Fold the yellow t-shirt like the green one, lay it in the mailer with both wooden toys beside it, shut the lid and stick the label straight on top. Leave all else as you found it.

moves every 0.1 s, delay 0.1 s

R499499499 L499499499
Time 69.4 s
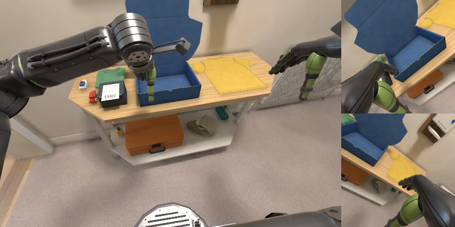C549 R579557329500600500487500599096t515488623i521606624m504606625r487607622l472604602e623519240 L480576345500600500512500401096t515512623i521394624m504394625r487393622l472396602e411543299

B501498500
B504493501
B509487502
B514480502
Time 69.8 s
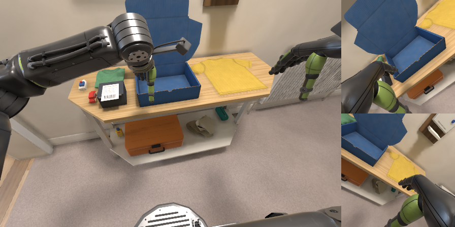C549 R579557329500600500487500599096t515488623i521606624m504606625r487607622l472604602e623520241 L481575345500600500512500401096t515512623i521394624m504394625r487393622l472396602e411543299

B518474502
B522467503
B526462504
B529457505
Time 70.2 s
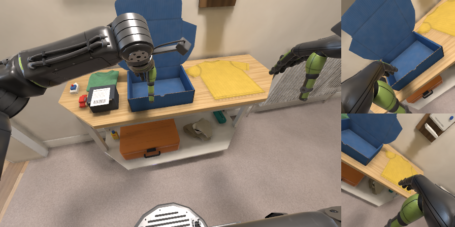C549 R579557329500600500487500599096t515488623i521606624m504606625r487607622l472604602e622520239 L481575345500600500512500401096t515512623i521394624m504394625r487393622l472396602e410543298

B532453505
B535449506
B537445506
B538443506
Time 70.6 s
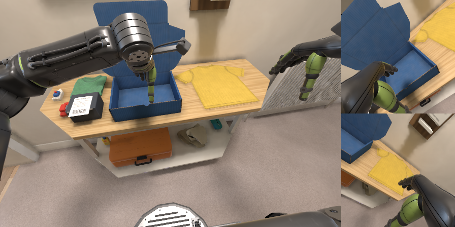C549 R579557329500600500487500599096t515488623i521606624m504606625r487607622l472604602e621520238 L481575345500600500512500401096t515512623i521394624m504394625r487393622l472396602e409543297

B540441506
B541441507
B541440507
B540441506
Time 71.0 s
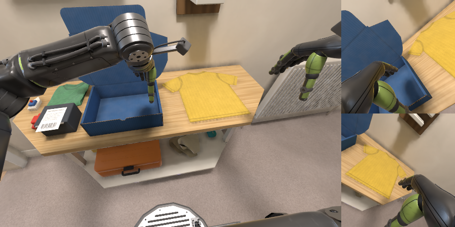C549 R579557329500600500487500599096t515488623i521606624m504606625r487607622l472604602e620520238 L480575345500600500512500401096t515512623i521394624m504394625r487393622l472396602e408543297

B539442506
B537444506
B536447506
B534450505
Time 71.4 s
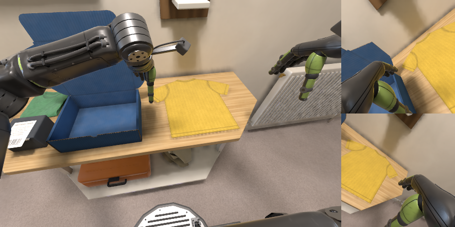C549 R579557329500600500487500599096t515488623i521606624m504606625r487607622l472604602e620519238 L480576344500600500512500401096t515512623i521394624m504394625r487393622l472396602e408543297

B531455505
B527460505
B524465504
B520470503
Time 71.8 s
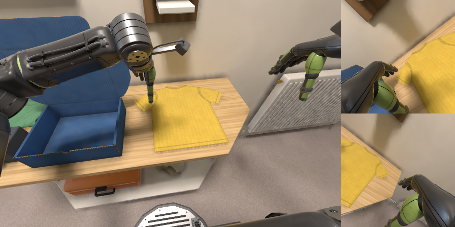C549 R579557329500600500487500599096t515488623i521606624m504606625r487607622l472604602e621519238 L480576344500600500512500401096t515512623i521394624m504394625r487393622l472396602e408543297

B515476502
B511483502
B507490501
hold
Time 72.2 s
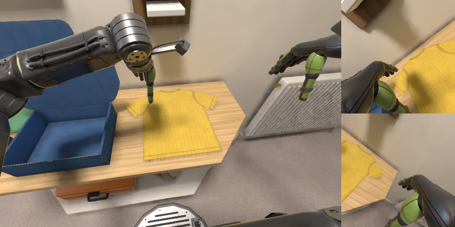C549 R578557328500600500487500599096t515488623i521606624m504606625r487607622l472604602e621519239 L480575344500600500512500401096t515512623i521394624m504394625r487393622l472396602e409543298

hold
hold
hold
hold
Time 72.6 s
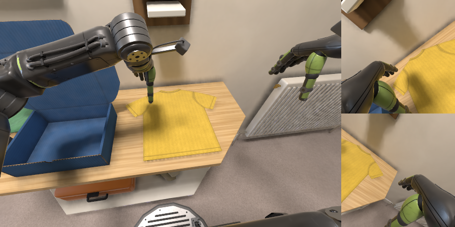C549 R579557329500600500487500599096t515488623i521606624m504606625r487607622l472604602e623519241 L480575345500600500512500401096t515512623i521394624m504394625r487393622l472396602e411543299

hold
hold
hold
hold
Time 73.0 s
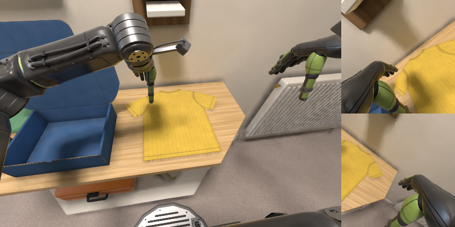C549 R579557329500600500487500599096t515488623i521606624m504606625r487607622l472604602e623520240 L480576345500600500512500401096t515512623i521394624m504394625r487393622l472396602e411543299

hold
hold
R501499500
R503499502501499501500
R507499505501498501500e506514504
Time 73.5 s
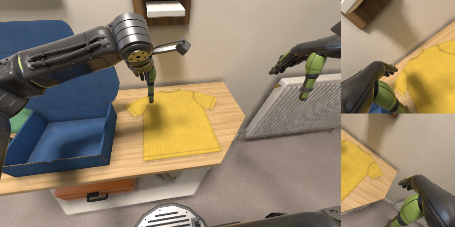C549 R579557329500600500487500599096t515488623i521606624m504606625r487607622l472604602e623520241 L480576345500600500512500401096t515512623i521394624m504394625r487393622l472396602e411543299

R510501508501497502500e508521507
R513503511502496502500e509526508
R515506514502495502500e510531510
R516509516501494503500e509535515
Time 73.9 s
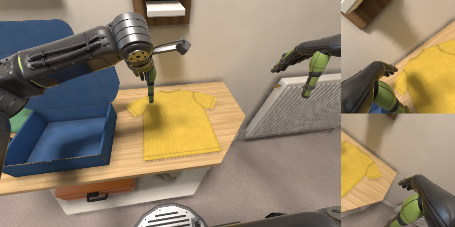C549 R584558333497600502483498598096t515488623i521606624m504606625r487607622l472604602e626527243 L480575345500600500512500401096t515512623i521394624m504394625r487393622l472396602e411543299

R514513519501492503500e507539520
R511518521501490502500e504542524
R506523524501489502500e500543529
R500526526500487502500e496543534
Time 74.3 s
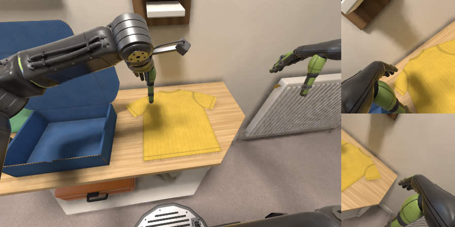C549 R590565341492600503472495596096t515488623i521606624m504606625r487607622l472604602e629544251 L480576345500600500512500401096t515512623i521394624m504394625r487393622l472396602e411543299

R493527528500485501500e491540536
R485528529501483500500e486535538
R477528528501481499500e481533541
R470525527500480498500e476528543
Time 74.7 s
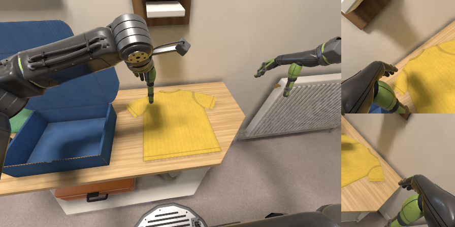C549 R588578353489599501451494587096t515488623i521606624m504606625r487607622l472604602e625562267 L480576345500600500512500401096t515512623i521394624m504394625r487393622l472396602e410543299

R465523526501480497500
R461519524501480497500
R461515520502481497500
R461511516502482496500
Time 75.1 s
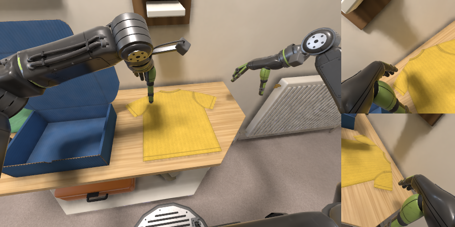C549 R574589364492600498427496569096t515488623i521606624m504606625r487607622l472604602e614572285 L480576344500600500512500401096t515512623i521394624m504394625r487393622l472396602e411543299

R465508513502484496500
R468505510502486497500
R474503507502489497500
R481502504502492498500
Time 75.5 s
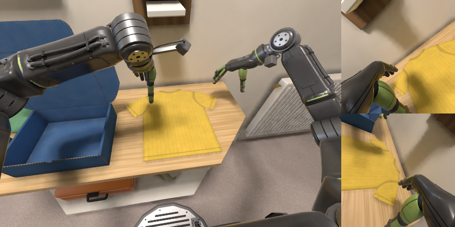C549 R559593370498600499413499549096t515488623i521606624m504606625r487607622l472604602e603574297 L480575344500600500512500401096t515512623i521394624m504394625r487393622l472396602e411543299

R489500502501495499500
R495499500
hold
hold
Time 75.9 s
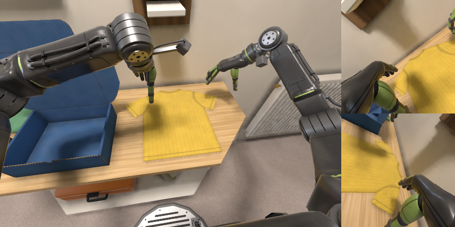C549 R554594372500600500409500541096t515488623i521606624m504606625r487607622l472604602e599574300 L481575344500600500512500401096t515512623i521394624m504394625r487393622l472396602e411543299

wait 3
R499498498
R499497498
hold
hold
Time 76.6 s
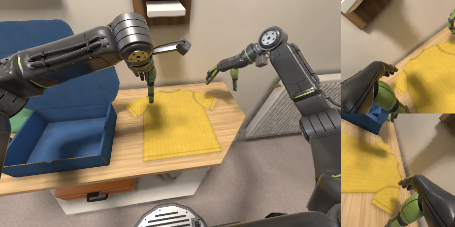C549 R554594372500600500409500541096t515488623i521606624m504606625r487607622l472604602e599574300 L481575344500600500512500401096t515512623i521394624m504394625r487393622l472396602e411543299

hold
R499500500t500503501i500499500m500499500r500499500l500499500 L505501496500503500500t500498500i500501500m500501500r500502500l500501501
R498502500500499500500t500508502i500496501m500498500r500497500l500498501 L511502492500507500500t500492502i500504501m500502500r500504500l500503502
R498503501t500505501i500497501 L515504489500510500500i500505501m500505500l500502501
R498504501500499499500t500512502i500493502m500494500r500497500l500498501 L517504489500510500500t500497501i500504501m500505500r500505500l500502501
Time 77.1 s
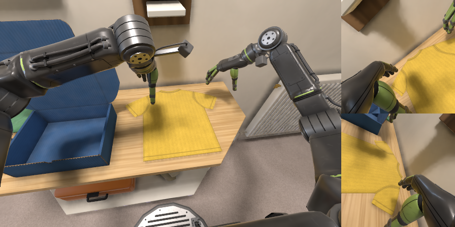C549 R553594372500600500409500541096t515491624i521604625m504606625r487605622l472603603e598574300 L483576343500600500507500400096t515509624i521396625m504395625r488395622l472397603e412543299

R498504501500498499500t500498499i500499500m500497500l500498501 L518505489500511500500t500498500m500500501r500503500l500502501
R497504501t500498500i500498500m500496500r500497500l500499501 L519506488500512500500t500492501i500505501m500501500r500505500l500503501
R497504502501499500500t500496499l500499501 L520507487500514499500t500496501i500503501m500502500
R497505502501499500500t500502500i500497500m500496500r500496500l500500501 L521508486500514499500t500484502i500509502m500507500r500504500l500502501
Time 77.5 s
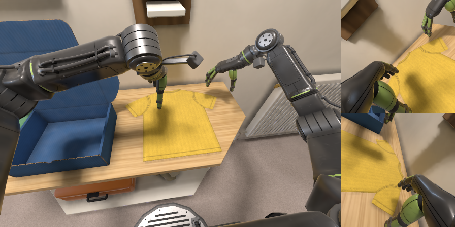C549 R553596373500600499408500539091t515495625i521600626m504601625r488602622l472601604e597575301 L491579338499600500491500400089t515503625i521401626m504397626r488400622l472402606e414545300

R497506502500498500500t500508501i500497501m500499500l500497502 L522508486500515500500t500500499i500502499m500505500r500504500l499500500
R497506502t500503500i500496500m500496500r500496500l500497502 L523509486500516500500t500497499i500506499m500510500r500505500l499503501
R497506503500498500500t500507501i500497500m500498500r500496500l500496502 L523510486500516500500t500502500i500498500m500501500r500502500l499500500
R497506503t500517501i500491501m500494500r500495500l501495502 L523511486500517499500t500485500i500507501m500506500r500504500l500501500e509507503
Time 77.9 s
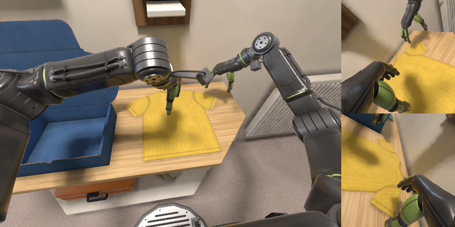C549 R552599374500600500407500537083t515499625i521597626m504598625r488598622l472599605e596576302 L501583333499600500469500405075t515496625i521408626m504405626r488406622l472407608e418548302

R497506503500498500500t500502499i500497499r500496500 L523511487500517499500t500501499i500501499m500505500r500505500l500502500e509508503
R497506502i500498499m500495500r500495500l500497501 L523512487500518499500t500498498i500505498m500510499r500511500l500505501e509510503
R497507502500498500500t500495499i500500499m500496500l500498501 L522514487500518500500t500500499i500505499m500505500r500505500l499503500e510509503
R497506503501498500500t500504500i500498500r500495500l500496502 L522513488500518500500t500494499i500510500m500505500r500505500l499500499
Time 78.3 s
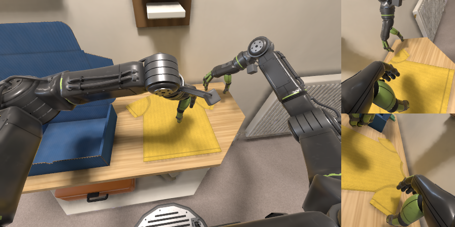C549 R551604376500600499406500535071t515505625i521591626m504592625r488592622l473593608e594577303 L511589327500600500445500416065t515492625i521411626m504412625r488412622l473414610e422552303

R496506503501498500500t501520500i500490501m500494500 L521512489500518499500t500497500i500505500m500505500r500505500l499497498
R496507503500498499500t500503500i500495500r500495500l500495501 L520513489500517499500t500497500i500504500m500505500l499498499
R496507503500498499500t500500499i500496500m500495500 L519514490500516500500t500496500i500504500m500505500r500505500l499492498
R497507503500498500500t500501499i500498499m500497500r500495500l500495500 L519515490500515500500i500505500m500505500r500505500
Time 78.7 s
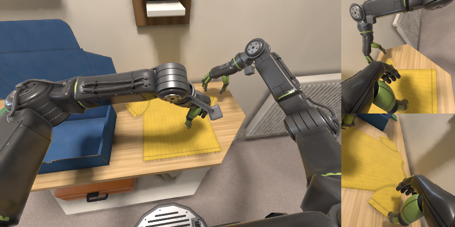C549 R550606378500600500405500532055t516515625i521584626m504586625r488587622l473589609e591577304 L521594323500600500425500433054t515488624i521419625m504419625r488419622l473418611e426556304

R497507502t500501500i500497500m500496500 L518516490500514499500t500496500i500505500m500505500
R497506502500498500500t500508500i500495500r500495500l500496500 L517515491500513499500t500496500i500505500m500505500r500505500
R497506503t499501500i500497500m500496500 L516515492500513500500t500496500r500503500
R497505503501498500500t500509499i500495500r500495500l500496500 L515515493500512500500t500493499i500504499r500503500
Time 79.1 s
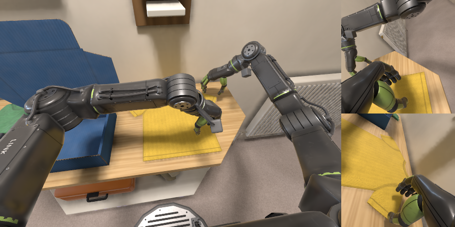C549 R549610379500600500404500529052t515514625i521581625m504582625r488582622l473583609e589578305 L529601319500600500413500451043t515483624i521425626m504425625r488424622l472410609e431561304

R497505502t499500500i500497500m500496500r500497500 L513514493500512499500t501481496i500510498m500505499r500502500
R498505502500499500500t500508499i500495499m500498499r500496500l500496500 L512513494500512499500t500499500i500501500m500501500r500503500l500510500
R498505502500499499500t500499500i500498500m500496500 L511513494500511500500t500494499i500504499m500503499l500517500
R497504502t501506500i500496500m500499500r500497500l500497500 L510513495500509500500t499506502i500498501m500502501r500502500l500503500
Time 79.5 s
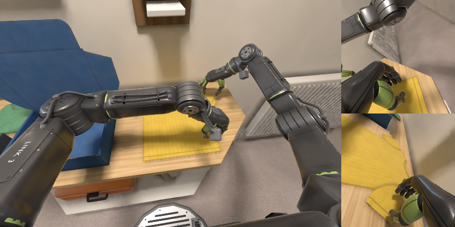C549 R548613381500600500404500527043t515519624i521576625m504578625r488577622l473579609e587578306 L535608317500600500405500468024t516470622i521433624m504429625r488428622l472412610e436565304

R497503501500499500500t500499501i500499501m500496501 L509512495500509499500t500498500i500502500m500501500l500506499
R498503501500498500500t500506500i500497500m500499500r500497500l500497500 L507511496500508499500t500502501i500499501m500502501r500502500
R498503501t500499500i500499500m500496500l500498500 L507509497500508500500t500495499i500502499m500501499l500509499
R498502501 L506508497500506500500t500502500i500499500m499500500l500503500e509501500
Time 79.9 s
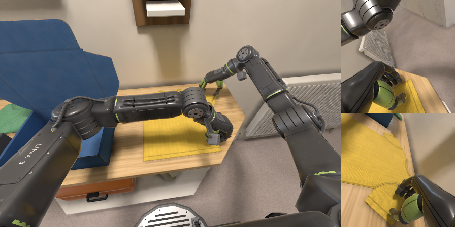C549 R547615382500600500403500525037t515522624i521573626m504575626r488574622l472576609e585578307 L539613315500600500402500481027t515473624i521432625m504431625r488430622l472425609e440568304

L503505498500504500500m500501500l500503500
Lt500503501i500499501
Lm500501500
hold
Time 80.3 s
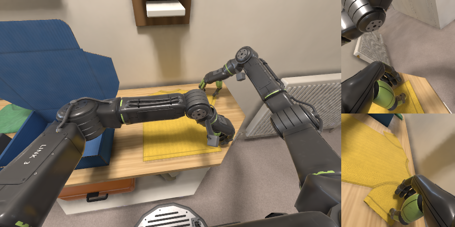C549 R547616382501600500403501525035t515522624i521572625m504572625r488573622l472575609e584578308 L541616315500600500401500487028t515474624i521431625m504432625r488431622l472429609e442569304

hold
hold
L499498498
L498498498
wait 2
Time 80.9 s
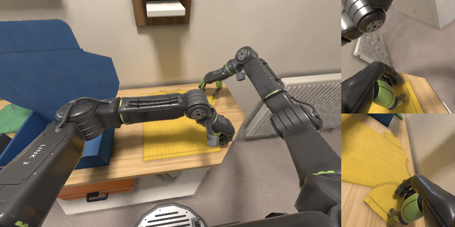C549 R547616382501600500403501525036t515522624i521572625m504572625r488573622l472575609e584578308 L540616314500600500401500487027t515474624i521432625m504432625r488431622l472429609e442569304

hold
R499501499 L499501499
R499504499 L499504499
R499507499 L498507499
R499507499 L497508499
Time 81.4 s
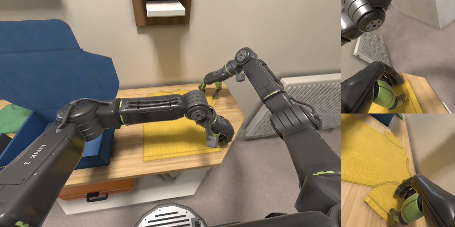C549 R547618382501600500403501525036t515522624i521572625m504572625r488573622l472575609e584579308 L540617314500600500401500487027t515474624i521432625m504432625r488431622l472429609e441569304

R499506499 L497506499
R499504499 L499504499
R500502498 L499503499
R500502498 L499503499
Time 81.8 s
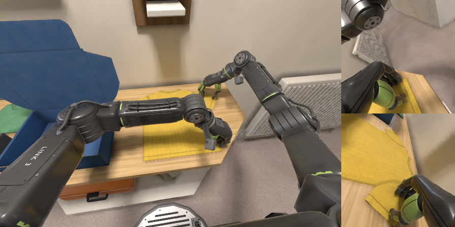C549 R547620382501600500403501525036t515522624i521572625m504572625r488573622l472575609e584580307 L540620314500600500401500487027t515474624i521432625m504432625r488431622l472429609e441571303

R500502499 L499502499
R499502499 L500502499
R499502499 L500502499
R499502499 L499503499
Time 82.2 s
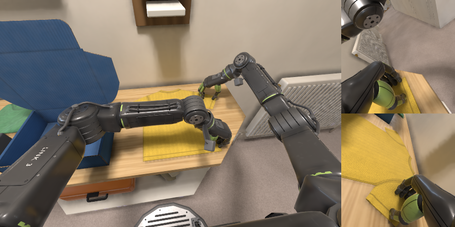C549 R547622382501600500403501525035t515522624i521572625m504572625r488573622l472575609e584580307 L540621314500600500401500487027t515475624i521432625m504432625r488431622l472429609e441572303

R499502499 Lm500499500
hold
R500503499 L499502499
Rm499501500
Li501499500m501499501
Rm499502500
Rm500502501
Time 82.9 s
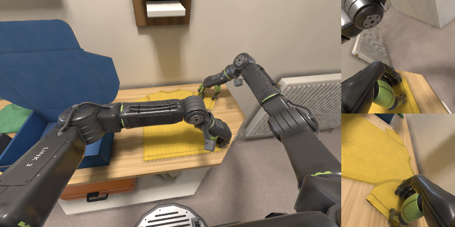C549 R547622383500600500403500525035t515521624i521571625m504572625r488573622l472575609e584581308 L540621315500600500401500487028t515475624i521432625m504432625r488431622l472429609e441572304

Ri500502501 Li500499500
hold
R499503499t500504500i500499500m500499500r500494500l500494500 Lm499499501
R498503499t501513498i500494499m500497499
R498503499t502523494i500488497m500494498
R498502500t503530490i500484496m501491498r500497500l500497500 L499503499
R498502500t503526489i499484495m501491498r500497500l500497500 Lt500496499i500501500m500501500r500506500l500506500
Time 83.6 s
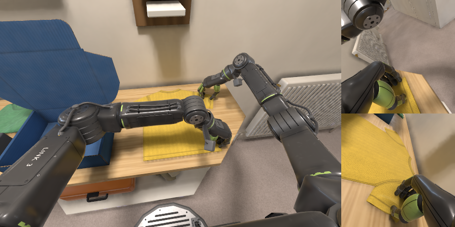C549 R546622383500600500403500525020t516533622i521567624m504569624r488567622l472569609e583581308 L540621315500600500401500487028t515475624i521432625m504432625r488431622l472429609e441572303

R498501499t501514494i499490497m500493499r500496500l500495500 L497502499t501489497i499504499m500503499
R498501499t501509497m500495500r500495500l500495500 L496502499t502479494i499510498m500506498
R497502499t500506498i500492498m500497500l500496500 L496502499t503470488i499515495m500508497
R496502500t501508497i500490498m500497500r500496500l500496500 L496501499t504470486i500517494m501509497r500501500l500501500
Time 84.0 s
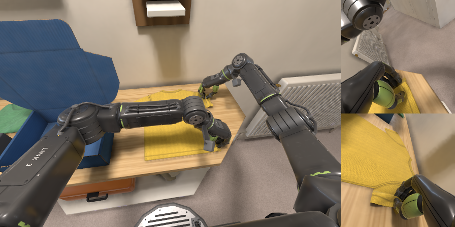C549 R546623383500600500403500525000t517546618i520560623m504561623r488563622l472564609e582581308 L540622314500600500401500487015t516465622i521436624m504435624r488437622l472435609e440572303

Rt500506498i500491498r500497500 L496501499i500513495m501508497r500503500l500503500
R497503499t501511496i500489497m500496499r500497500l500497500 L496501499t503481490i500515495
R497503499m500496499r500497500 L497502499m500505499r500503500l501503500
R496503499t502518492i499486495m500494498l500498500 L497502499t503480489i499517494m500506499r500503500l501503500
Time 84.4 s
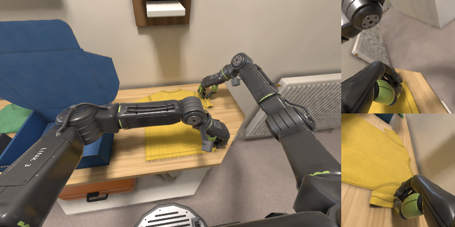C549 R545622383500600500403500525000t517545620i521559624m504559623r488559622l472560609e582581308 L538622314500600500401500487000t517452618i521440623m505442622r488439621l472437609e439573303

R496503499i499485495 L496503499i498518494m500507499l500503500
R496503499t502523487i499481492m500492497r500499500l501498500 L496503498t503479488i498519493m500507498r500503500l500503500
R497503500t503524486i500480492m501492497r500498500 L495503499m500508497r500503500l500503500
R497503500t503526485i500479491m501491497l500498500 L495503499t503477487i499520492m500508497
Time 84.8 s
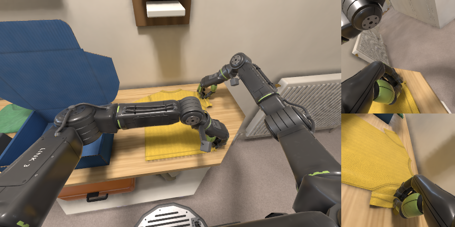C549 R544622384500600500403500525000t517546620i520559625m504558624r488556622l472558609e581581309 L538622314501600500401501487000t517451619i521440624m505444623r488442622l472441609e438573303

R497503499r500498500 L495503499r500502500l500502500
R497503498t503525485m500491496r500498500l500498500 Li498521492m500508497r500502500
Rt503525485i490485494m500490496r500498500l500498500 Lt503477487m500509497l500502500
Rr500498500l500498500 L498502498t502477486m501509496r500502500
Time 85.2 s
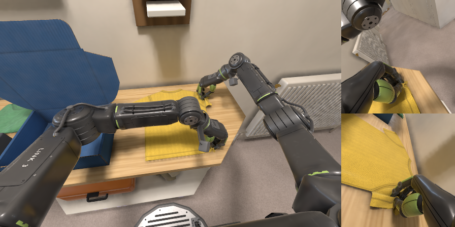C549 R543622384500600500403500525000t517548619i529553623m504557624r488554622l472556609e581581309 L537622314501600500401501487000t518450619i525442624m504445624r488445622l472443609e438573303

R500503499i493483492 Lt502476486i492518492m501509496r500502500l500502500
Rt507525485i500479490m502488494r500498500l500498500 L498503499i491518492m501510496r500502500
hold
Li497522490r500502500l500501500
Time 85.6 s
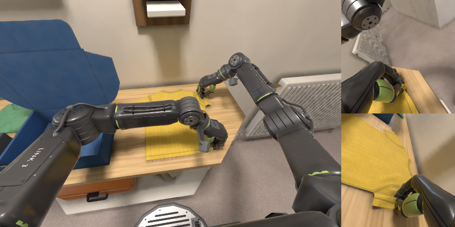C549 R542622384500600500403500525000t511550619i519556625m503558625r488552622l472554609e581581309 L537622314500600500401500487000t516448619i523442625m504445624r488447622l472446609e438573303

R500503499 Lt505477485l500501500
Lm501511495
Lt505476485
hold
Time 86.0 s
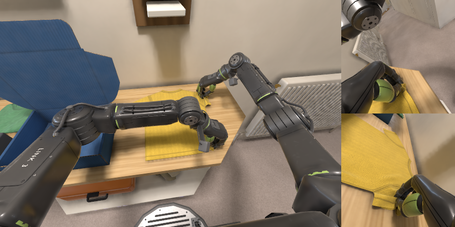C549 R543622384500600500403500525000t512550619i519556625m503558626r488551622l472553609e581581309 L537622314501600500401501487000t515448619i521442625m503445625r488448622l472447609e438573303

Li498523490l500501500
hold
R499501499500499500500 L498503500
R498497499 L498502499r500502499
R496493498499498500500 L497500498t504475484
R494489498 L496498498
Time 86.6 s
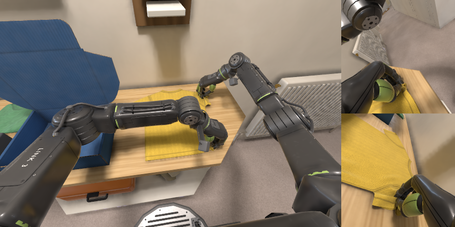C549 R542622384500600500403500524000t512550619i519556625m503558626r488551622l472553609e581580309 L537621314501600500401501487000t516449619i523442626m503446625r488449622l472448609e437573303

R493487497500498499500 L496497498r500501500
R492485497501498499500 L497495498
R491485497500498500500 L498494498i497523489
R490485497500497500500 L497494498
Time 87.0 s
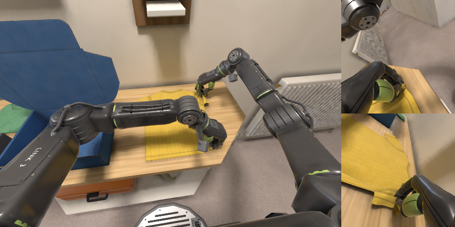C549 R540617383501600500402501521000t512550619i519556625m503558626r488551622l472553609e580579309 L535621314500600500401500487000t516449619i523442626m503446625r488450622l472448609e436572303

R489486498500497500500 L496494498
R487486497500497500500 L496494499
R486487496500498500500 L496494499
R485487496500498500500 L495494498
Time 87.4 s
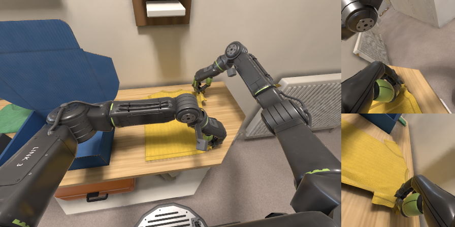C549 R535612382500600500401500517000t512550619i519556625m503558626r488551622l472553609e578576311 L534618313500600500401500487000t515449619i521442626m503446625r488450622l472448609e435571303

R485488497500497500500 L495494498
R483490496500497500500 L495495498
R483492496500497500500 L495495499
R482493496500497500500 L494496499
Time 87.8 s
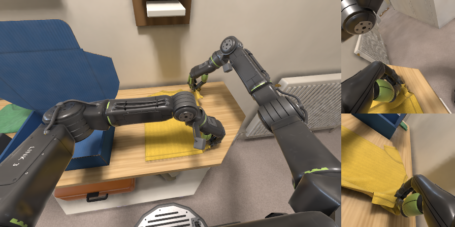C549 R529607381500600500401500513000t512550619i519556625m503558626r488551622l472553609e575575313 L533616313500600500401500487000t515449619i521442626m503446625r488450622l472448609e434570303

R482495496500497500500 L494496498
R482497496500497500500 L494497498
R482499496500496500500 L495498498
R483501496500497500500 L495499498
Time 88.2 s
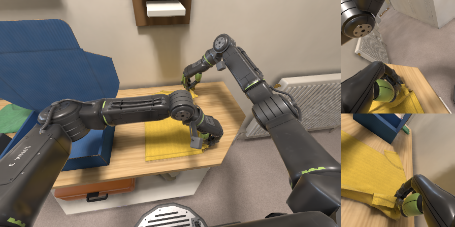C549 R521606380500600500400500509000t512550619i519556625m503558626r488551622l472553609e571574314 L530615313500600500401500487000t515449619i521442626m503446625r488450622l472448609e431569303

R483504496500497500500 L495500498
R484506496500497500500 L495500498
R484506496500497500500 L495500498
R486507497500497500500 L495501499501499500500
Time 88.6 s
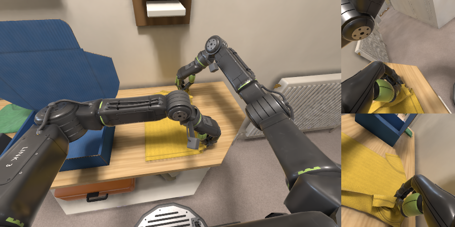C549 R514607379500600499400500504000t512550619i519556625m503558626r488551622l472553609e566575315 L529615313500600500401500487000t515449619i521442626m503446625r488450622l472448609e430570303

R487508497500497500500 L496502499
R488509497 L496502499
R490510497501498500500 L497501498
R491510497500497500500 L497501498
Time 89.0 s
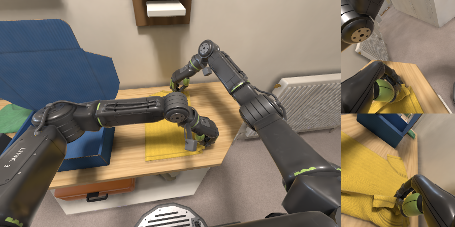C549 R509611378500600499400500500000t512550619i519556625m503559626r488551622l472553609e563576315 L527616312500600501401500486000t515449619i521442626m503446625r488450622l472448609e428570302

R492509497500497500500 L497502499
R493509498 L497502499
R494509498500498500500 L498502499
R495508498 L499502499
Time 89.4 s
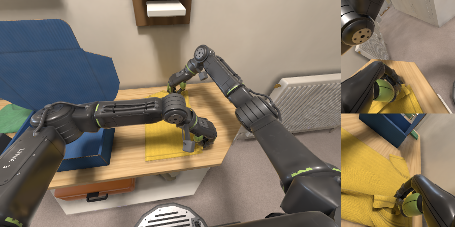C549 R506616377500600500400500497000t512550619i519556625m503559626r488551622l472553609e560578315 L526617312500600501401500486000t515449619i521442626m503446625r488450622l472448609e427571302

R496505498 L499501499500500501500
R498502499
hold
L499499499
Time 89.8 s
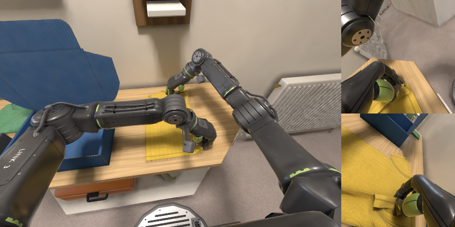C549 R504619377500600499400500495000t512550619i519556625m503559626r488551622l472553609e558579315 L526618312499600501401499486000t515449619i521442626m503446625r488450622l472448609e427571302

hold
R500497499 L499497499
R501494499 L500494498
R502492499501499500500 L500492498
R503491499 L500491499500501499500
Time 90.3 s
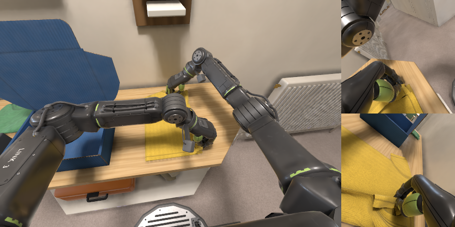C549 R505618377500600499400500495000t512550619i519556625m503559626r488551622l472553609e559578315 L526617312499600501401499486000t515449619i521442626m503446625r488450622l472448609e427570302

R503491499 L501490499
R502490499 L501490499
R502491499 L502492499
R503493499 L502493499499500499500
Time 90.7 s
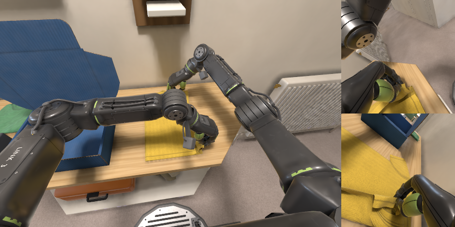C549 R506614377500600500400500495000t512550619i519556625m503559626r488551622l472553609e560577315 L526613312500600501401500487000t515449619i521442626m503446625r488450622l472448609e427569302

R503496499 L503495499
R503497499 L504498500
R503498499 L506501500
R503500500 L507503500
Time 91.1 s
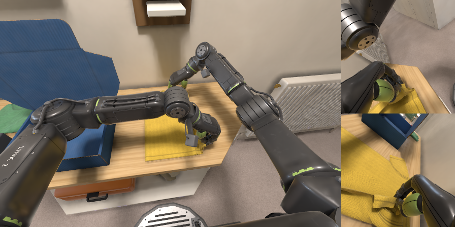C549 R508613377500600500400500495000t512550619i519556625m503559626r488551622l472553609e561576315 L528612313501600500401501487000t515449619i521442626m503446625r488450622l472448609e429568303

R502501500 L508504500
R502502499 L507504500m502511495
R502502499 L505504499
R502503499 L502504499e502500500
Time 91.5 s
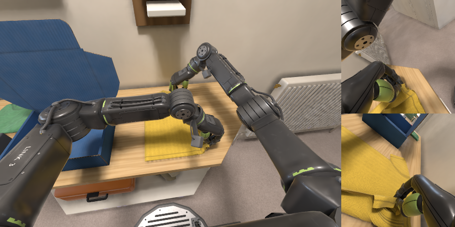C549 R509614378500600500400500495000t512550619i519556625m503559626r488551622l472553609e561577315 L532614313500600500401500487000t515449619i521442626m503446625r488450622l472448609e432569303

R501504499 L500503499
R501505499 L498502499
R501505499 L497502499
R500504499 L497501499
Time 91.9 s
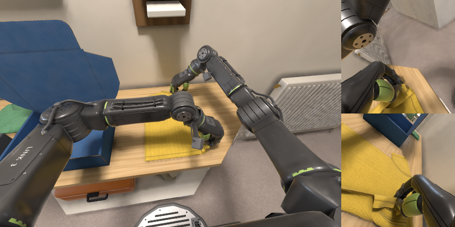C549 R510617378500600500400500495000t512550619i519556625m503559626r488551622l472553609e561578315 L532616313501600500401500487000t515449619i521442626m504446625r488450622l472448609e433570303

R500503499
L498500498
hold
L499499499
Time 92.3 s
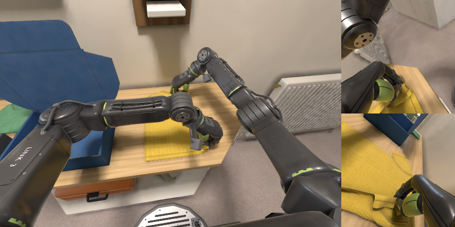C549 R510618378500600500400500495000t512550619i519556625m503559626r488551622l472553609e561578315 L531617313501600500401501487000t515449619i521442626m504446625r488450622l472448609e432570303

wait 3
Rt508521489i500482492m501489495r500502500l500502500 Lt504479487i499521491m501509495r500498500l500499501
Rt505503498i501494497m501498497r499509501l500507500 L499499499t502496497i500509496m500500498r499491501l499492501
R498499499500501500500t504481504i503509500m501508499r500513500l500516500 L499499499500500501500t500518504i500495499m500490500r500487500l500486501
Rt505473505i504513500m501511499r500517500 L498499499t500526505i501490500m500486501r500484500l501484500
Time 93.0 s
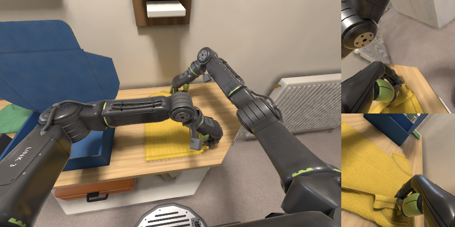C549 R510618378500600500400500495000t510550619i518557625m503560626r487556622l472557609e562578315 L531617313500600500401500487000t515450619i521442626m504444625r487445622l472443610e432570303

R496499498t505471506i502515501m501511500r500511499 L496500499t500529506i500489500m500487501
R494498498t501485503i501509501m500506501r500507500l501507500 L494500498t500516502i500493500m500493500r500493500l501494499
R493498498t500496500i500502500m500501500r500503500 L493500498t500504500i500498500m500499500
R494498498t500501500 L493500499
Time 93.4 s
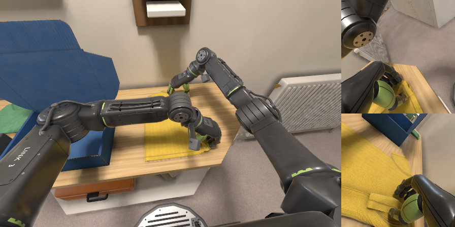C549 R508618378500600500400500496035t515521625i522572626m504571625r487570622l472571610e561579315 L529617312500600500401500487031t515477625i521431625m504431625r487432622l473430609e431570303

R494499497 L494500499
R493499497t500501500 L494500498
R491499497 L491500498t500499500
R489498497501501500500e498498501 L489500498501500500500
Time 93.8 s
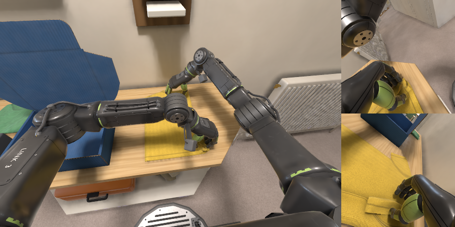C549 R506618377500600500400500496032t515523624i521570625m504570625r488571622l473573610e560579315 L527618312500600500401500487029t515475624i521431625m504432626r487431622l473429609e428571302

R488498497 L488499498
R488498497500501500500 L488499497
R488499496500501500500 L487499498
R488499497500502500500 L488500498
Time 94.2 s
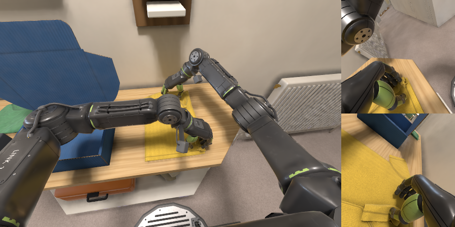C549 R501618376500600500400500497032t515523624i521570625m504570625r488571622l473573610e558579315 L522618312500600500401500487028t515475624i521431625m504432626r487431622l473429609e424571301

R488499497 L488500498
R488498497500501500500 L488499497
R488498497 L488499498
R488498497500501500500 L488500498
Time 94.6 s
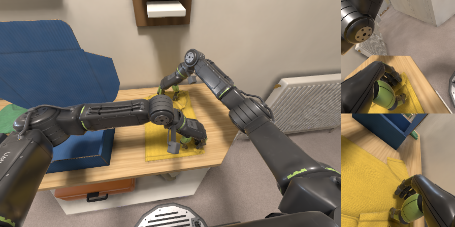C549 R496618376500600500400500499032t515523624i521570625m504570625r488571622l473573610e556579315 L517618311500600500401500487028t515475624i521431625m504432626r487431622l473429609e419571300

R488498497500502501500 L488500498
R488498497 L487499497
R485494496501503500500 L483495497
R481489495501504500500 L479490496e481491494
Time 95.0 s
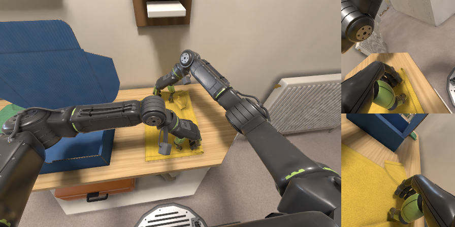C549 R491618375500600500400500501032t515523624i521570625m504570625r488571622l473573610e554579315 L512618311500600500401500487028t515475624i521431625m504432626r487431622l473429609e414571298

R479487495500504500500 L477488496
R479487495500505500500 L476488496
R479487496500505500500 L476488496
R479487495500505500500 L477488496
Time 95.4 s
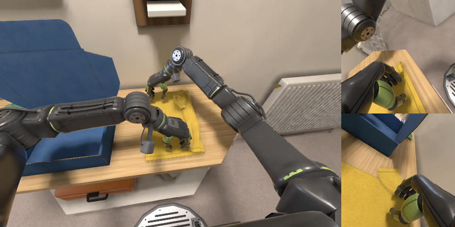C549 R482612373500600500400500508032t515523624i521570625m504570625r488571622l473573610e550578316 L502613309500600500401500487028t515475624i521431625m504432626r487431622l473429609e405568295

R479487495500505500500 L477488496
R481488496500504500500 L478489496
R488492497 L486493497
L496497498
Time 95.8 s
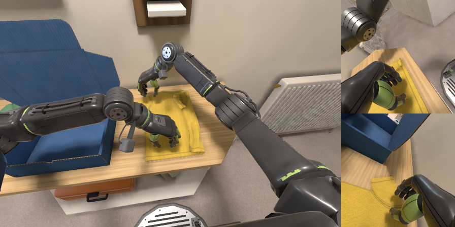C549 R474608372500600500401500514032t515523624i521570625m504570625r488571622l473573610e545576316 L492609308500600500401500486028t515475624i521431625m504432626r487431622l473429609e396565289

hold
hold
hold
R501498499
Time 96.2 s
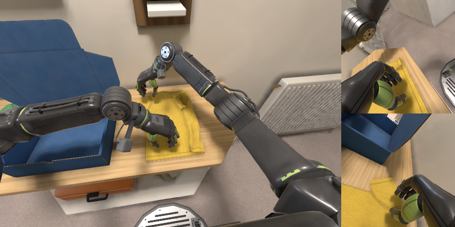C549 R473607372500600500401500514032t515523624i521570625m504570625r488571622l473573610e544575316 L492608308500600500401500486028t515475624i521431625m504432626r487431622l473429609e395565289

hold
R502498500
L502500500
hold
L501499499
hold
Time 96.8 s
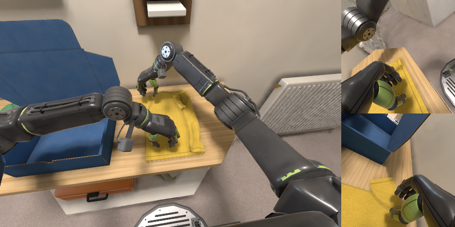C549 R473607372500600500401500514032t515523624i521570625m504570625r488571622l473573610e544575316 L492609308500600500401500486028t515475624i521431625m504432626r487431622l473429609e396565289

R497499497501501500500 L498499498
R490501496 L493501498
R484503495500501501500t500503500r500499500l500499500 L489503497
R481504494500502501500t500507499i500497500m500498500 L487504497
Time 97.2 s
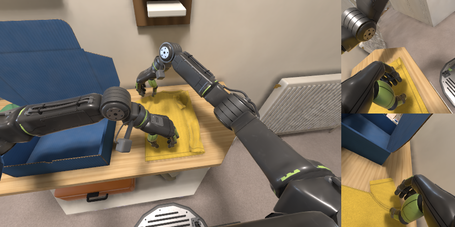C549 R471608372500600501401500515032t515523624i521570625m504570625r488571622l473573610e543575316 L491609308500600500401500487028t515475624i521431625m504432626r487431622l473429609e394565288

R480506493500503500500t500502500i500499500m500499500 L487505497
R480507493500503500500t500507499i500496500m500498500r500499500l500499500 L487506497
R482508494500502500500t500497500i500499500r500499500 L488507497
R485509495500503501500 L491508497
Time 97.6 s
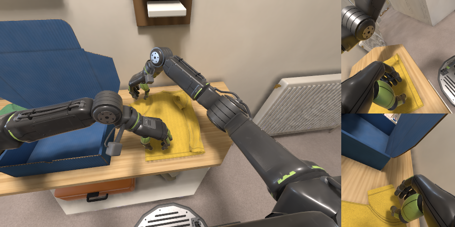C549 R463610369500600500402500519026t515528624i521568625m504569625r488570622l473572610e538576315 L485611307500600500401500486028t515475624i521431625m504432626r487431622l473429609e390566284

R489509495i500501500e495502498 L494509497
R492510496e498500499 L496509497500501500500
R495510497e498500500 L497509498e497501496
R496511497e498501499 L498509499
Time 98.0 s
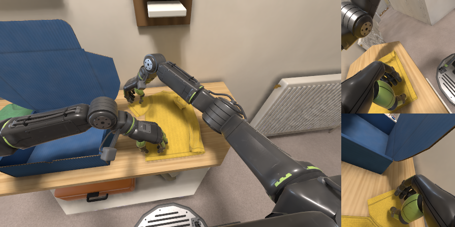C549 R458615368499600500402499521028t515525624i521568625m504568625r488569622l473572610e535577314 L482615306500600500401500487028t515475624i521431625m504432626r487431622l473429609e387568281

R498509498e499501499 L499508500
R500508499 L500507499
R500506499 L501505499
hold
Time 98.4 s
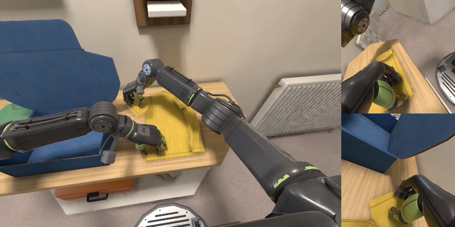C549 R456620367499600500402499521028t515525624i521568625m504568625r488569622l473572610e535578314 L481619306500600500401500487028t515475624i521431625m504432626r487431622l473429609e387569280

hold
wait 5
R502500499 L502500499
R502502499 L503502499
R501504499 L503504500
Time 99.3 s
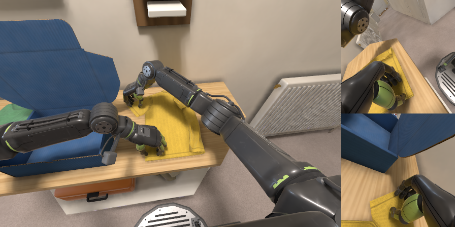C549 R456621367499600500402499521028t515525624i521568625m504568625r488569622l473572610e535578314 L481620306500600500401500487028t515475624i521431625m504432626r487431622l473429609e387570280

R500503499 L501503500
R500502499 L501503499
R501502499t500502500i500499500r500494500l500494500 L500503499
R501503499t500506499i500497500m500499500
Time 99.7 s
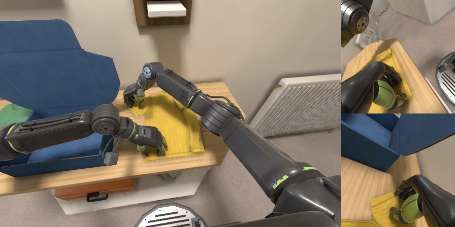C549 R456622367499600500402499521028t515525624i521568625m504568625r488569622l473572610e534579313 L482621306500600500401500487028t515475624i521432625m504432625r487431622l473429609e387571280

R501503500t501510498i500495499m500498499 L500503499m500499500
Rl500498500
R502503500t500504500i500498500m500498500r500499500l500498500
Rt500505499i500497499m500498500r500499500 Lt500496499i500501500m500501500r500506500l500506500
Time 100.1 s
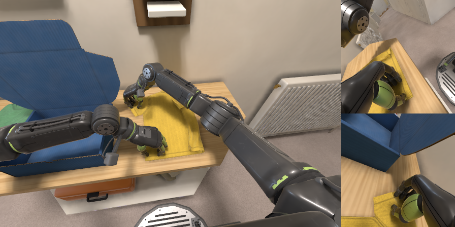C549 R456623368499600500402499521018t516532623i521564624m504566624r488563622l473566610e534579314 L482622306501600500401501487027t515475624i521432625m504432625r487431622l473429609e387571280

R504503499t500508498i500495499m500497500r500498500l500498500 L501502500t501487497i500506499m500503499
R505503499t501515495i500491498m500494499r500498500l500498500 L502503500t502475492i499513496m500506498
R505503499r500498500 L502502499t504466485i499519494m501510497l500502500
R504502499t502516494i499491498m500494499r500497500l500498500 L502502499t503472486i499517494m501509497r500502500l500502500
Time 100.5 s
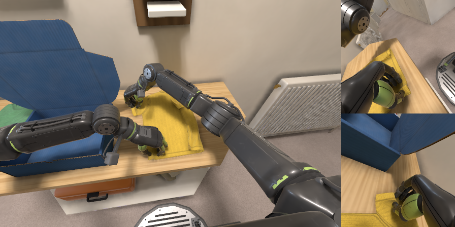C549 R456623368499600500402499521006t516540621i521559623m504563624r488562622l472563610e535580314 L482622306501600500401501487011t516463621i521437624m504435624r487437622l473434609e387571280

R504502498t501510496r500497500l500497500 L503501499t503480490m500507498r500503500l500503500
R505503498t502512495i499490497m500495499r500497500l500497500 L503502499t503480490i500516495m500505499r500504500l500504500
R506503499t502507497i500492497r500497500l500496500 L503502500m500505499r500504500l500504500
R506503499t502509496i500490496m500496499r500497500 L503502500t503479489i500518494m500506499r500504500l500504500
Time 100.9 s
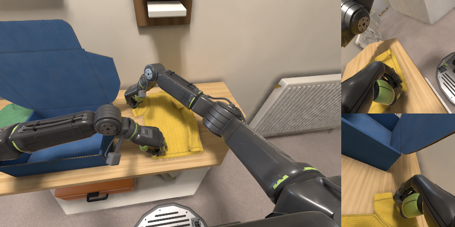C549 R457623367499600501402499521000t516549618i520556623m504557623r488558622l472560610e536580314 L483622306500600500401500487000t516453619i520440623m504443622r487440622l473438609e388571281

R505503499t502508497i500490497m500497500r500497500l500497500 L503503499m500506499r500504500l500503500
R505503499t503515493i499486495m500495499 L503503499t503477487i498520492m500506498l500503500
R505504499i499485494r500498500l500498500 L503502498t502477487i498520492m500506498r500503500l500503500
R506504499t504520488i498482492m501493497r500498500l500498500 L503502499t503475486i499521492m500506498
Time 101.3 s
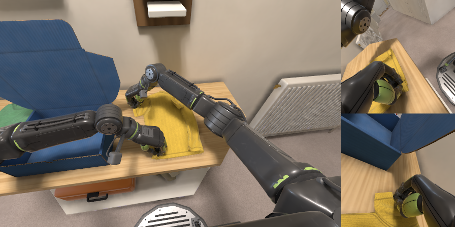C549 R458623367499600501402499521000t515551618i521556624m504554623r488555622l472557610e537581314 L484622307501600500401501487000t517453620i521441624m504446623r487444622l472442609e389571282

R506504499t505521488i498481492m501493497r500498500l500498500 L503503500
R506504499i500480491m501493497r500498500 L503503499t503474485i497522491m501507497r500502500l500502500
R500499499500500500500t501490506i502498501m500499502r500495500l500494500 L500499499500500500500m501508496r500502500l500502500
Rt500488507i497500502r500495500 Lt502475485m501509496r500502500l500502500
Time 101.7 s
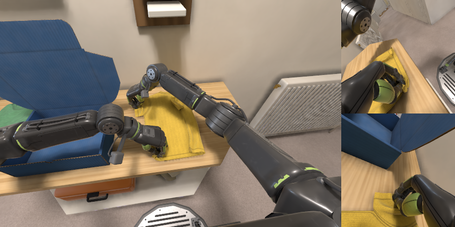C549 R459623367499600501402498521000t515554617i524552623m504553623r488553622l472554610e538581314 L484622307501600500401501487000t518451619i527445624m504446624r487446622l472444609e389571282

Rt501490507m500498502r500495500 Lr500502500l500502500
Rt501493505i499494500m500496501 Lt503475485i494520491
Rt501496503i499493498m500495500 Li494521491
Rt501497502i499492498 Li496522490
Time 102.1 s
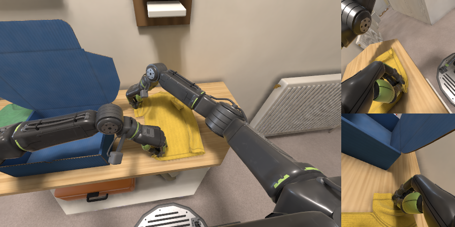C549 R459622367498600501402498521000t514551622i522555627m504551626r488547622l472549610e538581314 L484621307501600500401501487000t516450619i524443625m504446624r487449622l472447609e389571282

Rt502507497i498488496m501495497 Li500524489m501510495r500501500l500501500
Rt504522488i497480492m501491495 Lt505475484
Rt507534478i496473487m502487492
hold
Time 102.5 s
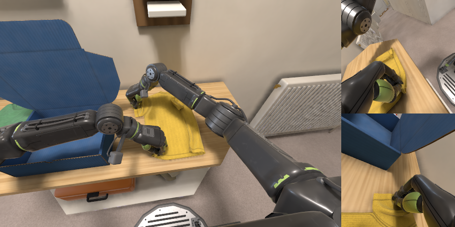C549 R458622367498600501402498521000t514551622i522554627m503550626r488547622l472549610e538581314 L484621307501600500401501487000t516450619i521443626m503446624r487450622l472448609e389571282

Rt507531481
Rt507528482
hold
hold
hold
hold
hold
hold
Rt507527482
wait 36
R502497500500499500500
R502493500500498500500
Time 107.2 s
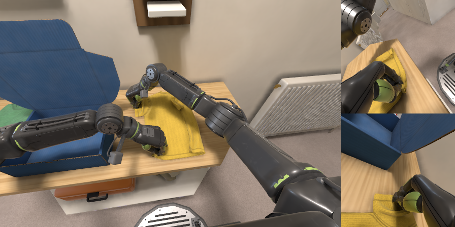C549 R458622367498600501402498521000t513557620i522550625m503547624r488546622l472549610e538581314 L484621307501600500401501487000t516450619i521443626m503446624r487450622l472448609e389571282

R501489499500498500500
R500488499500498500500t507526483m503491495r500501500
R501492500500498500500t505513491i498488494m502497497r499507501l499506500
R503496500500498500500t503486502i500505499m501513501r498518501l498515501
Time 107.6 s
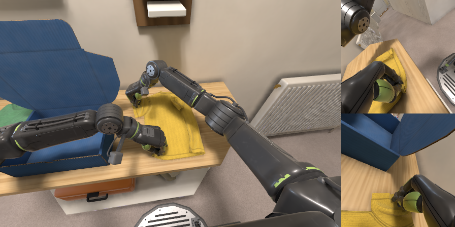C549 R459619367498600500402498519000t513557620i522550625m503546624r488547622l472549610e538579314 L484621307501600500401501487000t516450619i521443626m503446624r487450622l472448609e389571282

R505498500t502469505i499521501m500523502r499520500l499522501
R505498500500499501500i498522501m500519502r500518499l501520499
R504499499t501468507m500514501r501511499l502511499
R504499499500499501500t500483502i499509500m501508500l502505499
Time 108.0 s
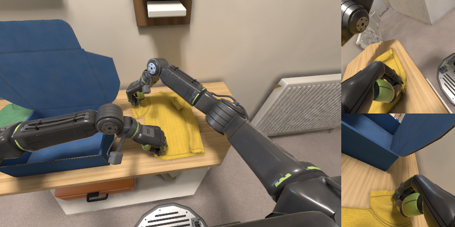C549 R460618367498600500401498516010t515538623i522564626m503564626r486567622l471569610e538579314 L484621307501600500401501487000t516450619i521443626m503446624r487450622l472448609e389571282

R504498500500499501500r501503500
R504498500500499501500t500496500i499501500
R504498500
R504498500500498500500m500501500
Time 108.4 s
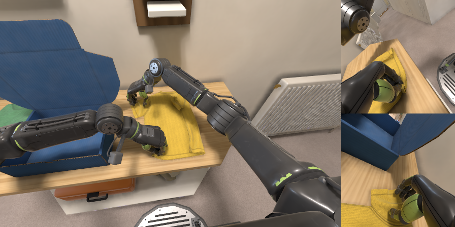C549 R461618367497600500401497515035t515522625i521572626m504572625r487573622l473574609e540579314 L484621307501600500401501487000t516450619i521443626m503446624r487450622l472448609e389571282

R504498500
R504499500500499501500
R503502499
R502504499
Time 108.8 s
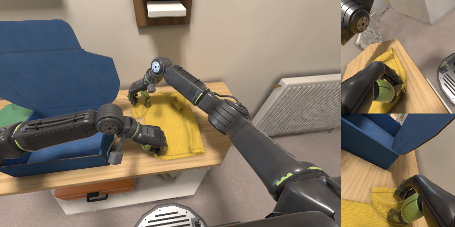C549 R463618368496600500401496513036t515521625i521572626m504572625r488573622l473574609e540579314 L484621307501600500401501487000t516450619i521443626m503446624r487450622l472448609e389571282

R502505499
R502506500
hold
hold
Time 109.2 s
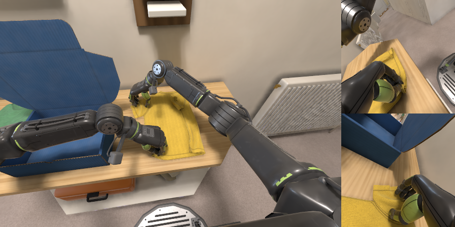C549 R463621368496600500401496513036t515521625i521572626m504572625r488573622l473574609e541581314 L484621307501600500401501487000t516450619i521443626m503446624r487450622l472448609e389571282

hold
R500500499
R498501499
R496503499
R496503500
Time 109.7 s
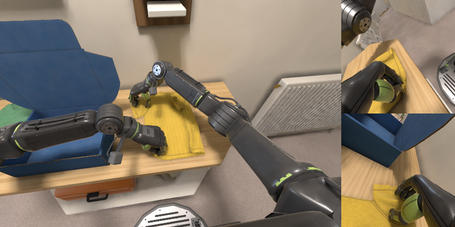C549 R463621368496600500401496513036t515521625i521572626m504572625r488573622l473574609e540581314 L484621307501600500401501487000t516450619i521443626m503446624r487450622l472448609e389571282

R498503500
R500504499
hold
hold
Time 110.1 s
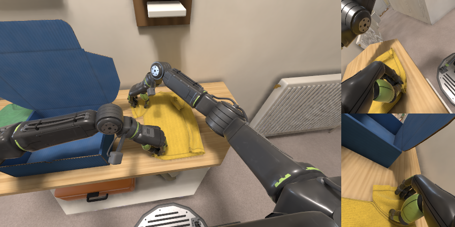C549 R461622368496600500401496513037t515520625i521572626m504572625r488573622l473574609e538581314 L484621307501600501401501487000t516450619i521443626m503446624r487450622l472448609e389571282

Rt500502500
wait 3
Rt500505499i500497499m500499499r500493500l500494500
Rt501511498i500494499m500497499
R502503499t501517496i500491498m500495499
Rt502517496i500492498
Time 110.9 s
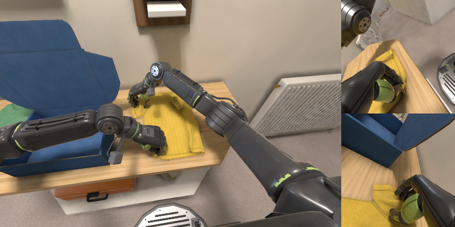C549 R461622368496600500401496513032t515523624i521569625m504571625r488568622l473570609e538581314 L484621307501600500401501487000t516450619i521443626m503446624r487450622l472448609e389571282

Rt502520494i500489497m500494499r500498500l500498500
R502502499t501512496m500495499r500497500l500497500
Rt500503500i500496500r500496500l500496500
R502502500t499496503i500500501m500499501r500496500l500496500
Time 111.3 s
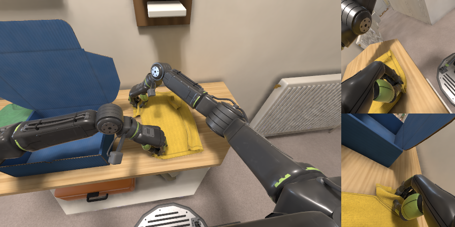C549 R461623368496600500401496513003t517543619i521559623m504564623r488565622l473567609e539581314 L484621307501600500401501487000t516450619i521443626m503446624r487450622l472448609e389571282

R502503500t499494503i500501501r500497500l500496500
Rt499493502i500502501r500497500l500497500
Rt499493502m500500501r500497500l500497500
Rt499493502
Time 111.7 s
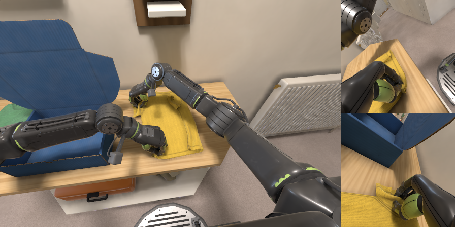C549 R461623368495600500401495513006t516540621i521559623m504563624r488561622l472562609e539581314 L484621307501600501401501487000t516450619i521443626m503446624r487450622l472448609e389571282

Rt499494502i500503501m500501501r500499500l500500499
R503504499t499492502i500504501m500502501r500503500l500504500
Rt499492503i500504502r500505500l500505500
R504504499t499492503i500504501r500505500l500505500
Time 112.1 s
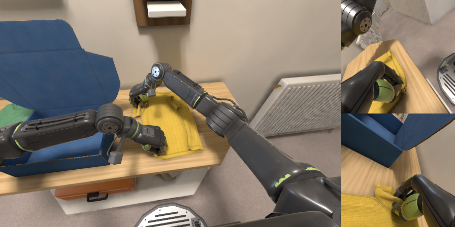C549 R461623368495600500401495513010t516537622i521561624m504563624r488560622l472563609e539581314 L484621307501600501401501487000t516450619i521443626m503446624r487450622l472448609e389571282

Rt500497502i500502501m500501501r500498500l500498500
R504505500t501506499i500496499m500497500l500496500
Rt501513496i500491498m500495499
R503504499r500497500l500497500
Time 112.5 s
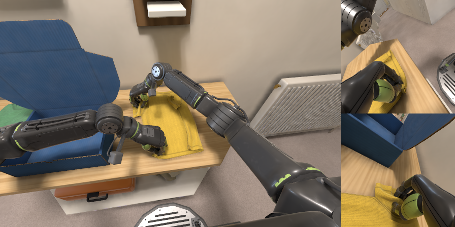C549 R462623368495600500401495513008t516539622i521561625m504562625r488560622l472562609e539581314 L484621307501600501401501487000t516450619i521443626m503446624r487450622l472448609e389571282

R503503499t501513495i500492498m500495499l500498500
Rt501510496r500497500l500498500
R504504499t502516492i499489496m500495498l500498500
Rt502516493m500495498r500498500l500498500
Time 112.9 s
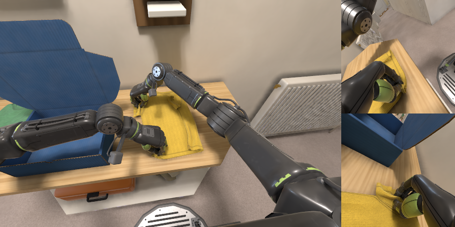C549 R462623368495600500401495513000t516544621i521559624m504558624r488557622l472559609e540582314 L484621307501600500401501487000t516450619i521443626m503446624r487450622l472448609e389571282

R504504499t503523487i499484493m501493497
R504504499t504525486i500483493r500499500
R504504499500500499500t504527484i500481492m501492497r500499500l500499500
R504504499t504527484i499480492
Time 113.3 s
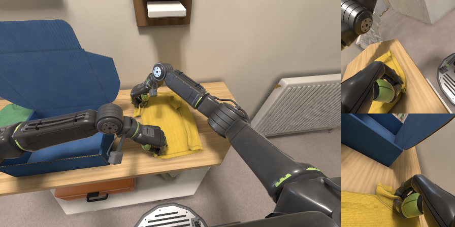C549 R463623368495600500401495513000t516545621i522559624m504557624r488556622l472558609e540582314 L484621307501600501401501487000t516450619i521443626m503446624r487450622l472448609e389571282

Rt503527484m500491497r500499500l500499500
Rt503527484i497480492r500498500l501499500
Rt504528483i498479491m500491496l501498500
R503504500
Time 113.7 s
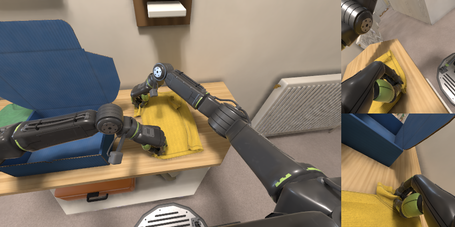C549 R463623368495600500401495513000t516546621i522558625m504556624r488554622l472557609e541582314 L484621307501600501401501487000t516450619i521443626m503446624r487450622l472448609e389571282

hold
Rm501491496r500499500
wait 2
Ri496479491
hold
Rt503529483
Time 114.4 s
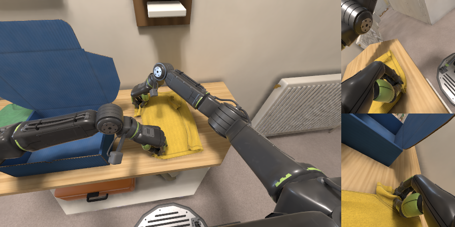C549 R463623368495600500401495513000t517546621i524558625m504555624r488553622l473555609e541582314 L484621307501600500401501487000t516450619i521443626m503446624r487450622l472448609e389571282

Rl500499500
Rm500491496
hold
Rr500499500
hold
Rm501490496
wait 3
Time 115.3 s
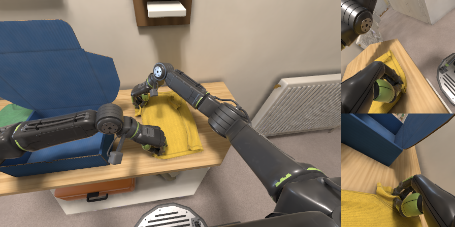C549 R463623368495600501401495513000t518547621i527557625m504555624r488552622l473554609e541582314 L484621307501600500401501487000t516450619i521443626m503446624r487450622l472448609e389571282

Rt503529482m500490495
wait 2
Rl500499500
hold
Ri493480491
hold
R502504499i495479491
Ri500476490
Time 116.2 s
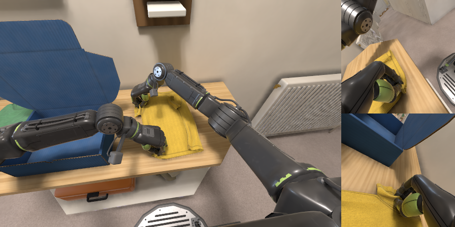C549 R463623368495600500401495513000t515547621i518559625m503555624r488552622l473553609e541582314 L484621307501600501401501487000t516450619i521443626m503446624r487450622l472448609e389571282

hold
hold
hold
Rr500499500
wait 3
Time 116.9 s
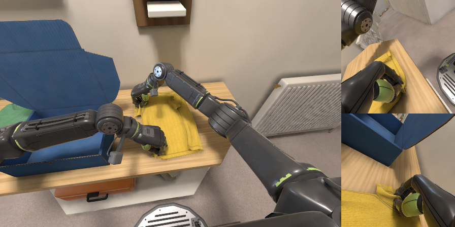C549 R463623368495600501401495513000t517547621i521559626m503555624r488551622l473553609e541582314 L484621307501600500401501487000t516450619i521443626m503446624r487450622l472448609e389571282

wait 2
R503500498500499499500 L501499500
R505496498500498499500 L501497500
R507491499500498499500 L502496500m502511495
R508487500500498499500t504529482 L502495499
R508485500500497499500 L503494499
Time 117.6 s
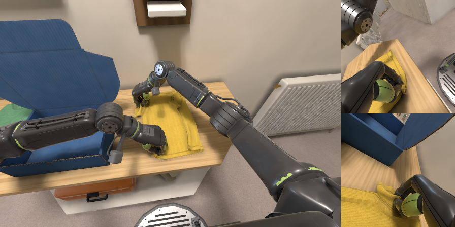C549 R465620368496600500401496511000t517547621i522559626m503555624r488551622l473553609e542581314 L484621307501600500401501487000t516450620i521443626m504446625r487450622l472448609e389571282

R509486499500497499500 L503494499500500501500
R511485500500497499500 L503494499
R512485500500497500500 L503494500
R513486500500497500500 L504494500
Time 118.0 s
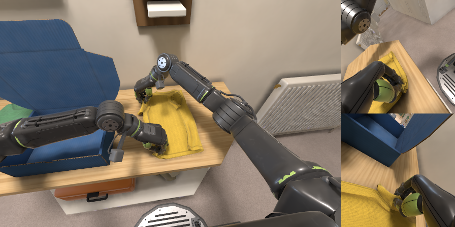C549 R469615368497600500400497506000t517547621i522559626m503555624r488551622l473553609e544579315 L485618307500600500401500487000t516450620i522443626m504446625r487450622l472448609e390570283

R515487500500497499500 L504494500500499500500
R516487500500497499500 L505494499
R517489500500497499500 L505495499
R517491500500496499500 L506495500
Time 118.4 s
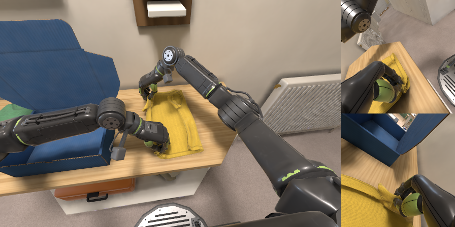C549 R475609368498600500400498502000t517547621i522559626m503555624r488551622l473553609e548577316 L487616307500600500401500486000t516450620i522443626m504446625r487450622l472448609e391569284

R518493500500496499500 L506495501
R519495501499497500500 L506495500
R518497501499497500500 L506496500
R518500501500497499500 L506497500
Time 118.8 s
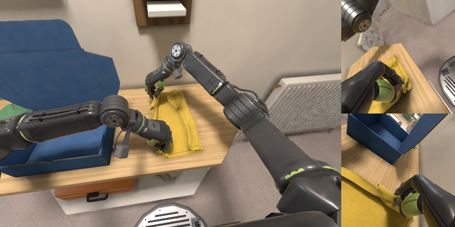C549 R483607369498600500400498497000t517547621i522559626m503555624r488551622l473553609e552576316 L489614307500600500401500487000t516450620i522443626m504446625r487450622l472448609e393568286

R517502500500496499500 L506498500
R516504500500496499500 L505499500
R515505500500497499500 L505500500
R513506500500497499500 L504501500
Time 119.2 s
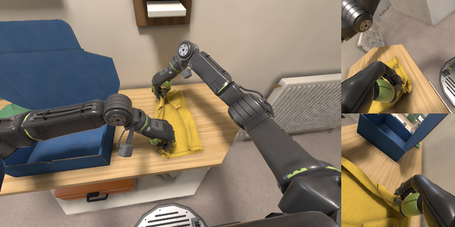C549 R490609370500600500400500491000t517547621i522559626m503555624r488551622l473553609e555576316 L491614308500600500401500486000t516450620i522443626m504446625r487450622l472448609e395568288

R512507500500497500500 L504502499
R511508500500497500500 L504502499
R510508500500497499500 L504502499
R508508499 L503502499
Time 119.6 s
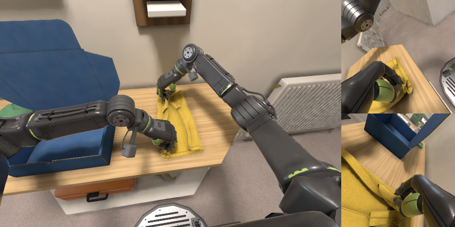C549 R495612370500600500401500487000t517547621i522559626m503555624r488551622l473553609e557577316 L493615308500600500401500486000t516450620i522443626m504446625r487450622l472448609e396569288

R507508499500498500500 L503503499
R505508500500498500500 L502502499
R504507500500498499500 L502502499
R502504499
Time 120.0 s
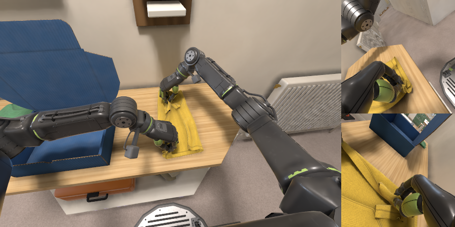C549 R497616370501600499401501484000t517547621i522559626m503555624r488551622l473553609e558578315 L494616308500600500401500487000t516450620i522443626m504446625r487450622l472448609e397570289

hold
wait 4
L499499499
R500499499
hold
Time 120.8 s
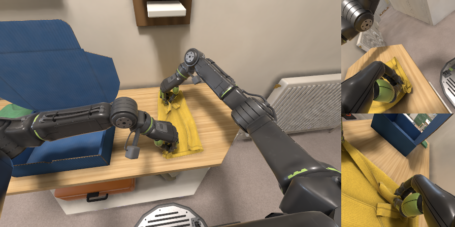C549 R498617370501600499401501483000t517547621i522559626m503555624r488551622l473553609e558579315 L494617308500600500401500487000t516450620i522443626m504446625r487450622l472448609e397570289

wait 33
R499497499501501501500
R497495500
R497494500500502501500
R496494500500503500500
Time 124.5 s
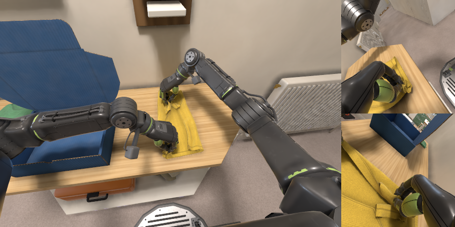C549 R497616370501600500401501484000t517547621i522559626m503554624r488551622l473553609e558579315 L494617308500600500401500487000t516450620i522443626m504446625r487450622l472448609e397570289

R496495500500503500500
R496495501500503501500
R496497501500503501500
R495498501501504501500
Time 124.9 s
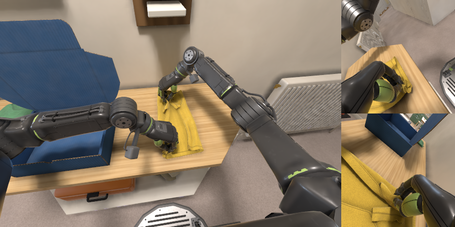C549 R495614371500600500401500488000t517547621i522559626m503555624r488551622l473553609e558578315 L494617308500600500401500487000t516450620i522443626m504446625r487450622l472448609e397570289

R494500501501504500500
R495501501500504500500
R495502501500503500500
R496503501500503500500
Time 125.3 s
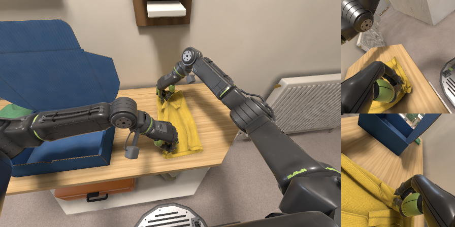C549 R493615372500600500400500494000t517547621i522559626m503555624r488551622l473553609e557579315 L494617308500600500401500487000t516450620i522443626m504446625r487450622l472448609e397570289

R497504501500503500500
R497504500500503500500
R497504500501503500500
R497503500
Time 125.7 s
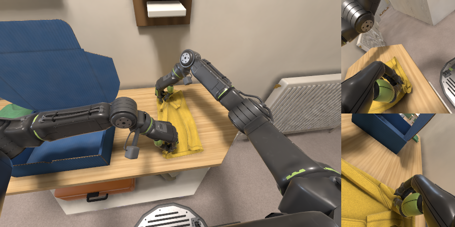C549 R491617373500600500400500499000t517547621i522559626m503555624r488551622l473553609e556579315 L494617308500600500401500487000t516450620i522443626m504446625r487450622l472448609e397570289

R499502500500501500500
hold
hold
hold
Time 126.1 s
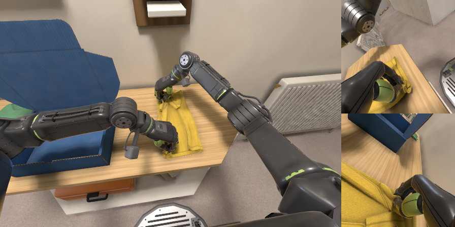C549 R491618373500600500400500501000t517547621i522559626m503555624r488551622l473553609e556580315 L494617308500600500401500487000t516450620i522443626m504446625r487450622l472448609e397570289

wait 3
Rt503529483
R501499499t502520489i498482492m501495497r500504500l499503500 Lt503484491i498517493m500506497r500496500l500496500
Rt499499499i499496497m501505499r500511500l499510501 L501500499t500505501i499502498m500495500r500492500l501493500
R502499498t498481503i500507499m501512501r500516500l500511500 L502500500t499522505i500491500m500487501r500481501l500486500
R503499499t498477504i500509500m501513501r500510499l500512500 L503500500t499526505i500489500m500486501r500485500
R505500499t499476503i500510500m500511501r500508500l501507499 L505500500t500525504i500489500m500490500r500491499l499489500
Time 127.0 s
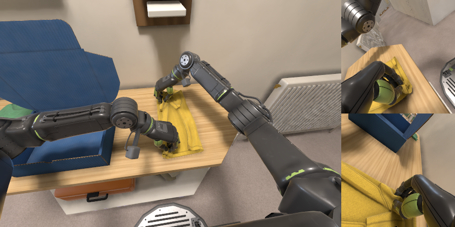C549 R491618373500600500400500500008t516539622i521562625m504562625r488563622l472563610e556580315 L494617308500600500401500487008t515461622i521439625m504438625r487437622l472438609e397570289

R507500499t500490501i500504500m500504500r500504500l500507500 L506501500t500510501i500495500m500496500r500497499l500493500
R507500499t500498500e506498500 L506502500t500502500i500499500
R506499499t500502500m500499500 L506501500t500498500m500501500
R506499499 L507501500t500498500i500501500m500501500
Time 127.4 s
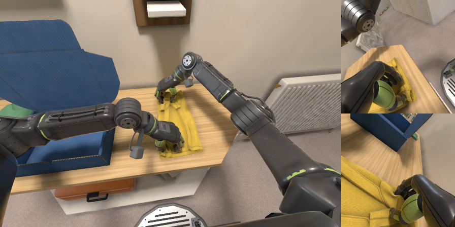C549 R494619373500600500400500501030t515524624i521569625m504569625r488568622l472571609e558581314 L497618308500600500401500487030t515476625i521431625m504431625r487431621l472429609e399571290

R508500499t500504500r500496500l500496500 L509500500
R511499499t500508499i500498500m500499500 L510500500
R513499499t501511497i500496499m500498499 L512500501
R513499499t501508498r500498500l500498500 L512500501
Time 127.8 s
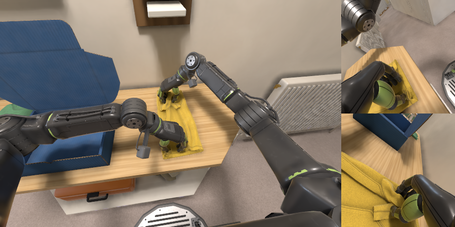C549 R498619373500600500400500501023t515530624i521568625m504568625r488565622l472568609e561581314 L501619309500600500401500487028t515475625i521432625m504432625r487431621l472429609e403571292

R512499500t500503500i500498500m500498500r500498500l500498500 L512499501
R512498499t500498501i500501500 L512499501
R512498499t499496502i500501501m500500501 L512499501
R512499500m500500501r500498500l501498500 L512500501
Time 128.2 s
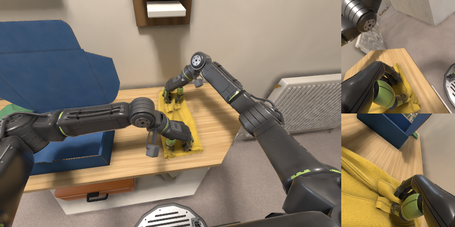C549 R503619373500600500400500501017t516534623i521566624m504566625r488563622l472566609e564581313 L506619310500600500401500487028t515475625i521432625m504432625r487431621l472429609e407572295

R512499500 L512500501
R512498499t500499500m500499500 L511498501t500503500i500497500m500497500r500497500l500497500
R512492497500502500500t500498500i500501500m500500499r500502500l500502500 L509493500500498500500
R511487496500504500500t500494500i500503500m500503499r500507500l500506500 L506487500500495500500
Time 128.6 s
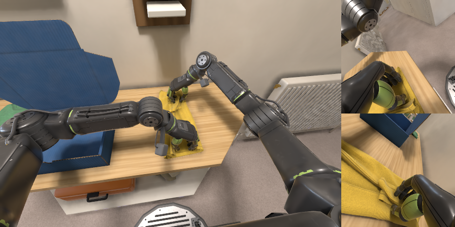C549 R508618373500600500400500501020t515531624i521566625m504566626r488562622l473564609e568582312 L511619311499600500401499486031t515476625i521430625m504430625r487430621l472428609e412572297

R511484496500504500500t500492500i500505500m500505500r500510500l500509500 L505484499500494500500
R510483494500505500500t500493500m500505500r500508500l500508500 L504485498500493500500t500504500i500496500m500496500r500496500l500496500
R512485486500508500500t500492500i500506500m500507500r500508500l500509500 L496487497501491500500m500496500
R515489477499510500500i500505500m500505500 L488489496501488500500e488492497
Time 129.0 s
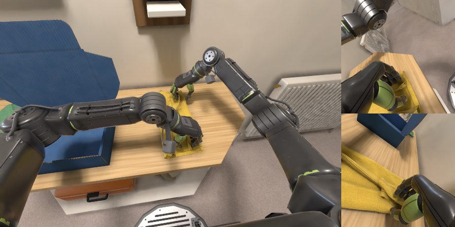C549 R513612371500600501400499508033t515523624i521571625m504571625r488571622l473573610e573581311 L513613310500600500403499477037t515479625i521427625m504427625r487427622l472424609e414570298

R516491473499511500500 L483490496500486500500
R515490473500512500500 L483491495500486500500r500499500
R515491473500512500500 L483491496500487500500
R515491473500511500500e530499482 L483491496501487500500
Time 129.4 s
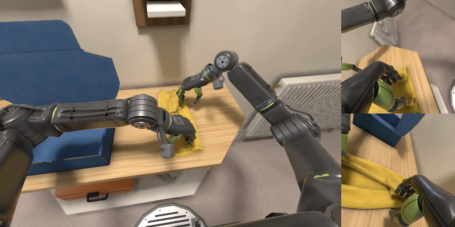C549 R520608360500600501403500525042t515519624i521575625m504575625r487576622l473578610e586584304 L506609309500600500409500458041t515481625i521425625m504425625r487424622l472423609e409567297

R516491474499511500500 L483490496501486500500
R516491473499512500500 L483490496500486500500
R515490474500512501500 L483491496500486500500
R515491473500511501500 L483491495500487500500
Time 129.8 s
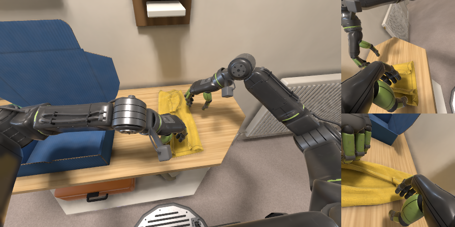C549 R527604349500600501409500542042t515518624i521575625m504575625r487576622l473578610e599583296 L499605308500600500420500441041t515481625i521425625m504425625r487424622l472423609e404565295

R516491473499511500500 L482491495500487500500
R514491476499511500500 L484491496500488501500
R508494485 L490494497500492501500
R503497494500502500500
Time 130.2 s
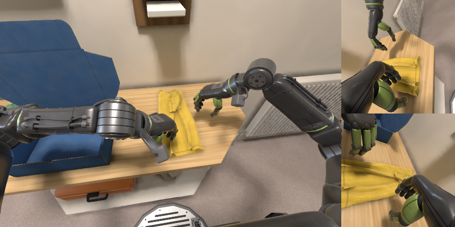C549 R533600340499600501417499556042t515518624i521575625m504575625r487576622l473578610e609581287 L492601306500600500432500427041t515481625i521425625m504425625r487424622l472423609e400564293

hold
hold
R492500510501497499500
R486500521502495499500t500499500m500501500r500501500
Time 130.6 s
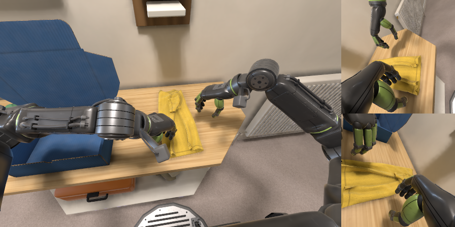C549 R533600339499600501417499556042t515518624i521575625m504575625r487576622l473578610e610580286 L492601306500600500433500426041t515481625i521425625m504425625r487424622l472423609e399563293

R481501528503493499500
R480502531504492500500i500501500r500501500l500501500
R478503533505490500500t500499500r500501500 L499499499
R478503535505489499500t500499500i500502500m500501500r500501500l500501500
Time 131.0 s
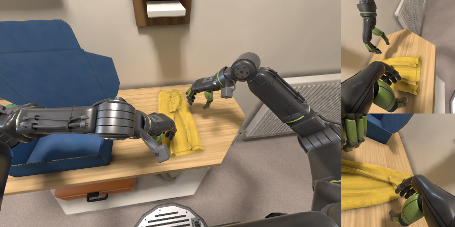C549 R526602352500600505411498546043t515518624i521576625m504576625r487577622l473579610e601583294 L492601306500600500432500426041t515481625i521425625m504425625r487424622l472423609e400563292

R477504535506489499500i500501500r500501500
R477505535506489500500t500498500i500501500m500502500r500501500l500501500
R479506534506488500500m500501500r500501500
R480506533507487499500i500501500m500501500r500502500l500502500
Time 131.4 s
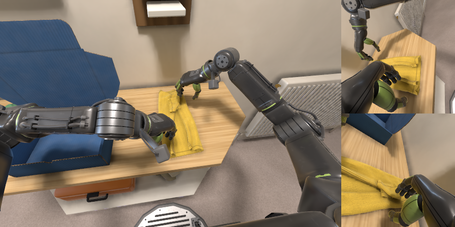C549 R516604368499599512405495530046t515516624i521577625m504578625r487578622l473579610e588583304 L492601306500600500432500426041t515481625i521425625m504425625r487424622l472423609e400563292

R482507529507487499500i500501500
R484508525507487500500t500499500i500502500m500501500
R488509521507487500500m500501500
R490509517507488499500
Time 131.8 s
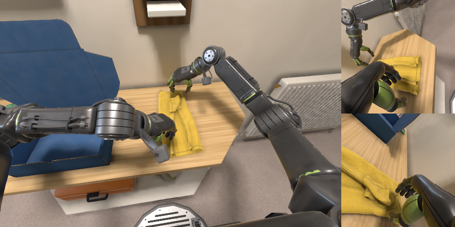C549 R509608380496598520401494511048t515515624i521579625m504578625r487579622l472581610e575581311 L492601306500600500432500426041t515481625i521425625m504425625r487424622l472423609e400563292

R493509512506490499500
R495509508504492500500
R497509507503494501500
R497509506503495501500
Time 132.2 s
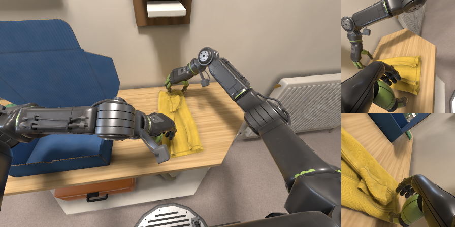C549 R506613386494596526400494496049t515515624i521579625m504579625r487579622l472581610e568580313 L492601306500600500432500426041t515481625i521425625m504425625r487424622l472423609e400563292

R498510504502496500500
R498509502502497500500
R499508501502497500500
R500506500501497500500
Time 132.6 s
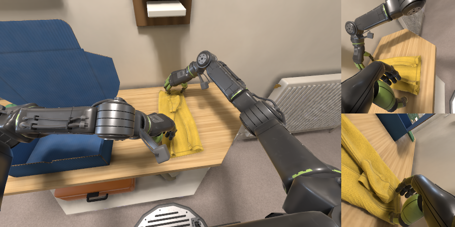C549 R505617388491595529401494490049t515515624i521579625m504579625r487579622l472581610e565581313 L492601306500600500432500426041t515481625i521425625m504425625r487424622l472423609e400563292

R500503499
R500500499
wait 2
R500499499
R500500499
R500501500
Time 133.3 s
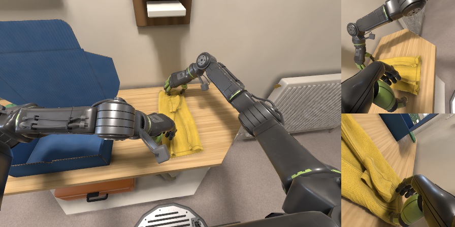C549 R505619388491595529401494488049t515515624i521579625m504579625r487579622l472581610e564581314 L492601306500600500432500426041t515481625i521425625m504425625r487424622l472423609e400563292

R500501500
R499500500
R499501499
R499501499
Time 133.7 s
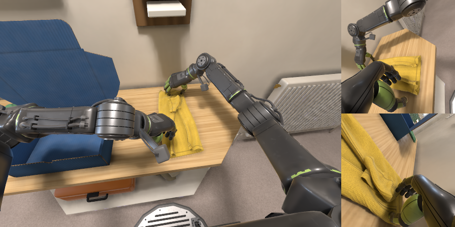C549 R505620388491595529401494488049t515515624i521579625m504579625r487579622l472581610e563581314 L492601306500600500432500426041t515481625i521425625m504425625r487424622l472423609e400563292

R500501499
R500501500
R500501500
R499501500
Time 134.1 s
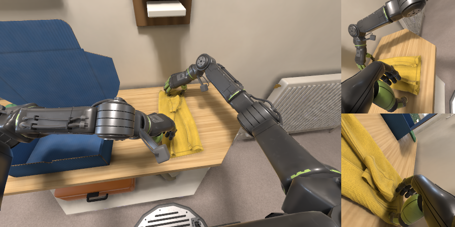C549 R505621389491595529401494488049t515515624i521579625m504579625r487579622l472581610e563581314 L492601306500600500432500426041t515481625i521425625m504425625r487424622l472423609e400563292

R500501500
R500501499
R500501499
Rt501499500
hold
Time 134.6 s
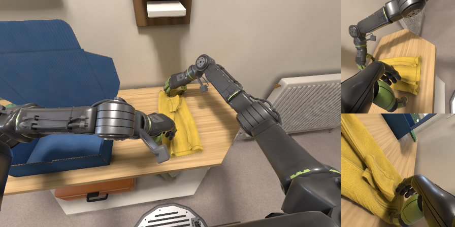C549 R505622389491595529401494488050t515514624i521579625m504579625r487579622l472581610e562581314 L492601306500600500432500426041t515481625i521425625m504425625r487424622l472423609e400563293

hold
Rt501499501
hold
R500501500
hold
R500502499t500497500i500502500m500503500r500503500l500503500
R499502499
R498501499500500500500t500494500i500504500m500504500r500504500l500504500
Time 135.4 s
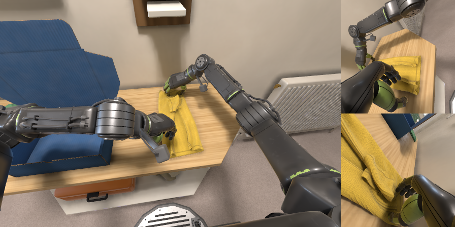C549 R504622389491595529401494488051t515514625i521579625m504579625r487580622l472582610e562581314 L492601306500600500432500426041t515481625i521425625m504425625r487424622l472423609e400563293

R498501499
R498501499t501493500i500504500m500504500r500504500l500503500
R499501499500500500500t501494499i500503500l500503500
R499501499t501492499i500504500m500504500r500504500l500504499
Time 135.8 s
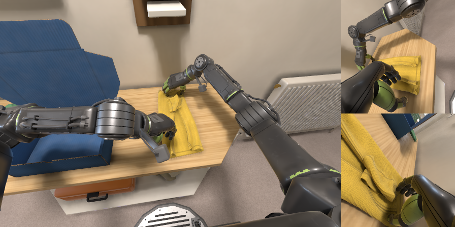C549 R503622389491595529401495488059t514509625i521583625m504584625r487584622l472586610e561581314 L492601306500600500432500426041t515481625i521425625m504425625r487424622l472423609e400563293

R498501499t502493499
R498501499500501500500t502492500i500505500m500504500r500504500l500503499
R498501499t502493500i500505500
R498501499500500500500t502492500i500507500m500504500r500504500l500506498
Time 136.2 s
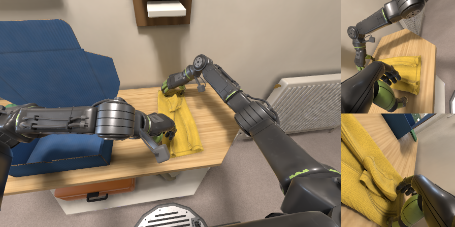C549 R503622389492595529401495488069t515503624i521587625m504588625r487588622l473588610e561581314 L492601306500600500432500426041t515481625i521425625m504425625r487424622l472423609e400563292

hold
R499501499t502493500i500507500m500504500r500504500l500504499
R498501499500500500500
R498501499t502494499i500506499m500504500r500504500l500504498
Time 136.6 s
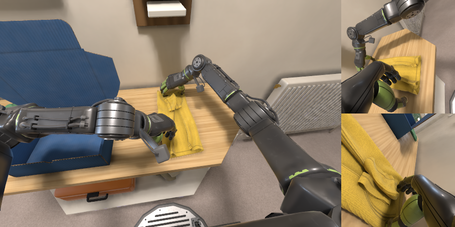C549 R502622389492595530401496488081t515497624i521594625m504592625r487592622l473594608e560581314 L492601306500600500432500426041t515481625i521425625m504425625r487424622l472423609e400563293

R499501499m500503500
R499501499t502495499i500505499m500504500r500504500l500505498
R498501499t502496500
Rt502495500i500504500m500504500r500504500l499505498
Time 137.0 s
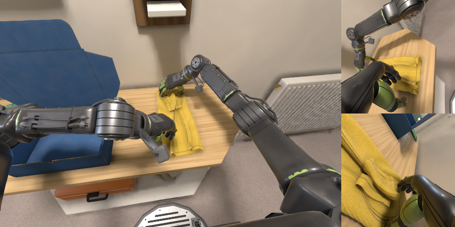C549 R501622389493595530401496488090t515493623i521600625m504596625r487596622l473595607e560581314 L492601306500600500432500426041t515481625i521425625m504425625r487424622l472423609e400563292

R499501499
R499501499500501500500t502496498m500504500r500504500l500503498
R499501499t502498499
R498501499500500500500t502497499i500501500m500504500r500504500l500503498
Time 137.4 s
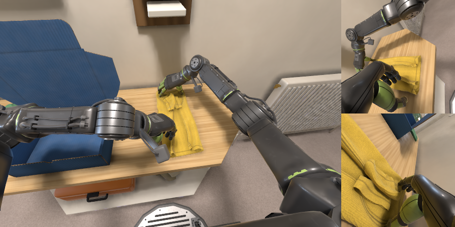C549 R500622389493595530401496489096t515488623i521604625m504600625r487601622l472600605e559581314 L492601306500600500432500426041t515481625i521425625m504425625r487424622l472423609e400563292

Rl499504498
R498500498t502498499i500503499m500504500r500504500l499506497
R498501499t502499499
R498501499500500500500t502500499
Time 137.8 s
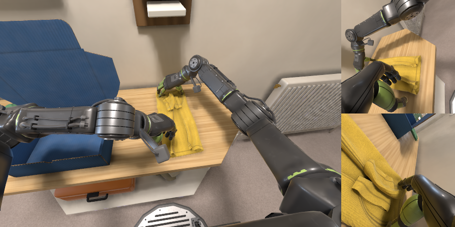C549 R499622389493595530401497489096t515486622i521605624m504604625r487605622l472602604e558581314 L492601306500600500432500426041t515481625i521425625m504425625r487424622l472423609e400563292

Rt503502500
Rt504503501i500503499
Rt504504501
Rt503504501
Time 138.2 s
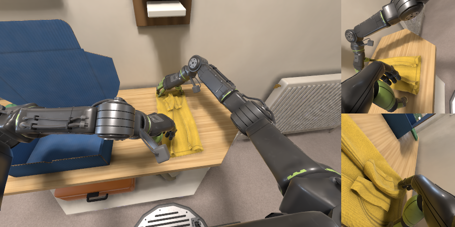C549 R498622389494595530401497489096t517486621i521605624m504606625r487607622l472605602e558581314 L492601306500600500432500426041t515481625i521425625m504425625r487424622l472423609e400563292

Rt503505501
Rt502505501i501501499
Rt501505502i501500500
R500498499t500505502i501499500m500499500r500499500l500499500
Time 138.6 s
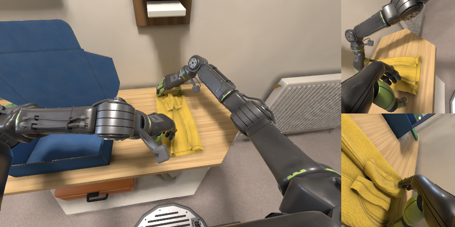C549 R498622389494595530401497489096t517488621i521607624m504606625r487607622l472605602e558581314 L492601306500600500432500426041t515481625i521425625m504425625r487424622l472423609e400563292

R500495498t502504502
R500493498t502505501i500499500m500498500r500498500l500499501
R500490498t503503501
R500488497t500501501i500501500m500497500r500497500l500498501
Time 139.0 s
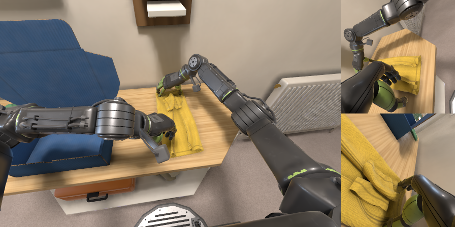C549 R498621388494595530401497489095t519493623i521601626m504605625r487605622l472604602e558581314 L492601306500600500432500426041t515481625i521425625m504425625r487424622l472423609e400563292

R500487496t498498501i500502500
R501487496t496502501m500499500r500494500l500496502
R501487496t497508502i500498501m500499501
R502487493499502500500t498504500i500498500m500495500l500497502
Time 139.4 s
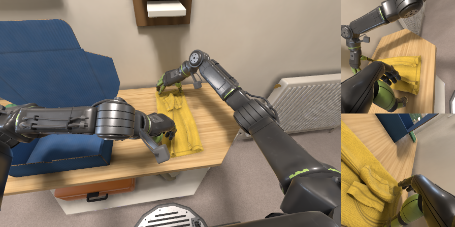C549 R499616387494595530401497489093t517494625i521601626m504602625r487600622l472600604e560580315 L492601306500600500432500426041t515481625i521425625m504425625r487424622l472423609e400563292

R504486490497507500500l500501500
R510486484495511501500t499500499i500497500r500496500l500499501
R518485476494512501500t499502499i500497499m500496500l500497501
R525485469494513501500t500504500i500492500m500495500r500496500
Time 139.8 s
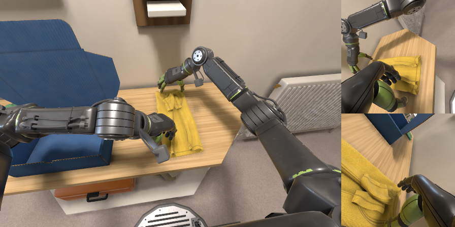C549 R502610382496597526400496500085t515497625i521598626m504598625r487596622l472599605e566580313 L492601306500600500432500426041t515481625i521425625m504425625r487424622l472423609e400563292

R529486463494514501500t500504500i500497499m500495500r500496500
R530488459493514501500t500505500i500496500m500495500r500496500l500493503
R530490457493514501500i500496500m500495500r500496500
R526493458493514501500t500504500i500495500m500495500r500496500l501491502
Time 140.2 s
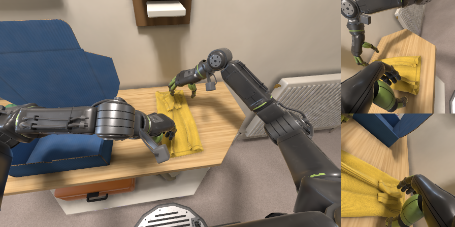C549 R514604366499598518402495521074t515503624i521592625m504591625r487591622l472593608e583584306 L492601306500600500432500426041t515481625i521425625m504425625r487424622l472423609e400563292

R521495460493513501500t500504500i500495500m500495500r500496500e533500478
R516498463494512502500t500504500i500495500m500495500r500495500l500495500
R514500465496511502500t500504500i500495500m500495500r500495500l500497500
R512501466496511501500t500504500i500495500m500495500r500495500l500496500
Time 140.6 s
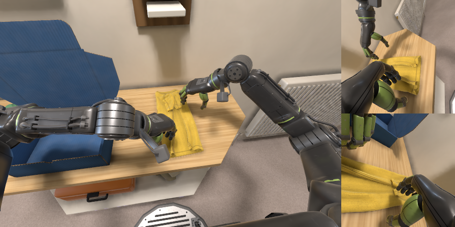C549 R522603350499600510408496540063t515507624i521585625m504585625r487586622l473585609e597585296 L492601306500600500432500426041t515481625i521425625m504425625r487424622l472423609e400563292

R511501467496511501500t500504500i500495500m500495500r500495500l500497500
R509502468497510502500t500504500i500495500m500495500r500495500l500496500
R508503470497509502500t500504500i500495500m500495500r500495500
R507503473497508501500t500504500i500495500m500495500r500495500l500496500
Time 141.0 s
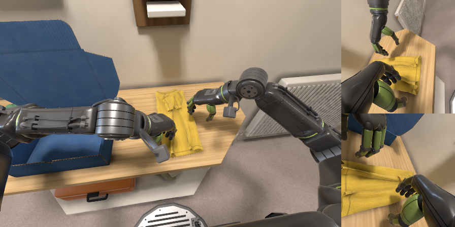C549 R527604336498600506416495554052t515512624i521579625m504579625r487580622l473580609e607585287 L492601306500600500432500426041t515481625i521425625m504425625r487424622l472423609e400563293

R506504475498507501500t500504500r500496500
R504504477498506501500t500504500i500496500m500497500r500496500l500497500
R503504479498506501500t500504500
R502503485499505500500t500501500i500499500
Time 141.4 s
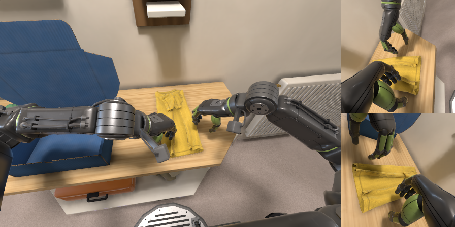C549 R529606326497600503422496562043t515517624i521574625m504574625r487575622l473577609e613584279 L492601306500600500432500426041t515481625i521425625m504425625r487424622l472423609e399563293

R500501492499502500500t501508499i500496500m500497500
Rt500503500i501500500m500499500
Rt500506499i500497499m500498499
Rt499499500i500502500m500501500
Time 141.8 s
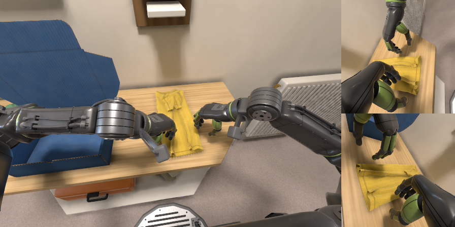C549 R530607323497600502424497565035t515522624i521572625m504572625r487574622l473576609e615583277 L492601306500600500432500426041t515481625i521425625m504425625r487424622l472423609e399563293

hold
hold
R497501497 L501503500501498499500
R494503495 L502507502501496499500r500501500
R493505493 L503510504501494499500
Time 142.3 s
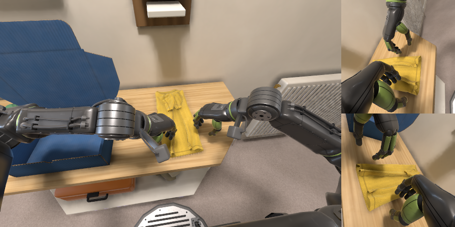C549 R529607323497600502424497565037t515521624i521573625m504573625r487574622l473576609e614583277 L492602307500600500433500426041t515481625i521425625m504425625r487424622l472423609e400564293

R492506492501501500500 L504511505501493499500t500499500i500501500m500501500l500501500
R491507492 L504513505501493499500
R492508492 L504513504502492499500t500498500r500501500
R493509493 L503514504502491499500i500501500m500501500
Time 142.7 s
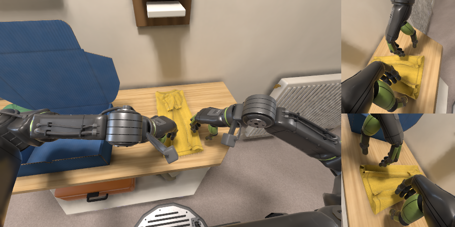C549 R526610320497600502425496566037t515521624i521573625m504573625r487574622l473576609e613586277 L494607309501600501440502420040t515481625i521426625m504426625r487425622l472423609e402568294

R494509494501500501500 L503514503502492499500
R495509496 L502514502501495499500
R496509497500501500500 L501512501
R497509498 L501510501
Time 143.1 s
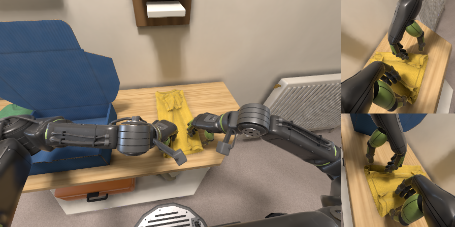C549 R524614318497600503425495565037t515521624i521573625m504573625r487574622l473576609e612589276 L496614311502600504449504414038t515480625i521427625m504427625r487426622l472423609e405573294

R498508498 L500509501
R498507499 L500508500
R499505499 L500506500
R499503499
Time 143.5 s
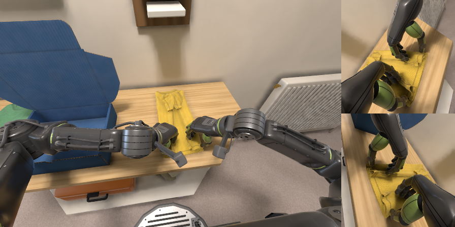C549 R523618318497600503425496566037t515521624i521573625m504573625r487574622l473576609e611591275 L496618311502600504450504414038t515480625i521427625m504427625r487426622l472423609e406576293

L499500499
hold
hold
L499500499
R500502499 L500503499
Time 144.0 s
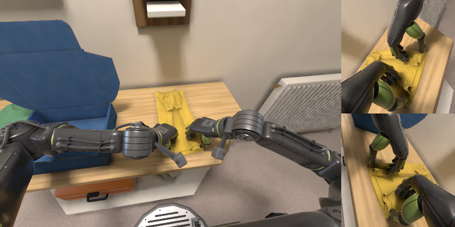C549 R523620318497600503425496566037t515521624i521573625m504573625r487574622l473576609e611591275 L496619311502600504449504414038t515480625i521427625m504427625r487426622l472423609e406577293

R499504499 L500506500
R499505500 L500506500
R499504500 L499504500
R499503499 L499503499
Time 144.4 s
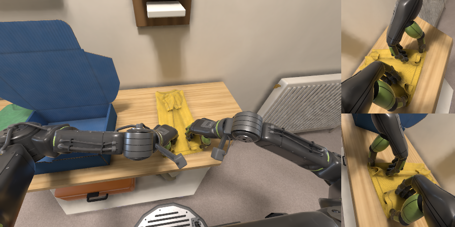C549 R523621318497600503425496566037t515521624i521573625m504573625r487574622l473576609e611592274 L496621311502600504449504414038t515480625i521427625m504427625r487426622l472423609e406578292

R500503499 L499503499
hold
Rt501499501 L499503500
Rm500501501
Rr500500499 Lt501501500
R499504499
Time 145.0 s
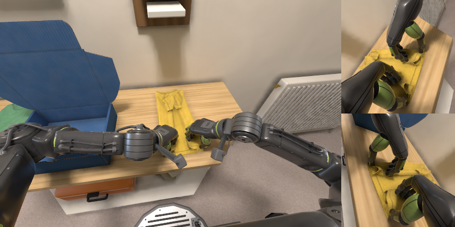C549 R523621318497600503425495566037t515521624i521573625m504573625r487574622l473576609e612592274 L497621312503600504449505414038t515479624i521427625m504427625r487426622l472423609e406578293

Rt501498500
R500503499
Rt501500500m501500500r500496501l500495500 Lt501500500i500501500r500505500l501505500
R499503500t501506499i500497499m500498499r500494501l500493500 Lt501492499i500504499m500502500r500506500l501507500
Rt501513498i500493499m500496499 L499502501t501483496i500509498m500504499
R498503500t502522495i500489498m500494499 L500503501t502474493i500513497m500507498r500503500l500503500
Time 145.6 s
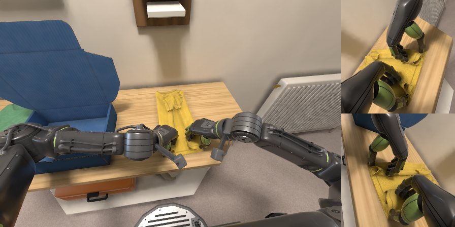C549 R523622318497600503425495566036t515521624i521573625m504572625r487571622l472572609e611592274 L497621312503600504449505414037t515479624i521428625m504427625r487430622l473428609e406578293

R498502501t502525492i500487497m500493498r500498500 L500502501t502476492i500513497m500507498r500503500l500502500
Rt502520493i500488497m500492498r500496500l500497500 L500502500i499511498m500507499r500503500l500503500
R499502500i499491498m500493499r500495500l500496500 L500502500t501492497i499509498m500506499r500504500l500504500
R499503500t501506498l500496500 Lt501493498m500505500r500504500l500504500
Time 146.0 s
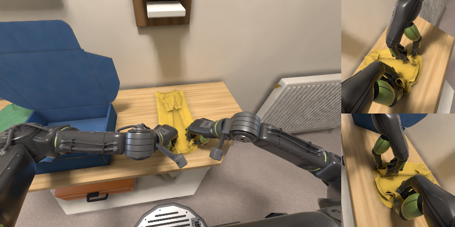C549 R522622318497600503425495566004t517545618i521562623m504566623r487566622l472569609e611593274 L497622312503600504449505414004t517455618i521439623m504434623r487434621l473431609e406579292

Rt501508497i499492498m500495499r500496500l500496500 L500502500t501492498i500509498m500505500r500504500l500504500
R499503500i500492498m500495499l500497500 Lt501491497m500505500r500503500l500504500
R498503500t501510496i500491497m500495499r500497500l500497500 L500503501t501490496i500510497m500505499r500503500
Rt501512495i500491497m500495499r500497500 Lt501489496i500511497m500505499r500503500l500503500
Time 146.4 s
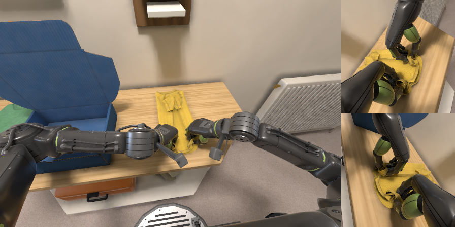C549 R522622319496600504425495566002t516544619i520560623m504562623r487562622l472563609e611593275 L497622313503600504449505414002t516456619i521440624m504438623r487439621l473437609e406579293

R499503500i500490497m500495499l500498500 L500503501t501488495m500505499r500503500
R499503501 Lt501487495l500502500
R498503501t501513495m501495499r500498499 L500503501t501486494i499512496m501505499r500502500l500502500
Ri499489497m501494499l500499500 L500503501t501485494r500502500l500502500
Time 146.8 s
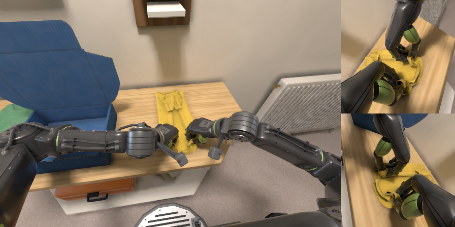C549 R522622319497600504425495566001t516544620i521559624m504561623r487560622l472561609e610594275 L497622314503600504449505414000t517456620i521441624m504441623r487442621l472440609e407579293

R499503501t501514494r500498500l500498500 L500503501i499513496l500502500
R498503501t501515493i500488496r500498500 L500503502m500504499r500502500
R498503502t502516493i500488496m500494498r500498500l500498500 L500503502t501484493i499514495l500502500
Li499514495m500505499r500502500
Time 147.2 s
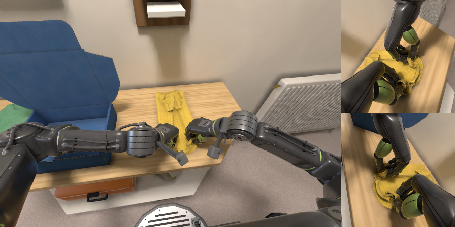C549 R521622320497600504425495566001t516544620i520559624m505560624r487558622l472559609e609594276 L498622314503600504449505414000t517456621i521441625m505443623r487444622l472442609e407579293

Rm500494498
R499503500r500499500 Li499515495l500501500
Ri499487495 Lt501483492m500505498r500501500
Rt501517493m500494498l500499500 L499503501l500501500
Rr500499500 Lt502482492i500515494r500501500
L499503500
Rt502517492m500493498r500498500 L499503500
Ri500486495 Li499516494r500501500l500501500
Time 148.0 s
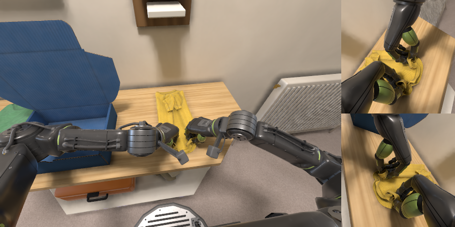C549 R521622320497600504425495566000t516544621i520559625m504559625r487555622l472557609e609594276 L498621315503600504450505414000t517456621i522441625m504445624r487446622l472445609e407579293

Rl501499500
Rt502518492 Li498516494m500504498
R500503500m501493497 Lt501482492
hold
Lm501504499
Li499517494
Lt501481491r500501500
Lm500505498l500501500
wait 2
Li499517493
hold
R500502500 L499502500
R500499500 L499499500
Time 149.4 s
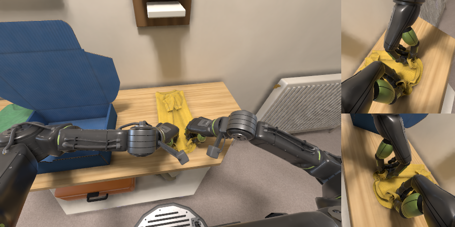C549 R521622320497600504425495566000t516544621i520559625m504559625r487555622l473556609e609594276 L498621314503600504449505414000t517456622i521441626m504446624r487448622l472446609e407579293

R499496501499500499500 L499496500499500501500
R499492501499500499500 L499492501498500501500
R499488500499500499500i500485495m500492497r500499500 L499488501r500501500
R500486500499500499500 L499486500499500501500t501480491i498518493
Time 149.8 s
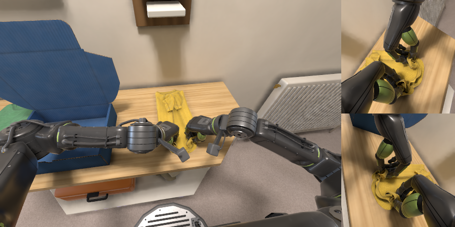C549 R521619320498600502425497566000t516544621i520560625m504559625r487555622l473556609e608594277 L498619314502600502450503414000t517456622i522441626m504447623r487448622l472446609e407577294

R499485500498500498500l500499500 L499485500499500501500
R499484501t502519491i499485494r500499500 L500483501498500501500
R499482501499500499500m500492497 L500482502498500501500m501504498l500501500
R499480501499499499500 L499481502
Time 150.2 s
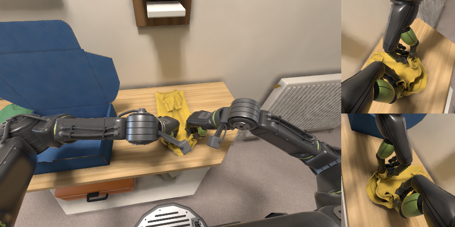C549 R521613321499600500425499566000t517544622i521559625m504559625r487554622l473555609e607592282 L498613315500600500450500414000t516455622i520440626m504446624r487449622l472446609e408573295

R499479501i499485494 L499479501t502480490
R499477502l500499500 L498477501m500505498
R499477501t502520491m501492496r500499500 L498477502e500484504
R499478502i499484494 L498478503e500484503
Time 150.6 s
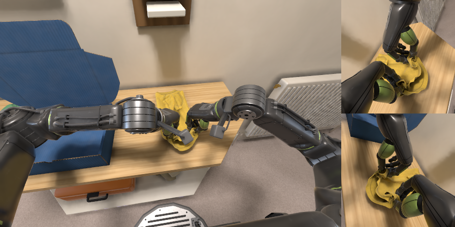C549 R521604322500600499424500565000t517543622i521559625m503558625r487554622l473555609e605589286 L498604316500600500450500414000t516455622i520440626m504446624r487449622l472447609e409568297

R499479503 L498479504
R499481505 L498481505
R498483506500501499500m500491497 L498483506
R498484507 L498485507
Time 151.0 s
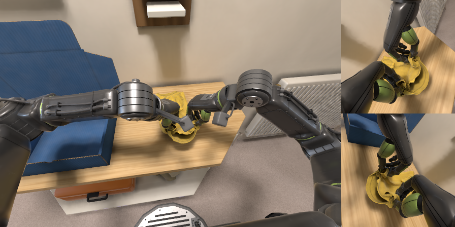C549 R520596324500600499425500566000t517544622i521559626m504558625r487553622l473554609e603585291 L497596319500600500450500413000t516455622i520440626m504447624r487449622l472447609e409563298

R498486508m501491496r500499499 L498486508
R498488509t502521491m501491496l500499500 L498488509
R497490509t502521490 L498489509
R497491508i500483494 L498491508
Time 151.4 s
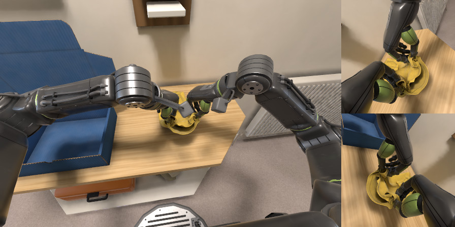C549 R520591327500600499425501566000t517544622i520560626m504558626r487552621l473554609e600583296 L496591323500600500450500413000t516455622i520440626m504447624r487449622l472447609e409559298

R498493506r500499500 L498493506
hold
Rm501490496
Rt501522490 L499499499
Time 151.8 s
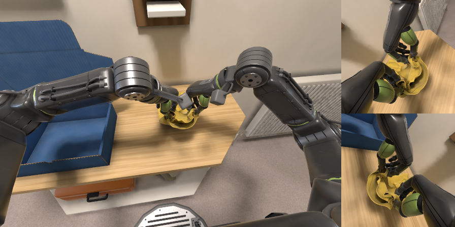C549 R519589330500600499425501566000t517544622i523559626m504558626r487552621l473553609e598581298 L496589325500600500450500413000t516455622i520440626m504447624r487449622l472447609e409558298

Ri497483493
Rl500499500
Rt501522489i498482493r500499500
Rm500489495 L499500499
R499500499
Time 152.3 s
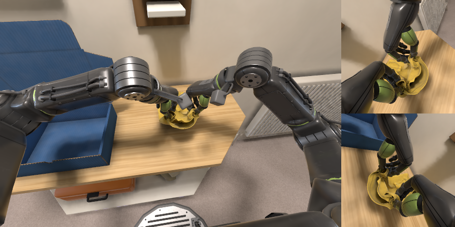C549 R519589330500600499425501566000t517544623i521559626m504558627r487551621l472553609e598582298 L496589325500600500450500413000t516455622i520440626m504447624r487449622l472447609e409558298

hold
R499499499
hold
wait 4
R499498504 L498498504499500500500
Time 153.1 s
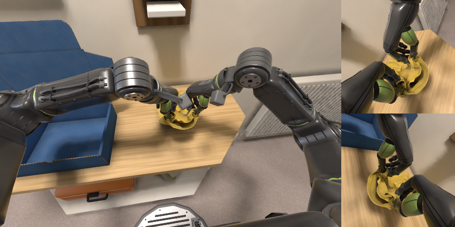C549 R519589330500600499425501566000t517544623i521559626m503558626r487551621l472552609e598582298 L496589325500600500450500413000t516455622i520440626m504447624r487449622l472447609e409558298

R498498509499501500500 L496498509498500500500
R498498512497501499500 L496498512497499500500
R498498514497501499500 L496499514497499499500
R499498515498502500500 L496498515497499499500
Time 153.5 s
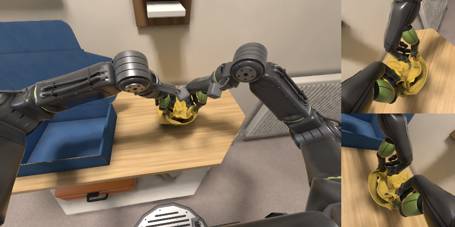C549 R519589334501600496426503567000t517544623i521559626m503558626r487551621l472552609e596581299 L495589330500600496451497413000t516455622i520440626m504447624r487449622l472447609e409558298

R498498516497502500500 L495498517496499499500
R498498518497502499500 L495498518496498500500
R498498519497502499500 L495499519496498500500
R498498520496502499500 L495499520496498499500i499519493
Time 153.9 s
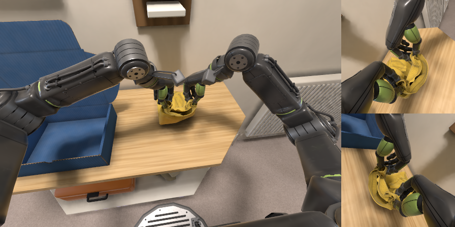C549 R518588342501600491427507568000t517544623i521559626m503558626r487551621l472552609e593580302 L493588337500600491453492412000t516455622i520440626m504447624r487449622l472447609e410558299

R498498522496502499500 L495499521496498499500r500501500e504497502
R497500523497502499500 L494500522496498499500e506495503
R497501524497502499500 L494501523497498500500
R498504525497503499500 L494505524497498500500i500520493
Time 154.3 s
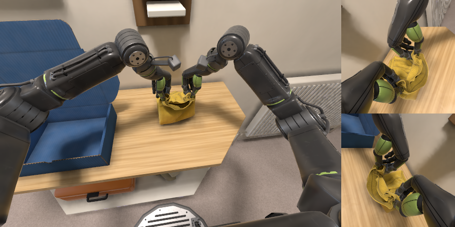C549 R518589351502599485429512570000t517544623i521559626m503558626r487551621l472552609e588578306 L491589347502599484456487411000t516455622i519440626m504447624r487450622l472447609e412557300

R498506525497503499500 L494508524496498500500
R498509525497503499500 L494510524496497500500l501501500
R497510525497503499500 L494511524497497500500t502479490m501505498
R497511524497502499500 L494512523497498500500
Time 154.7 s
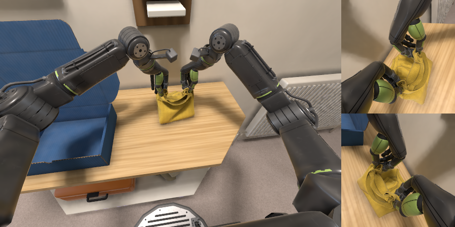C549 R517592362503598479433517572000t517544623i521559626m503558626r487551621l472552609e582576310 L488592358502598479459481411000t516456622i519441627m504447624r487450622l472448609e417557301

R497511523499502499500 L495512521498498500500r500501500
R497512522 L496512520500498500500t502478489i500520492
R496513520501502500500t502523489 L495513520501498500500
R497513518502502500500 L496515518502498500500
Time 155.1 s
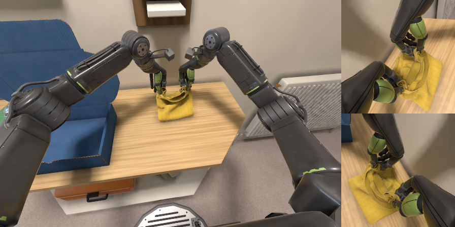C549 R516598372503597477435520573000t517544623i521559626m503558626r487551621l472552609e575575312 L486598367503597476461479410000t516456622i519441627m504447624r487451622l473448609e422559303

R497513517 L496515517
R497513515502501500500 L497514514502499500500
R497512513502502500500 L497512513502499500500
R498511511502501500500 L498511511502499501500
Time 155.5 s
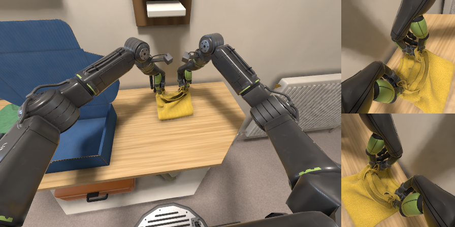C549 R515604379503598479436518575000t517544623i521559626m503558626r487551621l472552609e571575314 L485605374503598478463481409000t516456622i519441627m504447624r487451622l473448609e427561303

R498509509502500500500 L498510509502499501500
R499508507503500500500 L499508506502500500500
R499507506 L499507505502500500500
R499506504502501500500 L499506504502500500500
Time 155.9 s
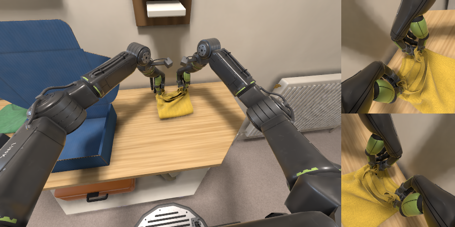C549 R515609384503598482437516576000t517544623i521559626m503558626r487551621l472552609e568576314 L484609379502598480464483408000t516456622i519441627m504447624r487451622l473448609e430563304

R498504503 L498505503502500500500
R499502501501500500500
hold
hold
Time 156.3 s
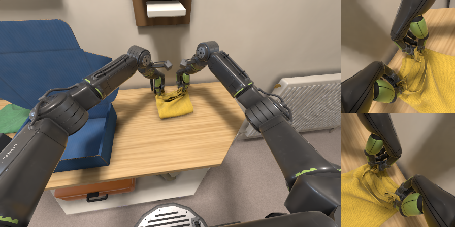C549 R514611385503599483437515576000t517544623i521559626m503558626r487551621l472552609e568577314 L484611380502598482464484408000t516456622i519441627m504447624r487451622l473448609e431564304

hold
hold
L500498499
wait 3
R499499496499500500500 L499499498499499500500
R498500493 L498500497
R498501491499500500500 L498500497499500499500
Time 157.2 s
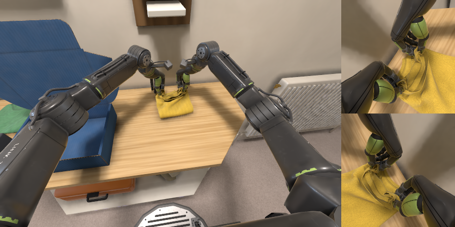C549 R514611385502598483437515576000t517544623i521559626m503558626r487551621l472552609e568577314 L484611380502598482464484408000t516456622i519441627m504447624r487451622l473448609e431564304

R498501491498500500500 L497501497499500499500
R498500491 L497500497498500500500
R497500492498500500500t502522489 L497500497
Rt501513494i499488496m501495497r500504501l499504501 Lt501488494i501513495m500500499r500495501l499496501
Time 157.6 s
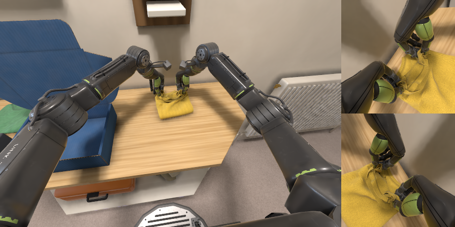C549 R514612381502598480437517576000t517544623i521559626m503558626r487551621l472552609e569579313 L483612379503598480464482408000t516456622i519441627m504447624r487451622l473448609e431564304

Rt499495499i499501498m501504498r501509500l499511501 Lt500506500i501500498m500491501r500486501l499490501
Rt499482502i500509499m501511499r500519501l500514500 Lt499518502i501491499m500486501r500483500l499483500
Rt498480502i500511499m501511499r500515500l501514499 Lt499521502i500489499m500484501r501488499l500485499
Rt499483502i500510500l501509499 L500499499t499517502r500491499l501491499
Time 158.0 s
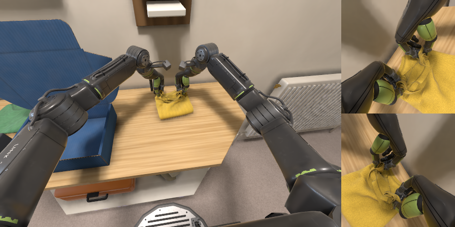C549 R513612380502598479437518576008t516539623i521561625m504562625r488560622l472562610e569579313 L483612379502598479464482408006t516461623i521439625m504440625r487439622l472439610e430564304

Rt500494500i500504500m500503500r500503499l500506500 Lt500507501i500496500m500496500r500495500l501495499
Rt500499500 Lt500501500
Ri500499500 Li500501500
L499499499
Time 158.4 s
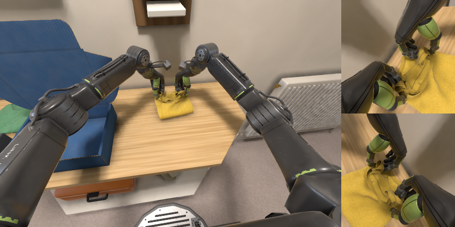C549 R513612380502598479437518576031t515524624i521570625m504570625r487570621l472572609e569579313 L483612379502598479464482408031t515476624i521430625m504430625r487430622l473428609e431564304

hold
R499499501502499500500 L500499501502500500500
R498499503504499500500 L501499503504501500500
R497500504505499501500 L500500504505501500500
R497500504505498501500 L500500504505501500500
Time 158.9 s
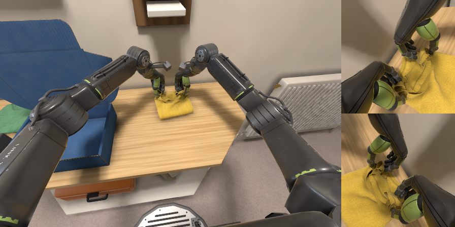C549 R513612382502598483436515575031t515524624i521569625m504570625r487570621l472572609e569579313 L483612381502599483463485408030t515476624i521431625m504430625r487430622l473428609e431565304

R497499504505498501500 L500500503505502500500
R497499504505499501500 L501499504505502500500
R498499506506499501500 L499499506505501501500
R498499508506499501500 L499499508506500501500
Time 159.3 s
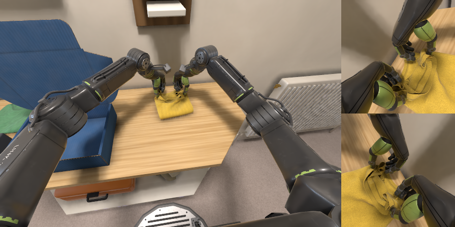C549 R512613384501599490434508575031t515524624i521569625m504570625r487570621l472572609e569580312 L484612383501599490461491408030t515476624i521431625m504430625r487430622l473428609e430566303

R498499510507500501500 L498500509507500501500e500499500
R497499511507500501500 L498500510508500501500
R497499510507500501500 L498499510508499501500
R498499510507500501500 L498499510507499500500
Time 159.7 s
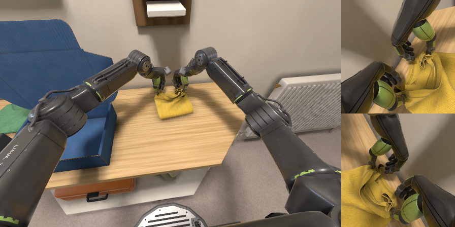C549 R511613390500600500434500575031t515524624i521569625m504570625r487570621l472572609e569581312 L483613388500600500461500408030t515476624i521431625m504430625r487430622l473428609e430565303

R498499510508500501500 L498500510507500500500
R498497510507500501500 L498498509507500501500
R500490507505500501500 L498491505505500501500
R502482503504499500500 L497482502504501501500
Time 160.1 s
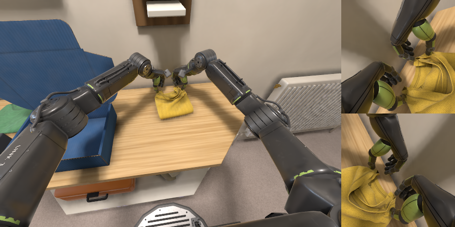C549 R510612395498600510434492575031t515524624i521569625m504570625r487570621l472572609e568582312 L482613393499600510462508408030t515476624i521431625m504430625r487430622l473428609e430566303

R503478501503499500500 L496478500
R503479498502499500500t500496500i500504500m500504500r500504500l500504500 L497478497502501500500t500504500i500496500m500496500r500496500l500496500
R505483490500498500500 L499482488500502500500
R508487480498498499500t500497500 L500486478498502500500
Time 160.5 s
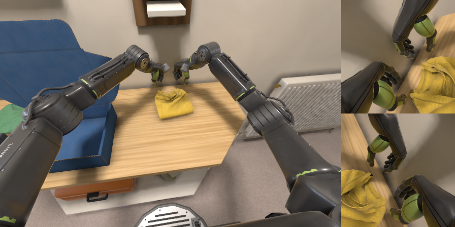C549 R512604395498599513433489573034t515522624i521571625m504572625r487572621l472574609e570580312 L481604393498599513460511409034t515477624i521429625m504429625r487428622l473426609e428563303

R509489475496498499500 L502488472497503500500e481494496
R509490474496498499500e518497495 L502489471496503500500
R509490475496498499500 L501489472496502500500
R508490475496497499500 L501489473496502499500
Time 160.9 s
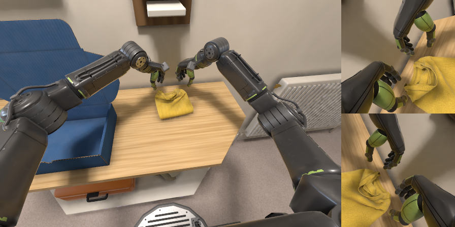C549 R516600385499600509430493571038t515521624i521573625m504574625r487574621l472576609e577579310 L482600382499600509457507410038t515479624i521427625m504426625r487426622l473424609e420561302

R508490475495497499500 L501489472496503499500
R509490475496498499500 L502489472496503500500
R509489475496498500500 L502489472496502500500
R508491476496498499500 L501490474496502500500
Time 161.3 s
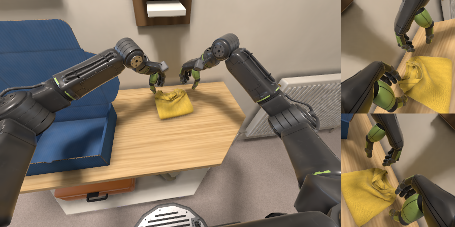C549 R520596375500600503428498569038t515521624i521573625m504574625r487574621l472576609e584578308 L483595370500600503453503412038t515479624i521427625m504426625r487426622l473424609e414560300

R505493485 L500493484
R501497494499499500500
R499499499 L500499499
hold
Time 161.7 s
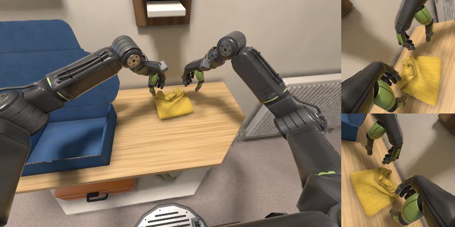C549 R521594370500600500427500568038t515521624i521573625m504574625r487574621l472576609e587578307 L484593365500600501452500412038t515479624i521427625m504426625r487426622l473424609e411559299

hold
hold
hold
R499498499 L499499499
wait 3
R500499498501502500500m500499500 L495499492500501500500
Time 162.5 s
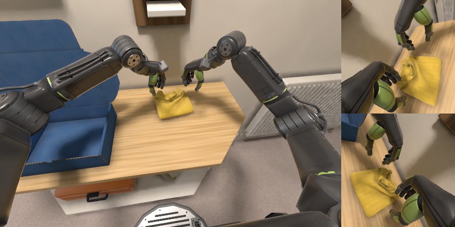C549 R521593370500600500426500568038t515520624i521573625m504574625r487574621l472576609e587578307 L484593364500600500452500412038t515479624i521427625m504426625r487426622l473424609e411559299

R499500497501503501500t500502500i500501500m500501500r500499500l500499500 L490499486500502500500
R498502496501503502500t501506499i500499500m500499500 L486499482500502500500
R498503496502504502500t500502500i500498500m500498500r500498500l500498500 L485499480499502500500
R497504496503505502500t500506499m500498500 L484499478499502500500
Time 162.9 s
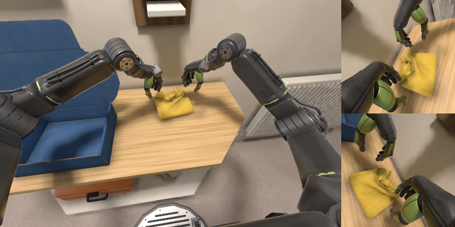C549 R521594369498600501429498571034t515524624i521573625m504573625r487573621l472575609e588579306 L480593359500600500450500413038t515479624i521427625m504426625r487426622l473424609e406560296

R496504496503505502500t500499500i500497500m500497500r500498500l501498500 L484499477500503500500
R494505495502505502500t500505499i500498500m500499500 L484499476500503500500
R493506495502506502500t500499500i500498500m500497500r500498500l500498500 L483499476500503500500
R491507495504507503500t500505500m500499500 L484500478500503500500e479500484
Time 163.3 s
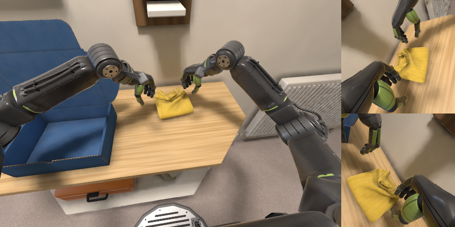C549 R519597368495600506435493576029t515526624i521570625m504571625r487571621l473573609e589582304 L473593349500600500447500415038t515479624i521427625m504426625r487426622l473424609e397561291

R489508495505508504500t500499501i500498500m500497500r500498500l500498500 L485500479499504500500e481497485
R484509494506510504500t500505500i500498500m500499500 L487499482499504500500e485499487
R479510493508511505500t500499500i500498500m500497500r500498500l500497500 L489499484500504500500
R476511493509512505500t500505499i500498500m500499500l500498500 L492499488500504500500
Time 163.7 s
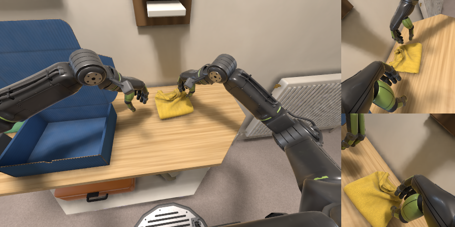C549 R513601366492599514447483583024t515529624i521568625m504568625r487569621l472571609e588587302 L467593341500600500442500418038t515479624i521427625m504426625r487426622l473424609e389561285

R476513493508512505500t500499500i500498500m500498500r500498500l500498500 L494499491500503500500
R479512494508512505500t500505499r500498500 L496499494
R485513495508511504500t500498501l500499500 L498499496
R492513497506507503500t500505499i500498500m500499500 L499499497
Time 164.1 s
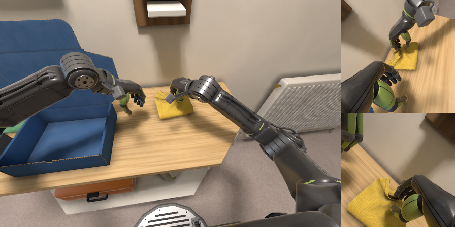C549 R504606365489595528464470588020t515531623i521566625m504566625r487566621l472569609e582596299 L465594338500600500440500420038t515479624i521427625m504426625r487426622l473424609e386561281

R498514498t500497501i500501500m500501500 L499499497
R501514499501501500500i500500501m500499500 L499499498
R501514500500501500500 L499499498
R500513500m500499500
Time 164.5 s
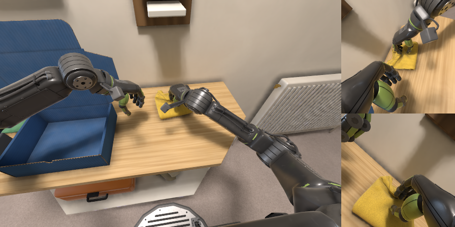C549 R503613364489594532468466589021t515529624i521566625m504566625r487566621l472568609e581602296 L464594337500600500440500420038t515479624i521427625m504426625r487426622l473424609e385561281

R500512499
R500510499
R501509499
R501505499
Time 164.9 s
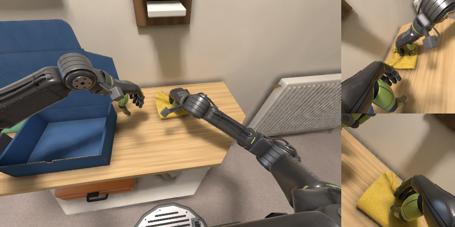C549 R503618364489594532469466589021t515529624i521565626m504565625r487566621l472568609e581604294 L464594337500600500440500420038t515479624i521427625m504426625r487426622l473424609e385561280

L500499499
Rt500499500
hold
R500500500
Rt500498500
L501499499
hold
Rt499498501
hold
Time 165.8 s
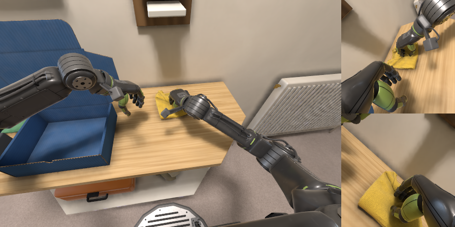C549 R503619364489594532469466589022t515528624i521565626m504565625r487566621l472568609e581604293 L464594337500600500440500420038t515479624i521427625m504426625r487426622l473424609e385561280

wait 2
R500500501497500499500t500496500i500502499m500503500r500502500l500502500
R499501503493499498500t500493500i500505499m500505500r500505500l500504500
R499501504492499497500t500492500e495490512
R499501504493500497500t500490500i500505500m500505500r500505500l500505500e494490511
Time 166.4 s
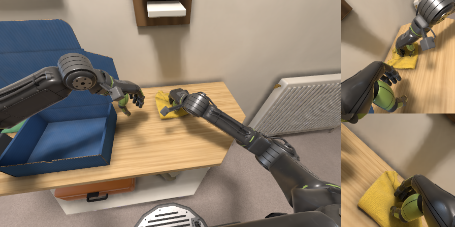C549 R502619365490596527468471590025t515527624i521567625m504567625r487568621l472570609e580603295 L464594337500600500440500420038t515479624i521427625m504426625r487426622l473424609e385561281

R499501503493500498500t500491500
R499500503494500498500t499489500i500505500m500505500r500505500l500505500
R499500503494500498500t499490500
R499500503495500498500t499488500i500505500m500505500r500505500l500505500
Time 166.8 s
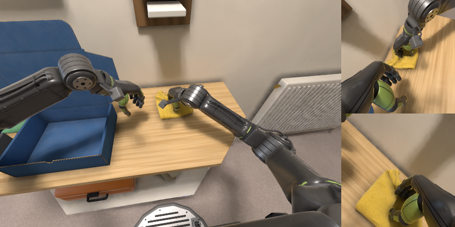C549 R502620366493598517467482592037t515521624i521572625m504572625r487573621l472575609e577600299 L464594337500600500440500420038t515479624i521427625m504426625r487426622l473424609e385561280

R499500502497500499500t500490500
R499500502499500499500t500490500i500505500m500505500r500505500l500505500
R500500502499500499500t501493500
R500500502t501493500i500505500m500506500r500505500l500504500
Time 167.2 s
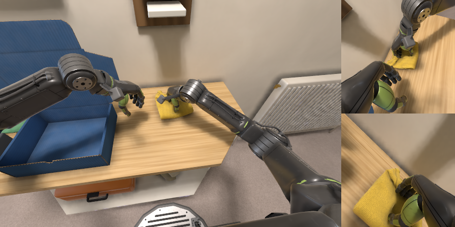C549 R501620367496599512466487593052t514511624i521577625m504577625r487578621l472580610e575598301 L464594337500600500440500420038t515479624i521427625m504426625r487426622l473424609e385561280

R499499502499500500500m500506501
R499499502t501494500i500505500m500508500r500504500l501504500
R499499502
R499499502499500500500t501494500i500504500m500507500r500504500l500504500
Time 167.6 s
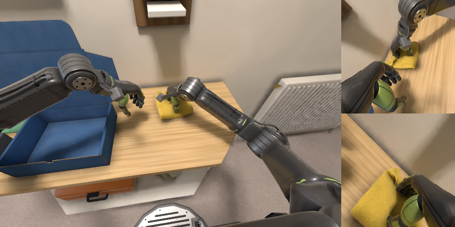C549 R501620369496599510466489593062t514506624i521583625m504584625r487583621l472585610e573597302 L464594337500600500440500420038t515479624i521427625m504426625r487426622l473424609e385561280

R499500502m500505500l500502500
R499500502t501495500i500504500m500507500r500505500l500503499
R500499502m500505500l500503499
R500499502500500500500t502495500i500505500m500505500r500505500l500505498
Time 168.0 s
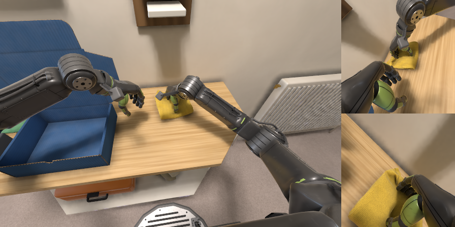C549 R501620370496600509466491594072t514501624i521587625m504591625r487587621l472589609e572597303 L464594337500600500440500420038t515479624i521427625m504426625r487426622l473424609e385561280

R499499502m500500501
R499499502499500499500t501495500i500505500m500501500r500505500l500505498
R499500502
R499500502t501495500i500505500m500503500r500505500l499506498
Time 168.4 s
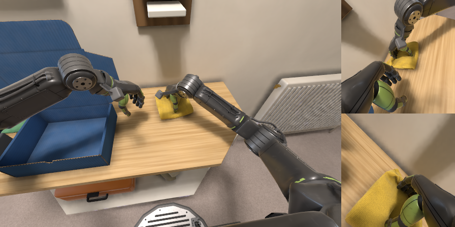C549 R500620371497600508466492594081t515497624i521592625m504594625r487593621l473592608e571596304 L464594337500600500440500420038t515479624i521427625m504426625r487426622l473424609e385561280

R499499502m500502500
Rt501495499i500504500m500504500r500504500l500505498
R500499501i500503500
R500500502500501500500t500495499i500504500m500505500r500504500l500503498
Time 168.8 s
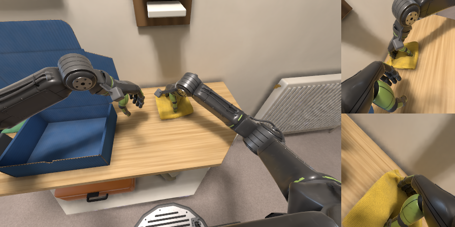C549 R500620372497600507466492594089t516493624i521597625m504597625r487598621l472598606e570596305 L464594337500600500440500420038t515479624i521427625m504426625r487426622l473424609e385561280

R499499502m500503500
R499499502499500500500t500495499i500504500m500504500r500505500l499504498
R499499502t501498499m500503500
R500499502t501497498i500504499m500505500r501505500l499506497
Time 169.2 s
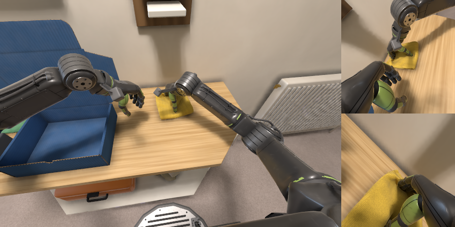C549 R499620373498600506466493594096t515488623i521602625m504602625r487602621l473599605e569595305 L464594337500600500440500420038t515479624i521427625m504426625r487426622l473424609e385561280

R500499502t501499499
R499499502
Rt500501500
Rt500503501
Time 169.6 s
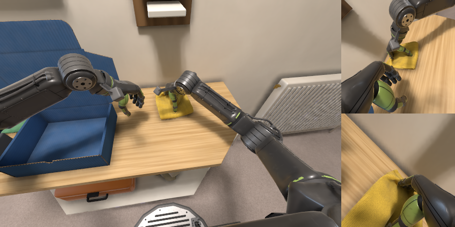C549 R499620374497600506466494594096t516486622i521604625m504606625r488607621l471604602e568595306 L464594337500600500440500420038t515479624i521427625m504426625r487426622l473424609e385561280

Rt500505501
Rt500506501
hold
Rt500503501
R501499500
R502500500
Rt500501500
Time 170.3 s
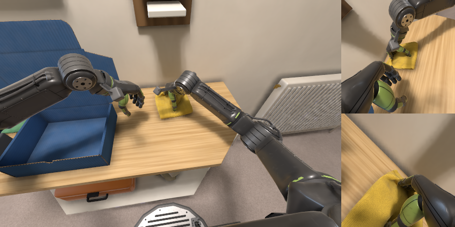C549 R499620374497600506466494594096t516491623i521604625m504606625r488607621l471604602e568595306 L464594337500600500440500420038t515479624i521427625m504426625r487426622l473424609e385561280

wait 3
Rt499501501
hold
hold
Rt499501500
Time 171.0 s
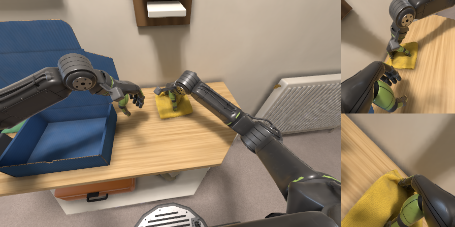C549 R499621374497600506466494594096t516491623i521604625m504606625r488607621l471604602e568595306 L464594337500600500440500420038t515479624i521427625m504426625r487426622l473424609e385561280

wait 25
Rt499501500
hold
hold
hold
hold
hold
hold
hold
R500496501497500498500
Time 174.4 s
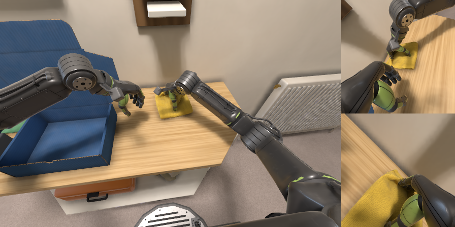C549 R499621374497600506466494594096t515491623i521604625m504606625r488607621l471604602e568595306 L464594337500600500440500420038t515479624i521427625m504426625r487426622l473424609e385561280

R500492502494500497500
R500491503493500497500
R500492503494500498500t500497500
R499494505496500499500t500496500 L501499499
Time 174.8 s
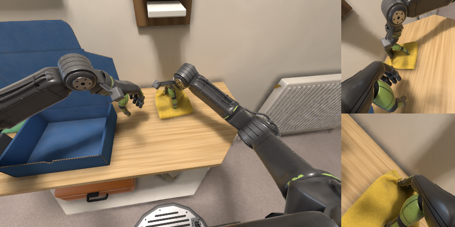C549 R499618375501600497466503594096t515492623i521604625m504606625r488607621l471604602e565591308 L464594337500600500440500420038t515479624i521427625m504426625r487426622l473424609e385561280

R499497509
R499499511
R499499511
R499500509
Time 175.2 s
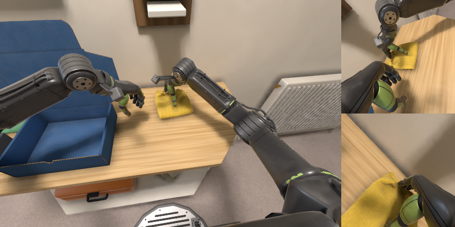C549 R499617379502600495466505594096t515488623i521604625m504606625r488607621l471604602e562588310 L464594337500600500440500420038t515479624i521427625m504426625r487426622l473424609e385561280

R499499508
R499494506
R500488503
R501479499
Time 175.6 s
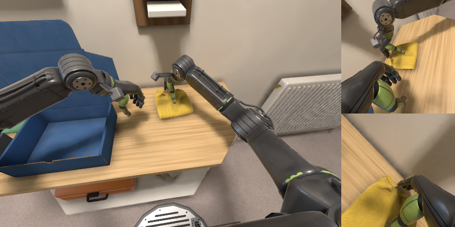C549 R498616383502600495466505594096t515488623i521604625m504606625r488607621l471604602e560587312 L464594337500600500440500420038t515479624i521427625m504426625r487426622l473424609e385561280

R502472496t500502501i500499500m500498500r500498500l501499501
R505476494501498500500
R508486493501496500500t500505501i500497500m500495500r500495500l500497502
R510489492501494500500t500503501i500501500m500499500
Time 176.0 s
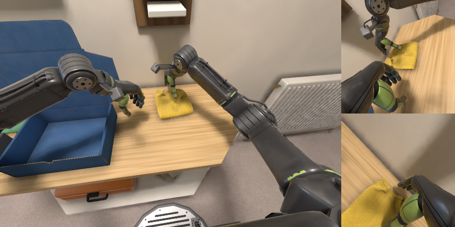C549 R499607381502600496464504593096t515489623i521600626m504605625r488605622l472603603e561583313 L464594337500600500440500420038t515479624i521427625m504426625r487426622l473424609e385561280

R512489491501493500500t500511503i500498501m500496501r500493500l500495503
R514488490501492500500t500505500i500501499m500495500l500497502
R515488490501491501500t500508500i500494499m500489500r500495500l500497502
R516488489501490501500t500499500i500502500m500500499r499499500
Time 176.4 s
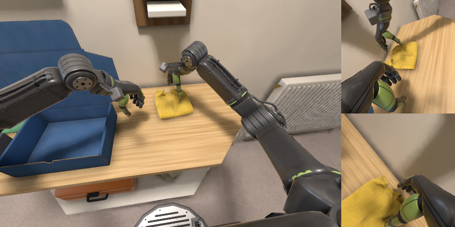C549 R504602378501600498454502589085t515498626i521597626m504599626r488598621l472598605e567583312 L464594337500600500440500420038t515479624i521427625m504426625r487426622l473424609e385561280

R517490488501490501500t500509501i500496500m500498500r499496500l500497501
R518492488501490501500t500506499i500492499m500495500r500495500l501492503
R518495488501490501500t500506499i500492499m500488500r500489500l501493503
R518496488501490500500t500503498i500493499m500488500r500494500l500491502
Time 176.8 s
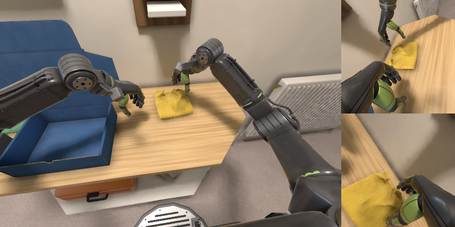C549 R511599374500600500442500581070t515506626i521590626m504593625r487593621l472593608e575584310 L464594337500600500440500420038t515479624i521427625m504426625r487426622l473424609e385561280

R518497488501491500500t500499500i500500499m500499500r500494500l500496501
R517497489501492501500t501511500i500493500m500498500r500495500l500496500
R516499490500492501500t500508500i500491500m500495500r500490500l500496500
R514498491500492501500t500509499i500494500m500489500r500495500
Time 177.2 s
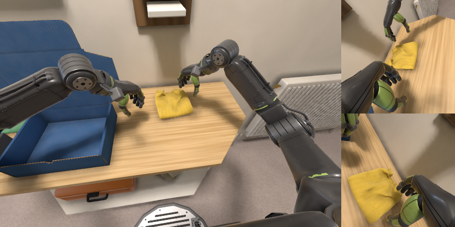C549 R519598369499600502431498573060t515511625i521585625m504587625r487584621l473586609e583585306 L464594337500600500440500420038t515479624i521427625m504426625r487426622l473424609e385561280

R513498491500493500500t500502500i500495500m500489500r500495500l500496500
R511499492500495500500t500503500i500495500m500495500r500495500l500496500
R509499494500496500500t500503500m500497500l500496500
R506499496500497500500t500502500i500499500r500497500l500496500
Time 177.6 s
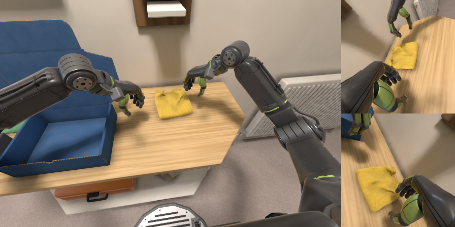C549 R524598366498600502425497566045t515516625i521577625m504576625r487577622l472580609e589585303 L464594337500600500440500420038t515479624i521427625m504426625r487426622l473424609e385561280

Rt500509498i500496499m500496499e504497499
Rt500499500i500499500m500499500
Rt500506499i500496499m500498499
Rt500497501i500501501m500502501 L501499500
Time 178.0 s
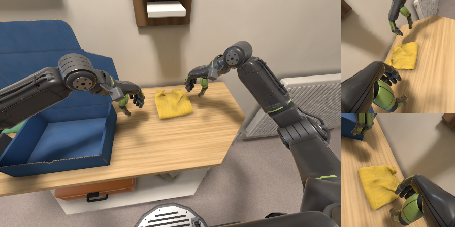C549 R525598365498600502424497565037t515521624i521574625m504573625r487575622l472577609e591584302 L464594337500600500440500420038t515479624i521427625m504426625r487426622l473424609e385561280

R499501497501501501500m500501500 L506501502500498500500
R499503495501502501500 L512502505501496499500
R499504493501503501500 L516504506502494499500
R499505493501503501500 L518505507502493499500
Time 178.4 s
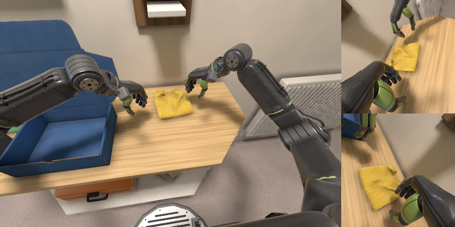C549 R524599364497600503425496566040t515519625i521574626m504574625r487575622l472577609e591585301 L468595339501600501443501418038t515479624i521427625m504426625r487426622l473424609e387562282

R498507492502503502500 L519506508502492499500
R498508492502504502500 L520508509502492499500t500501500i500499500r500499500
R498508492502505502500 L521509509502491499500
R499509492502505502500 L520510509503490499500
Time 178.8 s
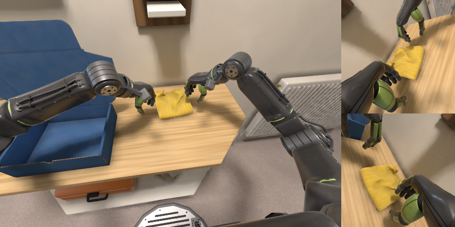C549 R524602361495600506429492570040t515519625i521574626m504574625r487575622l472577609e593588298 L476598343502600503452504412038t515480624i521426625m504426625r487426622l473424609e393564288

R498511493502504502500 L518511508503489499500
R498511494502504502500 L517512507503490499500m500499500l500499500
R498511495502505502500 L515514506503490499500
R498512496501505502500 L512514505503490499500
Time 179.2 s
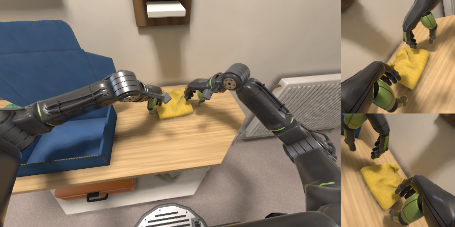C549 R523607359492599509434488574040t515519625i521574626m504574625r487575622l472577609e595592293 L484604347503600507466508406039t515480624i521426625m504426625r487425622l473424609e402568293

R497512497501503501500 L510514504502491499500
R497512498 L508514504502493499500
R498511499 L506515503502495500500
R499512500 L505515502502496500500e508507502
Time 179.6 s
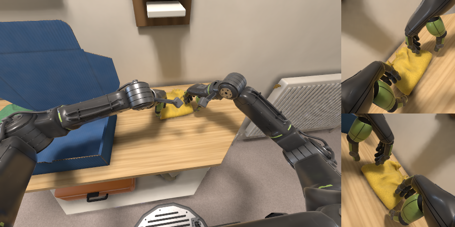C549 R522613358492599511437486577040t515519625i521574626m504574625r487575622l472577609e596595290 L488610349503599511478511403040t515480624i521426625m504425625r487425622l473423609e408573295

R498511500 L504515501501496500500e505506501
R498510500 L502514501501497500500
R498508500 L501512500501498500500
R498507500 L500509500501498499500
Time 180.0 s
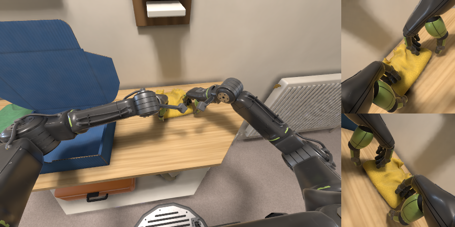C549 R522618359492599510437487577040t515519625i521574626m504574625r487575622l472577609e595597289 L490617350502599512483512402040t515480624i521426625m504425625r487425622l473424609e411576296

R499504499 L500505499
hold
hold
hold
hold
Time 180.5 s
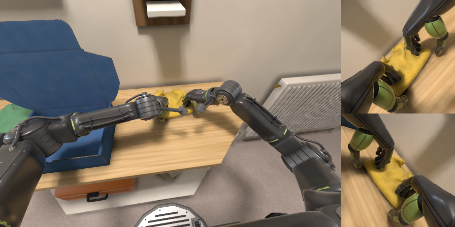C549 R522619359492599511437487577040t515519625i521574626m504574625r487575622l472577609e595598288 L490619350503599513484513402040t515480624i521426625m504425625r487425622l473423609e412578295

L499499500
R498498499 L498499500
hold
hold
hold
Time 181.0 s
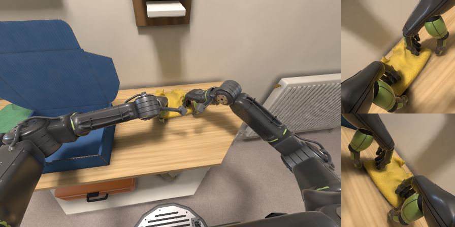C549 R521619359492599511437487577040t515519625i521574626m504574625r487575622l472577609e595598289 L490619350503599513484513402039t515480624i521426625m504426625r487425622l473424609e411578295

R500501499500501501500 L499500499501499501500
R500503499 L500502499
R500504499 L500504499500499500500
R500504499 L499504499
hold
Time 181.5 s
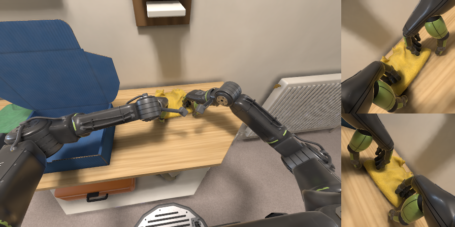C549 R521620359491599511438486577040t515519625i521574626m504574625r487575622l472577609e595599288 L490620350502599513485514402039t515480624i521426625m504426625r487425622l473423609e412578295

Rt500502500i500498500r500496500l500496500 Lr500503500l500503500
R499500500t500506499i500496499m500499500r500493500l500493500 L499500500501500500500t500494500i500503500m500501500r500505500l500505500
R498500501501500501500t500504500m500497501r500497500l500497500 L500500501t500497500i500504500m500504500r500503500l500503500
R497500501t500508499i500495499m500498500r500496500l500496500 L500500502501500500500t500493499m500502500r500503500l500503500
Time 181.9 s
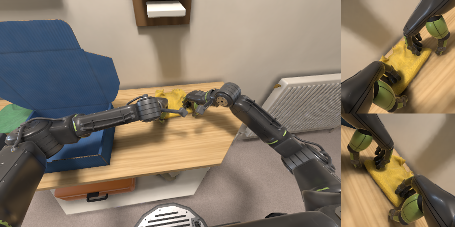C549 R522621359491599511438486577037t515521624i521573626m504573625r487571622l472573609e595599288 L490621350502599514485514402038t515479624i521426625m504426625r487428622l472426609e412579295

R498500501501500501500t500502500i500497500m500497500r500499500l500499500 L500499502502500500500t500498500i500504500m500503500
R498499501501500501500t500504499m500499500r500496500l500497500 Lt500496500i500502500m499500500r500504500l500504500
R498499501502500501500t501511497i500494499m500497500r500497500l500497500 L499500501502500499500t501490498i500506499m500503500
R498499500502500501500t500501500i500499500m500501501r500497500 L499500501502500499500t500499500i500503500m500504500
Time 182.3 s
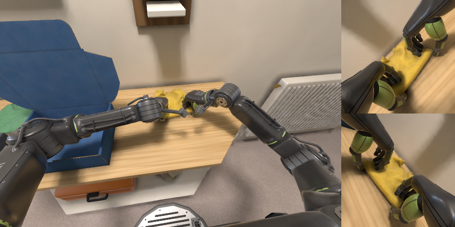C549 R521621360489599512438483577027t515527624i521569625m504569624r487568622l472570609e595599287 L490621351502599516485516402029t515474624i521431625m504429625r487431622l472429609e412579295

R498499500502500501500t501509498i500495499m500498500r500498500l500498500 L500500501502500500500t500499501i500504501r500503500l500502500
R498500501502500501500t501517495i500490498m500495499r500498500l500498500 L500499501503500500500i500502501m500504501r500502500
R498500501502500502500t502523491i500487496m500493498 L500499501503500499500t500496499i500502499m500501500r500504500l500504500
R498499500502500502500i500489497m500494499r500498500l500497500 L499500501503500499500t501483495i500509497m500505499r500505500l500506500
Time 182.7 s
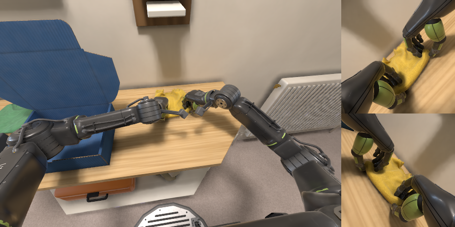C549 R520621361487598516439480576013t516537622i521563624m504567624r487565622l472567609e595600287 L490621352502598520485520403022t515471624i521435626m504433625r487435622l472432609e412580295

R499499500503499502500t501513495i500490497m500494499r500497500l500496500 L499500501503500499500t502473490i500514495m500508497r500505500
R499499501503500502500i499489497r500497500 L500499501504500499500t502476491
R498500501503500503500t501513495r500497500 L500499501505500500500t502483493i499511496l500502500
R498500500503500503500t501514494i499487496m500494498r500497500l500498500 L499500500504500500500m500505499r500501500
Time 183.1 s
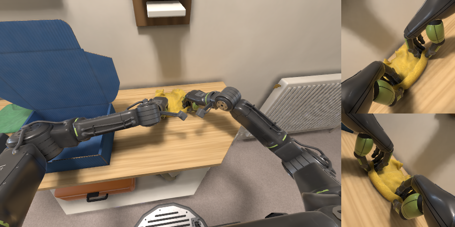C549 R520621361484597519439475575004t517543620i521562624m504563624r487562622l472563609e595601285 L490621353504597524485525404005t516459621i521440624m504438624r487440622l472438609e411581294

Rl500498500 L499500500503500499500i499512496m500506498r500502500l500502500
R499499499501500501500t501515494m501494498r500498500 Lt502483492i500513496
Ri500486495m501494498l501498500 Lm501506498r500502500l500502500
Lt502482492
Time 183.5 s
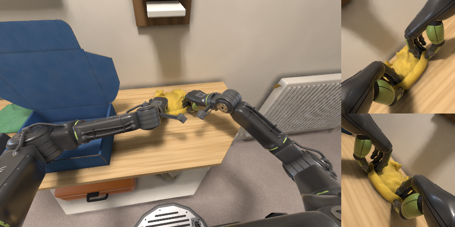C549 R519621362481596522440471575003t517544620i520562625m504562624r487559622l472561609e596602284 L490621354504596529486529405004t516458621i521440624m504439624r487442622l472440609e411582293

Rt501515493m500493498r500499500 Li499514495m500506498
Lr500501500
Rt501516493r500499500 Lm500507498l500501500
Ri499485495l500499500 Lr500501500
Rr500499500
Rm501492497 Lt502481491i499515495r500501500
Rt501517492i499484495r500499500l500499500
Lm500507497
Rm500492497r500499500 Lr500501500l501501500
Ri500484494l500499500 Lt502480491
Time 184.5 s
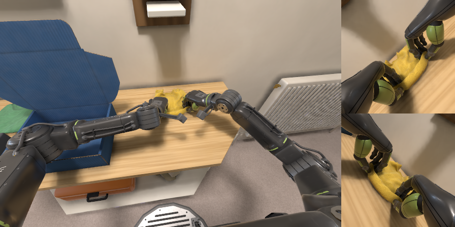C549 R519621362481596522440471575003t517544621i520561626m504561625r488556622l473558609e596602284 L490621354504596529485529405004t517459622i521440625m504440625r487444622l472443609e411582293

Rt501518492r500499500
Rm500492497
Ri499484494
R499499500 Li499515494
R499496500m501491497r500499500 L499496500m501507497
R499493501500500499500 L499493501499500500500
R499490501t501519491i499483494l500499500 L499490502
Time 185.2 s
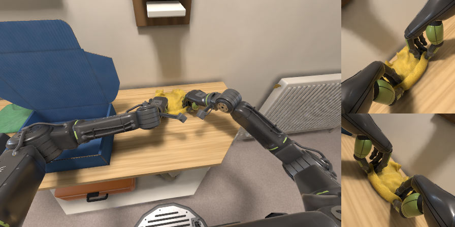C549 R519620362481596522440471575002t517544621i521561626m504561626r488555622l473557609e596602284 L490620354504596529485529405004t517459622i521440625m504440625r487445622l473443609e411582293

R499488501500500499500 L500488501
R499487501499500499500 L500486501499500500500r500501500e501491504
R499486501m500491496 L499486501e501488505
R499485501499500499500 L499485501499500501500
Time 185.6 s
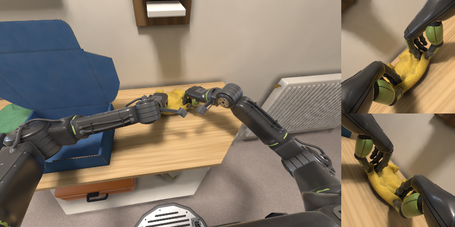C549 R519616363483596521440473575002t517543622i521561626m504561626r488554622l473556609e595600286 L490615355504596527486527405004t517459622i521440625m505440625r487445622l473443609e411579294

R499484501 L499485501
R499483501499500499500 L499483500499500500500
R499483500499500498500t501520491r500499500 L498482500498500500500
R498481500 L499481500
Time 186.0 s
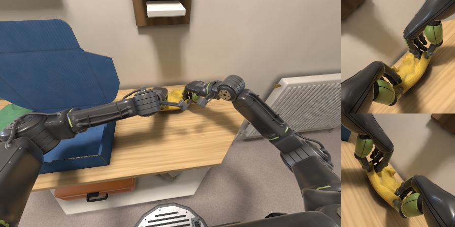C549 R519609363484597520439475575002t517543622i521561626m504560626r488554622l473556609e594597289 L490609355504597525486526404004t517459622i521440625m505440625r487445622l473443609e411575296

R498480499 L499481500499500500500
R499479499499500499500i499482493l500499500 L498480499499500500500
R499479498m501491496 L498479498499501500500
R499478498499500499500 L498477498499501500500
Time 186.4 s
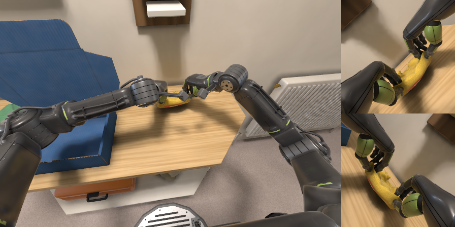C549 R519601364485597518439476576002t517544622i521561626m504561626r488553622l472556609e593594293 L490601355503597523485524404004t517459622i521440625m505440625r487445622l473443609e411571297

R498477498500501499500 L498477498499501500500e499484503
R498475497500501499500 L498476498499501500500
R498475496499501499500 L497475498
R498475497 L497475497499501500500
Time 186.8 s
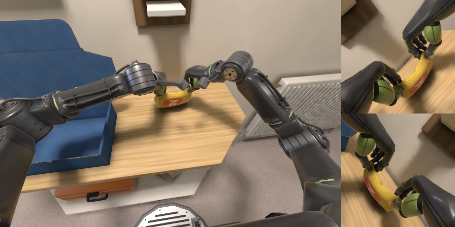C549 R518592363487597518439478576002t517543622i522561626m504561626r488553622l472555609e592590298 L489591355504597522484522404004t517459622i521440625m505440625r487445622l473443609e411565298

R497475497 L497475497
R497475496500501499500 L497475497499501500500
R497475494500502500500 L496475496500501500500
R496475492501502501500 L495475493501502500500
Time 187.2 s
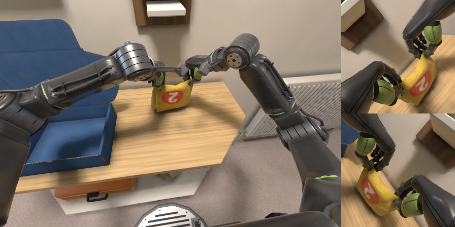C549 R517581362487598517440479577002t517543622i522561626m504561626r488553622l472555609e590584302 L488581354504598521483521404004t517459622i521440625m505440625r487445622l473443609e411559299

R495474489502502501500 L494474491503502500500
R494474486503503502500 L493474488504502500500e490486496
R494475484503503502500 L492474486504501499500
R493476482503503502500 L492476485503501499500
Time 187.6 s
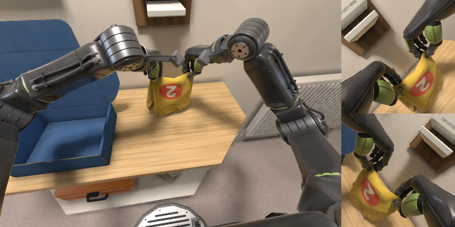C549 R515571357486597521444475579002t517543622i522561626m504561626r488553622l472555609e588580305 L486570351505597525480526405004t517459622i521440625m505440625r487445622l473443609e408554298

R493477482503502502500 L492478485503502499500
R493480482502502502500 L492480485503502500500
R493482483502502501500 L492482485503501500500
R494485483502502501500 L492484485502501499500
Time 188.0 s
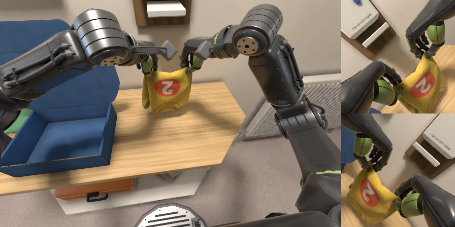C549 R512562350484595525448470580002t517544622i522561626m504561626r488553622l472555609e586576308 L483561345506595530479530407004t517459622i521440625m505440625r487445622l473443609e404550296

R494486484502502501500 L493486486502502499500
R494488484502501501500 L493487486502501500500
R494489485502501501500 L493489486502501500500
R494491485502501501500 L494490486502501500500
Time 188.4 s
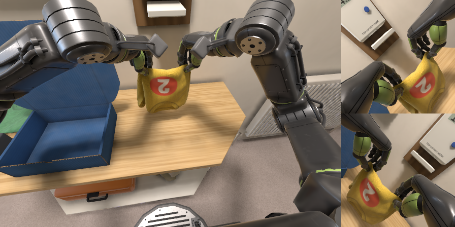C549 R510556344483594528450467580002t517544622i522561626m504561626r488553622l472555609e584573310 L480556339508594532477533408004t517459622i521440625m505440625r487445622l473443609e400548294

R494491485502501501500 L494491486502501499500
R495492486e500490503 L495493486502501499500
R495494486501500501500e501490502 L495494487
R496494487501501501500e502489502 L495494489501501500500
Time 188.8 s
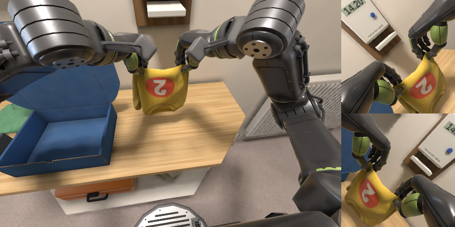C549 R507553339482593531452464580002t517544622i522561626m504561626r488553622l472555609e582570312 L477553334509593535476536410004t517459622i521440625m505440625r487445622l473443609e397547291

R496496489501501501500e503489501 L496495490501501500500
R498496494e503492500 L498496493
R499498497e501498500 L499498497
Re499502501
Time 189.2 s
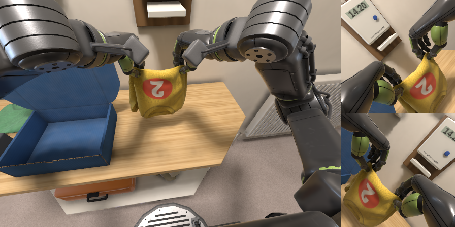C549 R506552335481593532453463580002t517544622i522561626m504561626r488553622l472555609e583566312 L476551331510593536476537410004t517459622i521440625m505440625r487445622l473443609e395546290

hold
hold
hold
hold
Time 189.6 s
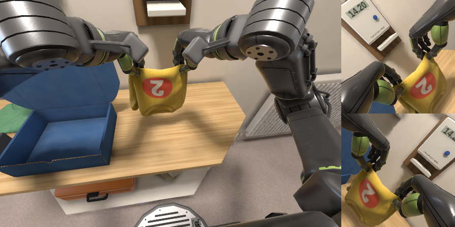C549 R506551335481593532453463580002t517544622i522561626m504561626r488553622l472555609e582566313 L476551331510593536476537410004t517459622i521440625m505440625r487445622l473443609e395546290

L501499499
hold
hold
L500499498
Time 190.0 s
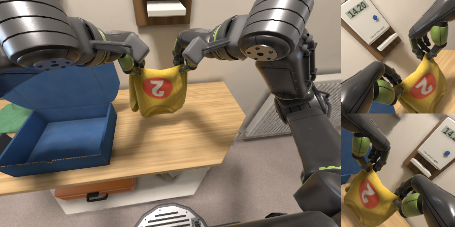C549 R506551335481593532453463580002t517544622i522561626m504561626r488553622l472555609e582566313 L476551331510593536476537410004t517459622i521440625m505440625r487445622l473443609e395546290

hold
hold
hold
hold
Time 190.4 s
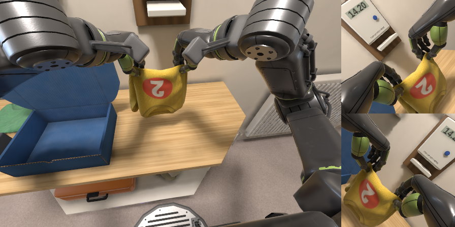C549 R506551335481593532453463580002t517544622i522561626m504561626r488553622l472555609e582566313 L476551331510593536476537410004t517459622i521440625m505440625r487445622l473443609e395546290

hold
hold
hold
hold
hold
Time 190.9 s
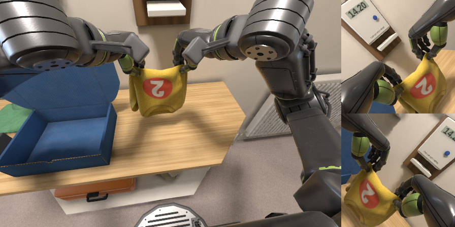C549 R506551335481593532453463580002t517544622i522561626m504561626r488553622l472555609e582566313 L476551331510593536476537410004t517459622i521440625m505440625r487445622l473443609e395546290

hold
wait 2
B499505500
B497514500
R498499498 B495525499
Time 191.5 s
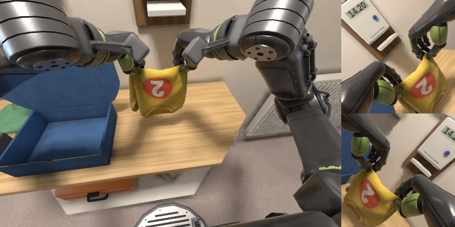C549 R506551335481593532453463580002t517544622i522561626m504561626r488553622l472555609e582566312 L476551331509593536475537410004t517459622i521440625m505440625r487445622l473443609e395546290

B493535499
B492545500
B490553500
B489559499
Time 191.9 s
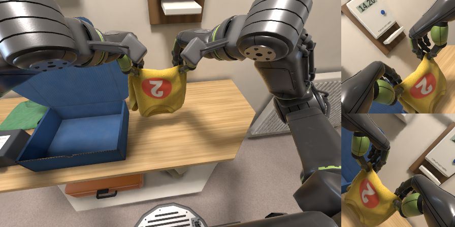C549 R505551335481593532453463580002t517544622i522561626m504561626r488553622l472555609e584565314 L475551331510593536476537410004t517459622i521440625m505440625r487445622l473443609e397546290

B488562499
B487564499
B487565499
B488564499
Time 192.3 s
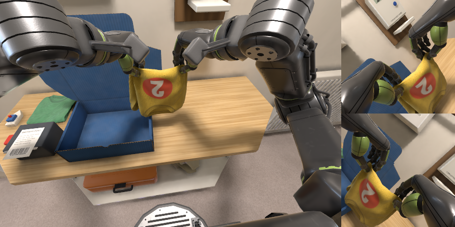C549 R506551335481593532453463580002t517544622i522561626m504561626r488553622l472555609e586566314 L476551331510593536476537410004t517459622i521440625m505440625r487445622l473443609e399546291

B489561500
B489556500
B490549499
B492540499
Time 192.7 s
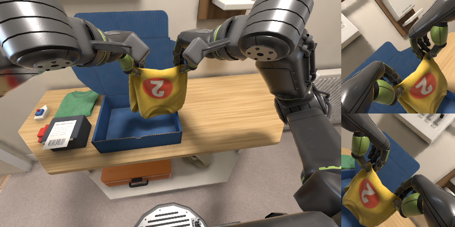C549 R506551335482593532453463580002t517544622i522561626m504561626r488553622l472555609e586566314 L476551331510593536476537410004t517459622i521440625m505440625r487445622l473443609e399546291

B494530499
B496520500
B498510500
hold
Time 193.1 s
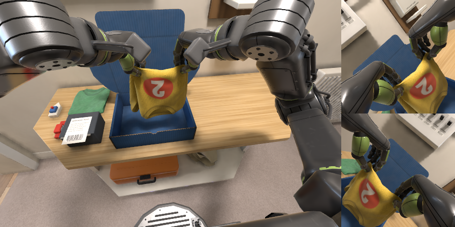C549 R507551335482593532453463580002t517544622i522561626m504561626r488553622l472555609e584566313 L477551331510593536476537410004t517459622i521440625m505440625r487445622l473443609e397546291

hold
hold
hold
hold
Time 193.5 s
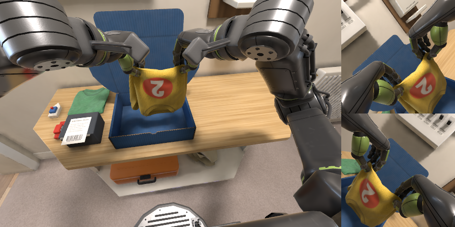C549 R506552335481593532453463580002t517544622i522561626m504561626r488553622l472555609e582566312 L476551331510593536476537410004t517459622i521440625m505440625r487445622l473443609e395546290

hold
hold
hold
hold
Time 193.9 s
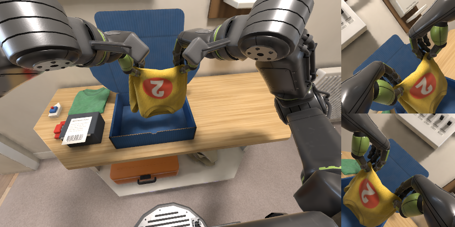C549 R506551335481593532453463580002t517544622i522561626m504561626r488553622l472555609e582566313 L476551331510593536476537410004t517459622i521440625m505440625r487445622l473443609e395546290

hold
hold
hold
hold
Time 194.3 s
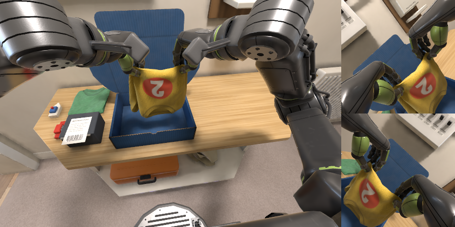C549 R506551335481593532453463580002t517544622i522561626m504561626r488553622l472555609e582566313 L476551331510593536476537410004t517459622i521440625m505440625r487445622l473443609e395546290

hold
hold
hold
hold
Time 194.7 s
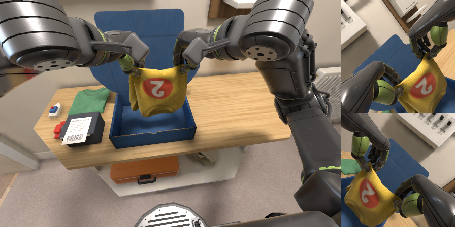C549 R506551335481593532453463580002t517544622i522561626m504561626r488553622l472555609e582566313 L476551331510593536476537410004t517459622i521440625m505440625r487445622l473443609e395546290

hold
hold
hold
hold
hold
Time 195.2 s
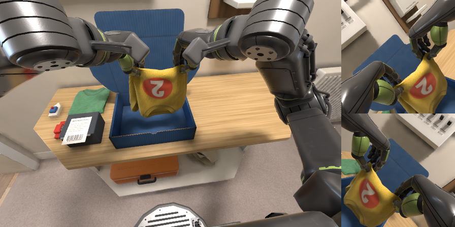C549 R506551335481593532453463580002t517544622i522561626m504561626r488553622l472555609e582566313 L476551331510593536476537410004t517459622i521440625m505440625r487445622l473443609e395546290

hold
R500501497e502499499 L500501497
R501504495499500499500e506496498 L500504495499500500500
R501506493498500499500e508494497 L500506494498500501500
R501506493498500499500e508495497 L500506493498500501500
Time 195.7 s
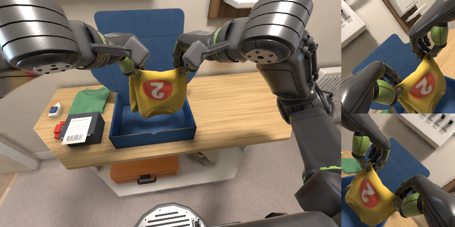C549 R506553334482593531452464580002t517544622i522561626m504561626r488553622l472555609e584565312 L476552330510593535476536410004t517459622i521440625m505440625r487445622l473443609e395546290

R501506494498499499500 L501507493498500501500
R501507494498499499500 L501508493498500501500
R500508494498500499500 L501508494497500500500
R500509493498500499500e504499498 L500509494497500500500
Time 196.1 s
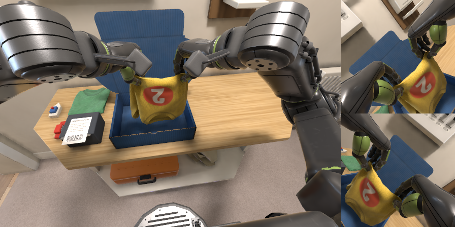C549 R507556332483594528451467581002t517544622i522561626m504561626r488553622l472555609e586565311 L477556327508594532475533409004t517459622i521440625m505440625r487445622l473443609e395547290

R500510494498500498500e508495497 L500510494497500501500
R501510494497500498500e508496497 L500510494
R501511495e504502497 L501510495498500501500
R500512496498500499500e503507498 L500512496497499501500
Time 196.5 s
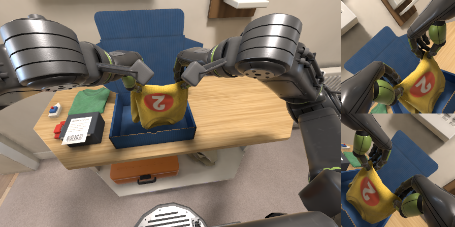C549 R507561329485596525451471582002t517544622i522561626m504561626r488553622l472555609e588563310 L477560325508596528475529408004t517459622i521440625m505440625r487445622l473443609e395549290

R500513496498500499500e504506497 L501514496
R500515496498500499500e505507496 L501515497498500500500
R500516496498499499500e504511496 L500516497
R500517497 L500517497498500501500
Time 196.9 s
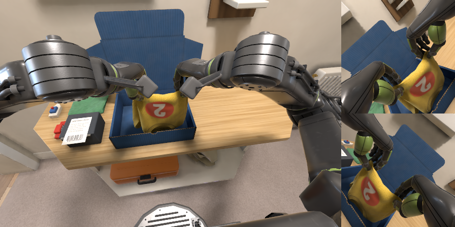C549 R507568328486597522450474583002t517543622i522561626m504561626r488553622l472555609e590566309 L477567324507597525475526407004t517459622i521440625m505440625r487445622l473443609e395552290

R500516498499500499500 L500516497
R500514498498500499500 L500514498498500500500t501479491
R500512500498500499500 L500513500
R499511503 L499511503499500500500
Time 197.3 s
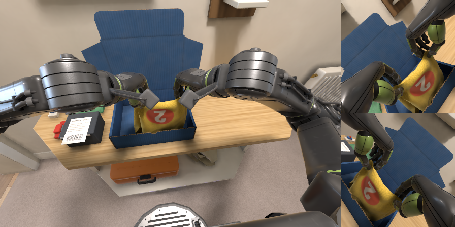C549 R507574327488597520450477583002t517543622i522561626m504561626r488553622l472555609e591570307 L477574323506597522475523406004t517459622i521440625m505440625r487445622l473443609e395556290

R498508509499500499500 L498508509499500501500i499516494m500507497l500501500
R498506515 L497507515
R497507518 L497507518499500500500m500508497
R497508519 L497507519r500501499
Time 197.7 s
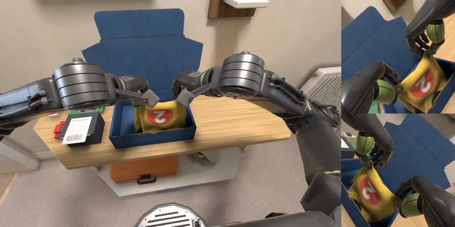C549 R506578332489598518449479584002t517543622i522561626m504560626r488553622l472555609e591573306 L476578328505598521475521406003t517459622i521440625m504440625r487445622l473444609e394559289

R497508518500500500500 L497508518
R497509517e497510498 L497510517t501478490
R497510517e496511498 L497511517
R497511517 L498511517
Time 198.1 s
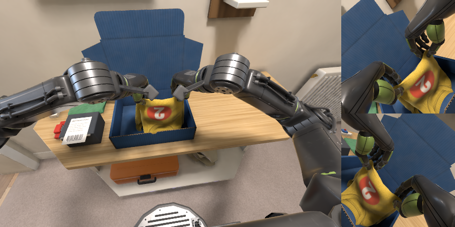C549 R505583340489598518449479584002t517543622i522561626m504560626r488553622l472555609e591576306 L475583336505598520475521405003t517459623i521440625m504440625r487446621l473444609e394562289

R497512516 L498513517
R497513516 L498514516
R498514516 L497514515500500500500
R498514515500500500500 L498514515
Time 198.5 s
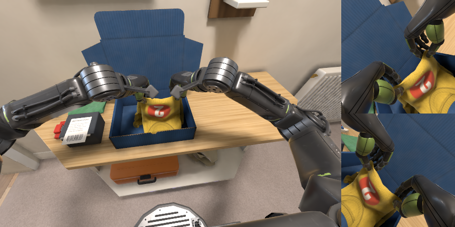C549 R504589348489598518449479584002t517543622i522561626m504560626r488553622l472555609e589580305 L474589344505598520475521406003t517459623i521440625m504440625r487446621l473444609e394565288

R497515514 L498514515i499517494e502505500
R497516514500499500500 L498516515500501500500e500505499
R497516514 L498516514l500501500
R498516513 L498516513m500508497r500501500
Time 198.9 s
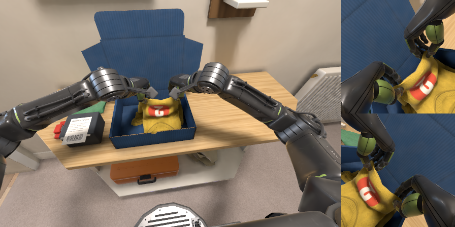C549 R503596355489598517448480583002t517543622i522561626m504560626r488553622l472555609e588583304 L473596350505598519474520406003t517459623i522441626m504440625r487446621l473444609e395568288

R498515512499500499500 L498515511499500500500
R498513511 L498514510499501500500
R498512509500499500500 L499513509
R498512507500499500500 L499512508m501508497
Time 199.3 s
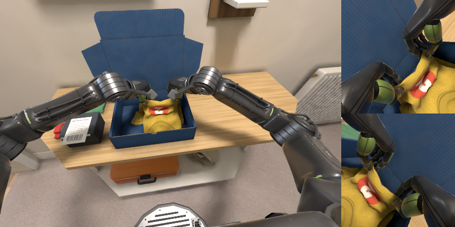C549 R502603360490598516448481583002t517543622i522561626m504560626r488553622l472555609e587585304 L472603356505598518473519406003t517459623i522441626m504441625r487447621l473445609e396571288

R499511507 L499511507500500500500
R499510506 L499510506
R499509506500500500500 L499509505500501500500t501477489
R499508505500499500500 L499508504
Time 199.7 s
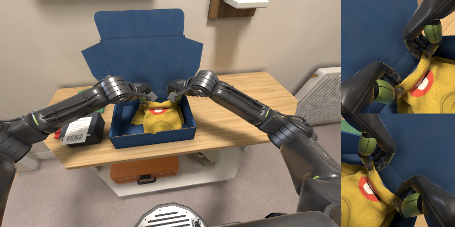C549 R502609363490598516447482583002t517543622i522561626m504560626r488553622l472555609e586587303 L472608359505598518473519406003t517459623i522441626m505441625r487447621l473445609e397574288

R500508504 L499508504
R500507503 L499507504499500500500
R499506503 L500506503
R499505502499500499500 L500505502
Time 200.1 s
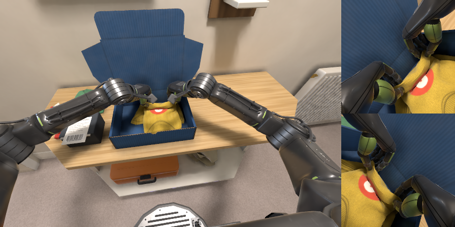C549 R502612365490598515447482583002t517543622i522561626m504560626r488553622l472555609e585588303 L471612361505598517472518406003t517459623i522441626m505441625r487447621l473445609e398575288

hold
R500500500500500500500 L499500500
hold
L500499499
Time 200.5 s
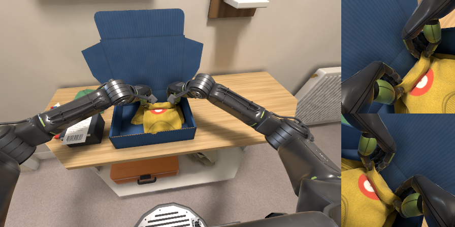C549 R502614366491598515447483583002t517543622i522561626m504560626r488553622l472555609e584589303 L471613361505598517472518406003t517459623i522441626m505441625r487447621l473445609e398576288

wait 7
R500494498 L500494499
R500489498500499500500 L500489498
R500485498 L500485497500501500500
R500484497 L500484497e499489503
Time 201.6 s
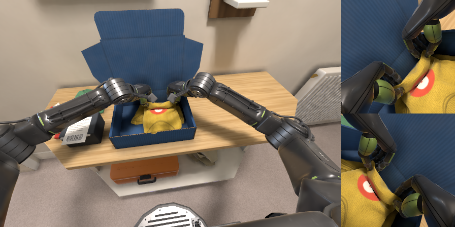C549 R502612365490598515446483582002t517543622i522561626m504560626r488553622l472555609e585588303 L472611361505598517472518406003t517459623i522441626m505441625r487447621l473445609e398575288

R501482496 L501483496
R501481495 L501482496
R501480495 L501480495
R501479494 L501478494
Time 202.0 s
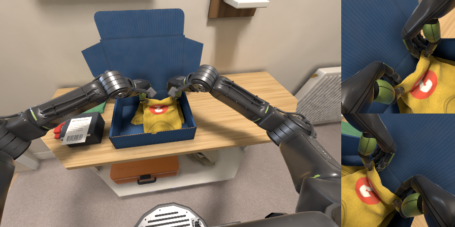C549 R502605364490598515446482582002t517543622i522561626m504560626r488553622l472555609e585585305 L472604360505598517471517406003t517459623i522441626m505441625r487447621l473445609e397571289

R501477493 L501477492500500501500
R501475492 L501475492
R501473491 L501473491
R501472490500500499500e501484506 L501472490
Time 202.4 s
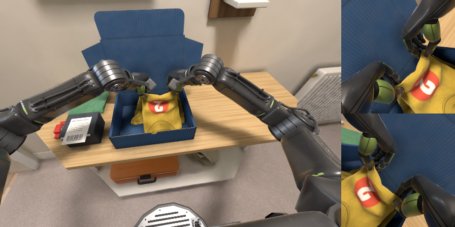C549 R502595362490598515446482582002t517543622i522561626m504560626r488553622l472555609e585581307 L472595358505598517471517406003t517459623i522441626m505441625r487447621l473445609e397567290

R502470489 L501470489
R502468487 L502467487
R503466484 L502466484e500479502
R503465482 L503465482
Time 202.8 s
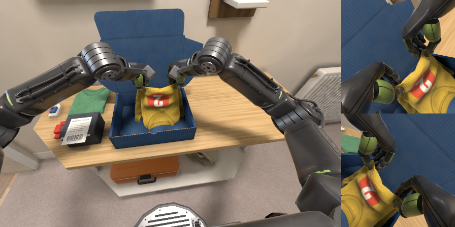C549 R503583358491598515446483582002t517543622i522561626m504560626r488553622l472555609e585574309 L473582353505598517471518406003t517459623i522441626m505441625r487447621l473445609e397561291

R503466481 L502466481
R503469480 L503468480
R503472480 L503471479
R503475480 L503475479499501500500
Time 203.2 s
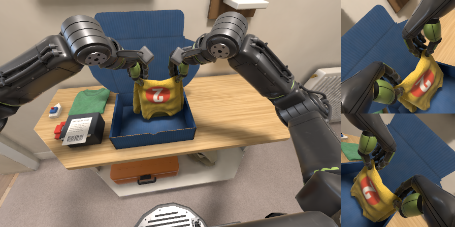C549 R504569350491598515446483582002t517543622i522561626m504560626r488553622l472555609e585568311 L474569346505598517472518406003t517459623i522441626m505441625r487447621l473445609e397553291

R503477478499500499500 L503477478
R503479477 L503478477499500501500
R503481476499500499500e500482502 L503480476499500501500
R504483476499500499500e506476499 L503483475498500501500e502484499
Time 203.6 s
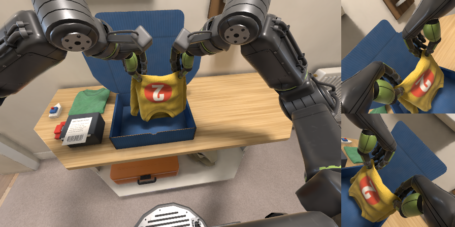C549 R505559341491599514446484582002t517543622i522561626m504560626r488553622l472555609e584561312 L475559337505599516471517406003t517459623i522441626m505441625r487447621l473445609e397547291

R504486476499500499500e510474497 L503486475l500501500
R504489476498500499500e511476495 L503488476r500501500
R503493477e507483496 L503493477499500500500
R503497479499500499500e507487496 L502498479498500501500
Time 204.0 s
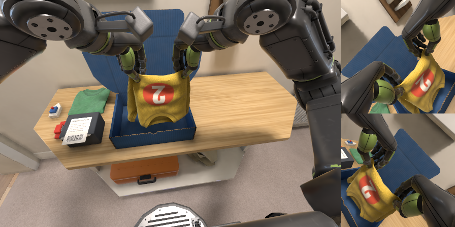C549 R507553331492599512446485583002t517543622i522560626m504560626r488553622l472555609e587551311 L477552327504599514471515405003t517459623i522441626m505441625r487447621l473446609e398540291

R503499479499500499500e508487495 L502499480
R503499480498500499500e506488496 L503498480e499489497
R503500481e503493497 L503500480499500500500i498517494e497485494
R502501482e505491496 L502500482498500500500e498487495
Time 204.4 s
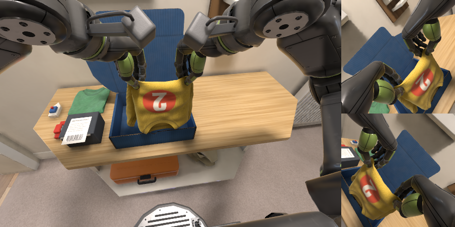C549 R508552322493599511445487583002t517543622i522560626m504560626r488553622l472555609e590545310 L478552318503599513471513405003t517459623i522441626m505441625r487448621l473446609e398537291

R502502483499500499500e507487494 L502501484t501476489m500508496
R502501485 L502501485499500501500i499517493
R502501486t501521490 L502502486m500508497
R502502488499500499500 L501502488e499492496
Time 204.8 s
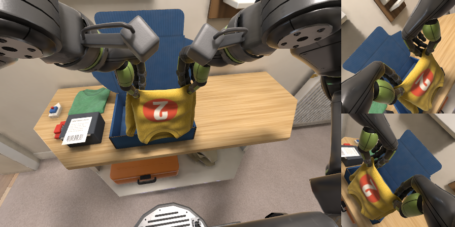C549 R509553316494599510446489583002t517543622i522560626m504560626r488553622l472555609e592541308 L479553311503599511471511405003t517460623i520441626m504442625r487448621l473446609e398533290

R501501492 L500500492
L499499496499500500500
Li500517493m500508496
hold
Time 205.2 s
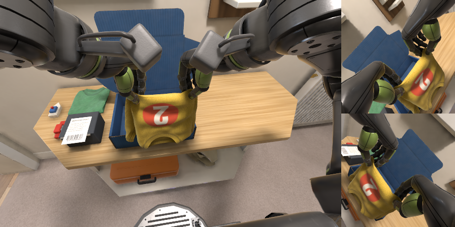C549 R510553312495599509446490583002t517543622i522560626m504560626r488553622l472555609e592540308 L479553308503599510471510405003t517460623i520442626m504442625r487448621l473446609e398530289

hold
R500499499
hold
hold
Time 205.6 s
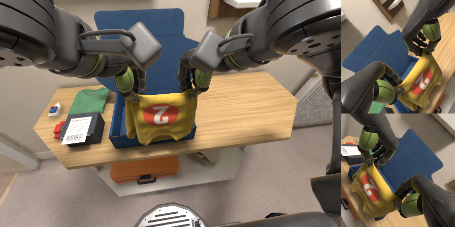C549 R510553312495600508445490583002t517543622i522560626m504560626r488553622l472555609e592540308 L479553308503600509471510405003t517460623i521442626m503442625r487448621l473446609e398530288

hold
hold
hold
hold
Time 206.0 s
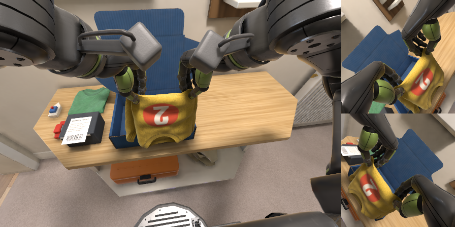C549 R510553312495600509445490583002t517543622i522560626m504560626r488553622l472555609e592540308 L479553308503600509471510405003t517460623i521442626m503442625r487448621l473446609e398530288

hold
hold
hold
hold
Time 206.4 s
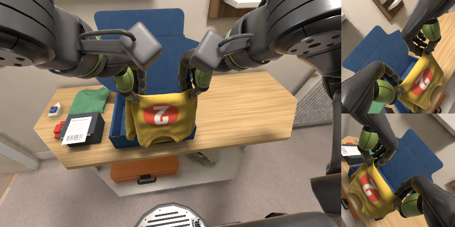C549 R510553312495600509445490583002t517543622i522560626m504560626r488553622l472555609e592540308 L479553308503600509471510405003t517460623i521442626m503442625r487448621l473446609e398530289

hold
hold
hold
hold
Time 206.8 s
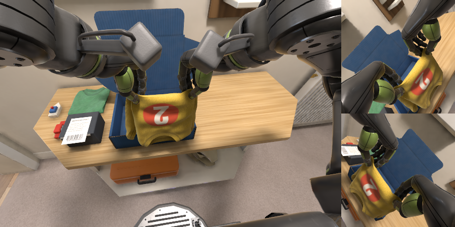C549 R510553312495600509445490583002t517543622i522560626m504560626r488553622l472555609e592540308 L479553308503600509471510405003t517460623i521442626m503442625r487448621l473446609e398530288

hold
hold
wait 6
R500504498 L500505498
R500510497500499501500 L501510498501500500500
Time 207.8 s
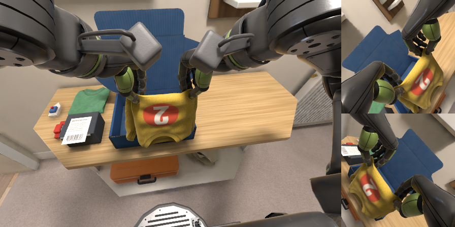C549 R510553312495600509445490583002t517543622i522560626m504560626r488553622l472555609e592540308 L479553308503600509471510405003t517460623i521442626m503442625r487448621l473446609e398530288

R500513498 L501513498
R500514498 L501514498
R500515498 L500515498
R499515498501501500500 L499515498
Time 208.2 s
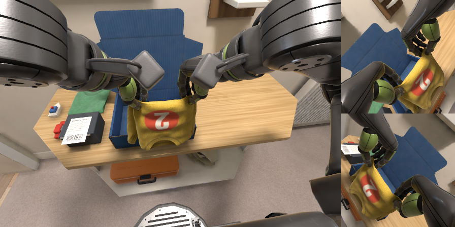C549 R510559312494599508445490583002t517543622i522560626m504560626r488553622l472555609e593544307 L479558308503599510471511405003t517460623i521442626m503442625r487448621l473446609e397533289

R499514498 L500514498501500499500
R499514498 L500514498
R500514498500500501500 L500515499
R500514498 L500514499501500500500
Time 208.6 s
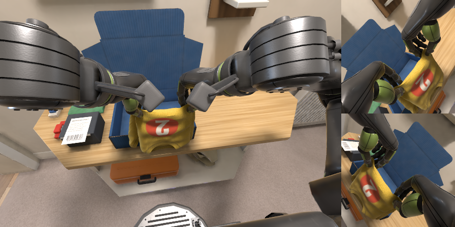C549 R510566312494599509446489583002t517543622i522560626m504560626r488553622l472555609e594547307 L479565307503599511471511405003t517460623i521442626m503442625r487448621l473446609e397537290

R500512500 L500512499
R499510501 L500511499
R498509502501499500500 L499509501
R499508504 L499508504501500500500
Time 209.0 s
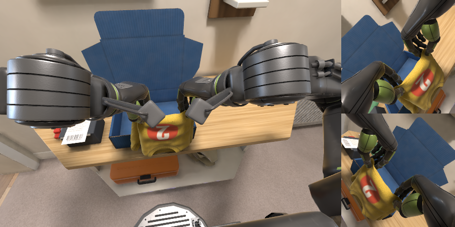C549 R509571312493599509446489583002t517543622i522560626m504560626r488553622l472555609e595551307 L480571307503599512471512405003t517460623i521442626m503442625r487448621l473446609e396541290

R499507506501500501500 L498507509
R498506510 L498506512
R497505515 L497505515501500499500
R497505518501500500500 L497505518
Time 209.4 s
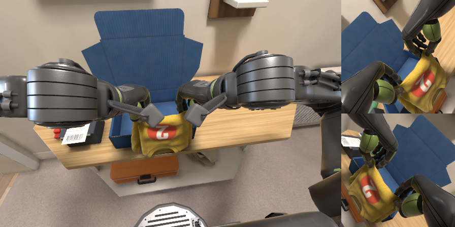C549 R509575315492599510445487583002t517543622i522560626m504560626r488553622l472555609e597555306 L479575311503599512471513405003t517460623i521442626m503442625r487448621l473446609e395544290

R497506518501500501500 L497506519
R497507518 L497507518
R497508519501500501500 L497508518501500500500
R497508519e501505498 L497509519e497505497
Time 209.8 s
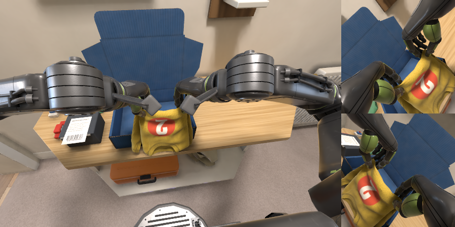C549 R508578323492599511446486583002t517543622i522560626m504560626r488553622l472555609e597558305 L478578319504599513471514405003t517460623i521442626m503442625r487448621l473446609e393548289

R497509520501500500500e500505499 L497510520502500499500
R496510521502500501500e500507499 L497510521
R496512521 L496511521
R496511521501500501500 L496511522501499500500
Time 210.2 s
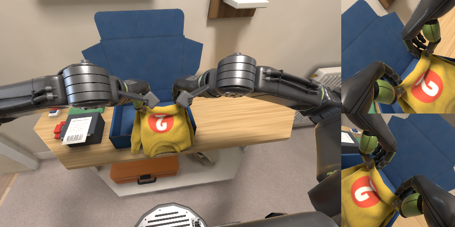C549 R506583333491599513446485583002t517543622i522561626m504560626r488553622l472555609e597561305 L477583328505599515471515406003t517460623i521442626m503442625r487448621l473446609e392552288

R496511521501500501500 L497512522502499499500
R496512520 L498512520
R497512520502500501500 L497512519
R497512519 L497512519501500500500
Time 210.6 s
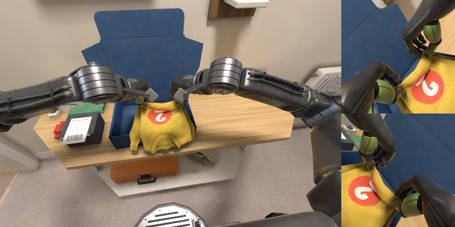C549 R505589342490599513446484582002t517543622i522561626m504560626r488553622l472555609e596565305 L475588338505599516471517406003t517460623i521442626m503442625r487448621l473446609e392556288

R496512519 L497513519
R496512519 L497513519
R496513518 L497513518501500499500
R497512517501500501500 L497513517r500501500
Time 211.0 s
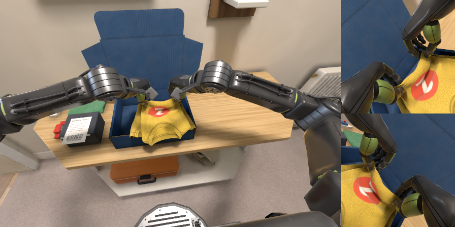C549 R504594351490598515446482582002t517543622i522561626m504560626r488553622l472555609e594568305 L474594346505599517471517406003t517460623i521442626m503442625r487448621l473446609e393560288

R497512515 L497512515
R497512513 L498511514502500500500e502504501
R497511512 L498511512
R498510511501500500500 L498510511
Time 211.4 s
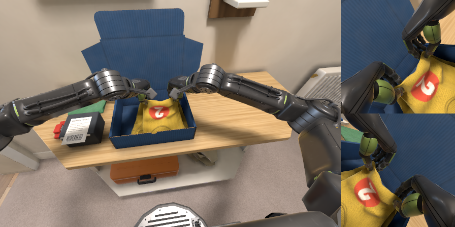C549 R502600358489598515446481582002t517543622i522561626m504560626r488553622l472555609e592571306 L473600354505598518471519406003t517460623i521442626m503442625r487449621l473446609e394563288

R498509509 L498510509
R498509508501500501500 L498509509501500499500
R498508508 L498509507
R499508507 L498508507
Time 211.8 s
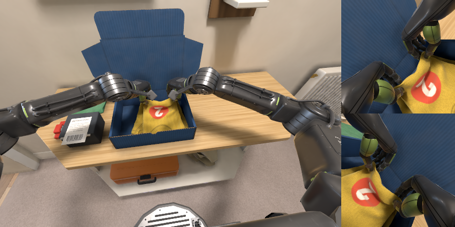C549 R501605362489598516446480582002t517543622i522561626m504560626r488553622l472555609e591574306 L472605358506598519471520406003t517460623i521442626m503442625r487449621l473446609e395565289

R499507506501500500500 L499507506501500500500
R498507505e498501501 L499507505
R498506504 L499506504
R499505504 L499506504
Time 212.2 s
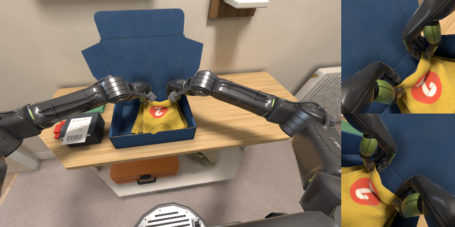C549 R501609365488598517446480582002t517543622i522561626m504560626r488553622l472555609e589575306 L471609361506598520471520406003t517460623i521442626m503442625r487449621l473446609e396567289

R499505503 L499505503
R500504502501500501500 L500504502501500500500
R500502501 L500502501
Lt501478490i499515494m501507497
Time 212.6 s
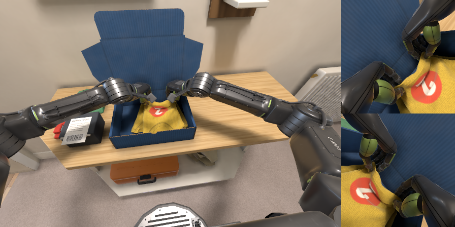C549 R501612367488598517446479581002t517543622i522561626m504560626r488553622l472555609e589576306 L471611363506598520471521407003t517460623i521442626m503442625r487449621l473446609e396569289

Lt500486495i499511496m501505498
Lt499490497i499509497m501504499
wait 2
R500499499501500500500 L499499500501500499500t500488496i500510497m500505498l500501500
R500500500502500501500 L498500500503500499500
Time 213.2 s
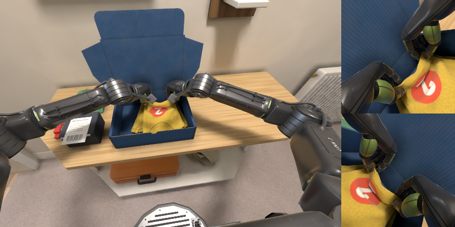C549 R501612367488598518446478581002t517543622i522561626m504560626r488553622l472555609e589576306 L471612363506598520471521407004t517461624i520442626m504442626r487449621l473446609e396569289

R500500501504500503500 L498500501505500499500t500487495
R500500501505501503500 L498500502505500498500t500488496
R500500502505501503500 L498500502506499498500
R500500503505500504500 L498501502507499498500
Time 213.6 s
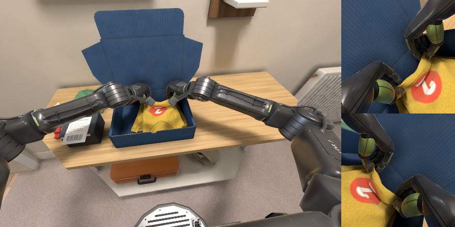C549 R501612368485596523448472580002t517544622i522561626m504560626r488553622l472555609e590578305 L470612364508596526472528408004t517461624i521442626m504442626r487449621l473447609e395571287

R500501503506500504500 L498501503507500498500
R500501502506500504500 L497501503506500498500
R500500501506500503500 L497500502506500498500
R500500501505500503500 L498500501506500498500
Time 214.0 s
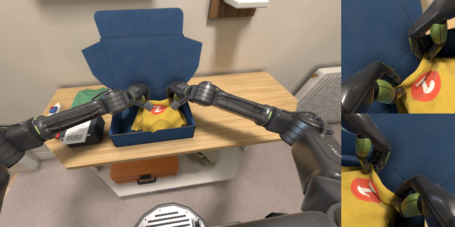C549 R500613370479593531449463578002t517544622i522561626m504560626r488553622l472555609e591581303 L470613366511593535473537411004t517461624i521442626m504442626r487449621l473447609e394575285

R500500501504500503500 L498500501505499498500
R500500501503500502500 L499500501504499498500
R500500501502500501500 L499500501
L499500500501500500500
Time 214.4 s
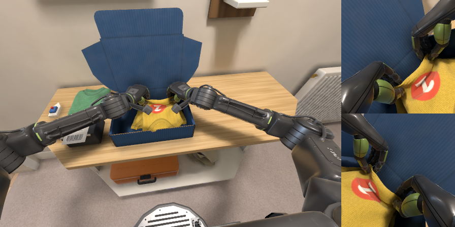C549 R500613371477590536451457576002t517544622i522561626m504561626r488553622l472555609e592584301 L469613367513590542475544414004t517461624i521442626m504442626r487449621l473447609e393578283

hold
L500499499
hold
Rt500514494i498486495m500492497r500501500l500501500 Lt499492497i499507497m500504498r500499500l500498501
R500499498t499499500i499495498m500498499r500506500l500506500 L501499498500501500500t499501499i500501499m500499499r500493500l499493501
R500499497501501500500t498489502i500500499m500501499r500508500l499508500 Lt498507500i500497499m500497499r501491500l499491500
Rt498486502i500502499m500503499r500509500l500506500 L500499498t498508501i500496500m500496500r500491500l499491500
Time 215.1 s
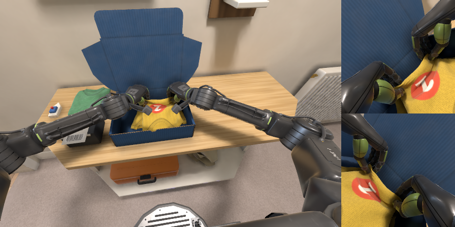C549 R500614371476590536451457576003t516543622i521561626m504560626r488555622l472557609e592585301 L469613367513590542474544414005t516462624i521442626m504441626r487447621l472445610e393578283

R499499498t499487502i500504500m500504500l500506500 L500499498t499508501i500494500m500496500r500494500l500493500
R500498498i500505500m500504500r500505500l501505500 L500499498t499506500i500495500m500496500r500493500l501494500
Rt500497500i500503500 L500499497t500503500r500493500
R501499498t500498500i500503500m500503500r500503500l500504500 Lt500503500i500497500m500497500r500492500l501496500
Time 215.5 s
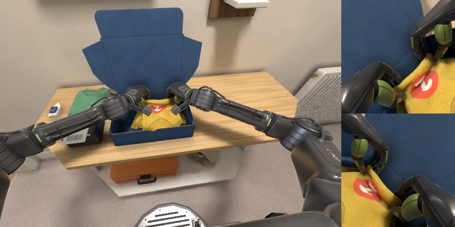C549 R500614370477590537451456576020t515528625i521564625m504564625r488564622l472565609e592585300 L469613366513590542474544414019t515470625i521436625m504437625r487438621l472435609e393579282

R500499497 L500499498500500501500r500494500
R500499497t500498500i500502500m500502500r500502500l500503500 L501498498t500502500i500498500m500497500r500494500l500497500
R500498498 L501497498
R500497498499500500500i500501500m500501500r500502500 L500496498499500500500t500502500i500499500e499494502
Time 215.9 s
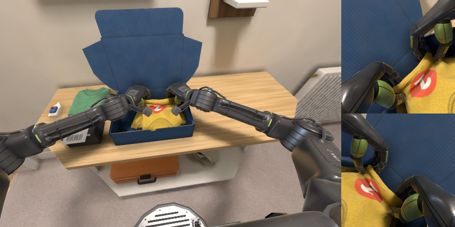C549 R500614370477590537451456576025t515527625i521567625m504567625r488567622l472569609e592585300 L470613366512590542473544414025t515473625i521433625m504433625r488430621l473431609e393579282

R500493498498500499500t500499500l500501500 L500493498498500500500i500499500r500499501e499490503
R500489498498499498500t500499500i500501500m500501500l500501500 L500490498497500501500i500499500m500499500r500499501l500499500
R500486498498499498500m500501500r500501500 L501486498i500499500r500500501
R501485498498500499500t500499500i500501500m500502500r500501500l500501500 L501485497498500501500t500501500i500499500r500502500l500499500
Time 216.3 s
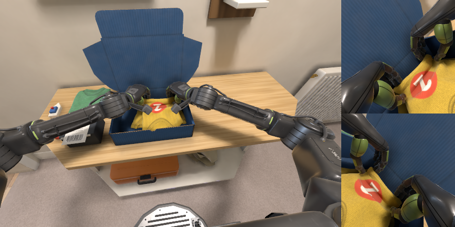C549 R500612369478591535451458576027t515526624i521568625m504568625r487569622l473571609e592583301 L469611365512591539473541413028t515475625i521432625m504432625r488428622l472429609e392576283

R501484498498500499500t500499500i500501500m500501500 L500483497497500501500i500499500
R501484497498500498500 L500484497497501501500
R501485496496500497500 L500485497496501501500
R501485496495500497500e499485507 L500486495495501501500r500501500
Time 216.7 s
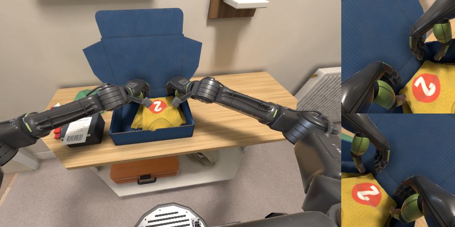C549 R501606369480592532450462577029t515525624i521569625m504569625r487570622l473571609e593579303 L470605364511593536473538412029t514475624i521431625m504431625r488429622l472428609e392571285

R501485494495499497500e499483507 L500485493494501502500
R502486492495499496500 L500485491494501502500
R503486490495499496500 L500485490494501502500
R503486490495499497500 L500486489494501502500
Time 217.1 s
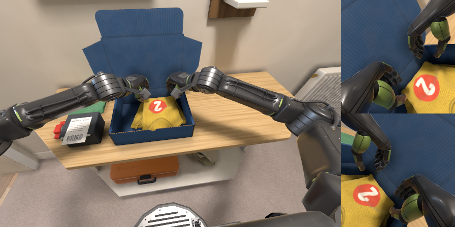C549 R502599366484595525447470580029t515525624i521569625m504569625r487570622l473571609e592573305 L470599362509596528471530409029t514475624i521431625m504431625r488430622l472428609e392565286

R502491493497500498500 L500490493e500488502
R501496497 L500496497
hold
hold
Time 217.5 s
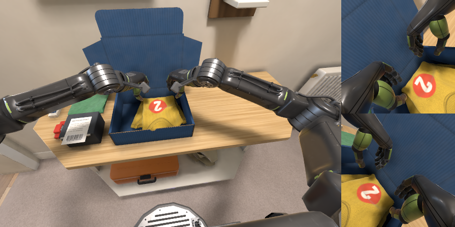C549 R502596363486597520446475581029t515525624i521569625m504569625r487570622l473571609e592569306 L469595359507597523470524408029t514475624i521431625m504431625r488430622l472428609e392560287

hold
hold
R497499496500497499500 L496498497499503501500
R495500492499493498500 L491497495498506501500t501498500i500501500r500501500l500501500
R493500490499491497500 L488496494498508501500t501499500m500501500
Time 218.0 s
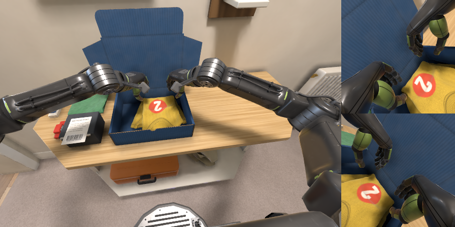C549 R502596363487597520445476580029t515525624i521569625m504569625r487570622l473571609e592569306 L469595359507597522468523408029t514475624i521431625m504431625r488430622l472428609e391560286

R493501489499490497500 L486497493498508501500r500502500l500502500
R491501488499489497500 L486497493498510502500t500495499i500503500m500502500
R490501487498488497500 L486496492497511502500t500499500i500501500m501500500r500502500l500502500
R490502486498487497500 L484496492496512502500t500494499i500503500m500501500
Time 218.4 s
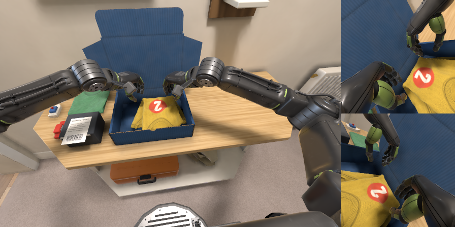C549 R499597359488598516433480571029t515525624i521569625m504569625r487570622l473571609e592568307 L463594356508598518456520412026t515474624i521432625m504432625r488432622l472430609e386558282

R489504486498486496500t500502500 L484497491496512502500t500501500i500501500r500502500l500502500
R488504485498485496500t501500500i500499500 L484497490497513502500t500495499i500503499m500502499
R487504485498485496500 L484497490497514502500t500500501i500502500m500503500r500502500l500502500
R486505485498484496500t500499500 L484498490496515502500t500495499i500503499m500501500e494494493
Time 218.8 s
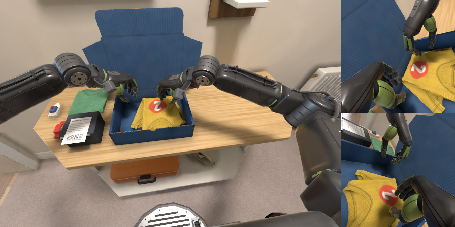C549 R494598353490599511419486556028t515526624i521569625m504569625r487570622l473571609e589568309 L456593353507599512441514420022t515471624i521435625m504433625r488434622l472432609e382557277

R485505484498484496500t500501500r500499500 L485498489496515502500t500500501i500501501m500503501r500502500l500502500e495495494
R484506483498484496500t500501500m500499500 L486498489497515503500t500494499i500503500m500501500
R483507483499484495500 L486499488497515503500t500500501i500501501m500503500r500502500l500502500
R481508483500484495500 L486499487497514503500t500494498i500503499m500502499
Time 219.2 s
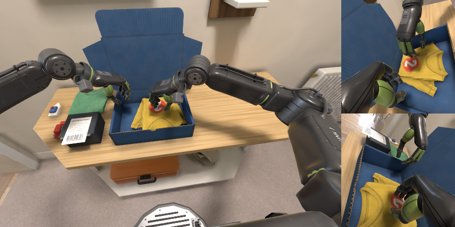C549 R488601346494600506407492536028t515526624i521568625m504569625r487569622l473571609e584567312 L449593348506600506425508434016t515468624i521437625m504436625r488436622l472434609e379555274

R479509482501484495500 L486499487498513503500t500501501i500501500m500503500r500502500l500502500
R478510482501485496500e477499508 L488500487498513503500t500498499i500503499m500501499
R479511483501485496500t500499500 L489501487498513503500t500502501i500501500m500502500r500502500l501502500
R482510486500485496500 L491501489498513503500t500496499i500502500
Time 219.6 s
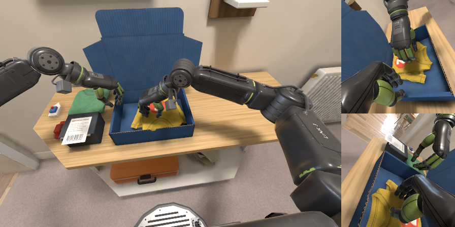C549 R479605339500600506401499513027t515526624i521568625m504568625r487569622l473571609e575568315 L443593343502600502413502450011t515465624i521440625m504439625r488438622l472436609e378556272

R486511488500486496500 L494501491498512503500t500501501i500500501l500502500
R492510492501489497500 L497501493498510503500t500496499i500502500r500501500l500501500
R496510495501492498500 L499500495499508503500t500502500i500499500m500499500
R498509498500496499500 L501499496500506502500t500502500m500501500
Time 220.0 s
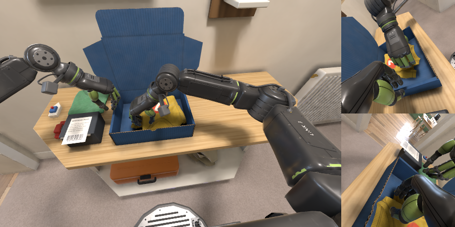C549 R472610334504600507400505492028t515525624i521568625m504568625r487569622l473571609e567569317 L440594339498600499406497466008t515464624i521441625m504440625r488440622l472438609e378556272

R499509498500498499500 L501500497500504501500i500499500
R500509498500498499500 L500500498499503501500
R500508498 L500500498499502501500
R500507499 L501500499500502501500
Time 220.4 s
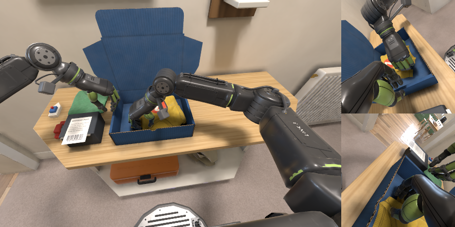C549 R471615333506600508401507487028t515525624i521568625m504568625r487569622l473571609e565571317 L440595338496600498404495473010t515466624i521441625m504441625r488440622l473438609e379556273

R501505499500499500500 L501500499500502500500
R501503499 L501499499
hold
hold
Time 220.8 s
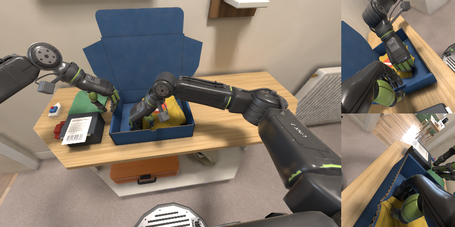C549 R471617333506600507401507486028t515525624i521568625m504568625r487569622l473571609e564572316 L439595338495600498403495475010t515466624i521441625m504441625r488440622l473438609e379556274

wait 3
R502499500
hold
R502499499 L502499499
hold
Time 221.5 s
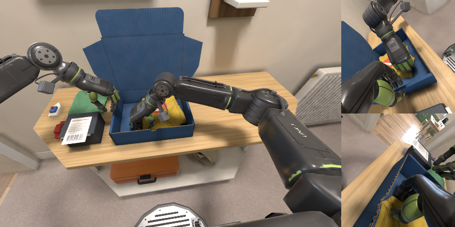C549 R472618333506600507401507486028t515525624i521568625m504568625r487569622l473571609e564572316 L440595338495600498403495475010t515466624i521441625m504441625r488440622l473438609e379556274

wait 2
R501500500
R501501500
R500502499501500500500
R500503499
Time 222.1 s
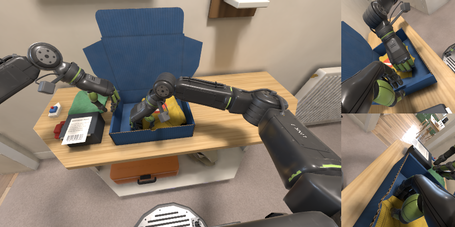C549 R472618334506600508401507486028t515525624i521568625m504568625r487569622l473571609e565572316 L440595338495600498403495475010t515466624i521441625m504441625r488440622l473438609e379556274

R500503499
R501503499
R501502499
R500502500
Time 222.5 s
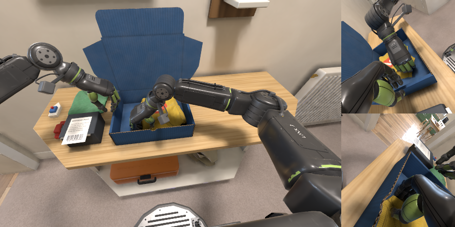C549 R471620333506599508401507486028t515525624i521568625m504568625r487569622l473571609e564573316 L440595338495600498403495475010t515466624i521441625m504441625r488440622l473438609e379556274

R500503500
R501499499
Ri500502501
R502499500i500502501
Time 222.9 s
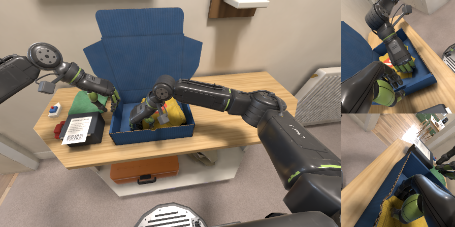C549 R471620333506599508401507486028t515525624i521567625m504568625r487569622l473571609e564573316 L440595338495600498403495475010t515466624i521441625m504441625r488440622l473438609e379556274

hold
hold
hold
R501500500500500501500
R502501500498500504500
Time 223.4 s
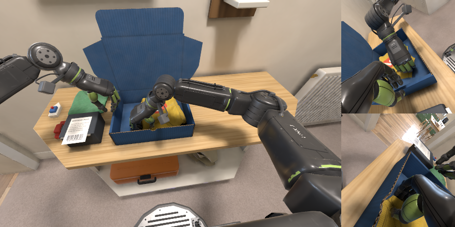C549 R471620334506599508401507486028t515525624i521568626m504568625r487569622l473571609e564573316 L440595338495600498403495475010t515466624i521441625m504441625r488440622l473438609e379556274

R502502500497500507500
R502502500498500506500i500502500
Rt500501500i500499500r500496500l500495500
Rt500508499i500494499m500498500r500494500l500493500
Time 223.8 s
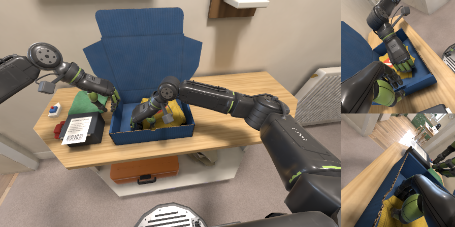C549 R471620334498600505401499486029t515525624i521569626m504568625r487569622l473571609e567576315 L440595338495600498403495475010t515466624i521441625m504441625r488440622l473438609e379556274

Rt501516496i500490498m500496499
Rt502523493i500488496m500494498r500497500
Rt502521493i499490497m500494498r500497500l500498500
Rt501512496r500497500l500498500
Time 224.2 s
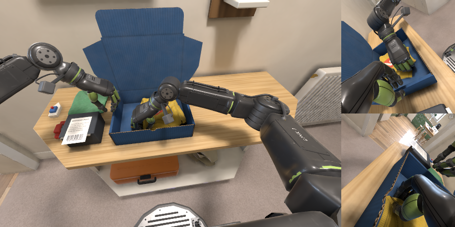C549 R472621334499600505401499486005t516541620i521558623m504564624r487563622l472565609e567576315 L440595338495600498403495475010t515466624i521441625m504441625r488440622l473438609e379556274

Rt500505499r500497500l500497500
R501501499t500502500i500496500m500499501r500497500l500497500
Rt500499501i500498500l500497500
Rt500497502i501499501r500498500
R501502499t500497501r500498500l500498500
Rt500495502i500501501r500499500l500501500
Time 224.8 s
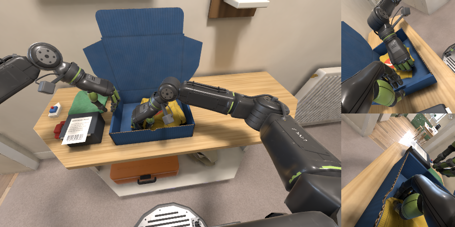C549 R471620334498600505401499486004t516540622i521557624m504561624r487558622l472559609e567576315 L440595338495600498403495475010t515466624i521441625m504441625r488440622l473438609e379556274

Rt499492503i500503501m500502501r500502500l500502500
Rt499497501i500501500m500500501r500499500l500499500
Rt500503500i500498500m500499500
Rt500505499i500496499m500497499r500497500l500497500
Rt501507498i500494499m500497499
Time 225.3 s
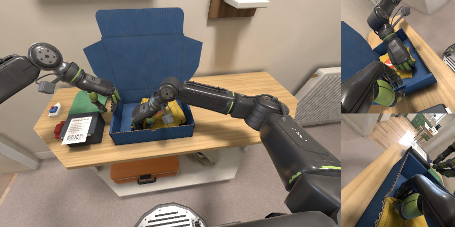C549 R471620334498600505401499486004t516540622i521558625m504561625r487557622l472559609e567576315 L440595338495600498403495475010t515466624i521441625m504441625r488440622l473438609e379556274

Rt502514494i500491496m501495498r500498500l500498500
R502502499t502516493i499489496m501495498
Rt502519492i499488495m500494498
Rt502519491i499487495m500495498
Rt502520491m500495498r500499500
Ri500486495l500499500
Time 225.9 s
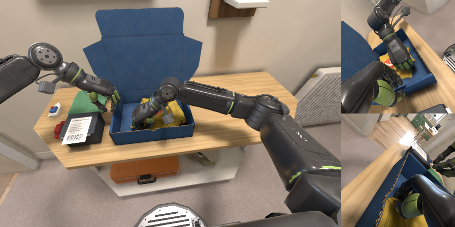C549 R471620334498600505401499486000t516543622i521557625m504558624r487555622l472556609e567576315 L440595338495600498403495475010t515466624i521441625m504441625r488440622l473438609e379556274

Rm500494498
Rr500499500
Rt502520491
Rt502521490i498485494r500498500l501499500
hold
Rm501494497
hold
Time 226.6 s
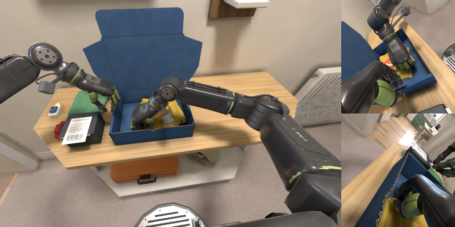C549 R471620334498600505401499486000t516543622i520557625m504558624r487553622l473555609e567576315 L440595338495600498403495475010t515466624i521441625m504441625r488440622l473438609e379556274

R501502500
R502499500
R502495500499500501500
R503491501499500502500m500494498 L502499499
R504489501499500502500 L503499499500501500500
R504488500499500502500 L504499499
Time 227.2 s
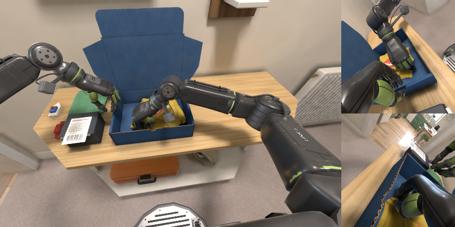C549 R472619334497600504401497486000t516543622i520558625m504557624r487553622l473555609e568576315 L440595338495600498403495475010t515466624i521441625m504441625r488440622l473438609e379556274

R505488500499500502500i500484494 L505499500
R506487501499500503500l500499500 L506499500
R508487502498499505500 L506499500501501501500
R510488503498499506500t502522490 L507499500
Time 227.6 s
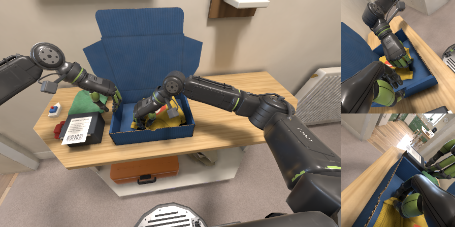C549 R473614334493600503401494486000t516543622i522557625m504557625r487553622l473555609e570575314 L441595338495600498403495476010t515466624i521441625m504441625r488440622l473438609e380557275

R513488503497499507500m501494497 L508499500500501500500
R515488503497498508500 L512499500500502500500
R517489503497498508500i498483493m500493497r500499500 L516500500500502500500
R518491503497499508500 L519502501500502500500
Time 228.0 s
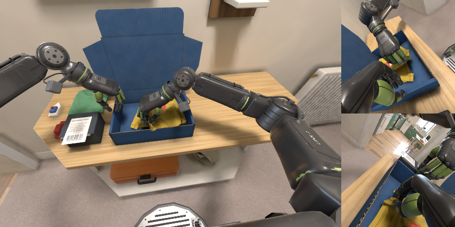C549 R478609336483599499403483484000t517543622i522558626m505557625r487553622l473554609e576577312 L445595339495600499403495478010t515466624i521441625m504441625r488440622l473438609e382557277

R519493504497499508500 L521503501500502500500
R519495504497498508500 L520504501500502500500
R519497505496497508500l500499500 L517504500
R519499505496497509500 L511505499500501500500
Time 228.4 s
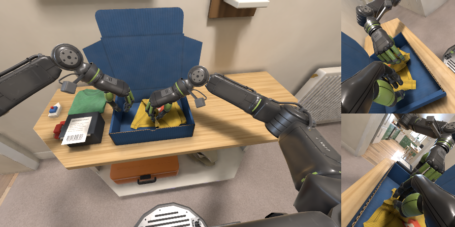C549 R485606337471596494406471483000t517543622i522558626m503557625r487552622l473554609e583580308 L453597339495600499402495481010t515466624i521441625m504441625r488440622l473438609e385558281

R518499504497498509500 L506507499
R515499503497498508500 L503509499
R510499502497498507500 L502510499
R506500500 L502512499
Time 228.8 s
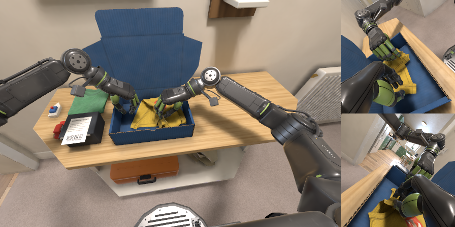C549 R492606339459591489411458482000t517543622i522558626m503557625r487552622l473553609e587584304 L456600339495600498402495482010t515466624i521441625m504441625r488440622l473438609e387559282

R503499500 L501514499e500502500
R502499499500500500500e501497501 L501514498e500504499
L501513499501500500500e500506499
R501499499500500501500 L501514499
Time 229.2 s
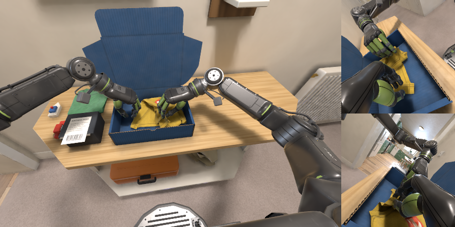C549 R494606340456589487413455482000t517544622i522558626m503557625r487552622l473553609e588585303 L457606339495600498402495482010t515466624i521441625m504441625r488440622l473438609e387561282

L500514499
R501500500 L500512499
L500510499
L501505499
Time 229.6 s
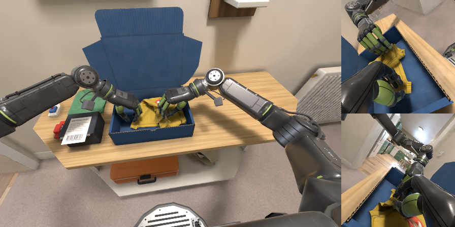C549 R494606340456589487413454482000t517544622i522558626m503557625r487552622l473553609e589585303 L457612339495600499402495482010t515466624i521441625m504441625r488440622l473438609e387564282

hold
hold
L500499499
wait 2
R499499499 L499499499
R499499498
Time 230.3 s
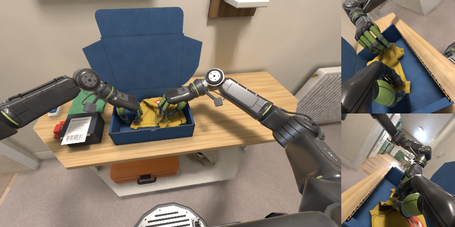C549 R494606340456589487413454482000t517544622i522558626m503557625r487552622l473553609e589585303 L457614339495600499402495482010t515466624i521441625m504441625r488440622l473438609e387565282

hold
hold
hold
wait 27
L500501499
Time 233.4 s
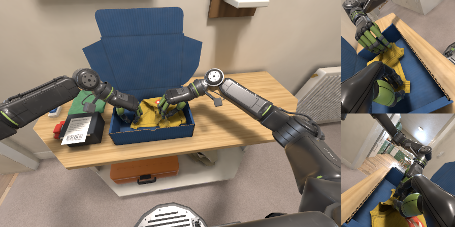C549 R494606340456589487413454482000t517544622i522558626m503557625r487552622l473553609e588585303 L457614339495600499402495482010t515466624i521441625m504441625r488440622l473438609e387565282

L499503499
L499505500
L499505500
L500505499
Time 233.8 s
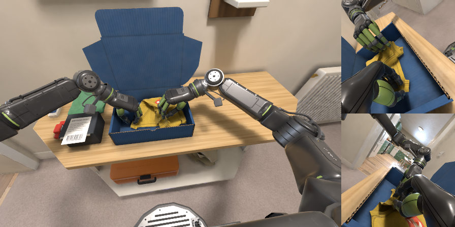C549 R494606340456589487413454482000t517544622i522558626m503557625r487552622l473553609e588585303 L456616339495600499402495483010t515466624i521441625m504441625r488440622l473438609e387565281

L500504499
L500503500
L500502500
L500501499
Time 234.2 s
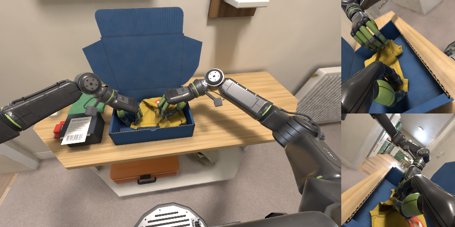C549 R494606340456589487413454482000t517544622i522558626m503557625r487552622l473553609e588585303 L456618339495600499402495483010t515466624i521441625m504441625r488440622l473438609e387566281

L500501499
L500502499
L500502499
L500502499
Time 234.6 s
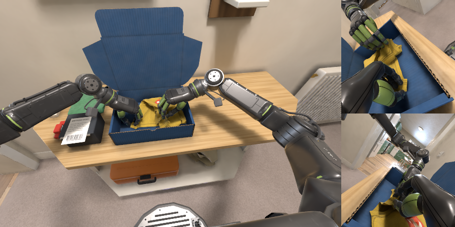C549 R494606340456589487413454482000t517544622i522558626m503556625r487552622l473553609e588585303 L456619339495600499402495483010t515466624i521441625m504441625r488440622l473438609e387567281

L500502499
hold
L500502499
Lt500499500r500505500l500505500
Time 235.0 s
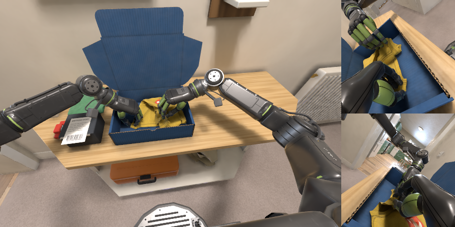C549 R494606340456589487413454482000t517544622i522558626m503556625r487552622l473553609e588585303 L456620339495600499402495482010t515466624i521441625m504441625r488440622l473438609e387567281

L500499499t500494499i500502500m500501500
Lt501491498i500504499m500502500
Lr500502500l500502500
L500499499t501495498i500504499m500502499r500502500l500502500
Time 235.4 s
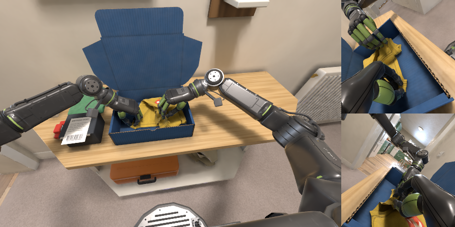C549 R494606340456589487413454482000t517544622i522558626m503556625r487552622l473553609e588585303 L456620339495600499402495482001t516459623i521444625m504443625r488445622l472443609e387568281

Lt500497499r500502500l500502500
Lm500501500
Lt500499500i500501500
Lt500502501i500499500r500501500
Lt500503501l500501500
Lr500501500
Lt500503501
Li500499501m500499501
Lt500503501
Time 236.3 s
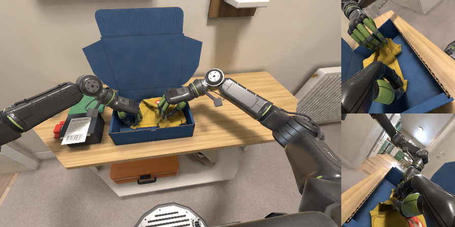C549 R494606340456589487413454482000t517544622i522558626m503556624r487552622l473553609e588585303 L456620339495600499402495483002t515461623i521445625m504444625r488448622l472446609e387568281

hold
hold
Lr500501500l500501500
hold
hold
hold
Rr500499499
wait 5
Lt500501500i500498500r500498500l500498500
L502500499500499499500t500502500i500497500m500498500r500495500l500495500
Lt500506501i500493501m500494500r500489500l500489500
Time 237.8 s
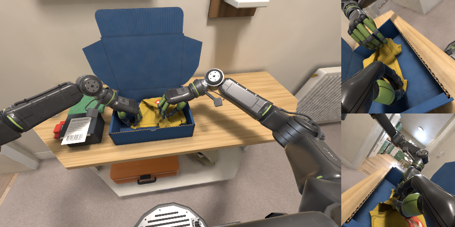C549 R494606340456589487413454482000t517544622i522558626m503556624r487551621l473553609e588585303 L456620339495600499402495482004t515463624i521444625m504443625r488448622l472446609e387568281

L503499498500498500500t500504501i500496501m500496500r500492500l500494500
L503499498t500507500i500491501m500492500r500491500l500491500
L503499498500499500500t500502500i500495500m500497500r500497500l500497500
L504499498500499500500t500505500i500490500m500495500r500494500l500493500
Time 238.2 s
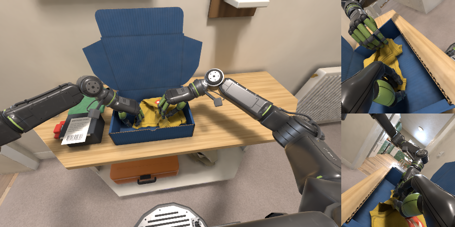C549 R494606340456589487413454482000t517544622i522558626m503556624r487551621l473553609e588585303 L457620339495600499402495480016t515469624i521439625m504437625r488437622l472436609e387568281

L504500499500498500500t500502500m500498500r500498500l500497500
L503500499t500505500i500490500m500496500r500495500l500495500
L503499498500499500500t500503500r500497500
L503499498500498500500t500505500i500492500m500496500r500496500l501496500
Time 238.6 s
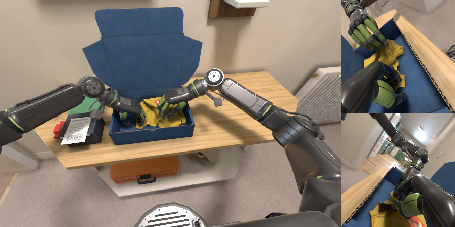C549 R494606340456589487413454482000t517544622i522558626m503556624r487551621l473553609e588585303 L459620339496600499402495478026t515473624i521430625m504433625r488433622l472431609e387568281

L503499499m500497500r500497500l501497500
L503500499500499500500t500504500i500495500m500496500r500496500l500496500
L504500498500499500500t500504500i500495500m500496500r500496500l500496500
L504500498500498501500t500504500i501496501
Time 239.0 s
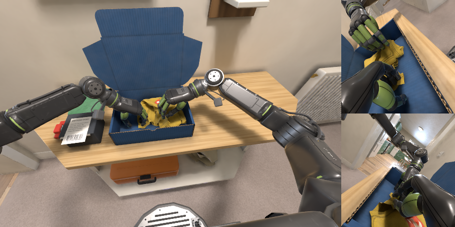C549 R494606340456589487413454482000t517544622i522558626m503556624r487551621l473553609e588585303 L460620338496600498403496476035t515477624i521424625m504429625r488428622l473426609e387568281

L503500499t500504500i501496501m500496501r500496500l500497500
L503500499500499500500t500503500m500496501l500497500
L503500499500499500500t500503500i500496500m500495500r500497500l500497500
L503500499500498500500t500503500m500495500r500498500l500497500
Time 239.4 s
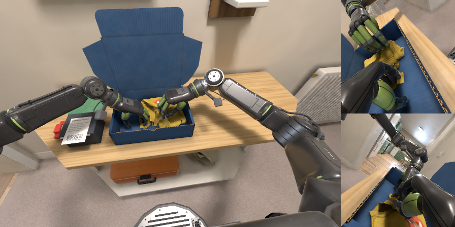C549 R494606340456589487413454482000t517544622i522558626m503556624r487551621l473553609e588585303 L461619338496600498404495474043t515481624i521422625m504425625r488424622l472422609e388568282

L504500499r500498500
hold
Li500500501
hold
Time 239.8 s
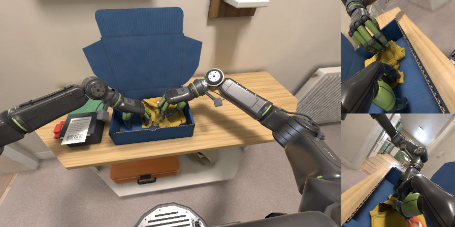C549 R494606340456589487413454482000t517544622i522558626m503556624r487551621l473553609e588585303 L463619338496600498404496473048t515484624i521420626m504421625r488422622l472420610e388568282

Li500501501
Li500501500m500500501
L500501499i500501500m500501500
Lm501500500
L501500499500499501500i500501500m500500499
L502500499m500499500
L503500499500500502500
L504500499m500500501
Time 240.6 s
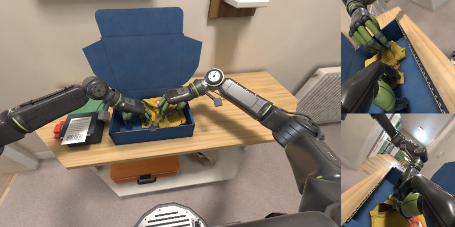C549 R494606340456589487413454482000t517544622i522558626m503556624r487551621l473553609e588585303 L463619338496600498404495472047t515484624i521422626m504422625r488422622l472420609e388568282

L504500499
L504500499500500500500i500499500
L503498499
L501494499m500499499
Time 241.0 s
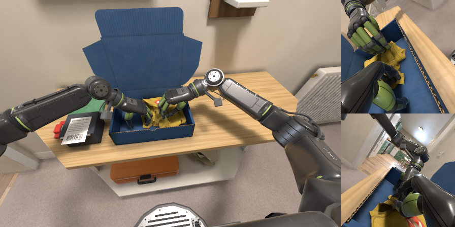C549 R494606340456589487413454482000t517544622i522558626m503556624r487551621l473553609e588585303 L465619338495600498404494472046t515484624i521423626m504423626r488422622l472420609e389567283

L500488499i500498499
L499483499i500499500
L497479499
L495477498
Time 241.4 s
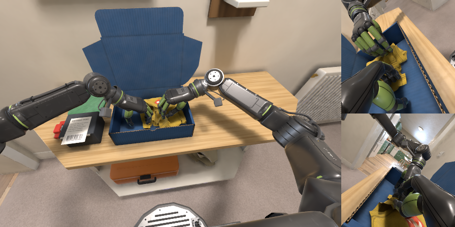C549 R494606340456589487413454482000t517544622i522558626m503556624r487551621l473553609e588585303 L465615338495600498404494472047t515484624i521422625m504422625r488422622l472420609e389566284

L491476499i500501500
L488477499
L491484499
L496493499
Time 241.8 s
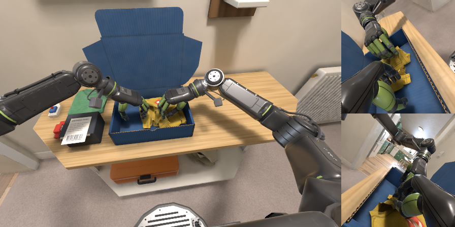C549 R494606340456589487413454482000t517544622i522558626m503556624r487551621l473553609e588585303 L461606338495600498404494472047t515484624i521422625m504422625r488422622l472420609e387562282

L499498499
hold
hold
L499496499
R499498499500500499500 L498491499t500501500r500499500l500499500
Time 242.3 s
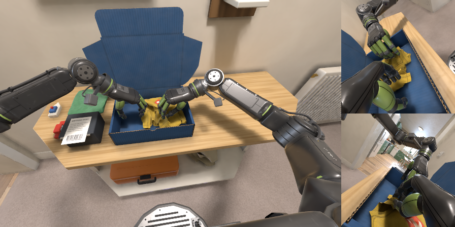C549 R494606340456589487413454482000t517544622i522558626m503556624r487551621l473553609e588585303 L460604338495600498404494472047t515484624i521422625m504422625r488422622l472420609e387561282

R498498499 L496487499
R498498498501500499500 L494486498
R498498498501500499500 L492485498501501500500e496491497
R497497499501500498500 L490484498i500499500
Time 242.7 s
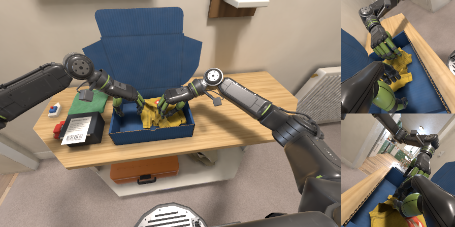C549 R493606339457589487413455482000t517544622i522558626m503556624r487551621l473553609e588585303 L458600338495600498404494472047t515484624i521422625m504422625r488421622l472419610e386559281

R496498498 L487484498
R496498498500499498500 L484484497500500499500t500501500m500499501r500499500l500499500
R495499497501500497500 L479483496500500498500i500499500
R493498497502501496500 L474483496500500498500t500502500i500499500m500499500r500498500l500498500
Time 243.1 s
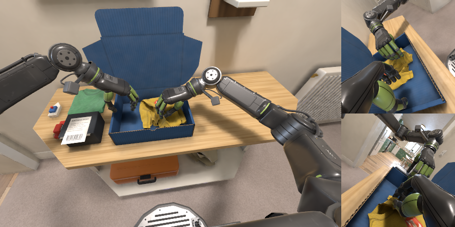C549 R492605339459590487412457481000t517544622i522558626m503556624r487551621l473553609e587584304 L453593337495600499404495473048t515485624i521422625m504421625r488421622l472419610e383556279

R491498496503502495500 L468483495501500498500i500499500r500499500
R490498496503502495500 L464484495501500498500i500499500m500499500r500499500
R489499495502502495500 L462486494500501498500i500499500r500499500e486495480
R488499495502502495500 L462490494500501498500t500501500i500498500m500498500l500499500
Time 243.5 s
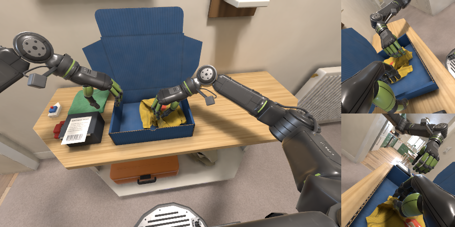C549 R489605338465593491408464482000t517544622i522558626m503556624r487551621l473553609e585581306 L440586336498600500404498472051t515486624i521421625m504420625r488420622l472417610e377555271

R488500495503501494500 L460492494501500498500r500499500
R488499495503501494500 L459494493501501497500t500502500r500498500l500499500
R488500494503502495500 L457495493500501497500i500499500m500499500
R488501495503502495500e491491506 L456495493500501497500i500499500m500499500l500499500
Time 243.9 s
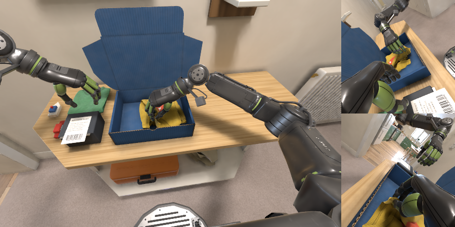C549 R483605337473596495405473482000t517544622i522558626m504556624r487551621l473553609e582578309 L423583334502600501404502473053t515487624i521419625m504419625r488419622l472416610e372554263

R488504495502501495500 L458496493501501497500i500499500
R489505495502501495500 L460496494501502497500t501502500i500498500m500499500r500499500l500498500
R489507494502502495500 L464497494501502497500i500499500m500499500
R490507495502502495500 L469497495501501498500i500499500m500499500r500499500
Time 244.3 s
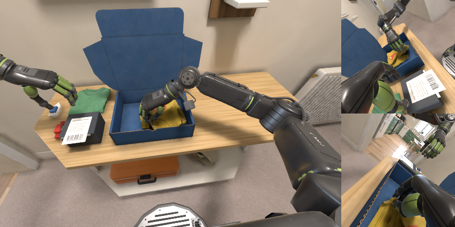C549 R478608335481598498403481484000t517544622i522557626m504556624r487551621l473553609e578576312 L404582331507600502403507475056t515488624i521418625m504418625r488417622l472415610e370555257

R491507495502501496500 L475498495501500498500m500499500r500499500
R493508496503501496500 L479499496500501498500
R494507496502501497500 L483500497500501498500
R495507496501501497500 L486500498501501498500i500499500m500499500r500499500
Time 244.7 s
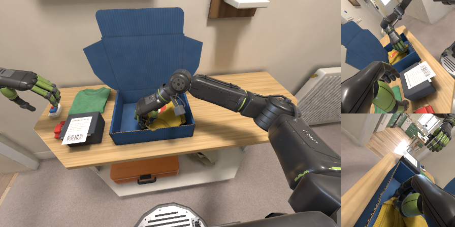C549 R474611333488599502402488485000t517544622i522557626m504556624r487551621l473553609e573576314 L392582329511599503404511476058t515490624i521417625m504417625r487416622l472414610e369555255

R496506497501500498500 L488501498501500498500
R496506497501500498500 L490501497500500498500
R497506497501500499500 L492502497500501499500
R498506498501500499500 L494502498501501499500t500501500l501499500
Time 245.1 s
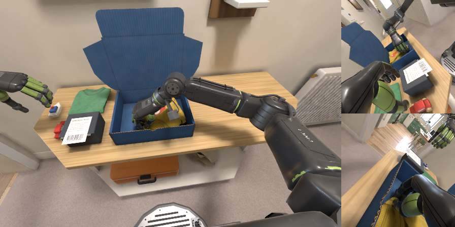C549 R472614332492600503401492486000t517544622i522557626m504556624r487551621l473553609e571576314 L386583329515599504404515477059t515490624i521416625m504416625r487415622l472414610e369556255

R499505498501500499500 L495502499
R499504498501500499500 L496502499500500499500
R500503498 L499501499500500499500
L501499499
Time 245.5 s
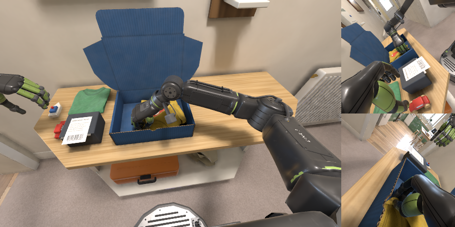C549 R471617332493600504401494486000t517544622i522557626m504556624r487551621l473553609e569577314 L383584328516599504404517478059t515491624i521416625m504416625r487415622l473413610e369556255

R501499499
hold
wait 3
R502499500 L502498499
hold
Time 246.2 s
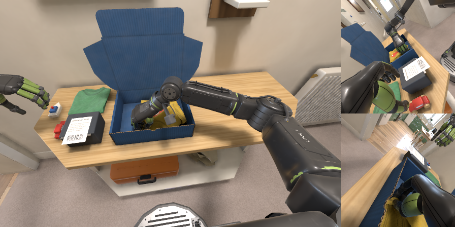C549 R471617332494600505401494486000t517544622i522557626m504556624r487551621l473553609e569577314 L383584328517599504404517478059t515491624i521416625m504416625r487415622l473413610e369556255

hold
hold
R500500499500500499500i498483494
R499500499t500512495i498489496m501498499r500504501l499503500
R498500499t499498500i499498498m501502500r500508501l499508500
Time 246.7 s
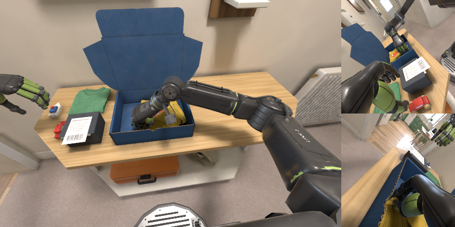C549 R471618332494600504401495486000t517544622i522557626m504556624r487551621l473553609e569577314 L384584328517599504404517478059t515491624i521416625m504416625r487415622l473413610e369556255

R499500499t499489502i500504499m500506501r500509500l499510500
R499499498t499486502i500506500m500508501r500509500l500509500
R498499498t499486502i500507501m500507501r500507500l501507500
R498498499t500492500i500505500m500505500r500506500l501506500
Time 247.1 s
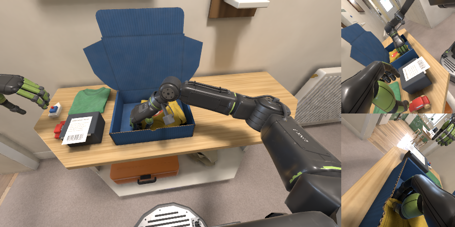C549 R470618331495600504401495486011t515535624i521560625m504561625r487560621l472562609e568577314 L384584328517599504404517478059t515491624i521416625m504416625r487415622l473413610e369556255

R500497500t500495500i500504500m500504500r500505500l501505500
R501494500t500498500i500503500
R501491500499500499500t500498500i500504500m500503500r500504500l500504500
R501487500t500498500
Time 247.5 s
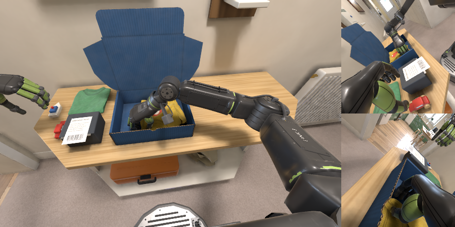C549 R470617331495600504401495486025t515526624i521566625m504567625r487567622l473569609e568576315 L384584328517599504404517478059t515491624i521416625m504416625r487415622l473413610e369556255

R501484501499500499500t500497500i500504500m500504500r500504500l500504500
R502483502499500499500t500497500e497488504
R504483503499500498500t500495500i500504500m500504500r500504500l500504500e498486504 Le500497500
R509482505m500503500
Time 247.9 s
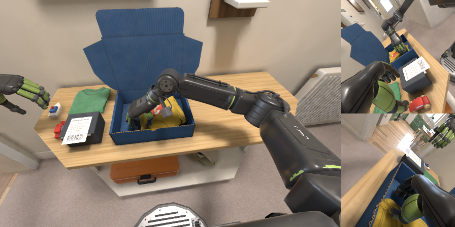C549 R470611332496600503401497486032t515524624i521570625m504571625r487571622l473573609e566573316 L384584328517599504404517478059t515491624i521416625m504416625r487415622l473413610e369556255

R512481507499500499500t500495500i500504500m500504500r500504500l500505500
R516481509499500498500i500503500r500503500l500503500
R518481510t500495500i500505500m500505500r500505500l500505500
R519483511499501499500t500497500l500503500
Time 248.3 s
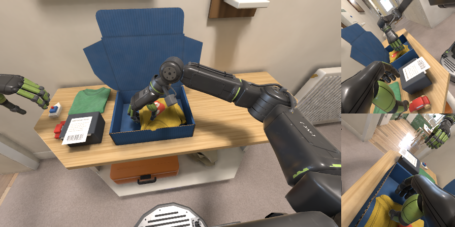C549 R474604335499600501401499485041t515519624i521575625m504575625r487575622l473578609e568568317 L384584328517599504404517478060t515491624i521416625m504416625r487415622l473413610e369556255

R518486510499500499500t500495500i500505500m500505500r500505500l500504500
R518489509499500499500i500503500m500503500
R517491509t500495500i500504500m500504500r500504500l500504500
R517493508
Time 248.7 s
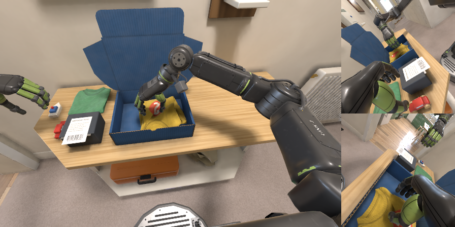C549 R482598340500600500401500486051t515514624i521580625m504580625r487580622l473582610e572565316 L384584328517599504404517478060t515491624i521416625m504416625r487415622l473413610e369556255

R517494508t500496500i500504500m500504500r500504500l500505500
R517494508i500503500l500503500
R517494508t501496500i500505500m500505500r500505500l500504499
R518496508
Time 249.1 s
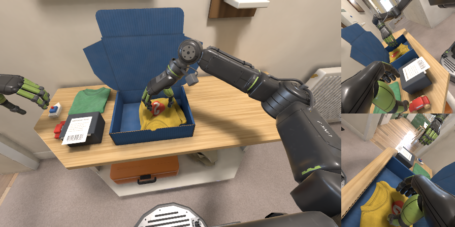C549 R489595344500600500401500486059t514510624i521584625m504584625r487584622l472588610e576564315 L384584328517599504404517478060t515491624i521416625m504416625r487415622l473413610e369556255

R517498508
R511498505
Rt500499500
R501499499l500499501
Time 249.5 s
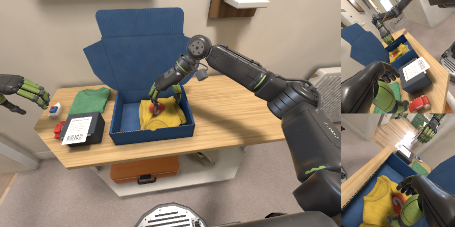C549 R495594347500600500401500486065t515507624i521587625m504588625r487588622l472590609e579564314 L383584328517599504404517478060t515491624i521416625m504416625r487415622l473413610e369556254

hold
R501500499t500498500i500502500m500502500r500502500l500502500
R503503501t500498500
R504508502500500501500t500495500i500505500m500505500r500505500l500505498
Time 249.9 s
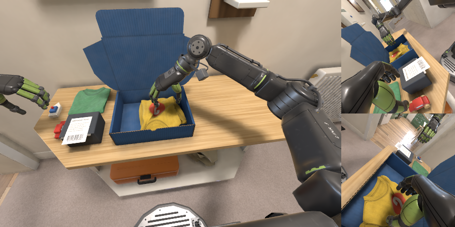C549 R495594347500600500401500486067t515506624i521588625m504588625r487588622l472590609e579564314 L383584328517599504404517478060t515491624i521416625m504416625r487415622l473413610e369556255

R504511503500500503500t500495500
R504512503500500503500t500494500i500505500m500505500r500505500l500506498
R505514503500500503500t500494500i500505500m500505500r500506500l500506497e505507497
R504514503500500504500t500495500i500506500m500506500r500506500l500506497
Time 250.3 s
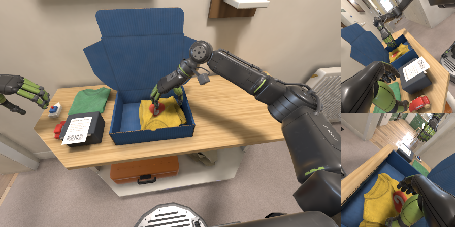C549 R496599348497600500401497486077t515500624i521593625m504593625r487593622l473593608e581567313 L383584328517599504404517478060t515491624i521416625m504416625r487415622l473413610e369556255

R504515502499500504500t500493500i500506500m500507500r500507500l500506497
R503514502499500504500i500505500m500506500r500505500l500503499
R503514501500500503500t500495499i500505499m500505500r500505500l500503499
R502514500500500502500m500504500l500503499
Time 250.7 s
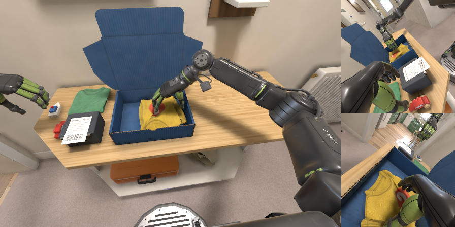C549 R497605350492600499401492486094t515492624i521601625m504601625r487602622l472601604e583571312 L383584328517599504404517478060t515491624i521416625m504416625r487415622l473413610e369556255

R501513499
R500511499t500499500i500501500r500502500
R501509499t500499500
R501508499i500501500m500501500l500501500
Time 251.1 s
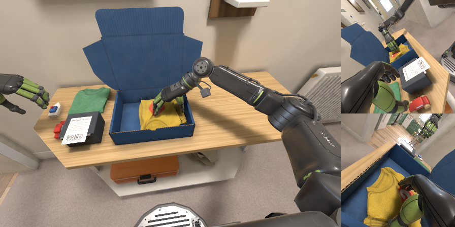C549 R497611350490600498401490486096t515490624i521604624m504605625r487605622l472603603e583574310 L383584328517599504404517478060t515491624i521416625m504416625r487415622l473413610e369556255

R501506500
R501505500
hold
R501500499
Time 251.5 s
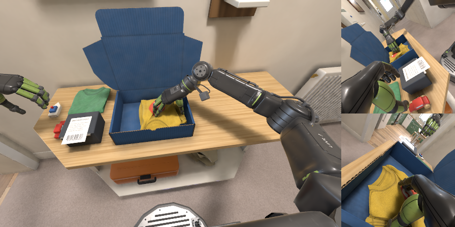C549 R497615350490600499401490486096t515489623i521605624m504605625r487606622l472603603e583576310 L383584328517599504404517478060t515491624i521416625m504416625r487415622l473413610e369556255

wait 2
R501500499
R501501499
R501502499500500501500
R501502499
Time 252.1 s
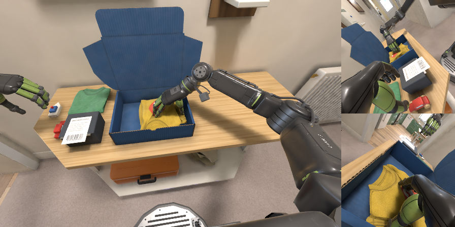C549 R497615350491600499401490486096t515489623i521605624m504605625r487606622l472602603e583576310 L383584328517599504404517478060t515491624i521416625m504416625r487415622l473413610e369556255

R501502499
R501502500
R500502500
R500502499
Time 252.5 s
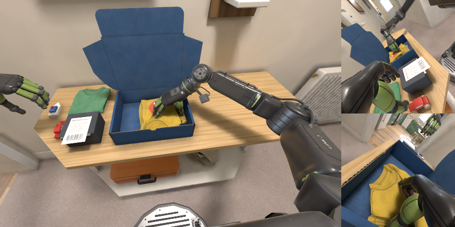C549 R497617350490599498402490486096t515489623i521605624m504605625r487606622l472602603e583577309 L383584328517599504404517478060t515491624i521416625m504416625r487415622l473413610e369556255

R501502499
R501502499
R501502499
R501502499
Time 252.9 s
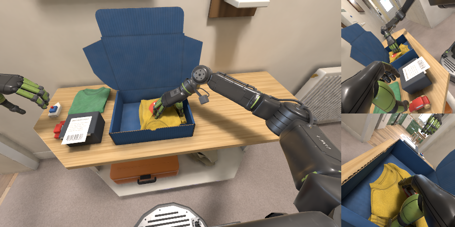C549 R497618350490599499401490486096t515489623i521605624m504605625r487606622l472602603e583577309 L383584328517599504404517478060t515491624i521416625m504416625r487415622l473413610e369556255

R501503499500500501500
R500503499
R501499499500500500500
hold
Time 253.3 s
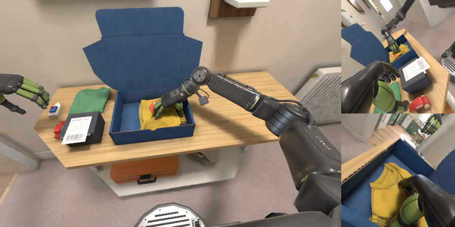C549 R497619350489599499402489486096t515488623i521605624m504605625r487606622l472602603e583578309 L383584328517599504404517478060t515491624i521416625m504416625r487415622l473413610e369556255

hold
Rt501500500
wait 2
Rt501504501i500498501m500498500r501498500l500499501
R501500500500500501500t500509502m500499500r501494500l500497501
R500500500t500515503i499495501m500497500
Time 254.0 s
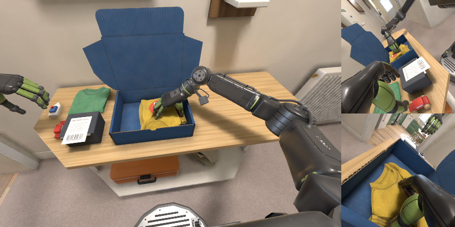C549 R497619350490599499402490486096t515489623i521605625m504605625r487606622l472602604e583578309 L383584328517599504404517478060t515491624i521416625m504416625r487415622l473413610e369556255

R499501499500500502500t500524503i499490503m500494501r500495500l500498501
R498501499t501528502i499487503m500492501
R498501499t501528500i500487503m500492501r500498500l500499501
R498501498t501521499i500490502m500494500r500498500l500498501
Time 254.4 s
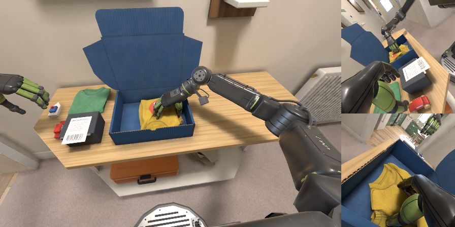C549 R497618350488599499402488486076t515507626i520595627m504599626r488599622l472599605e582578309 L383584328517599504404517478060t515491624i521416625m504416625r487415622l473413610e369556255

R498501498t501517496i500490499m500490499r500495500l500496502
R498500499500500502500t501513495i500485496m500484498r500487500l500488504
R498499499t501504497i500490496m500489499r500489500l500492503
R499499499t500490501i500498498r500492500l500493502
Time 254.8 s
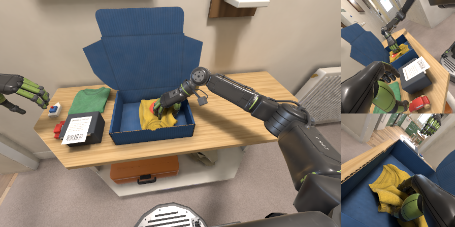C549 R495619350487599499402487486038t516531623i520581627m504587625r488593622l472594607e582579309 L383584328517599504404517478060t515491624i521416625m504416625r487415622l473413610e369556255

R499499499t499472503i501514500m500508501r500504500l500504499
R499499499500500501500t499472502i501515500m500510500r500506500
R499499499i500513500l500505499
Rt500491499i500505500m500504500
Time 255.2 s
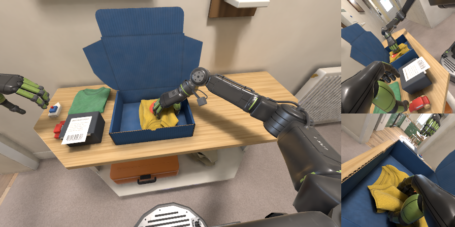C549 R495619349486599498402486486062t515511625i521587626m504588625r488590622l472592608e582579309 L383584328517599504404517478060t515491624i521416625m504416625r487415622l473413610e369556255

Rt500495499i500501500
Rt500496499
hold
Rt500498500
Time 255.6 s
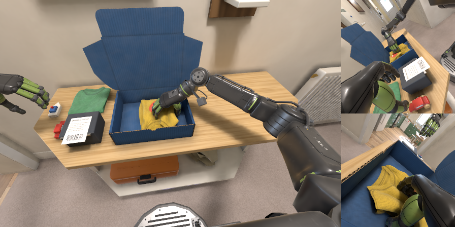C549 R494619349486599498402486486075t515501624i521592625m504592625r488592622l473592608e582579309 L383584328517599504404517478060t515491624i521416625m504416625r487415622l473413610e369556255

Rt500500501
R501496499t500501501
R501493499r500501500
R501490499t500501500
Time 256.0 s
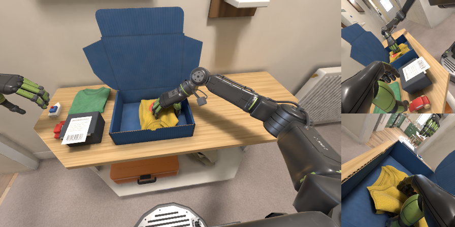C549 R494618349486599498402486486076t515500625i521592625m504592625r488592622l473592608e582579309 L383584328517599504404517478060t515491624i521416625m504416625r487415622l473413610e369556255

R501489499i500501500m500501500r500501500l500503499
R501488499500500499500r500501500
R500488499t500499500i500502500m500502500r500502500
R497487500500500498500
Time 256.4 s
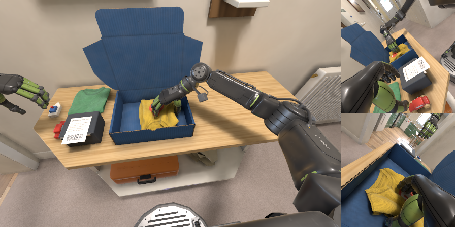C549 R494614349487599498402487486076t515501625i521592625m504593625r488593622l473594607e582577310 L383584328517599504404517478060t515491624i521416625m504416625r487415622l473413610e369556255

R495486501500499497500t500498500i500502500m500502500r500502500l500501499
R494487501500499496500
R493487502501500496500t500498500i500502500m500502500r500502500l500502499
R491488501501500496500
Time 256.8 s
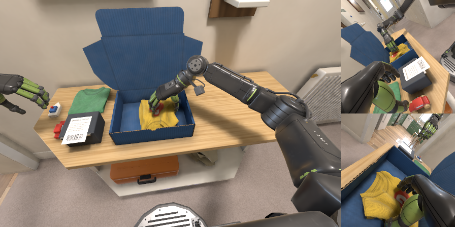C549 R492609350491600498401491485080t515499625i521595625m504595625r488595622l473593608e579574312 L383584328517599504404517478060t515491624i521416625m504416625r487415622l473413610e369556255

R491490501501500497500t500498500i500502500m500502500r500502500l499505498
R490492502500500497500t500498500
R488493502t500497500i500502500m500502500r500502500l499504498
R485494501501500499500t500498500
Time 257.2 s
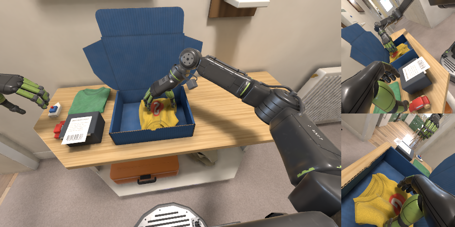C549 R487605351496600499401496485085t515497625i521597625m504597625r488597622l472597606e573570315 L383584328517599504404517478060t515491624i521416625m504416625r487415622l473413610e369556255

R484495501501500498500
R489496501
R496498500
hold
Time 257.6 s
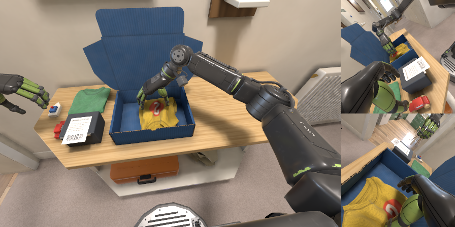C549 R482603352498600499401498485088t515495624i521598625m504598625r488598622l473596607e567568317 L384584328517599504404517478060t515491624i521416625m504416625r487415622l473413610e369556255

hold
Rt500499500i500501500m500502500r500502500l499504498
R501500499
R501503499
R502505499
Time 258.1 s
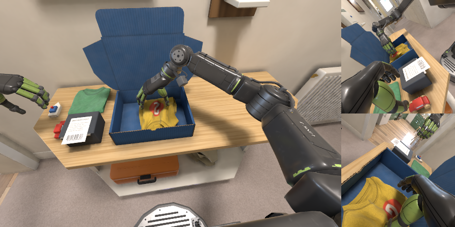C549 R482603352498600499401498485090t515494624i521599625m504599626r488600622l473596606e567568317 L384584328517599504404517478060t515491624i521416625m504416625r487415622l473413610e369556255

R502505499
R502504499500501501500
R502505499
R502505499
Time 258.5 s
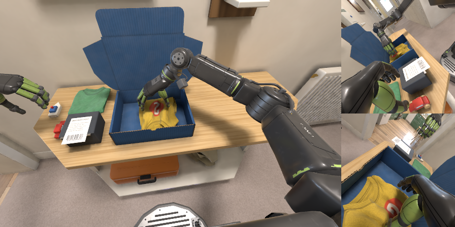C549 R482606352498600499401498486090t515494624i521599625m504600626r488600622l472596606e567570317 L384584328517599504404517478060t515491624i521416625m504416625r487415622l473413610e369556255

R502504499
R502504499
R502505499e501500500
R502505499
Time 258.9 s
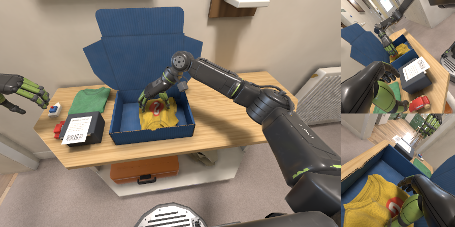C549 R483608352497600499401497486090t515494624i521599625m504600626r488600622l472596606e568571316 L384584328517599504404517478060t515491624i521416625m504416625r487415622l473413610e369556255

R502504500
R501504499501500501500
R501505499
R502505499
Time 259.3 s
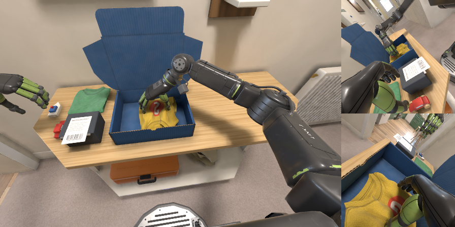C549 R483611352497600500401497486090t515494624i521599625m504600626r488600622l472596606e569571316 L384584328517599504404517478060t515491624i521416625m504416625r487415622l473413610e369556255

R502505499
R502504499
R501503499
R501503500
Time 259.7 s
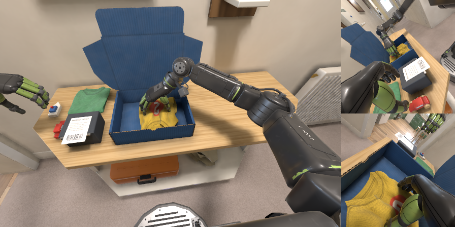C549 R483613352497600500401497486090t515494624i521599625m504600626r488600622l472596606e569573315 L384584328517599504404517478060t515491624i521416625m504416625r487415622l473413610e369556255

R501503499
R501503499
R501503499
R501503499
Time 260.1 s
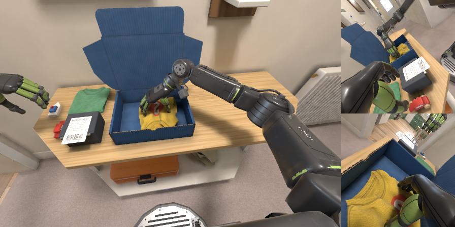C549 R483615352497600500401497486090t515494624i521599625m504600626r488600622l472596606e569574315 L384584328517599504404517478060t515491624i521416625m504416625r487415622l473413610e369556255

R501503499
R501503500
R501503500
R501503499
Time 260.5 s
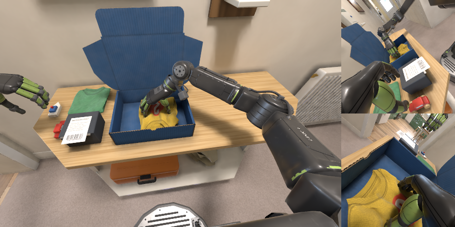C549 R483616352497600500401497486090t515494624i521599625m504600625r488600622l472596606e569575315 L384584328517599504404517478060t515491624i521416625m504416625r487415622l473413610e369556255

R501503499
R501503500i499500500
R501503500
R501504499t500501500
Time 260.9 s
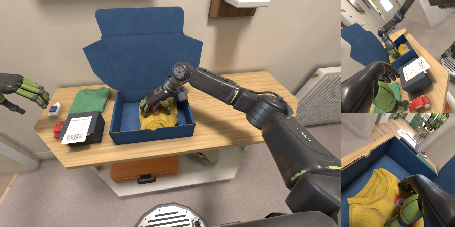C549 R483618352497600500401497486091t515494624i521599625m504600625r488600622l472596606e569575315 L384584328517599504404517478060t515491624i521416625m504416625r487415622l473413610e369556255

R502505499
R501499500
R501498500m501499500
Ri500499500
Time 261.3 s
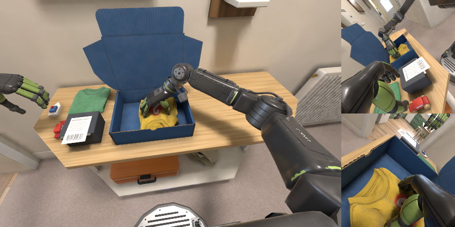C549 R483618352497600500401497486091t515494624i521600625m504600625r488600622l472597606e568575315 L384584328517599504404517478060t515491624i521416625m504416625r487415622l473413610e369556255

Rt500501500
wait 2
R502500499t500499501i501501501m500502500r500502500l500504498
R503501499i501502501m500503500
R504501500t500497500i501503500m500505500r500503500l500505497
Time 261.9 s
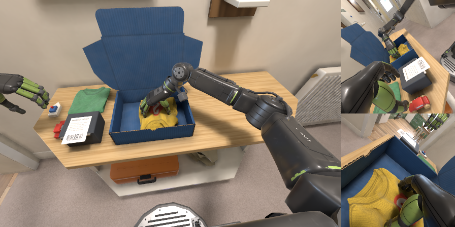C549 R483618352497600500401497486091t515494624i521600625m504599625r488600622l472597606e568575315 L384584328517599504404517478060t515491624i521416625m504416625r487415622l473413610e369556255

R504501500t500497499i500502499
R504502500t500494498i500504498m500505499r500503500l499505498
R503502499t500494498i500503498m500504499
R503502499i500503499
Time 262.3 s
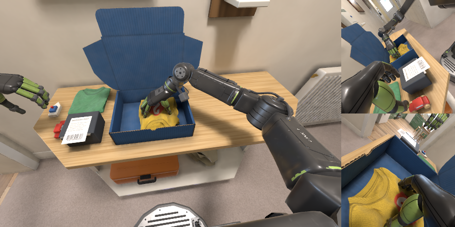C549 R484618352497600500401497486096t515492624i521604625m504604625r488604622l473600605e569576315 L384584328517599504404517478060t515491624i521416625m504416625r487415622l473413610e369556255

Rt501496499m499502500
R502502499i499500500
Ri500498500
Ri500497501m500500501
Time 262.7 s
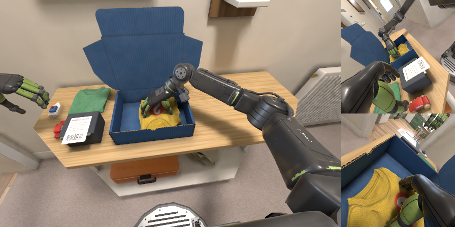C549 R484618352497600500401497486096t515487623i521607624m504607625r488605622l472603603e570576315 L384584328517599504404517478060t515491624i521416625m504416625r487415622l473413610e369556255

Rt500499500i500495502
Rt500500499i500494502m500499500
Rt501500500i500492502m500499500
Ri500493502
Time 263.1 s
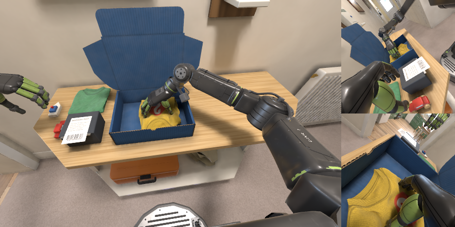C549 R484618352497600500401497486096t515487623i521604625m504606625r488605622l472603603e570576315 L384584328517599504404517478060t515491624i521416625m504416625r487415622l473413610e369556255

Rt501501500i500493501
Rt500501500i500493501
Ri500494501
Rt500501501i500494502
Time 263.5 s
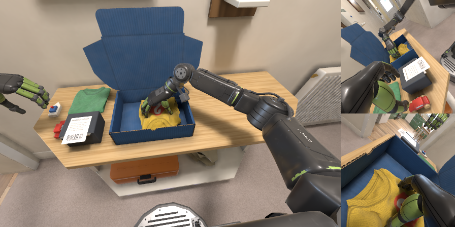C549 R484618352497600500401497486096t515488623i521598626m504605625r488605622l472603603e570576315 L384584328517599504404517478060t515491624i521416625m504416625r487415622l473413610e369556255

Ri500493502
Rt501501501
hold
Rt501502501
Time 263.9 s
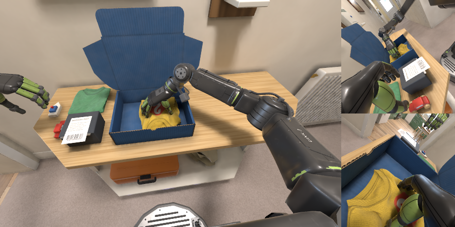C549 R484618352496600500401497486096t515488623i521596627m504605625r488605622l472603603e570576315 L384584328517599504404517478060t515491624i521416625m504416625r487415622l473413610e369556255

hold
Rt500503501
R501499499500500500500
R501497499i500496501
R502495499
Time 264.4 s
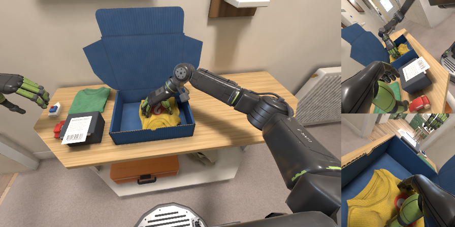C549 R484618352496600500401496486096t515489623i521595627m504605625r488605622l472603603e570576315 L384584328517599504404517478060t515491624i521416625m504416625r487415622l473413610e369556255

R502492499499500499500i500498500m500500499
R502487498i500499500m500499500
R501484497500500499500t500499500i500501500
R502484495i500508498
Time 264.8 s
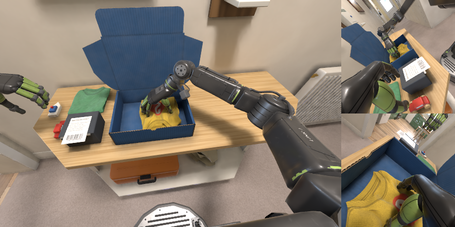C549 R485615352497600499401497486093t515491624i521592627m504605625r488605622l472603603e570574315 L384584328517599504404517478060t515491624i521416625m504416625r487415622l473413610e369556255

R505485490500500499500i500510498
R509486485i500509498
R510488482500500499500
R510491482
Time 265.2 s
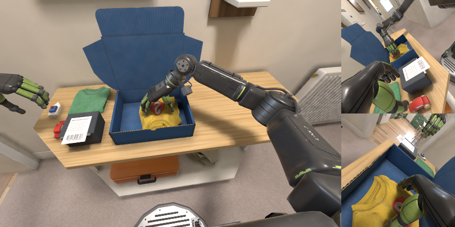C549 R486609348499600499401499486096t515490624i521603625m504604625r488605622l472603603e573572315 L384584328517599504404517478060t515491624i521416625m504416625r487415622l473413610e369556255

R507494487
hold
R501499498
hold
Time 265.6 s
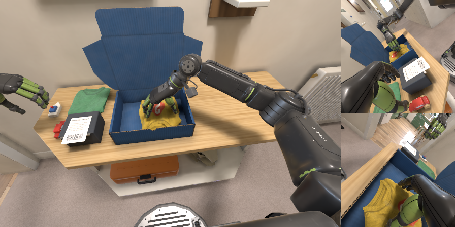C549 R489606343499600500401499486096t515490624i521604625m504604625r488605622l472603603e577571314 L383584328517599504404517478060t515491624i521416625m504416625r487415622l473413610e369556255

Rt500501500i500499500m500499500r500499500l500499501
R501501499
R502503499
R503504499
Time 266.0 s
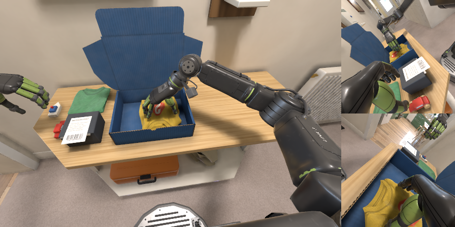C549 R489607343499600499401499486096t515491624i521599626m504603625r488604622l472603603e577571314 L384584328517599504404517478060t515491624i521416625m504416625r487415622l473413610e369556255

R503504500
R503505500500500501500
R503505499
R502504499500500501500
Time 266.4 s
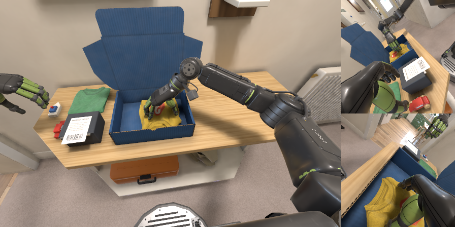C549 R490609343499600499401499486095t515491624i521599626m504603625r488604622l472602603e577573313 L384584328517599504404517478060t515491624i521416625m504416625r487415622l473413610e369556255

R502504499
R502505499
R503505499500500501500
R503504499
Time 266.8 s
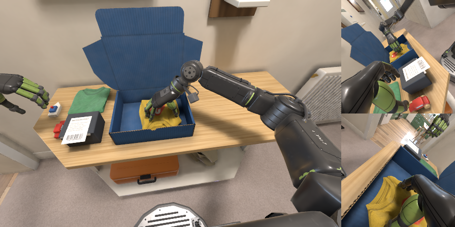C549 R490612343498600499401498486095t515491624i521599626m504603625r488604622l472602603e578574312 L383584328517599504404517478060t515491624i521416625m504416625r487415622l473413610e369556255

R502504499
R501504499
R501504499
R500503500
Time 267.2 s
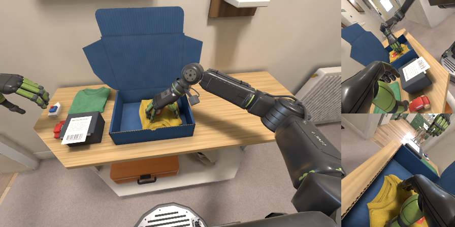C549 R491614343498600499401498486095t515491624i521599626m504603625r488604622l472602603e579575312 L383584328517599504404517478060t515491624i521416625m504416625r487415622l473413610e369556255

R501504500
R501504499e501499500
R501504499
R501503499
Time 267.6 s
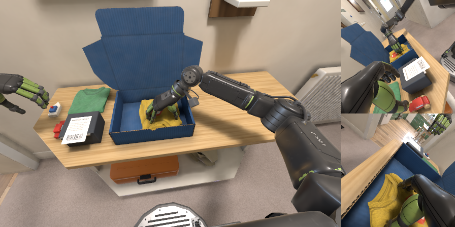C549 R491616343498600499401498486095t515490624i521599626m504603625r488604622l472602603e579576312 L383584328517599504404517478060t515491624i521416625m504416625r487415622l473413610e369555255

R501504499
R501504500
R501505500
R501505499i501505499
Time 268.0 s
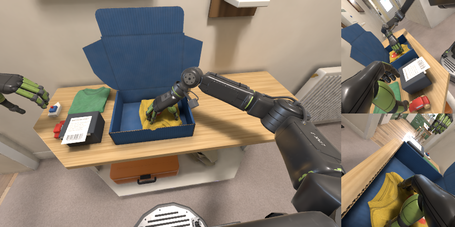C549 R491618343498600499401498486096t515490623i521599626m504603625r488604622l472602603e579576312 L383583328517599504404517478060t515491624i521416625m504416625r487415622l473413610e369556255

R501505499i501506498
R501506499t500502500i501506498
R501506499500500500500
R501499499
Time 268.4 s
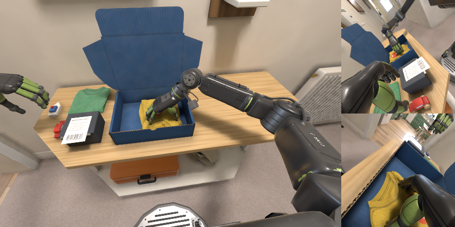C549 R490618343497600500401497486096t515489623i521604625m504604625r488604622l472602603e579577312 L383583328517599504404517478060t515491624i521416625m504416625r487415622l473413610e369556255

Rt500504500
Rt500504501
Rt500504501
R501500499
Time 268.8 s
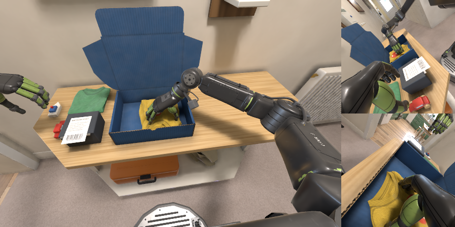C549 R491618343497600499401497486096t515491623i521605624m504604625r488604622l472602603e579577311 L383584328517599504404517478060t515491624i521416625m504416625r487415622l473413610e369556255

Ri499500500
Ri500499500m500499500
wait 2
R500498499
R500494499i500499501m500499501r500499500
R500489498
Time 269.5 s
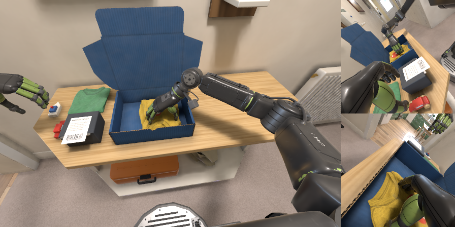C549 R491618343497600499401497486096t515493624i521604624m504603625r488604622l472602603e579577311 L383584328517599504404517478060t515491624i521416625m504416625r487415622l473413610e369556255

R501486498501500500500m500499500
R501483500501500499500
R501481501500501499500t500497500m500501499
R501480504m500501500
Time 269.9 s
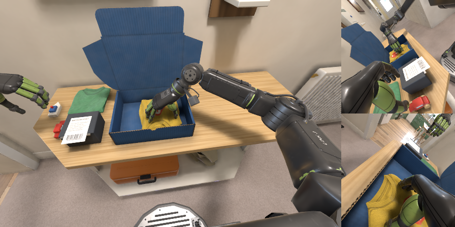C549 R490613343498600500401498486093t515495624i521603625m504602625r488603622l472602603e579574312 L383584328517599504404517478060t515491624i521416625m504416625r487415622l473413610e369556255

R501479508500501499500
R501479512500502499500t500499500
R501480514
R501483514500501500500
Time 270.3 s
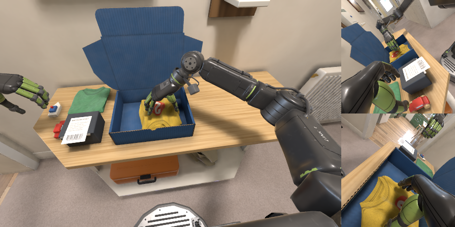C549 R490604347499600500401499488096t515491624i521603625m504603625r488603622l472602603e577570314 L383584328517599504404517478060t515491624i521416625m504416625r487415622l473413610e369556255

R501485513501501500500
R501490508
hold
hold
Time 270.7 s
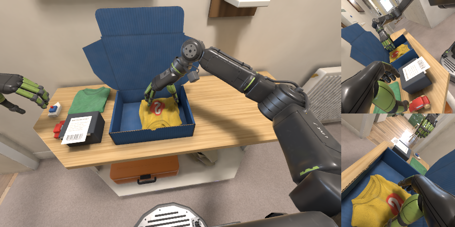C549 R491598352499600500401499489096t515491624i521603625m504603625r488603622l472602603e574566316 L384584328517599504404517478060t515491624i521416625m504416625r487415622l473413610e369555255

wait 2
Rt500503500i500498500m500497500r500498500l500498501
R502500501t500507501i500499500m500499500r500497500l500497501
R502500504t500503500m500498500r500499500l500499500
R501501505i500498500m500498500r500498500l500499500
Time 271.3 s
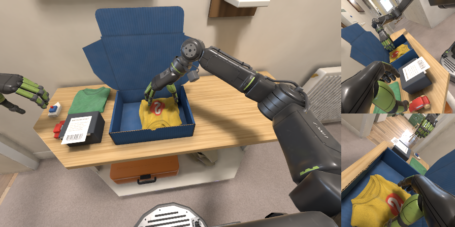C549 R491598352500600500401500489092t515494624i521601625m504601625r488602622l472600604e574566316 L384584328517599504404517478060t515491624i521416625m504416625r487415622l473413610e369555255

R500501504i500498500
R501501504l500500501
R501501505
R501501505
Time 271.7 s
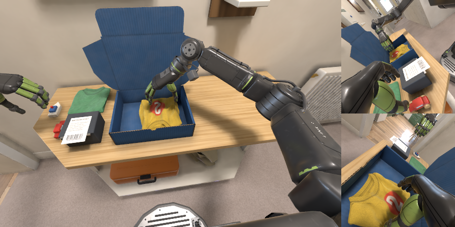C549 R491599354500600500401500489089t515495624i521599625m504600625r488600622l472600604e573566316 L384584328517599504404517478060t515491624i521416625m504416625r487415622l473413610e369555255

R501501504
R501501504500499500500
R501501505t500502500i500498500r500497500l500498501
R501501505t500509501i500496501m500498500l500497501
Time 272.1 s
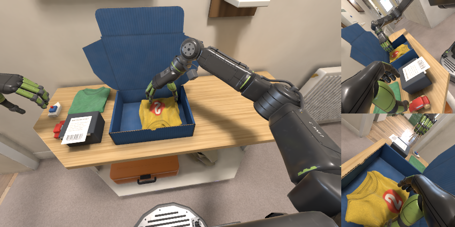C549 R491600357500600500401500489090t515495624i521599625m504600625r488600622l472600605e571567316 L384583328517599504404517478060t515491624i521416625m504416625r487415622l473413610e369555255

R501501504500500501500t500503500i500497500m500496500l500498501
R501501504t500509501i500496501m500497500
R501502504t500497500i500500499l501498501
R501501504l501499500
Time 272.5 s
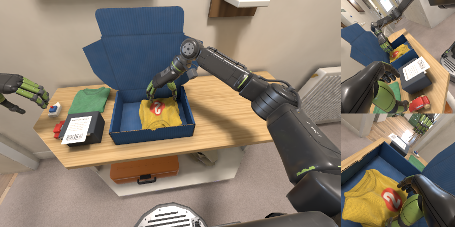C549 R491601359499600500401499488080t515501625i521595626m504596625r488597622l472598606e570567317 L384584328517599504404517478060t515491624i521416625m504416625r487415622l473413610e369555255

R501501504
R501501505500499500500
R501502505t500503500i500496501m500496500r500496500l500498501
R501502504500500501500t500506501i500494501m500498500
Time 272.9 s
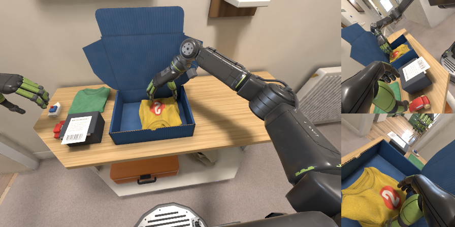C549 R491602361499600500401499488083t515498625i521596625m504596625r488597622l473596606e568567317 L384583328517599504404517478060t515491624i521416625m504416625r487415622l473413610e369555255

R501502503t500503500i500497500m500497500
R501502504t500508500i500495500m500498500
R501502504500499500500t500499499i500501500m500499500
R501503503t500506500i500496500m500497500
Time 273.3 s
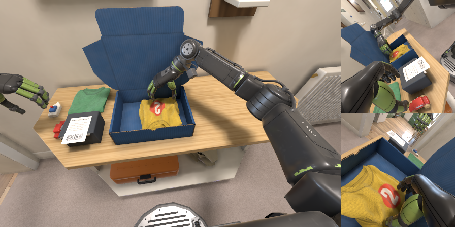C549 R491604363498600500401498488074t515503625i521591625m504593625r488593622l473594607e567568317 L384583328517599504404517478060t515491624i521416625m504416625r487415622l473413610e369555255

R501503503t500498500i500500499m500499500r500497500l500498501
R501504502500500501500t500505500i500496500m500498500
R501504501t499498499i500501500l500497501
R501504501l500499501e499499500
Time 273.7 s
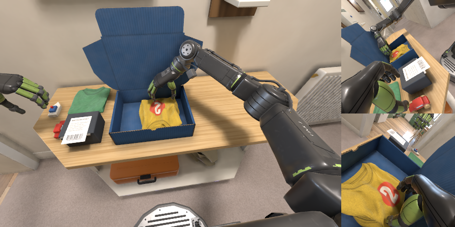C549 R491606365498600499401498487069t515506625i521589625m504591625r488591622l473593608e565568317 L384584328517599504404517478060t515491624i521416625m504416625r487415622l473413610e369555255

R501504500t500499500i500499500r500498500l500498501
R502504500i500499500m500498500
R501505499
R501505500m500498500
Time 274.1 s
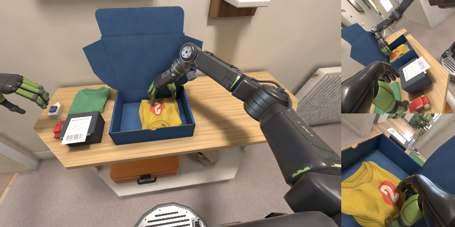C549 R491608365498600499401497487068t515505624i521588625m504590625r488589622l473590609e565568317 L384584328517599504404517478060t515491624i521416625m504416625r487415622l473413610e369556255

R501505499500499500500t500501500i500499500m500499500r499498500l500499500
R501505499t500508500i500495500m500498500
R501505499t500501500i500499500m500499500
R501505499t500510500i500495500m500496500
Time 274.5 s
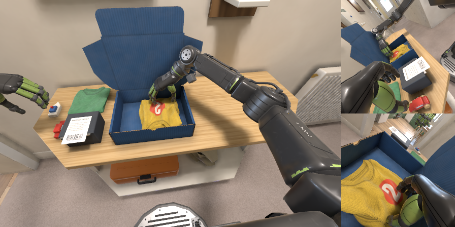C549 R491611365498600499401498486065t515508625i521586625m504588625r487587622l473589609e565570317 L384584328517599504404517478060t515491624i521416625m504416625r487415622l473413610e369556255

R501504499t500497500i500502500m500499500
R501504499
R501504499
R501504499i500501500
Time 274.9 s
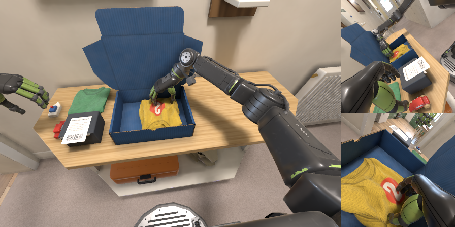C549 R491613365498600499401498486061t515510625i521585625m504586625r487587622l473589609e565571317 L384584328517599504404517478060t515491624i521416625m504416625r487415622l473413610e369556255

R501504499
R501504499
R501504499
R501504499
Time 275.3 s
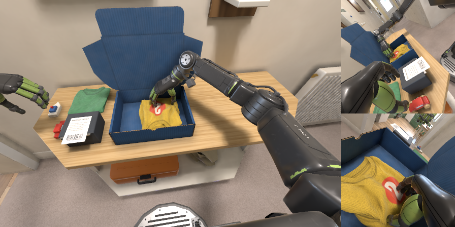C549 R491615365498600499401498486064t515508625i521586625m504586625r487587622l473589609e565572317 L384584328517599504404517478060t515491624i521416625m504416625r487415622l473413610e369556255

R500504499
R500504500
R501504500
R501504499t500500499
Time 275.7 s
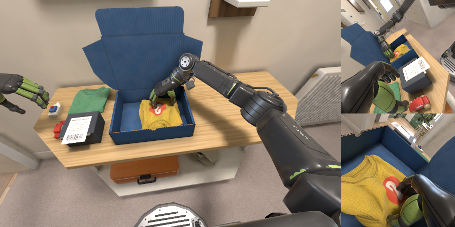C549 R491617365498600499401498486064t515507625i521586625m504586625r487587622l473589609e564573316 L384584328517599504404517478060t515491624i521416625m504416625r487415622l473413610e369556255

R501505499
R502506499
R502506499t499501500
R501499500
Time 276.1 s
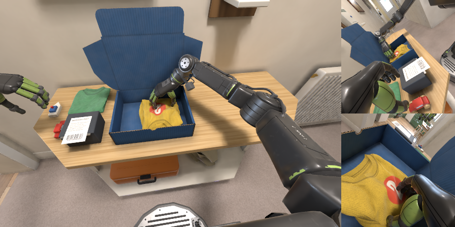C549 R491618366498600499401498486065t515506624i521586625m504586625r487587622l473589609e564574317 L384584328517599504404517478060t515491624i521416625m504416625r487415622l473413610e369556255

hold
hold
Rt499501501
Rt499502501
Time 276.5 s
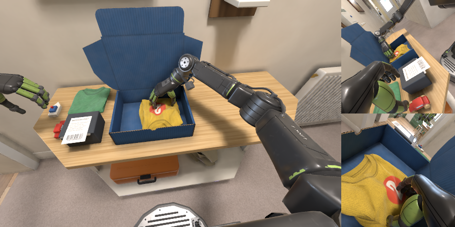C549 R491618365498600499401498486065t515507624i521586625m504586625r487587622l473589609e564573316 L384584328517599504404517478060t515491624i521416625m504416625r487415622l473413610e369556255

hold
hold
R502498499m499500500 L501499500500498500500t500501500i500499500m500499500r500499500
R502495498i500499500 L501499500500495500500i500498500m500498500r500498500l500499500
R502493498501500500500 L501499499499494501500
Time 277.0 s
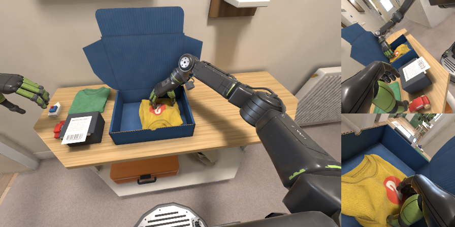C549 R491618365498600499401498486064t515507625i521586625m504586625r487587622l473589609e564573316 L384584328517599505404517477060t515491624i521416625m504416625r487415622l473413610e369556255

R502491497 L501499499499494501500t500502500i500498500m500498500l500499500
R502489497i500501500m501500500 L502499499500493501500r500499500
R502488497t500499500i500501500 L502500499500493501500t500502500i500498500m500498500r500498500l500499499
R502488497500500499500 L501500499499492500500i500499500
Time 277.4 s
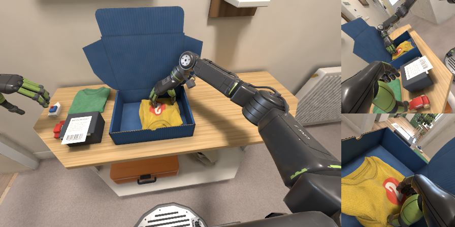C549 R491615365498600500401498486063t514508625i521586625m503586625r487587622l473589609e565572316 L384584328515599505407516468064t515492624i521414625m504414625r487413622l473411609e368556251

R502487496 L501500500499492500500t500502500i500498500m500498500r500498500l500498499
R502486495499502499500 L501500500499492501500
R503485495497504500500t501498500l500499500 L502500500500491501500t500503500i500498500m500498500r500498500l499495498
R505483494495506500500t501503500i500497500m500498500 L501500500500490501500t500502500
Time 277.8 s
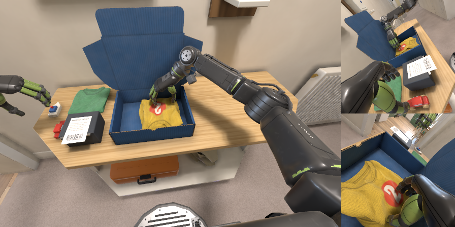C549 R491609363499600499401499487064t514508625i521586625m504586625r487587622l473589609e567570317 L384584329514599505411515457067t515494624i521412625m504412625r487411622l474414610e367556248

R506482492494507500500t501501500i500499500m500499500r500499500 L501500500499490501500t500503500i500498500m500498500r500498500l499494498
R507480490494508500500t500505500i500497500m500498500 L501501500499490501500
R509480490494508501500t500498500i500500499m499500500l500499500 L502502500499489501500t500503500i500497500m500498500r500498500l499494498
R511479489493508501500t500503500i500498500m500499500 L501501500499489501500i500498500r500498500
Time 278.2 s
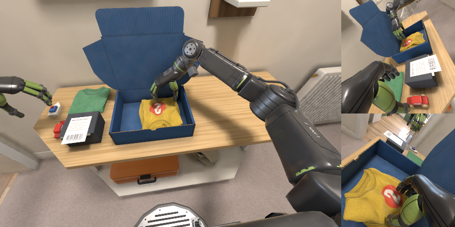C549 R493602360499600491400499497061t515509625i521585625m504585625r487586622l473588609e570568316 L383585329512599506418513444072t515497624i521410625m504410625r487409622l473410609e366556243

R513479490493509500500t500499500i500499500r500499500e514490498 L501501501499489501500t500502500i500497500m500497500r500497500l499496498
R513480492493509500500i500500501 L501502501499489501500
R514481494493509500500r500499500 L502502500499488501500t500503500i500497500m500497500r500497500l500497499
R515482497492510501500 L502502500499488501500t500502500
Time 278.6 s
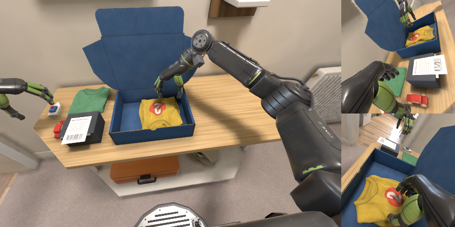C549 R498593356497598482401499510059t515510625i521583625m504584625r487586622l473587609e576564315 L383586330509599506428511431077t515499624i521407626m504407625r487407622l473408608e365555240

R517483501492512503500r500499500l500499500 L501502500499488502500t500503500i500498500m500497500r500497500l500495498
R521485503492513504500t500505500i500497500m500498500 L501502501499488502500
R526486504491514504500t500501500i500499500m500499500r500498500l500499500 L501502501499488501500t500503500i500498500m500497500r500497500l500497499
R531485504491515505500t500506499i500497499m500497499 L501503500499487501500i500498500
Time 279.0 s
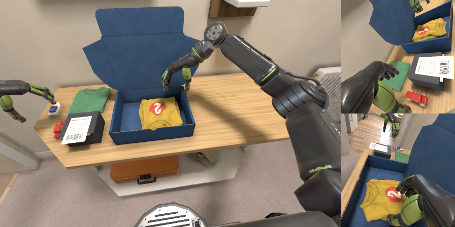C549 R505586356489595472404497527059t515510625i521584626m504584625r487585622l473586609e583563313 L383588330506600506442509419083t515502624i521404626m504404625r487403622l472403606e364555236

R534486505491515505500t500499500i500500499m500499500l500499500 L501503500499487501500t500503500i500497500m500497500r500498500l500498499
R535486505491514505500 L501503500499487501500m500498500
R535488505491514504500t500498500i500501500r500499500l500499500e522496487 L501503501499488502500t500502500i500498500m500498500r500498500l500497499
R534489505491515504500e523495485 L501503501499488502500r500498500
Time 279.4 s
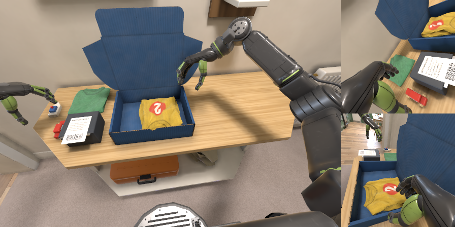C549 R518580358475590463412496548055t515512625i521582625m504582625r487583622l473585609e592563308 L383590331504600506458507410090t515506624i521401625m504401625r487401622l473402606e364554233

R533491505492515504500l500499500 L501503501500488501500t500501500i500498500m500498500r500498500l499497499
R529493504492514505500t500505499i500497500m500498499r500499500 L500503500499489501500
R525494504492514505500t500501500i500499500m500499500 L500504500499491500500t500501500m500498500r500498500
R521496506493514505500t500505500i500497500m500498500 L501504501499492500500
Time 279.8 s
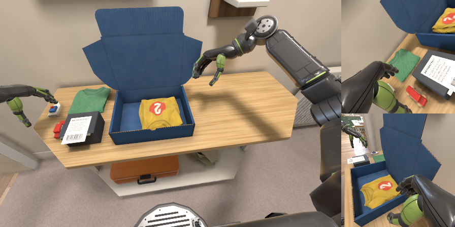C549 R531576360461583459425498566054t515513624i521582625m504582625r487582622l473584609e601562302 L383592331501600505474505404093t515507624i521399625m504399625r487399622l472400604e363554233

R518497508495513506500t500499500i500500501r500499500l500499500 L501504501499492500500t500501500i500499500l500498499
R516498512496513506500 L501504500499492501500
R515498515497513506500r500499500 L500504500500492501500t500501500m500499500r500499500
R513497517497513506500i500499499 L501504500500492500500
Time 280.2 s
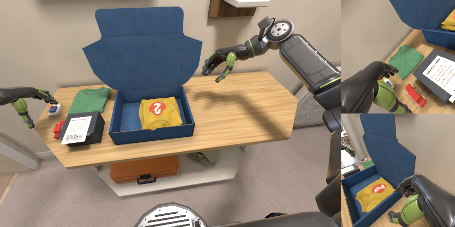C549 R538575364446575462440498580051t515514624i521581626m504580625r487581622l473583609e606563298 L383594332501600503486503401096t515508624i521397625m504398625r487398622l472399604e364555233

R511498518497512505500t500501500r500499500 L501505500499492500500t500501500i500499500m500499500r500499500l500499499
R509499519497512505500 L500505501499492500500m500499500
R506499518497512505500l500499500 L500505501499493500500t500501500m500499500r500499500
R504499515497511505500 L501504500499493500500
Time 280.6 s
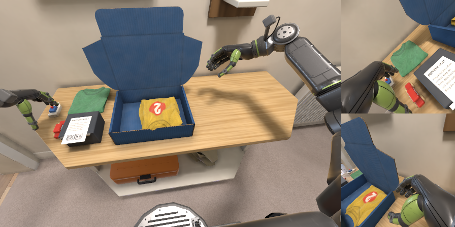C549 R543574373434569469456498590051t515514624i521579625m504580625r487581622l473583609e606564297 L383596332500600503498503400096t515509624i521398625m504397625r487397622l472400604e364555233

R502499512497510505500 L501504500499493500500i500498499m500499500
R500499510498509504500 L500504500500494500500l499496498
R498500508499508503500 L500504500500494501500t501501500m500499500r500499500
R497501507500507503500 L501504499499494501500
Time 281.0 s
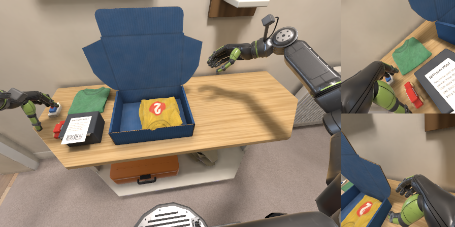C549 R543574379426563477471500596050t515514624i521579625m504580625r487581622l473582609e606565297 L383598333500600502507502400096t515510624i521399626m504396625r487396622l472400605e364556234

R497502506500506503500 L501504500499495500500m500499500l500498499
R496502506500506503500 L501503500500496500500
R495502505499505503500 L501503500500496500500i500495498r501499500
R495502504499505503500e501500499 L500503500500496500500
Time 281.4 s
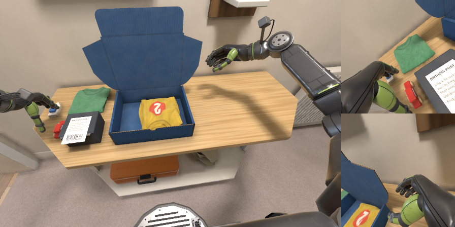C549 R542575383421560484480499598050t515514624i521579625m504580625r487580622l473582609e607566296 L383601333500600501515501401096t516511624i521400626m504395625r487395622l472396603e364556235

R495502503500505502500 L500502500499496500500e500498504
L500501499
R500500500500501501500
hold
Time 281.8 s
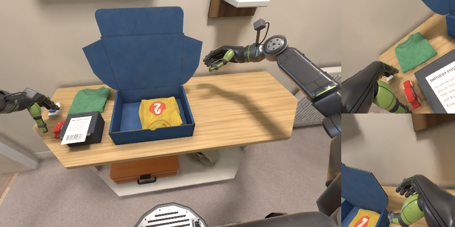C549 R540576384419557489486499599050t515514624i521579625m504580625r487580622l473582609e607566296 L384602333500600500520500402096t516511623i521400626m504395625r488394622l472396603e364556237

hold
L500503500
L500509500t500501499m500499500
L500513500501499500500
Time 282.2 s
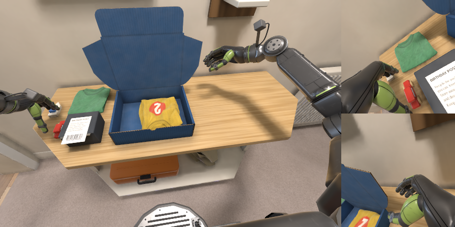C549 R540576385418557489486500599050t515514624i521579625m504580625r487580622l473582609e607566296 L383603333500600500520500402096t516511623i521400626m504395625r488394622l472396603e364556237

L500515500i500495498m500499500r500499500l500499499
L500516500
L500517500
L500516500
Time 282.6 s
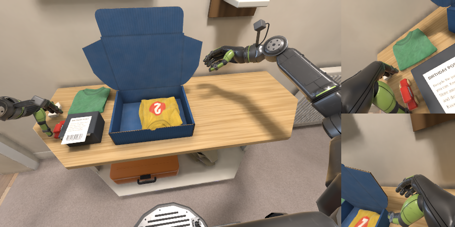C549 R540576385418557489486500599050t515514624i521579625m504580625r487580622l473582609e607566296 L383609333500600500521500402096t516512623i521399626m504394625r488393622l472398603e364557237

L500514499
L500512499
L500511499
L501509500
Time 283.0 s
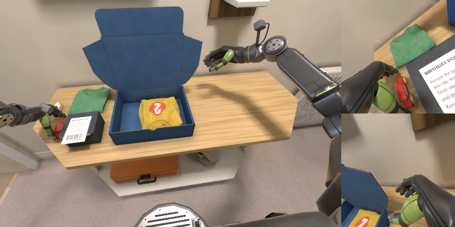C549 R540576385418557489486500599050t515514624i521579625m504580625r487580622l473582609e607566296 L383616333500600500520500402096t516512623i521399626m504394625r488393622l473398604e364559237

L501506500
hold
L500500499
hold
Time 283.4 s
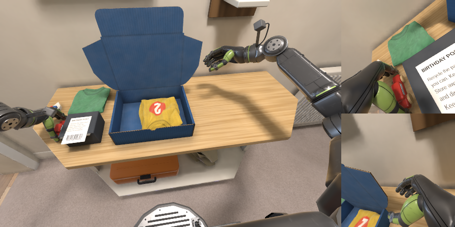C549 R540576385418557489486500599050t515514624i521579625m504580625r487580622l473582609e607566296 L383619333500600500520500402096t516512623i521399626m504394625r488393622l473398604e364559237

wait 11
Lt499494502i500500499m500504500r500504500l500503502
Lt499493502i500502500m500505500r500505500
Lm500505500
Lm500504500r500504500
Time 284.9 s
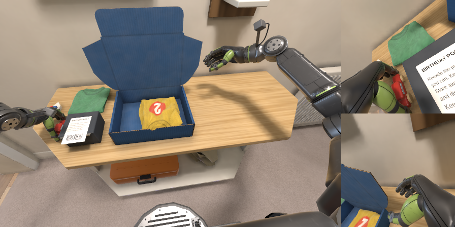C549 R540576385418557489486500599050t515514624i521579625m504580625r487580622l473582609e607566296 L383619334500600500520500402091t515507624i521403627m504398625r488397622l472401605e364559237

Lt500494501i500495498m500501500r500505500l500501501
Lt501489502i500498499m500501500
Lt501483502i500501500m500502500
Lt501486502i500503501
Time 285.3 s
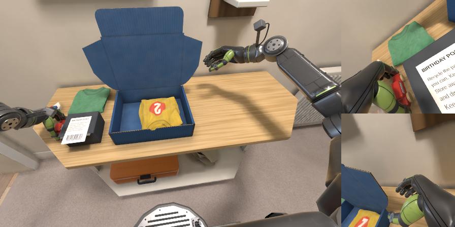C549 R540576385418557489486500599050t515514624i521579625m504580625r487580622l473582609e607566296 L383619334500600501520501402087t515503625i521402627m504400625r488402622l473403606e364559237

Li500505501m500503500r500501500
Li500506501l499499500
Li500508502m500503501
Lt500490500r499501500
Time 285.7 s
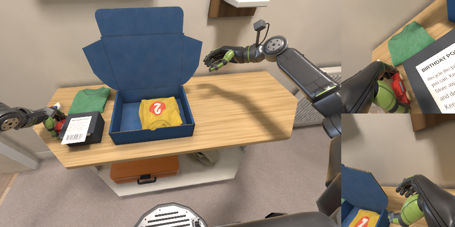C549 R540576385418557489486500599050t515514624i521579625m504580625r487580622l473582609e607566296 L383619333500600500520500402083t515500625i521402627m504402625r488403622l472403606e364559237

hold
hold
hold
Lt501489501i499508502m500502500r500501500l501501501
L500500499
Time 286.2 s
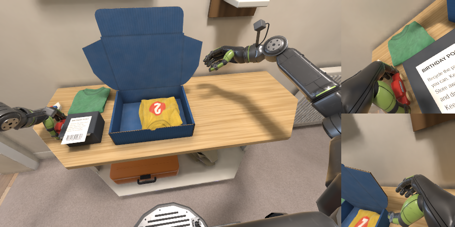C549 R540576385418557489486500599050t515514624i521579625m504580625r487580622l473582609e607566296 L383619334500600501520501402083t515500625i521402627m504403626r487404622l472403606e364559237

hold
hold
L500496498
L500492498
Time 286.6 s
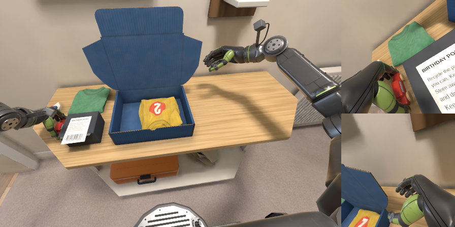C549 R540576385418557489486500599050t515514624i521579625m504580625r487580622l473582609e607566296 L383619334500600501520501402083t515501625i521402627m504404626r487404622l473406607e364559237

L500488499
L500487499
L500486500
L501485500
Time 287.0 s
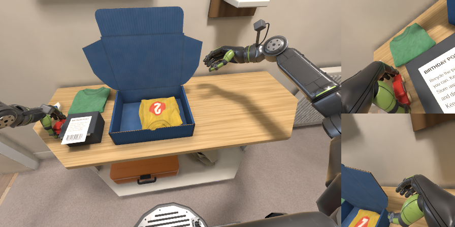C549 R540576385418557489486500599050t515514624i521579625m504580625r487580622l473582609e607566296 L383616333500600500520500402081t515500625i520404627m504403626r487404622l473406607e364559237

L501485499499500500500
L500485498
L500484499
L501482499
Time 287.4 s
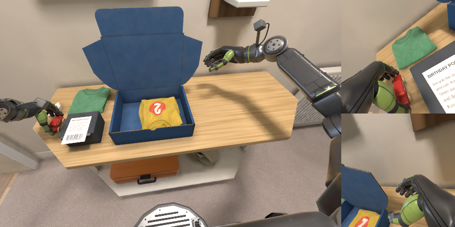C549 R540576385418557489486500599050t515514624i521579625m504580625r487580622l473582609e607566296 L383610333500600500520500402081t515500625i520404627m504403626r487404622l473406607e364558237

L502481499
L504479499
L507478499
L510477499
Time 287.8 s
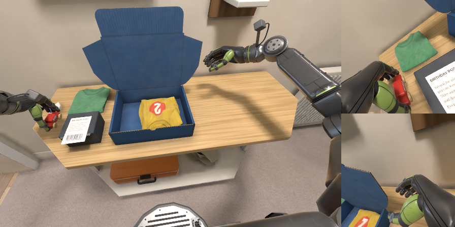C549 R540576385418557489486500599050t515514624i521579625m504580625r487580622l473582609e607566296 L384602333500600500521500402081t515500625i520404627m504403626r487404622l473406607e364556237

L513479499
L515482500500501500500
L517488500
L519492500500501500500e501496509
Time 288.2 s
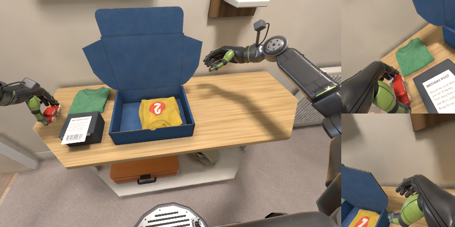C549 R540576385418557489486500599050t515514624i521579625m504580625r487580622l473582609e607566296 L389594333500600500520500402081t515500625i520404627m504403626r487404622l473406607e364555239

L524494501500502500500
L528495501500503500500
L533496502
L536496502500502500500
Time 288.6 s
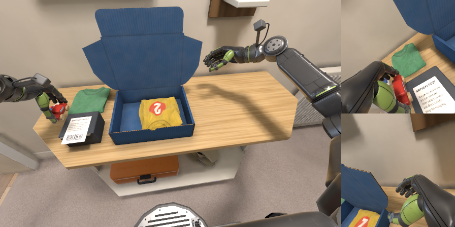C549 R540576385418557489486500599050t515514624i521579625m504580625r487580622l473582609e607566296 L399591334500600500517500402081t515500625i520404627m504403626r487404622l473406607e365555244

L539496502500502500500
L541496502500502500500
L541497502500503500500
L541498502500503500500e513498530
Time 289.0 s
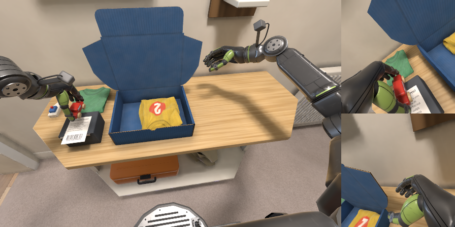C549 R540576385418557489486500599050t515514624i521579625m504580625r487580622l473582609e607566296 L415590335500600500515500401081t515500625i520404627m504403626r487404622l473406607e368556255

L540498502500502500500
L539498502500502500500
L539499502500502500500
L540502502500502500500
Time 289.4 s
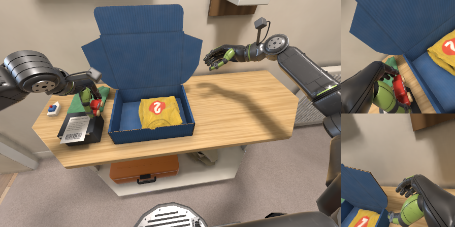C549 R540575384418557489486500599050t515514624i521579625m504580625r487580622l473582609e607566296 L432588337500600499511499401081t515500625i520404627m504403626r487404622l473406607e374554267

L541504502500503500500
L539506502
L531507501501502500500
L523508501501502500500
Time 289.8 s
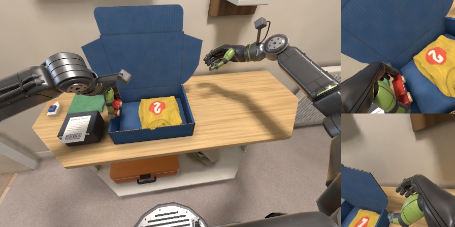C549 R540575384418557489486500599050t515514624i521579625m504580625r487580622l473582609e607566296 L450590338500600499508499400081t515500625i520404627m504403626r487404622l473406607e384555280

L514511500
L507514499500501499500
L503518499
L501521499
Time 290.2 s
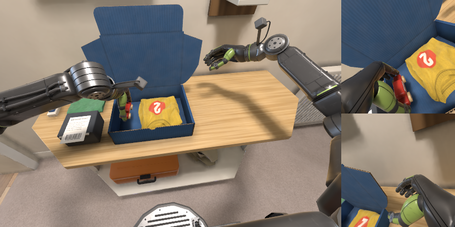C549 R540575384418556489486500599050t515514624i521579625m504580625r487580622l473582609e607566295 L457596338500600500506500400081t515500625i520404627m504403626r487404622l473406607e388558284

L501521499e501507499
L501519499
L500516499
L499515499
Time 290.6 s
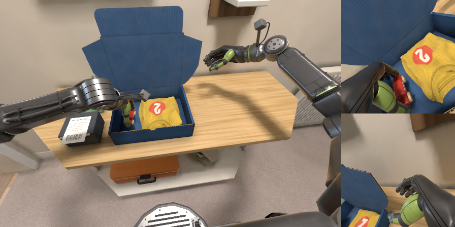C549 R540576384418556489486499599050t515514624i521579625m504580625r487580622l473582609e607566295 L458606338500600500505500400081t515500625i520404627m504403626r487405622l473406607e388563283

L499512499
L499511499
L499510499
L499509500500499500500
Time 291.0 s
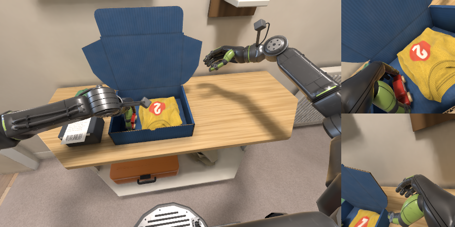C549 R540576384418556489486500599050t515514624i521579625m504580625r487580622l473582609e607566295 L458612338500600500505500400081t515500625i520404627m504403626r487405622l473406607e388566283

L499508500
L500507499
hold
hold
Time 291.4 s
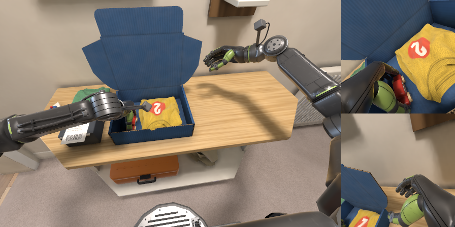C549 R540576384418557489486500599050t515514624i521579625m504580625r487580622l473582609e607566295 L458616338500600500506500400082t515500625i520404627m504403626r487405622l473406607e388568282

hold
L500502499
L500503499
L499499499500500500500t500488501i501506501
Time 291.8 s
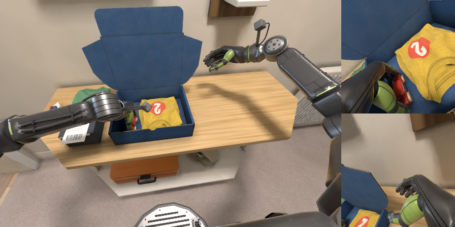C549 R540576384418557489486500599050t515514624i521579625m504580625r487580622l473582609e607566295 L458616338500600500506500400082t515500625i520404627m504403626r487404622l473406607e388568282

hold
L500499499
hold
hold
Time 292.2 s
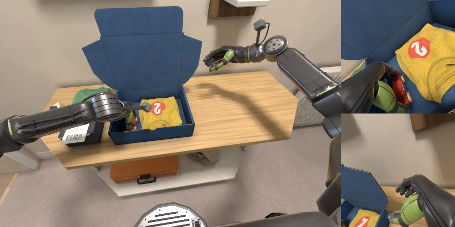C549 R540576384418556489486500599050t515514624i521579625m504580625r487580622l473582609e607566295 L458616338500600500506500400082t514501625i521405627m504403626r487405622l473406607e388568282

hold
Lt501489501i500505501
Lt500495501i500502501m500501500l500499500
Lt500501500i500499500m500499500
Lt500503500i500498499m500497500r500497500l500498499
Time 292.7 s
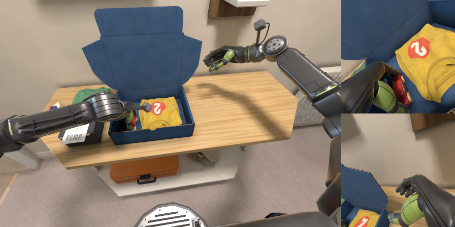C549 R540576384418557489486500599050t515514624i521579625m504580625r487580622l473582609e607566295 L458616338500600500506500400082t514501625i521404627m504403626r487405622l473405607e388568282

Lt500504500m500495500r500495500l500496498
Lt501508499i500496499m500493500r500492500l500491495
Lt501508498i500491497r500493500l499492496
Lt501505499i500489497r500495500l499495498
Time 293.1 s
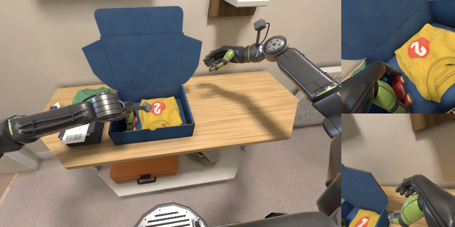C549 R540576384418556489486500599050t515514624i521579625m504580625r487580622l473582609e607566295 L458616338500600500506500400093t514508624i521403627m504397626r487398622l473399604e388568282

Li500493498
Li500496499m500499499
hold
L499497499500501500500
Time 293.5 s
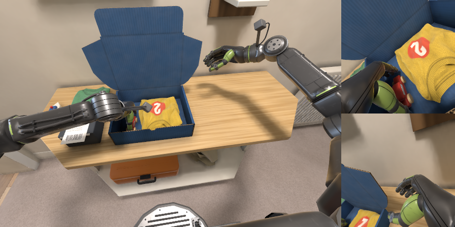C549 R540576384418557489486500599050t515514624i521579625m504580625r487580622l473582609e607566295 L458616338500600500506500400096t515511623i521395625m504395625r487394622l472396603e388568282

L499494499
L499491499
L500490499
L499486499
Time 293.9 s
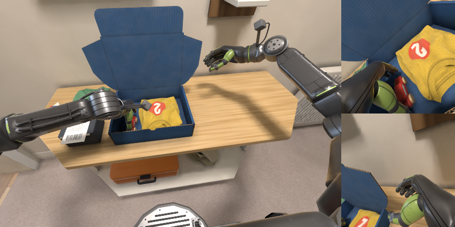C549 R540576384418556489486500599050t515514624i521579625m504580625r487580622l473582609e607566295 L458613338500600500505500400096t515511623i521395625m504395625r487394622l472396603e388567282

L499483499
L499480499
L500479499500501500500m500501500
L500479499
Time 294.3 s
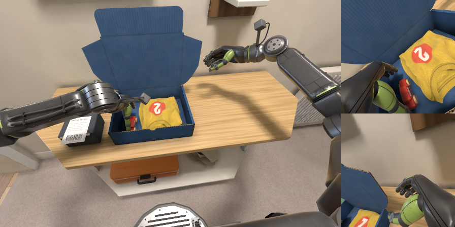C549 R540576384418556489486500599050t515514624i521579625m504580625r487580622l473582609e607566295 L458606338500600500505500400096t515511623i521395625m504395625r487394622l472396603e388564283

L499480499500500500500t500498500i500502500m500502500r501502500l500502501
L495480500t500498501
L492479501500499500500t500497501i500502501m500503501l500501500
L488481502r500502500l500502501e493488495
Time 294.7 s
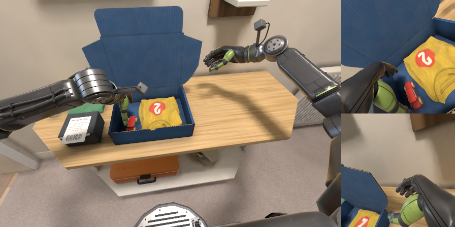C549 R540576384418556489486500599050t515514624i521579625m504580625r487580622l473582609e607566295 L457598339500600500505500400096t515510624i521398625m504396625r488396622l472398603e388560284

L484482503t500497500i500503500m500503500l500499500
L482487503500499500500t500496501i500503501m500500499r500503500l500502501
L481493503t500499500i500501500m500500499r500501500l500500501
L478496503500499500500t500497500i500501500m500501500r500504500l500503502
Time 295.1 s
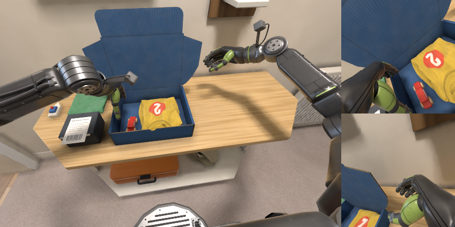C549 R540577384418556489486500599050t515514624i521579625m504580625r487580622l473582609e607566295 L450592340500600500506500400092t515506625i521400626m504399625r488399622l472399604e385557281

L475498503500499500500t500500499i500500499r500501500l500501501
L470499504500498500500t500498500i500502500r500504500l501504502
L467499504t500496501i500502500m500503500r500504500l501504502
L464499504500499500500t500496500i500505500m500505500
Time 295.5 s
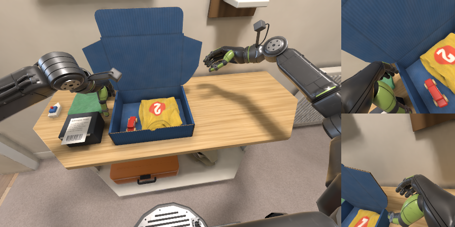C549 R540577384418556489486500599050t515514624i521579625m504580625r487580622l473582609e607566295 L439592342500600500509500400088t515504624i521401625m504400625r488402622l472402606e380557275

L462499505500499500500t500496500m500505500r500504500l500503501
L460499505500498500500i500504500m500505500
L459499505t500498500i500501500m500502500r500504500l500503501e488496480
L459499506501499499500t499500500i500501500m500501500r500501500
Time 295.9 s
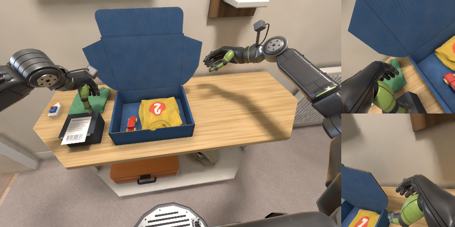C549 R540577384418557489486500599050t515514624i521579625m504580625r487580622l473582609e607566295 L422592345500600499510499401078t515500625i521407625m504406625r488406622l473406607e374557266

L459499506501498499500t500498500i500501500m500501500r500504500l500503501
L461499506t499500500r500501500
L462499507500499500500t500499500r500504500l500502501
L464499507500499500500t500494500i500503500m500502500
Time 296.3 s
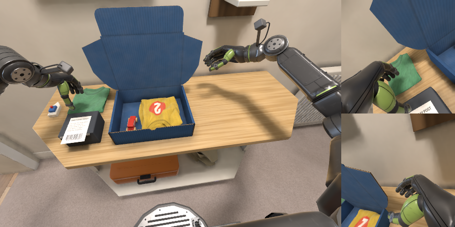C549 R540576384418557489486500599050t515514624i521579625m504580625r487580622l473582609e607566296 L405591348500600500512500401076t515499625i521408625m504407625r488410622l473409608e370556259

L465500507500498500500t500496500i500504500m500505500r500504500l500503501
L465502508t500496500i500504500m500505500
L464503509t500497500i500504500m500505500r499503500l500503500
L463504510501499500500t500497500i500505500m500505500
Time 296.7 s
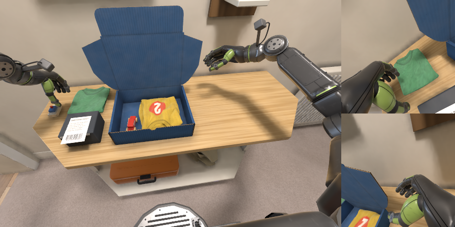C549 R540576384418557489486500599050t515514624i521579625m504580625r487580622l473582609e607566296 L389592352500600499514499401067t515494625i521412625m504412625r488413622l473412609e369556256

L463505511500498500500t500501500i501500500m500501500r500503500l500503500
L465507510500498500500t500495500i500502500m500501500l500502500e502498505
L469508510t500496500i500505500m500504500r500503500l500503500
L473507508501499501500t500496500i500505500
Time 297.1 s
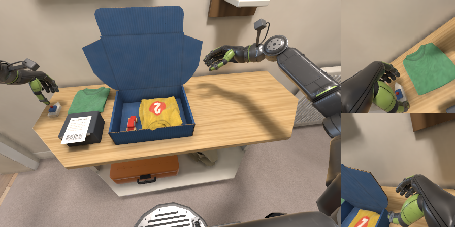C549 R540576384418557489486500599050t515514624i521579625m504580625r487580622l473582609e607566295 L374595356501600499516499401062t515491625i521414625m504415625r488416622l473415609e370557258

L478508507501498500500t500499500i500501500m500501500r500503500l500502500
L484508505t500494500i500502500m500501500
L489508503t500500499i500501500r500502500l500501500
L492508502500499501500t500496500i500503500m500502500
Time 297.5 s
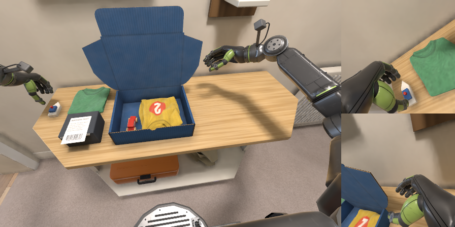C549 R540576384418557489486500599050t515514624i521579625m504580625r487580622l473582609e607566295 L365599360501600500518500402053t515486625i521419625m504418625r488419622l473417609e371558260

L494508502t500500499i500501500m500501500r500501500l500501500
L495509501t500494500i500503500m500501500
L497509500t500499500i500501500r500501500l500501500
L498510500t500495500i500503500m500502500
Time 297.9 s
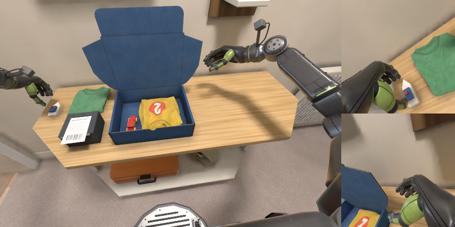C549 R540576384418557489486500599050t515514624i521579625m504580625r487580622l473582609e607566295 L362603360500600499519500402048t515484624i521421626m504419625r487420622l473418609e372559261

L498510500t500502500i500501500m500502500
L499506500m500502500
Li500499500
L501499499
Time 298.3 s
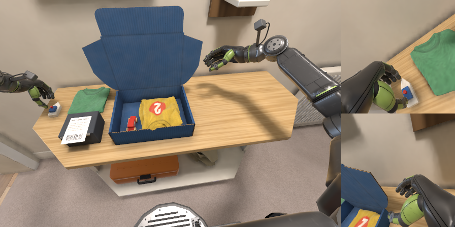C549 R540576384418557489486500599050t515514624i521579625m504580625r487580622l473582609e607566295 L361607361500600500519500402047t515484624i521422626m504421625r487421622l473419609e372561262

hold
L500499499t500498500i500502500m500502500r500502500l500502500
L500500499t500496500m500501500
L500503499500499500500t500499500m500501500
L500504498t500499500m500501500
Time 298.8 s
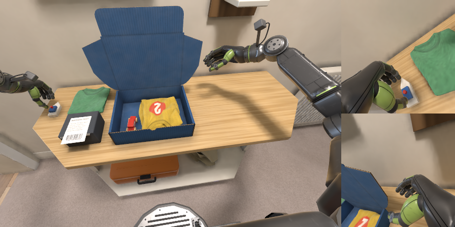C549 R540576384418557489486500599050t515514624i521579625m504580625r487580622l473582609e607566295 L361607361500600500519500402044t515482624i521423626m504423625r487422622l473421609e372561262

L500499499500500500500
hold
hold
L501498499
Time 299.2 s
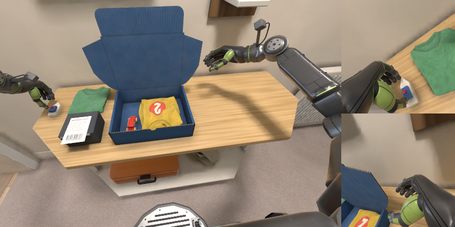C549 R540576384418557489486500599050t515514624i521579625m504580625r487580622l473582609e607566295 L361608361500600499519500402044t515482624i521424626m504424625r487423622l473421609e372561261

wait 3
L500500499
L500503499
L500505498501499500500
L501505498
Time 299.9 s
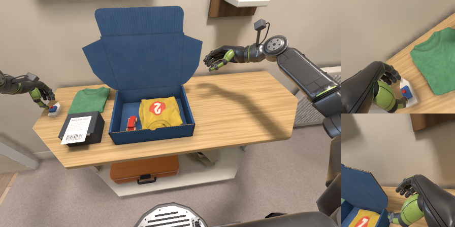C549 R540576384418557489486500599050t515514624i521579625m504580625r487580622l473582609e607566295 L361609361500600500520500402044t515482624i521424626m504424625r487423622l473421609e372561261

L500504498
L500504498
L500505498
L501505499
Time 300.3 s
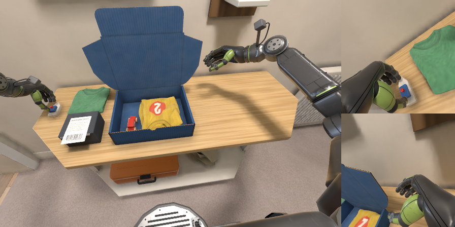C549 R540576384418557489486500599050t515514624i521579625m504580625r487580622l473582609e607566295 L361611360500600500520500402044t515482624i521424626m504424625r487423622l473421609e372562261

L501504499
L500504498
L500505498
L500504499
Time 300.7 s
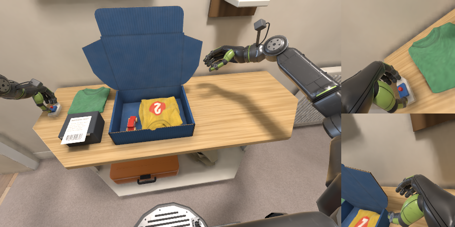C549 R540576384418557489486500599050t515514624i521579625m504580625r487580622l473582609e607566295 L361614360500600500520500402044t515482624i521424626m504424625r487423622l473421609e372563260

L501503499
L501502499500500499500
L500502499
L500502499
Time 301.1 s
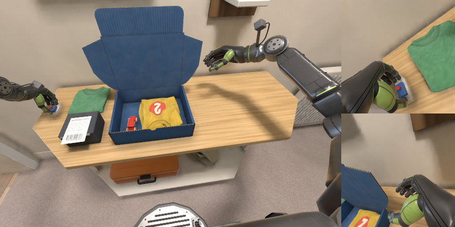C549 R540576384418557489486500599050t515514624i521579625m504580625r487580622l473582609e607566295 L361616360501600500520500402044t515482624i521424626m504424625r487423622l473421609e372564260

L501502499
L500499499
hold
hold
L501499499
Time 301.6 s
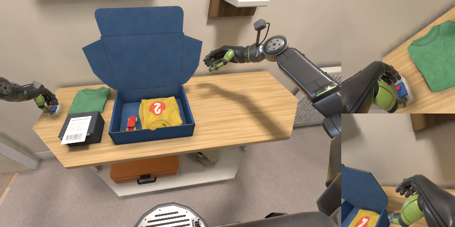C549 R540576384418557489486500599050t515514624i521579625m504580625r487580622l473582609e607566295 L361616360501600500520500402043t515482624i521424625m504424625r487423622l473421609e372564260

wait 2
Li500502500r500502500l500501500
Lt500496500i500505500m500505500r500505500l500505500
Lr500505500l500505500
Lt500499500i500501500m500499500
Lt500496500i500502500m500499500r500505500l500504500
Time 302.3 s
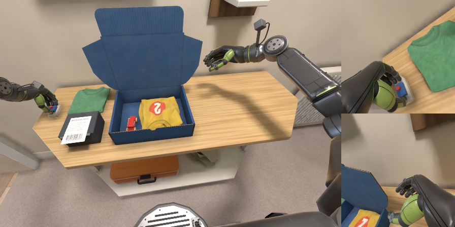C549 R540576384418557489486500599050t515514624i521579625m504580625r487580622l473582609e607566295 L361616360501600500520500402037t515480624i521428626m504428625r487427622l472425609e372564260

Lt500492499i500503499
Lt500491499i500505499m500503500l500504500
Lt500492499i500505499r500503500l500503500
Lm500503500l500503500
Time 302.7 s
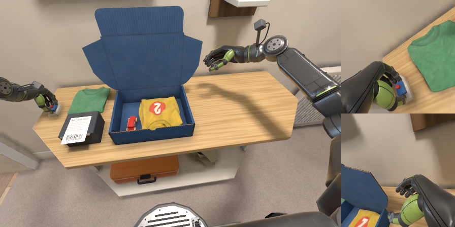C549 R540576384418557489486500599050t515514624i521579625m504580625r487580622l473582609e607566295 L361616360501600500520500402032t515476624i521430625m504427625r488431622l472429609e372564260

Lt501494499i500505500m500502500r500503500l500503500
Lt501493499i500506499m500502500
Lr500502500l500502500
Lt501492499i500506499m500502500
hold
L501497499
L501494499
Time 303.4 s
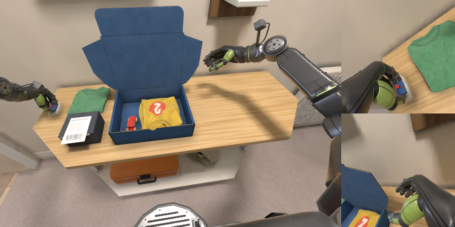C549 R540576384418557489486500599050t515514624i521579625m504580625r487580622l473582609e607566295 L361616360501600500520500402030t515475624i521430626m504429625r488435622l472433609e372564260

L501490499
L501487498
L501486498
L501486498500500501500
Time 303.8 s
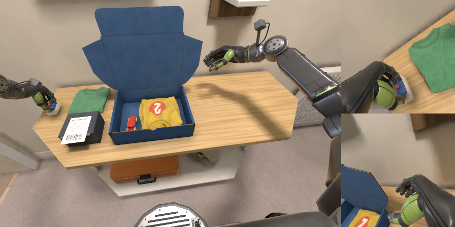C549 R540576384418557489486500599050t515514624i521579625m504580625r487580622l473582609e607566295 L361612359501600500520500402030t515475624i521430626m504429625r488436622l472433609e371563260

L502486498
L502486499
L501488499
L501490498
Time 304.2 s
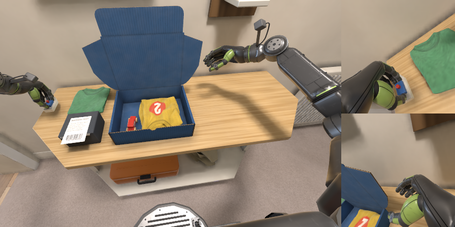C549 R540576384418557489486500599050t515514624i521579625m504580625r487580622l473582609e607566295 L362607359500600500520500402030t515475624i521430626m504429625r488436622l472433609e371561260

L501493498
hold
L500498499
hold
hold
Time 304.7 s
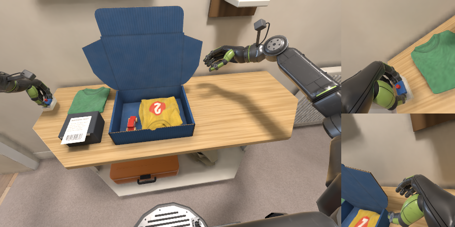C549 R540576384418557489486500599050t515514624i521579625m504580625r487580622l473582609e607566295 L362605359500600500520500402030t515475624i521430626m504429625r488436622l472433609e371561259

hold
L501494498
L502490497
L504487496
L505487495
L506487495
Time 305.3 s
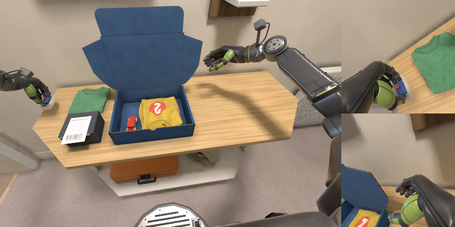C549 R540576384418557489486500599050t515514624i521579625m504580625r487580622l473582609e607566295 L362602358500600500520500402030t515475624i521430626m504429625r488436622l472433609e371560259

L507487495
L508487495
L509487495
L510488495
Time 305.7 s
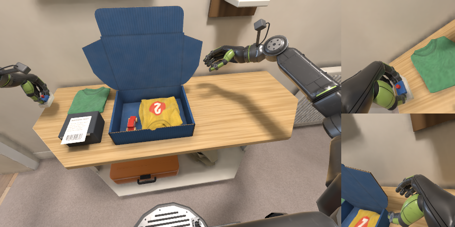C549 R540576384418557489486500599050t515514624i521579625m504580625r487580622l473582609e607566295 L365597356500600500520500402030t515475624i521430626m504429625r488436622l472433609e370558257

L512490494
L515491493500501501500
L517491493
L521491493500501500500
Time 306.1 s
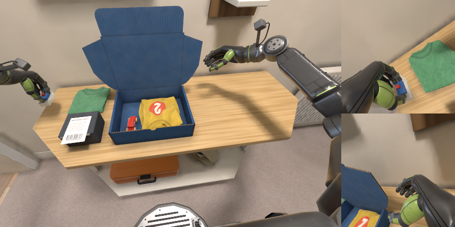C549 R540576384418557489486500599050t515514624i521579625m504580625r487580622l473582609e607566295 L370593354500600500520500402030t515475624i521430626m504429625r488436622l472433609e369557255

L524492492
L528492492500501500500
L532492492e500495501
L535493493500501500500
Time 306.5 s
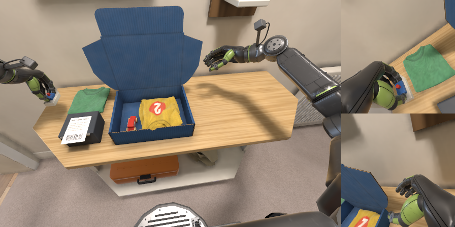C549 R540576384418557489486500599050t515514624i521579625m504580625r487580622l473582609e607566295 L380590352500600500519501402030t515475624i521430626m504429625r488436622l472433609e368557254

L536495494499501500500
L538496496499502500500
L539496498
L540497500500501500500
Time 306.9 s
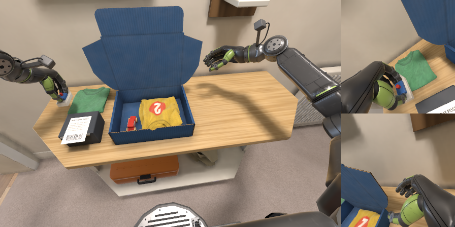C549 R540576384418557489486500599050t515514624i521579625m504580625r487580622l473582609e607566296 L396588349499600500517500401030t515475624i521430626m504429625r488436622l472433609e369555257

L541498502500501500500
L545499503500502500500
L548499505500502500500e516497528
L550499506500502500500
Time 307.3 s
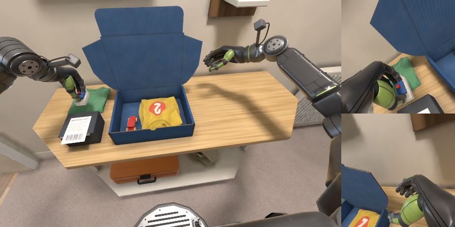C549 R540576384418557489486500599050t515514624i521579625m504580625r487580622l473582609e607566296 L414587350499600500515500401030t515475624i521430626m504429625r488436622l472433609e374556265

L550498506500502500500
L548499505500502500500
L543499505500502500500
L537500505
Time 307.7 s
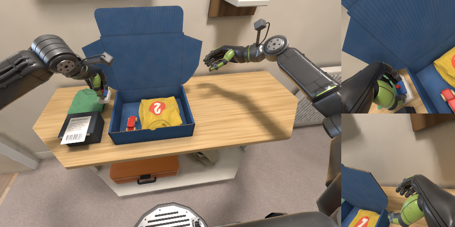C549 R540576384418557489486500599050t515514624i521579625m504580625r487580622l473582609e607566295 L435587353499600500512500401030t515475624i521430626m504429625r488436622l472433609e382555278

L532502505501501499500
L527506507501501499500
L523509508500501500500
L516511507500501500500e514502511
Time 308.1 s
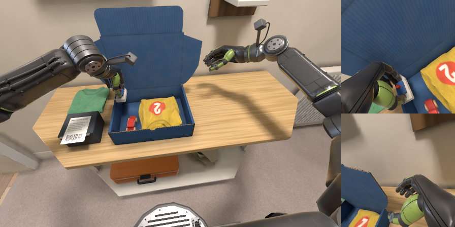C549 R540576384418557489486500599050t515514624i521579625m504580625r487580622l473582609e607566295 L450589356500600500510500401030t515475624i521430626m504429625r488436622l472433609e391556287

L509513505
L503514503
L501516502
L500517502
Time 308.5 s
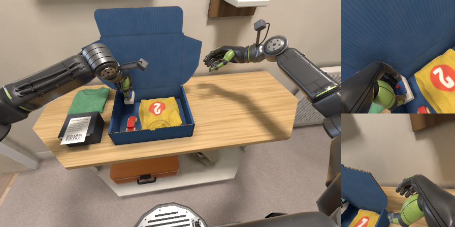C549 R540576384418556489486500599050t515514624i521579625m504580625r487580622l473582609e607566295 L455595359500600500509500400030t515475624i521430626m504429625r488436622l472433609e395558290

L500518502
L500516501
L499514500
L499512499
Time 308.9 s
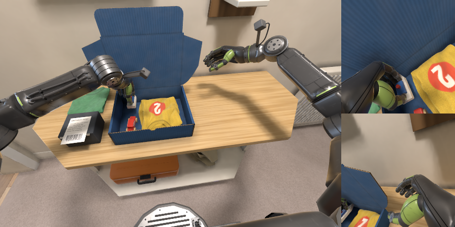C549 R540576384418557489486500599050t515514624i521579625m504580625r487580622l473582609e607566295 L455603360500600500509500400030t515475624i521430626m504429625r488436622l472433609e395562289

L499511499
L499510499
L499509499
L499508499
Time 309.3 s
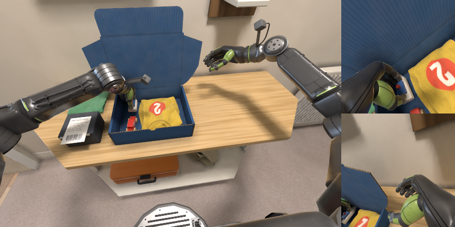C549 R540576384418557489486500599050t515514624i521579625m504580625r487580622l473582609e607566295 L455608360500600500509500400030t515475624i521430626m504429625r488436622l472433609e395565289

L499507499
L499506499
L499505499t502492498i499507498m500502499l500501500
hold
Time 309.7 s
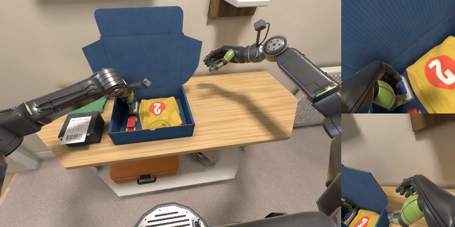C549 R540576384418556489486500599050t515514624i521579625m504580625r487580622l473582609e607566295 L455612360500600500509500400030t515475624i521430626m504429625r488436622l472433609e395567289

L500500499
hold
hold
hold
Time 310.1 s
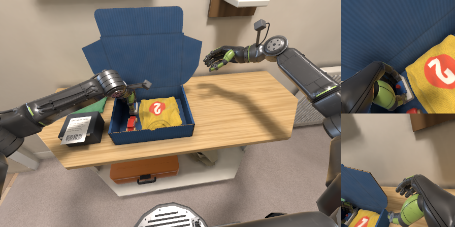C549 R540576384418556489486500599050t515514624i521579625m504580625r487580622l473582609e607566295 L455613360500600500509500400030t516475624i520431625m504430625r488436622l472434609e396568289

hold
L498498499
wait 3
L499500499e500497501
L499501499t500492498
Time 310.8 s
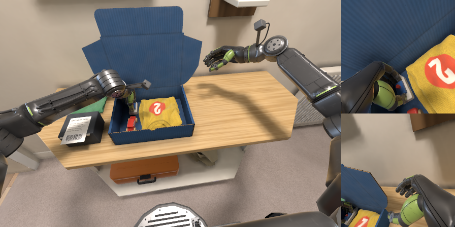C549 R540576384418556489486500599050t515514624i521579625m504580625r487580622l473582609e607566295 L455613360500600500509500400030t516475624i520431625m504430625r488436622l472434609e395568288

L499502499
L499502499
L499503499
L500502499
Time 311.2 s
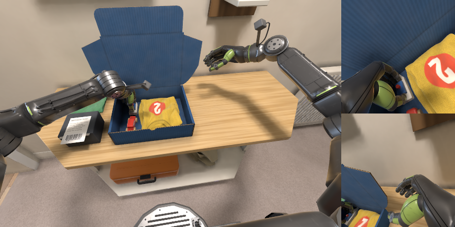C549 R540576384418557489486500599050t515514624i521579625m504580625r487580622l473582609e607566295 L455613360500600500509500400030t516475624i520431625m504430625r488436622l472434609e395567288

L500502499
L499502499
L499502499
L499502499
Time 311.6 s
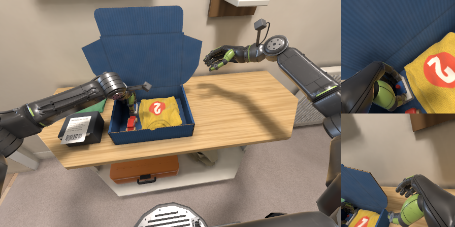C549 R540576384418556489486500599050t515514624i521579625m504580625r487580622l473582609e607566295 L455615360500600500509500400030t515475624i520431625m504430625r488436622l472434609e395568288

L500502499
L499499499t500492499i500505499m500501500
hold
L499499499
hold
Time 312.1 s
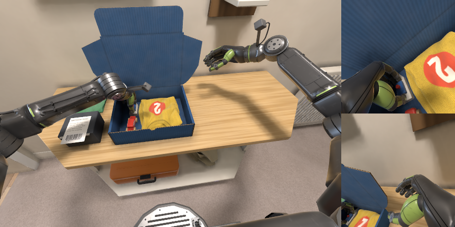C549 R540576384418556489486500599050t515514624i521579625m504580625r487580622l473582609e607566295 L454615360500600500509500400030t515476624i520431625m504430625r488436622l472434609e395568288

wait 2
L501499499
L502498499
L503498499
L503498499
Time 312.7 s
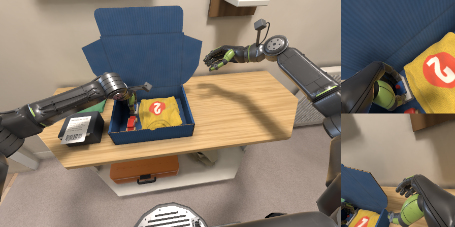C549 R540576384418556489486500599050t515514624i521579625m504580625r487580622l473582609e607566295 L455615360500600500509500400030t515475624i520431625m504429625r488436622l472434609e396568289

L503499499
L503499500
L504499500
L504499500
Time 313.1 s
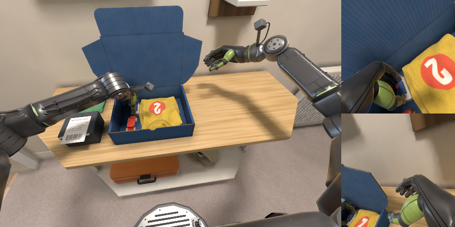C549 R540576384418556489486500599050t515514624i521579625m504580625r487580622l473582609e607566295 L457615360500600500509500400030t515475624i520431625m504429625r488436622l472434609e397568289

L504498500
L503498499
L500499499
L496499499
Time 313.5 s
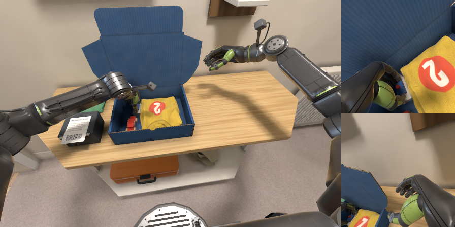C549 R540576384418556489486500599050t515514624i521579625m504580625r487580622l473582609e607566295 L459615360500600500509500400030t515475624i520431625m504429625r488436622l472434609e398568290

L494499498
L495499498
hold
hold
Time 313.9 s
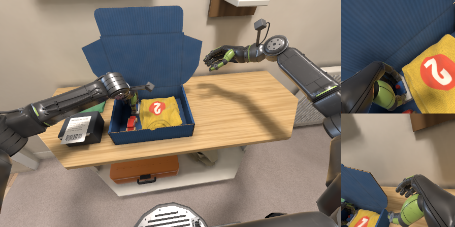C549 R540576384418557489486500599050t515514624i521579625m504580625r487580622l473582609e607566295 L457615360500600500509500400030t515475624i520431625m504429625r488436622l472434609e397568290

L499499499
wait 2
L498499499
L496499498
L496499498
L496499498t501494499i500505500
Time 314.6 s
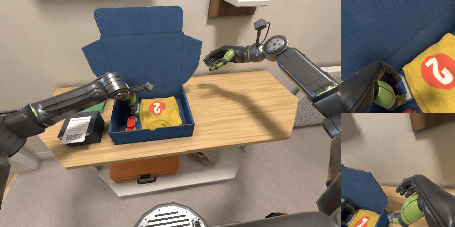C549 R540576384418556489486500599050t515514624i521579625m504580625r487580622l473582609e607566295 L456615360500600500509500400030t515475624i520431625m504429625r488436622l472434609e396568289

Lt500498500i500502500m500501500
Lt500501500i500499500m500499500r500499500l500499500
Lt500503500i500497500m500497500r500496500l500496500
Lt500505500i500495500m500494500r500494500l500494500
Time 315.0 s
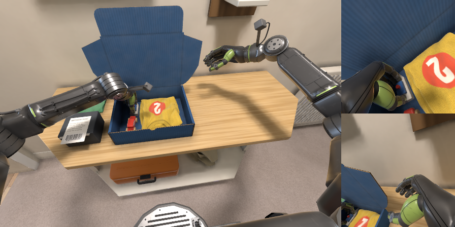C549 R540576384418556489486500599050t515514624i521579625m504580625r487580622l473582609e607566295 L455615360500600500509500400033t515477625i520430626m504429625r488435622l472434609e396568289

Lt500507500i500494500r500489500l500488500
Lt500505500i500494500m500497500
Lt500502500
Li500499500
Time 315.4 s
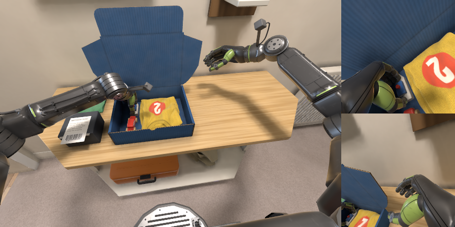C549 R540576384418556489486500599050t515514624i521579625m504580625r487580622l473582609e607566295 L455615360500600500509500400045t515483625i521423626m504424625r487424622l472422609e396568289

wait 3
L499495499
L499491499
L499488499i500501500
L500486498e500490501
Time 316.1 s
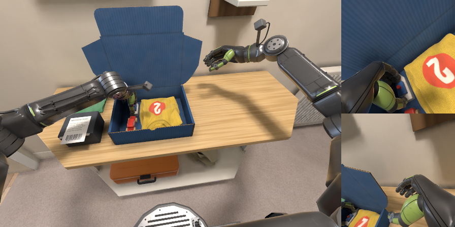C549 R540576384418556489486500599050t515514624i521579625m504580625r487580622l473582609e607566295 L455613360500600500509500400045t515483625i521423626m504424625r487423622l472421609e396568289

L499484498
L499484498499500499500
L499484497
L499479497500499499500r500499500
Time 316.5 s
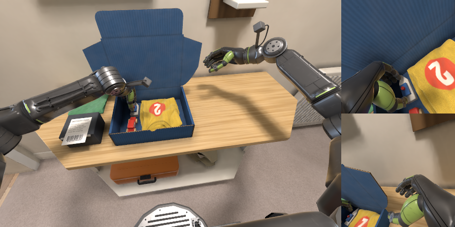C549 R540578384418556489486500599050t515514624i521579625m504580625r487580622l473582609e607567295 L455609359500600500509500400044t515483625i520423626m504424625r487423622l472421609e395565289

L497476494501499498500
L494475491501500496500t500501500i501499500m500499500l500499500
L491473489501500495500
L488472489500499494500i500499500
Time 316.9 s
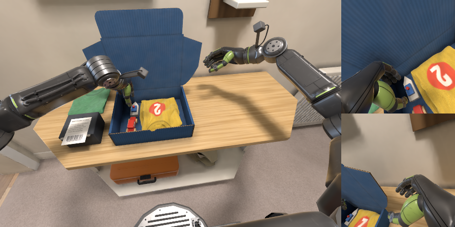C549 R540578384418556489486500599050t515514624i521579625m504580625r487580622l473582609e607567295 L455600357504600500510500400044t515483625i521423626m504423625r487423622l472421609e393562288

L485474490500499493500
L481477493501499490500r500499500
L474480494502499487500e476497475
L467482494502499485500l501499500
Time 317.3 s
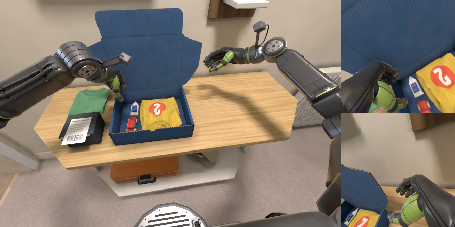C549 R540577384418556489486500599050t515514624i521579625m504580625r487580622l473582609e607567295 L449589354515599501511500401046t514484625i521423626m504423625r487422622l472420609e386560282

L460483493502499483500
L457485492502499482500
L457486493502499482500
L460488493502499483500t501501500i500499500m500499500r500499500
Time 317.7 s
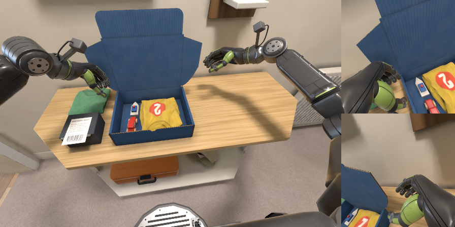C549 R540578384418557489486500599050t515514624i521579625m504580625r487580622l473582609e607567295 L434582352538592505513500401046t514484625i521423626m504423625r487422622l473419609e374560267

L466491495502499484500
L473494497502500485500m500499500l500499500
L478495501502500486500t500501500
L481496505502500487500i500499500m500499500
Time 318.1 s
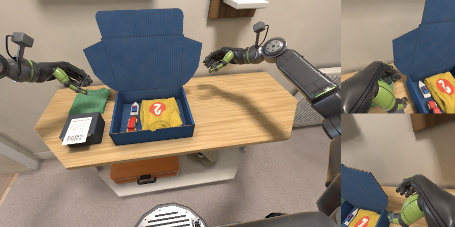C549 R540578384418557489486500599050t515514624i521579625m504580625r487580622l473582609e607567295 L420578350559581508514499401047t515484625i521422626m504422625r487421622l473419609e369562254

L483497509502500489500
L485498512502500489500t500501500r500499500
L488498514502500489500e504506509
L491499514501500490500e504503509
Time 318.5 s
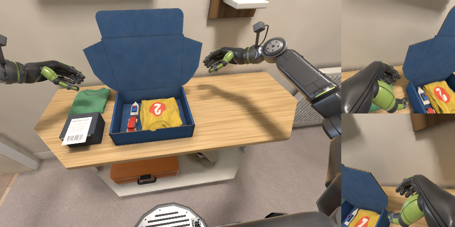C549 R540578384418557489486500599050t515514624i521579625m504580625r487580622l473582609e607567295 L413576354572569510514500401049t515485625i521421626m504421626r487421622l473419609e369565253

L495499512501500493500e505504511
L499499511501500496500
L500500511501500497500
L501500511
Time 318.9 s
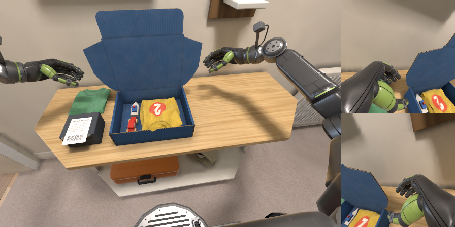C549 R540578384418557489486500599050t515514624i521579625m504580625r487580622l473582609e607567295 L410576360579560511514499401049t515485625i521421626m504421626r487420622l473419609e371567257

L502500510500500498500
L503500509500499498500
L504500508
L504499507501500499500
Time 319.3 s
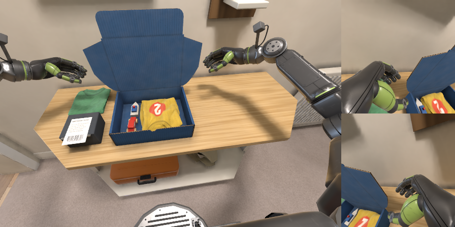C549 R540578384418557489486500599050t515514624i521579625m504580625r487580622l473582609e607567295 L411577365581558511514499401049t515485625i521421626m504421626r487420622l473419609e373568262

L503499504
hold
hold
hold
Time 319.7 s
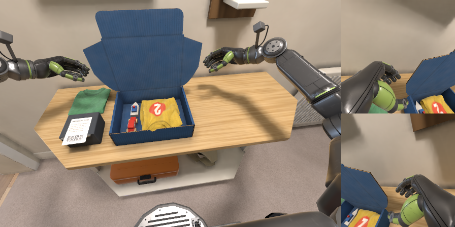C549 R540578384418557489486500599050t515514624i521579625m504580625r487580622l473582609e607567295 L412577367581557511514500401049t515485625i521421626m504421626r487420622l473419609e374569264

R493499498
R485499497500500499500
R481499496
R481498496
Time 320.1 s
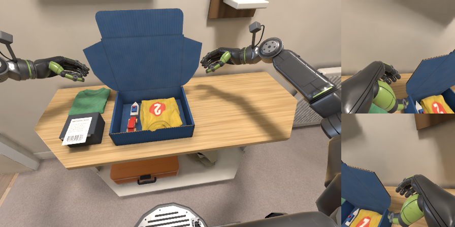C549 R536578384419557489486500599050t515514624i521579625m504580625r487580622l473582609e606567296 L412577367581557512514500401049t515485625i521421626m504421626r487420622l473419609e374569264

R482499495
R485499494
R491499492
R497499491
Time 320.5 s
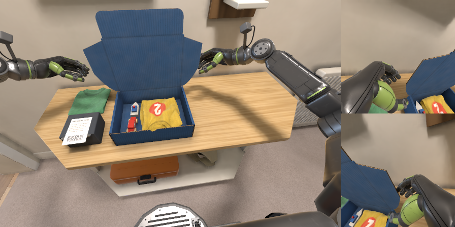C549 R529578382419557489486500599050t515514624i521579625m504580625r487580622l473582609e605567297 L412577367581557512514500401049t515485625i521421626m504421626r487420622l473419609e374569264

R500499490
R501499489
R502499488
R501499488
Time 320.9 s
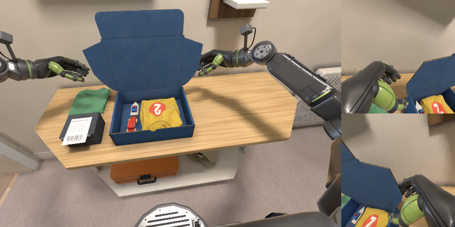C549 R529578378419557489486500599051t515514624i521580625m504580625r487580622l473582609e608567295 L412577367581557512514500401049t515485625i521421626m504421626r487420622l473419609e374569264

R500499488i500499501m500499500
R499499488
R498500488
R497500488500499500500
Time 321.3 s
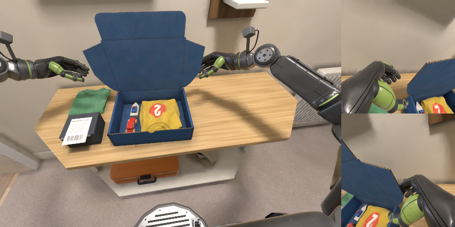C549 R528578373419557489486500599050t515514624i521580626m504580625r487580622l473582609e610566292 L412577367581557512514500401049t515485625i521421626m504421626r487420622l473419609e374569264

R496499488
R496498489
R498499493i500499499
hold
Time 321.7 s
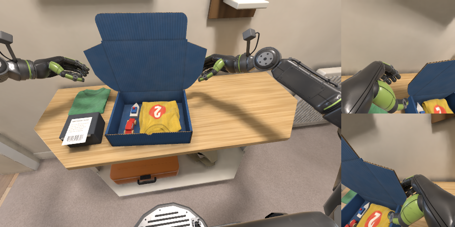C549 R527578369419557489486500599050t515514624i521580626m504579625r487580622l473582609e612566289 L412577367581557512514500401049t515485625i521421626m504421626r487420622l473419609e374569264

hold
Ri500499500
R500498499r500495500l500496500 L501498499t500498500i500501500m500501500r500502500l500501500
R501496500500503500500t500506500i500497500m500499500r500494500l500494500 L505496500500501500500t500494499i500503499m500502499
R501493501500506500500t500511499i500495500m500497500l500495500 L510494502500502500500t500497500i500503500m500503500r500503500l500503500
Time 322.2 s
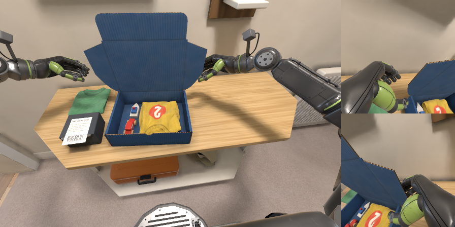C549 R527578369419557489486500599050t515515624i521579625m504579625r487578622l473580609e613566289 L412577367581557511514500401048t515485625i521421626m504421625r487421622l473419609e374569264

R501492502500507500500t501517497i500491499m500495499r500500499l500501500 L512494503500503500500t500494500i500503500m500502500
R501492502500507500500t501514497i500492499m500494499r500499500l500501500e502491500 L513493503500503500500t500499500i500502500m500503500r500503500l500503500
R501492502500507500500t501510498i500493499m500495499r500495500l500496500 L512493503500503500500t500495500i500503500m500501500
R501493502500506500500t499492503i500503501m500498501r500497500l500497500 L512493502t500499500i500503500m500504500r500504500l500503500
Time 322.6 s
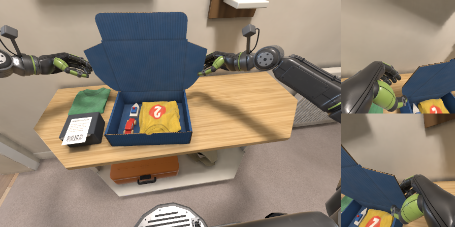C549 R527574371418558497496500600026t516531622i521571624m504574624r487575622l473578609e614563289 L417574369582557508510500401040t515480624i521425625m504424625r487424622l473422609e376568267

R502495502500504500500t499489503i500502501 L511495502500501500500t500495499m500501500
R502497502t499492502i500500501m500498501r500499500l500498500 L510497501t500499500i500503500m500504500r500504500l500504500
R502499503500501500500t500502500m499500500 L509499501t500497500i500502500m500501500
R502499503t500502500i500496500m500496500r500496500l500496500 L508499501t500492498i500505499m500502499r500504500l500504500
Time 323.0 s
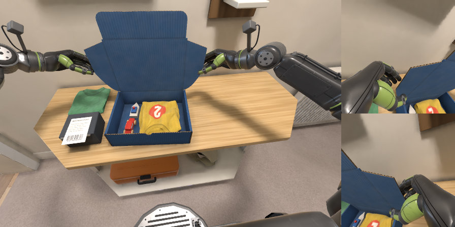C549 R528573372418558501501500600033t515523624i521571625m504572625r487572622l472574609e614562289 L422573370582557507508499400033t515476624i521428625m504427625r487428622l473426609e378568270

R502499502500501500500t500506499m500498499r500497500 L508499500t500499500i500501500m500501500
R502499502t500502500i500496500m500495500r500496500l500496500 L508499500t500494499i500504500m500503500r500504500l500504500
R501499502t500503500i500498500m500499500 L505499500t499501502m500504501l500503500
Rt500508499i500495499m500498500r500496500l500496500 L502499501t500499501i500504500m500504500r500504500l500505500
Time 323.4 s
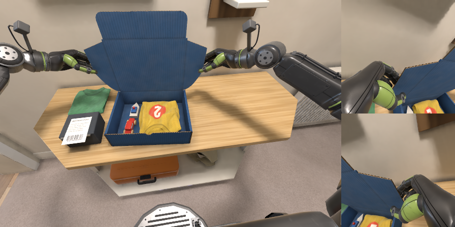C549 R529573374418558502502500600025t515528624i521567625m504568625r487568622l472570609e613562289 L425573370582557507508499400026t515471623i521432625m504430625r487432622l473430609e378568270

R500499501t500499500i500499500 Lt500499501i500504500m500505500
R501498502t500504499i500496499m500497499r500495500l500496500 L500499500i500501500m500501500r500504500l500504500
Rt500500501i500497500m500496500l500497500 L499499501t501491498i500503499m500502499r500503500l500503500
R500499501r500495500l500495500 Lt500495500i500504500m500505500r500505500l500504500e501497503
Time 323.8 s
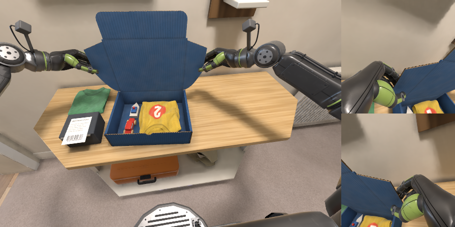C549 R529573375418558502502500600019t515531623i521564625m504566625r487563622l472566609e613562290 L425573371582557507508499400020t515470625i521436625m504434625r487436622l472435609e379568271

R499499501t500501501i500497501m500496501r500497500 L500499500m500505500
R500499501t500504500i500497500m500496500r500496500l500495500 L500499500t499499501r500505500l500505500
R500499501t500505500i500496500m500495500 L500499501t499498500i500504500m500505500l500503500
R500499501i500495500m500495500r500495500l500495500 Lt500495500i500504500m500505500r500506500l500505500
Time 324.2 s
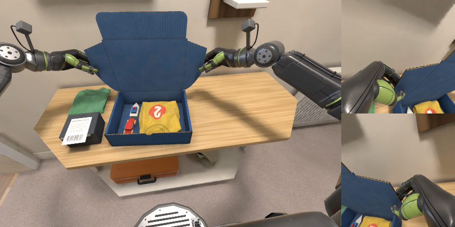C549 R529573376418558502502500600012t515534624i521560625m504561625r487559622l472560609e613562290 L425573372582557507508499400011t515465625i521440625m504439625r487442622l472439609e379567271

R500499501t500504500i500496500m500495500r500495500l500495500 L500499501t500495500i500504500m500505500r500506500l500505500
R500499501t500504500i500495500m500495500r500494500l501495500 Lt500495500i500504500m500505500r500506500l500505500
Rt499505500i500495500m500495500l501496500 Lt500500499i500505500m500505500r500501499l500504500
Rt499500500i500495500m500495500r500499499 Lt500500499i500505500m500505500
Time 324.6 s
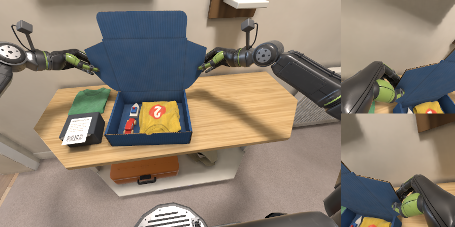C549 R529573377418558502502500600002t516538625i521555625m504555625r487554622l472554609e612562291 L425573372582557507508500400002t515462625i521445625m504445625r487446623l472445609e379567272

R500499499t500506498i500498499m500499499r501497499l500498500 Lt500495499i500502500m500501500r500503499l500503500
Rt501514494i500495497m500499498 Lt501486496i500503498m500501498r500502499
Rt502519493i499494497m500498498 Lt502479493i500506497m500502498
Rt502515494i499494497r500497499 Lt502477491i500508496m500505497r501504498
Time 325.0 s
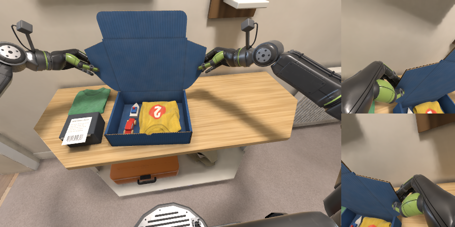C549 R529573377418558502502500600000t515539624i521553625m504554625r488553622l472552609e612562291 L425573372582557507508500400000t515461625i521447625m504446625r487446622l472448609e379567272

Rt501515494i499493497m500496498 Lt502480492i499510496
Rt502517493i500491496r500496498 Lr501504498
Rt502518493m501495498r501496498
R501498499500501500500
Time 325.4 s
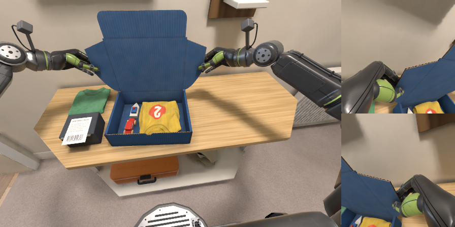C549 R529573377418558502502500600000t516540624i521553625m504554625r487552622l472552609e612562291 L425573372582557507508500400000t515459624i521447625m504446625r487446622l472449609e379567272

R500499497500504500500 L500499496500496501500
R500499495500507501500 L500499494500492501500
R500499494500507501500 L501499492500490501500
R499499495500507500500 L501500492500490500500
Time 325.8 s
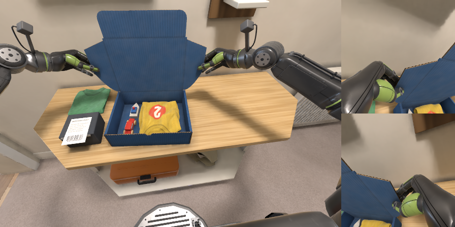C549 R529573376418557507509500600000t516540624i522553625m505554625r487553622l472552609e613562290 L425573371581558513516500401000t515459624i520447625m504446625r487446621l472449609e377567269

R499499496500508500500 L501500492500490500500
R499499496500508501500 L501500492499490500500
R498499496500507501500 L501500492499490500500
R498499496500507500500 L502501492500490500500
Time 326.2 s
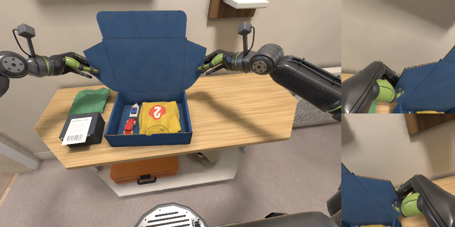C549 R528573375419557516520500598000t516540624i522553625m505554625r487554622l472552609e614561288 L425573369578557524530500404000t515459624i520447625m504446625r487445622l472449609e373566263

R497499495500507500500 L502501493500490501500
R497499495500508500500 L502501493499490500500
R497499496500508501500 L503501493499490500500
R496499496499507501500e498498503 L503501492499490500500
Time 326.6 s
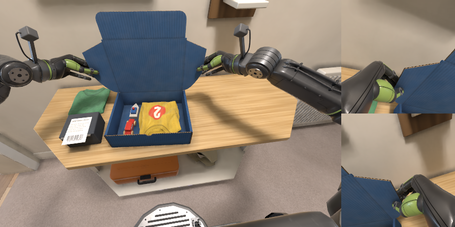C549 R528573374422557525530499595000t515540624i522552625m505554625r487555622l472552609e614562288 L426573366574557536543501410000t515459624i520447625m504446625r487444622l472449609e371564259

R496499496499507501500 L504501492499490500500
R495499495500508500500 L504501493499490500500
R495500495500508500500 L505501493500489500500
R494499496500508501500 L505501493500489500500
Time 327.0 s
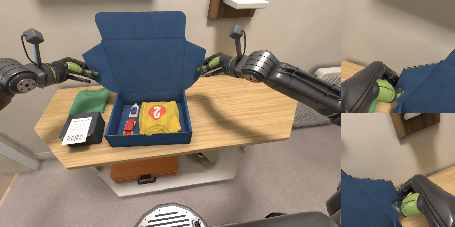C549 R527574373425557534541499591000t515540624i522552625m505555626r487555623l472552609e613562289 L427573364568558546555501417000t515459624i520447625m504445625r487444622l472449609e370564257

R494499496500508501500 L505501494499489499500
R493499496499508501500t503517493i499493497m500493496r501492497 L506501494499490499500
R493500496499508501500 L506501494499490500500
R492500496500507500500 L506501494499489500500
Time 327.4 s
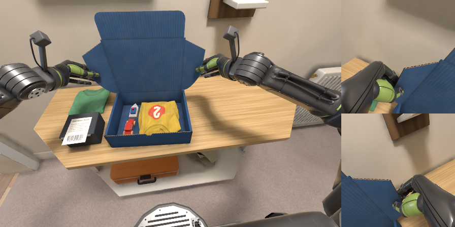C549 R526573372430557543552500586000t515540624i521552625m504555625r487556623l472552609e611564292 L428573362560557556568501426000t515459624i520447625m504446625r487445622l472449609e371566258

R492500496500507500500 L507501495500489500500t502482493i500509496m501507497r501506497e505503510
R493500497499508501500 L508502495500490500500e506500512
R492499497500508501500 L507501495499490499500e507502513
R492499496500508500500 L507501495499490499500
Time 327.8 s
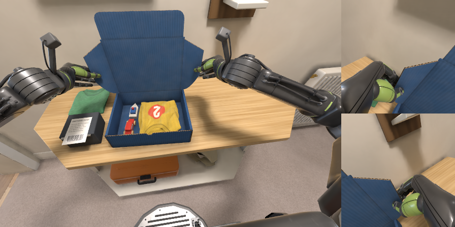C549 R525574372435557551562500579000t515541624i521553625m504555625r486555623l472552609e608565295 L430573360551557565578501438000t515459624i521447625m504446625r487445621l472449609e372566261

R493499497500507501500 L507501495499491500500
R495499498 L505501497499494500500
hold
R497499498499500500500 L502501499
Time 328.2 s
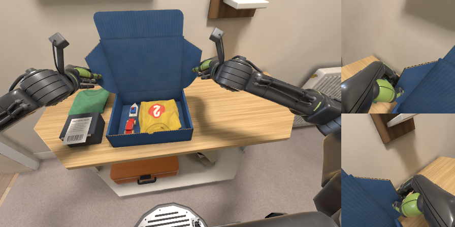C549 R524574371439557556568500574000t515541624i521553625m504555625r486555622l472552609e604566299 L431573359543557570585501447000t515459624i521446625m504446625r487446621l472449609e375568266

hold
hold
R498499499
R497499499500501500500t503516494i499492497r502492496 L503501499499499500500
R494499496500505500500 L506503498499495500500
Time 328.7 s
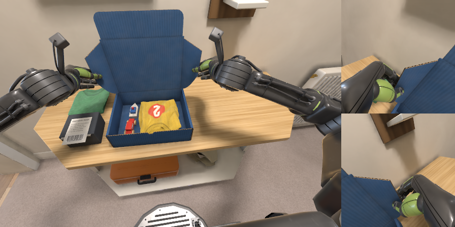C549 R523574371440557556568500573000t515541624i521553625m504555625r486555622l472552609e603566299 L431573359543557570585501447000t515459624i521446625m504446625r487446621l472449609e375568266

R491499494500508501500 L509504497499491499500
R491499494500510501500r501494497 L510504496498490499500
R492500494500511500500 L510504496498489500500
R491500494500511500500e479500515 L510504497498489500500
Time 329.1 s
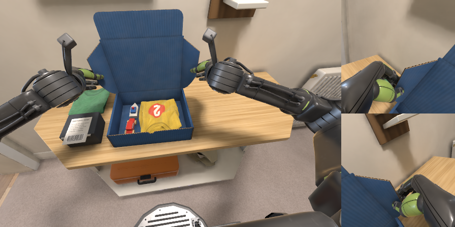C549 R521574370446557562575500566000t516540624i521553625m504554625r487554621l472552609e598567303 L433573358536557574590500456000t516459624i521446625m504446625r487446621l472449609e379569271

R491500495499509500500t502512496i499494498m500496498r501497499 L510503497498491500500t500487496i499507498m500505498r500502499
R492499495499505500500t501503499i500498499m500499499r500499500 L509503497t500496499i500502499m500501499r500501500
R494499495t500498500i500501500m500501500r500502500l500501500 L508503498t500501500i500499500m500499500r500499500l500499500
R493498495500499500500t500496500i500503500m500503500r500504500l500504500 L509503497499501500500t500503500i500497500m500497500r500496500l500496500
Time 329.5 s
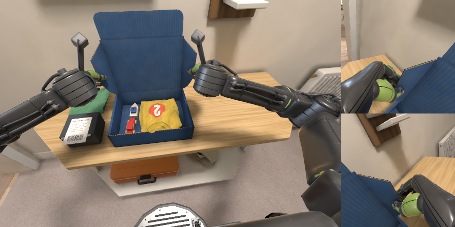C549 R519574368455557568583500555000t516540624i521554625m504555625r487554621l472552609e591567308 L436573357526557578595500468000t516459625i521446625m504446625r487446621l472449609e384570278

R492499494500497500500t500499500i500500499m500501500r500501500l500501500 L510503497499502500500t500501500i500501500m501500500r500499500l500499500
R491499493500496500500t500498500i500501499m500502499r500502500l500503500 L510501496499504500500t500502500i500500499m500499500r500498500l500498500
R491499493500495500500t500493500i500505499m500506499r500508500l500509500 L511500496499505500500t500507500i500496499m500494500r500494500l500492500
R490499492500493500500t500489500i500510499m500511499r501509500l500514500 L511500496499507500500t499512500i500489499m500489499r500490500l500487500
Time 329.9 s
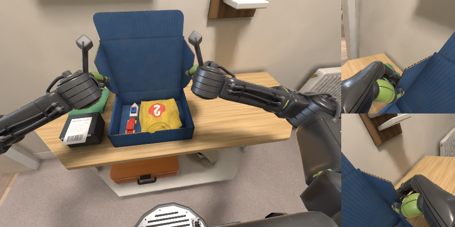C549 R516574366453557567582500557005t516538624i521558625m504558625r487556622l472554609e590568308 L439574355528557577594499466004t516461625i522441626m505443626r487444621l472447609e386571279

R490499492499492499500t500492500i500507499m500509500l500507500 L512500496500508501500t499507500i499495499m500492499r500494500l500490500
R489499492499492499500t499491500i500509499m500511500r500508500l500509500 L512499496500508501500t499510500i499491499m500488499r500491501l500489500e499498499
R489499493500492500500t499492500i500507499m500510500r500508500l500509500 L512500497500508500500i499494499m499490500r500493501l501491500e499496499
R489500494500492500500m500507500l500509500 L512500497499508500500t500508500i499494498m500494500r500492500l501491500
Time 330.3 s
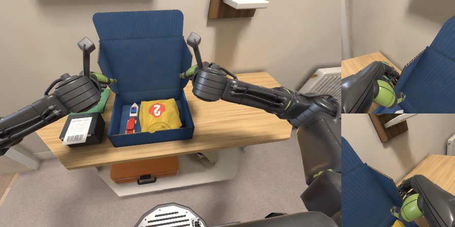C549 R512574363447557562576500565028t515528624i521572625m504570625r488566622l472566609e590568308 L444574354535557574590500457026t515471625i521428626m504432625r487435621l472434609e385571278

R489499495500492499500m500500501 L512500498499507500500i499499499m500500501
R490499497500493499500i500496500m500496500 L511499500500506500500i499503499r500498500
R490499498500494500500i500494500m500496500 L510499501500506500500i500506500m500503500
R491499499500494500500i500493501e501497500 L509499502500506500500i500507500
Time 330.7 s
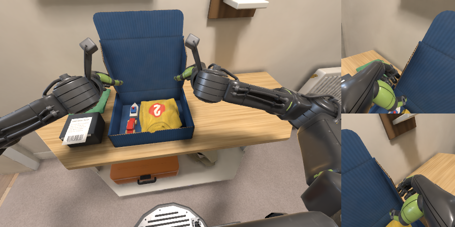C549 R508574361441557557570500572041t515521624i521580624m504575625r487573622l472574609e591568308 L448574354542558570586500449041t515478625i520419624m504426626r487427621l473425609e384570278

R490499499500494499500i501492500 L509499502500505500500i500509501
R491500500500495499500i501490500 L509499503500504500500i501510500
R491500500i501490499 L509499503500504500500i501510500
R492500501500497500500i500491499 L508499504500503500500
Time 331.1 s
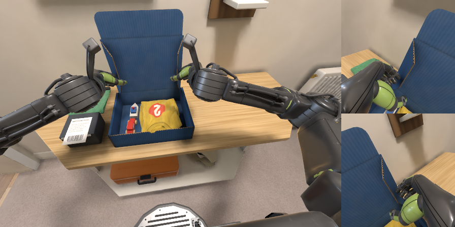C549 R505574362437557553565500576038t515521624i521576625m504573625r487573622l472575609e591567308 L452574355546558567583500444038t515479625i520424625m504428625r487427622l473425609e385571278

R492499502500497500500 L506499504500503500500i501506500
R494499501i500496500 L505499503
R496499500 Li500502500
R498499500 L502499500
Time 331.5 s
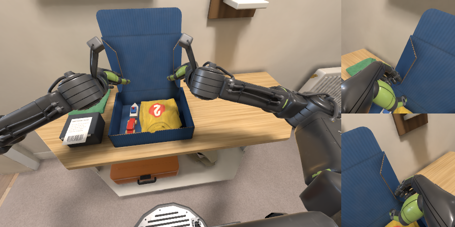C549 R502574362436557551562500578035t515521624i521569625m504573625r487573622l472575609e589568309 L454575356549558566580500441035t515479625i521430625m504428625r487427622l473425609e386571279

Ri500499500 L501499500i500499500
Ri500501500
Li500498500
Ri500501500 Li500498500
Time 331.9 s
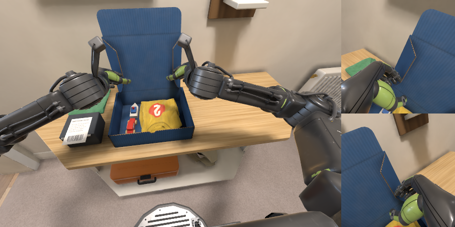C549 R501574363436557551562500578035t515521624i521569625m504573625r487573622l472575609e588568309 L455574356549558565580500440035t515479625i521430625m504428625r487427622l473425609e386571280

Ri500501500 Li500498500
Ri500501500 Li500498500
hold
Ri501501500
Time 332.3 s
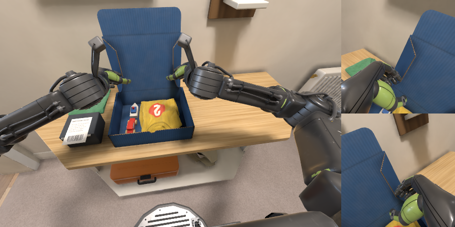C549 R501574363436557551562500578036t515521624i521571625m504573625r487573622l472575609e588568309 L455574356549558566580500440036t515479625i521427625m504428625r487427622l473425609e386571280

Li501499500
L499499499
R503499499 L495498498
R505499499i500499500 L491496497500500499500
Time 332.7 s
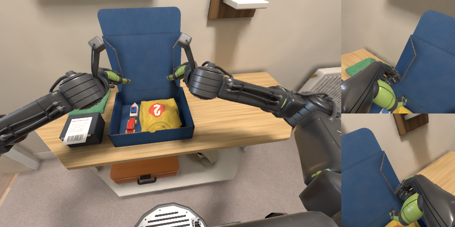C549 R501574363436557551562500578037t515521624i522573625m504573625r487573622l472575609e588568309 L454575356549558566580500440037t515479625i521426625m504428625r487427622l473425609e386571279

R508499498i499499500 L490497495i500500501
R509499497499499499500 L490499494
R511500497 L491499494
R512500498500500500500 L490499495i499501500
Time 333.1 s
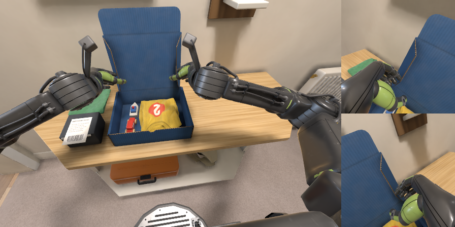C549 R504574362436558551562500579036t515521624i521573625m504573625r487573622l472575609e592568308 L450574355549557565580499440037t515479625i522426626m504428625r487427622l473425609e383571276

R512500499 L489499497
R511499500 L488499497
R511499501 L489499498e491495490
R510499501e510495494 L491499499
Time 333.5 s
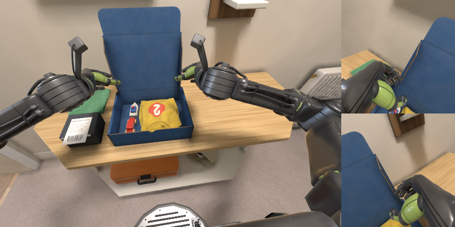C549 R509574362436558551562500579036t515521624i521572625m504573625r487573622l472575609e596568304 L446574354549557565580499441037t515479625i521426626m504428625r487427622l473425609e380570272

L495499499
R502498500 Li500500499
L500499499i501500499
hold
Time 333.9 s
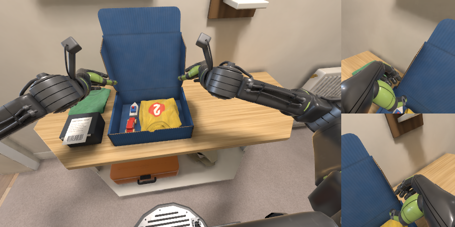C549 R512574363436558551562500579036t515521624i521572625m504573625r487573622l472575609e599566303 L443574353549557565580499440036t515479625i521427626m504428625r487427622l473425609e378569269

R501499499 L499499499
R506499500500499500500 L495499499i500499500
R511498501500498500500 L491498498500502501500m500499500r500499500
R514497501500497499500 L489498497500503501500i500499501
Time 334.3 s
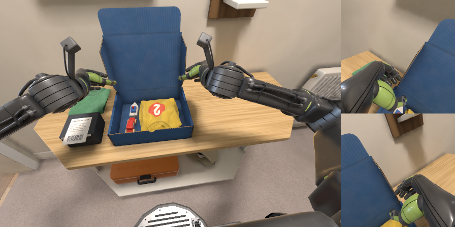C549 R513574363435558550561500579036t515521624i521572625m504573625r487573622l472575609e600566302 L442574353549557565580499440036t515479625i521427625m504428625r487427622l473425609e377569269

R515497501500496499500l500501500 L488498497500503500500t500501500i500499501l500499500
R516496502500496500500 L486498498500503500500
R516495502500496500500 L486497498500503500500m500499500r500499500
R514494502500496499500i500501500 L487497497500503501500i500501500
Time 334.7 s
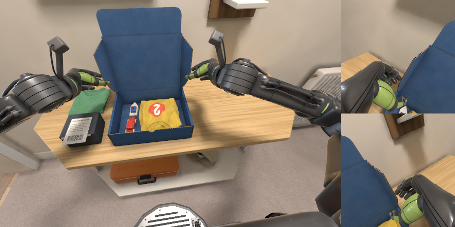C549 R519573364433558547557500582036t515521624i521572625m504573625r487573622l472575609e606565297 L437573353551558563578500437038t515479625i521425626m504427625r487426622l473424609e373567262

R512494502499495499500r500501500 L487496498500503501500t500501500l500499500
R510491503499493498500 L488496498500504500500
R508489505499490496500 L491495499500505500500t500502500i500499500m500499500r500499500l500499500
R506486507498488495500 L495494500500507501500l500499500
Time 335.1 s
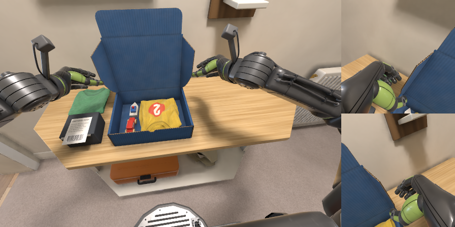C549 R525570365431560541551500586037t515521624i521573625m504573625r487573622l472575609e611562292 L431572352554559560574500433039t515480625i521426626m504426625r487426622l473424609e370566256

R506483511498488495500 L497493503500509502500t500502500i500498500m500498500r500498500l500498500
R505481513499488495500 L498491509500512503500
R503479515499488495500t500499500m500501500 L498489514501514504500t500502500i500498500m500498500r500498500l500498500
R502477516499488495500 L498487520501515504500e502490509
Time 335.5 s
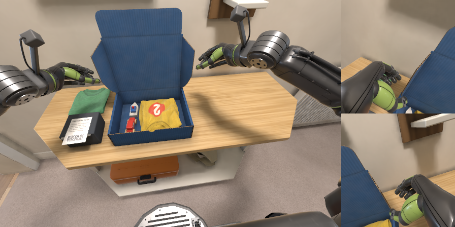C549 R527564369429565526534499594037t515521624i521573625m504573625r487574622l472575609e612558292 L430570354560560553565502424043t514482625i521425626m504424625r487424622l473422609e369564254

R501477517499487495500 L497485523500516504500t501502500i500498500m500498500r500498500l500498500e505492515
R500478516499488494500 L497483525501516504500e508494520
R499479514499489494500l500501500e485485515 L498485525501516504500t500502500i500498500m500498500r500498500l500498500e505498512
R498480512499492494500 L498486523501515504500e512496524
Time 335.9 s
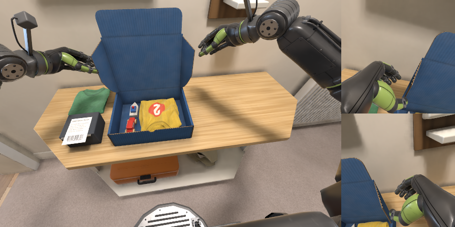C549 R527555376431571512516500599038t514520624i521573625m504574625r487574622l472575609e607553297 L428564363567564539546506411047t515484625i521423626m504422625r487422622l472420610e371560260

R497480511500494494500 L499487520501515504500t501502500i500498500m500498500r500498500l500498500e513496524
R495481511501494494500 L501492514501513504500t501501500m500499500
R494481511501494494500i500501500r500501500 L501493509501510503500
R494482510500495495500 L501495507501506502500
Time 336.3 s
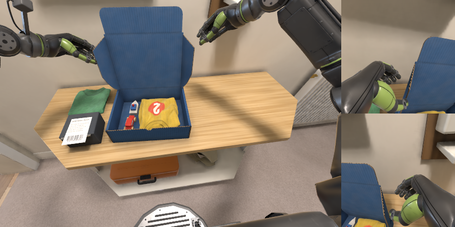C549 R526547381436577503505499600038t514520624i521573625m504574625r487574622l472576609e600547303 L428560372570567525526509404052t515487625i521421626m504420625r487420622l472418610e376559269

R493483510500496495500 L502496505501504502500
R492484509501496495500 L503497504501503501500
R492485508501496495500t501499500 L503497504501502501500t501498500
R492486508500496496500 L503498503501502501500
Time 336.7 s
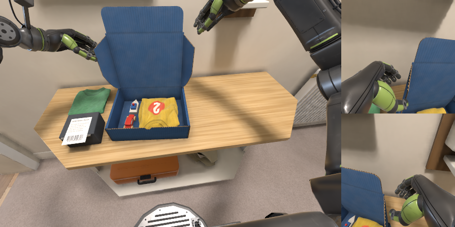C549 R523541385442581499497499600038t514520624i521574625m504574625r487574622l472576609e591541308 L428559374570569520518510402052t515487625i521420626m504420625r487420622l472418610e379558273

R492486508500496496500 L504498502501503501500
R492488507501497496500 L503498502501502501500
R493489506501497496500 L503498501501502501500
R494489505500497497500 L503498500501502501500
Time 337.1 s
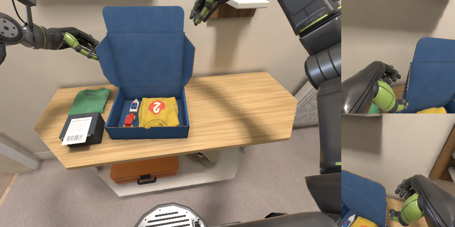C549 R520536389447585496491500600039t515520624i521574625m504574625r487574622l472576609e582536312 L429559376569570519515512402051t515487625i521420626m504420625r487420622l472418610e380558275

R494491504500498498500 L503499500
Lt501498499
R500498500500500499500
hold
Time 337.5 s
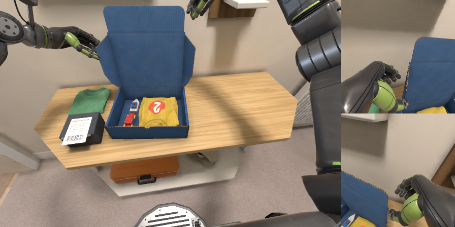C549 R517533391450586494488500599039t515520624i521574625m504574625r487574622l472576609e576532313 L430559376569570518513513402051t515486624i521420626m504420625r487420622l472418610e381558276

hold
hold
Lt500500501
L501498499
L502498499
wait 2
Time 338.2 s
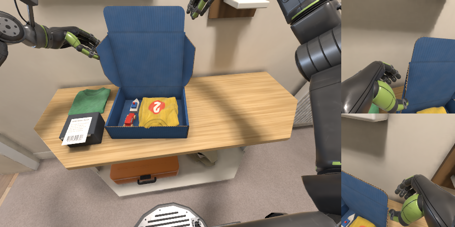C549 R517533391451587494488500599039t515520624i521574625m504574625r487574622l472576609e576531313 L431558376569570518513512402051t515486625i521420626m504420625r487420622l472418610e381558276

hold
R494499498500501500500t500501500i500499500r500499500l500499500 L498499498
R488500498500503500500t500506500i500497500m500499500r500497500l500498500 L496499498
R485500498500504500500t500503500m500498500 L495499497
R485500498500504501500t500507499i500496499r500497500l500497500 L495499497
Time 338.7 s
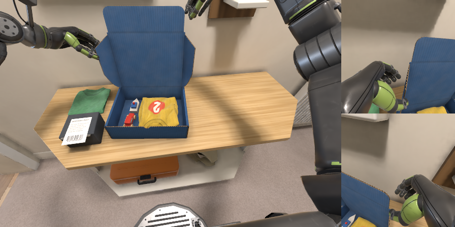C549 R515533391451587494490501599037t515521624i521573625m504574625r487573622l472575609e574531313 L430558376569570518513512402051t515486625i521420626m504420625r487420622l472418610e381558275

R485499498500503501500t500501500i500498500m500497500 L494499497
R485500498500503500500t500504500i500497500m500499500r500497500l500497500 L494499498
R486499499500504500500t500500501m500497501r500498500 L494499498
R486499499500504500500t500505500i500497500m500499500r500496500l501496500 L495500498
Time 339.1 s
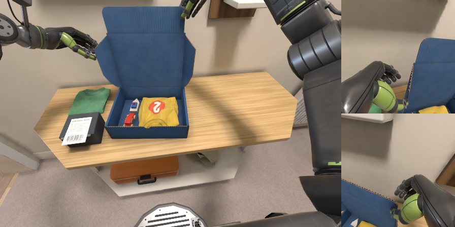C549 R508533391450587497495501600030t515525624i521569625m504571625r487570622l472572609e572531314 L427559375569570518513513402050t515486625i521420626m504420625r487420622l472418610e380558275

R489499498t501512497i500494499m500496499r500496500l501496500 L496500498
R492499498t501515496i500492498m500495498r500495500l500495500e495496500 L498499498
R494499499t501518494i500491497m500494498 L499499498500501500500
R495498499t501511496m500497499 L500499499500502500500t500501500
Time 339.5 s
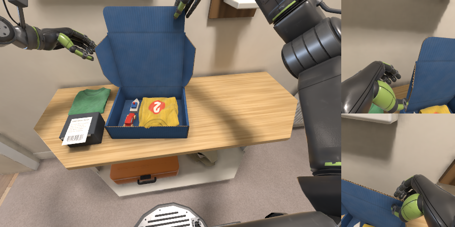C549 R503533391450587498499501600015t516535622i521563624m504567624r487565622l473568609e569530315 L425559375569570518513512402050t515486625i521420626m504420625r487420622l472418610e380559274

Rt501508497m500498500 L501499501500503500500
R500499500t501506498i500497499m500499500 L501499503500503500500
L502499504500503500500
R501499500t501508497i500493498m500495499r500496500l500496500 L502499505500503500500
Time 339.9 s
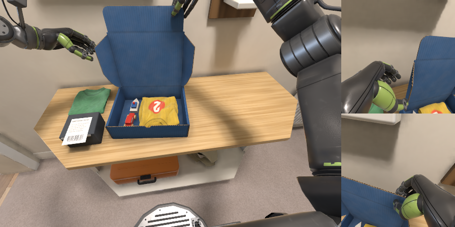C549 R501533391450587498499501600002t516544619i521559623m504563624r487564622l472566609e568529315 L425559376570570515509512401051t515486625i521420626m504420625r487420622l472418610e381559275

Rt501508497i499492498l500495500 L503499507501503500500
R501498500t501508497i499491498r500496500 L503500508501502500500m500499500
Rt501509497m500498500r500497500l501497500 L504500508500502500500
R501499500t501510496i500491497m500497500 L503499507500502500500
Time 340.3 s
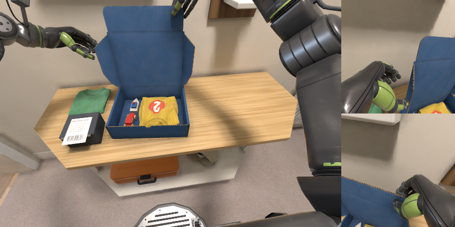C549 R501533392450587498499501600000t516545620i520558623m504559623r487560622l472561609e567529315 L425560379570570513505513401051t515486625i521420626m504420625r487420622l472418610e384559279

Rt501511496i500490497r500498500l500498500 L504499507500502501500
Rt501512495m500497499r500498500l500498500 L504499507500502501500
Ri500489497r500498500 L505499506500502500500
Rt502513494m500496499r500496498l500498500 L504499505
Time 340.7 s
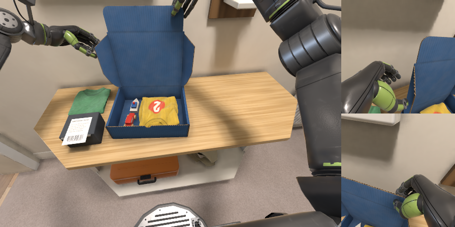C549 R501533392450587498499501600000t516545620i521558624m504558623r487558622l472559609e567529315 L426560382570571510502512401051t515486625i521420626m504419625r487420622l472418610e388558283

Ri499488496 L502499503
Rt501514494
Rt501515494r501498499l500499500
Ri500488495m501496499l500499500
hold
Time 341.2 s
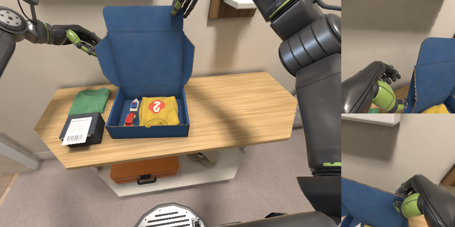C549 R501533392450587499498501600000t516544621i520557624m504557624r487557621l472557609e567529315 L427560384570570510501512401051t515486625i521420626m504419625r487420622l472418610e389557285

R501500496503500500500
R501500493506500500500t501516493i499487495r500499500l500499500
R501501492508500500500
R501501492508500500500
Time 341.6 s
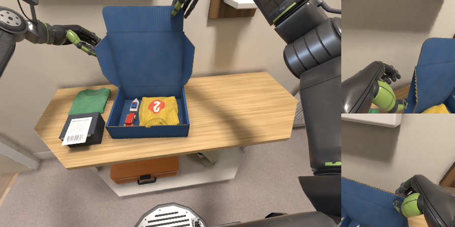C549 R501533391450587504499495600000t516545621i521557625m505557624r488557621l472556609e570530314 L427560384570570510501512401051t515486625i521420626m504419625r487420622l472418610e389557285

R501502491509500500500
R500502492509500501500
R500502492509500501500 L501499499500501500500
R500503492508500500500
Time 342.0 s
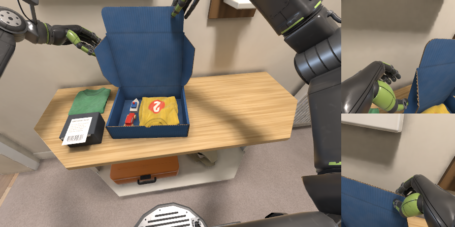C549 R502533388449585516499481598000t517545621i521558625m505557624r488557622l472555609e577534313 L427560384570570509501512401051t515486625i521420626m504419625r487420622l472418610e389557285

R500503492508500500500i499485494m500495498
R500503492509500500500
R500504492509499500500r500497499
R500505492509499500500
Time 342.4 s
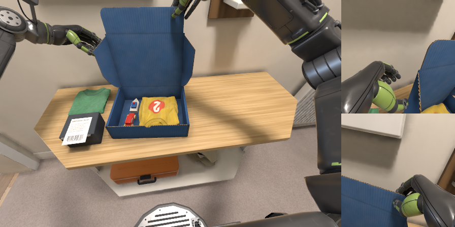C549 R502533386449582527499468595000t517546621i521558625m505557624r488556621l472555609e583537312 L427560384571570509501512401051t515486625i521420626m504419625r487420622l472418610e390557285

R500505492508500500500e512505495
R500506493508500500500
R499506493508500500500i499483493
R499507493509500500500
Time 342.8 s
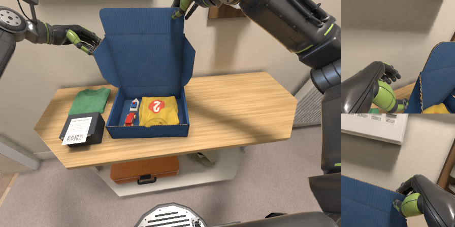C549 R502533383449577538499456590000t517546621i521559625m505557624r488555621l472555609e588539310 L427560384571570509501512401051t515486625i521420626m504419625r487420622l472418610e390557285

R499508493509500499500
R499509493508500499500
R499510494508499500500
R499510494509499500500
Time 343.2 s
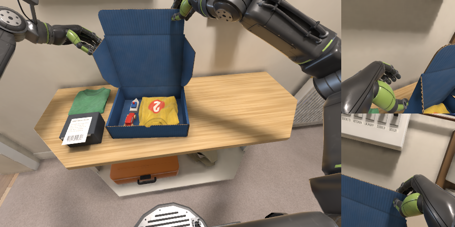C549 R502533381449572548500444583000t517547621i521559625m505557624r488555621l472555609e591542309 L427560384571570509501512401051t515486625i521420626m504419625r487420622l472418610e390557286

R499511495509500500500t499512494i499481492r500499500
R499512495508500500500
R499513495508500499500
R498513496508500499500
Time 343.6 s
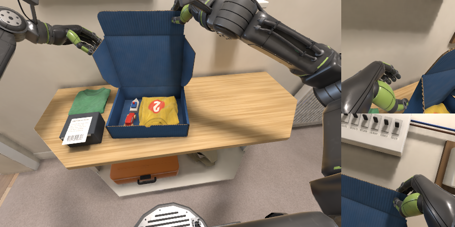C549 R502534378449564558500433574000t518548620i521560625m505557624r487555621l472555609e594547308 L427560384571570509501512401051t515486625i521420626m504419625r487420622l472418610e390557286

R500500500500500500500
Rt500512495i499485495r500497499
hold
R500501499
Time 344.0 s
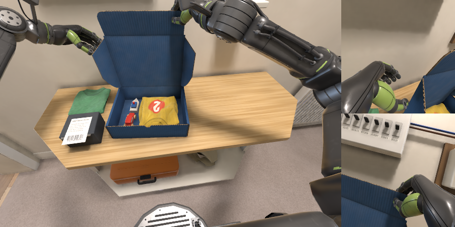C549 R502534378449563558500432573000t518547620i521560626m504556624r487554621l472555609e595548307 L427560384571570509501512401051t515486625i521420626m504419625r487420622l472418610e390557286

hold
hold
hold
R500501500502500500500t502523486i499478491m500493496r501496499
R500502499505500499500t502526484i498477490m500492496
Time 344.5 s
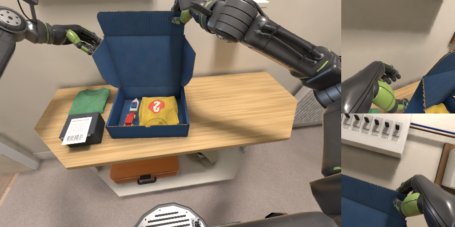C549 R502534378449563558499432573000t518547620i521560626m504557624r487554621l472555609e595548307 L427560384571570509501512401051t515486625i521420626m504419625r487420622l472418610e390557285

R500502497508501499500t502527483i497476490m500491496l500499500
R500501495510501500500t498527484m500493497r501496498
R500501494511500501500t497528483i491476489
R501503495512500501500i500476490m501492496
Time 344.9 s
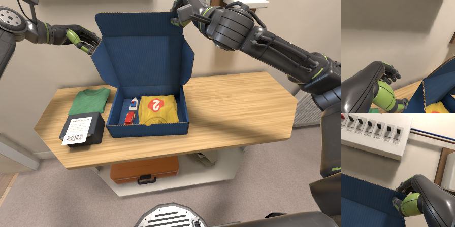C549 R502535377450558564499426567000t520548620i519560625m504556624r488553621l472555609e596551307 L427560384571570509501512401051t515486625i521420626m504419625r487420622l472418610e390557285

R501504496513500501500
R500503495513500501500
R500503495512500501500e503516497
R500503496512500500500
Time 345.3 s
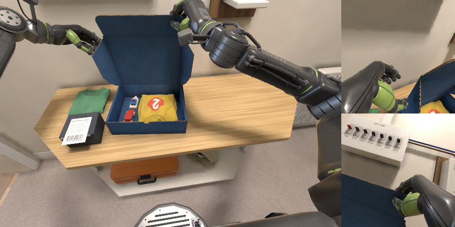C549 R502536375449547572499416554000t521547620i524559626m504555624r488552621l472554609e597558306 L427560384571570509501512401051t515486625i521420626m504419625r487420622l472418610e390557285

R501504496511501500500
R501504496510501501500
R501504496510500501500t497527483i496476489r500497499
R501505497509500500500
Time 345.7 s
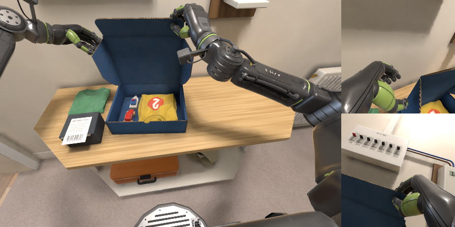C549 R502537374449536578499409541000t521548620i524559626m504555624r488552621l472554609e597564304 L427560384571570509501512401051t515486625i521420626m504419625r487420622l472418610e390557285

R501505498509501500500
R501506499508501501500
R502506500506500501500
hold
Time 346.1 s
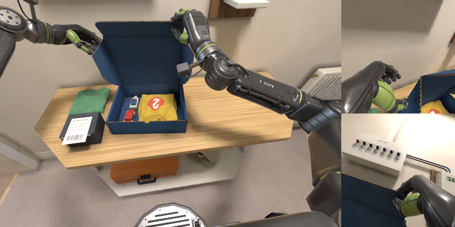C549 R502539373449526582499405530000t520548620i520560625m504556624r488553621l472554609e597569303 L427560384571570509501512401051t515486625i521420626m504419625r487420622l472418610e390557286

R502503502501501501500
hold
hold
hold
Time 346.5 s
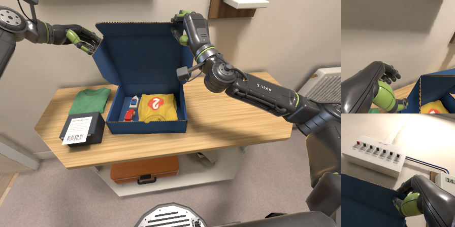C549 R502539373449524583499404528000t519548620i520560625m504556624r488553621l472554609e597571303 L427560384571570509501512401051t515486625i521420626m504419625r487420622l472418610e390557286

hold
R502503500502500501500t498526484r501495498
R503505498505500501500
R503506497507499501500
R503506497507499501500e501512495
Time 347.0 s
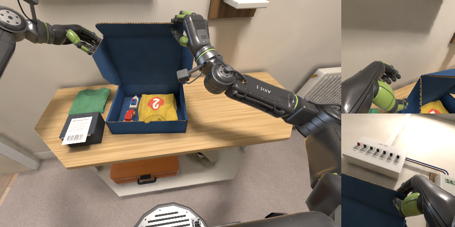C549 R502540372449521583499403524000t519548620i520560625m504556624r488553622l472554609e597573303 L427560384571570509501512401051t515486625i521420626m504419625r487420622l472418610e390557286

R503506497508499501500e500512495
R503507496508500502500
R503507496508499502500
R502506496508499501500
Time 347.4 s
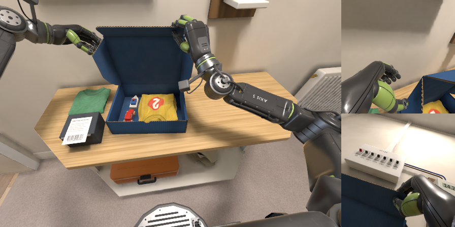C549 R502541370448511584499401513000t519548620i520560625m504556624r488553621l472554609e598578300 L427560384571570509501512401051t515486625i521420626m504419625r487420622l472418610e390557286

R502506497508499501500t497526484
R502507497508499502500
R503507497508499502500
R503507497508499501500
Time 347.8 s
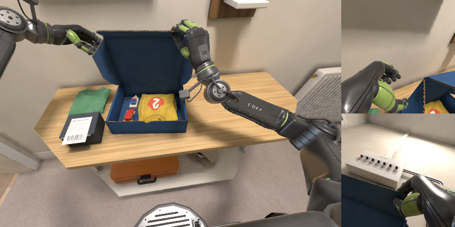C549 R503543369446501584500400501000t519549620i520560625m504556624r488553622l472554609e597583298 L427560384571570509501512401051t515486625i521420626m504419625r487420622l472418610e390557286

R503507497508499501500
R502507497508499502500
R502507498508498502500
R502507498508498501500
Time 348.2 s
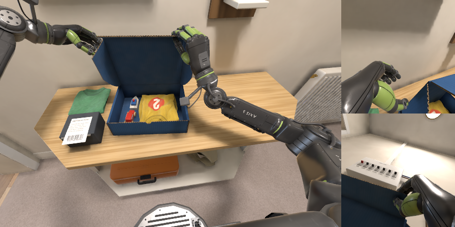C549 R503545367445490583501401489000t518549620i520560625m504556625r488553622l472554609e596587297 L427560384571570509501512401051t515486625i521420626m504419625r487420622l472418610e390557286

R503507498508499501500
R503507497508499502500
R502507497508499502500
R502507498508499501500
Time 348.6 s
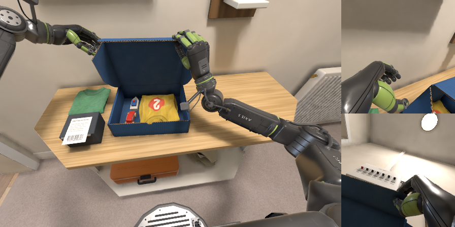C549 R504547366444480580502403477000t518549620i520560625m504556625r488553622l472554609e596588296 L427560384571570509501512401051t515486625i521420626m504419625r487420622l472418610e390557286

R502506499508498501500
R502506499508498502500
R502507498508499502500
R503506498508499502500t497525484r500494497
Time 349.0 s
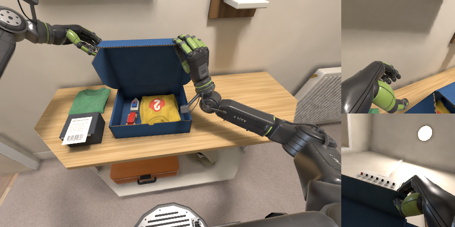C549 R504549365443470576504406465000t518549620i520560625m504557625r488554622l472554609e594588297 L427560384571570509501512401051t515486625i521420626m504419625r487420622l472418610e390557286

R502506498507499501500
R502506499507499501500
R502505499506498501500
R502503498
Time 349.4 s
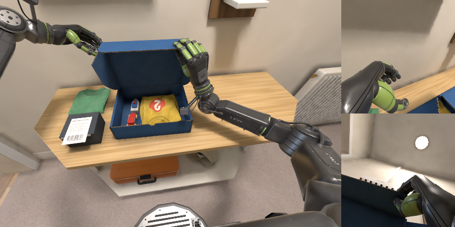C549 R504551363442461572505411455000t518549620i519559625m504557625r487554622l472554609e593589298 L427560384571570509501512401051t515486625i521420626m504419625r487420622l472418610e390557286

R502501498
hold
hold
R502498499497499501500
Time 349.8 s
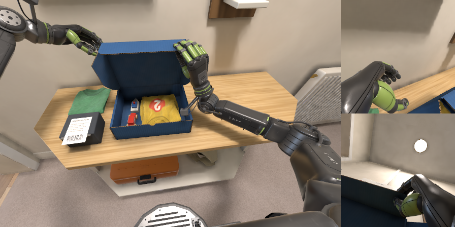C549 R504551363441459570506412453000t518548620i519559625m504557625r487554622l472554609e592589298 L427560384571570509501512401051t515486625i521420626m504419625r487420622l472418610e390557285

R503496498493499500500
R503494496490500499500
R503492495488500499500
R503491495486500499500
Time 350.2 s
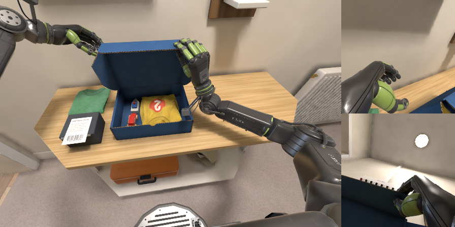C549 R504550362441465573505408461000t518548620i519559625m504557625r487554622l472554609e595588297 L427560384571570509501512401051t515486625i521420626m504419625r487420622l472418610e390557285

R502490494486500499500
R502489494486500498500
R502489495486500498500
R502490495488500499500
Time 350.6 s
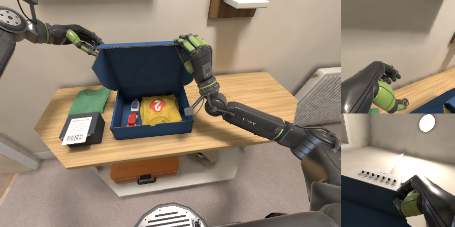C549 R505547361440483578503402481000t518548620i519559625m504556625r487553622l472554609e599588293 L427560384571570509501512401051t515486625i521420626m504419625r487420622l472418610e390557285

R501491496489500499500t498519489i500482493m500493497r501496498
R501493497490500499500t499507497i501494498m500498499r500498499
R500495498491499499500t500499500i500501500m500501500r500501500l500501500
R500497499490499500500t500497500i500503500m500503500r500504500l500504500
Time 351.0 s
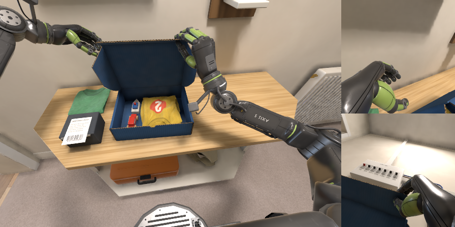C549 R505544360440499580500400498000t518548620i519560625m504556625r487553621l472554609e602585292 L427560384571570509501512401051t515486625i521420626m504419625r487420622l472418610e390557285

R500497499489500499500t499500500i499500500m501500500r500501500l500501500
R501497500489500498500t500498500i500501500m500501500r500502500l500503500
R502497501488500498500t499491502i500506500m500506500r500510500l500509500
R506498501487500498500t498484503i501509499m500510499
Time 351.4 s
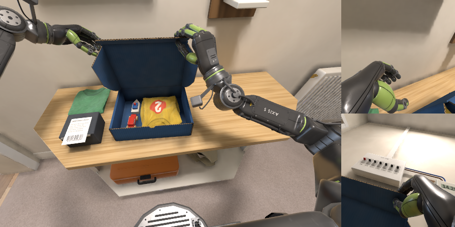C549 R505544360440512579499401514000t518546620i519562626m504559625r486557622l472557609e604580293 L427560384571570509501512401051t515486625i521420626m504419625r487420622l472418610e390557285

R511498502487500498500i502505499m500508499r501510499l500509500
R516498503486500498500t499488502i502505499m500507499l501507500
R519498504486500498500t499491501i502504500m500506500r501505500l501507500
R523499505485500498500i501504500m500502501
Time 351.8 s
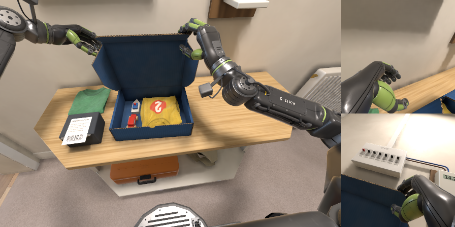C549 R509544361440528575497406533025t516530623i521571625m504570625r487568621l472568609e609571292 L427560384571570509501512401051t515486625i521420626m504419625r487420622l472418610e390557285

R526499506484500497500t500494501i501504500m500501501r500504501l500505500
R528500508483500497500r500502500
R527501509483500498500t500495500i500503500m500502500r500503500l500504500e514472484
R524503510483500498500i499499500
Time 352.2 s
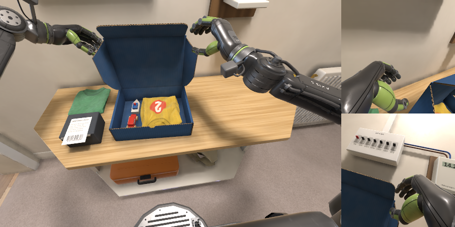C549 R520544364441547566494416554037t515522624i522577625m504573625r488572622l473574610e616560285 L427560384571570509501512401051t515486625i521420626m504419625r487420622l472418610e390557285

R521504511482501497500t500496500i499499500m500503500r500504500l500504500
R516505512481500497500
R513506512481500497500t500497500i500501500m500503500r500504500l500503500
R509508511482500497500
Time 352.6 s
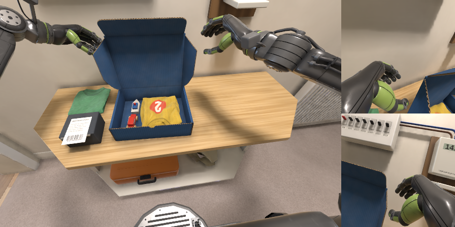C549 R529547368443564552492433574043t515518624i521576625m504575625r488576622l473578610e619550282 L427560384571570509501512401051t515486625i521420626m504419625r487420622l472418610e390557285

R506508510483500498500t500498500i500502500m500502500l500502500
R503507509485500498500
R501506507488500498500t500499500
R500503503
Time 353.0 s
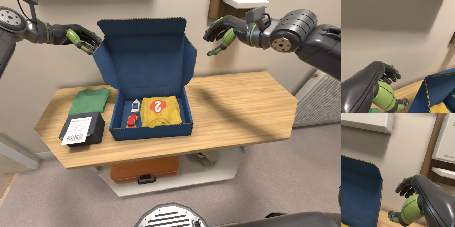C549 R532551372445576534490454588047t515516624i521578625m504578625r488578622l473581610e617545285 L427560384571570509501512401051t515486625i521420626m504419625r487420622l472418610e390557285

R500500500498500500500
hold
hold
hold
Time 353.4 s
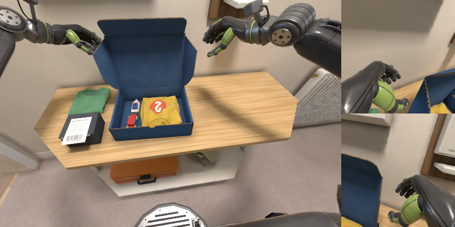C549 R532552373445578529489459591047t515516624i521578625m504578625r488578622l472581610e615545287 L427560384571570509501512401051t515486625i521420626m504419625r487420622l472418610e389557285

hold
R499500499
R498500499
hold
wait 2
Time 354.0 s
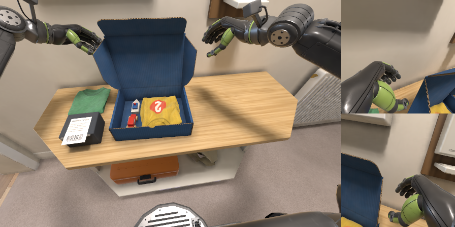C549 R532552373445578529489459591047t515516624i521578625m504578625r488578622l472581610e615545287 L427560384571570509501512401051t515486625i521420626m504419625r487420622l472418610e389557285

R498501503498500501500l500499500 L500499497500499500500t500497500i500502500m500501500r500502500l500502500
R496503507495499503500 L500500494t500491499i500505499m500502500
R495506511492499505500 L499501493500498500500t500496500i500502500m500501500
R494507514491499506500e491498511 L499500492500497500500t500501500m500502500
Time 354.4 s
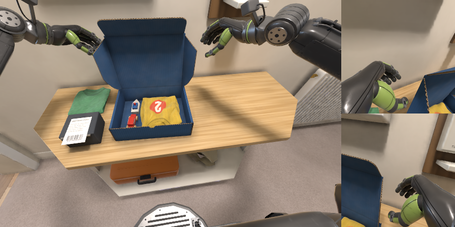C549 R531554376442578525490463592047t515516624i521578625m504578625r488578622l472580610e614545288 L427560383570570510502512401044t515481624i521424625m504421625r487421622l472419610e388557284

R493508515490499506500 L499500491500497500500
R493508515489499507500 L500500491500497500500
R493509515489498507500i500499500 L500501491500497500500
R494508515491498506500 L501500491500497500500
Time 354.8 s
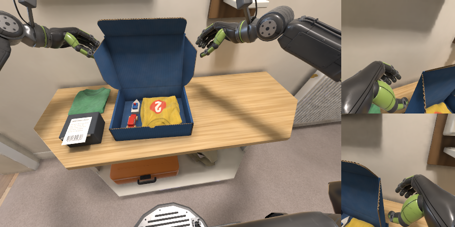C549 R527558382434575511491478597047t515516624i521578625m504578625r488578622l472580610e609545294 L427560380570570513506512401047t515484624i521423626m504422625r487422622l472420610e385559280

R495507512492499505500 L500500492500498500500
R494505508494500504500 L502500494500498500500
R488502503497500502500 L510499497
R483500498 L518499498
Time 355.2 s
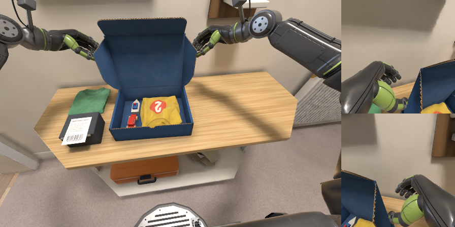C549 R524561386429570502491487599047t515516624i521577625m504578625r488578622l472580610e604547299 L428561377569570516510512401047t515484624i521423626m504422625r487422622l472420610e382560277

R484499495 L517498497
R490498494 L511498496
R493498493 L508498495
R493499492t501500500 L508499495
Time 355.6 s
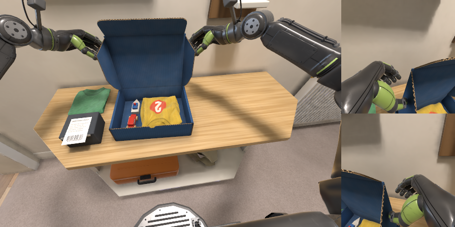C549 R519561385429571502490488599047t514516624i521577625m504578625r488578622l472580610e602546301 L434561377570570515510512401047t514484624i521423626m504422625r487422622l472420610e382560277

R493499493 L508499496
R493499495t502500500 L509499496
R492498495 L509499497t502500500
R492498495t503500501 L509499497
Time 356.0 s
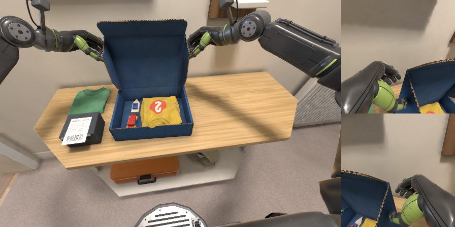C549 R516561383429571502490488599047t513516624i521577625m504578625r488578622l472580610e602546301 L437561375570570515510512401047t514484624i521423626m504422625r487422622l472420610e382560277

R491498495 L509499496
R491499494501500501500e498495501 L509499496501500500500t503500500
R491499494t504500500e498495501 L509499497
R492499495t504499500e497497502 L509499497501500500500
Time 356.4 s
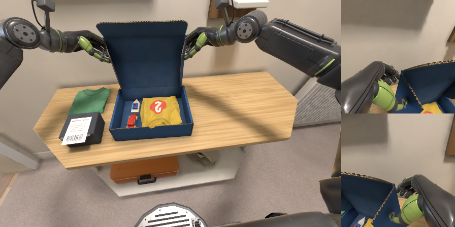C549 R512561381429570503490487599046t513516625i521577625m504578625r488578622l472580610e601545301 L441561374570570516509513401046t514484624i521423626m504422625r487422622l472420610e382560277

R494499497501500500500e497501503 Lt503501500
Rt504499500e498501502 Lt504501500
hold
Rt504500500
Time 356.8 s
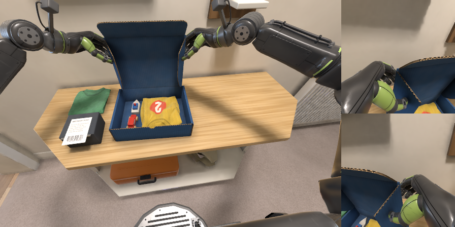C549 R510561380429570503490486598047t515516625i521577625m504578625r488578622l472580610e601544302 L443561374570570516509514401047t515484624i521423626m504422625r487422622l472420610e382560277

Rt503500500 L501498499
L501499499501499500500t502500501
R499500495 L501499496502499500500
R499502491502501501500 L501501491502499500500
R500503488503501501500t502500500 L502502488503499500500t501500500
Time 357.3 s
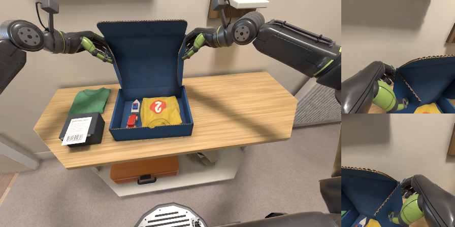C549 R510561380429570503490486598047t516516624i521577625m504578625r488578622l472580610e601544301 L443561373569570517510515402047t516485625i521423626m504422625r487422622l472420610e382561277

R502504486503500500500 L502503486504499501500
R502505485504500500500t501500500 L502504484504500501500e490502486
R501506483504500501500 L502505483504500500500
R501506482504500501500t500499500 L502507483505500500500t500501500
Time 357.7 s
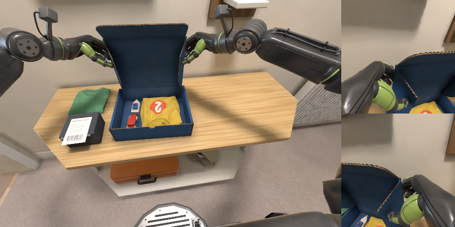C549 R511563375429570507491481598047t517516624i521577625m504578625r488578622l472580610e605546298 L443563368569569521510520402047t516484625i521422626m504422625r487422622l472420610e378562272

R501507482505500501500t499500500 L502508482505500500500t500500499i500500499
R501507483505499501500 L502508482504499501500t500500499
R501508483504499501500 L502509483504499501500t500499500
R501509484504500500500 L502509484504500501500i499501500
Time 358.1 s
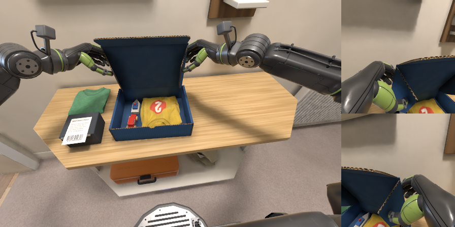C549 R511566368428568512491474596048t515516624i521578625m504578626r488578622l472580610e610549294 L444566361568568526510527404048t515485624i521422625m504421625r487422622l472420610e374564265

R501509485504500500500 L502509485504500500500
R501508487504500501500 L502509487504499500500m500502500
R501508488504500501500m500498499 L502508489504499500500
R501507489503500500500 L502507490503500500500t502499500i500501500
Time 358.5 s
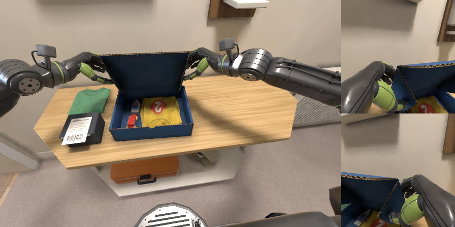C549 R512570362427567516491468594048t514515624i521578625m504579626r488578622l472580610e613552290 L445570355568567531511533406049t514485624i520422625m504421625r487422622l472420610e371566258

R500505491502499500500t502501500 L502505492502500500500m500503499
R500502495i499499501m500497500 L501502495501500500500m500504499
Rt503501500
hold
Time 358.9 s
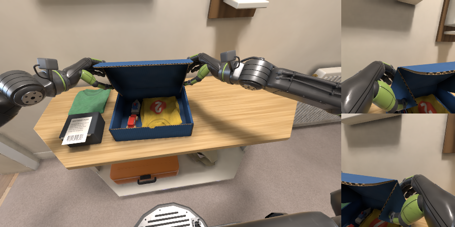C549 R512572359427566518490464593048t514515624i521578625m504579625r488578622l472580610e615555288 L445572352568566533511536407048t514485624i520422625m504421625r487422622l472420610e370567255

Lt503498501
Rm499497500 L501500499500500500500m500504500
R500501496501501501500t503502501 L500501497501501501500
R501502494503501501500t503502500i501500499 L500503495502501501500t503497500
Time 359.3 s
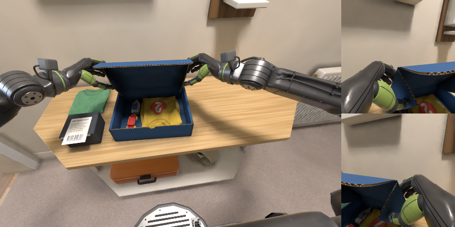C549 R512572359427566518490464593048t514515624i520578626m504579625r488578622l472580610e615555288 L445572352568566533510537408048t515485625i520422625m504421625r487422622l472420610e370567255

R501505491504501501500t503503500 L500505492503500500500
R500507489505501501500t503503500m500496499 L501508490504500500500t502497499
R501509488505500501500 L501510489505500501500m499504499
R501511488505500501500 L501512489506499500500
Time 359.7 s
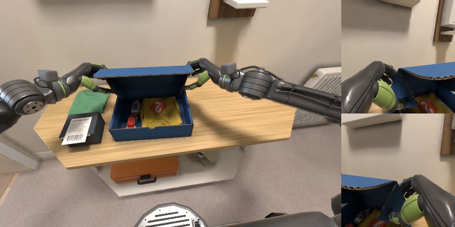C549 R512575356427564523492458590048t515515625i521578625m504579625r488578622l472580610e616558286 L445575349567565536509542410047t516484625i520423625m505421625r487422622l472420610e369568252

R501512489505500501500 L501513489506499500500
R501512489505500501500e503511492 L501513489505500500500
R500512490505500501500e503510493 L501513491505500500500m499504500
R500512491505500500500 L500513492504500501500t501498499
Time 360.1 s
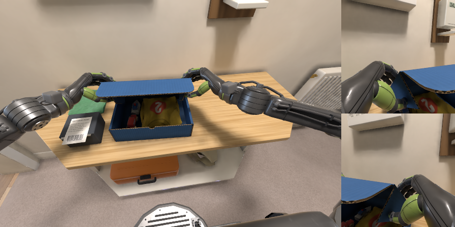C549 R513580352426561528492450586047t515516625i521578625m504578625r488578622l472580610e618564283 L446580345567562542508550414047t515484624i520423625m504422625r487422622l472420610e368572246

R500511493504500497500 L500511493503500504500
R500508495503500493500t503502499m500496500 L501508495502500508500
R500507496502501488500 L501507496500499512500t502498500
R500505497502501485500m500497500 L501505496499500515500
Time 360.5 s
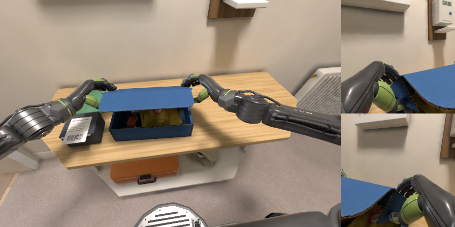C549 R513584349431565532488446583047t516516624i521578625m504577625r488578622l472580610e619566281 L446584342562565544504554416047t515484624i520423625m503423625r487422622l472420610e368575243

R499504497502500483500 L501504497498500517500
R500503497502500482500t502503500 L500503497498500518500m500503499
R500502497502500481500t501503500 L501502497497500519500e501490513
R500502498502500481500m500498500 L501501497497500519500t502498501
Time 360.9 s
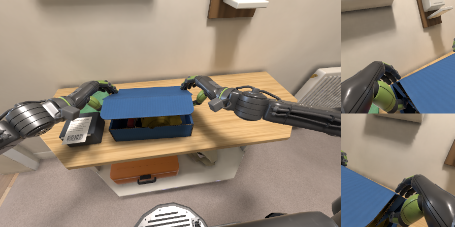C549 R514587348449579534474448582047t516516624i521578625m504577625r488578622l472580610e617561285 L445587341543579543490552415047t515484624i520423625m503423625r487422622l472420610e368571246

R500500499501500483500 L501500498498500517500m501503499
R501500499501501486500 L500499498498500514500
R501499499501501489500m499499499 L500498499499500511500i501500500
R501499499501500492500t500502500 L500498499499500508500t501498500m500502500
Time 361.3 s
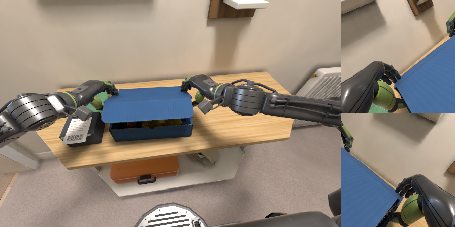C549 R515588348469588536463454581046t516516624i521578625m504577626r488578622l472580610e614557290 L445588341523588541479546414046t515484625i521422625m504423625r487422622l472420610e369569252

Ri499499500
R501499499500500498500 L500499499i500501501
R500499499m500500501 Lm500501501
Rt501501501 Lm500500501
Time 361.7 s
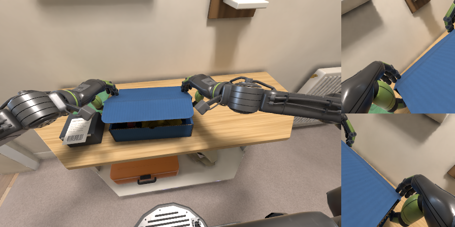C549 R515588348474590536460456580046t515517624i521579625m503576625r488578622l472580610e612556291 L444588341518590540476544413046t515484625i521422626m504424625r487422622l472420610e370568254

Rt501500501m501501501l500501500
R503496501499501501500m501502500
R506494502497501501500t501500500i500499501m501503500r500501500l500502500 Lt501499499i499501499m499499499
R508492503496501501500t501499500i500500501m500502500
R509491504496502501500t500497500i500502500m500502500r500502500
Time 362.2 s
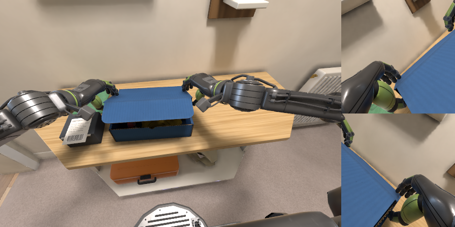C549 R516587348474590534461458582047t516516625i520578625m504578625r488579622l472581610e613555291 L444588341519590540476544413046t515483625i521422626m504423626r487422622l472420610e370568254

R508491505495502501500e502490497 Li500502500e500501500
R506490505494502501500t499497500i500503500m500503500r500503500l500502500 Li500502500m501500500
R503490506493502501500i500503500m500502500 Lt501500500
R500489507491503502500t499496500i500504500m500504500r500504500l500504500
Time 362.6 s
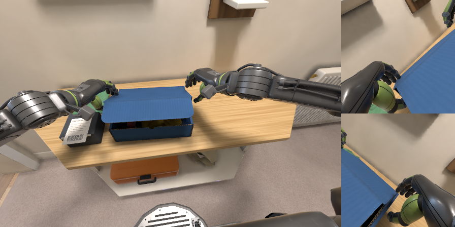C549 R519583350473592528464463586052t516514625i521580626m504581626r488581622l472582610e614551290 L444588341519590540476544413046t515483624i521421625m504423625r487422622l472420610e370569254

R497488510489504502500 Lt500500501
R495488512487504502500t500495500i500504500m500504500r500505500l500504500 Li500503500
R493488514486504503500m500503500r500503500
R491488515486505503500t500495500i500505500m500505500r500505500l501503499 Lt501500500
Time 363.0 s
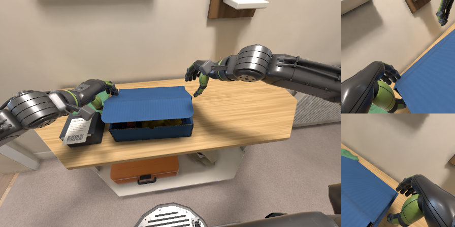C549 R518579354471595514469477592060t515510625i521584626m504585626r488585622l472587610e610548294 L444588341519590540476544413047t515484625i521422625m504423625r487422622l472420610e370569254

R490489517486505503500l500503499
R488491518485505503500t500494500i500506500m500505500r500505500l500505498
R486495519485505503500
R482499521484505503500t500494500i500505500m500505500r500505500l500506498e470493521
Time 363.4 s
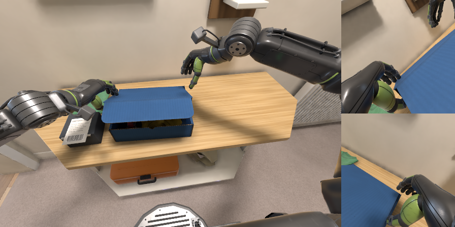C549 R514575361467594495477497597070t515504625i521589626m504590626r487590622l473590609e602544302 L444588341519590540476544413047t514484625i521422625m504423625r487422622l472420610e370569254

R475504523484506503500
R469508525484506503500t500495500i500505500m500506500r500506500l499507497 Lt502500500
R464513524483506504500r500504500
R463516523484506504500t500495500i500505500m500505500r500505500l499506497
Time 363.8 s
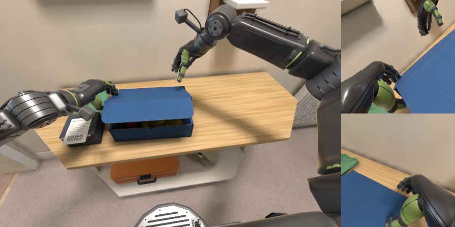C549 R503577370461589475484520597082t515498625i521595626m504595626r487596622l473595607e586543312 L444588341519590540476544413047t515484625i521422625m504423625r487422622l472420610e370569254

R466517519485506503500l500504498
R471518515486505503500
R476521510489504503500r500501500
R480525506493503502500 Lt501500499
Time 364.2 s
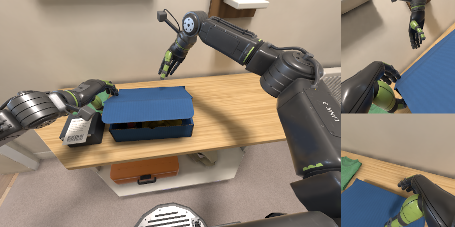C549 R488584378454578458489542590091t515493625i521600626m504600626r487600622l473598606e565547319 L445588340519590540476544413047t515484625i521422625m504423625r487422622l472420610e370569254

R484525504495502501500
R486524503496502501500 Li500503499
R491517501496502501500
R496510500497502501500
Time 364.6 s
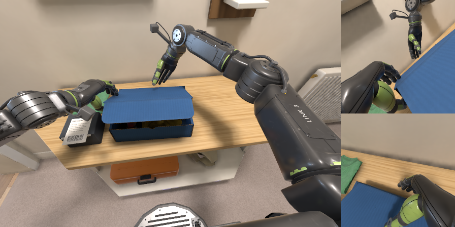C549 R480595380451573452491551586092t515493624i521600626m504600626r487601622l473599605e553553320 L445588340519590540476544413047t515485624i521422625m504423625r487422622l472420610e370569253

R499504498 Lt502499501
R501501495
R502500494500500500500 Li500502500
R502499492
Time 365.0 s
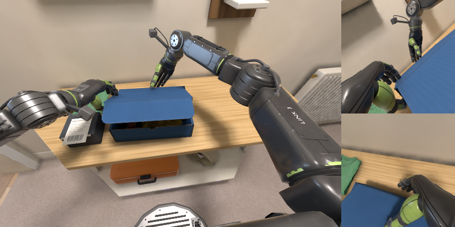C549 R479598379449571451492553584092t515493624i521600626m504600626r487601622l473599605e551554320 L445588340519590540476544413047t515485624i521423625m504423625r487422622l472420610e370569253

R502499492e508498500
R503499493e509497499
R502499495 Li499502500
Li499502501
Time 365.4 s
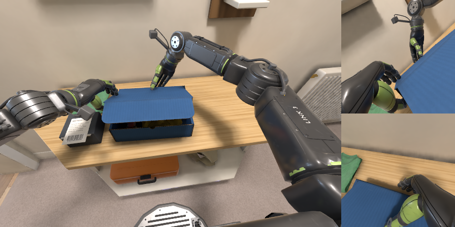C549 R479598376450571451492553584092t515493624i521600626m504600626r487601622l473599605e555554320 L445587340519590540476544413047t515485624i521423625m504423625r487422622l472420610e370568254

hold
Lt501499500
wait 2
R502498499 Li500501500
Lt501498500i501501500
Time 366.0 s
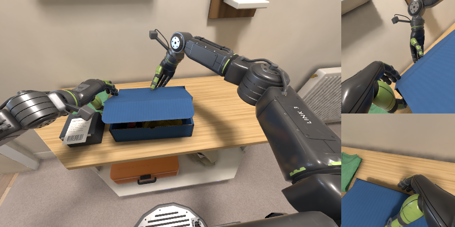C549 R479598376450571451492553584092t515493624i521600626m504600626r487601622l473599605e556554320 L445587340519590540476544413047t515485625i520423626m504423625r487422622l472420610e370568254

hold
Li501501499
Li500501499
hold
L500498499
R502498498 L497495499499499500500
R502498496 L494493499498499499500i500501500m500499500
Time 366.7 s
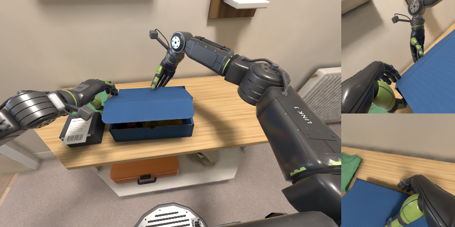C549 R479598376450571451492553584092t515493624i521600626m504600626r487601622l473599605e556554320 L444587340519590540476544413047t515484625i521422625m504423625r487422622l472420610e370568253

R502498496 L492491498498499499500
L492490498498498499500t500501500i500499500
R501499497 L494488499497498499500
L498486499496498498500t499503500i500498500m500499500r500499500l500499500
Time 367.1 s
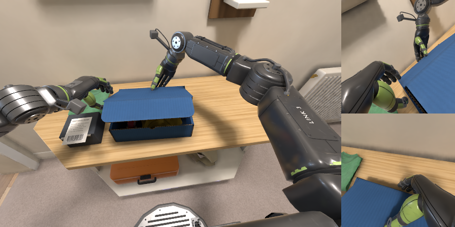C549 R479597375449571451492553584091t515493625i521600626m504600626r487601622l473599605e557554320 L441584340519591537479541411046t516483625i521423625m504422625r487422622l472420610e369566252

L501482498494497497500e501489508
L503478497493496497500t499503500i500498500m500498500r500497500l500498500
L504473495492496496500
L506474493492496496500t500502500i500497500m500498500r500497500l500497500
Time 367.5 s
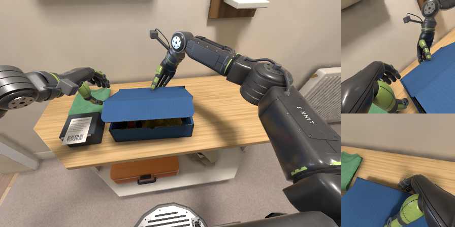C549 R479597375450571450492553584092t516493625i521600626m504600626r487601622l473599605e557554320 L441576339522593530486534407051t515486625i521421625m504420625r487420622l472418610e369562255

L508477492491495496500
L512484492491495496500t500502500i500498500m500498500l500498500
L518491493492496496500
Rt498500499 L528496494493496496500t500502500i500498500m500498500r500498500l500499500
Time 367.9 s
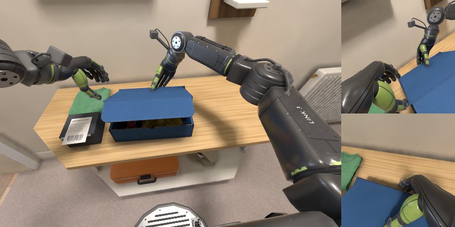C549 R479597375450571450492553584092t516493625i521600626m504600626r487601622l473599605e557554320 L445568336526594520494522403055t515488625i521418625m504418625r487418622l472415610e372558261

L540498494493496496500
L549498494493496496500t500502500m500498501l500498500
L552498495493496497500
Rt498501500 L549499495493496497500t500502500i500498500r500499500
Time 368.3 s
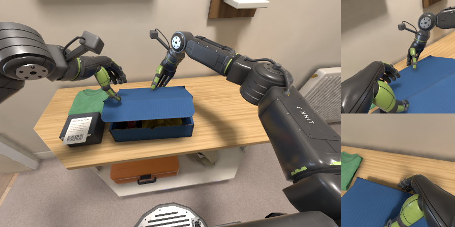C549 R479597375450571450492553584092t516493624i521600626m504600626r487601622l473599605e557554320 L462567333531594511501511401058t515490625i521417625m504416625r487416622l472413610e380556275

L543499496494496497500m500499500
L534500496495497497500e527495523
Rt497502501 L527501496497498498500e520495516
L520504497498499498500
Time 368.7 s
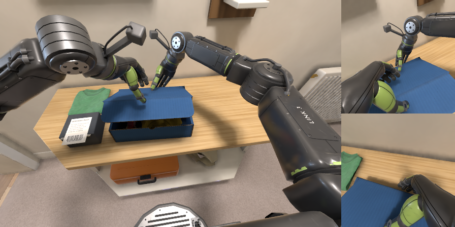C549 R479598375450571450492553584092t515493624i521600626m504600626r487601622l473599605e557554320 L479568332535594505507503400061t515491625i521415625m504415626r487415622l472413610e394554289

L517507498498499499500
L514508498498499499500
L512508498
L509508498499500499500
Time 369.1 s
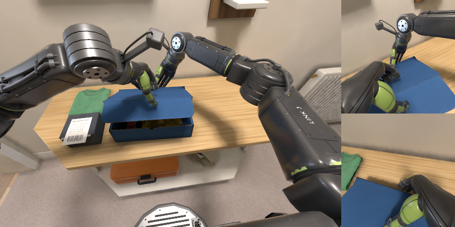C549 R479598375449571450492553584092t515493624i521600626m504600626r487601622l473599605e557554320 L486571331536593502508499400061t515491625i521415625m504415626r487415622l472413610e400554293

L507507498
L505505499
L502502499500499500500
Rt497502500
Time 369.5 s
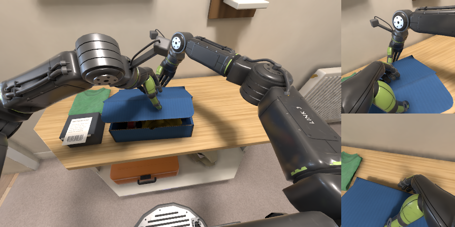C549 R479598375449571450492553584092t515493624i521600626m504600626r487601622l473599605e557554320 L488574331537593502508499400062t515491625i521415625m504415626r487415622l472413610e402556294

L500499499500500500500
hold
L500501499502500500500
L499503497506501500500
L499504497509501500500
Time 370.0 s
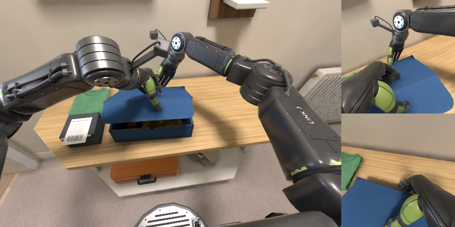C549 R479598375450571450492553584091t514494624i521600626m504600626r487601622l473599605e557554320 L488575331537593504509501400062t515492625i521415625m504415626r487415622l472413610e402557294

L499503498510500500500t500499500
L500503500510500501500
L500504501509500501500t499497500
Rt502499500 L500505501509500501500
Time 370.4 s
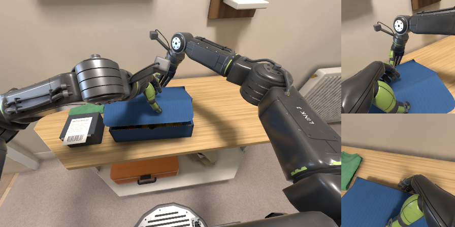C549 R479598375450571451492553584090t513495624i521600626m504600626r487601622l473599605e557554320 L488576331536592516507515401064t516494624i521415625m504415626r487415622l472413610e400559293

L500505502508499501500
L500504502508499500500t499495500
L500505502508500500500t498495500
L500506502507500501500
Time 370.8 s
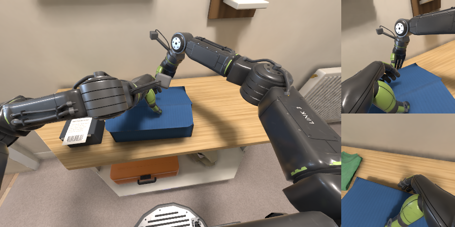C549 R479598375449571451492553584091t514494624i521600626m504600626r487601622l473599605e557554320 L488578332536589527508526404063t516493624i521415625m504415626r487415622l472413610e399562292

L500505504506500501500
L500504504505500500500t499496499
L500504504504500500500
L500505504
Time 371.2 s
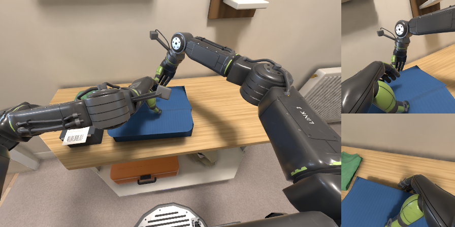C549 R479598375449571451492553584091t515494624i521600626m504600626r487601622l473599605e557554320 L488581334535587534508533406061t515491624i521415625m504415626r487415622l472413610e398564291

L500505504502500500500
L500504504t499499500e499501499
L499504504t499499501
L499503504
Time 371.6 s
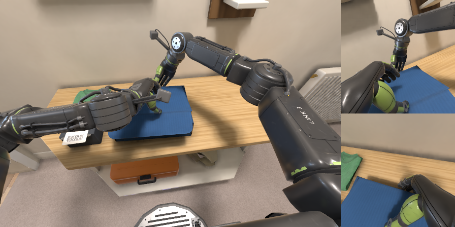C549 R479598375449571451492553584091t515494624i521600626m504600626r488602621l473599605e557554320 L488582336535587536507535407063t515492624i521415625m504415626r487415622l472413610e398565290

Rl499502499 L500503504
Rr500498500 Lt498493500
L500501501500500500500t498491500
Rr500497500 Lt498490500
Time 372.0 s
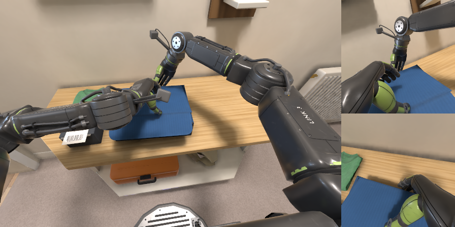C549 R479597375449571451492553585092t515494624i521600626m504601625r488603621l472600605e557554320 L488583337535587535507535407066t515496624i521415625m504415626r487415622l472413610e397566290

Lt498489500
Rr499496501 Lt498488500
Rl499502499 L500498500t499490500r501499500l501499500
Rr499495501 L500496499501499501500t499489500
L501493498t498490500i500499501m500499500r500498500l500499500
Rr500495501l500499500 L501491496
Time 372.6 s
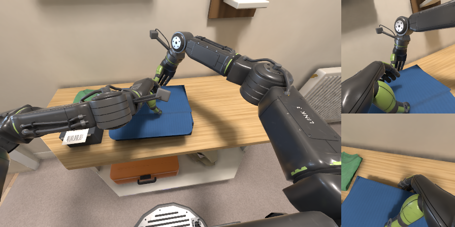C549 R479597375450571451492553585092t515494624i521600626m504601625r487603621l472601604e557554320 L488583336535587535507534406064t515494624i521415625m504415626r488415622l473412609e398565290

L501489496t498494500i500497500m500497500r500497500l500498499
Rr500494502 L501487495500499501500t499497500
L501483495t499504500i500495499m500494499r500495500l500495498
L502478495499499501500t500507500i500496500m500496500
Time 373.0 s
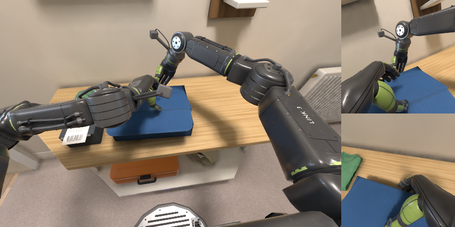C549 R479598375450571451492553585092t515494624i521600626m504600626r487600622l473598606e557554320 L488579335534587535508535407060t514488625i521412625m504412626r488412622l473412610e399563291

Rr500498500 L502476495499500502500t500513500i500493500m500493500r500493500l500493498e504479505
Rr500499500 L501477495499500502500t501511500l499493497e505479504
L501483494499499502500t501512500i500493500m500492500r500492500l499492497e504487504
Rr500501500 L501492491499499502500l499494497
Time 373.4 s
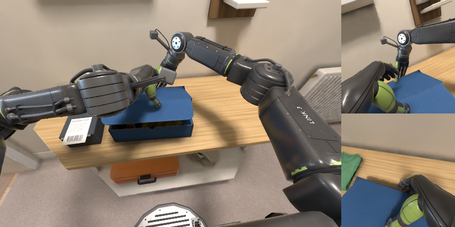C549 R479598375449571451492553584092t515493624i521600626m504600626r487598622l473597606e557554320 L488570333532588534508534406078t514499625i521405625m504405626r488405622l473406608e401556294

L502498487499499502500t501508499i500493500m500493500r500492500l500494497
Rr500501499 L502499484499500502500l500495498
Rr500502499 L502499484t501505499i500495499m500494500r500494500l500496498
L502499487499500501500l500497499
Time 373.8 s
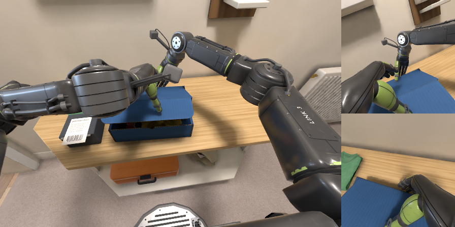C549 R479598375449571451492553584092t515493624i521600626m504600626r487599622l473597606e557554320 L488568329529590533508532406096t515509624i522397625m504398626r487396622l472398604e403553295

L501501489499499501500t500502499
L501504491
L501507493
L501509495
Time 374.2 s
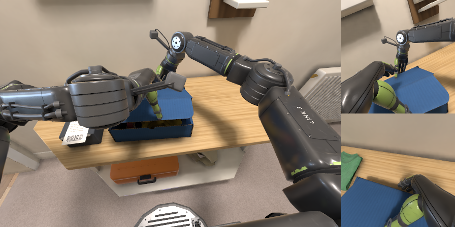C549 R479598375449571451492553584092t515493624i521600626m504600626r487601621l473597606e557554320 L489569324528590533509531406096t515512623i522394624m504394626r487393622l472396602e405553296

L500509496
L500509497
L500506497
L500502498
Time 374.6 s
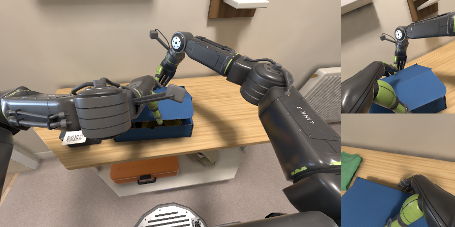C549 R479598375449571451492553584092t515493624i521600626m504600626r487601621l473597606e557554320 L489573323528590532509531405096t515512623i522394624m504394626r487393622l472396602e405555296

hold
hold
Rt501500500 L500501500
L500503501500501500500
L499503502
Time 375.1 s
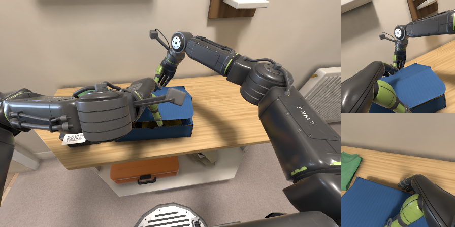C549 R479598375449571451492553584092t515493624i521600626m504600626r487601621l473597606e557554320 L489574323528590532509531405096t515512623i522394624m504394626r487393622l472396602e405556296

Rt499500500 L499501503
Rt499500500 L500500503
L500500503
L500500503
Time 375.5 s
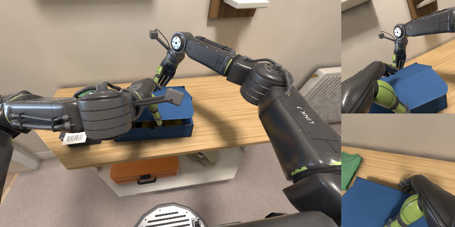C549 R479598375449571451492553584092t515493624i521600626m504600626r487601621l473597606e557554320 L489575324528591532508531405096t515513622i522394624m504394626r487393622l472396602e404557295

R500498499 L500500503t500498501
R500497498 L500500503
L500500503t500496502
L500501503
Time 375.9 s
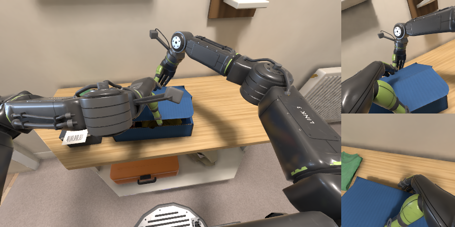C549 R479597375449571451492553584092t515493624i521600626m504600626r487601621l473597606e557553320 L489576325528591532508531405096t515515622i522394624m504394626r487393622l472396602e403558295

R500498498 L499501503t499494502
hold
R500499498l499504498 Lt499493502
L500499500t499492502
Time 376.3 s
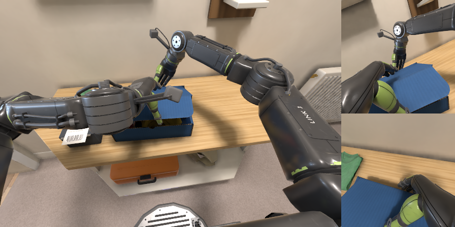C549 R479597375449571450492553584091t516494624i521600626m504600626r487601621l473597606e557553320 L488577327528591532508531405096t516515622i522394624m504394626r487393622l472396602e403558295

Rt498499500l499505498
R500500498l499502499 L500500500500500500500t499492502
L500502503496500499500t498492502e499499499
Rr500499501l500499500 L499504506492499499500e498498499
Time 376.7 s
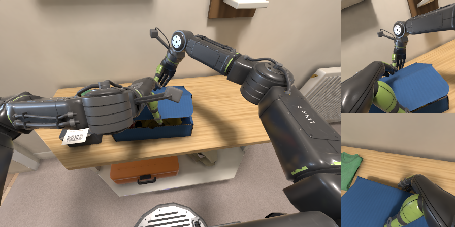C549 R479597374449571450492553584092t516493625i521600626m504600626r487602621l472601604e557553320 L489577327528591532508531405096t516513622i522394624m504394626r487393622l472396602e403558295

Rt498502500i500499500 L499505506493499499500
Rt498507502i500497501m500498500r500498500 L499506504
Rr500499500 L499507503502500500500t499492503
L499506503506500501500
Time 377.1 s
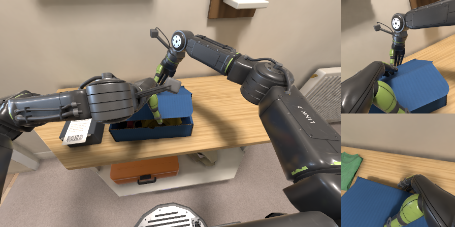C549 R480596375449570450492554584091t517493625i521599626m504600626r487601622l472600604e557553320 L488580328529593524509522403096t515513622i522394624m504393626r487393622l472396602e402559294

Ri500498500l500496503 L499507504508500501500r500501500
L499507504509500501500t499490503
L499507505508499500500
Rl500503499 L499507505508499500500r500501500
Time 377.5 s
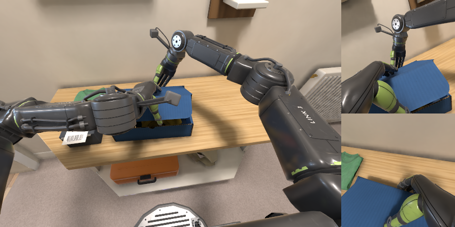C549 R479596375449570450492553584088t517495625i521596627m504599625r487602621l472598606e557553320 L488582330528590533508532406096t515513623i522394624m504393626r488393622l472396602e402562294

Ri500501500l500502499 L499508506507500500500
Rt498504501 L499508507506500501500
Ri500501500l500502499 L499507509505500501500
Rt499502500 L499506509504500500500
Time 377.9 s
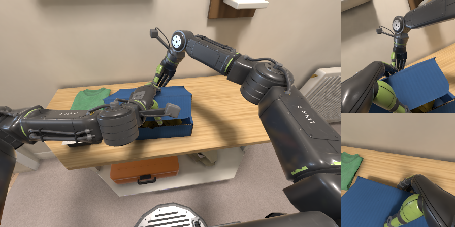C549 R479596375449571450492553584087t516496625i521597626m504599625r487602621l472599605e557553320 L488586333527587542508541409096t515512623i522394624m504393626r488393621l472396602e401565293

Rt499505501i500499500 L499505509
L499505509
L499505510
Rt499503500 L499505509500500500500t500495501e498499499
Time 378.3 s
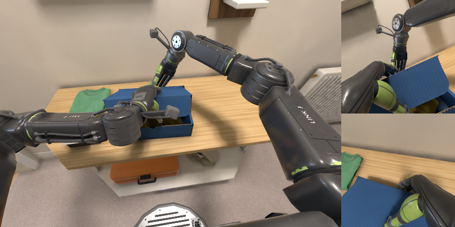C549 R479597375449571451492553584086t516497626i521596627m504599625r488602622l472601604e557553320 L488588336527585545508544411096t515510624i522394624m504393626r488393621l472396602e400567292

Ri500501500 L499503508499500500500t500496501
L499501507t500497501
L499501505499499500500
Rt499500500 Lt500496501
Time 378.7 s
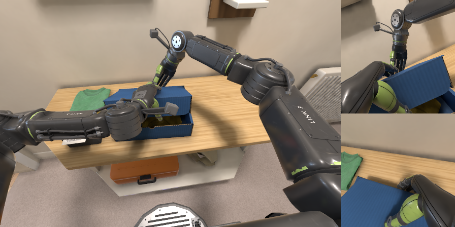C549 R479597375449571451492553584085t516498625i521597626m504599625r488602622l472601604e557553320 L487590340527586543507543410096t515511623i522394624m504393626r488393621l472396602e400567292

Rt499499500i500501499r500499500 Lt499496501
Rt499498500 L500499500
Rt499497499
R500500498i500501500 L500500500499501499500
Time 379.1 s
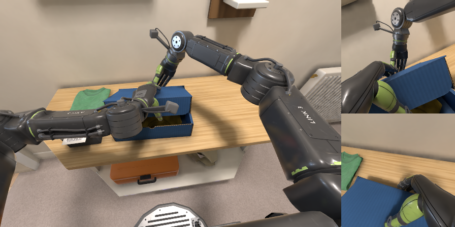C549 R479597375449571451492553584086t516498626i521597626m504599625r488602621l472601604e557553320 L487590340526586543508542410096t515512623i522394624m504393626r488393621l472396602e400567292

R500501498i500501500 L500501500497501498500
R500503499 L500502500495501498500
R500504499 L500503500494501499500t499496501
R499504498 L500503500494500499500t500496501
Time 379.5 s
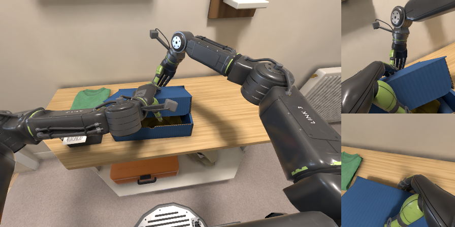C549 R480597375449571451492553584089t517495625i521599626m504599625r488602621l472601604e557554320 L487591340528588539508539408096t515512623i522394624m504393626r488393621l472396602e400567292

R500504498 L500503500495500499500
R500504498 L500504500496500499500
R500505499 L500504500496500499500t500494502m499502500
R500505499 L500504500496500499500r499502501
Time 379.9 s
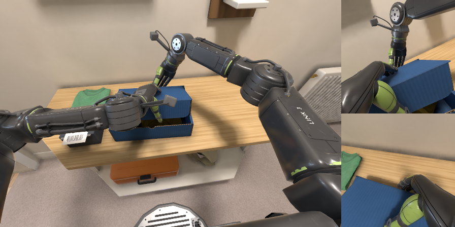C549 R479599374449571451492553584090t517493624i521599626m504599625r488602621l472601604e557554320 L487592340529590534508533406096t515513623i522394624m504392625r488392621l472396602e400567292

R500504499 L500505500496500500500
R500504499 L500506500497500500500t501493502
R500505499 L500507500497500500500r499503501
R499506499 L500507501496500499500m500503501r499504502
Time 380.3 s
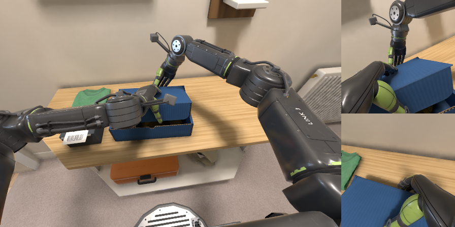C549 R479600375449571451492553584092t517492624i521599626m504599625r488602621l472601604e557555320 L487593340529591531508530405096t514512623i522394624m504392625r488391621l472396602e400567292

R500505499 L500506501
R500505498 L500505501496500499500r499505502
L500505501t501493502m499504501
L500505501496500500500r498506502
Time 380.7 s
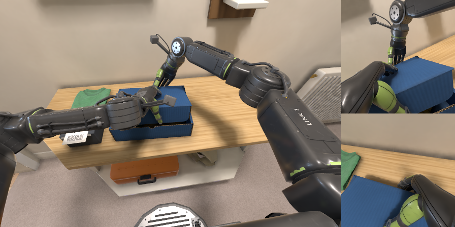C549 R480602375449571451492553584093t517491624i521599626m504599625r488602621l472601604e557556320 L487595340529591530508529405096t515512623i522394624m504392625r488391621l472396602e400568292

Lt501492502
Lr498507502
L500504501496500499500t501491502
R500503499 Lm499504501
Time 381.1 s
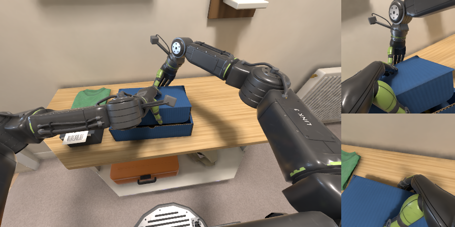C549 R479602375449571451492553585093t517491624i521599626m505600625r488602621l472601604e557556320 L487595340529591530508529405096t515512623i522394624m504393625r488391621l472396602e400568292

Lm499504501r499507502
Lt501491502
Lt500492502
Lt500493502
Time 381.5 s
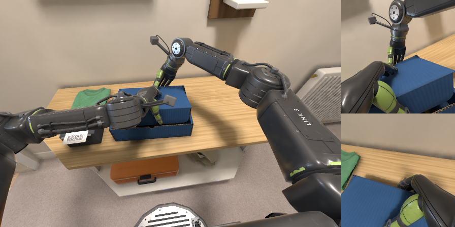C549 R479602375450571451492553585093t517491624i521599626m504600625r488602621l472601604e557556320 L487595340529591529508528404096t515512623i522394624m504393625r487392621l472396602e400568292

Lt500495501m499504502r499507502
R500501498 Lt500496501
hold
Lt500495501m500504501
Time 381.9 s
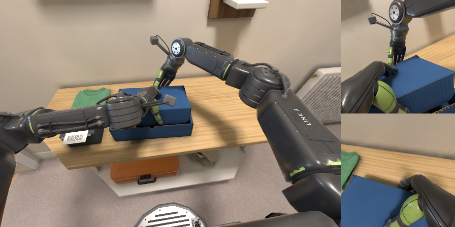C549 R479602375450571451492553585092t517492624i521599626m504600625r488602621l472601604e557556320 L487595340529591529508528404096t515512622i522394624m504394626r487393622l472396602e400568292

Lr499506501
Lm500503500
hold
hold
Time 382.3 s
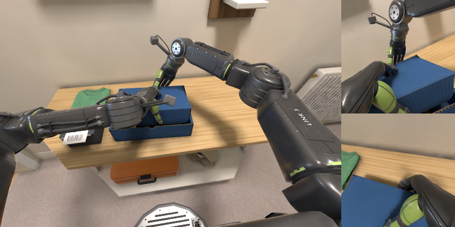C549 R479602375450571451492553585092t517492624i521599626m504600625r488602621l472601604e557556320 L487595340529591529508528404096t515511623i522394624m504394626r487394621l472396602e400568292

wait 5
Lt499497500m500503501
Lr500505502
hold
hold
hold
hold
Lm500502500
hold
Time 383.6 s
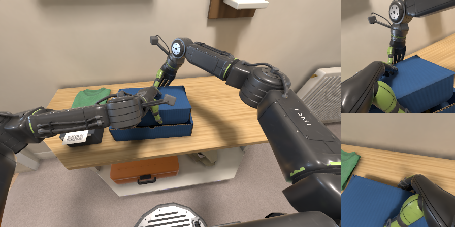C549 R479602375450571451492553585092t517492624i521599626m504600625r488602621l472601604e557556320 L487595340529591529508527404096t515511622i522394624m504394625r488393622l472396602e400568292

hold
R500502498 L500504500494500499500
R500503499 L500505500492500499500e501496501
R500504499 L500506501493500499500r499505502e501496501
R500504498 L500507501494500499500m499502501
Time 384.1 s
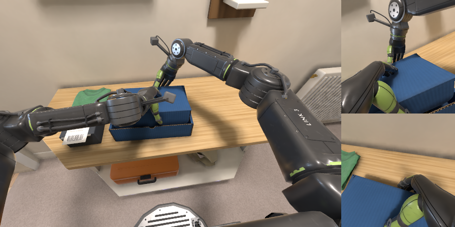C549 R479603375450571451492553585091t516493624i521599626m504599625r488602621l472601604e557557320 L487596340529592525508523403096t515512622i522394624m505394625r488393622l472396602e400567292

R500504498 L500508500494500499500
R500504498 L500507500494500499500r498506502
R500504498 L501507499494500499500
R500504498 L501506497r498506501
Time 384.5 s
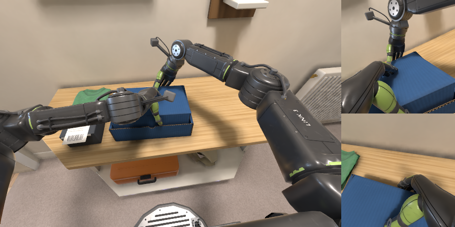C549 R480604375450571451492552585090t516494624i521599626m504600625r488602621l472602604e557557320 L487597339530593522508520402096t515512622i522394624m504393625r488392622l472396602e400567292

L501505495494500499500
R500502498 L501504492t501495501m499504501r499507501
R500501498 L501503491
R500500498 L502503491r499507502
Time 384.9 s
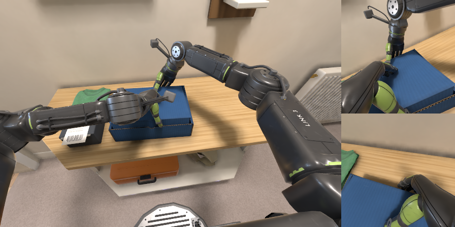C549 R479605374450571451492553584089t516495624i521599626m504599625r488602621l472601604e557558319 L488598337530594518508516402096t515510622i522394624m504393625r487394621l472396602e400567292

Rt499499500i500502500m500502500l500499501 L502501494497500500500m500503501
Lt500500501m500502501r500504501
R500499499i500501500 Lt500504500m501500500
Lr500502501
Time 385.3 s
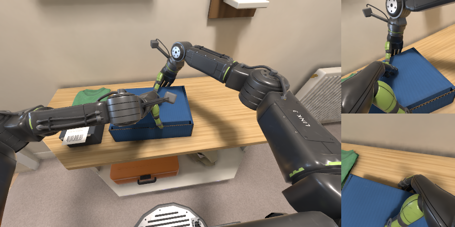C549 R479605374450571451492553584092t515494624i521601626m504601625r488602621l472599605e558558319 L488598335530594516509514401096t515508623i522394624m503396626r487396622l472396602e400567292

Rr499498501 Lm501499499r500502501
Lm500498499r500501501
Rl499502499
R499499498 Lr501501500
Rr500498500 Lr501500500
Rl500502499
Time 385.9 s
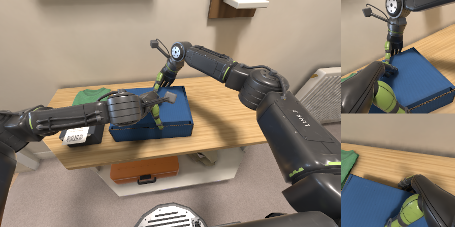C549 R479605374450571451492553584092t515494624i521600626m504601625r487601622l472600605e557558319 L488598335530594516509514401096t515512623i522394624m504394625r487395622l472396602e400567292

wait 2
Rl500499500 Lr500500499
hold
Rr501497500
Rl500499501
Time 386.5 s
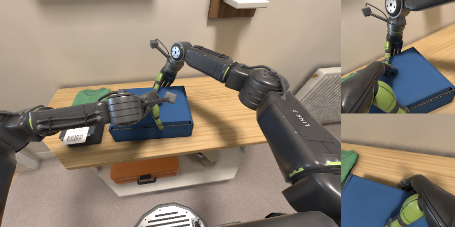C549 R479605374450571451492553584092t515494624i521600626m504601625r487601621l472600604e557558319 L488599335530594516509514401096t515512623i522394624m504394625r488394621l472396602e400567292

Lr500500501
hold
Rr500498501l500501500
hold
Rr500497501
Lr499500500
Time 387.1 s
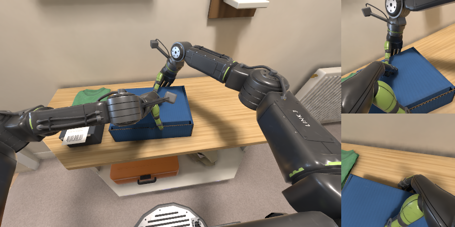C549 R479605374450571451492553584092t515494624i521600626m504601625r488601622l472599605e557558319 L488599335530594516509514401096t515512623i522394624m504394625r487393622l472396602e400567292

hold
Rl499502499
hold
Lr500499500
hold
Rl500501500
hold
hold
Lr500501500
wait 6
L500500498
L500501498r500501500
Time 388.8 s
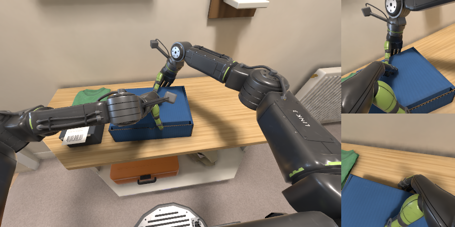C549 R479605374450571451492553584092t515494624i521600626m504601625r487601622l472601604e557558319 L488599335530594515508513401096t515512623i522394624m504394625r487393622l472396602e400567292

L500503498
L500504498
L500504498
Rr500498501 L500503498
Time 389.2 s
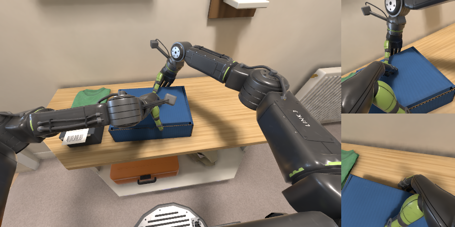C549 R479605374450571451492553584092t515494624i521600626m504601625r488600622l472601604e557558319 L488600335530594516508514401096t515512623i522394624m504393625r488393621l472396602e400568292

L500504498
L501505498m499502501r499502500
L501505499
L500504499
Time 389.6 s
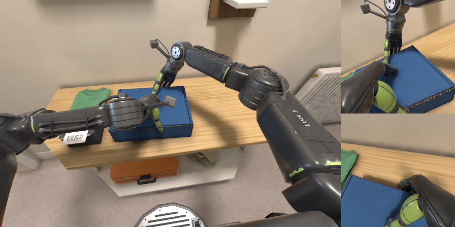C549 R479605374450571451492553584092t515494624i521600626m504601625r488600622l472601604e557558319 L488601334530594516508514401096t515512623i522394624m504393625r488393621l472396602e400569291

Rr500499500 L500504499r500502501
L500504499
L501504499r500501501
L501505499
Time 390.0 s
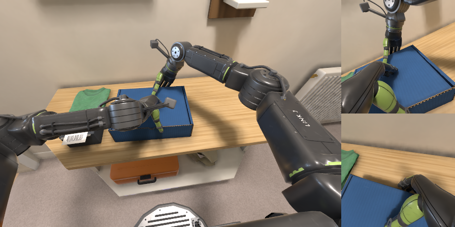C549 R479605374450571451492553584092t515494624i521600626m504601625r487601622l472601604e557558320 L488602335530594516508515401096t515512623i522394624m504393625r488394621l472396602e400570291

L501506499
L501507499
Rr501498500 L501508499498500499500m499502501
L500499500499500500500
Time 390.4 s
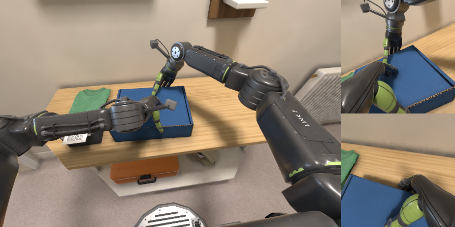C549 R479605374450571451492553584092t515494624i521600626m504601625r487601622l472601604e557558320 L488603335530594518509516402096t515512623i522394624m504393625r488393621l472396602e400570292

L500499500m499503501
hold
Rr500499500 L501500498498500499500m500501500r500499500
hold
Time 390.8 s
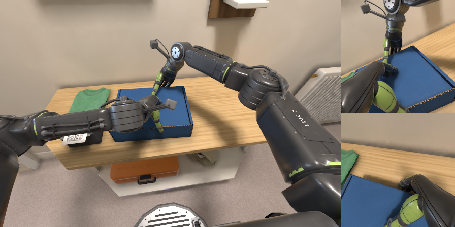C549 R479605374450571451492553584092t515494624i521600626m504601625r488600622l472601604e557558319 L488602335529594518509516402096t515512623i522394624m504394626r487394622l472396602e400570291

Rr499499500 Lm500501500
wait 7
Rr500499501
Lr500500499
hold
Rr500499500
Lm501502500
Lr500500501
hold
hold
hold
hold
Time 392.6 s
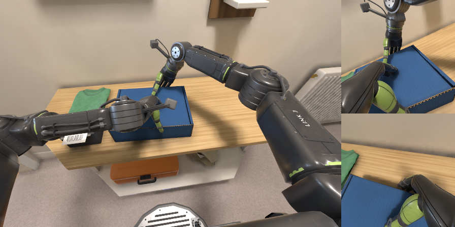C549 R479605374450571451492553584092t515494624i521600626m504601625r488601622l472601604e557558320 L488602335530594517509515402096t515512623i522394624m504394625r488393621l472396602e400570291

Lm499501501r500501500
hold
Lr500502500
L500500499r500501500
hold
Lr500499500
Rr499499500
Lm499500500
hold
hold
hold
hold
Rr500499500
hold
hold
hold
hold
hold
hold
Lm498500500
hold
Rr500499500
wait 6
Rr501500501
hold
Lm499500500
Rr500499500
hold
Rr499499500 Lm499500501
Lr500501500
hold
hold
hold
hold
Lm499500500
hold
Rr500499500
hold
hold
hold
hold
Lm499499499
Rr499499499
hold
Li499501500m500501500l500501501
R500498501 L500498499499500500500
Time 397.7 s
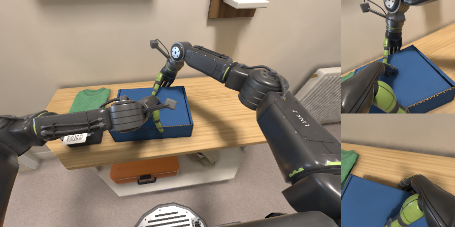C549 R479605374450571451492553584092t515494624i521600626m504601625r487601621l472601604e557558320 L488602334530594517509515402096t515512623i522394624m503393625r488394621l472396602e400570291

R500497502r500499501 L501495498t500498501i500502501m501503501r499502501
R500495503 L501491497500500500500m501503501r499503501
R500493504t500501500i500499500m500498500r501499501l500501500 L500489496501500500500t500497501i500502501m501504500r499503500l500502501
R499491503501500500500t500504501m500499500l500499501 L500488497m500502500r500502500
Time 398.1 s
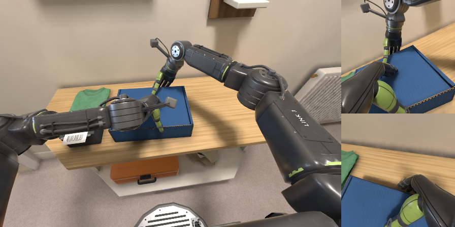C549 R479605375449571451492553584092t515494624i521600626m504601625r487600621l472601604e556558319 L488601334530594517509515401096t515511623i521396625m504395625r488395622l472397603e401569291

R499490503502500499500t500501500l500499500 L500488498502499501500t500497501i500503501m500502500
R501487502503500499500t500506501i500498500m500499500r500498500l500497502 L500488498t500495501r500502500l500501501
R502483502504500498500t500499500i500500499r500499500l500499501 L500488498502500501500t500498500i500499500m500501500r500501500l501500500
R504480502505500498500t500503500i500496500m500495500r500496500l500496502 L499489498502500501500t500497500i500502500m500504500r500504500l500501501
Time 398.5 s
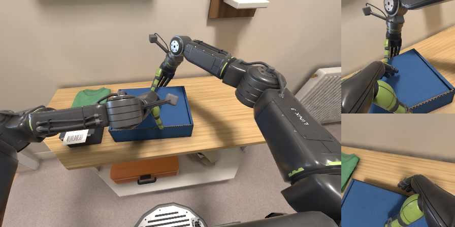C549 R479601377450572452492551586088t515496625i521599626m504600625r488599622l472599605e555555320 L488596333529594519510517402094t515507624i521399626m504398625r487397622l472398604e401567292

R504478501506499498500t500501500i500499500m500499500r500496500 L499490498503499501500t500497500i500502500m500505500r500504500l500504502
R506480501506499498500t501514501i500493501m500496500r500496500l500497501 L497490499504498501500t500496500m500505500r500504500l500504502
R506482501505499498500t500503499i500495500m500495500r500496500l500497501 L495490499506498502500t500496500i500500499m500505500r500504500l500503501
R508485500508499497500t500506499i500496500r500495500l500496501 L492491500506499503500t500496500i500503498m500505500r500504500l500503501
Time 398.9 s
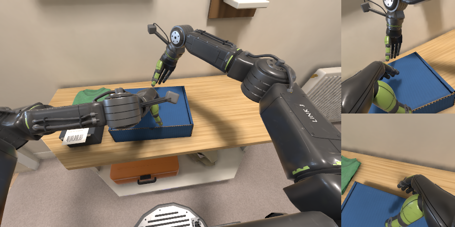C549 R481593378453578458493544589080t515501625i521595626m504597625r488595622l473593608e557551320 L487592333527593523511521403084t515503625i521405627m504403625r487402622l472402606e401565293

R509488500512499496500t500499499i500496500m500493500r500493500l499496501 L490492501506499503500t499500500i500496499m500501500l500501501
R511491500514499495500t500503500i500498500m500498500l499500500e519488497 L487493502506498503500t500492501m500502500r500502500l500501501e492494496
R513491500515499494500t500515500i500491500m500495500r500496500l499501499 L485493502506498502500t500496500i500500499m500505500r500504500l500507503e489494493
R515492500515499495500t500505500i500495500m500493500r500495500l499499499 L483493503506498502500t500497500i500508499r500504500
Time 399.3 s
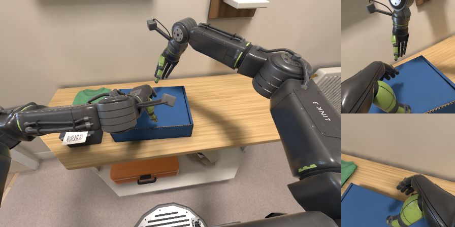C549 R485588380458586470494530595069t515506625i521589626m504589625r488588622l473585610e563546319 L483589334523592532512530405080t515499625i521403626m504406625r487406622l472404607e399563292

R516493500514498495500t500509500i500490500m500488500r500493500l499494499 L482494503505498502500t500498499i500508499m500505500r500507500l500504501
R517495501512498495500t500502500i500490500m500488500r500490500 L482496503505499502500i500508499m500505500l500505500
R518496501512499495500t500504500i500489500m500493500r500493500 L482496504505499502500t500495500m500505500r500505500l500503500
R517497500511499496500t500503500i500494500m500495500r500495500l500495499 L483497504504499502500t500496500i500504500m500505500r500505500l500501499
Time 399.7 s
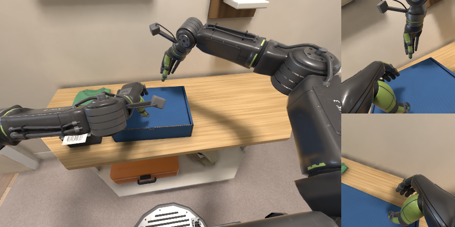C549 R492586381466593488494510599048t515516625i521579626m504578626r488580622l473579610e572543317 L475586336519590540513538408067t515494624i521412626m504413625r488412622l473413610e393562287

R516497500510499497500t500503500i500494500m500495500r500495500l500496500 L484498504504499502500t500496500i500505500m500505500r500505500l500498498
R514498500509499497500t500504500m500495500r500495500l500496500 L485498503504499502500t500496500i500505500m500505500r500505500l499497498
R513498500508499497500t500505500m500496500r500495500l500496500 L486498503503499501500t500496500i500505500l499497498
R509498500505500498500t500503499i500498499m500499499 L491498502502499501500i500502500m500501500l499492498
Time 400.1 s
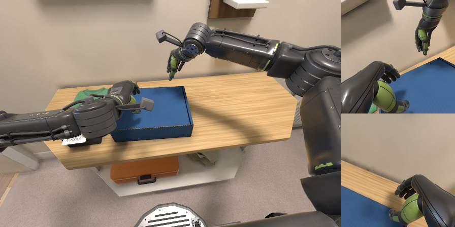C549 R499585382472596502492495600037t515519625i521570626m504572625r488573622l473575609e579542314 L468586339516588546513544411056t515490624i521418625m504419625r488418622l474418611e387562283

Rt500508498i500496499m500497499 Lt500490499i500505499m500503499
R501499499t500502500i501500500m500499500 Lt500499500i500501500m500501500l499500498
Ri500501500 L500499499i500499500m499500500l499504500
Lt500503500e500498500
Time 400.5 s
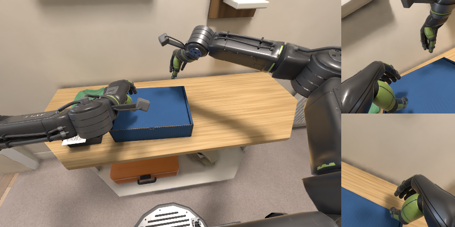C549 R501585383473596507492491599027t515526624i521567625m504569625r488570622l473572609e581542313 L465586339515587547513545412045t515482624i521423625m504422625r488420622l473412610e386563281

Ri500501500 L500499499m500499500l500502500 B494500500
B481500500
B465500500
B453500500
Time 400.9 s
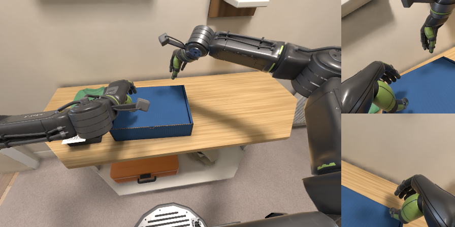C549 R501586382474596506492492599030t515524625i521569625m504569625r488570622l473572609e582542311 L465586339515587546513545412050t515485624i521420625m504421625r488420622l472418610e386562279

B446500500
B447500500
B455500499
B468500499
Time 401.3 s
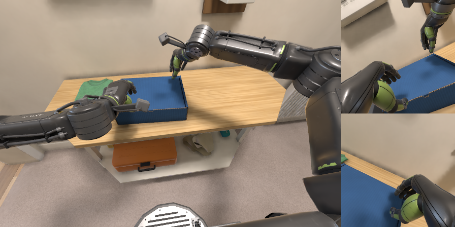C549 R501584382473596507492490599030t515524625i521569625m504569625r488570622l473572609e582542314 L465585339515587548513546412050t515485624i521420625m504421625r488420622l472418610e386562282

B485500500
hold
hold
hold
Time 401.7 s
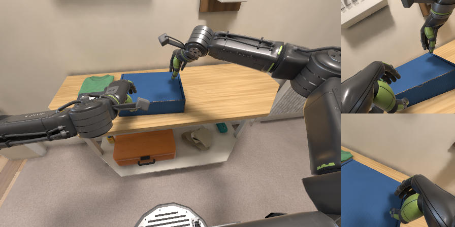C548 R501584383473596507492491599030t515524625i521569625m504569625r488570622l473572609e581543315 L465585340515587547513546412050t515485624i521420625m504421625r488420622l472418610e386562283

hold
hold
hold
hold
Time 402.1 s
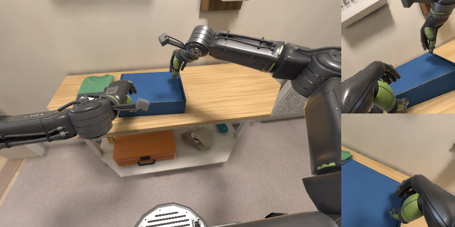C549 R501585382473596507492491599030t515524625i521569625m504569625r488570622l473572609e582542313 L465585339515587547513545412050t515485624i521420625m504421625r488420622l472418610e386562281

hold
hold
L493500498503499501500r500501500l500501500
L485502497506498502500t500499500r500502500
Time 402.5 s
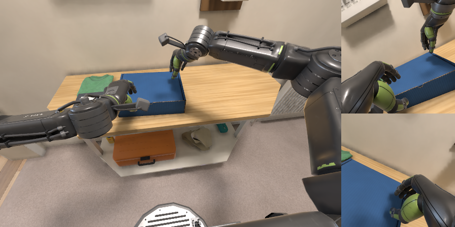C549 R501585383473596506492491599030t515524625i521569625m504569625r488570622l473572609e581542313 L465586339515587547513545412050t515485624i521420625m504421625r488420622l472418610e386562281

L479505496508498503500t500495500i500502500m500501500
L477506496509498504500t500498500m500502500l500501500
L475506496510497504500t500494500i500503500r500501500
L474507496511496504500t500501500i501500500m499500500r500502500l500502500
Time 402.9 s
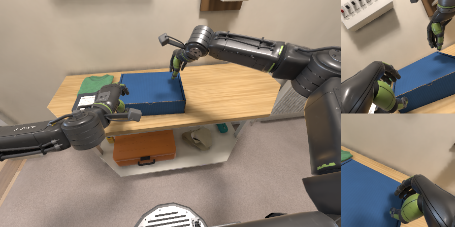C549 R501585382473596507492491599030t515524625i521569625m504569625r488570622l473572609e581542313 L457587339510582557514555418046t515483624i521422625m504421625r488421622l472419610e381565274

L471509495512496504500t500496500i500502500m500501500e485508473
L470510495513496505500t500501500i500500501m500500501r500502500l500502500e485506472
L469510494513496505500t500495500i500503500m500501500
L468511494514496505500t499500500i500503500m500503500r500502500l500502500
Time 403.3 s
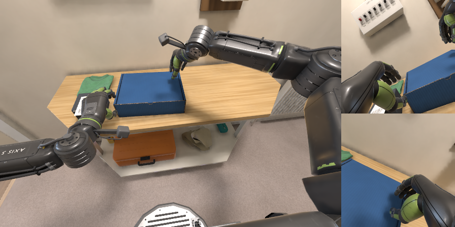C549 R501585383473596507492491599030t515524625i521569625m504569625r488570622l473572609e582542313 L445591338502571570514569429042t515480624i521423625m504423625r488423622l472421610e374568263

L467513493513496505500t500495499i500504499m500502499
L467513493512497505500t500501500i500502500m500504500r500503500l500503500
L466513493511497505500t500496500i500502500m500501500
L468514492511497504500t500501500i500502500m500503500r500502500l500503500
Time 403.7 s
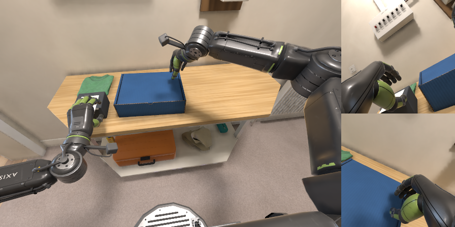C549 R501585383473596507492491599030t515524625i521569625m504569625r488570622l473572609e582542314 L430596335493557582511582444037t515477624i521427625m504425625r488425622l472423610e369571250

L472513492511497504500t500494499i500503499e497500487
L477511494510497504500t500501500i500501500m500503500r500502500
L482508496507497503500t500496500i500502500m500501500
L487507497504498502500t500503501i500498501l500501500
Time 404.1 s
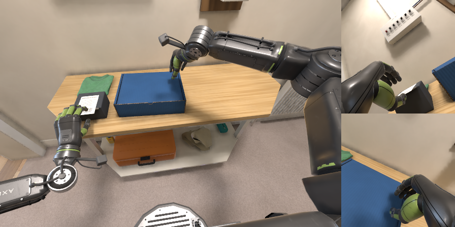C549 R501585383474596507492491599030t515524625i521569625m504569625r488570622l473572609e582542314 L418602333487543589508590458031t515475624i521429625m504428625r488428622l472426610e367571243

L491505498503499501500t500497500i500501500m500501500
L494504499502500501500t500501500i500500501m500501500
L496503500502499501500t500501500i500501500
L498501500
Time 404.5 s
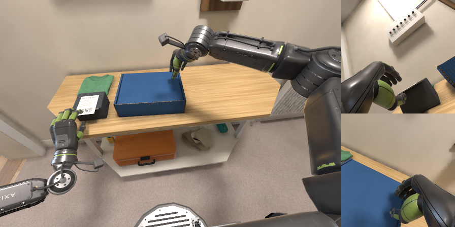C549 R501585383474596507492491599030t515524625i521569625m504569625r488570622l473572609e582542314 L413605332485539591507592462030t515475624i521429625m504429625r488429622l472427610e367572241

L499500500
hold
hold
hold
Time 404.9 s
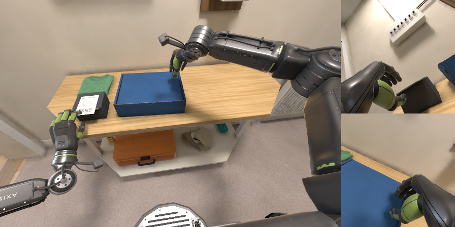C549 R501585383474596507492491599030t515524625i521569625m504569625r488570622l473572609e582542314 L412605333484538591507593463032t515476624i521430625m504429625r488429622l472427610e367572242

L501499502t500497500i500502500r500502500l500502500
L501499505t501491498i500505499m500502499r500504500l500504500
L501499508t500497500i500502500m500501500
L500499509t501491498i500505499m500503500r500505500l500505500
L500499510t499500501i500503500m500504500r500503500
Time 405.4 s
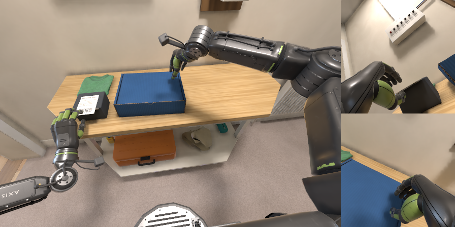C549 R501585383474596507492491599030t515524625i521569625m504569625r488570622l473572609e582542314 L412606335484538591507593463024t516470623i521433625m504431625r488432622l472430610e368573243

L500499511501501500500t499499501i500504500m500504500r500504500l501504500
L500500510t499501501m500504500
L500500509t500501500i500499500m500499500
L500500508t501493498i500503499m500501500
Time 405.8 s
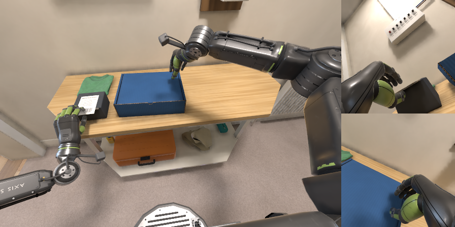C549 R501585383474596507492491599030t515524625i521569625m504569625r488570622l473572609e582542314 L411606339484537592507593464019t515470624i521437625m504435625r488436622l473435610e369574245

L501499506t500499500i500501500m500502500
L501499503t501494499i500503500m500502500
Lt501487496i500507498m500504499
Lt500503501i500498501m500499501
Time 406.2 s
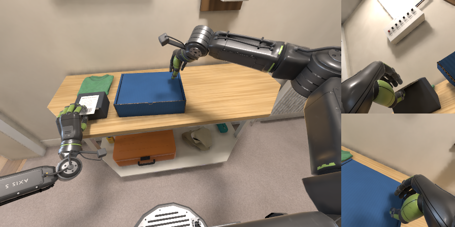C549 R501585383474596507492491599030t515524625i521569625m504569625r488570622l473572609e582542313 L411606342484537592507593464014t515466623i521438625m504436625r488437622l473435610e369574247

Lt499506502i500497501m500501501
Lt499504503i500500502m500504501r500505500l500506500
Li500504500
Lt500495500i500506500m500506500r500506500l500506500
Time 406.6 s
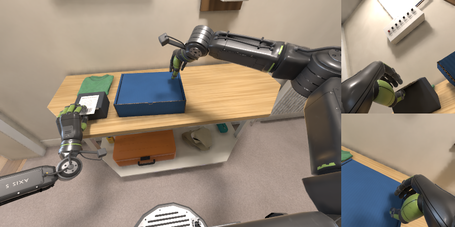C549 R501585383474596507492491599030t515524625i521569625m504569625r488570622l473572609e582542314 L411606342484537592507593464014t515467624i521438626m504438626r488438622l473436610e369574247

Lt500495500i500506500m500506500r500506500l500506500
Lt500495500i500505500m500506500r500506500l500506500
Lt500495500i500506500m500506500r500505500
Lt500497499i500503499m500502499r500506500l500505499
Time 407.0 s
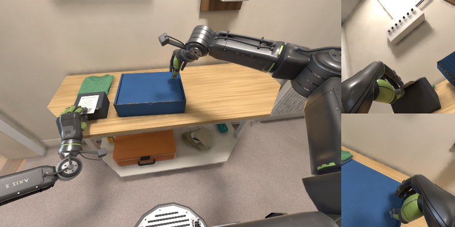C549 R501585383474596507492491599030t515524625i521569625m504569625r488570622l473572609e582542314 L411606342484537592507593464000t515461625i521445626m504445626r488446622l472445610e369574247

Lt501491496i500505498m500502498
Lt502484493i499508496m500503497r500503498l500503500
Lt502481492i499506496m500503498r500504498
Lt502480493i499507497m500504499l500502500
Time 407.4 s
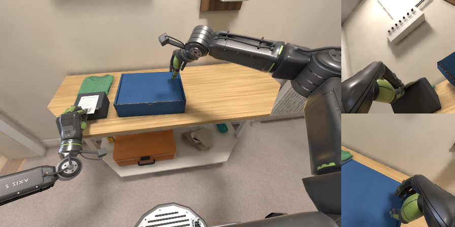C549 R501585383474596507492491599030t515524625i521569625m504569625r488570622l473572609e582542314 L411606343484537592506593464000t515461624i521449626m504448625r487449623l472449609e369574247

Lt502481493i500508496r501503499
Lr501505498
L500498499499500500500t502483493
L500496500496500500500
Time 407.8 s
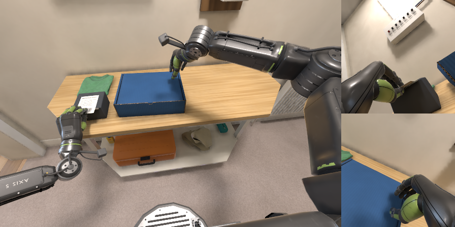C549 R501585383474596507492491599030t515524625i521569625m504569625r488570622l473572609e582542314 L411606342484537592506593464000t515459624i521448626m503448625r487448623l472451609e369574247

L500493501493500499500
L500492502493500498500
L500492502493500498500
L500493502493500498500
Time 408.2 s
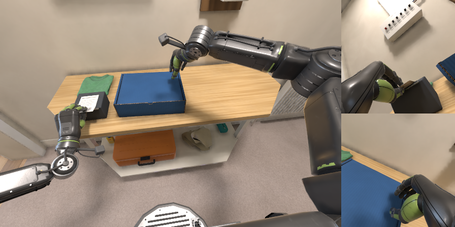C549 R501585383473596507492491599030t515524625i521569625m504569625r488570622l473572609e581542314 L411604343484544588507590457000t515459624i522448625m504448625r487450622l472451609e368572246

L500493502494500499500
L500493502495501499500
L500492502496501499500
L501493501497500499500
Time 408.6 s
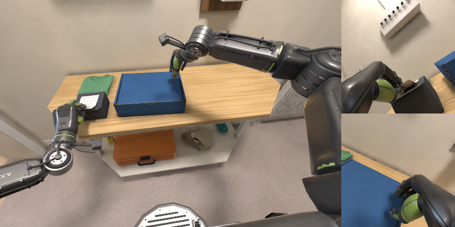C549 R501585383474596507492491599030t515524625i521569625m504569625r488570622l473572609e581542314 L411602344485552584508585449000t515459624i522448625m504448625r487451621l472451609e367568244

L501493501497500499500
L501493501497500500500
L501492501497500500500
L501492502
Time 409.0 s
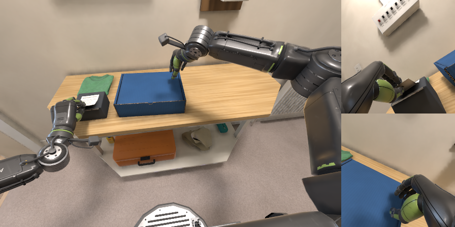C549 R501585383474596507492491599030t515524625i521569625m504569625r488570622l473572609e582542314 L411600344486556581509583444000t515458624i522448625m503448626r487453621l472451609e366567243

L500493502498500499500
L500493501498500500500
L500493501498500500500t501484494i498510496m501505498
L501493501
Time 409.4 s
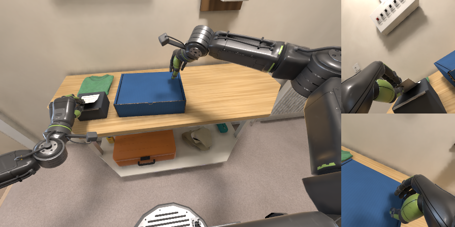C549 R501585383474596507492491599030t515524625i521569625m504569625r488570622l473572609e582542313 L411597345486559580510581442000t515458624i522448625m503448626r487453621l472451609e366565243

L501493501499500500500e500494503
L501493501498500500500
L501493501
L501493501499500500500
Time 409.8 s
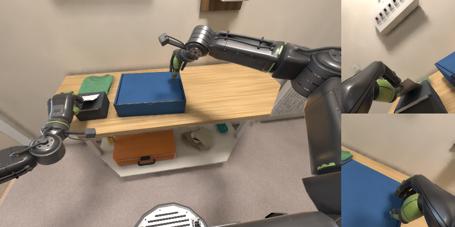C549 R501585383474596507492491599030t515524625i521569625m504569625r488570622l473572609e582542314 L410595346486561578510579440000t515458624i520447626m504447626r487453621l472451609e366563243

L500493501
L500493501
L501493501
L501493501
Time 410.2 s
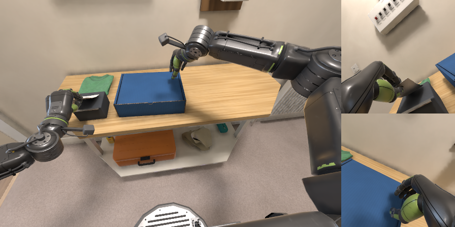C549 R501585383474596507492491599030t515524625i521569625m504569625r488570622l473572609e582542314 L410593347486562578510579439000t515458624i520447626m504447626r487453621l472451609e366562243

L501493501500500500500
L500493501
L500493500
L501493500
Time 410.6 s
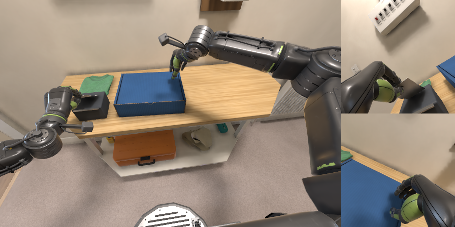C549 R501585383474596507492491599030t515524625i521569625m504569625r488570622l473572609e582542314 L410590348487562577510579439000t515458624i520447626m504447626r487453621l472451609e366561243

L501493499501500500500
L501494499502500500500
L500496499
hold
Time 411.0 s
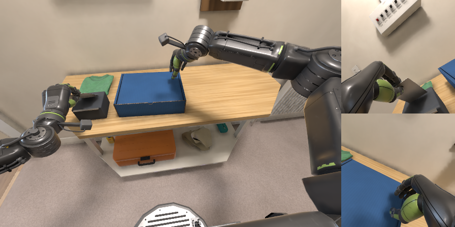C549 R501585383474596507492491599030t515524625i521569625m504569625r488570622l473572609e582542314 L410588348487561578510579440000t515458624i520447626m504447626r487453621l472451609e366561243

Lt502485494m500505497
hold
Rt500501500r500499500 L501498499
R500499501 L501494499501500501500
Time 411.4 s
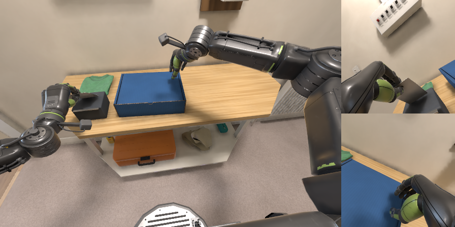C549 R501585383474596507492491599030t515524625i521569625m504569625r488570622l473572609e582542314 L410588348487561578510580440000t515458624i520447626m504447625r487453621l472451609e366561243

R500499502t500502499r500499500l500499500 L502491499502500501500
R500500503t500501500i500499500m500499500r500499500 L502489500503500501500
R499500504t500502500m499500500r500498500l500498500 L502488501504501500500
R499500504500500499500t500506499i500497500m500499500 L503488501504501500500
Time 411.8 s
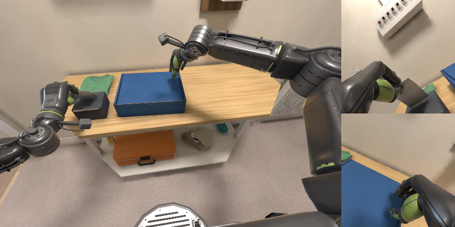C549 R501585384474596506492491599028t515526624i521569625m504569625r488569622l473571609e581543314 L410585348486558580510581442000t515458624i520447626m504447625r487453620l472451609e366561243

R499500505t500501500i500499500r500498500l500498500 L504489502504500501500
R499500505t500507498i500496499m500497499 L506491503503500501500
R499500506t500500501i500498500m500496500r500498500l500497500 L509493505503501501500
R499500506t500506498i500496499m500498499l500498500 L518494509
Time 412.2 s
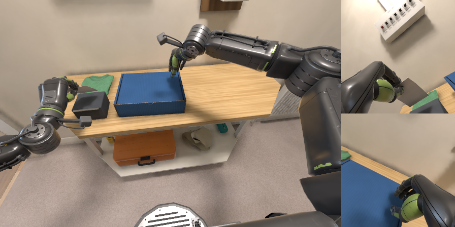C549 R500586386475597506492492599023t515529624i521566625m504568625r488567622l473569609e579543315 L412581350486554583509584447000t515458624i520447626m504447625r487453620l472451609e366561244

R498500506t500499501i500498501m500497501r500497500l500497500 L527495513501501500500
R499500507501500499500t500507498i500496499m500498499 L537495517501502500500e514506538
R499501507t500499501i500498500m500497500r500497500l500497500 L544496520e519505545
R499501506500500499500t500508498i500496499 L549497521501501500500
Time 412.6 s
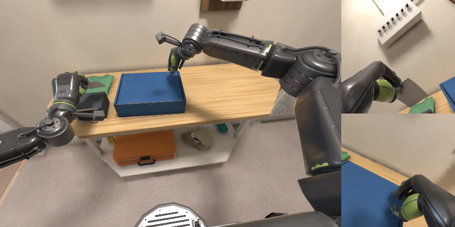C549 R499586389475597507492491599016t515533624i521563625m504564625r488564622l473566609e576543316 L422579355488552585507585449000t515458624i520447626m504447625r487453620l472451609e370563255

R499500507t500498501i500499501m500497501r500498500l500498500 L550497521501501500500
R498500507t501507498i500497499m500499500 L548498520501502500500e531509542
R498500507t500498502i500499501m500497501r500498500l500498500 L546499519e532507538
R498500506t500505499i500497499m500498499 L547501518e535508536
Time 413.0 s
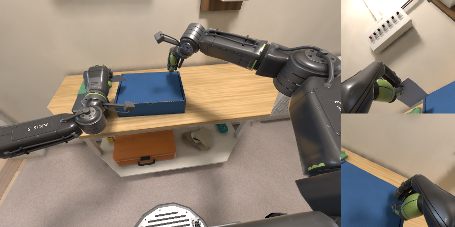C549 R498587392476597506492492599009t515536623i521560625m504561625r488562622l473564609e573544316 L443578365490551586506586450000t515458624i520447626m504447625r487453620l472451609e381567275

R498499506501500499500t499498502i500499501m500497500r500497500l500497500 L548502517500501500500e538506534
R498500506t500507498i500496499m500497499 L545503515e537505529
R498500506t500497501i500501501m500500501r500497500l500497500 L540503514500501500500
R498500506t501506498i500497499m500498500 L533505511500502500500
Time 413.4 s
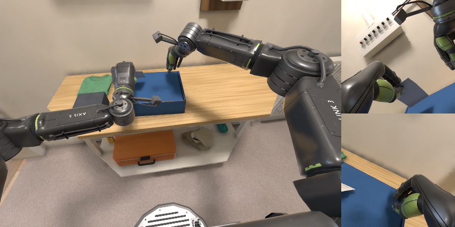C549 R497587395477597507492491599004t515538624i521557625m504558625r488559622l473561609e569544317 L462579372491550586505586450000t515458624i520447626m504447625r487453620l472451609e397570289

R498500506500500499500t500496501i500501500m500501500r500498500 L525504508
R497500505t500505499i500497499m500498499 L515504505
R498500504t499500501i500498501m500496500r500495500l499495500 L509504503
R498499504r500495500 L505504501
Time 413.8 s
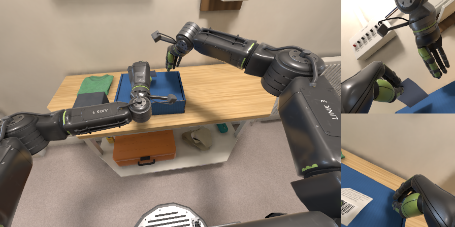C549 R496588398478597507492491599002t516540623i521556624m504558625r488556622l473559609e566545318 L473581377492550586504586450000t515458624i520447626m504447625r487453620l472451609e407573294

R498499503t500501502i500497501m500496501r500495500l500495500 L504504500
R498500503t500502501i500496500m500496500 L503504500
R499500503500500499500t501510497i499493498m500497499 L502503500e502500501
Rt503525488i499485493m500493496 Le501498501
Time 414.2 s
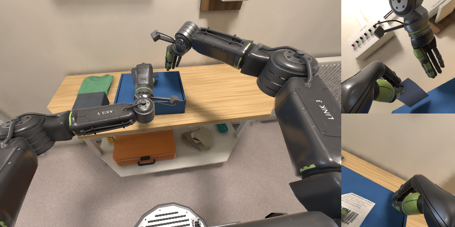C549 R496589400478597507492491599000t515541625i521553626m504552625r488551622l473554610e564545318 L476584377492550586504586450000t515458624i520447626m504447625r487453620l472451609e409574295

Rt503527487i499484493m500493497 L499499499t502486495i500511496
Rt502517493i499489496m500495499
Rt501505498i497495499m500498500
Rt500494502i496502501m501500500
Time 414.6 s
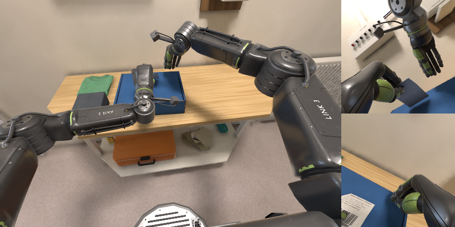C549 R496589401479597506491492599000t515552621i525547624m503550625r488551622l473553609e563545319 L476584378492550586504586450000t515458624i521448626m504447625r487453620l472451609e409574295

Rt500494502i499500501 L500499502500500501500
Rt500494501i500501500m501500500 L500499504500501502500
Rm499500500 L500500505500501503500
Rt500496500i500499500m499499500 L499502504500500503500
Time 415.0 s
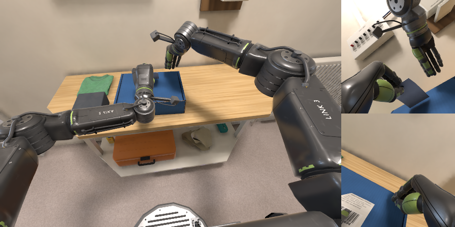C549 R496589401479597506492492599000t514549622i523550625m504551625r488551622l473553609e563545319 L476584379492550586503586450000t515458624i521448626m504447625r487453620l472451609e409573295

Ri501500500 L500503502
Rt499496500 L500504500
Rm500501500 L500506498
Ri501503501m500501501 L500506495
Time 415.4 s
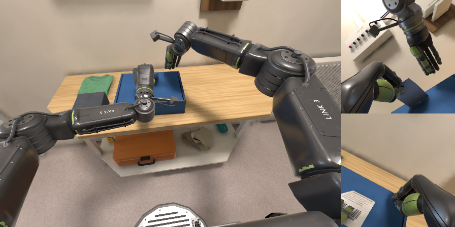C549 R496589401479597506492492599000t513548621i523548625m503549625r488551622l473553609e563545319 L475586380491550586500586450000t515458624i521448626m504447625r487453620l472451609e410574295

Rm500502501 L500507493
L500508492
Rt498497501i501503501 L501509492e500503499
Rm499502501 L501509493
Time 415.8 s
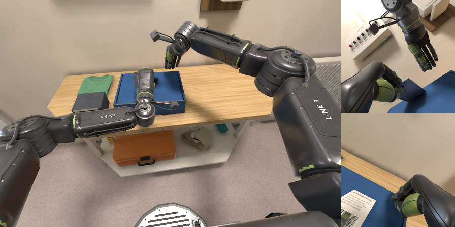C549 R496589401479597506492492599000t513547620i524549625m503549625r488551622l473553609e563545319 L476590378491550586500586450000t515458624i521448626m504447625r487453620l472451609e410576294

Rt498496500i501503501 L501508494
L500509494
L500509495499500500500
Rt498498501 L500508495
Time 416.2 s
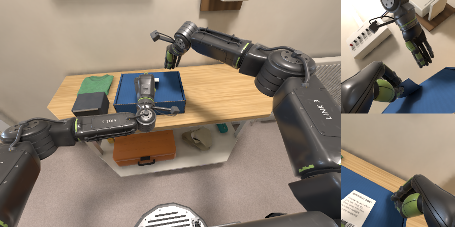C549 R496589401479597506492492599000t513546620i525552626m502550625r488551622l473553609e563545319 L476594375491550586500586450000t515458624i521448626m504447625r487453620l472451609e410578294

Rt499507498i499495498m501498499 L500507496499500500500
Rt501521490i497486494m501494497 L500506497499500500500
Rt504533480i496480490m501490494 L500505498499500500500i499512495
Rt502523487i495488494m501491495 L500503498499500500500
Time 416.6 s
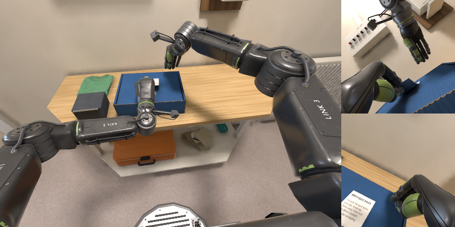C549 R496589401479597506492492599000t512548619i525547624m502552626r488551622l473553609e563545319 L476598374491552585500586448000t515458624i521448626m504447625r487453620l472451609e410580293

Rt500506497i499498499m502495498 L500501499
Rt500494503i503501500m501498499
Rt499487507i504505501m501500500
Rt497483508i502508502
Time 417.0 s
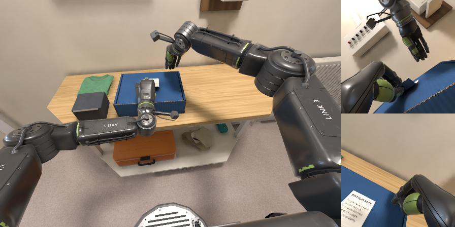C549 R496589401479597506492492599000t512560614i522543622m502550625r488550622l473553609e563545319 L476599374491552585500585447000t515458624i522448626m504448625r487453621l472451609e410580293

R499499498t497484508i503508502m500501501r500501500
R492500495499500500500t496479508i502510503m500505501r499505500l499504500
R485501492497500499500t496472507i502515502m500512501r500509500l499508500
R480503490496500498500t495470506i501518501m500515501r500512500l500510500
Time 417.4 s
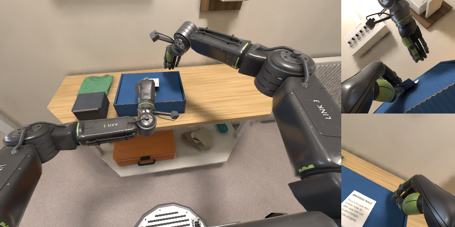C549 R494589400479598506491492599000t513554618i524550624m502550626r488551622l473554609e562545319 L476599374491552585500585447000t515458624i522448626m504448625r487453621l472451609e410580293

R478503490495500497500t498479503i499514500m500513500l499511500
R478504489494500497500t501491501m501507500r500508500l500508500
R478504489494500497500t503498500r500505500l500505500e471498501
R478506491494500497500i498500500e469499499
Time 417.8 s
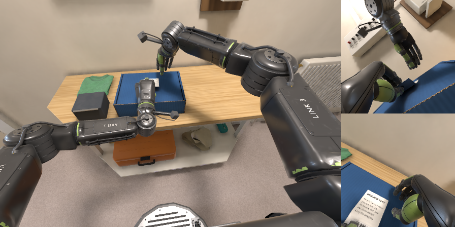C549 R486591396482598498491500600027t510525624i524568625m502566626r488564622l472566610e553545320 L476599374491552585500585447000t515458624i522448626m504448625r487453621l472451609e410580293

R480505493494500497500t502501500m501500499
R484506495494500498500t502501500 Lm501504498r501502499
R488506496496500498500t502501501i499499501
R491506497
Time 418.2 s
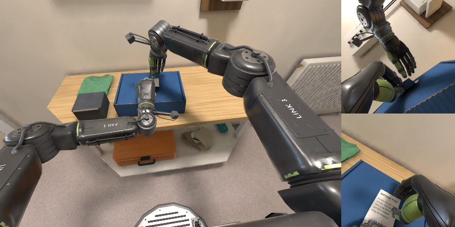C549 R477594393486598489491510599027t512526624i522568625m504567625r488567622l472568609e541545319 L476599374491552585500585447000t515458624i522448626m504448625r487453621l472451609e410580293

R493506498
R495506499500500500500t501501500
R496505499
R498504499t501501500i499499500
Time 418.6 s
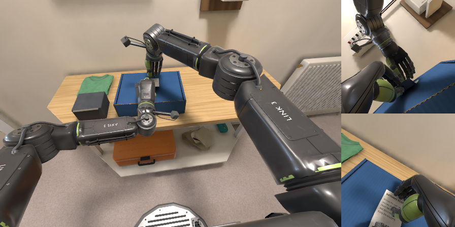C549 R474597392487598487491512599025t514526625i522567626m504567625r488567622l472568609e535547318 L476599374491552585500585447000t515458624i522448626m505447625r488453621l472451609e410580293

R500503499
hold
hold
hold
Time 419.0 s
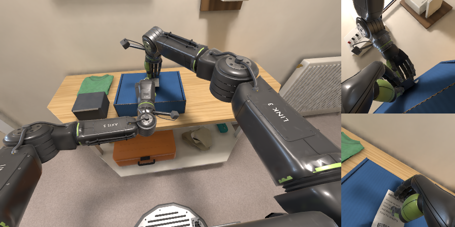C549 R473599392487598487491512599024t515527624i521566626m504567625r488567622l472568609e534548318 L476599374491552585500585447000t515458624i522448626m505447625r488453621l472451609e410580293

R501500499
R501501499
R501502499
R501502499
R500503499
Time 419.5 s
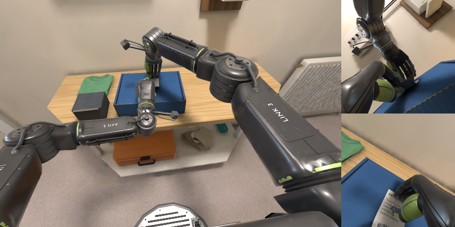C549 R473599393487598487491512599024t515527624i521566626m504567625r488567622l472568609e534549318 L476599374491552585500585447000t515458624i522448626m505447625r488453621l472451609e410580293

R500503498
R500503498
Lt502486495
hold
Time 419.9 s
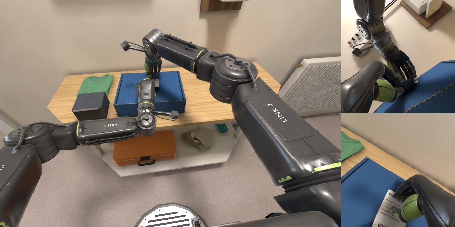C549 R473600393487598488491511599024t515527624i521566626m504566624r488567622l472568609e534549318 L476599374491552585500585447000t515458624i522448626m505447625r488453621l472451609e410580293

R501502498m500501502
hold
Rm500502502
Lm500503499
L501498499t501493498i499506498m500502500r500501500
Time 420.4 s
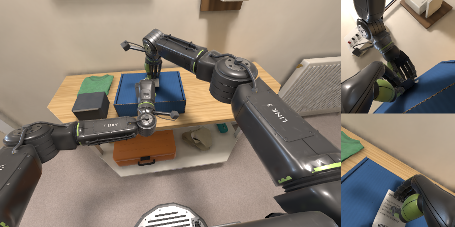C549 R473600393487598488491511599023t515527625i521566626m504565625r488567621l472568609e534549318 L476599374491552585500585447000t516458624i522448626m505448625r488453621l472451609e410580293

R501504498 L501496499t500501500i500499500m500499500r500499500
Rm500503502 L501494500t500502500i500498500m500498500r500497500l500497500
R501503498 L501494499t500502500i500497500
L501495498t500501500i500499500r500499500l500498500
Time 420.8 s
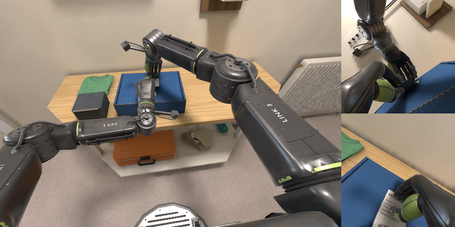C549 R473600393487598488491511599023t515527625i521566626m504565625r488567621l472568609e534549318 L476598374491552585500585447000t515460624i522447626m504447626r488452620l472451609e410580293

Rm500504503 L501496497t500503500i500496500m500496500r500497500l500496500
Rm500505503 L501496493t500512500i500489500m500489500r500485501l499485500e499496501
Rm500506503 L501497489t500513499r500486501l500486500
Rm499508503 L502497486t500512499i499492500r500488501l500491500
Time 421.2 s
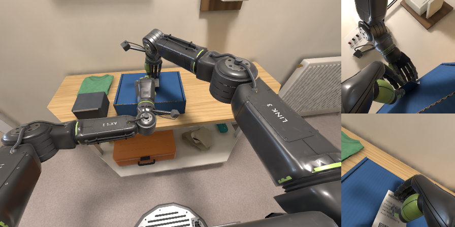C549 R473600393487598488491511599022t515527625i521566626m504562624r488566621l472568609e534549318 L476597373491553585500585447009t515466625i522442626m504442626r488447621l472444609e410579293

R501503498m499509503 L503498484t499507498l501495500
L502497481
Rm500509503 L502497481t499501499r500499500
Rm500509503 L502497483t500499500
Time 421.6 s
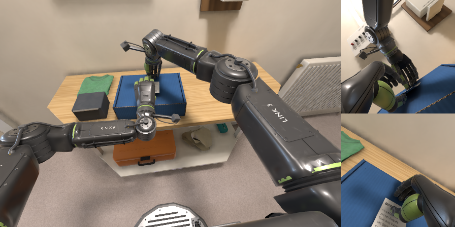C549 R473600393487598488491511599022t515527625i521566626m504564625r488567621l472568609e534549318 L477596367491552585500585448028t515477623i521434626m504435626r488435622l472433609e408580292

Rm500510503 L502497485t500498501e499499500
L501498489t500497501
Rm500511503 Lt500497501
Rm500511503 Lt500497500
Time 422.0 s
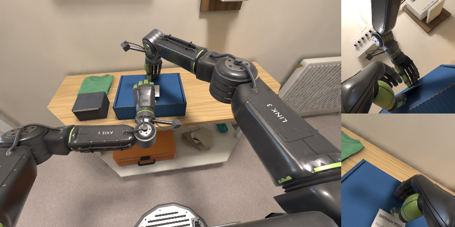C549 R473600393487598488491511599023t515527625i521566626m504564625r488567621l472568609e534549318 L477595361491552585500585448026t515476624i521434626m504435626r488435622l472433609e407580292

Rm500512503 Lt500497500
hold
Rm499512504 Lt500498500
hold
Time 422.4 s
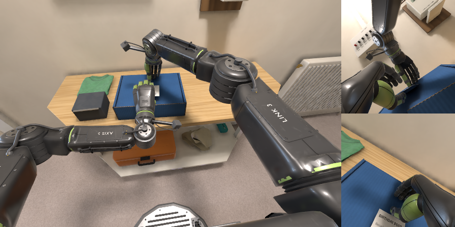C549 R473600393487598488492511599023t515527625i521566626m504565624r488567621l472568609e534549318 L477595361491552585500585447023t515472624i521434626m504435626r488435622l472433609e407580292

L501499500
hold
Lt500500501
Rm500512504
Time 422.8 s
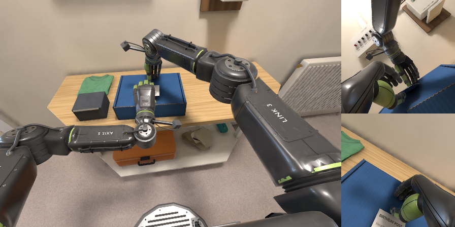C549 R473600393487598488492511599024t515527625i521566626m504566624r488567621l472568609e534549318 L477595361491552585500585447022t515471624i521434626m504435626r488435622l472433609e407580292

hold
hold
R501500500
R501497500m500512505
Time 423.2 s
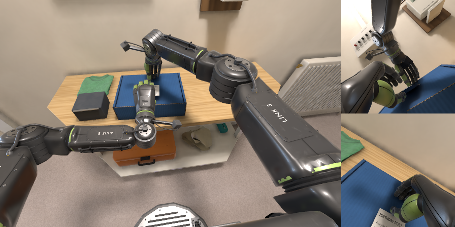C549 R473600393487598488492511599024t515527625i521566626m504566625r488567621l472568609e534549318 L477595361491552585500585447022t515472625i521434626m504435626r488435622l472433609e407580292

R501495499
R501493499500500501500 Lt500501499
R504493499500500504500m500504501 L501496499
R507492500501500507500m500497499 L501493499
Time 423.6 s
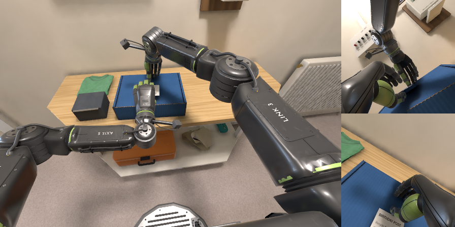C549 R473598393487598487492512599029t515527625i521566626m504576629r488567621l472568609e534548318 L477595361491552585500585447022t515472625i521434626m504435626r488435622l472433609e407580292

R514492502501500509500m500491497 L501491500
R521492504501500511500m500491497 L501491500
R527493506501500513500m500494497 L501491501
R531494508501501513500 L501490502
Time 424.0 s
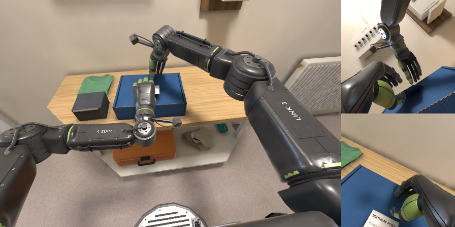C549 R478595394475596489490509599025t515527625i521566626m504569627r488567621l472568609e546549320 L477592361491552585500585447023t515472624i521434626m504435626r488435622l472433609e407579292

R531496508501501513500 L500490503
R527497508501500513500e531509497 L500491504
R522498507501500511500 L499492506
R517498506501500509500 L499492508
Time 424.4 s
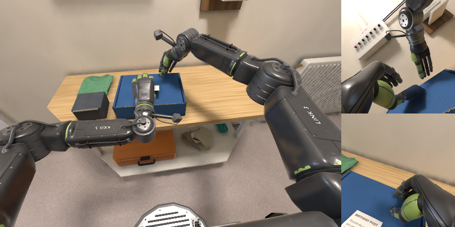C549 R489594398457590491490505599024t515527625i521566626m504567625r488567621l472568609e562553319 L477589363491552585500585447023t515473624i521434626m504435626r488435622l472433609e407577293

R512501504501500508500 L498494509
R510501503501501506500 L499495509t500500501
R509502503500501505500 L499497509e502495503
R508502503500500505500 L499498508
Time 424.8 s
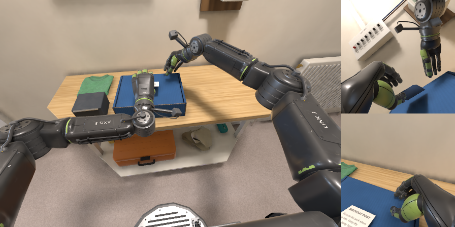C549 R495594401447584493490502600024t515527625i521566626m504567625r488567621l472568609e569557318 L477587367491552585500585447023t515473624i521434626m504435626r488435622l472433609e407576293

R507503503501500505500 L499499507t500499500
R504503501501500504500 L499499506
R502502501501500504500 L499499505
R502502500500500503500 L499499504
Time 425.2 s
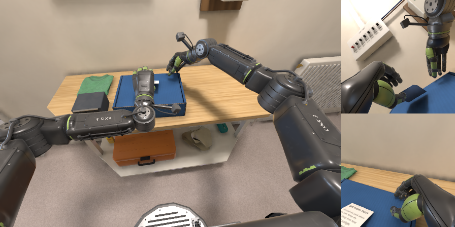C549 R498596402441580494491501600024t515527625i521566626m504567625r488567621l472568609e571560317 L477586370491552585500585447023t515472625i521434626m504435626r488435622l472433609e408575294

R501501500
hold
Lt500500499
hold
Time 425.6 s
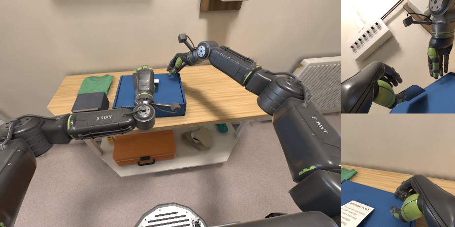C549 R498596403439579494491501600024t515527625i521566626m504567625r488567621l472568609e571562317 L476586372491552585500585447023t515472625i521434626m504435626r488435622l472433609e408575294

hold
hold
L499499499
hold
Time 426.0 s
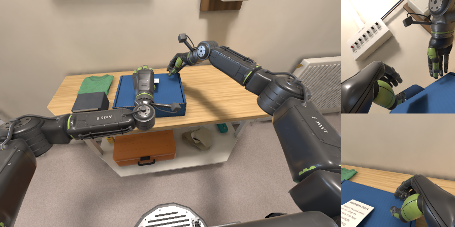C549 R498596403439579494491501600024t515527625i521566626m504567625r488567621l472568609e571562317 L476586372491552585500585447023t515472624i521434626m504435626r488435622l472433609e408575294

hold
hold
R500500498 Lt500500501
R500502498
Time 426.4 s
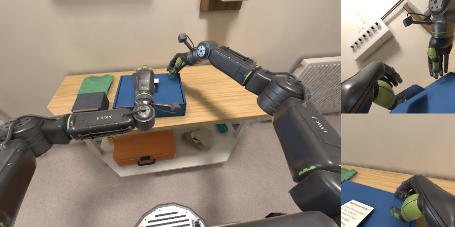C549 R498596403439579494491501600024t515527625i521566626m504567625r488567621l472568609e571562317 L476586372491552585500585447023t515472624i521434626m504435626r488435622l472433609e408575294

R500504499
R500504499
R499504499
R500506498500500500500 L499499499
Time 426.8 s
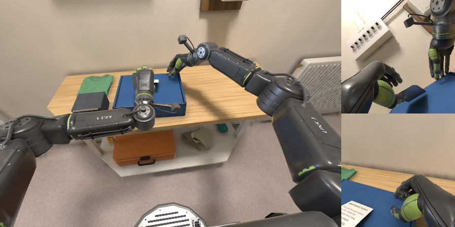C549 R498598403439579494491500600024t515527625i521566626m504567625r488566621l472568609e571562317 L476586372491552585500585447023t515472625i521434626m504435626r488435622l472433609e408575294

R500506498l500501500 L499499499
hold
R499506498r499502501
R499507498 Lt500500499
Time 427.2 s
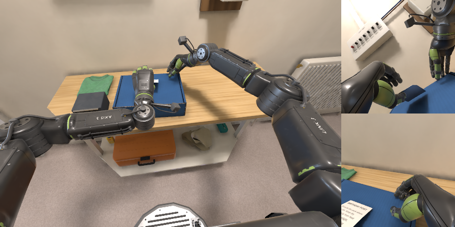C549 R498598403439579495491499600024t515527625i521566626m504567625r488566621l473568609e571563317 L476586372491552585500585448023t515472625i521434626m504435626r488435622l472433609e408575294

hold
Rr498503502
hold
hold
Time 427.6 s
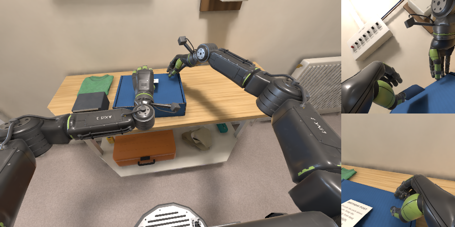C549 R498598403439579495491499600024t515527625i521566626m504567625r488566621l473568609e571563317 L476586372491552585500585448023t515472624i521434626m504435626r488435622l472433609e408575294

hold
Rr498504502
hold
Rr498505503 L500501500500499499500t500500501
L499503500500498497500
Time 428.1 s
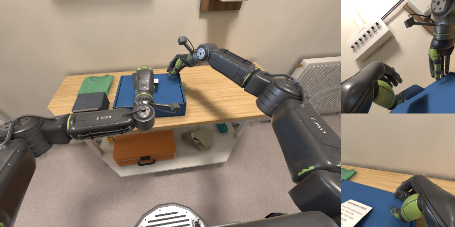C549 R498598404439579495491499600024t515527625i521566626m504567625r488565621l473569609e571563317 L476586372491552585500585448023t515472624i521434626m504435626r488435622l472433609e408575294

L499505501499498498500
Rr498506502 L499506501498499499500
L500505500495500499500
Rr498507502 L500505499491500499500
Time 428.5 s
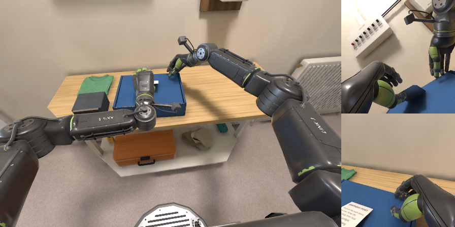C549 R498598404439579495491499600024t515527625i521566626m504567625r487565621l473569609e571563317 L476588373490554584504584446023t515472625i521434626m504435626r488435622l472433609e409576295

R500507498 L500505499487500499500e500491503
L500506500484500499500e499489503
Rr498507502 L500505501483501498500t500500499e500489503
L500505501483501498500
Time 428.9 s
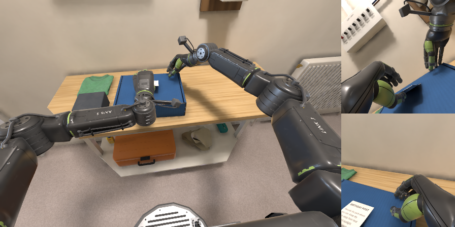C549 R498598404439579495491499600024t515527625i521566626m504567625r487566621l473569609e571563317 L476592372491568573505573432023t515472625i521434626m504435626r488434622l472433609e409574295

Rr498508502 L500505501482500499500
L501505502482500499500
L501504502483500498500
Rr499508503 L500504502483501498500e505489505
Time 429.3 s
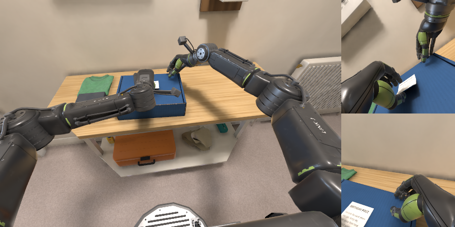C549 R498598403439579495491499600024t515527625i521566626m504567625r487566621l473569609e571563317 L476595372492584553507553416023t515472624i521434626m504435626r488434622l472433609e410570297

L500504502482501498500e505488505
Rr499509503 L500503503482500498500e509490506
Rr498509503 L500503503483500499500t501500501
L500503503484501499500
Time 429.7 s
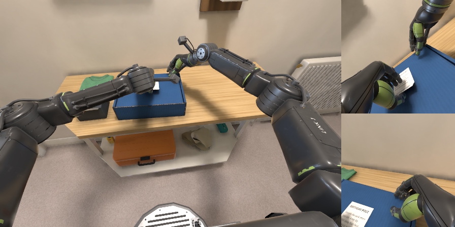C549 R498598404439579495491499600024t515527625i521566626m504567625r488566621l473569609e571563317 L476598373495595529508530405023t514472624i521434626m504435626r488434622l472433609e412566299

L500503502484501498500
Rr498510503 L500502502485500498500
L500502502488500499500
L500502502490500499500
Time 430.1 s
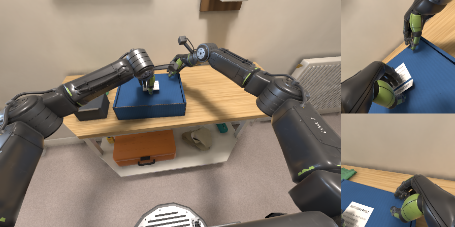C549 R498598403439579495491499600024t515527625i521566626m504567625r488566621l473569609e571563317 L476599373497600506508507401023t514473625i521434626m504435626r488434622l472433609e417563301

L500502502492500499500
L500501501494500499500
Rr498510502 L500501500497500500500
L500500500t502498499
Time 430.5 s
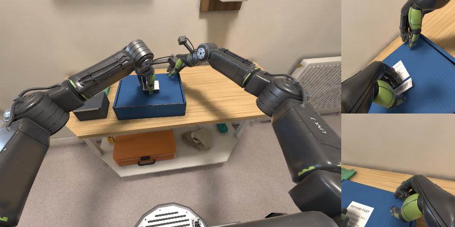C549 R498598404439579495491499600024t515527625i521566626m504567625r488567622l473569609e571563317 L476600374498600494508494400024t514473625i521434626m504435626r488434622l472433609e421562303

hold
Lt502498499
hold
Lt502499500
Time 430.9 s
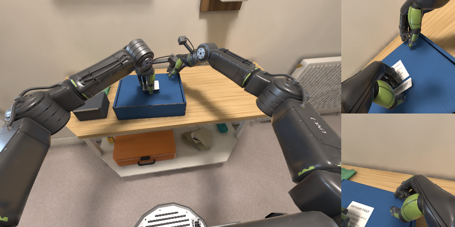C549 R498598403439579495491499600024t515527625i521566626m504567625r488567621l473569609e571563317 L476600374498600493508493401022t515472624i521434626m504435626r488434622l472433609e421562303

L500500500
L500502500
L500504500
L500505500
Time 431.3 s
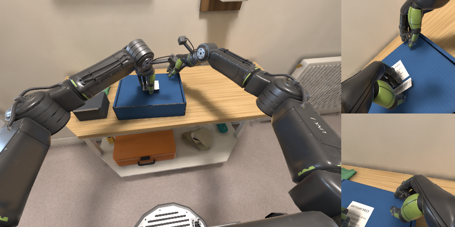C549 R498598403439579495491499600024t515527625i521566626m504567625r488567621l473569609e571563317 L476600374498600493508493401023t515472624i521434626m504435626r488434622l472433609e421562303

hold
Rr497508503
L500505499
Lt501498501
hold
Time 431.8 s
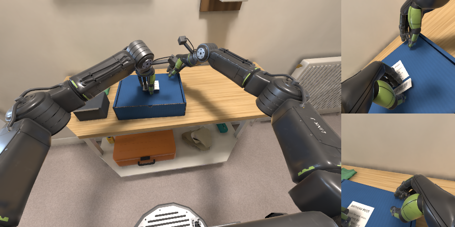C549 R498598404439579495491499600024t515527625i521566626m504567625r487567622l473569609e571563317 L476601374498600494508494400023t516472624i521435625m504435626r488434622l472433609e421562303

Rr498508502
hold
Lt501497499
Lt500497499
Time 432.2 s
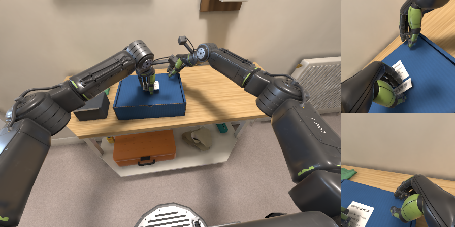C549 R498598404439579495491499600024t515527625i521566626m504567625r487567622l473569609e571563317 L476600374498600494508494400023t516473625i521435625m504435626r488434622l472433609e421562303

Rr499508502 Lt500499499i501497500m500498500r500498500l500498500
L500505498t500501500
Rr499507502 L500505497t500504500i501494500m500496500r500496500l500496500
L500504496i500494501m499495500
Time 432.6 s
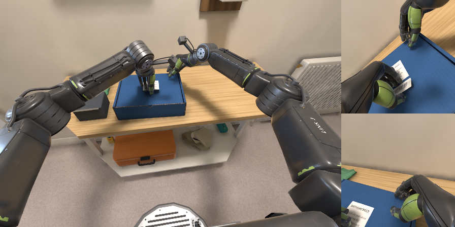C549 R498598404439579495491499600024t515527625i521566626m504567625r488567622l473569609e571563317 L476601374498600494508494400023t516472624i521434625m504434625r488433622l472431609e421562303

L500504496t499508500i500491501m499493500r500496500l500496500
L500504495t499509500i500491501m499493500
Li501489501m500493500r500496500l500496500
L499504497t500502500i501490501m500495500
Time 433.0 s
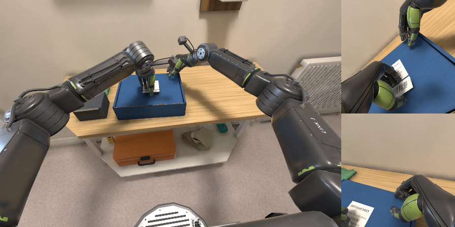C549 R498598404439579495491499600024t515527625i521566626m504567625r488567622l473569609e571563317 L476601373498600494508494400036t515479624i521429625m504427625r488429622l472427609e420563303

L499504497t500502500i501488500m500494500r500496500l500496500
L500504497i501489501
Rr498507502 L500504497t500503500i500487501m500494501r500496500l500496500
L499504497i500489501
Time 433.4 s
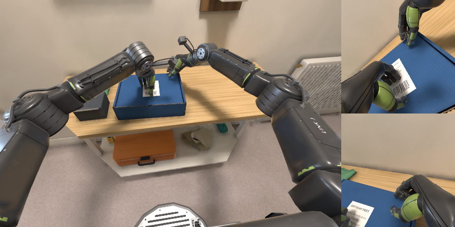C549 R498598404439579495491499600024t515527625i521566626m504567625r488568622l473569609e571563317 L476601372498600494508494400043t515481624i521424625m504422625r488424622l472423609e420563302

hold
L499505499m501499500
Rr498506502 Lm501500500
Lm501501500
Li500495501
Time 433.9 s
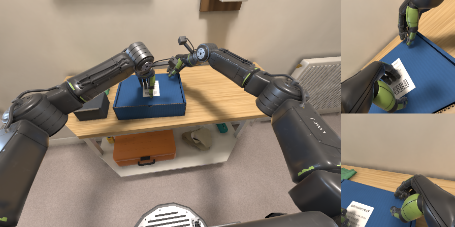C549 R498598404439579495491499600024t515527625i521566626m504567625r488568622l473569609e571563318 L476600371499600494508495400048t515483624i521420625m505420625r488422622l472420609e419563302

Lm500502501
Rr498505503 Li500496501m500502500
L499505499m499502500
L501505495i501496500
Rr498506502 L503504492i501497500m500501500
L504504490i501499500m500501500
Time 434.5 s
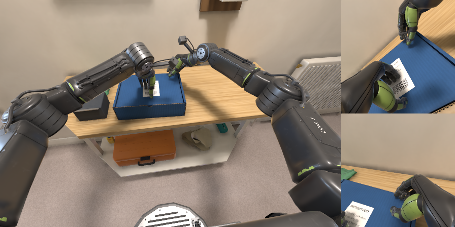C549 R498598404439579495491499600024t515527625i521566626m504567625r487567622l473569609e571563317 L476600370498600495508495400049t515483624i521417626m504422625r488422622l472420609e419563302

L505504489i501503500
L505504489i501506500
R499507498r498507501 L504504490i501507500
L503504490i500508500
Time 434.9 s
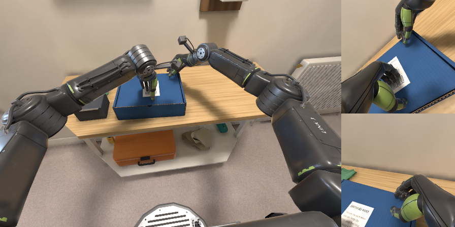C549 R498598404439579495491499600024t515527625i521566626m504567625r487566622l473569609e571563317 L479600366499600495508495400049t515483624i521416625m504423625r488422622l472420609e418564302

L502504490i500509500
R500506498 L502504491i500509500
L501504491i500509500
R500507498 L501504491
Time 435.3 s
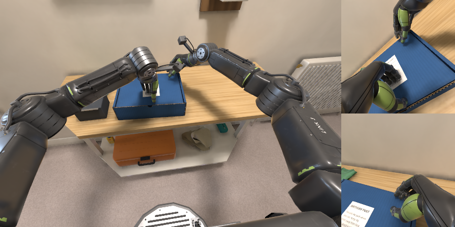C549 R498598403439579495491499600024t515527625i521566626m504567625r487567621l473569609e571563317 L480600363499600495508495400046t515483624i521422626m504423625r488422622l472420609e418564301

L501503492
L501503494
Li499502500
hold
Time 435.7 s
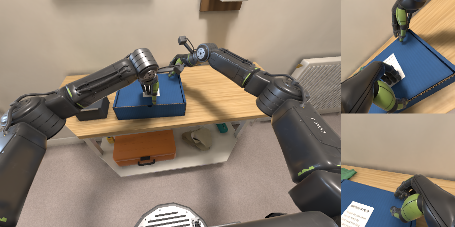C549 R498598403439579495491499600024t515527625i521566626m504567625r487567621l473569609e571563317 L480601361499600494508494400044t515483624i521425626m504423625r488422622l472420609e417565301

Li499501500
L499503502
Rr499506503 L498504509i500500499
L497504515i500498500
L497504518i500495500
L497504519i500493501m500497501
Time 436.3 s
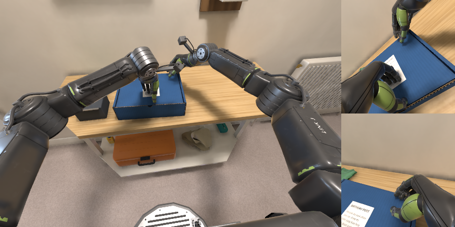C549 R498598404439579495491499600024t515527625i521566626m504567625r488567622l473569609e571563317 L480601365499600494507494400041t515483624i521429624m504425625r488422622l472420609e419564302

L497504520i500492501m500496501
L496504520i501490501
Rr498505501 L496505519i501489501m500495501
L496505519i501489502m500495502
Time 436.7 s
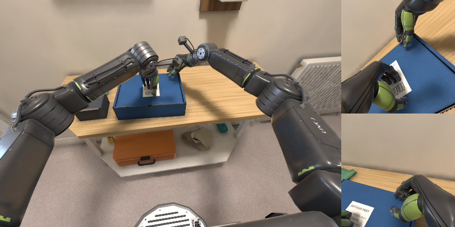C549 R498598404439579495491499600024t515527625i521566626m504567625r488567622l473569609e571563318 L479601373498600494507494400042t515483624i521428624m504425624r488422622l472420609e423563303

L497505519i500489502m500495502
L497505519
L496506519i500490501m500496501
Rr498504502 L494506516
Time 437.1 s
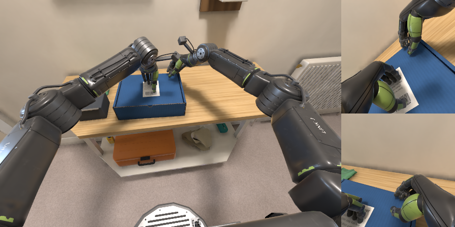C549 R498598404439579495491499600024t515527625i521566626m504567625r487568622l473569609e571563318 L478600381498600494507494400045t515483624i521424625m504423626r488422622l472420609e428562305

L489506509i500490501
L484505502
L481505498i500491500
Rr498504501 L483505495i500494500
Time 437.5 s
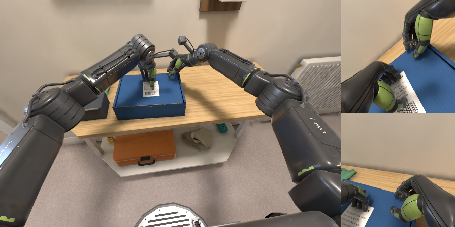C549 R498598404438579495491499600024t515527625i521566626m504567625r487567622l473569609e571563317 L475600385498600495507495400048t515483624i522420626m504420626r488422622l472420609e429561305

L489505489i499497500m499501500
L496505483i499501500
L499504480i498506499m500502499
L500504479i499509499m500502499
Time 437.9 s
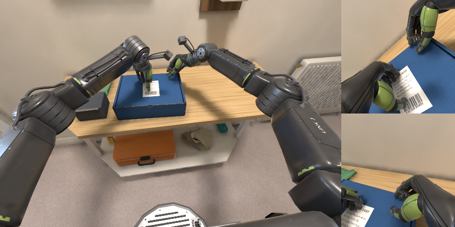C549 R498598404438579495491499600024t515527625i521566626m504567625r487567621l473569609e571563317 L472600381498600495507495400053t515483624i522411626m504420626r488422622l472420609e423563303

L501504479i499510499m500502499
Rr499505502 L501503479i500509500
L501503480i500508500
L501503480i500507500
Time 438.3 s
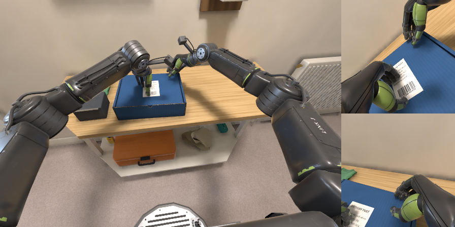C549 R498598403439579495491499600024t515527625i521566626m504567625r487567621l473569609e571563317 L473600373498600495508495400048t515483624i520420625m504422625r488422622l472420609e418565301

L501503480i500505500
Rr499505503 L501503480
L501503480
L498503482
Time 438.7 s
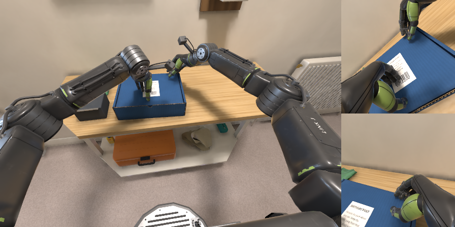C549 R498598403439579495491499600024t515527625i521566626m504567625r488567621l473569609e571563317 L474601365499600494508495400045t515483624i520424625m503422625r488422622l472420609e415566300

Rr498505502 L492503489i501501501
L486503494
L484504496
L485504500i500499500
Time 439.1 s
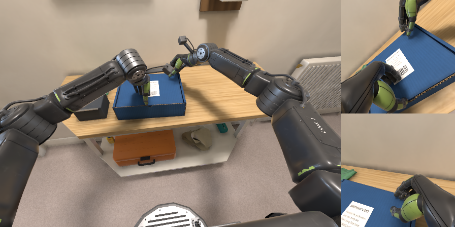C549 R498598404439579495491499600024t515527625i521566626m504567625r488567622l473569609e571563317 L471601360499600494507494400044t515483624i522426625m503422625r488422622l472420609e410568298

L490505508i499497500
Rr498505501 L493504516
L496504519i499493501
L497504519i500491501m501499501
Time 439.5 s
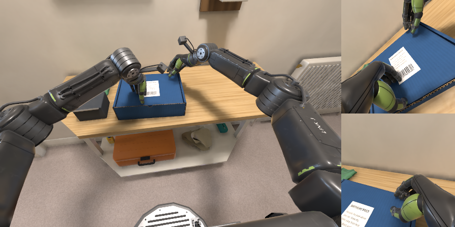C549 R498598404439579495491499600024t515527625i521566626m504567625r487567622l473569609e571563318 L468601364499600494507494400042t515483624i521430624m504423625r488422622l472420609e409568298

L497504518i500489502
L497505519i500488502
L497505519i500487502
L497505519i500486501
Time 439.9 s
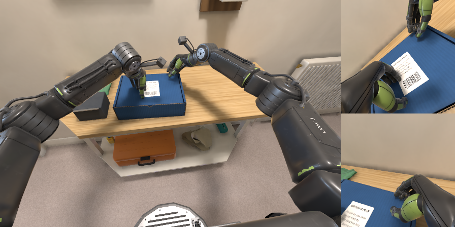C549 R498598404439579495491499600024t515527625i521566626m504567625r487568622l473569609e571563318 L467601372499600494507494400042t515483624i521429625m504423625r488422622l472420609e413566300

L496506519i500486501
Rr499503502 L496506519i500485501
L497506519
L497506516i501486500
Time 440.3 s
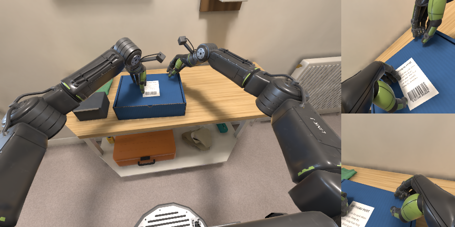C549 R498598404439579495491499600024t515527625i521566626m504567625r487568622l473569609e571563318 L466600380498600494507494400045t515483624i520425625m504422626r488422622l472420609e418565302

Rr499503501
hold
L498506501
hold
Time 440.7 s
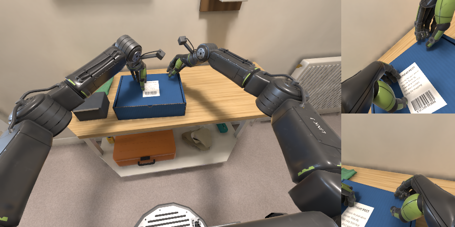C549 R498598404439579495491499600024t515527625i521566626m504567625r488567622l473569609e571563318 L465600384498600495508495400046t515483624i521421625m504422626r488422622l472420609e421564303

hold
R499504499t500499500i500501500r498504501l500501500 L499503500t500501500r500499500l500499500
R499500499t500498500i500503500m500502500r498506501l500502500 L499500499t500502500i500489501m500498500r500498500l500498500
R500496499 L499496499
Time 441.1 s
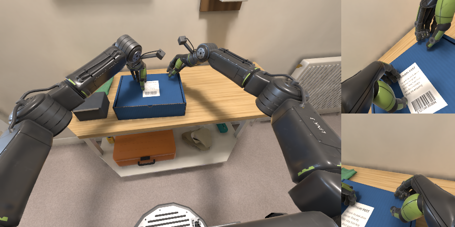C549 R498598404439579495491499600025t515527625i521566626m504567625r487567621l473570609e571563317 L465600384498600494508495400049t515484624i521417625m504422626r488422622l472420609e421564303

R500492498t500497500i500503500m500503500r499508501l500503500 L499493499t500503500i500494500m500498500r500498500l500498500
R500487498 L500488499i500502500
R500484497t501495500i500505500m500505500r501503500l500505500 L499484497500500499500t500505500i500505500m500496500r500496500l501496500
R504483494503501499500t501495500i500505500m500505500r501501499l500505500 L496482494503500497500i500505500
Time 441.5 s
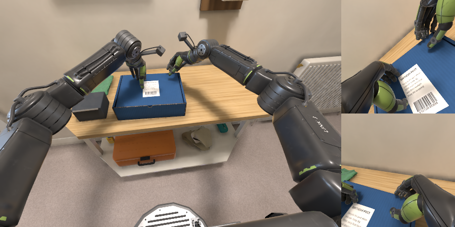C549 R498594403439579494491500600031t514524625i521570626m504570625r486575622l473573609e571561316 L465597383498600493508493401055t515486624i521412626m504420626r488419622l472417609e422562302

R509483491506501497500 L491481491507501496500t500506500i500500499m500493500r500493500l500494500
R518481487508501496500t500493500i500507500m500507500r501505499l500507500 L483480485509501495500r500495500
R525480483508501496500t500495500i500504500m500504500r501504500l500504500 L477478480510500494500t501506500i500495500m500494500r500494500l500498500
R532480477508501496500t500490500i500509500m500509500r500509500l500506500 L472477474510500494500t501505500i500495500m500495500r500495500l500496499e456505477
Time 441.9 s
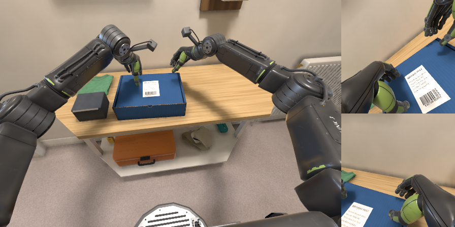C549 R504587399442582502492492599045t515517625i521577626m504577625r487578621l473580610e579558314 L461589379504600503507503400064t514492624i521413625m504413626r488413622l472411609e413562299

R536481474508500496500t500496500i500504500m500504500r500503500 L470478471509501494500t500505500i500495500m500495500r500495500l500496498e456505473
R536483472508501496500t500490500i500510500m500510500r500510500l500509499 L470481469509501494500t500506500i500495500m500495500r500495500l500494498e457506469
R533487472508501496500t500496500i500504500m500504500r500504500l500505500e537493475 L471485470509501494500t500506500i500495500m500495500r500495500l500494498e460507466
R529489471506500496500t500490500i500510500m500510500r500510500l500508498 L472488471508501494500t500505500i500495500m500495500r500495500l499493497
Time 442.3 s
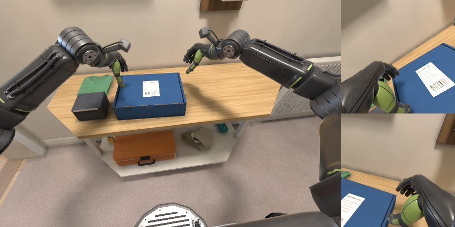C549 R519579389448584514493480598062t515509625i521585626m504586625r487586622l473588609e597555305 L449580368513597518507517402077t515499624i521407625m504407626r488406622l473408608e394565288

R527491471505500497500t500494500i500505500m500505500r500505500 L473490471506501495500t500505500i500495500m500494500r500495500l499494497
R525493470505500497500t500490500i500509500m500509500r500509500l500507497 L475492471505501496500t500504500l500496498
R523494470505500497500m500506500r500506500l499507497 L476492471505500497500t500505500i500496500m500496500r500496500l500496498
R522494470504500498500t500493500i500507500m500507500r500507500l499507497 L478494471505500497500t500503500l500499499
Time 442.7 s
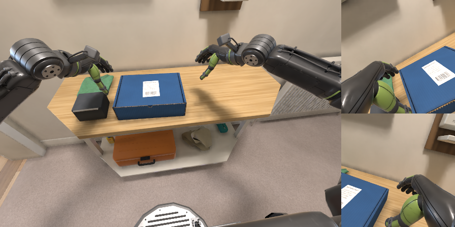C549 R531576377452585521492472596080t515499625i521595626m504594625r487595622l473593608e611554293 L438576356520594527507526404090t515506624i521401625m504401626r488401622l472400605e380567273

R520495470503500498500t500494499i500506499m500507500r500507500l499507497 L479495472505501496500t500503500i500497500m500497500r500496500l500498499
R518496471503500498500r500505500 L480496474505501497500
R516498473503500498500t500496499i500504499m500505500r500504500l500505497 L481497475504500497500t500502499i500498499m500497499r500497500l500499500
R514499476503500498500 L484498478503500498500l500499499
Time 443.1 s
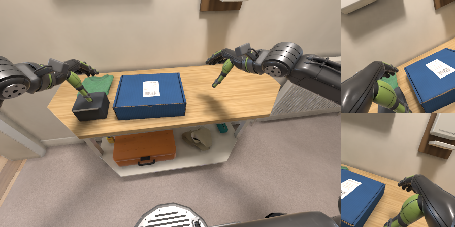C549 R540574366455585527492467594095t515492624i521601625m504602625r487603622l472601604e620553281 L430574345525591534508533406096t515509624i521397625m504398626r488397622l472398603e370566256

R511499480502500499500r500502500l500502499 L488498481502500498500
R507499488501500499500 L493499489m500499500
L497500496i500496499
R500499500500500500500 L500500500500501500500
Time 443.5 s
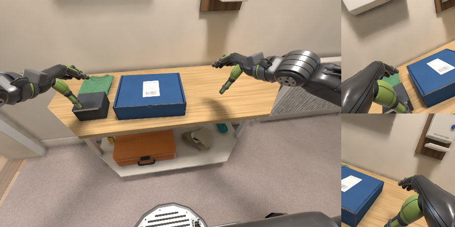C549 R544574359457585529492464593096t515490624i521604625m504604625r487605622l472604603e624553273 L425573339527589537509536407096t515511623i521400626m504396625r488395622l473400605e366564244

hold
hold
hold
hold
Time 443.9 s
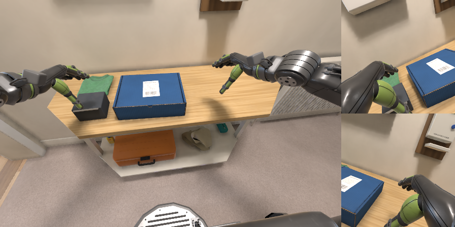C549 R544574359456585529492464593096t515490624i521604625m504604625r487605622l472603603e624553272 L425574339527589536508536407096t515510623i521396625m504395625r488395622l473400605e366563243

hold
hold
hold
hold
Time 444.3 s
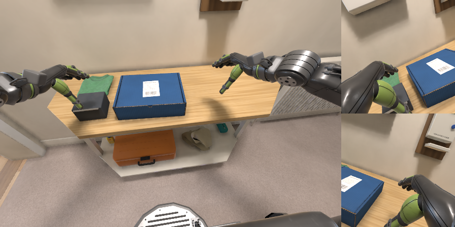C549 R544574359456585529492464593096t515490624i521604625m504604625r487605622l472603603e624553272 L425574339527589536508536407096t515510623i521396625m504395625r488395622l473400605e366563244

hold
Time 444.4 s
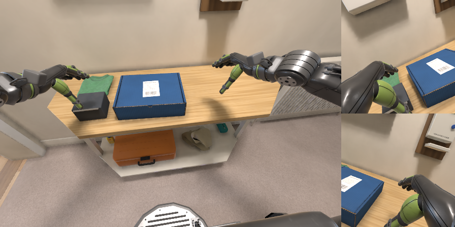C549 R544574359456585529492464593096t515490624i521604625m504604625r487605622l472603603e624553272 L425574339527589536508536407096t515510623i521396625m504395625r488395622l473400605e366563244

hold
hold
hold
hold
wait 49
done
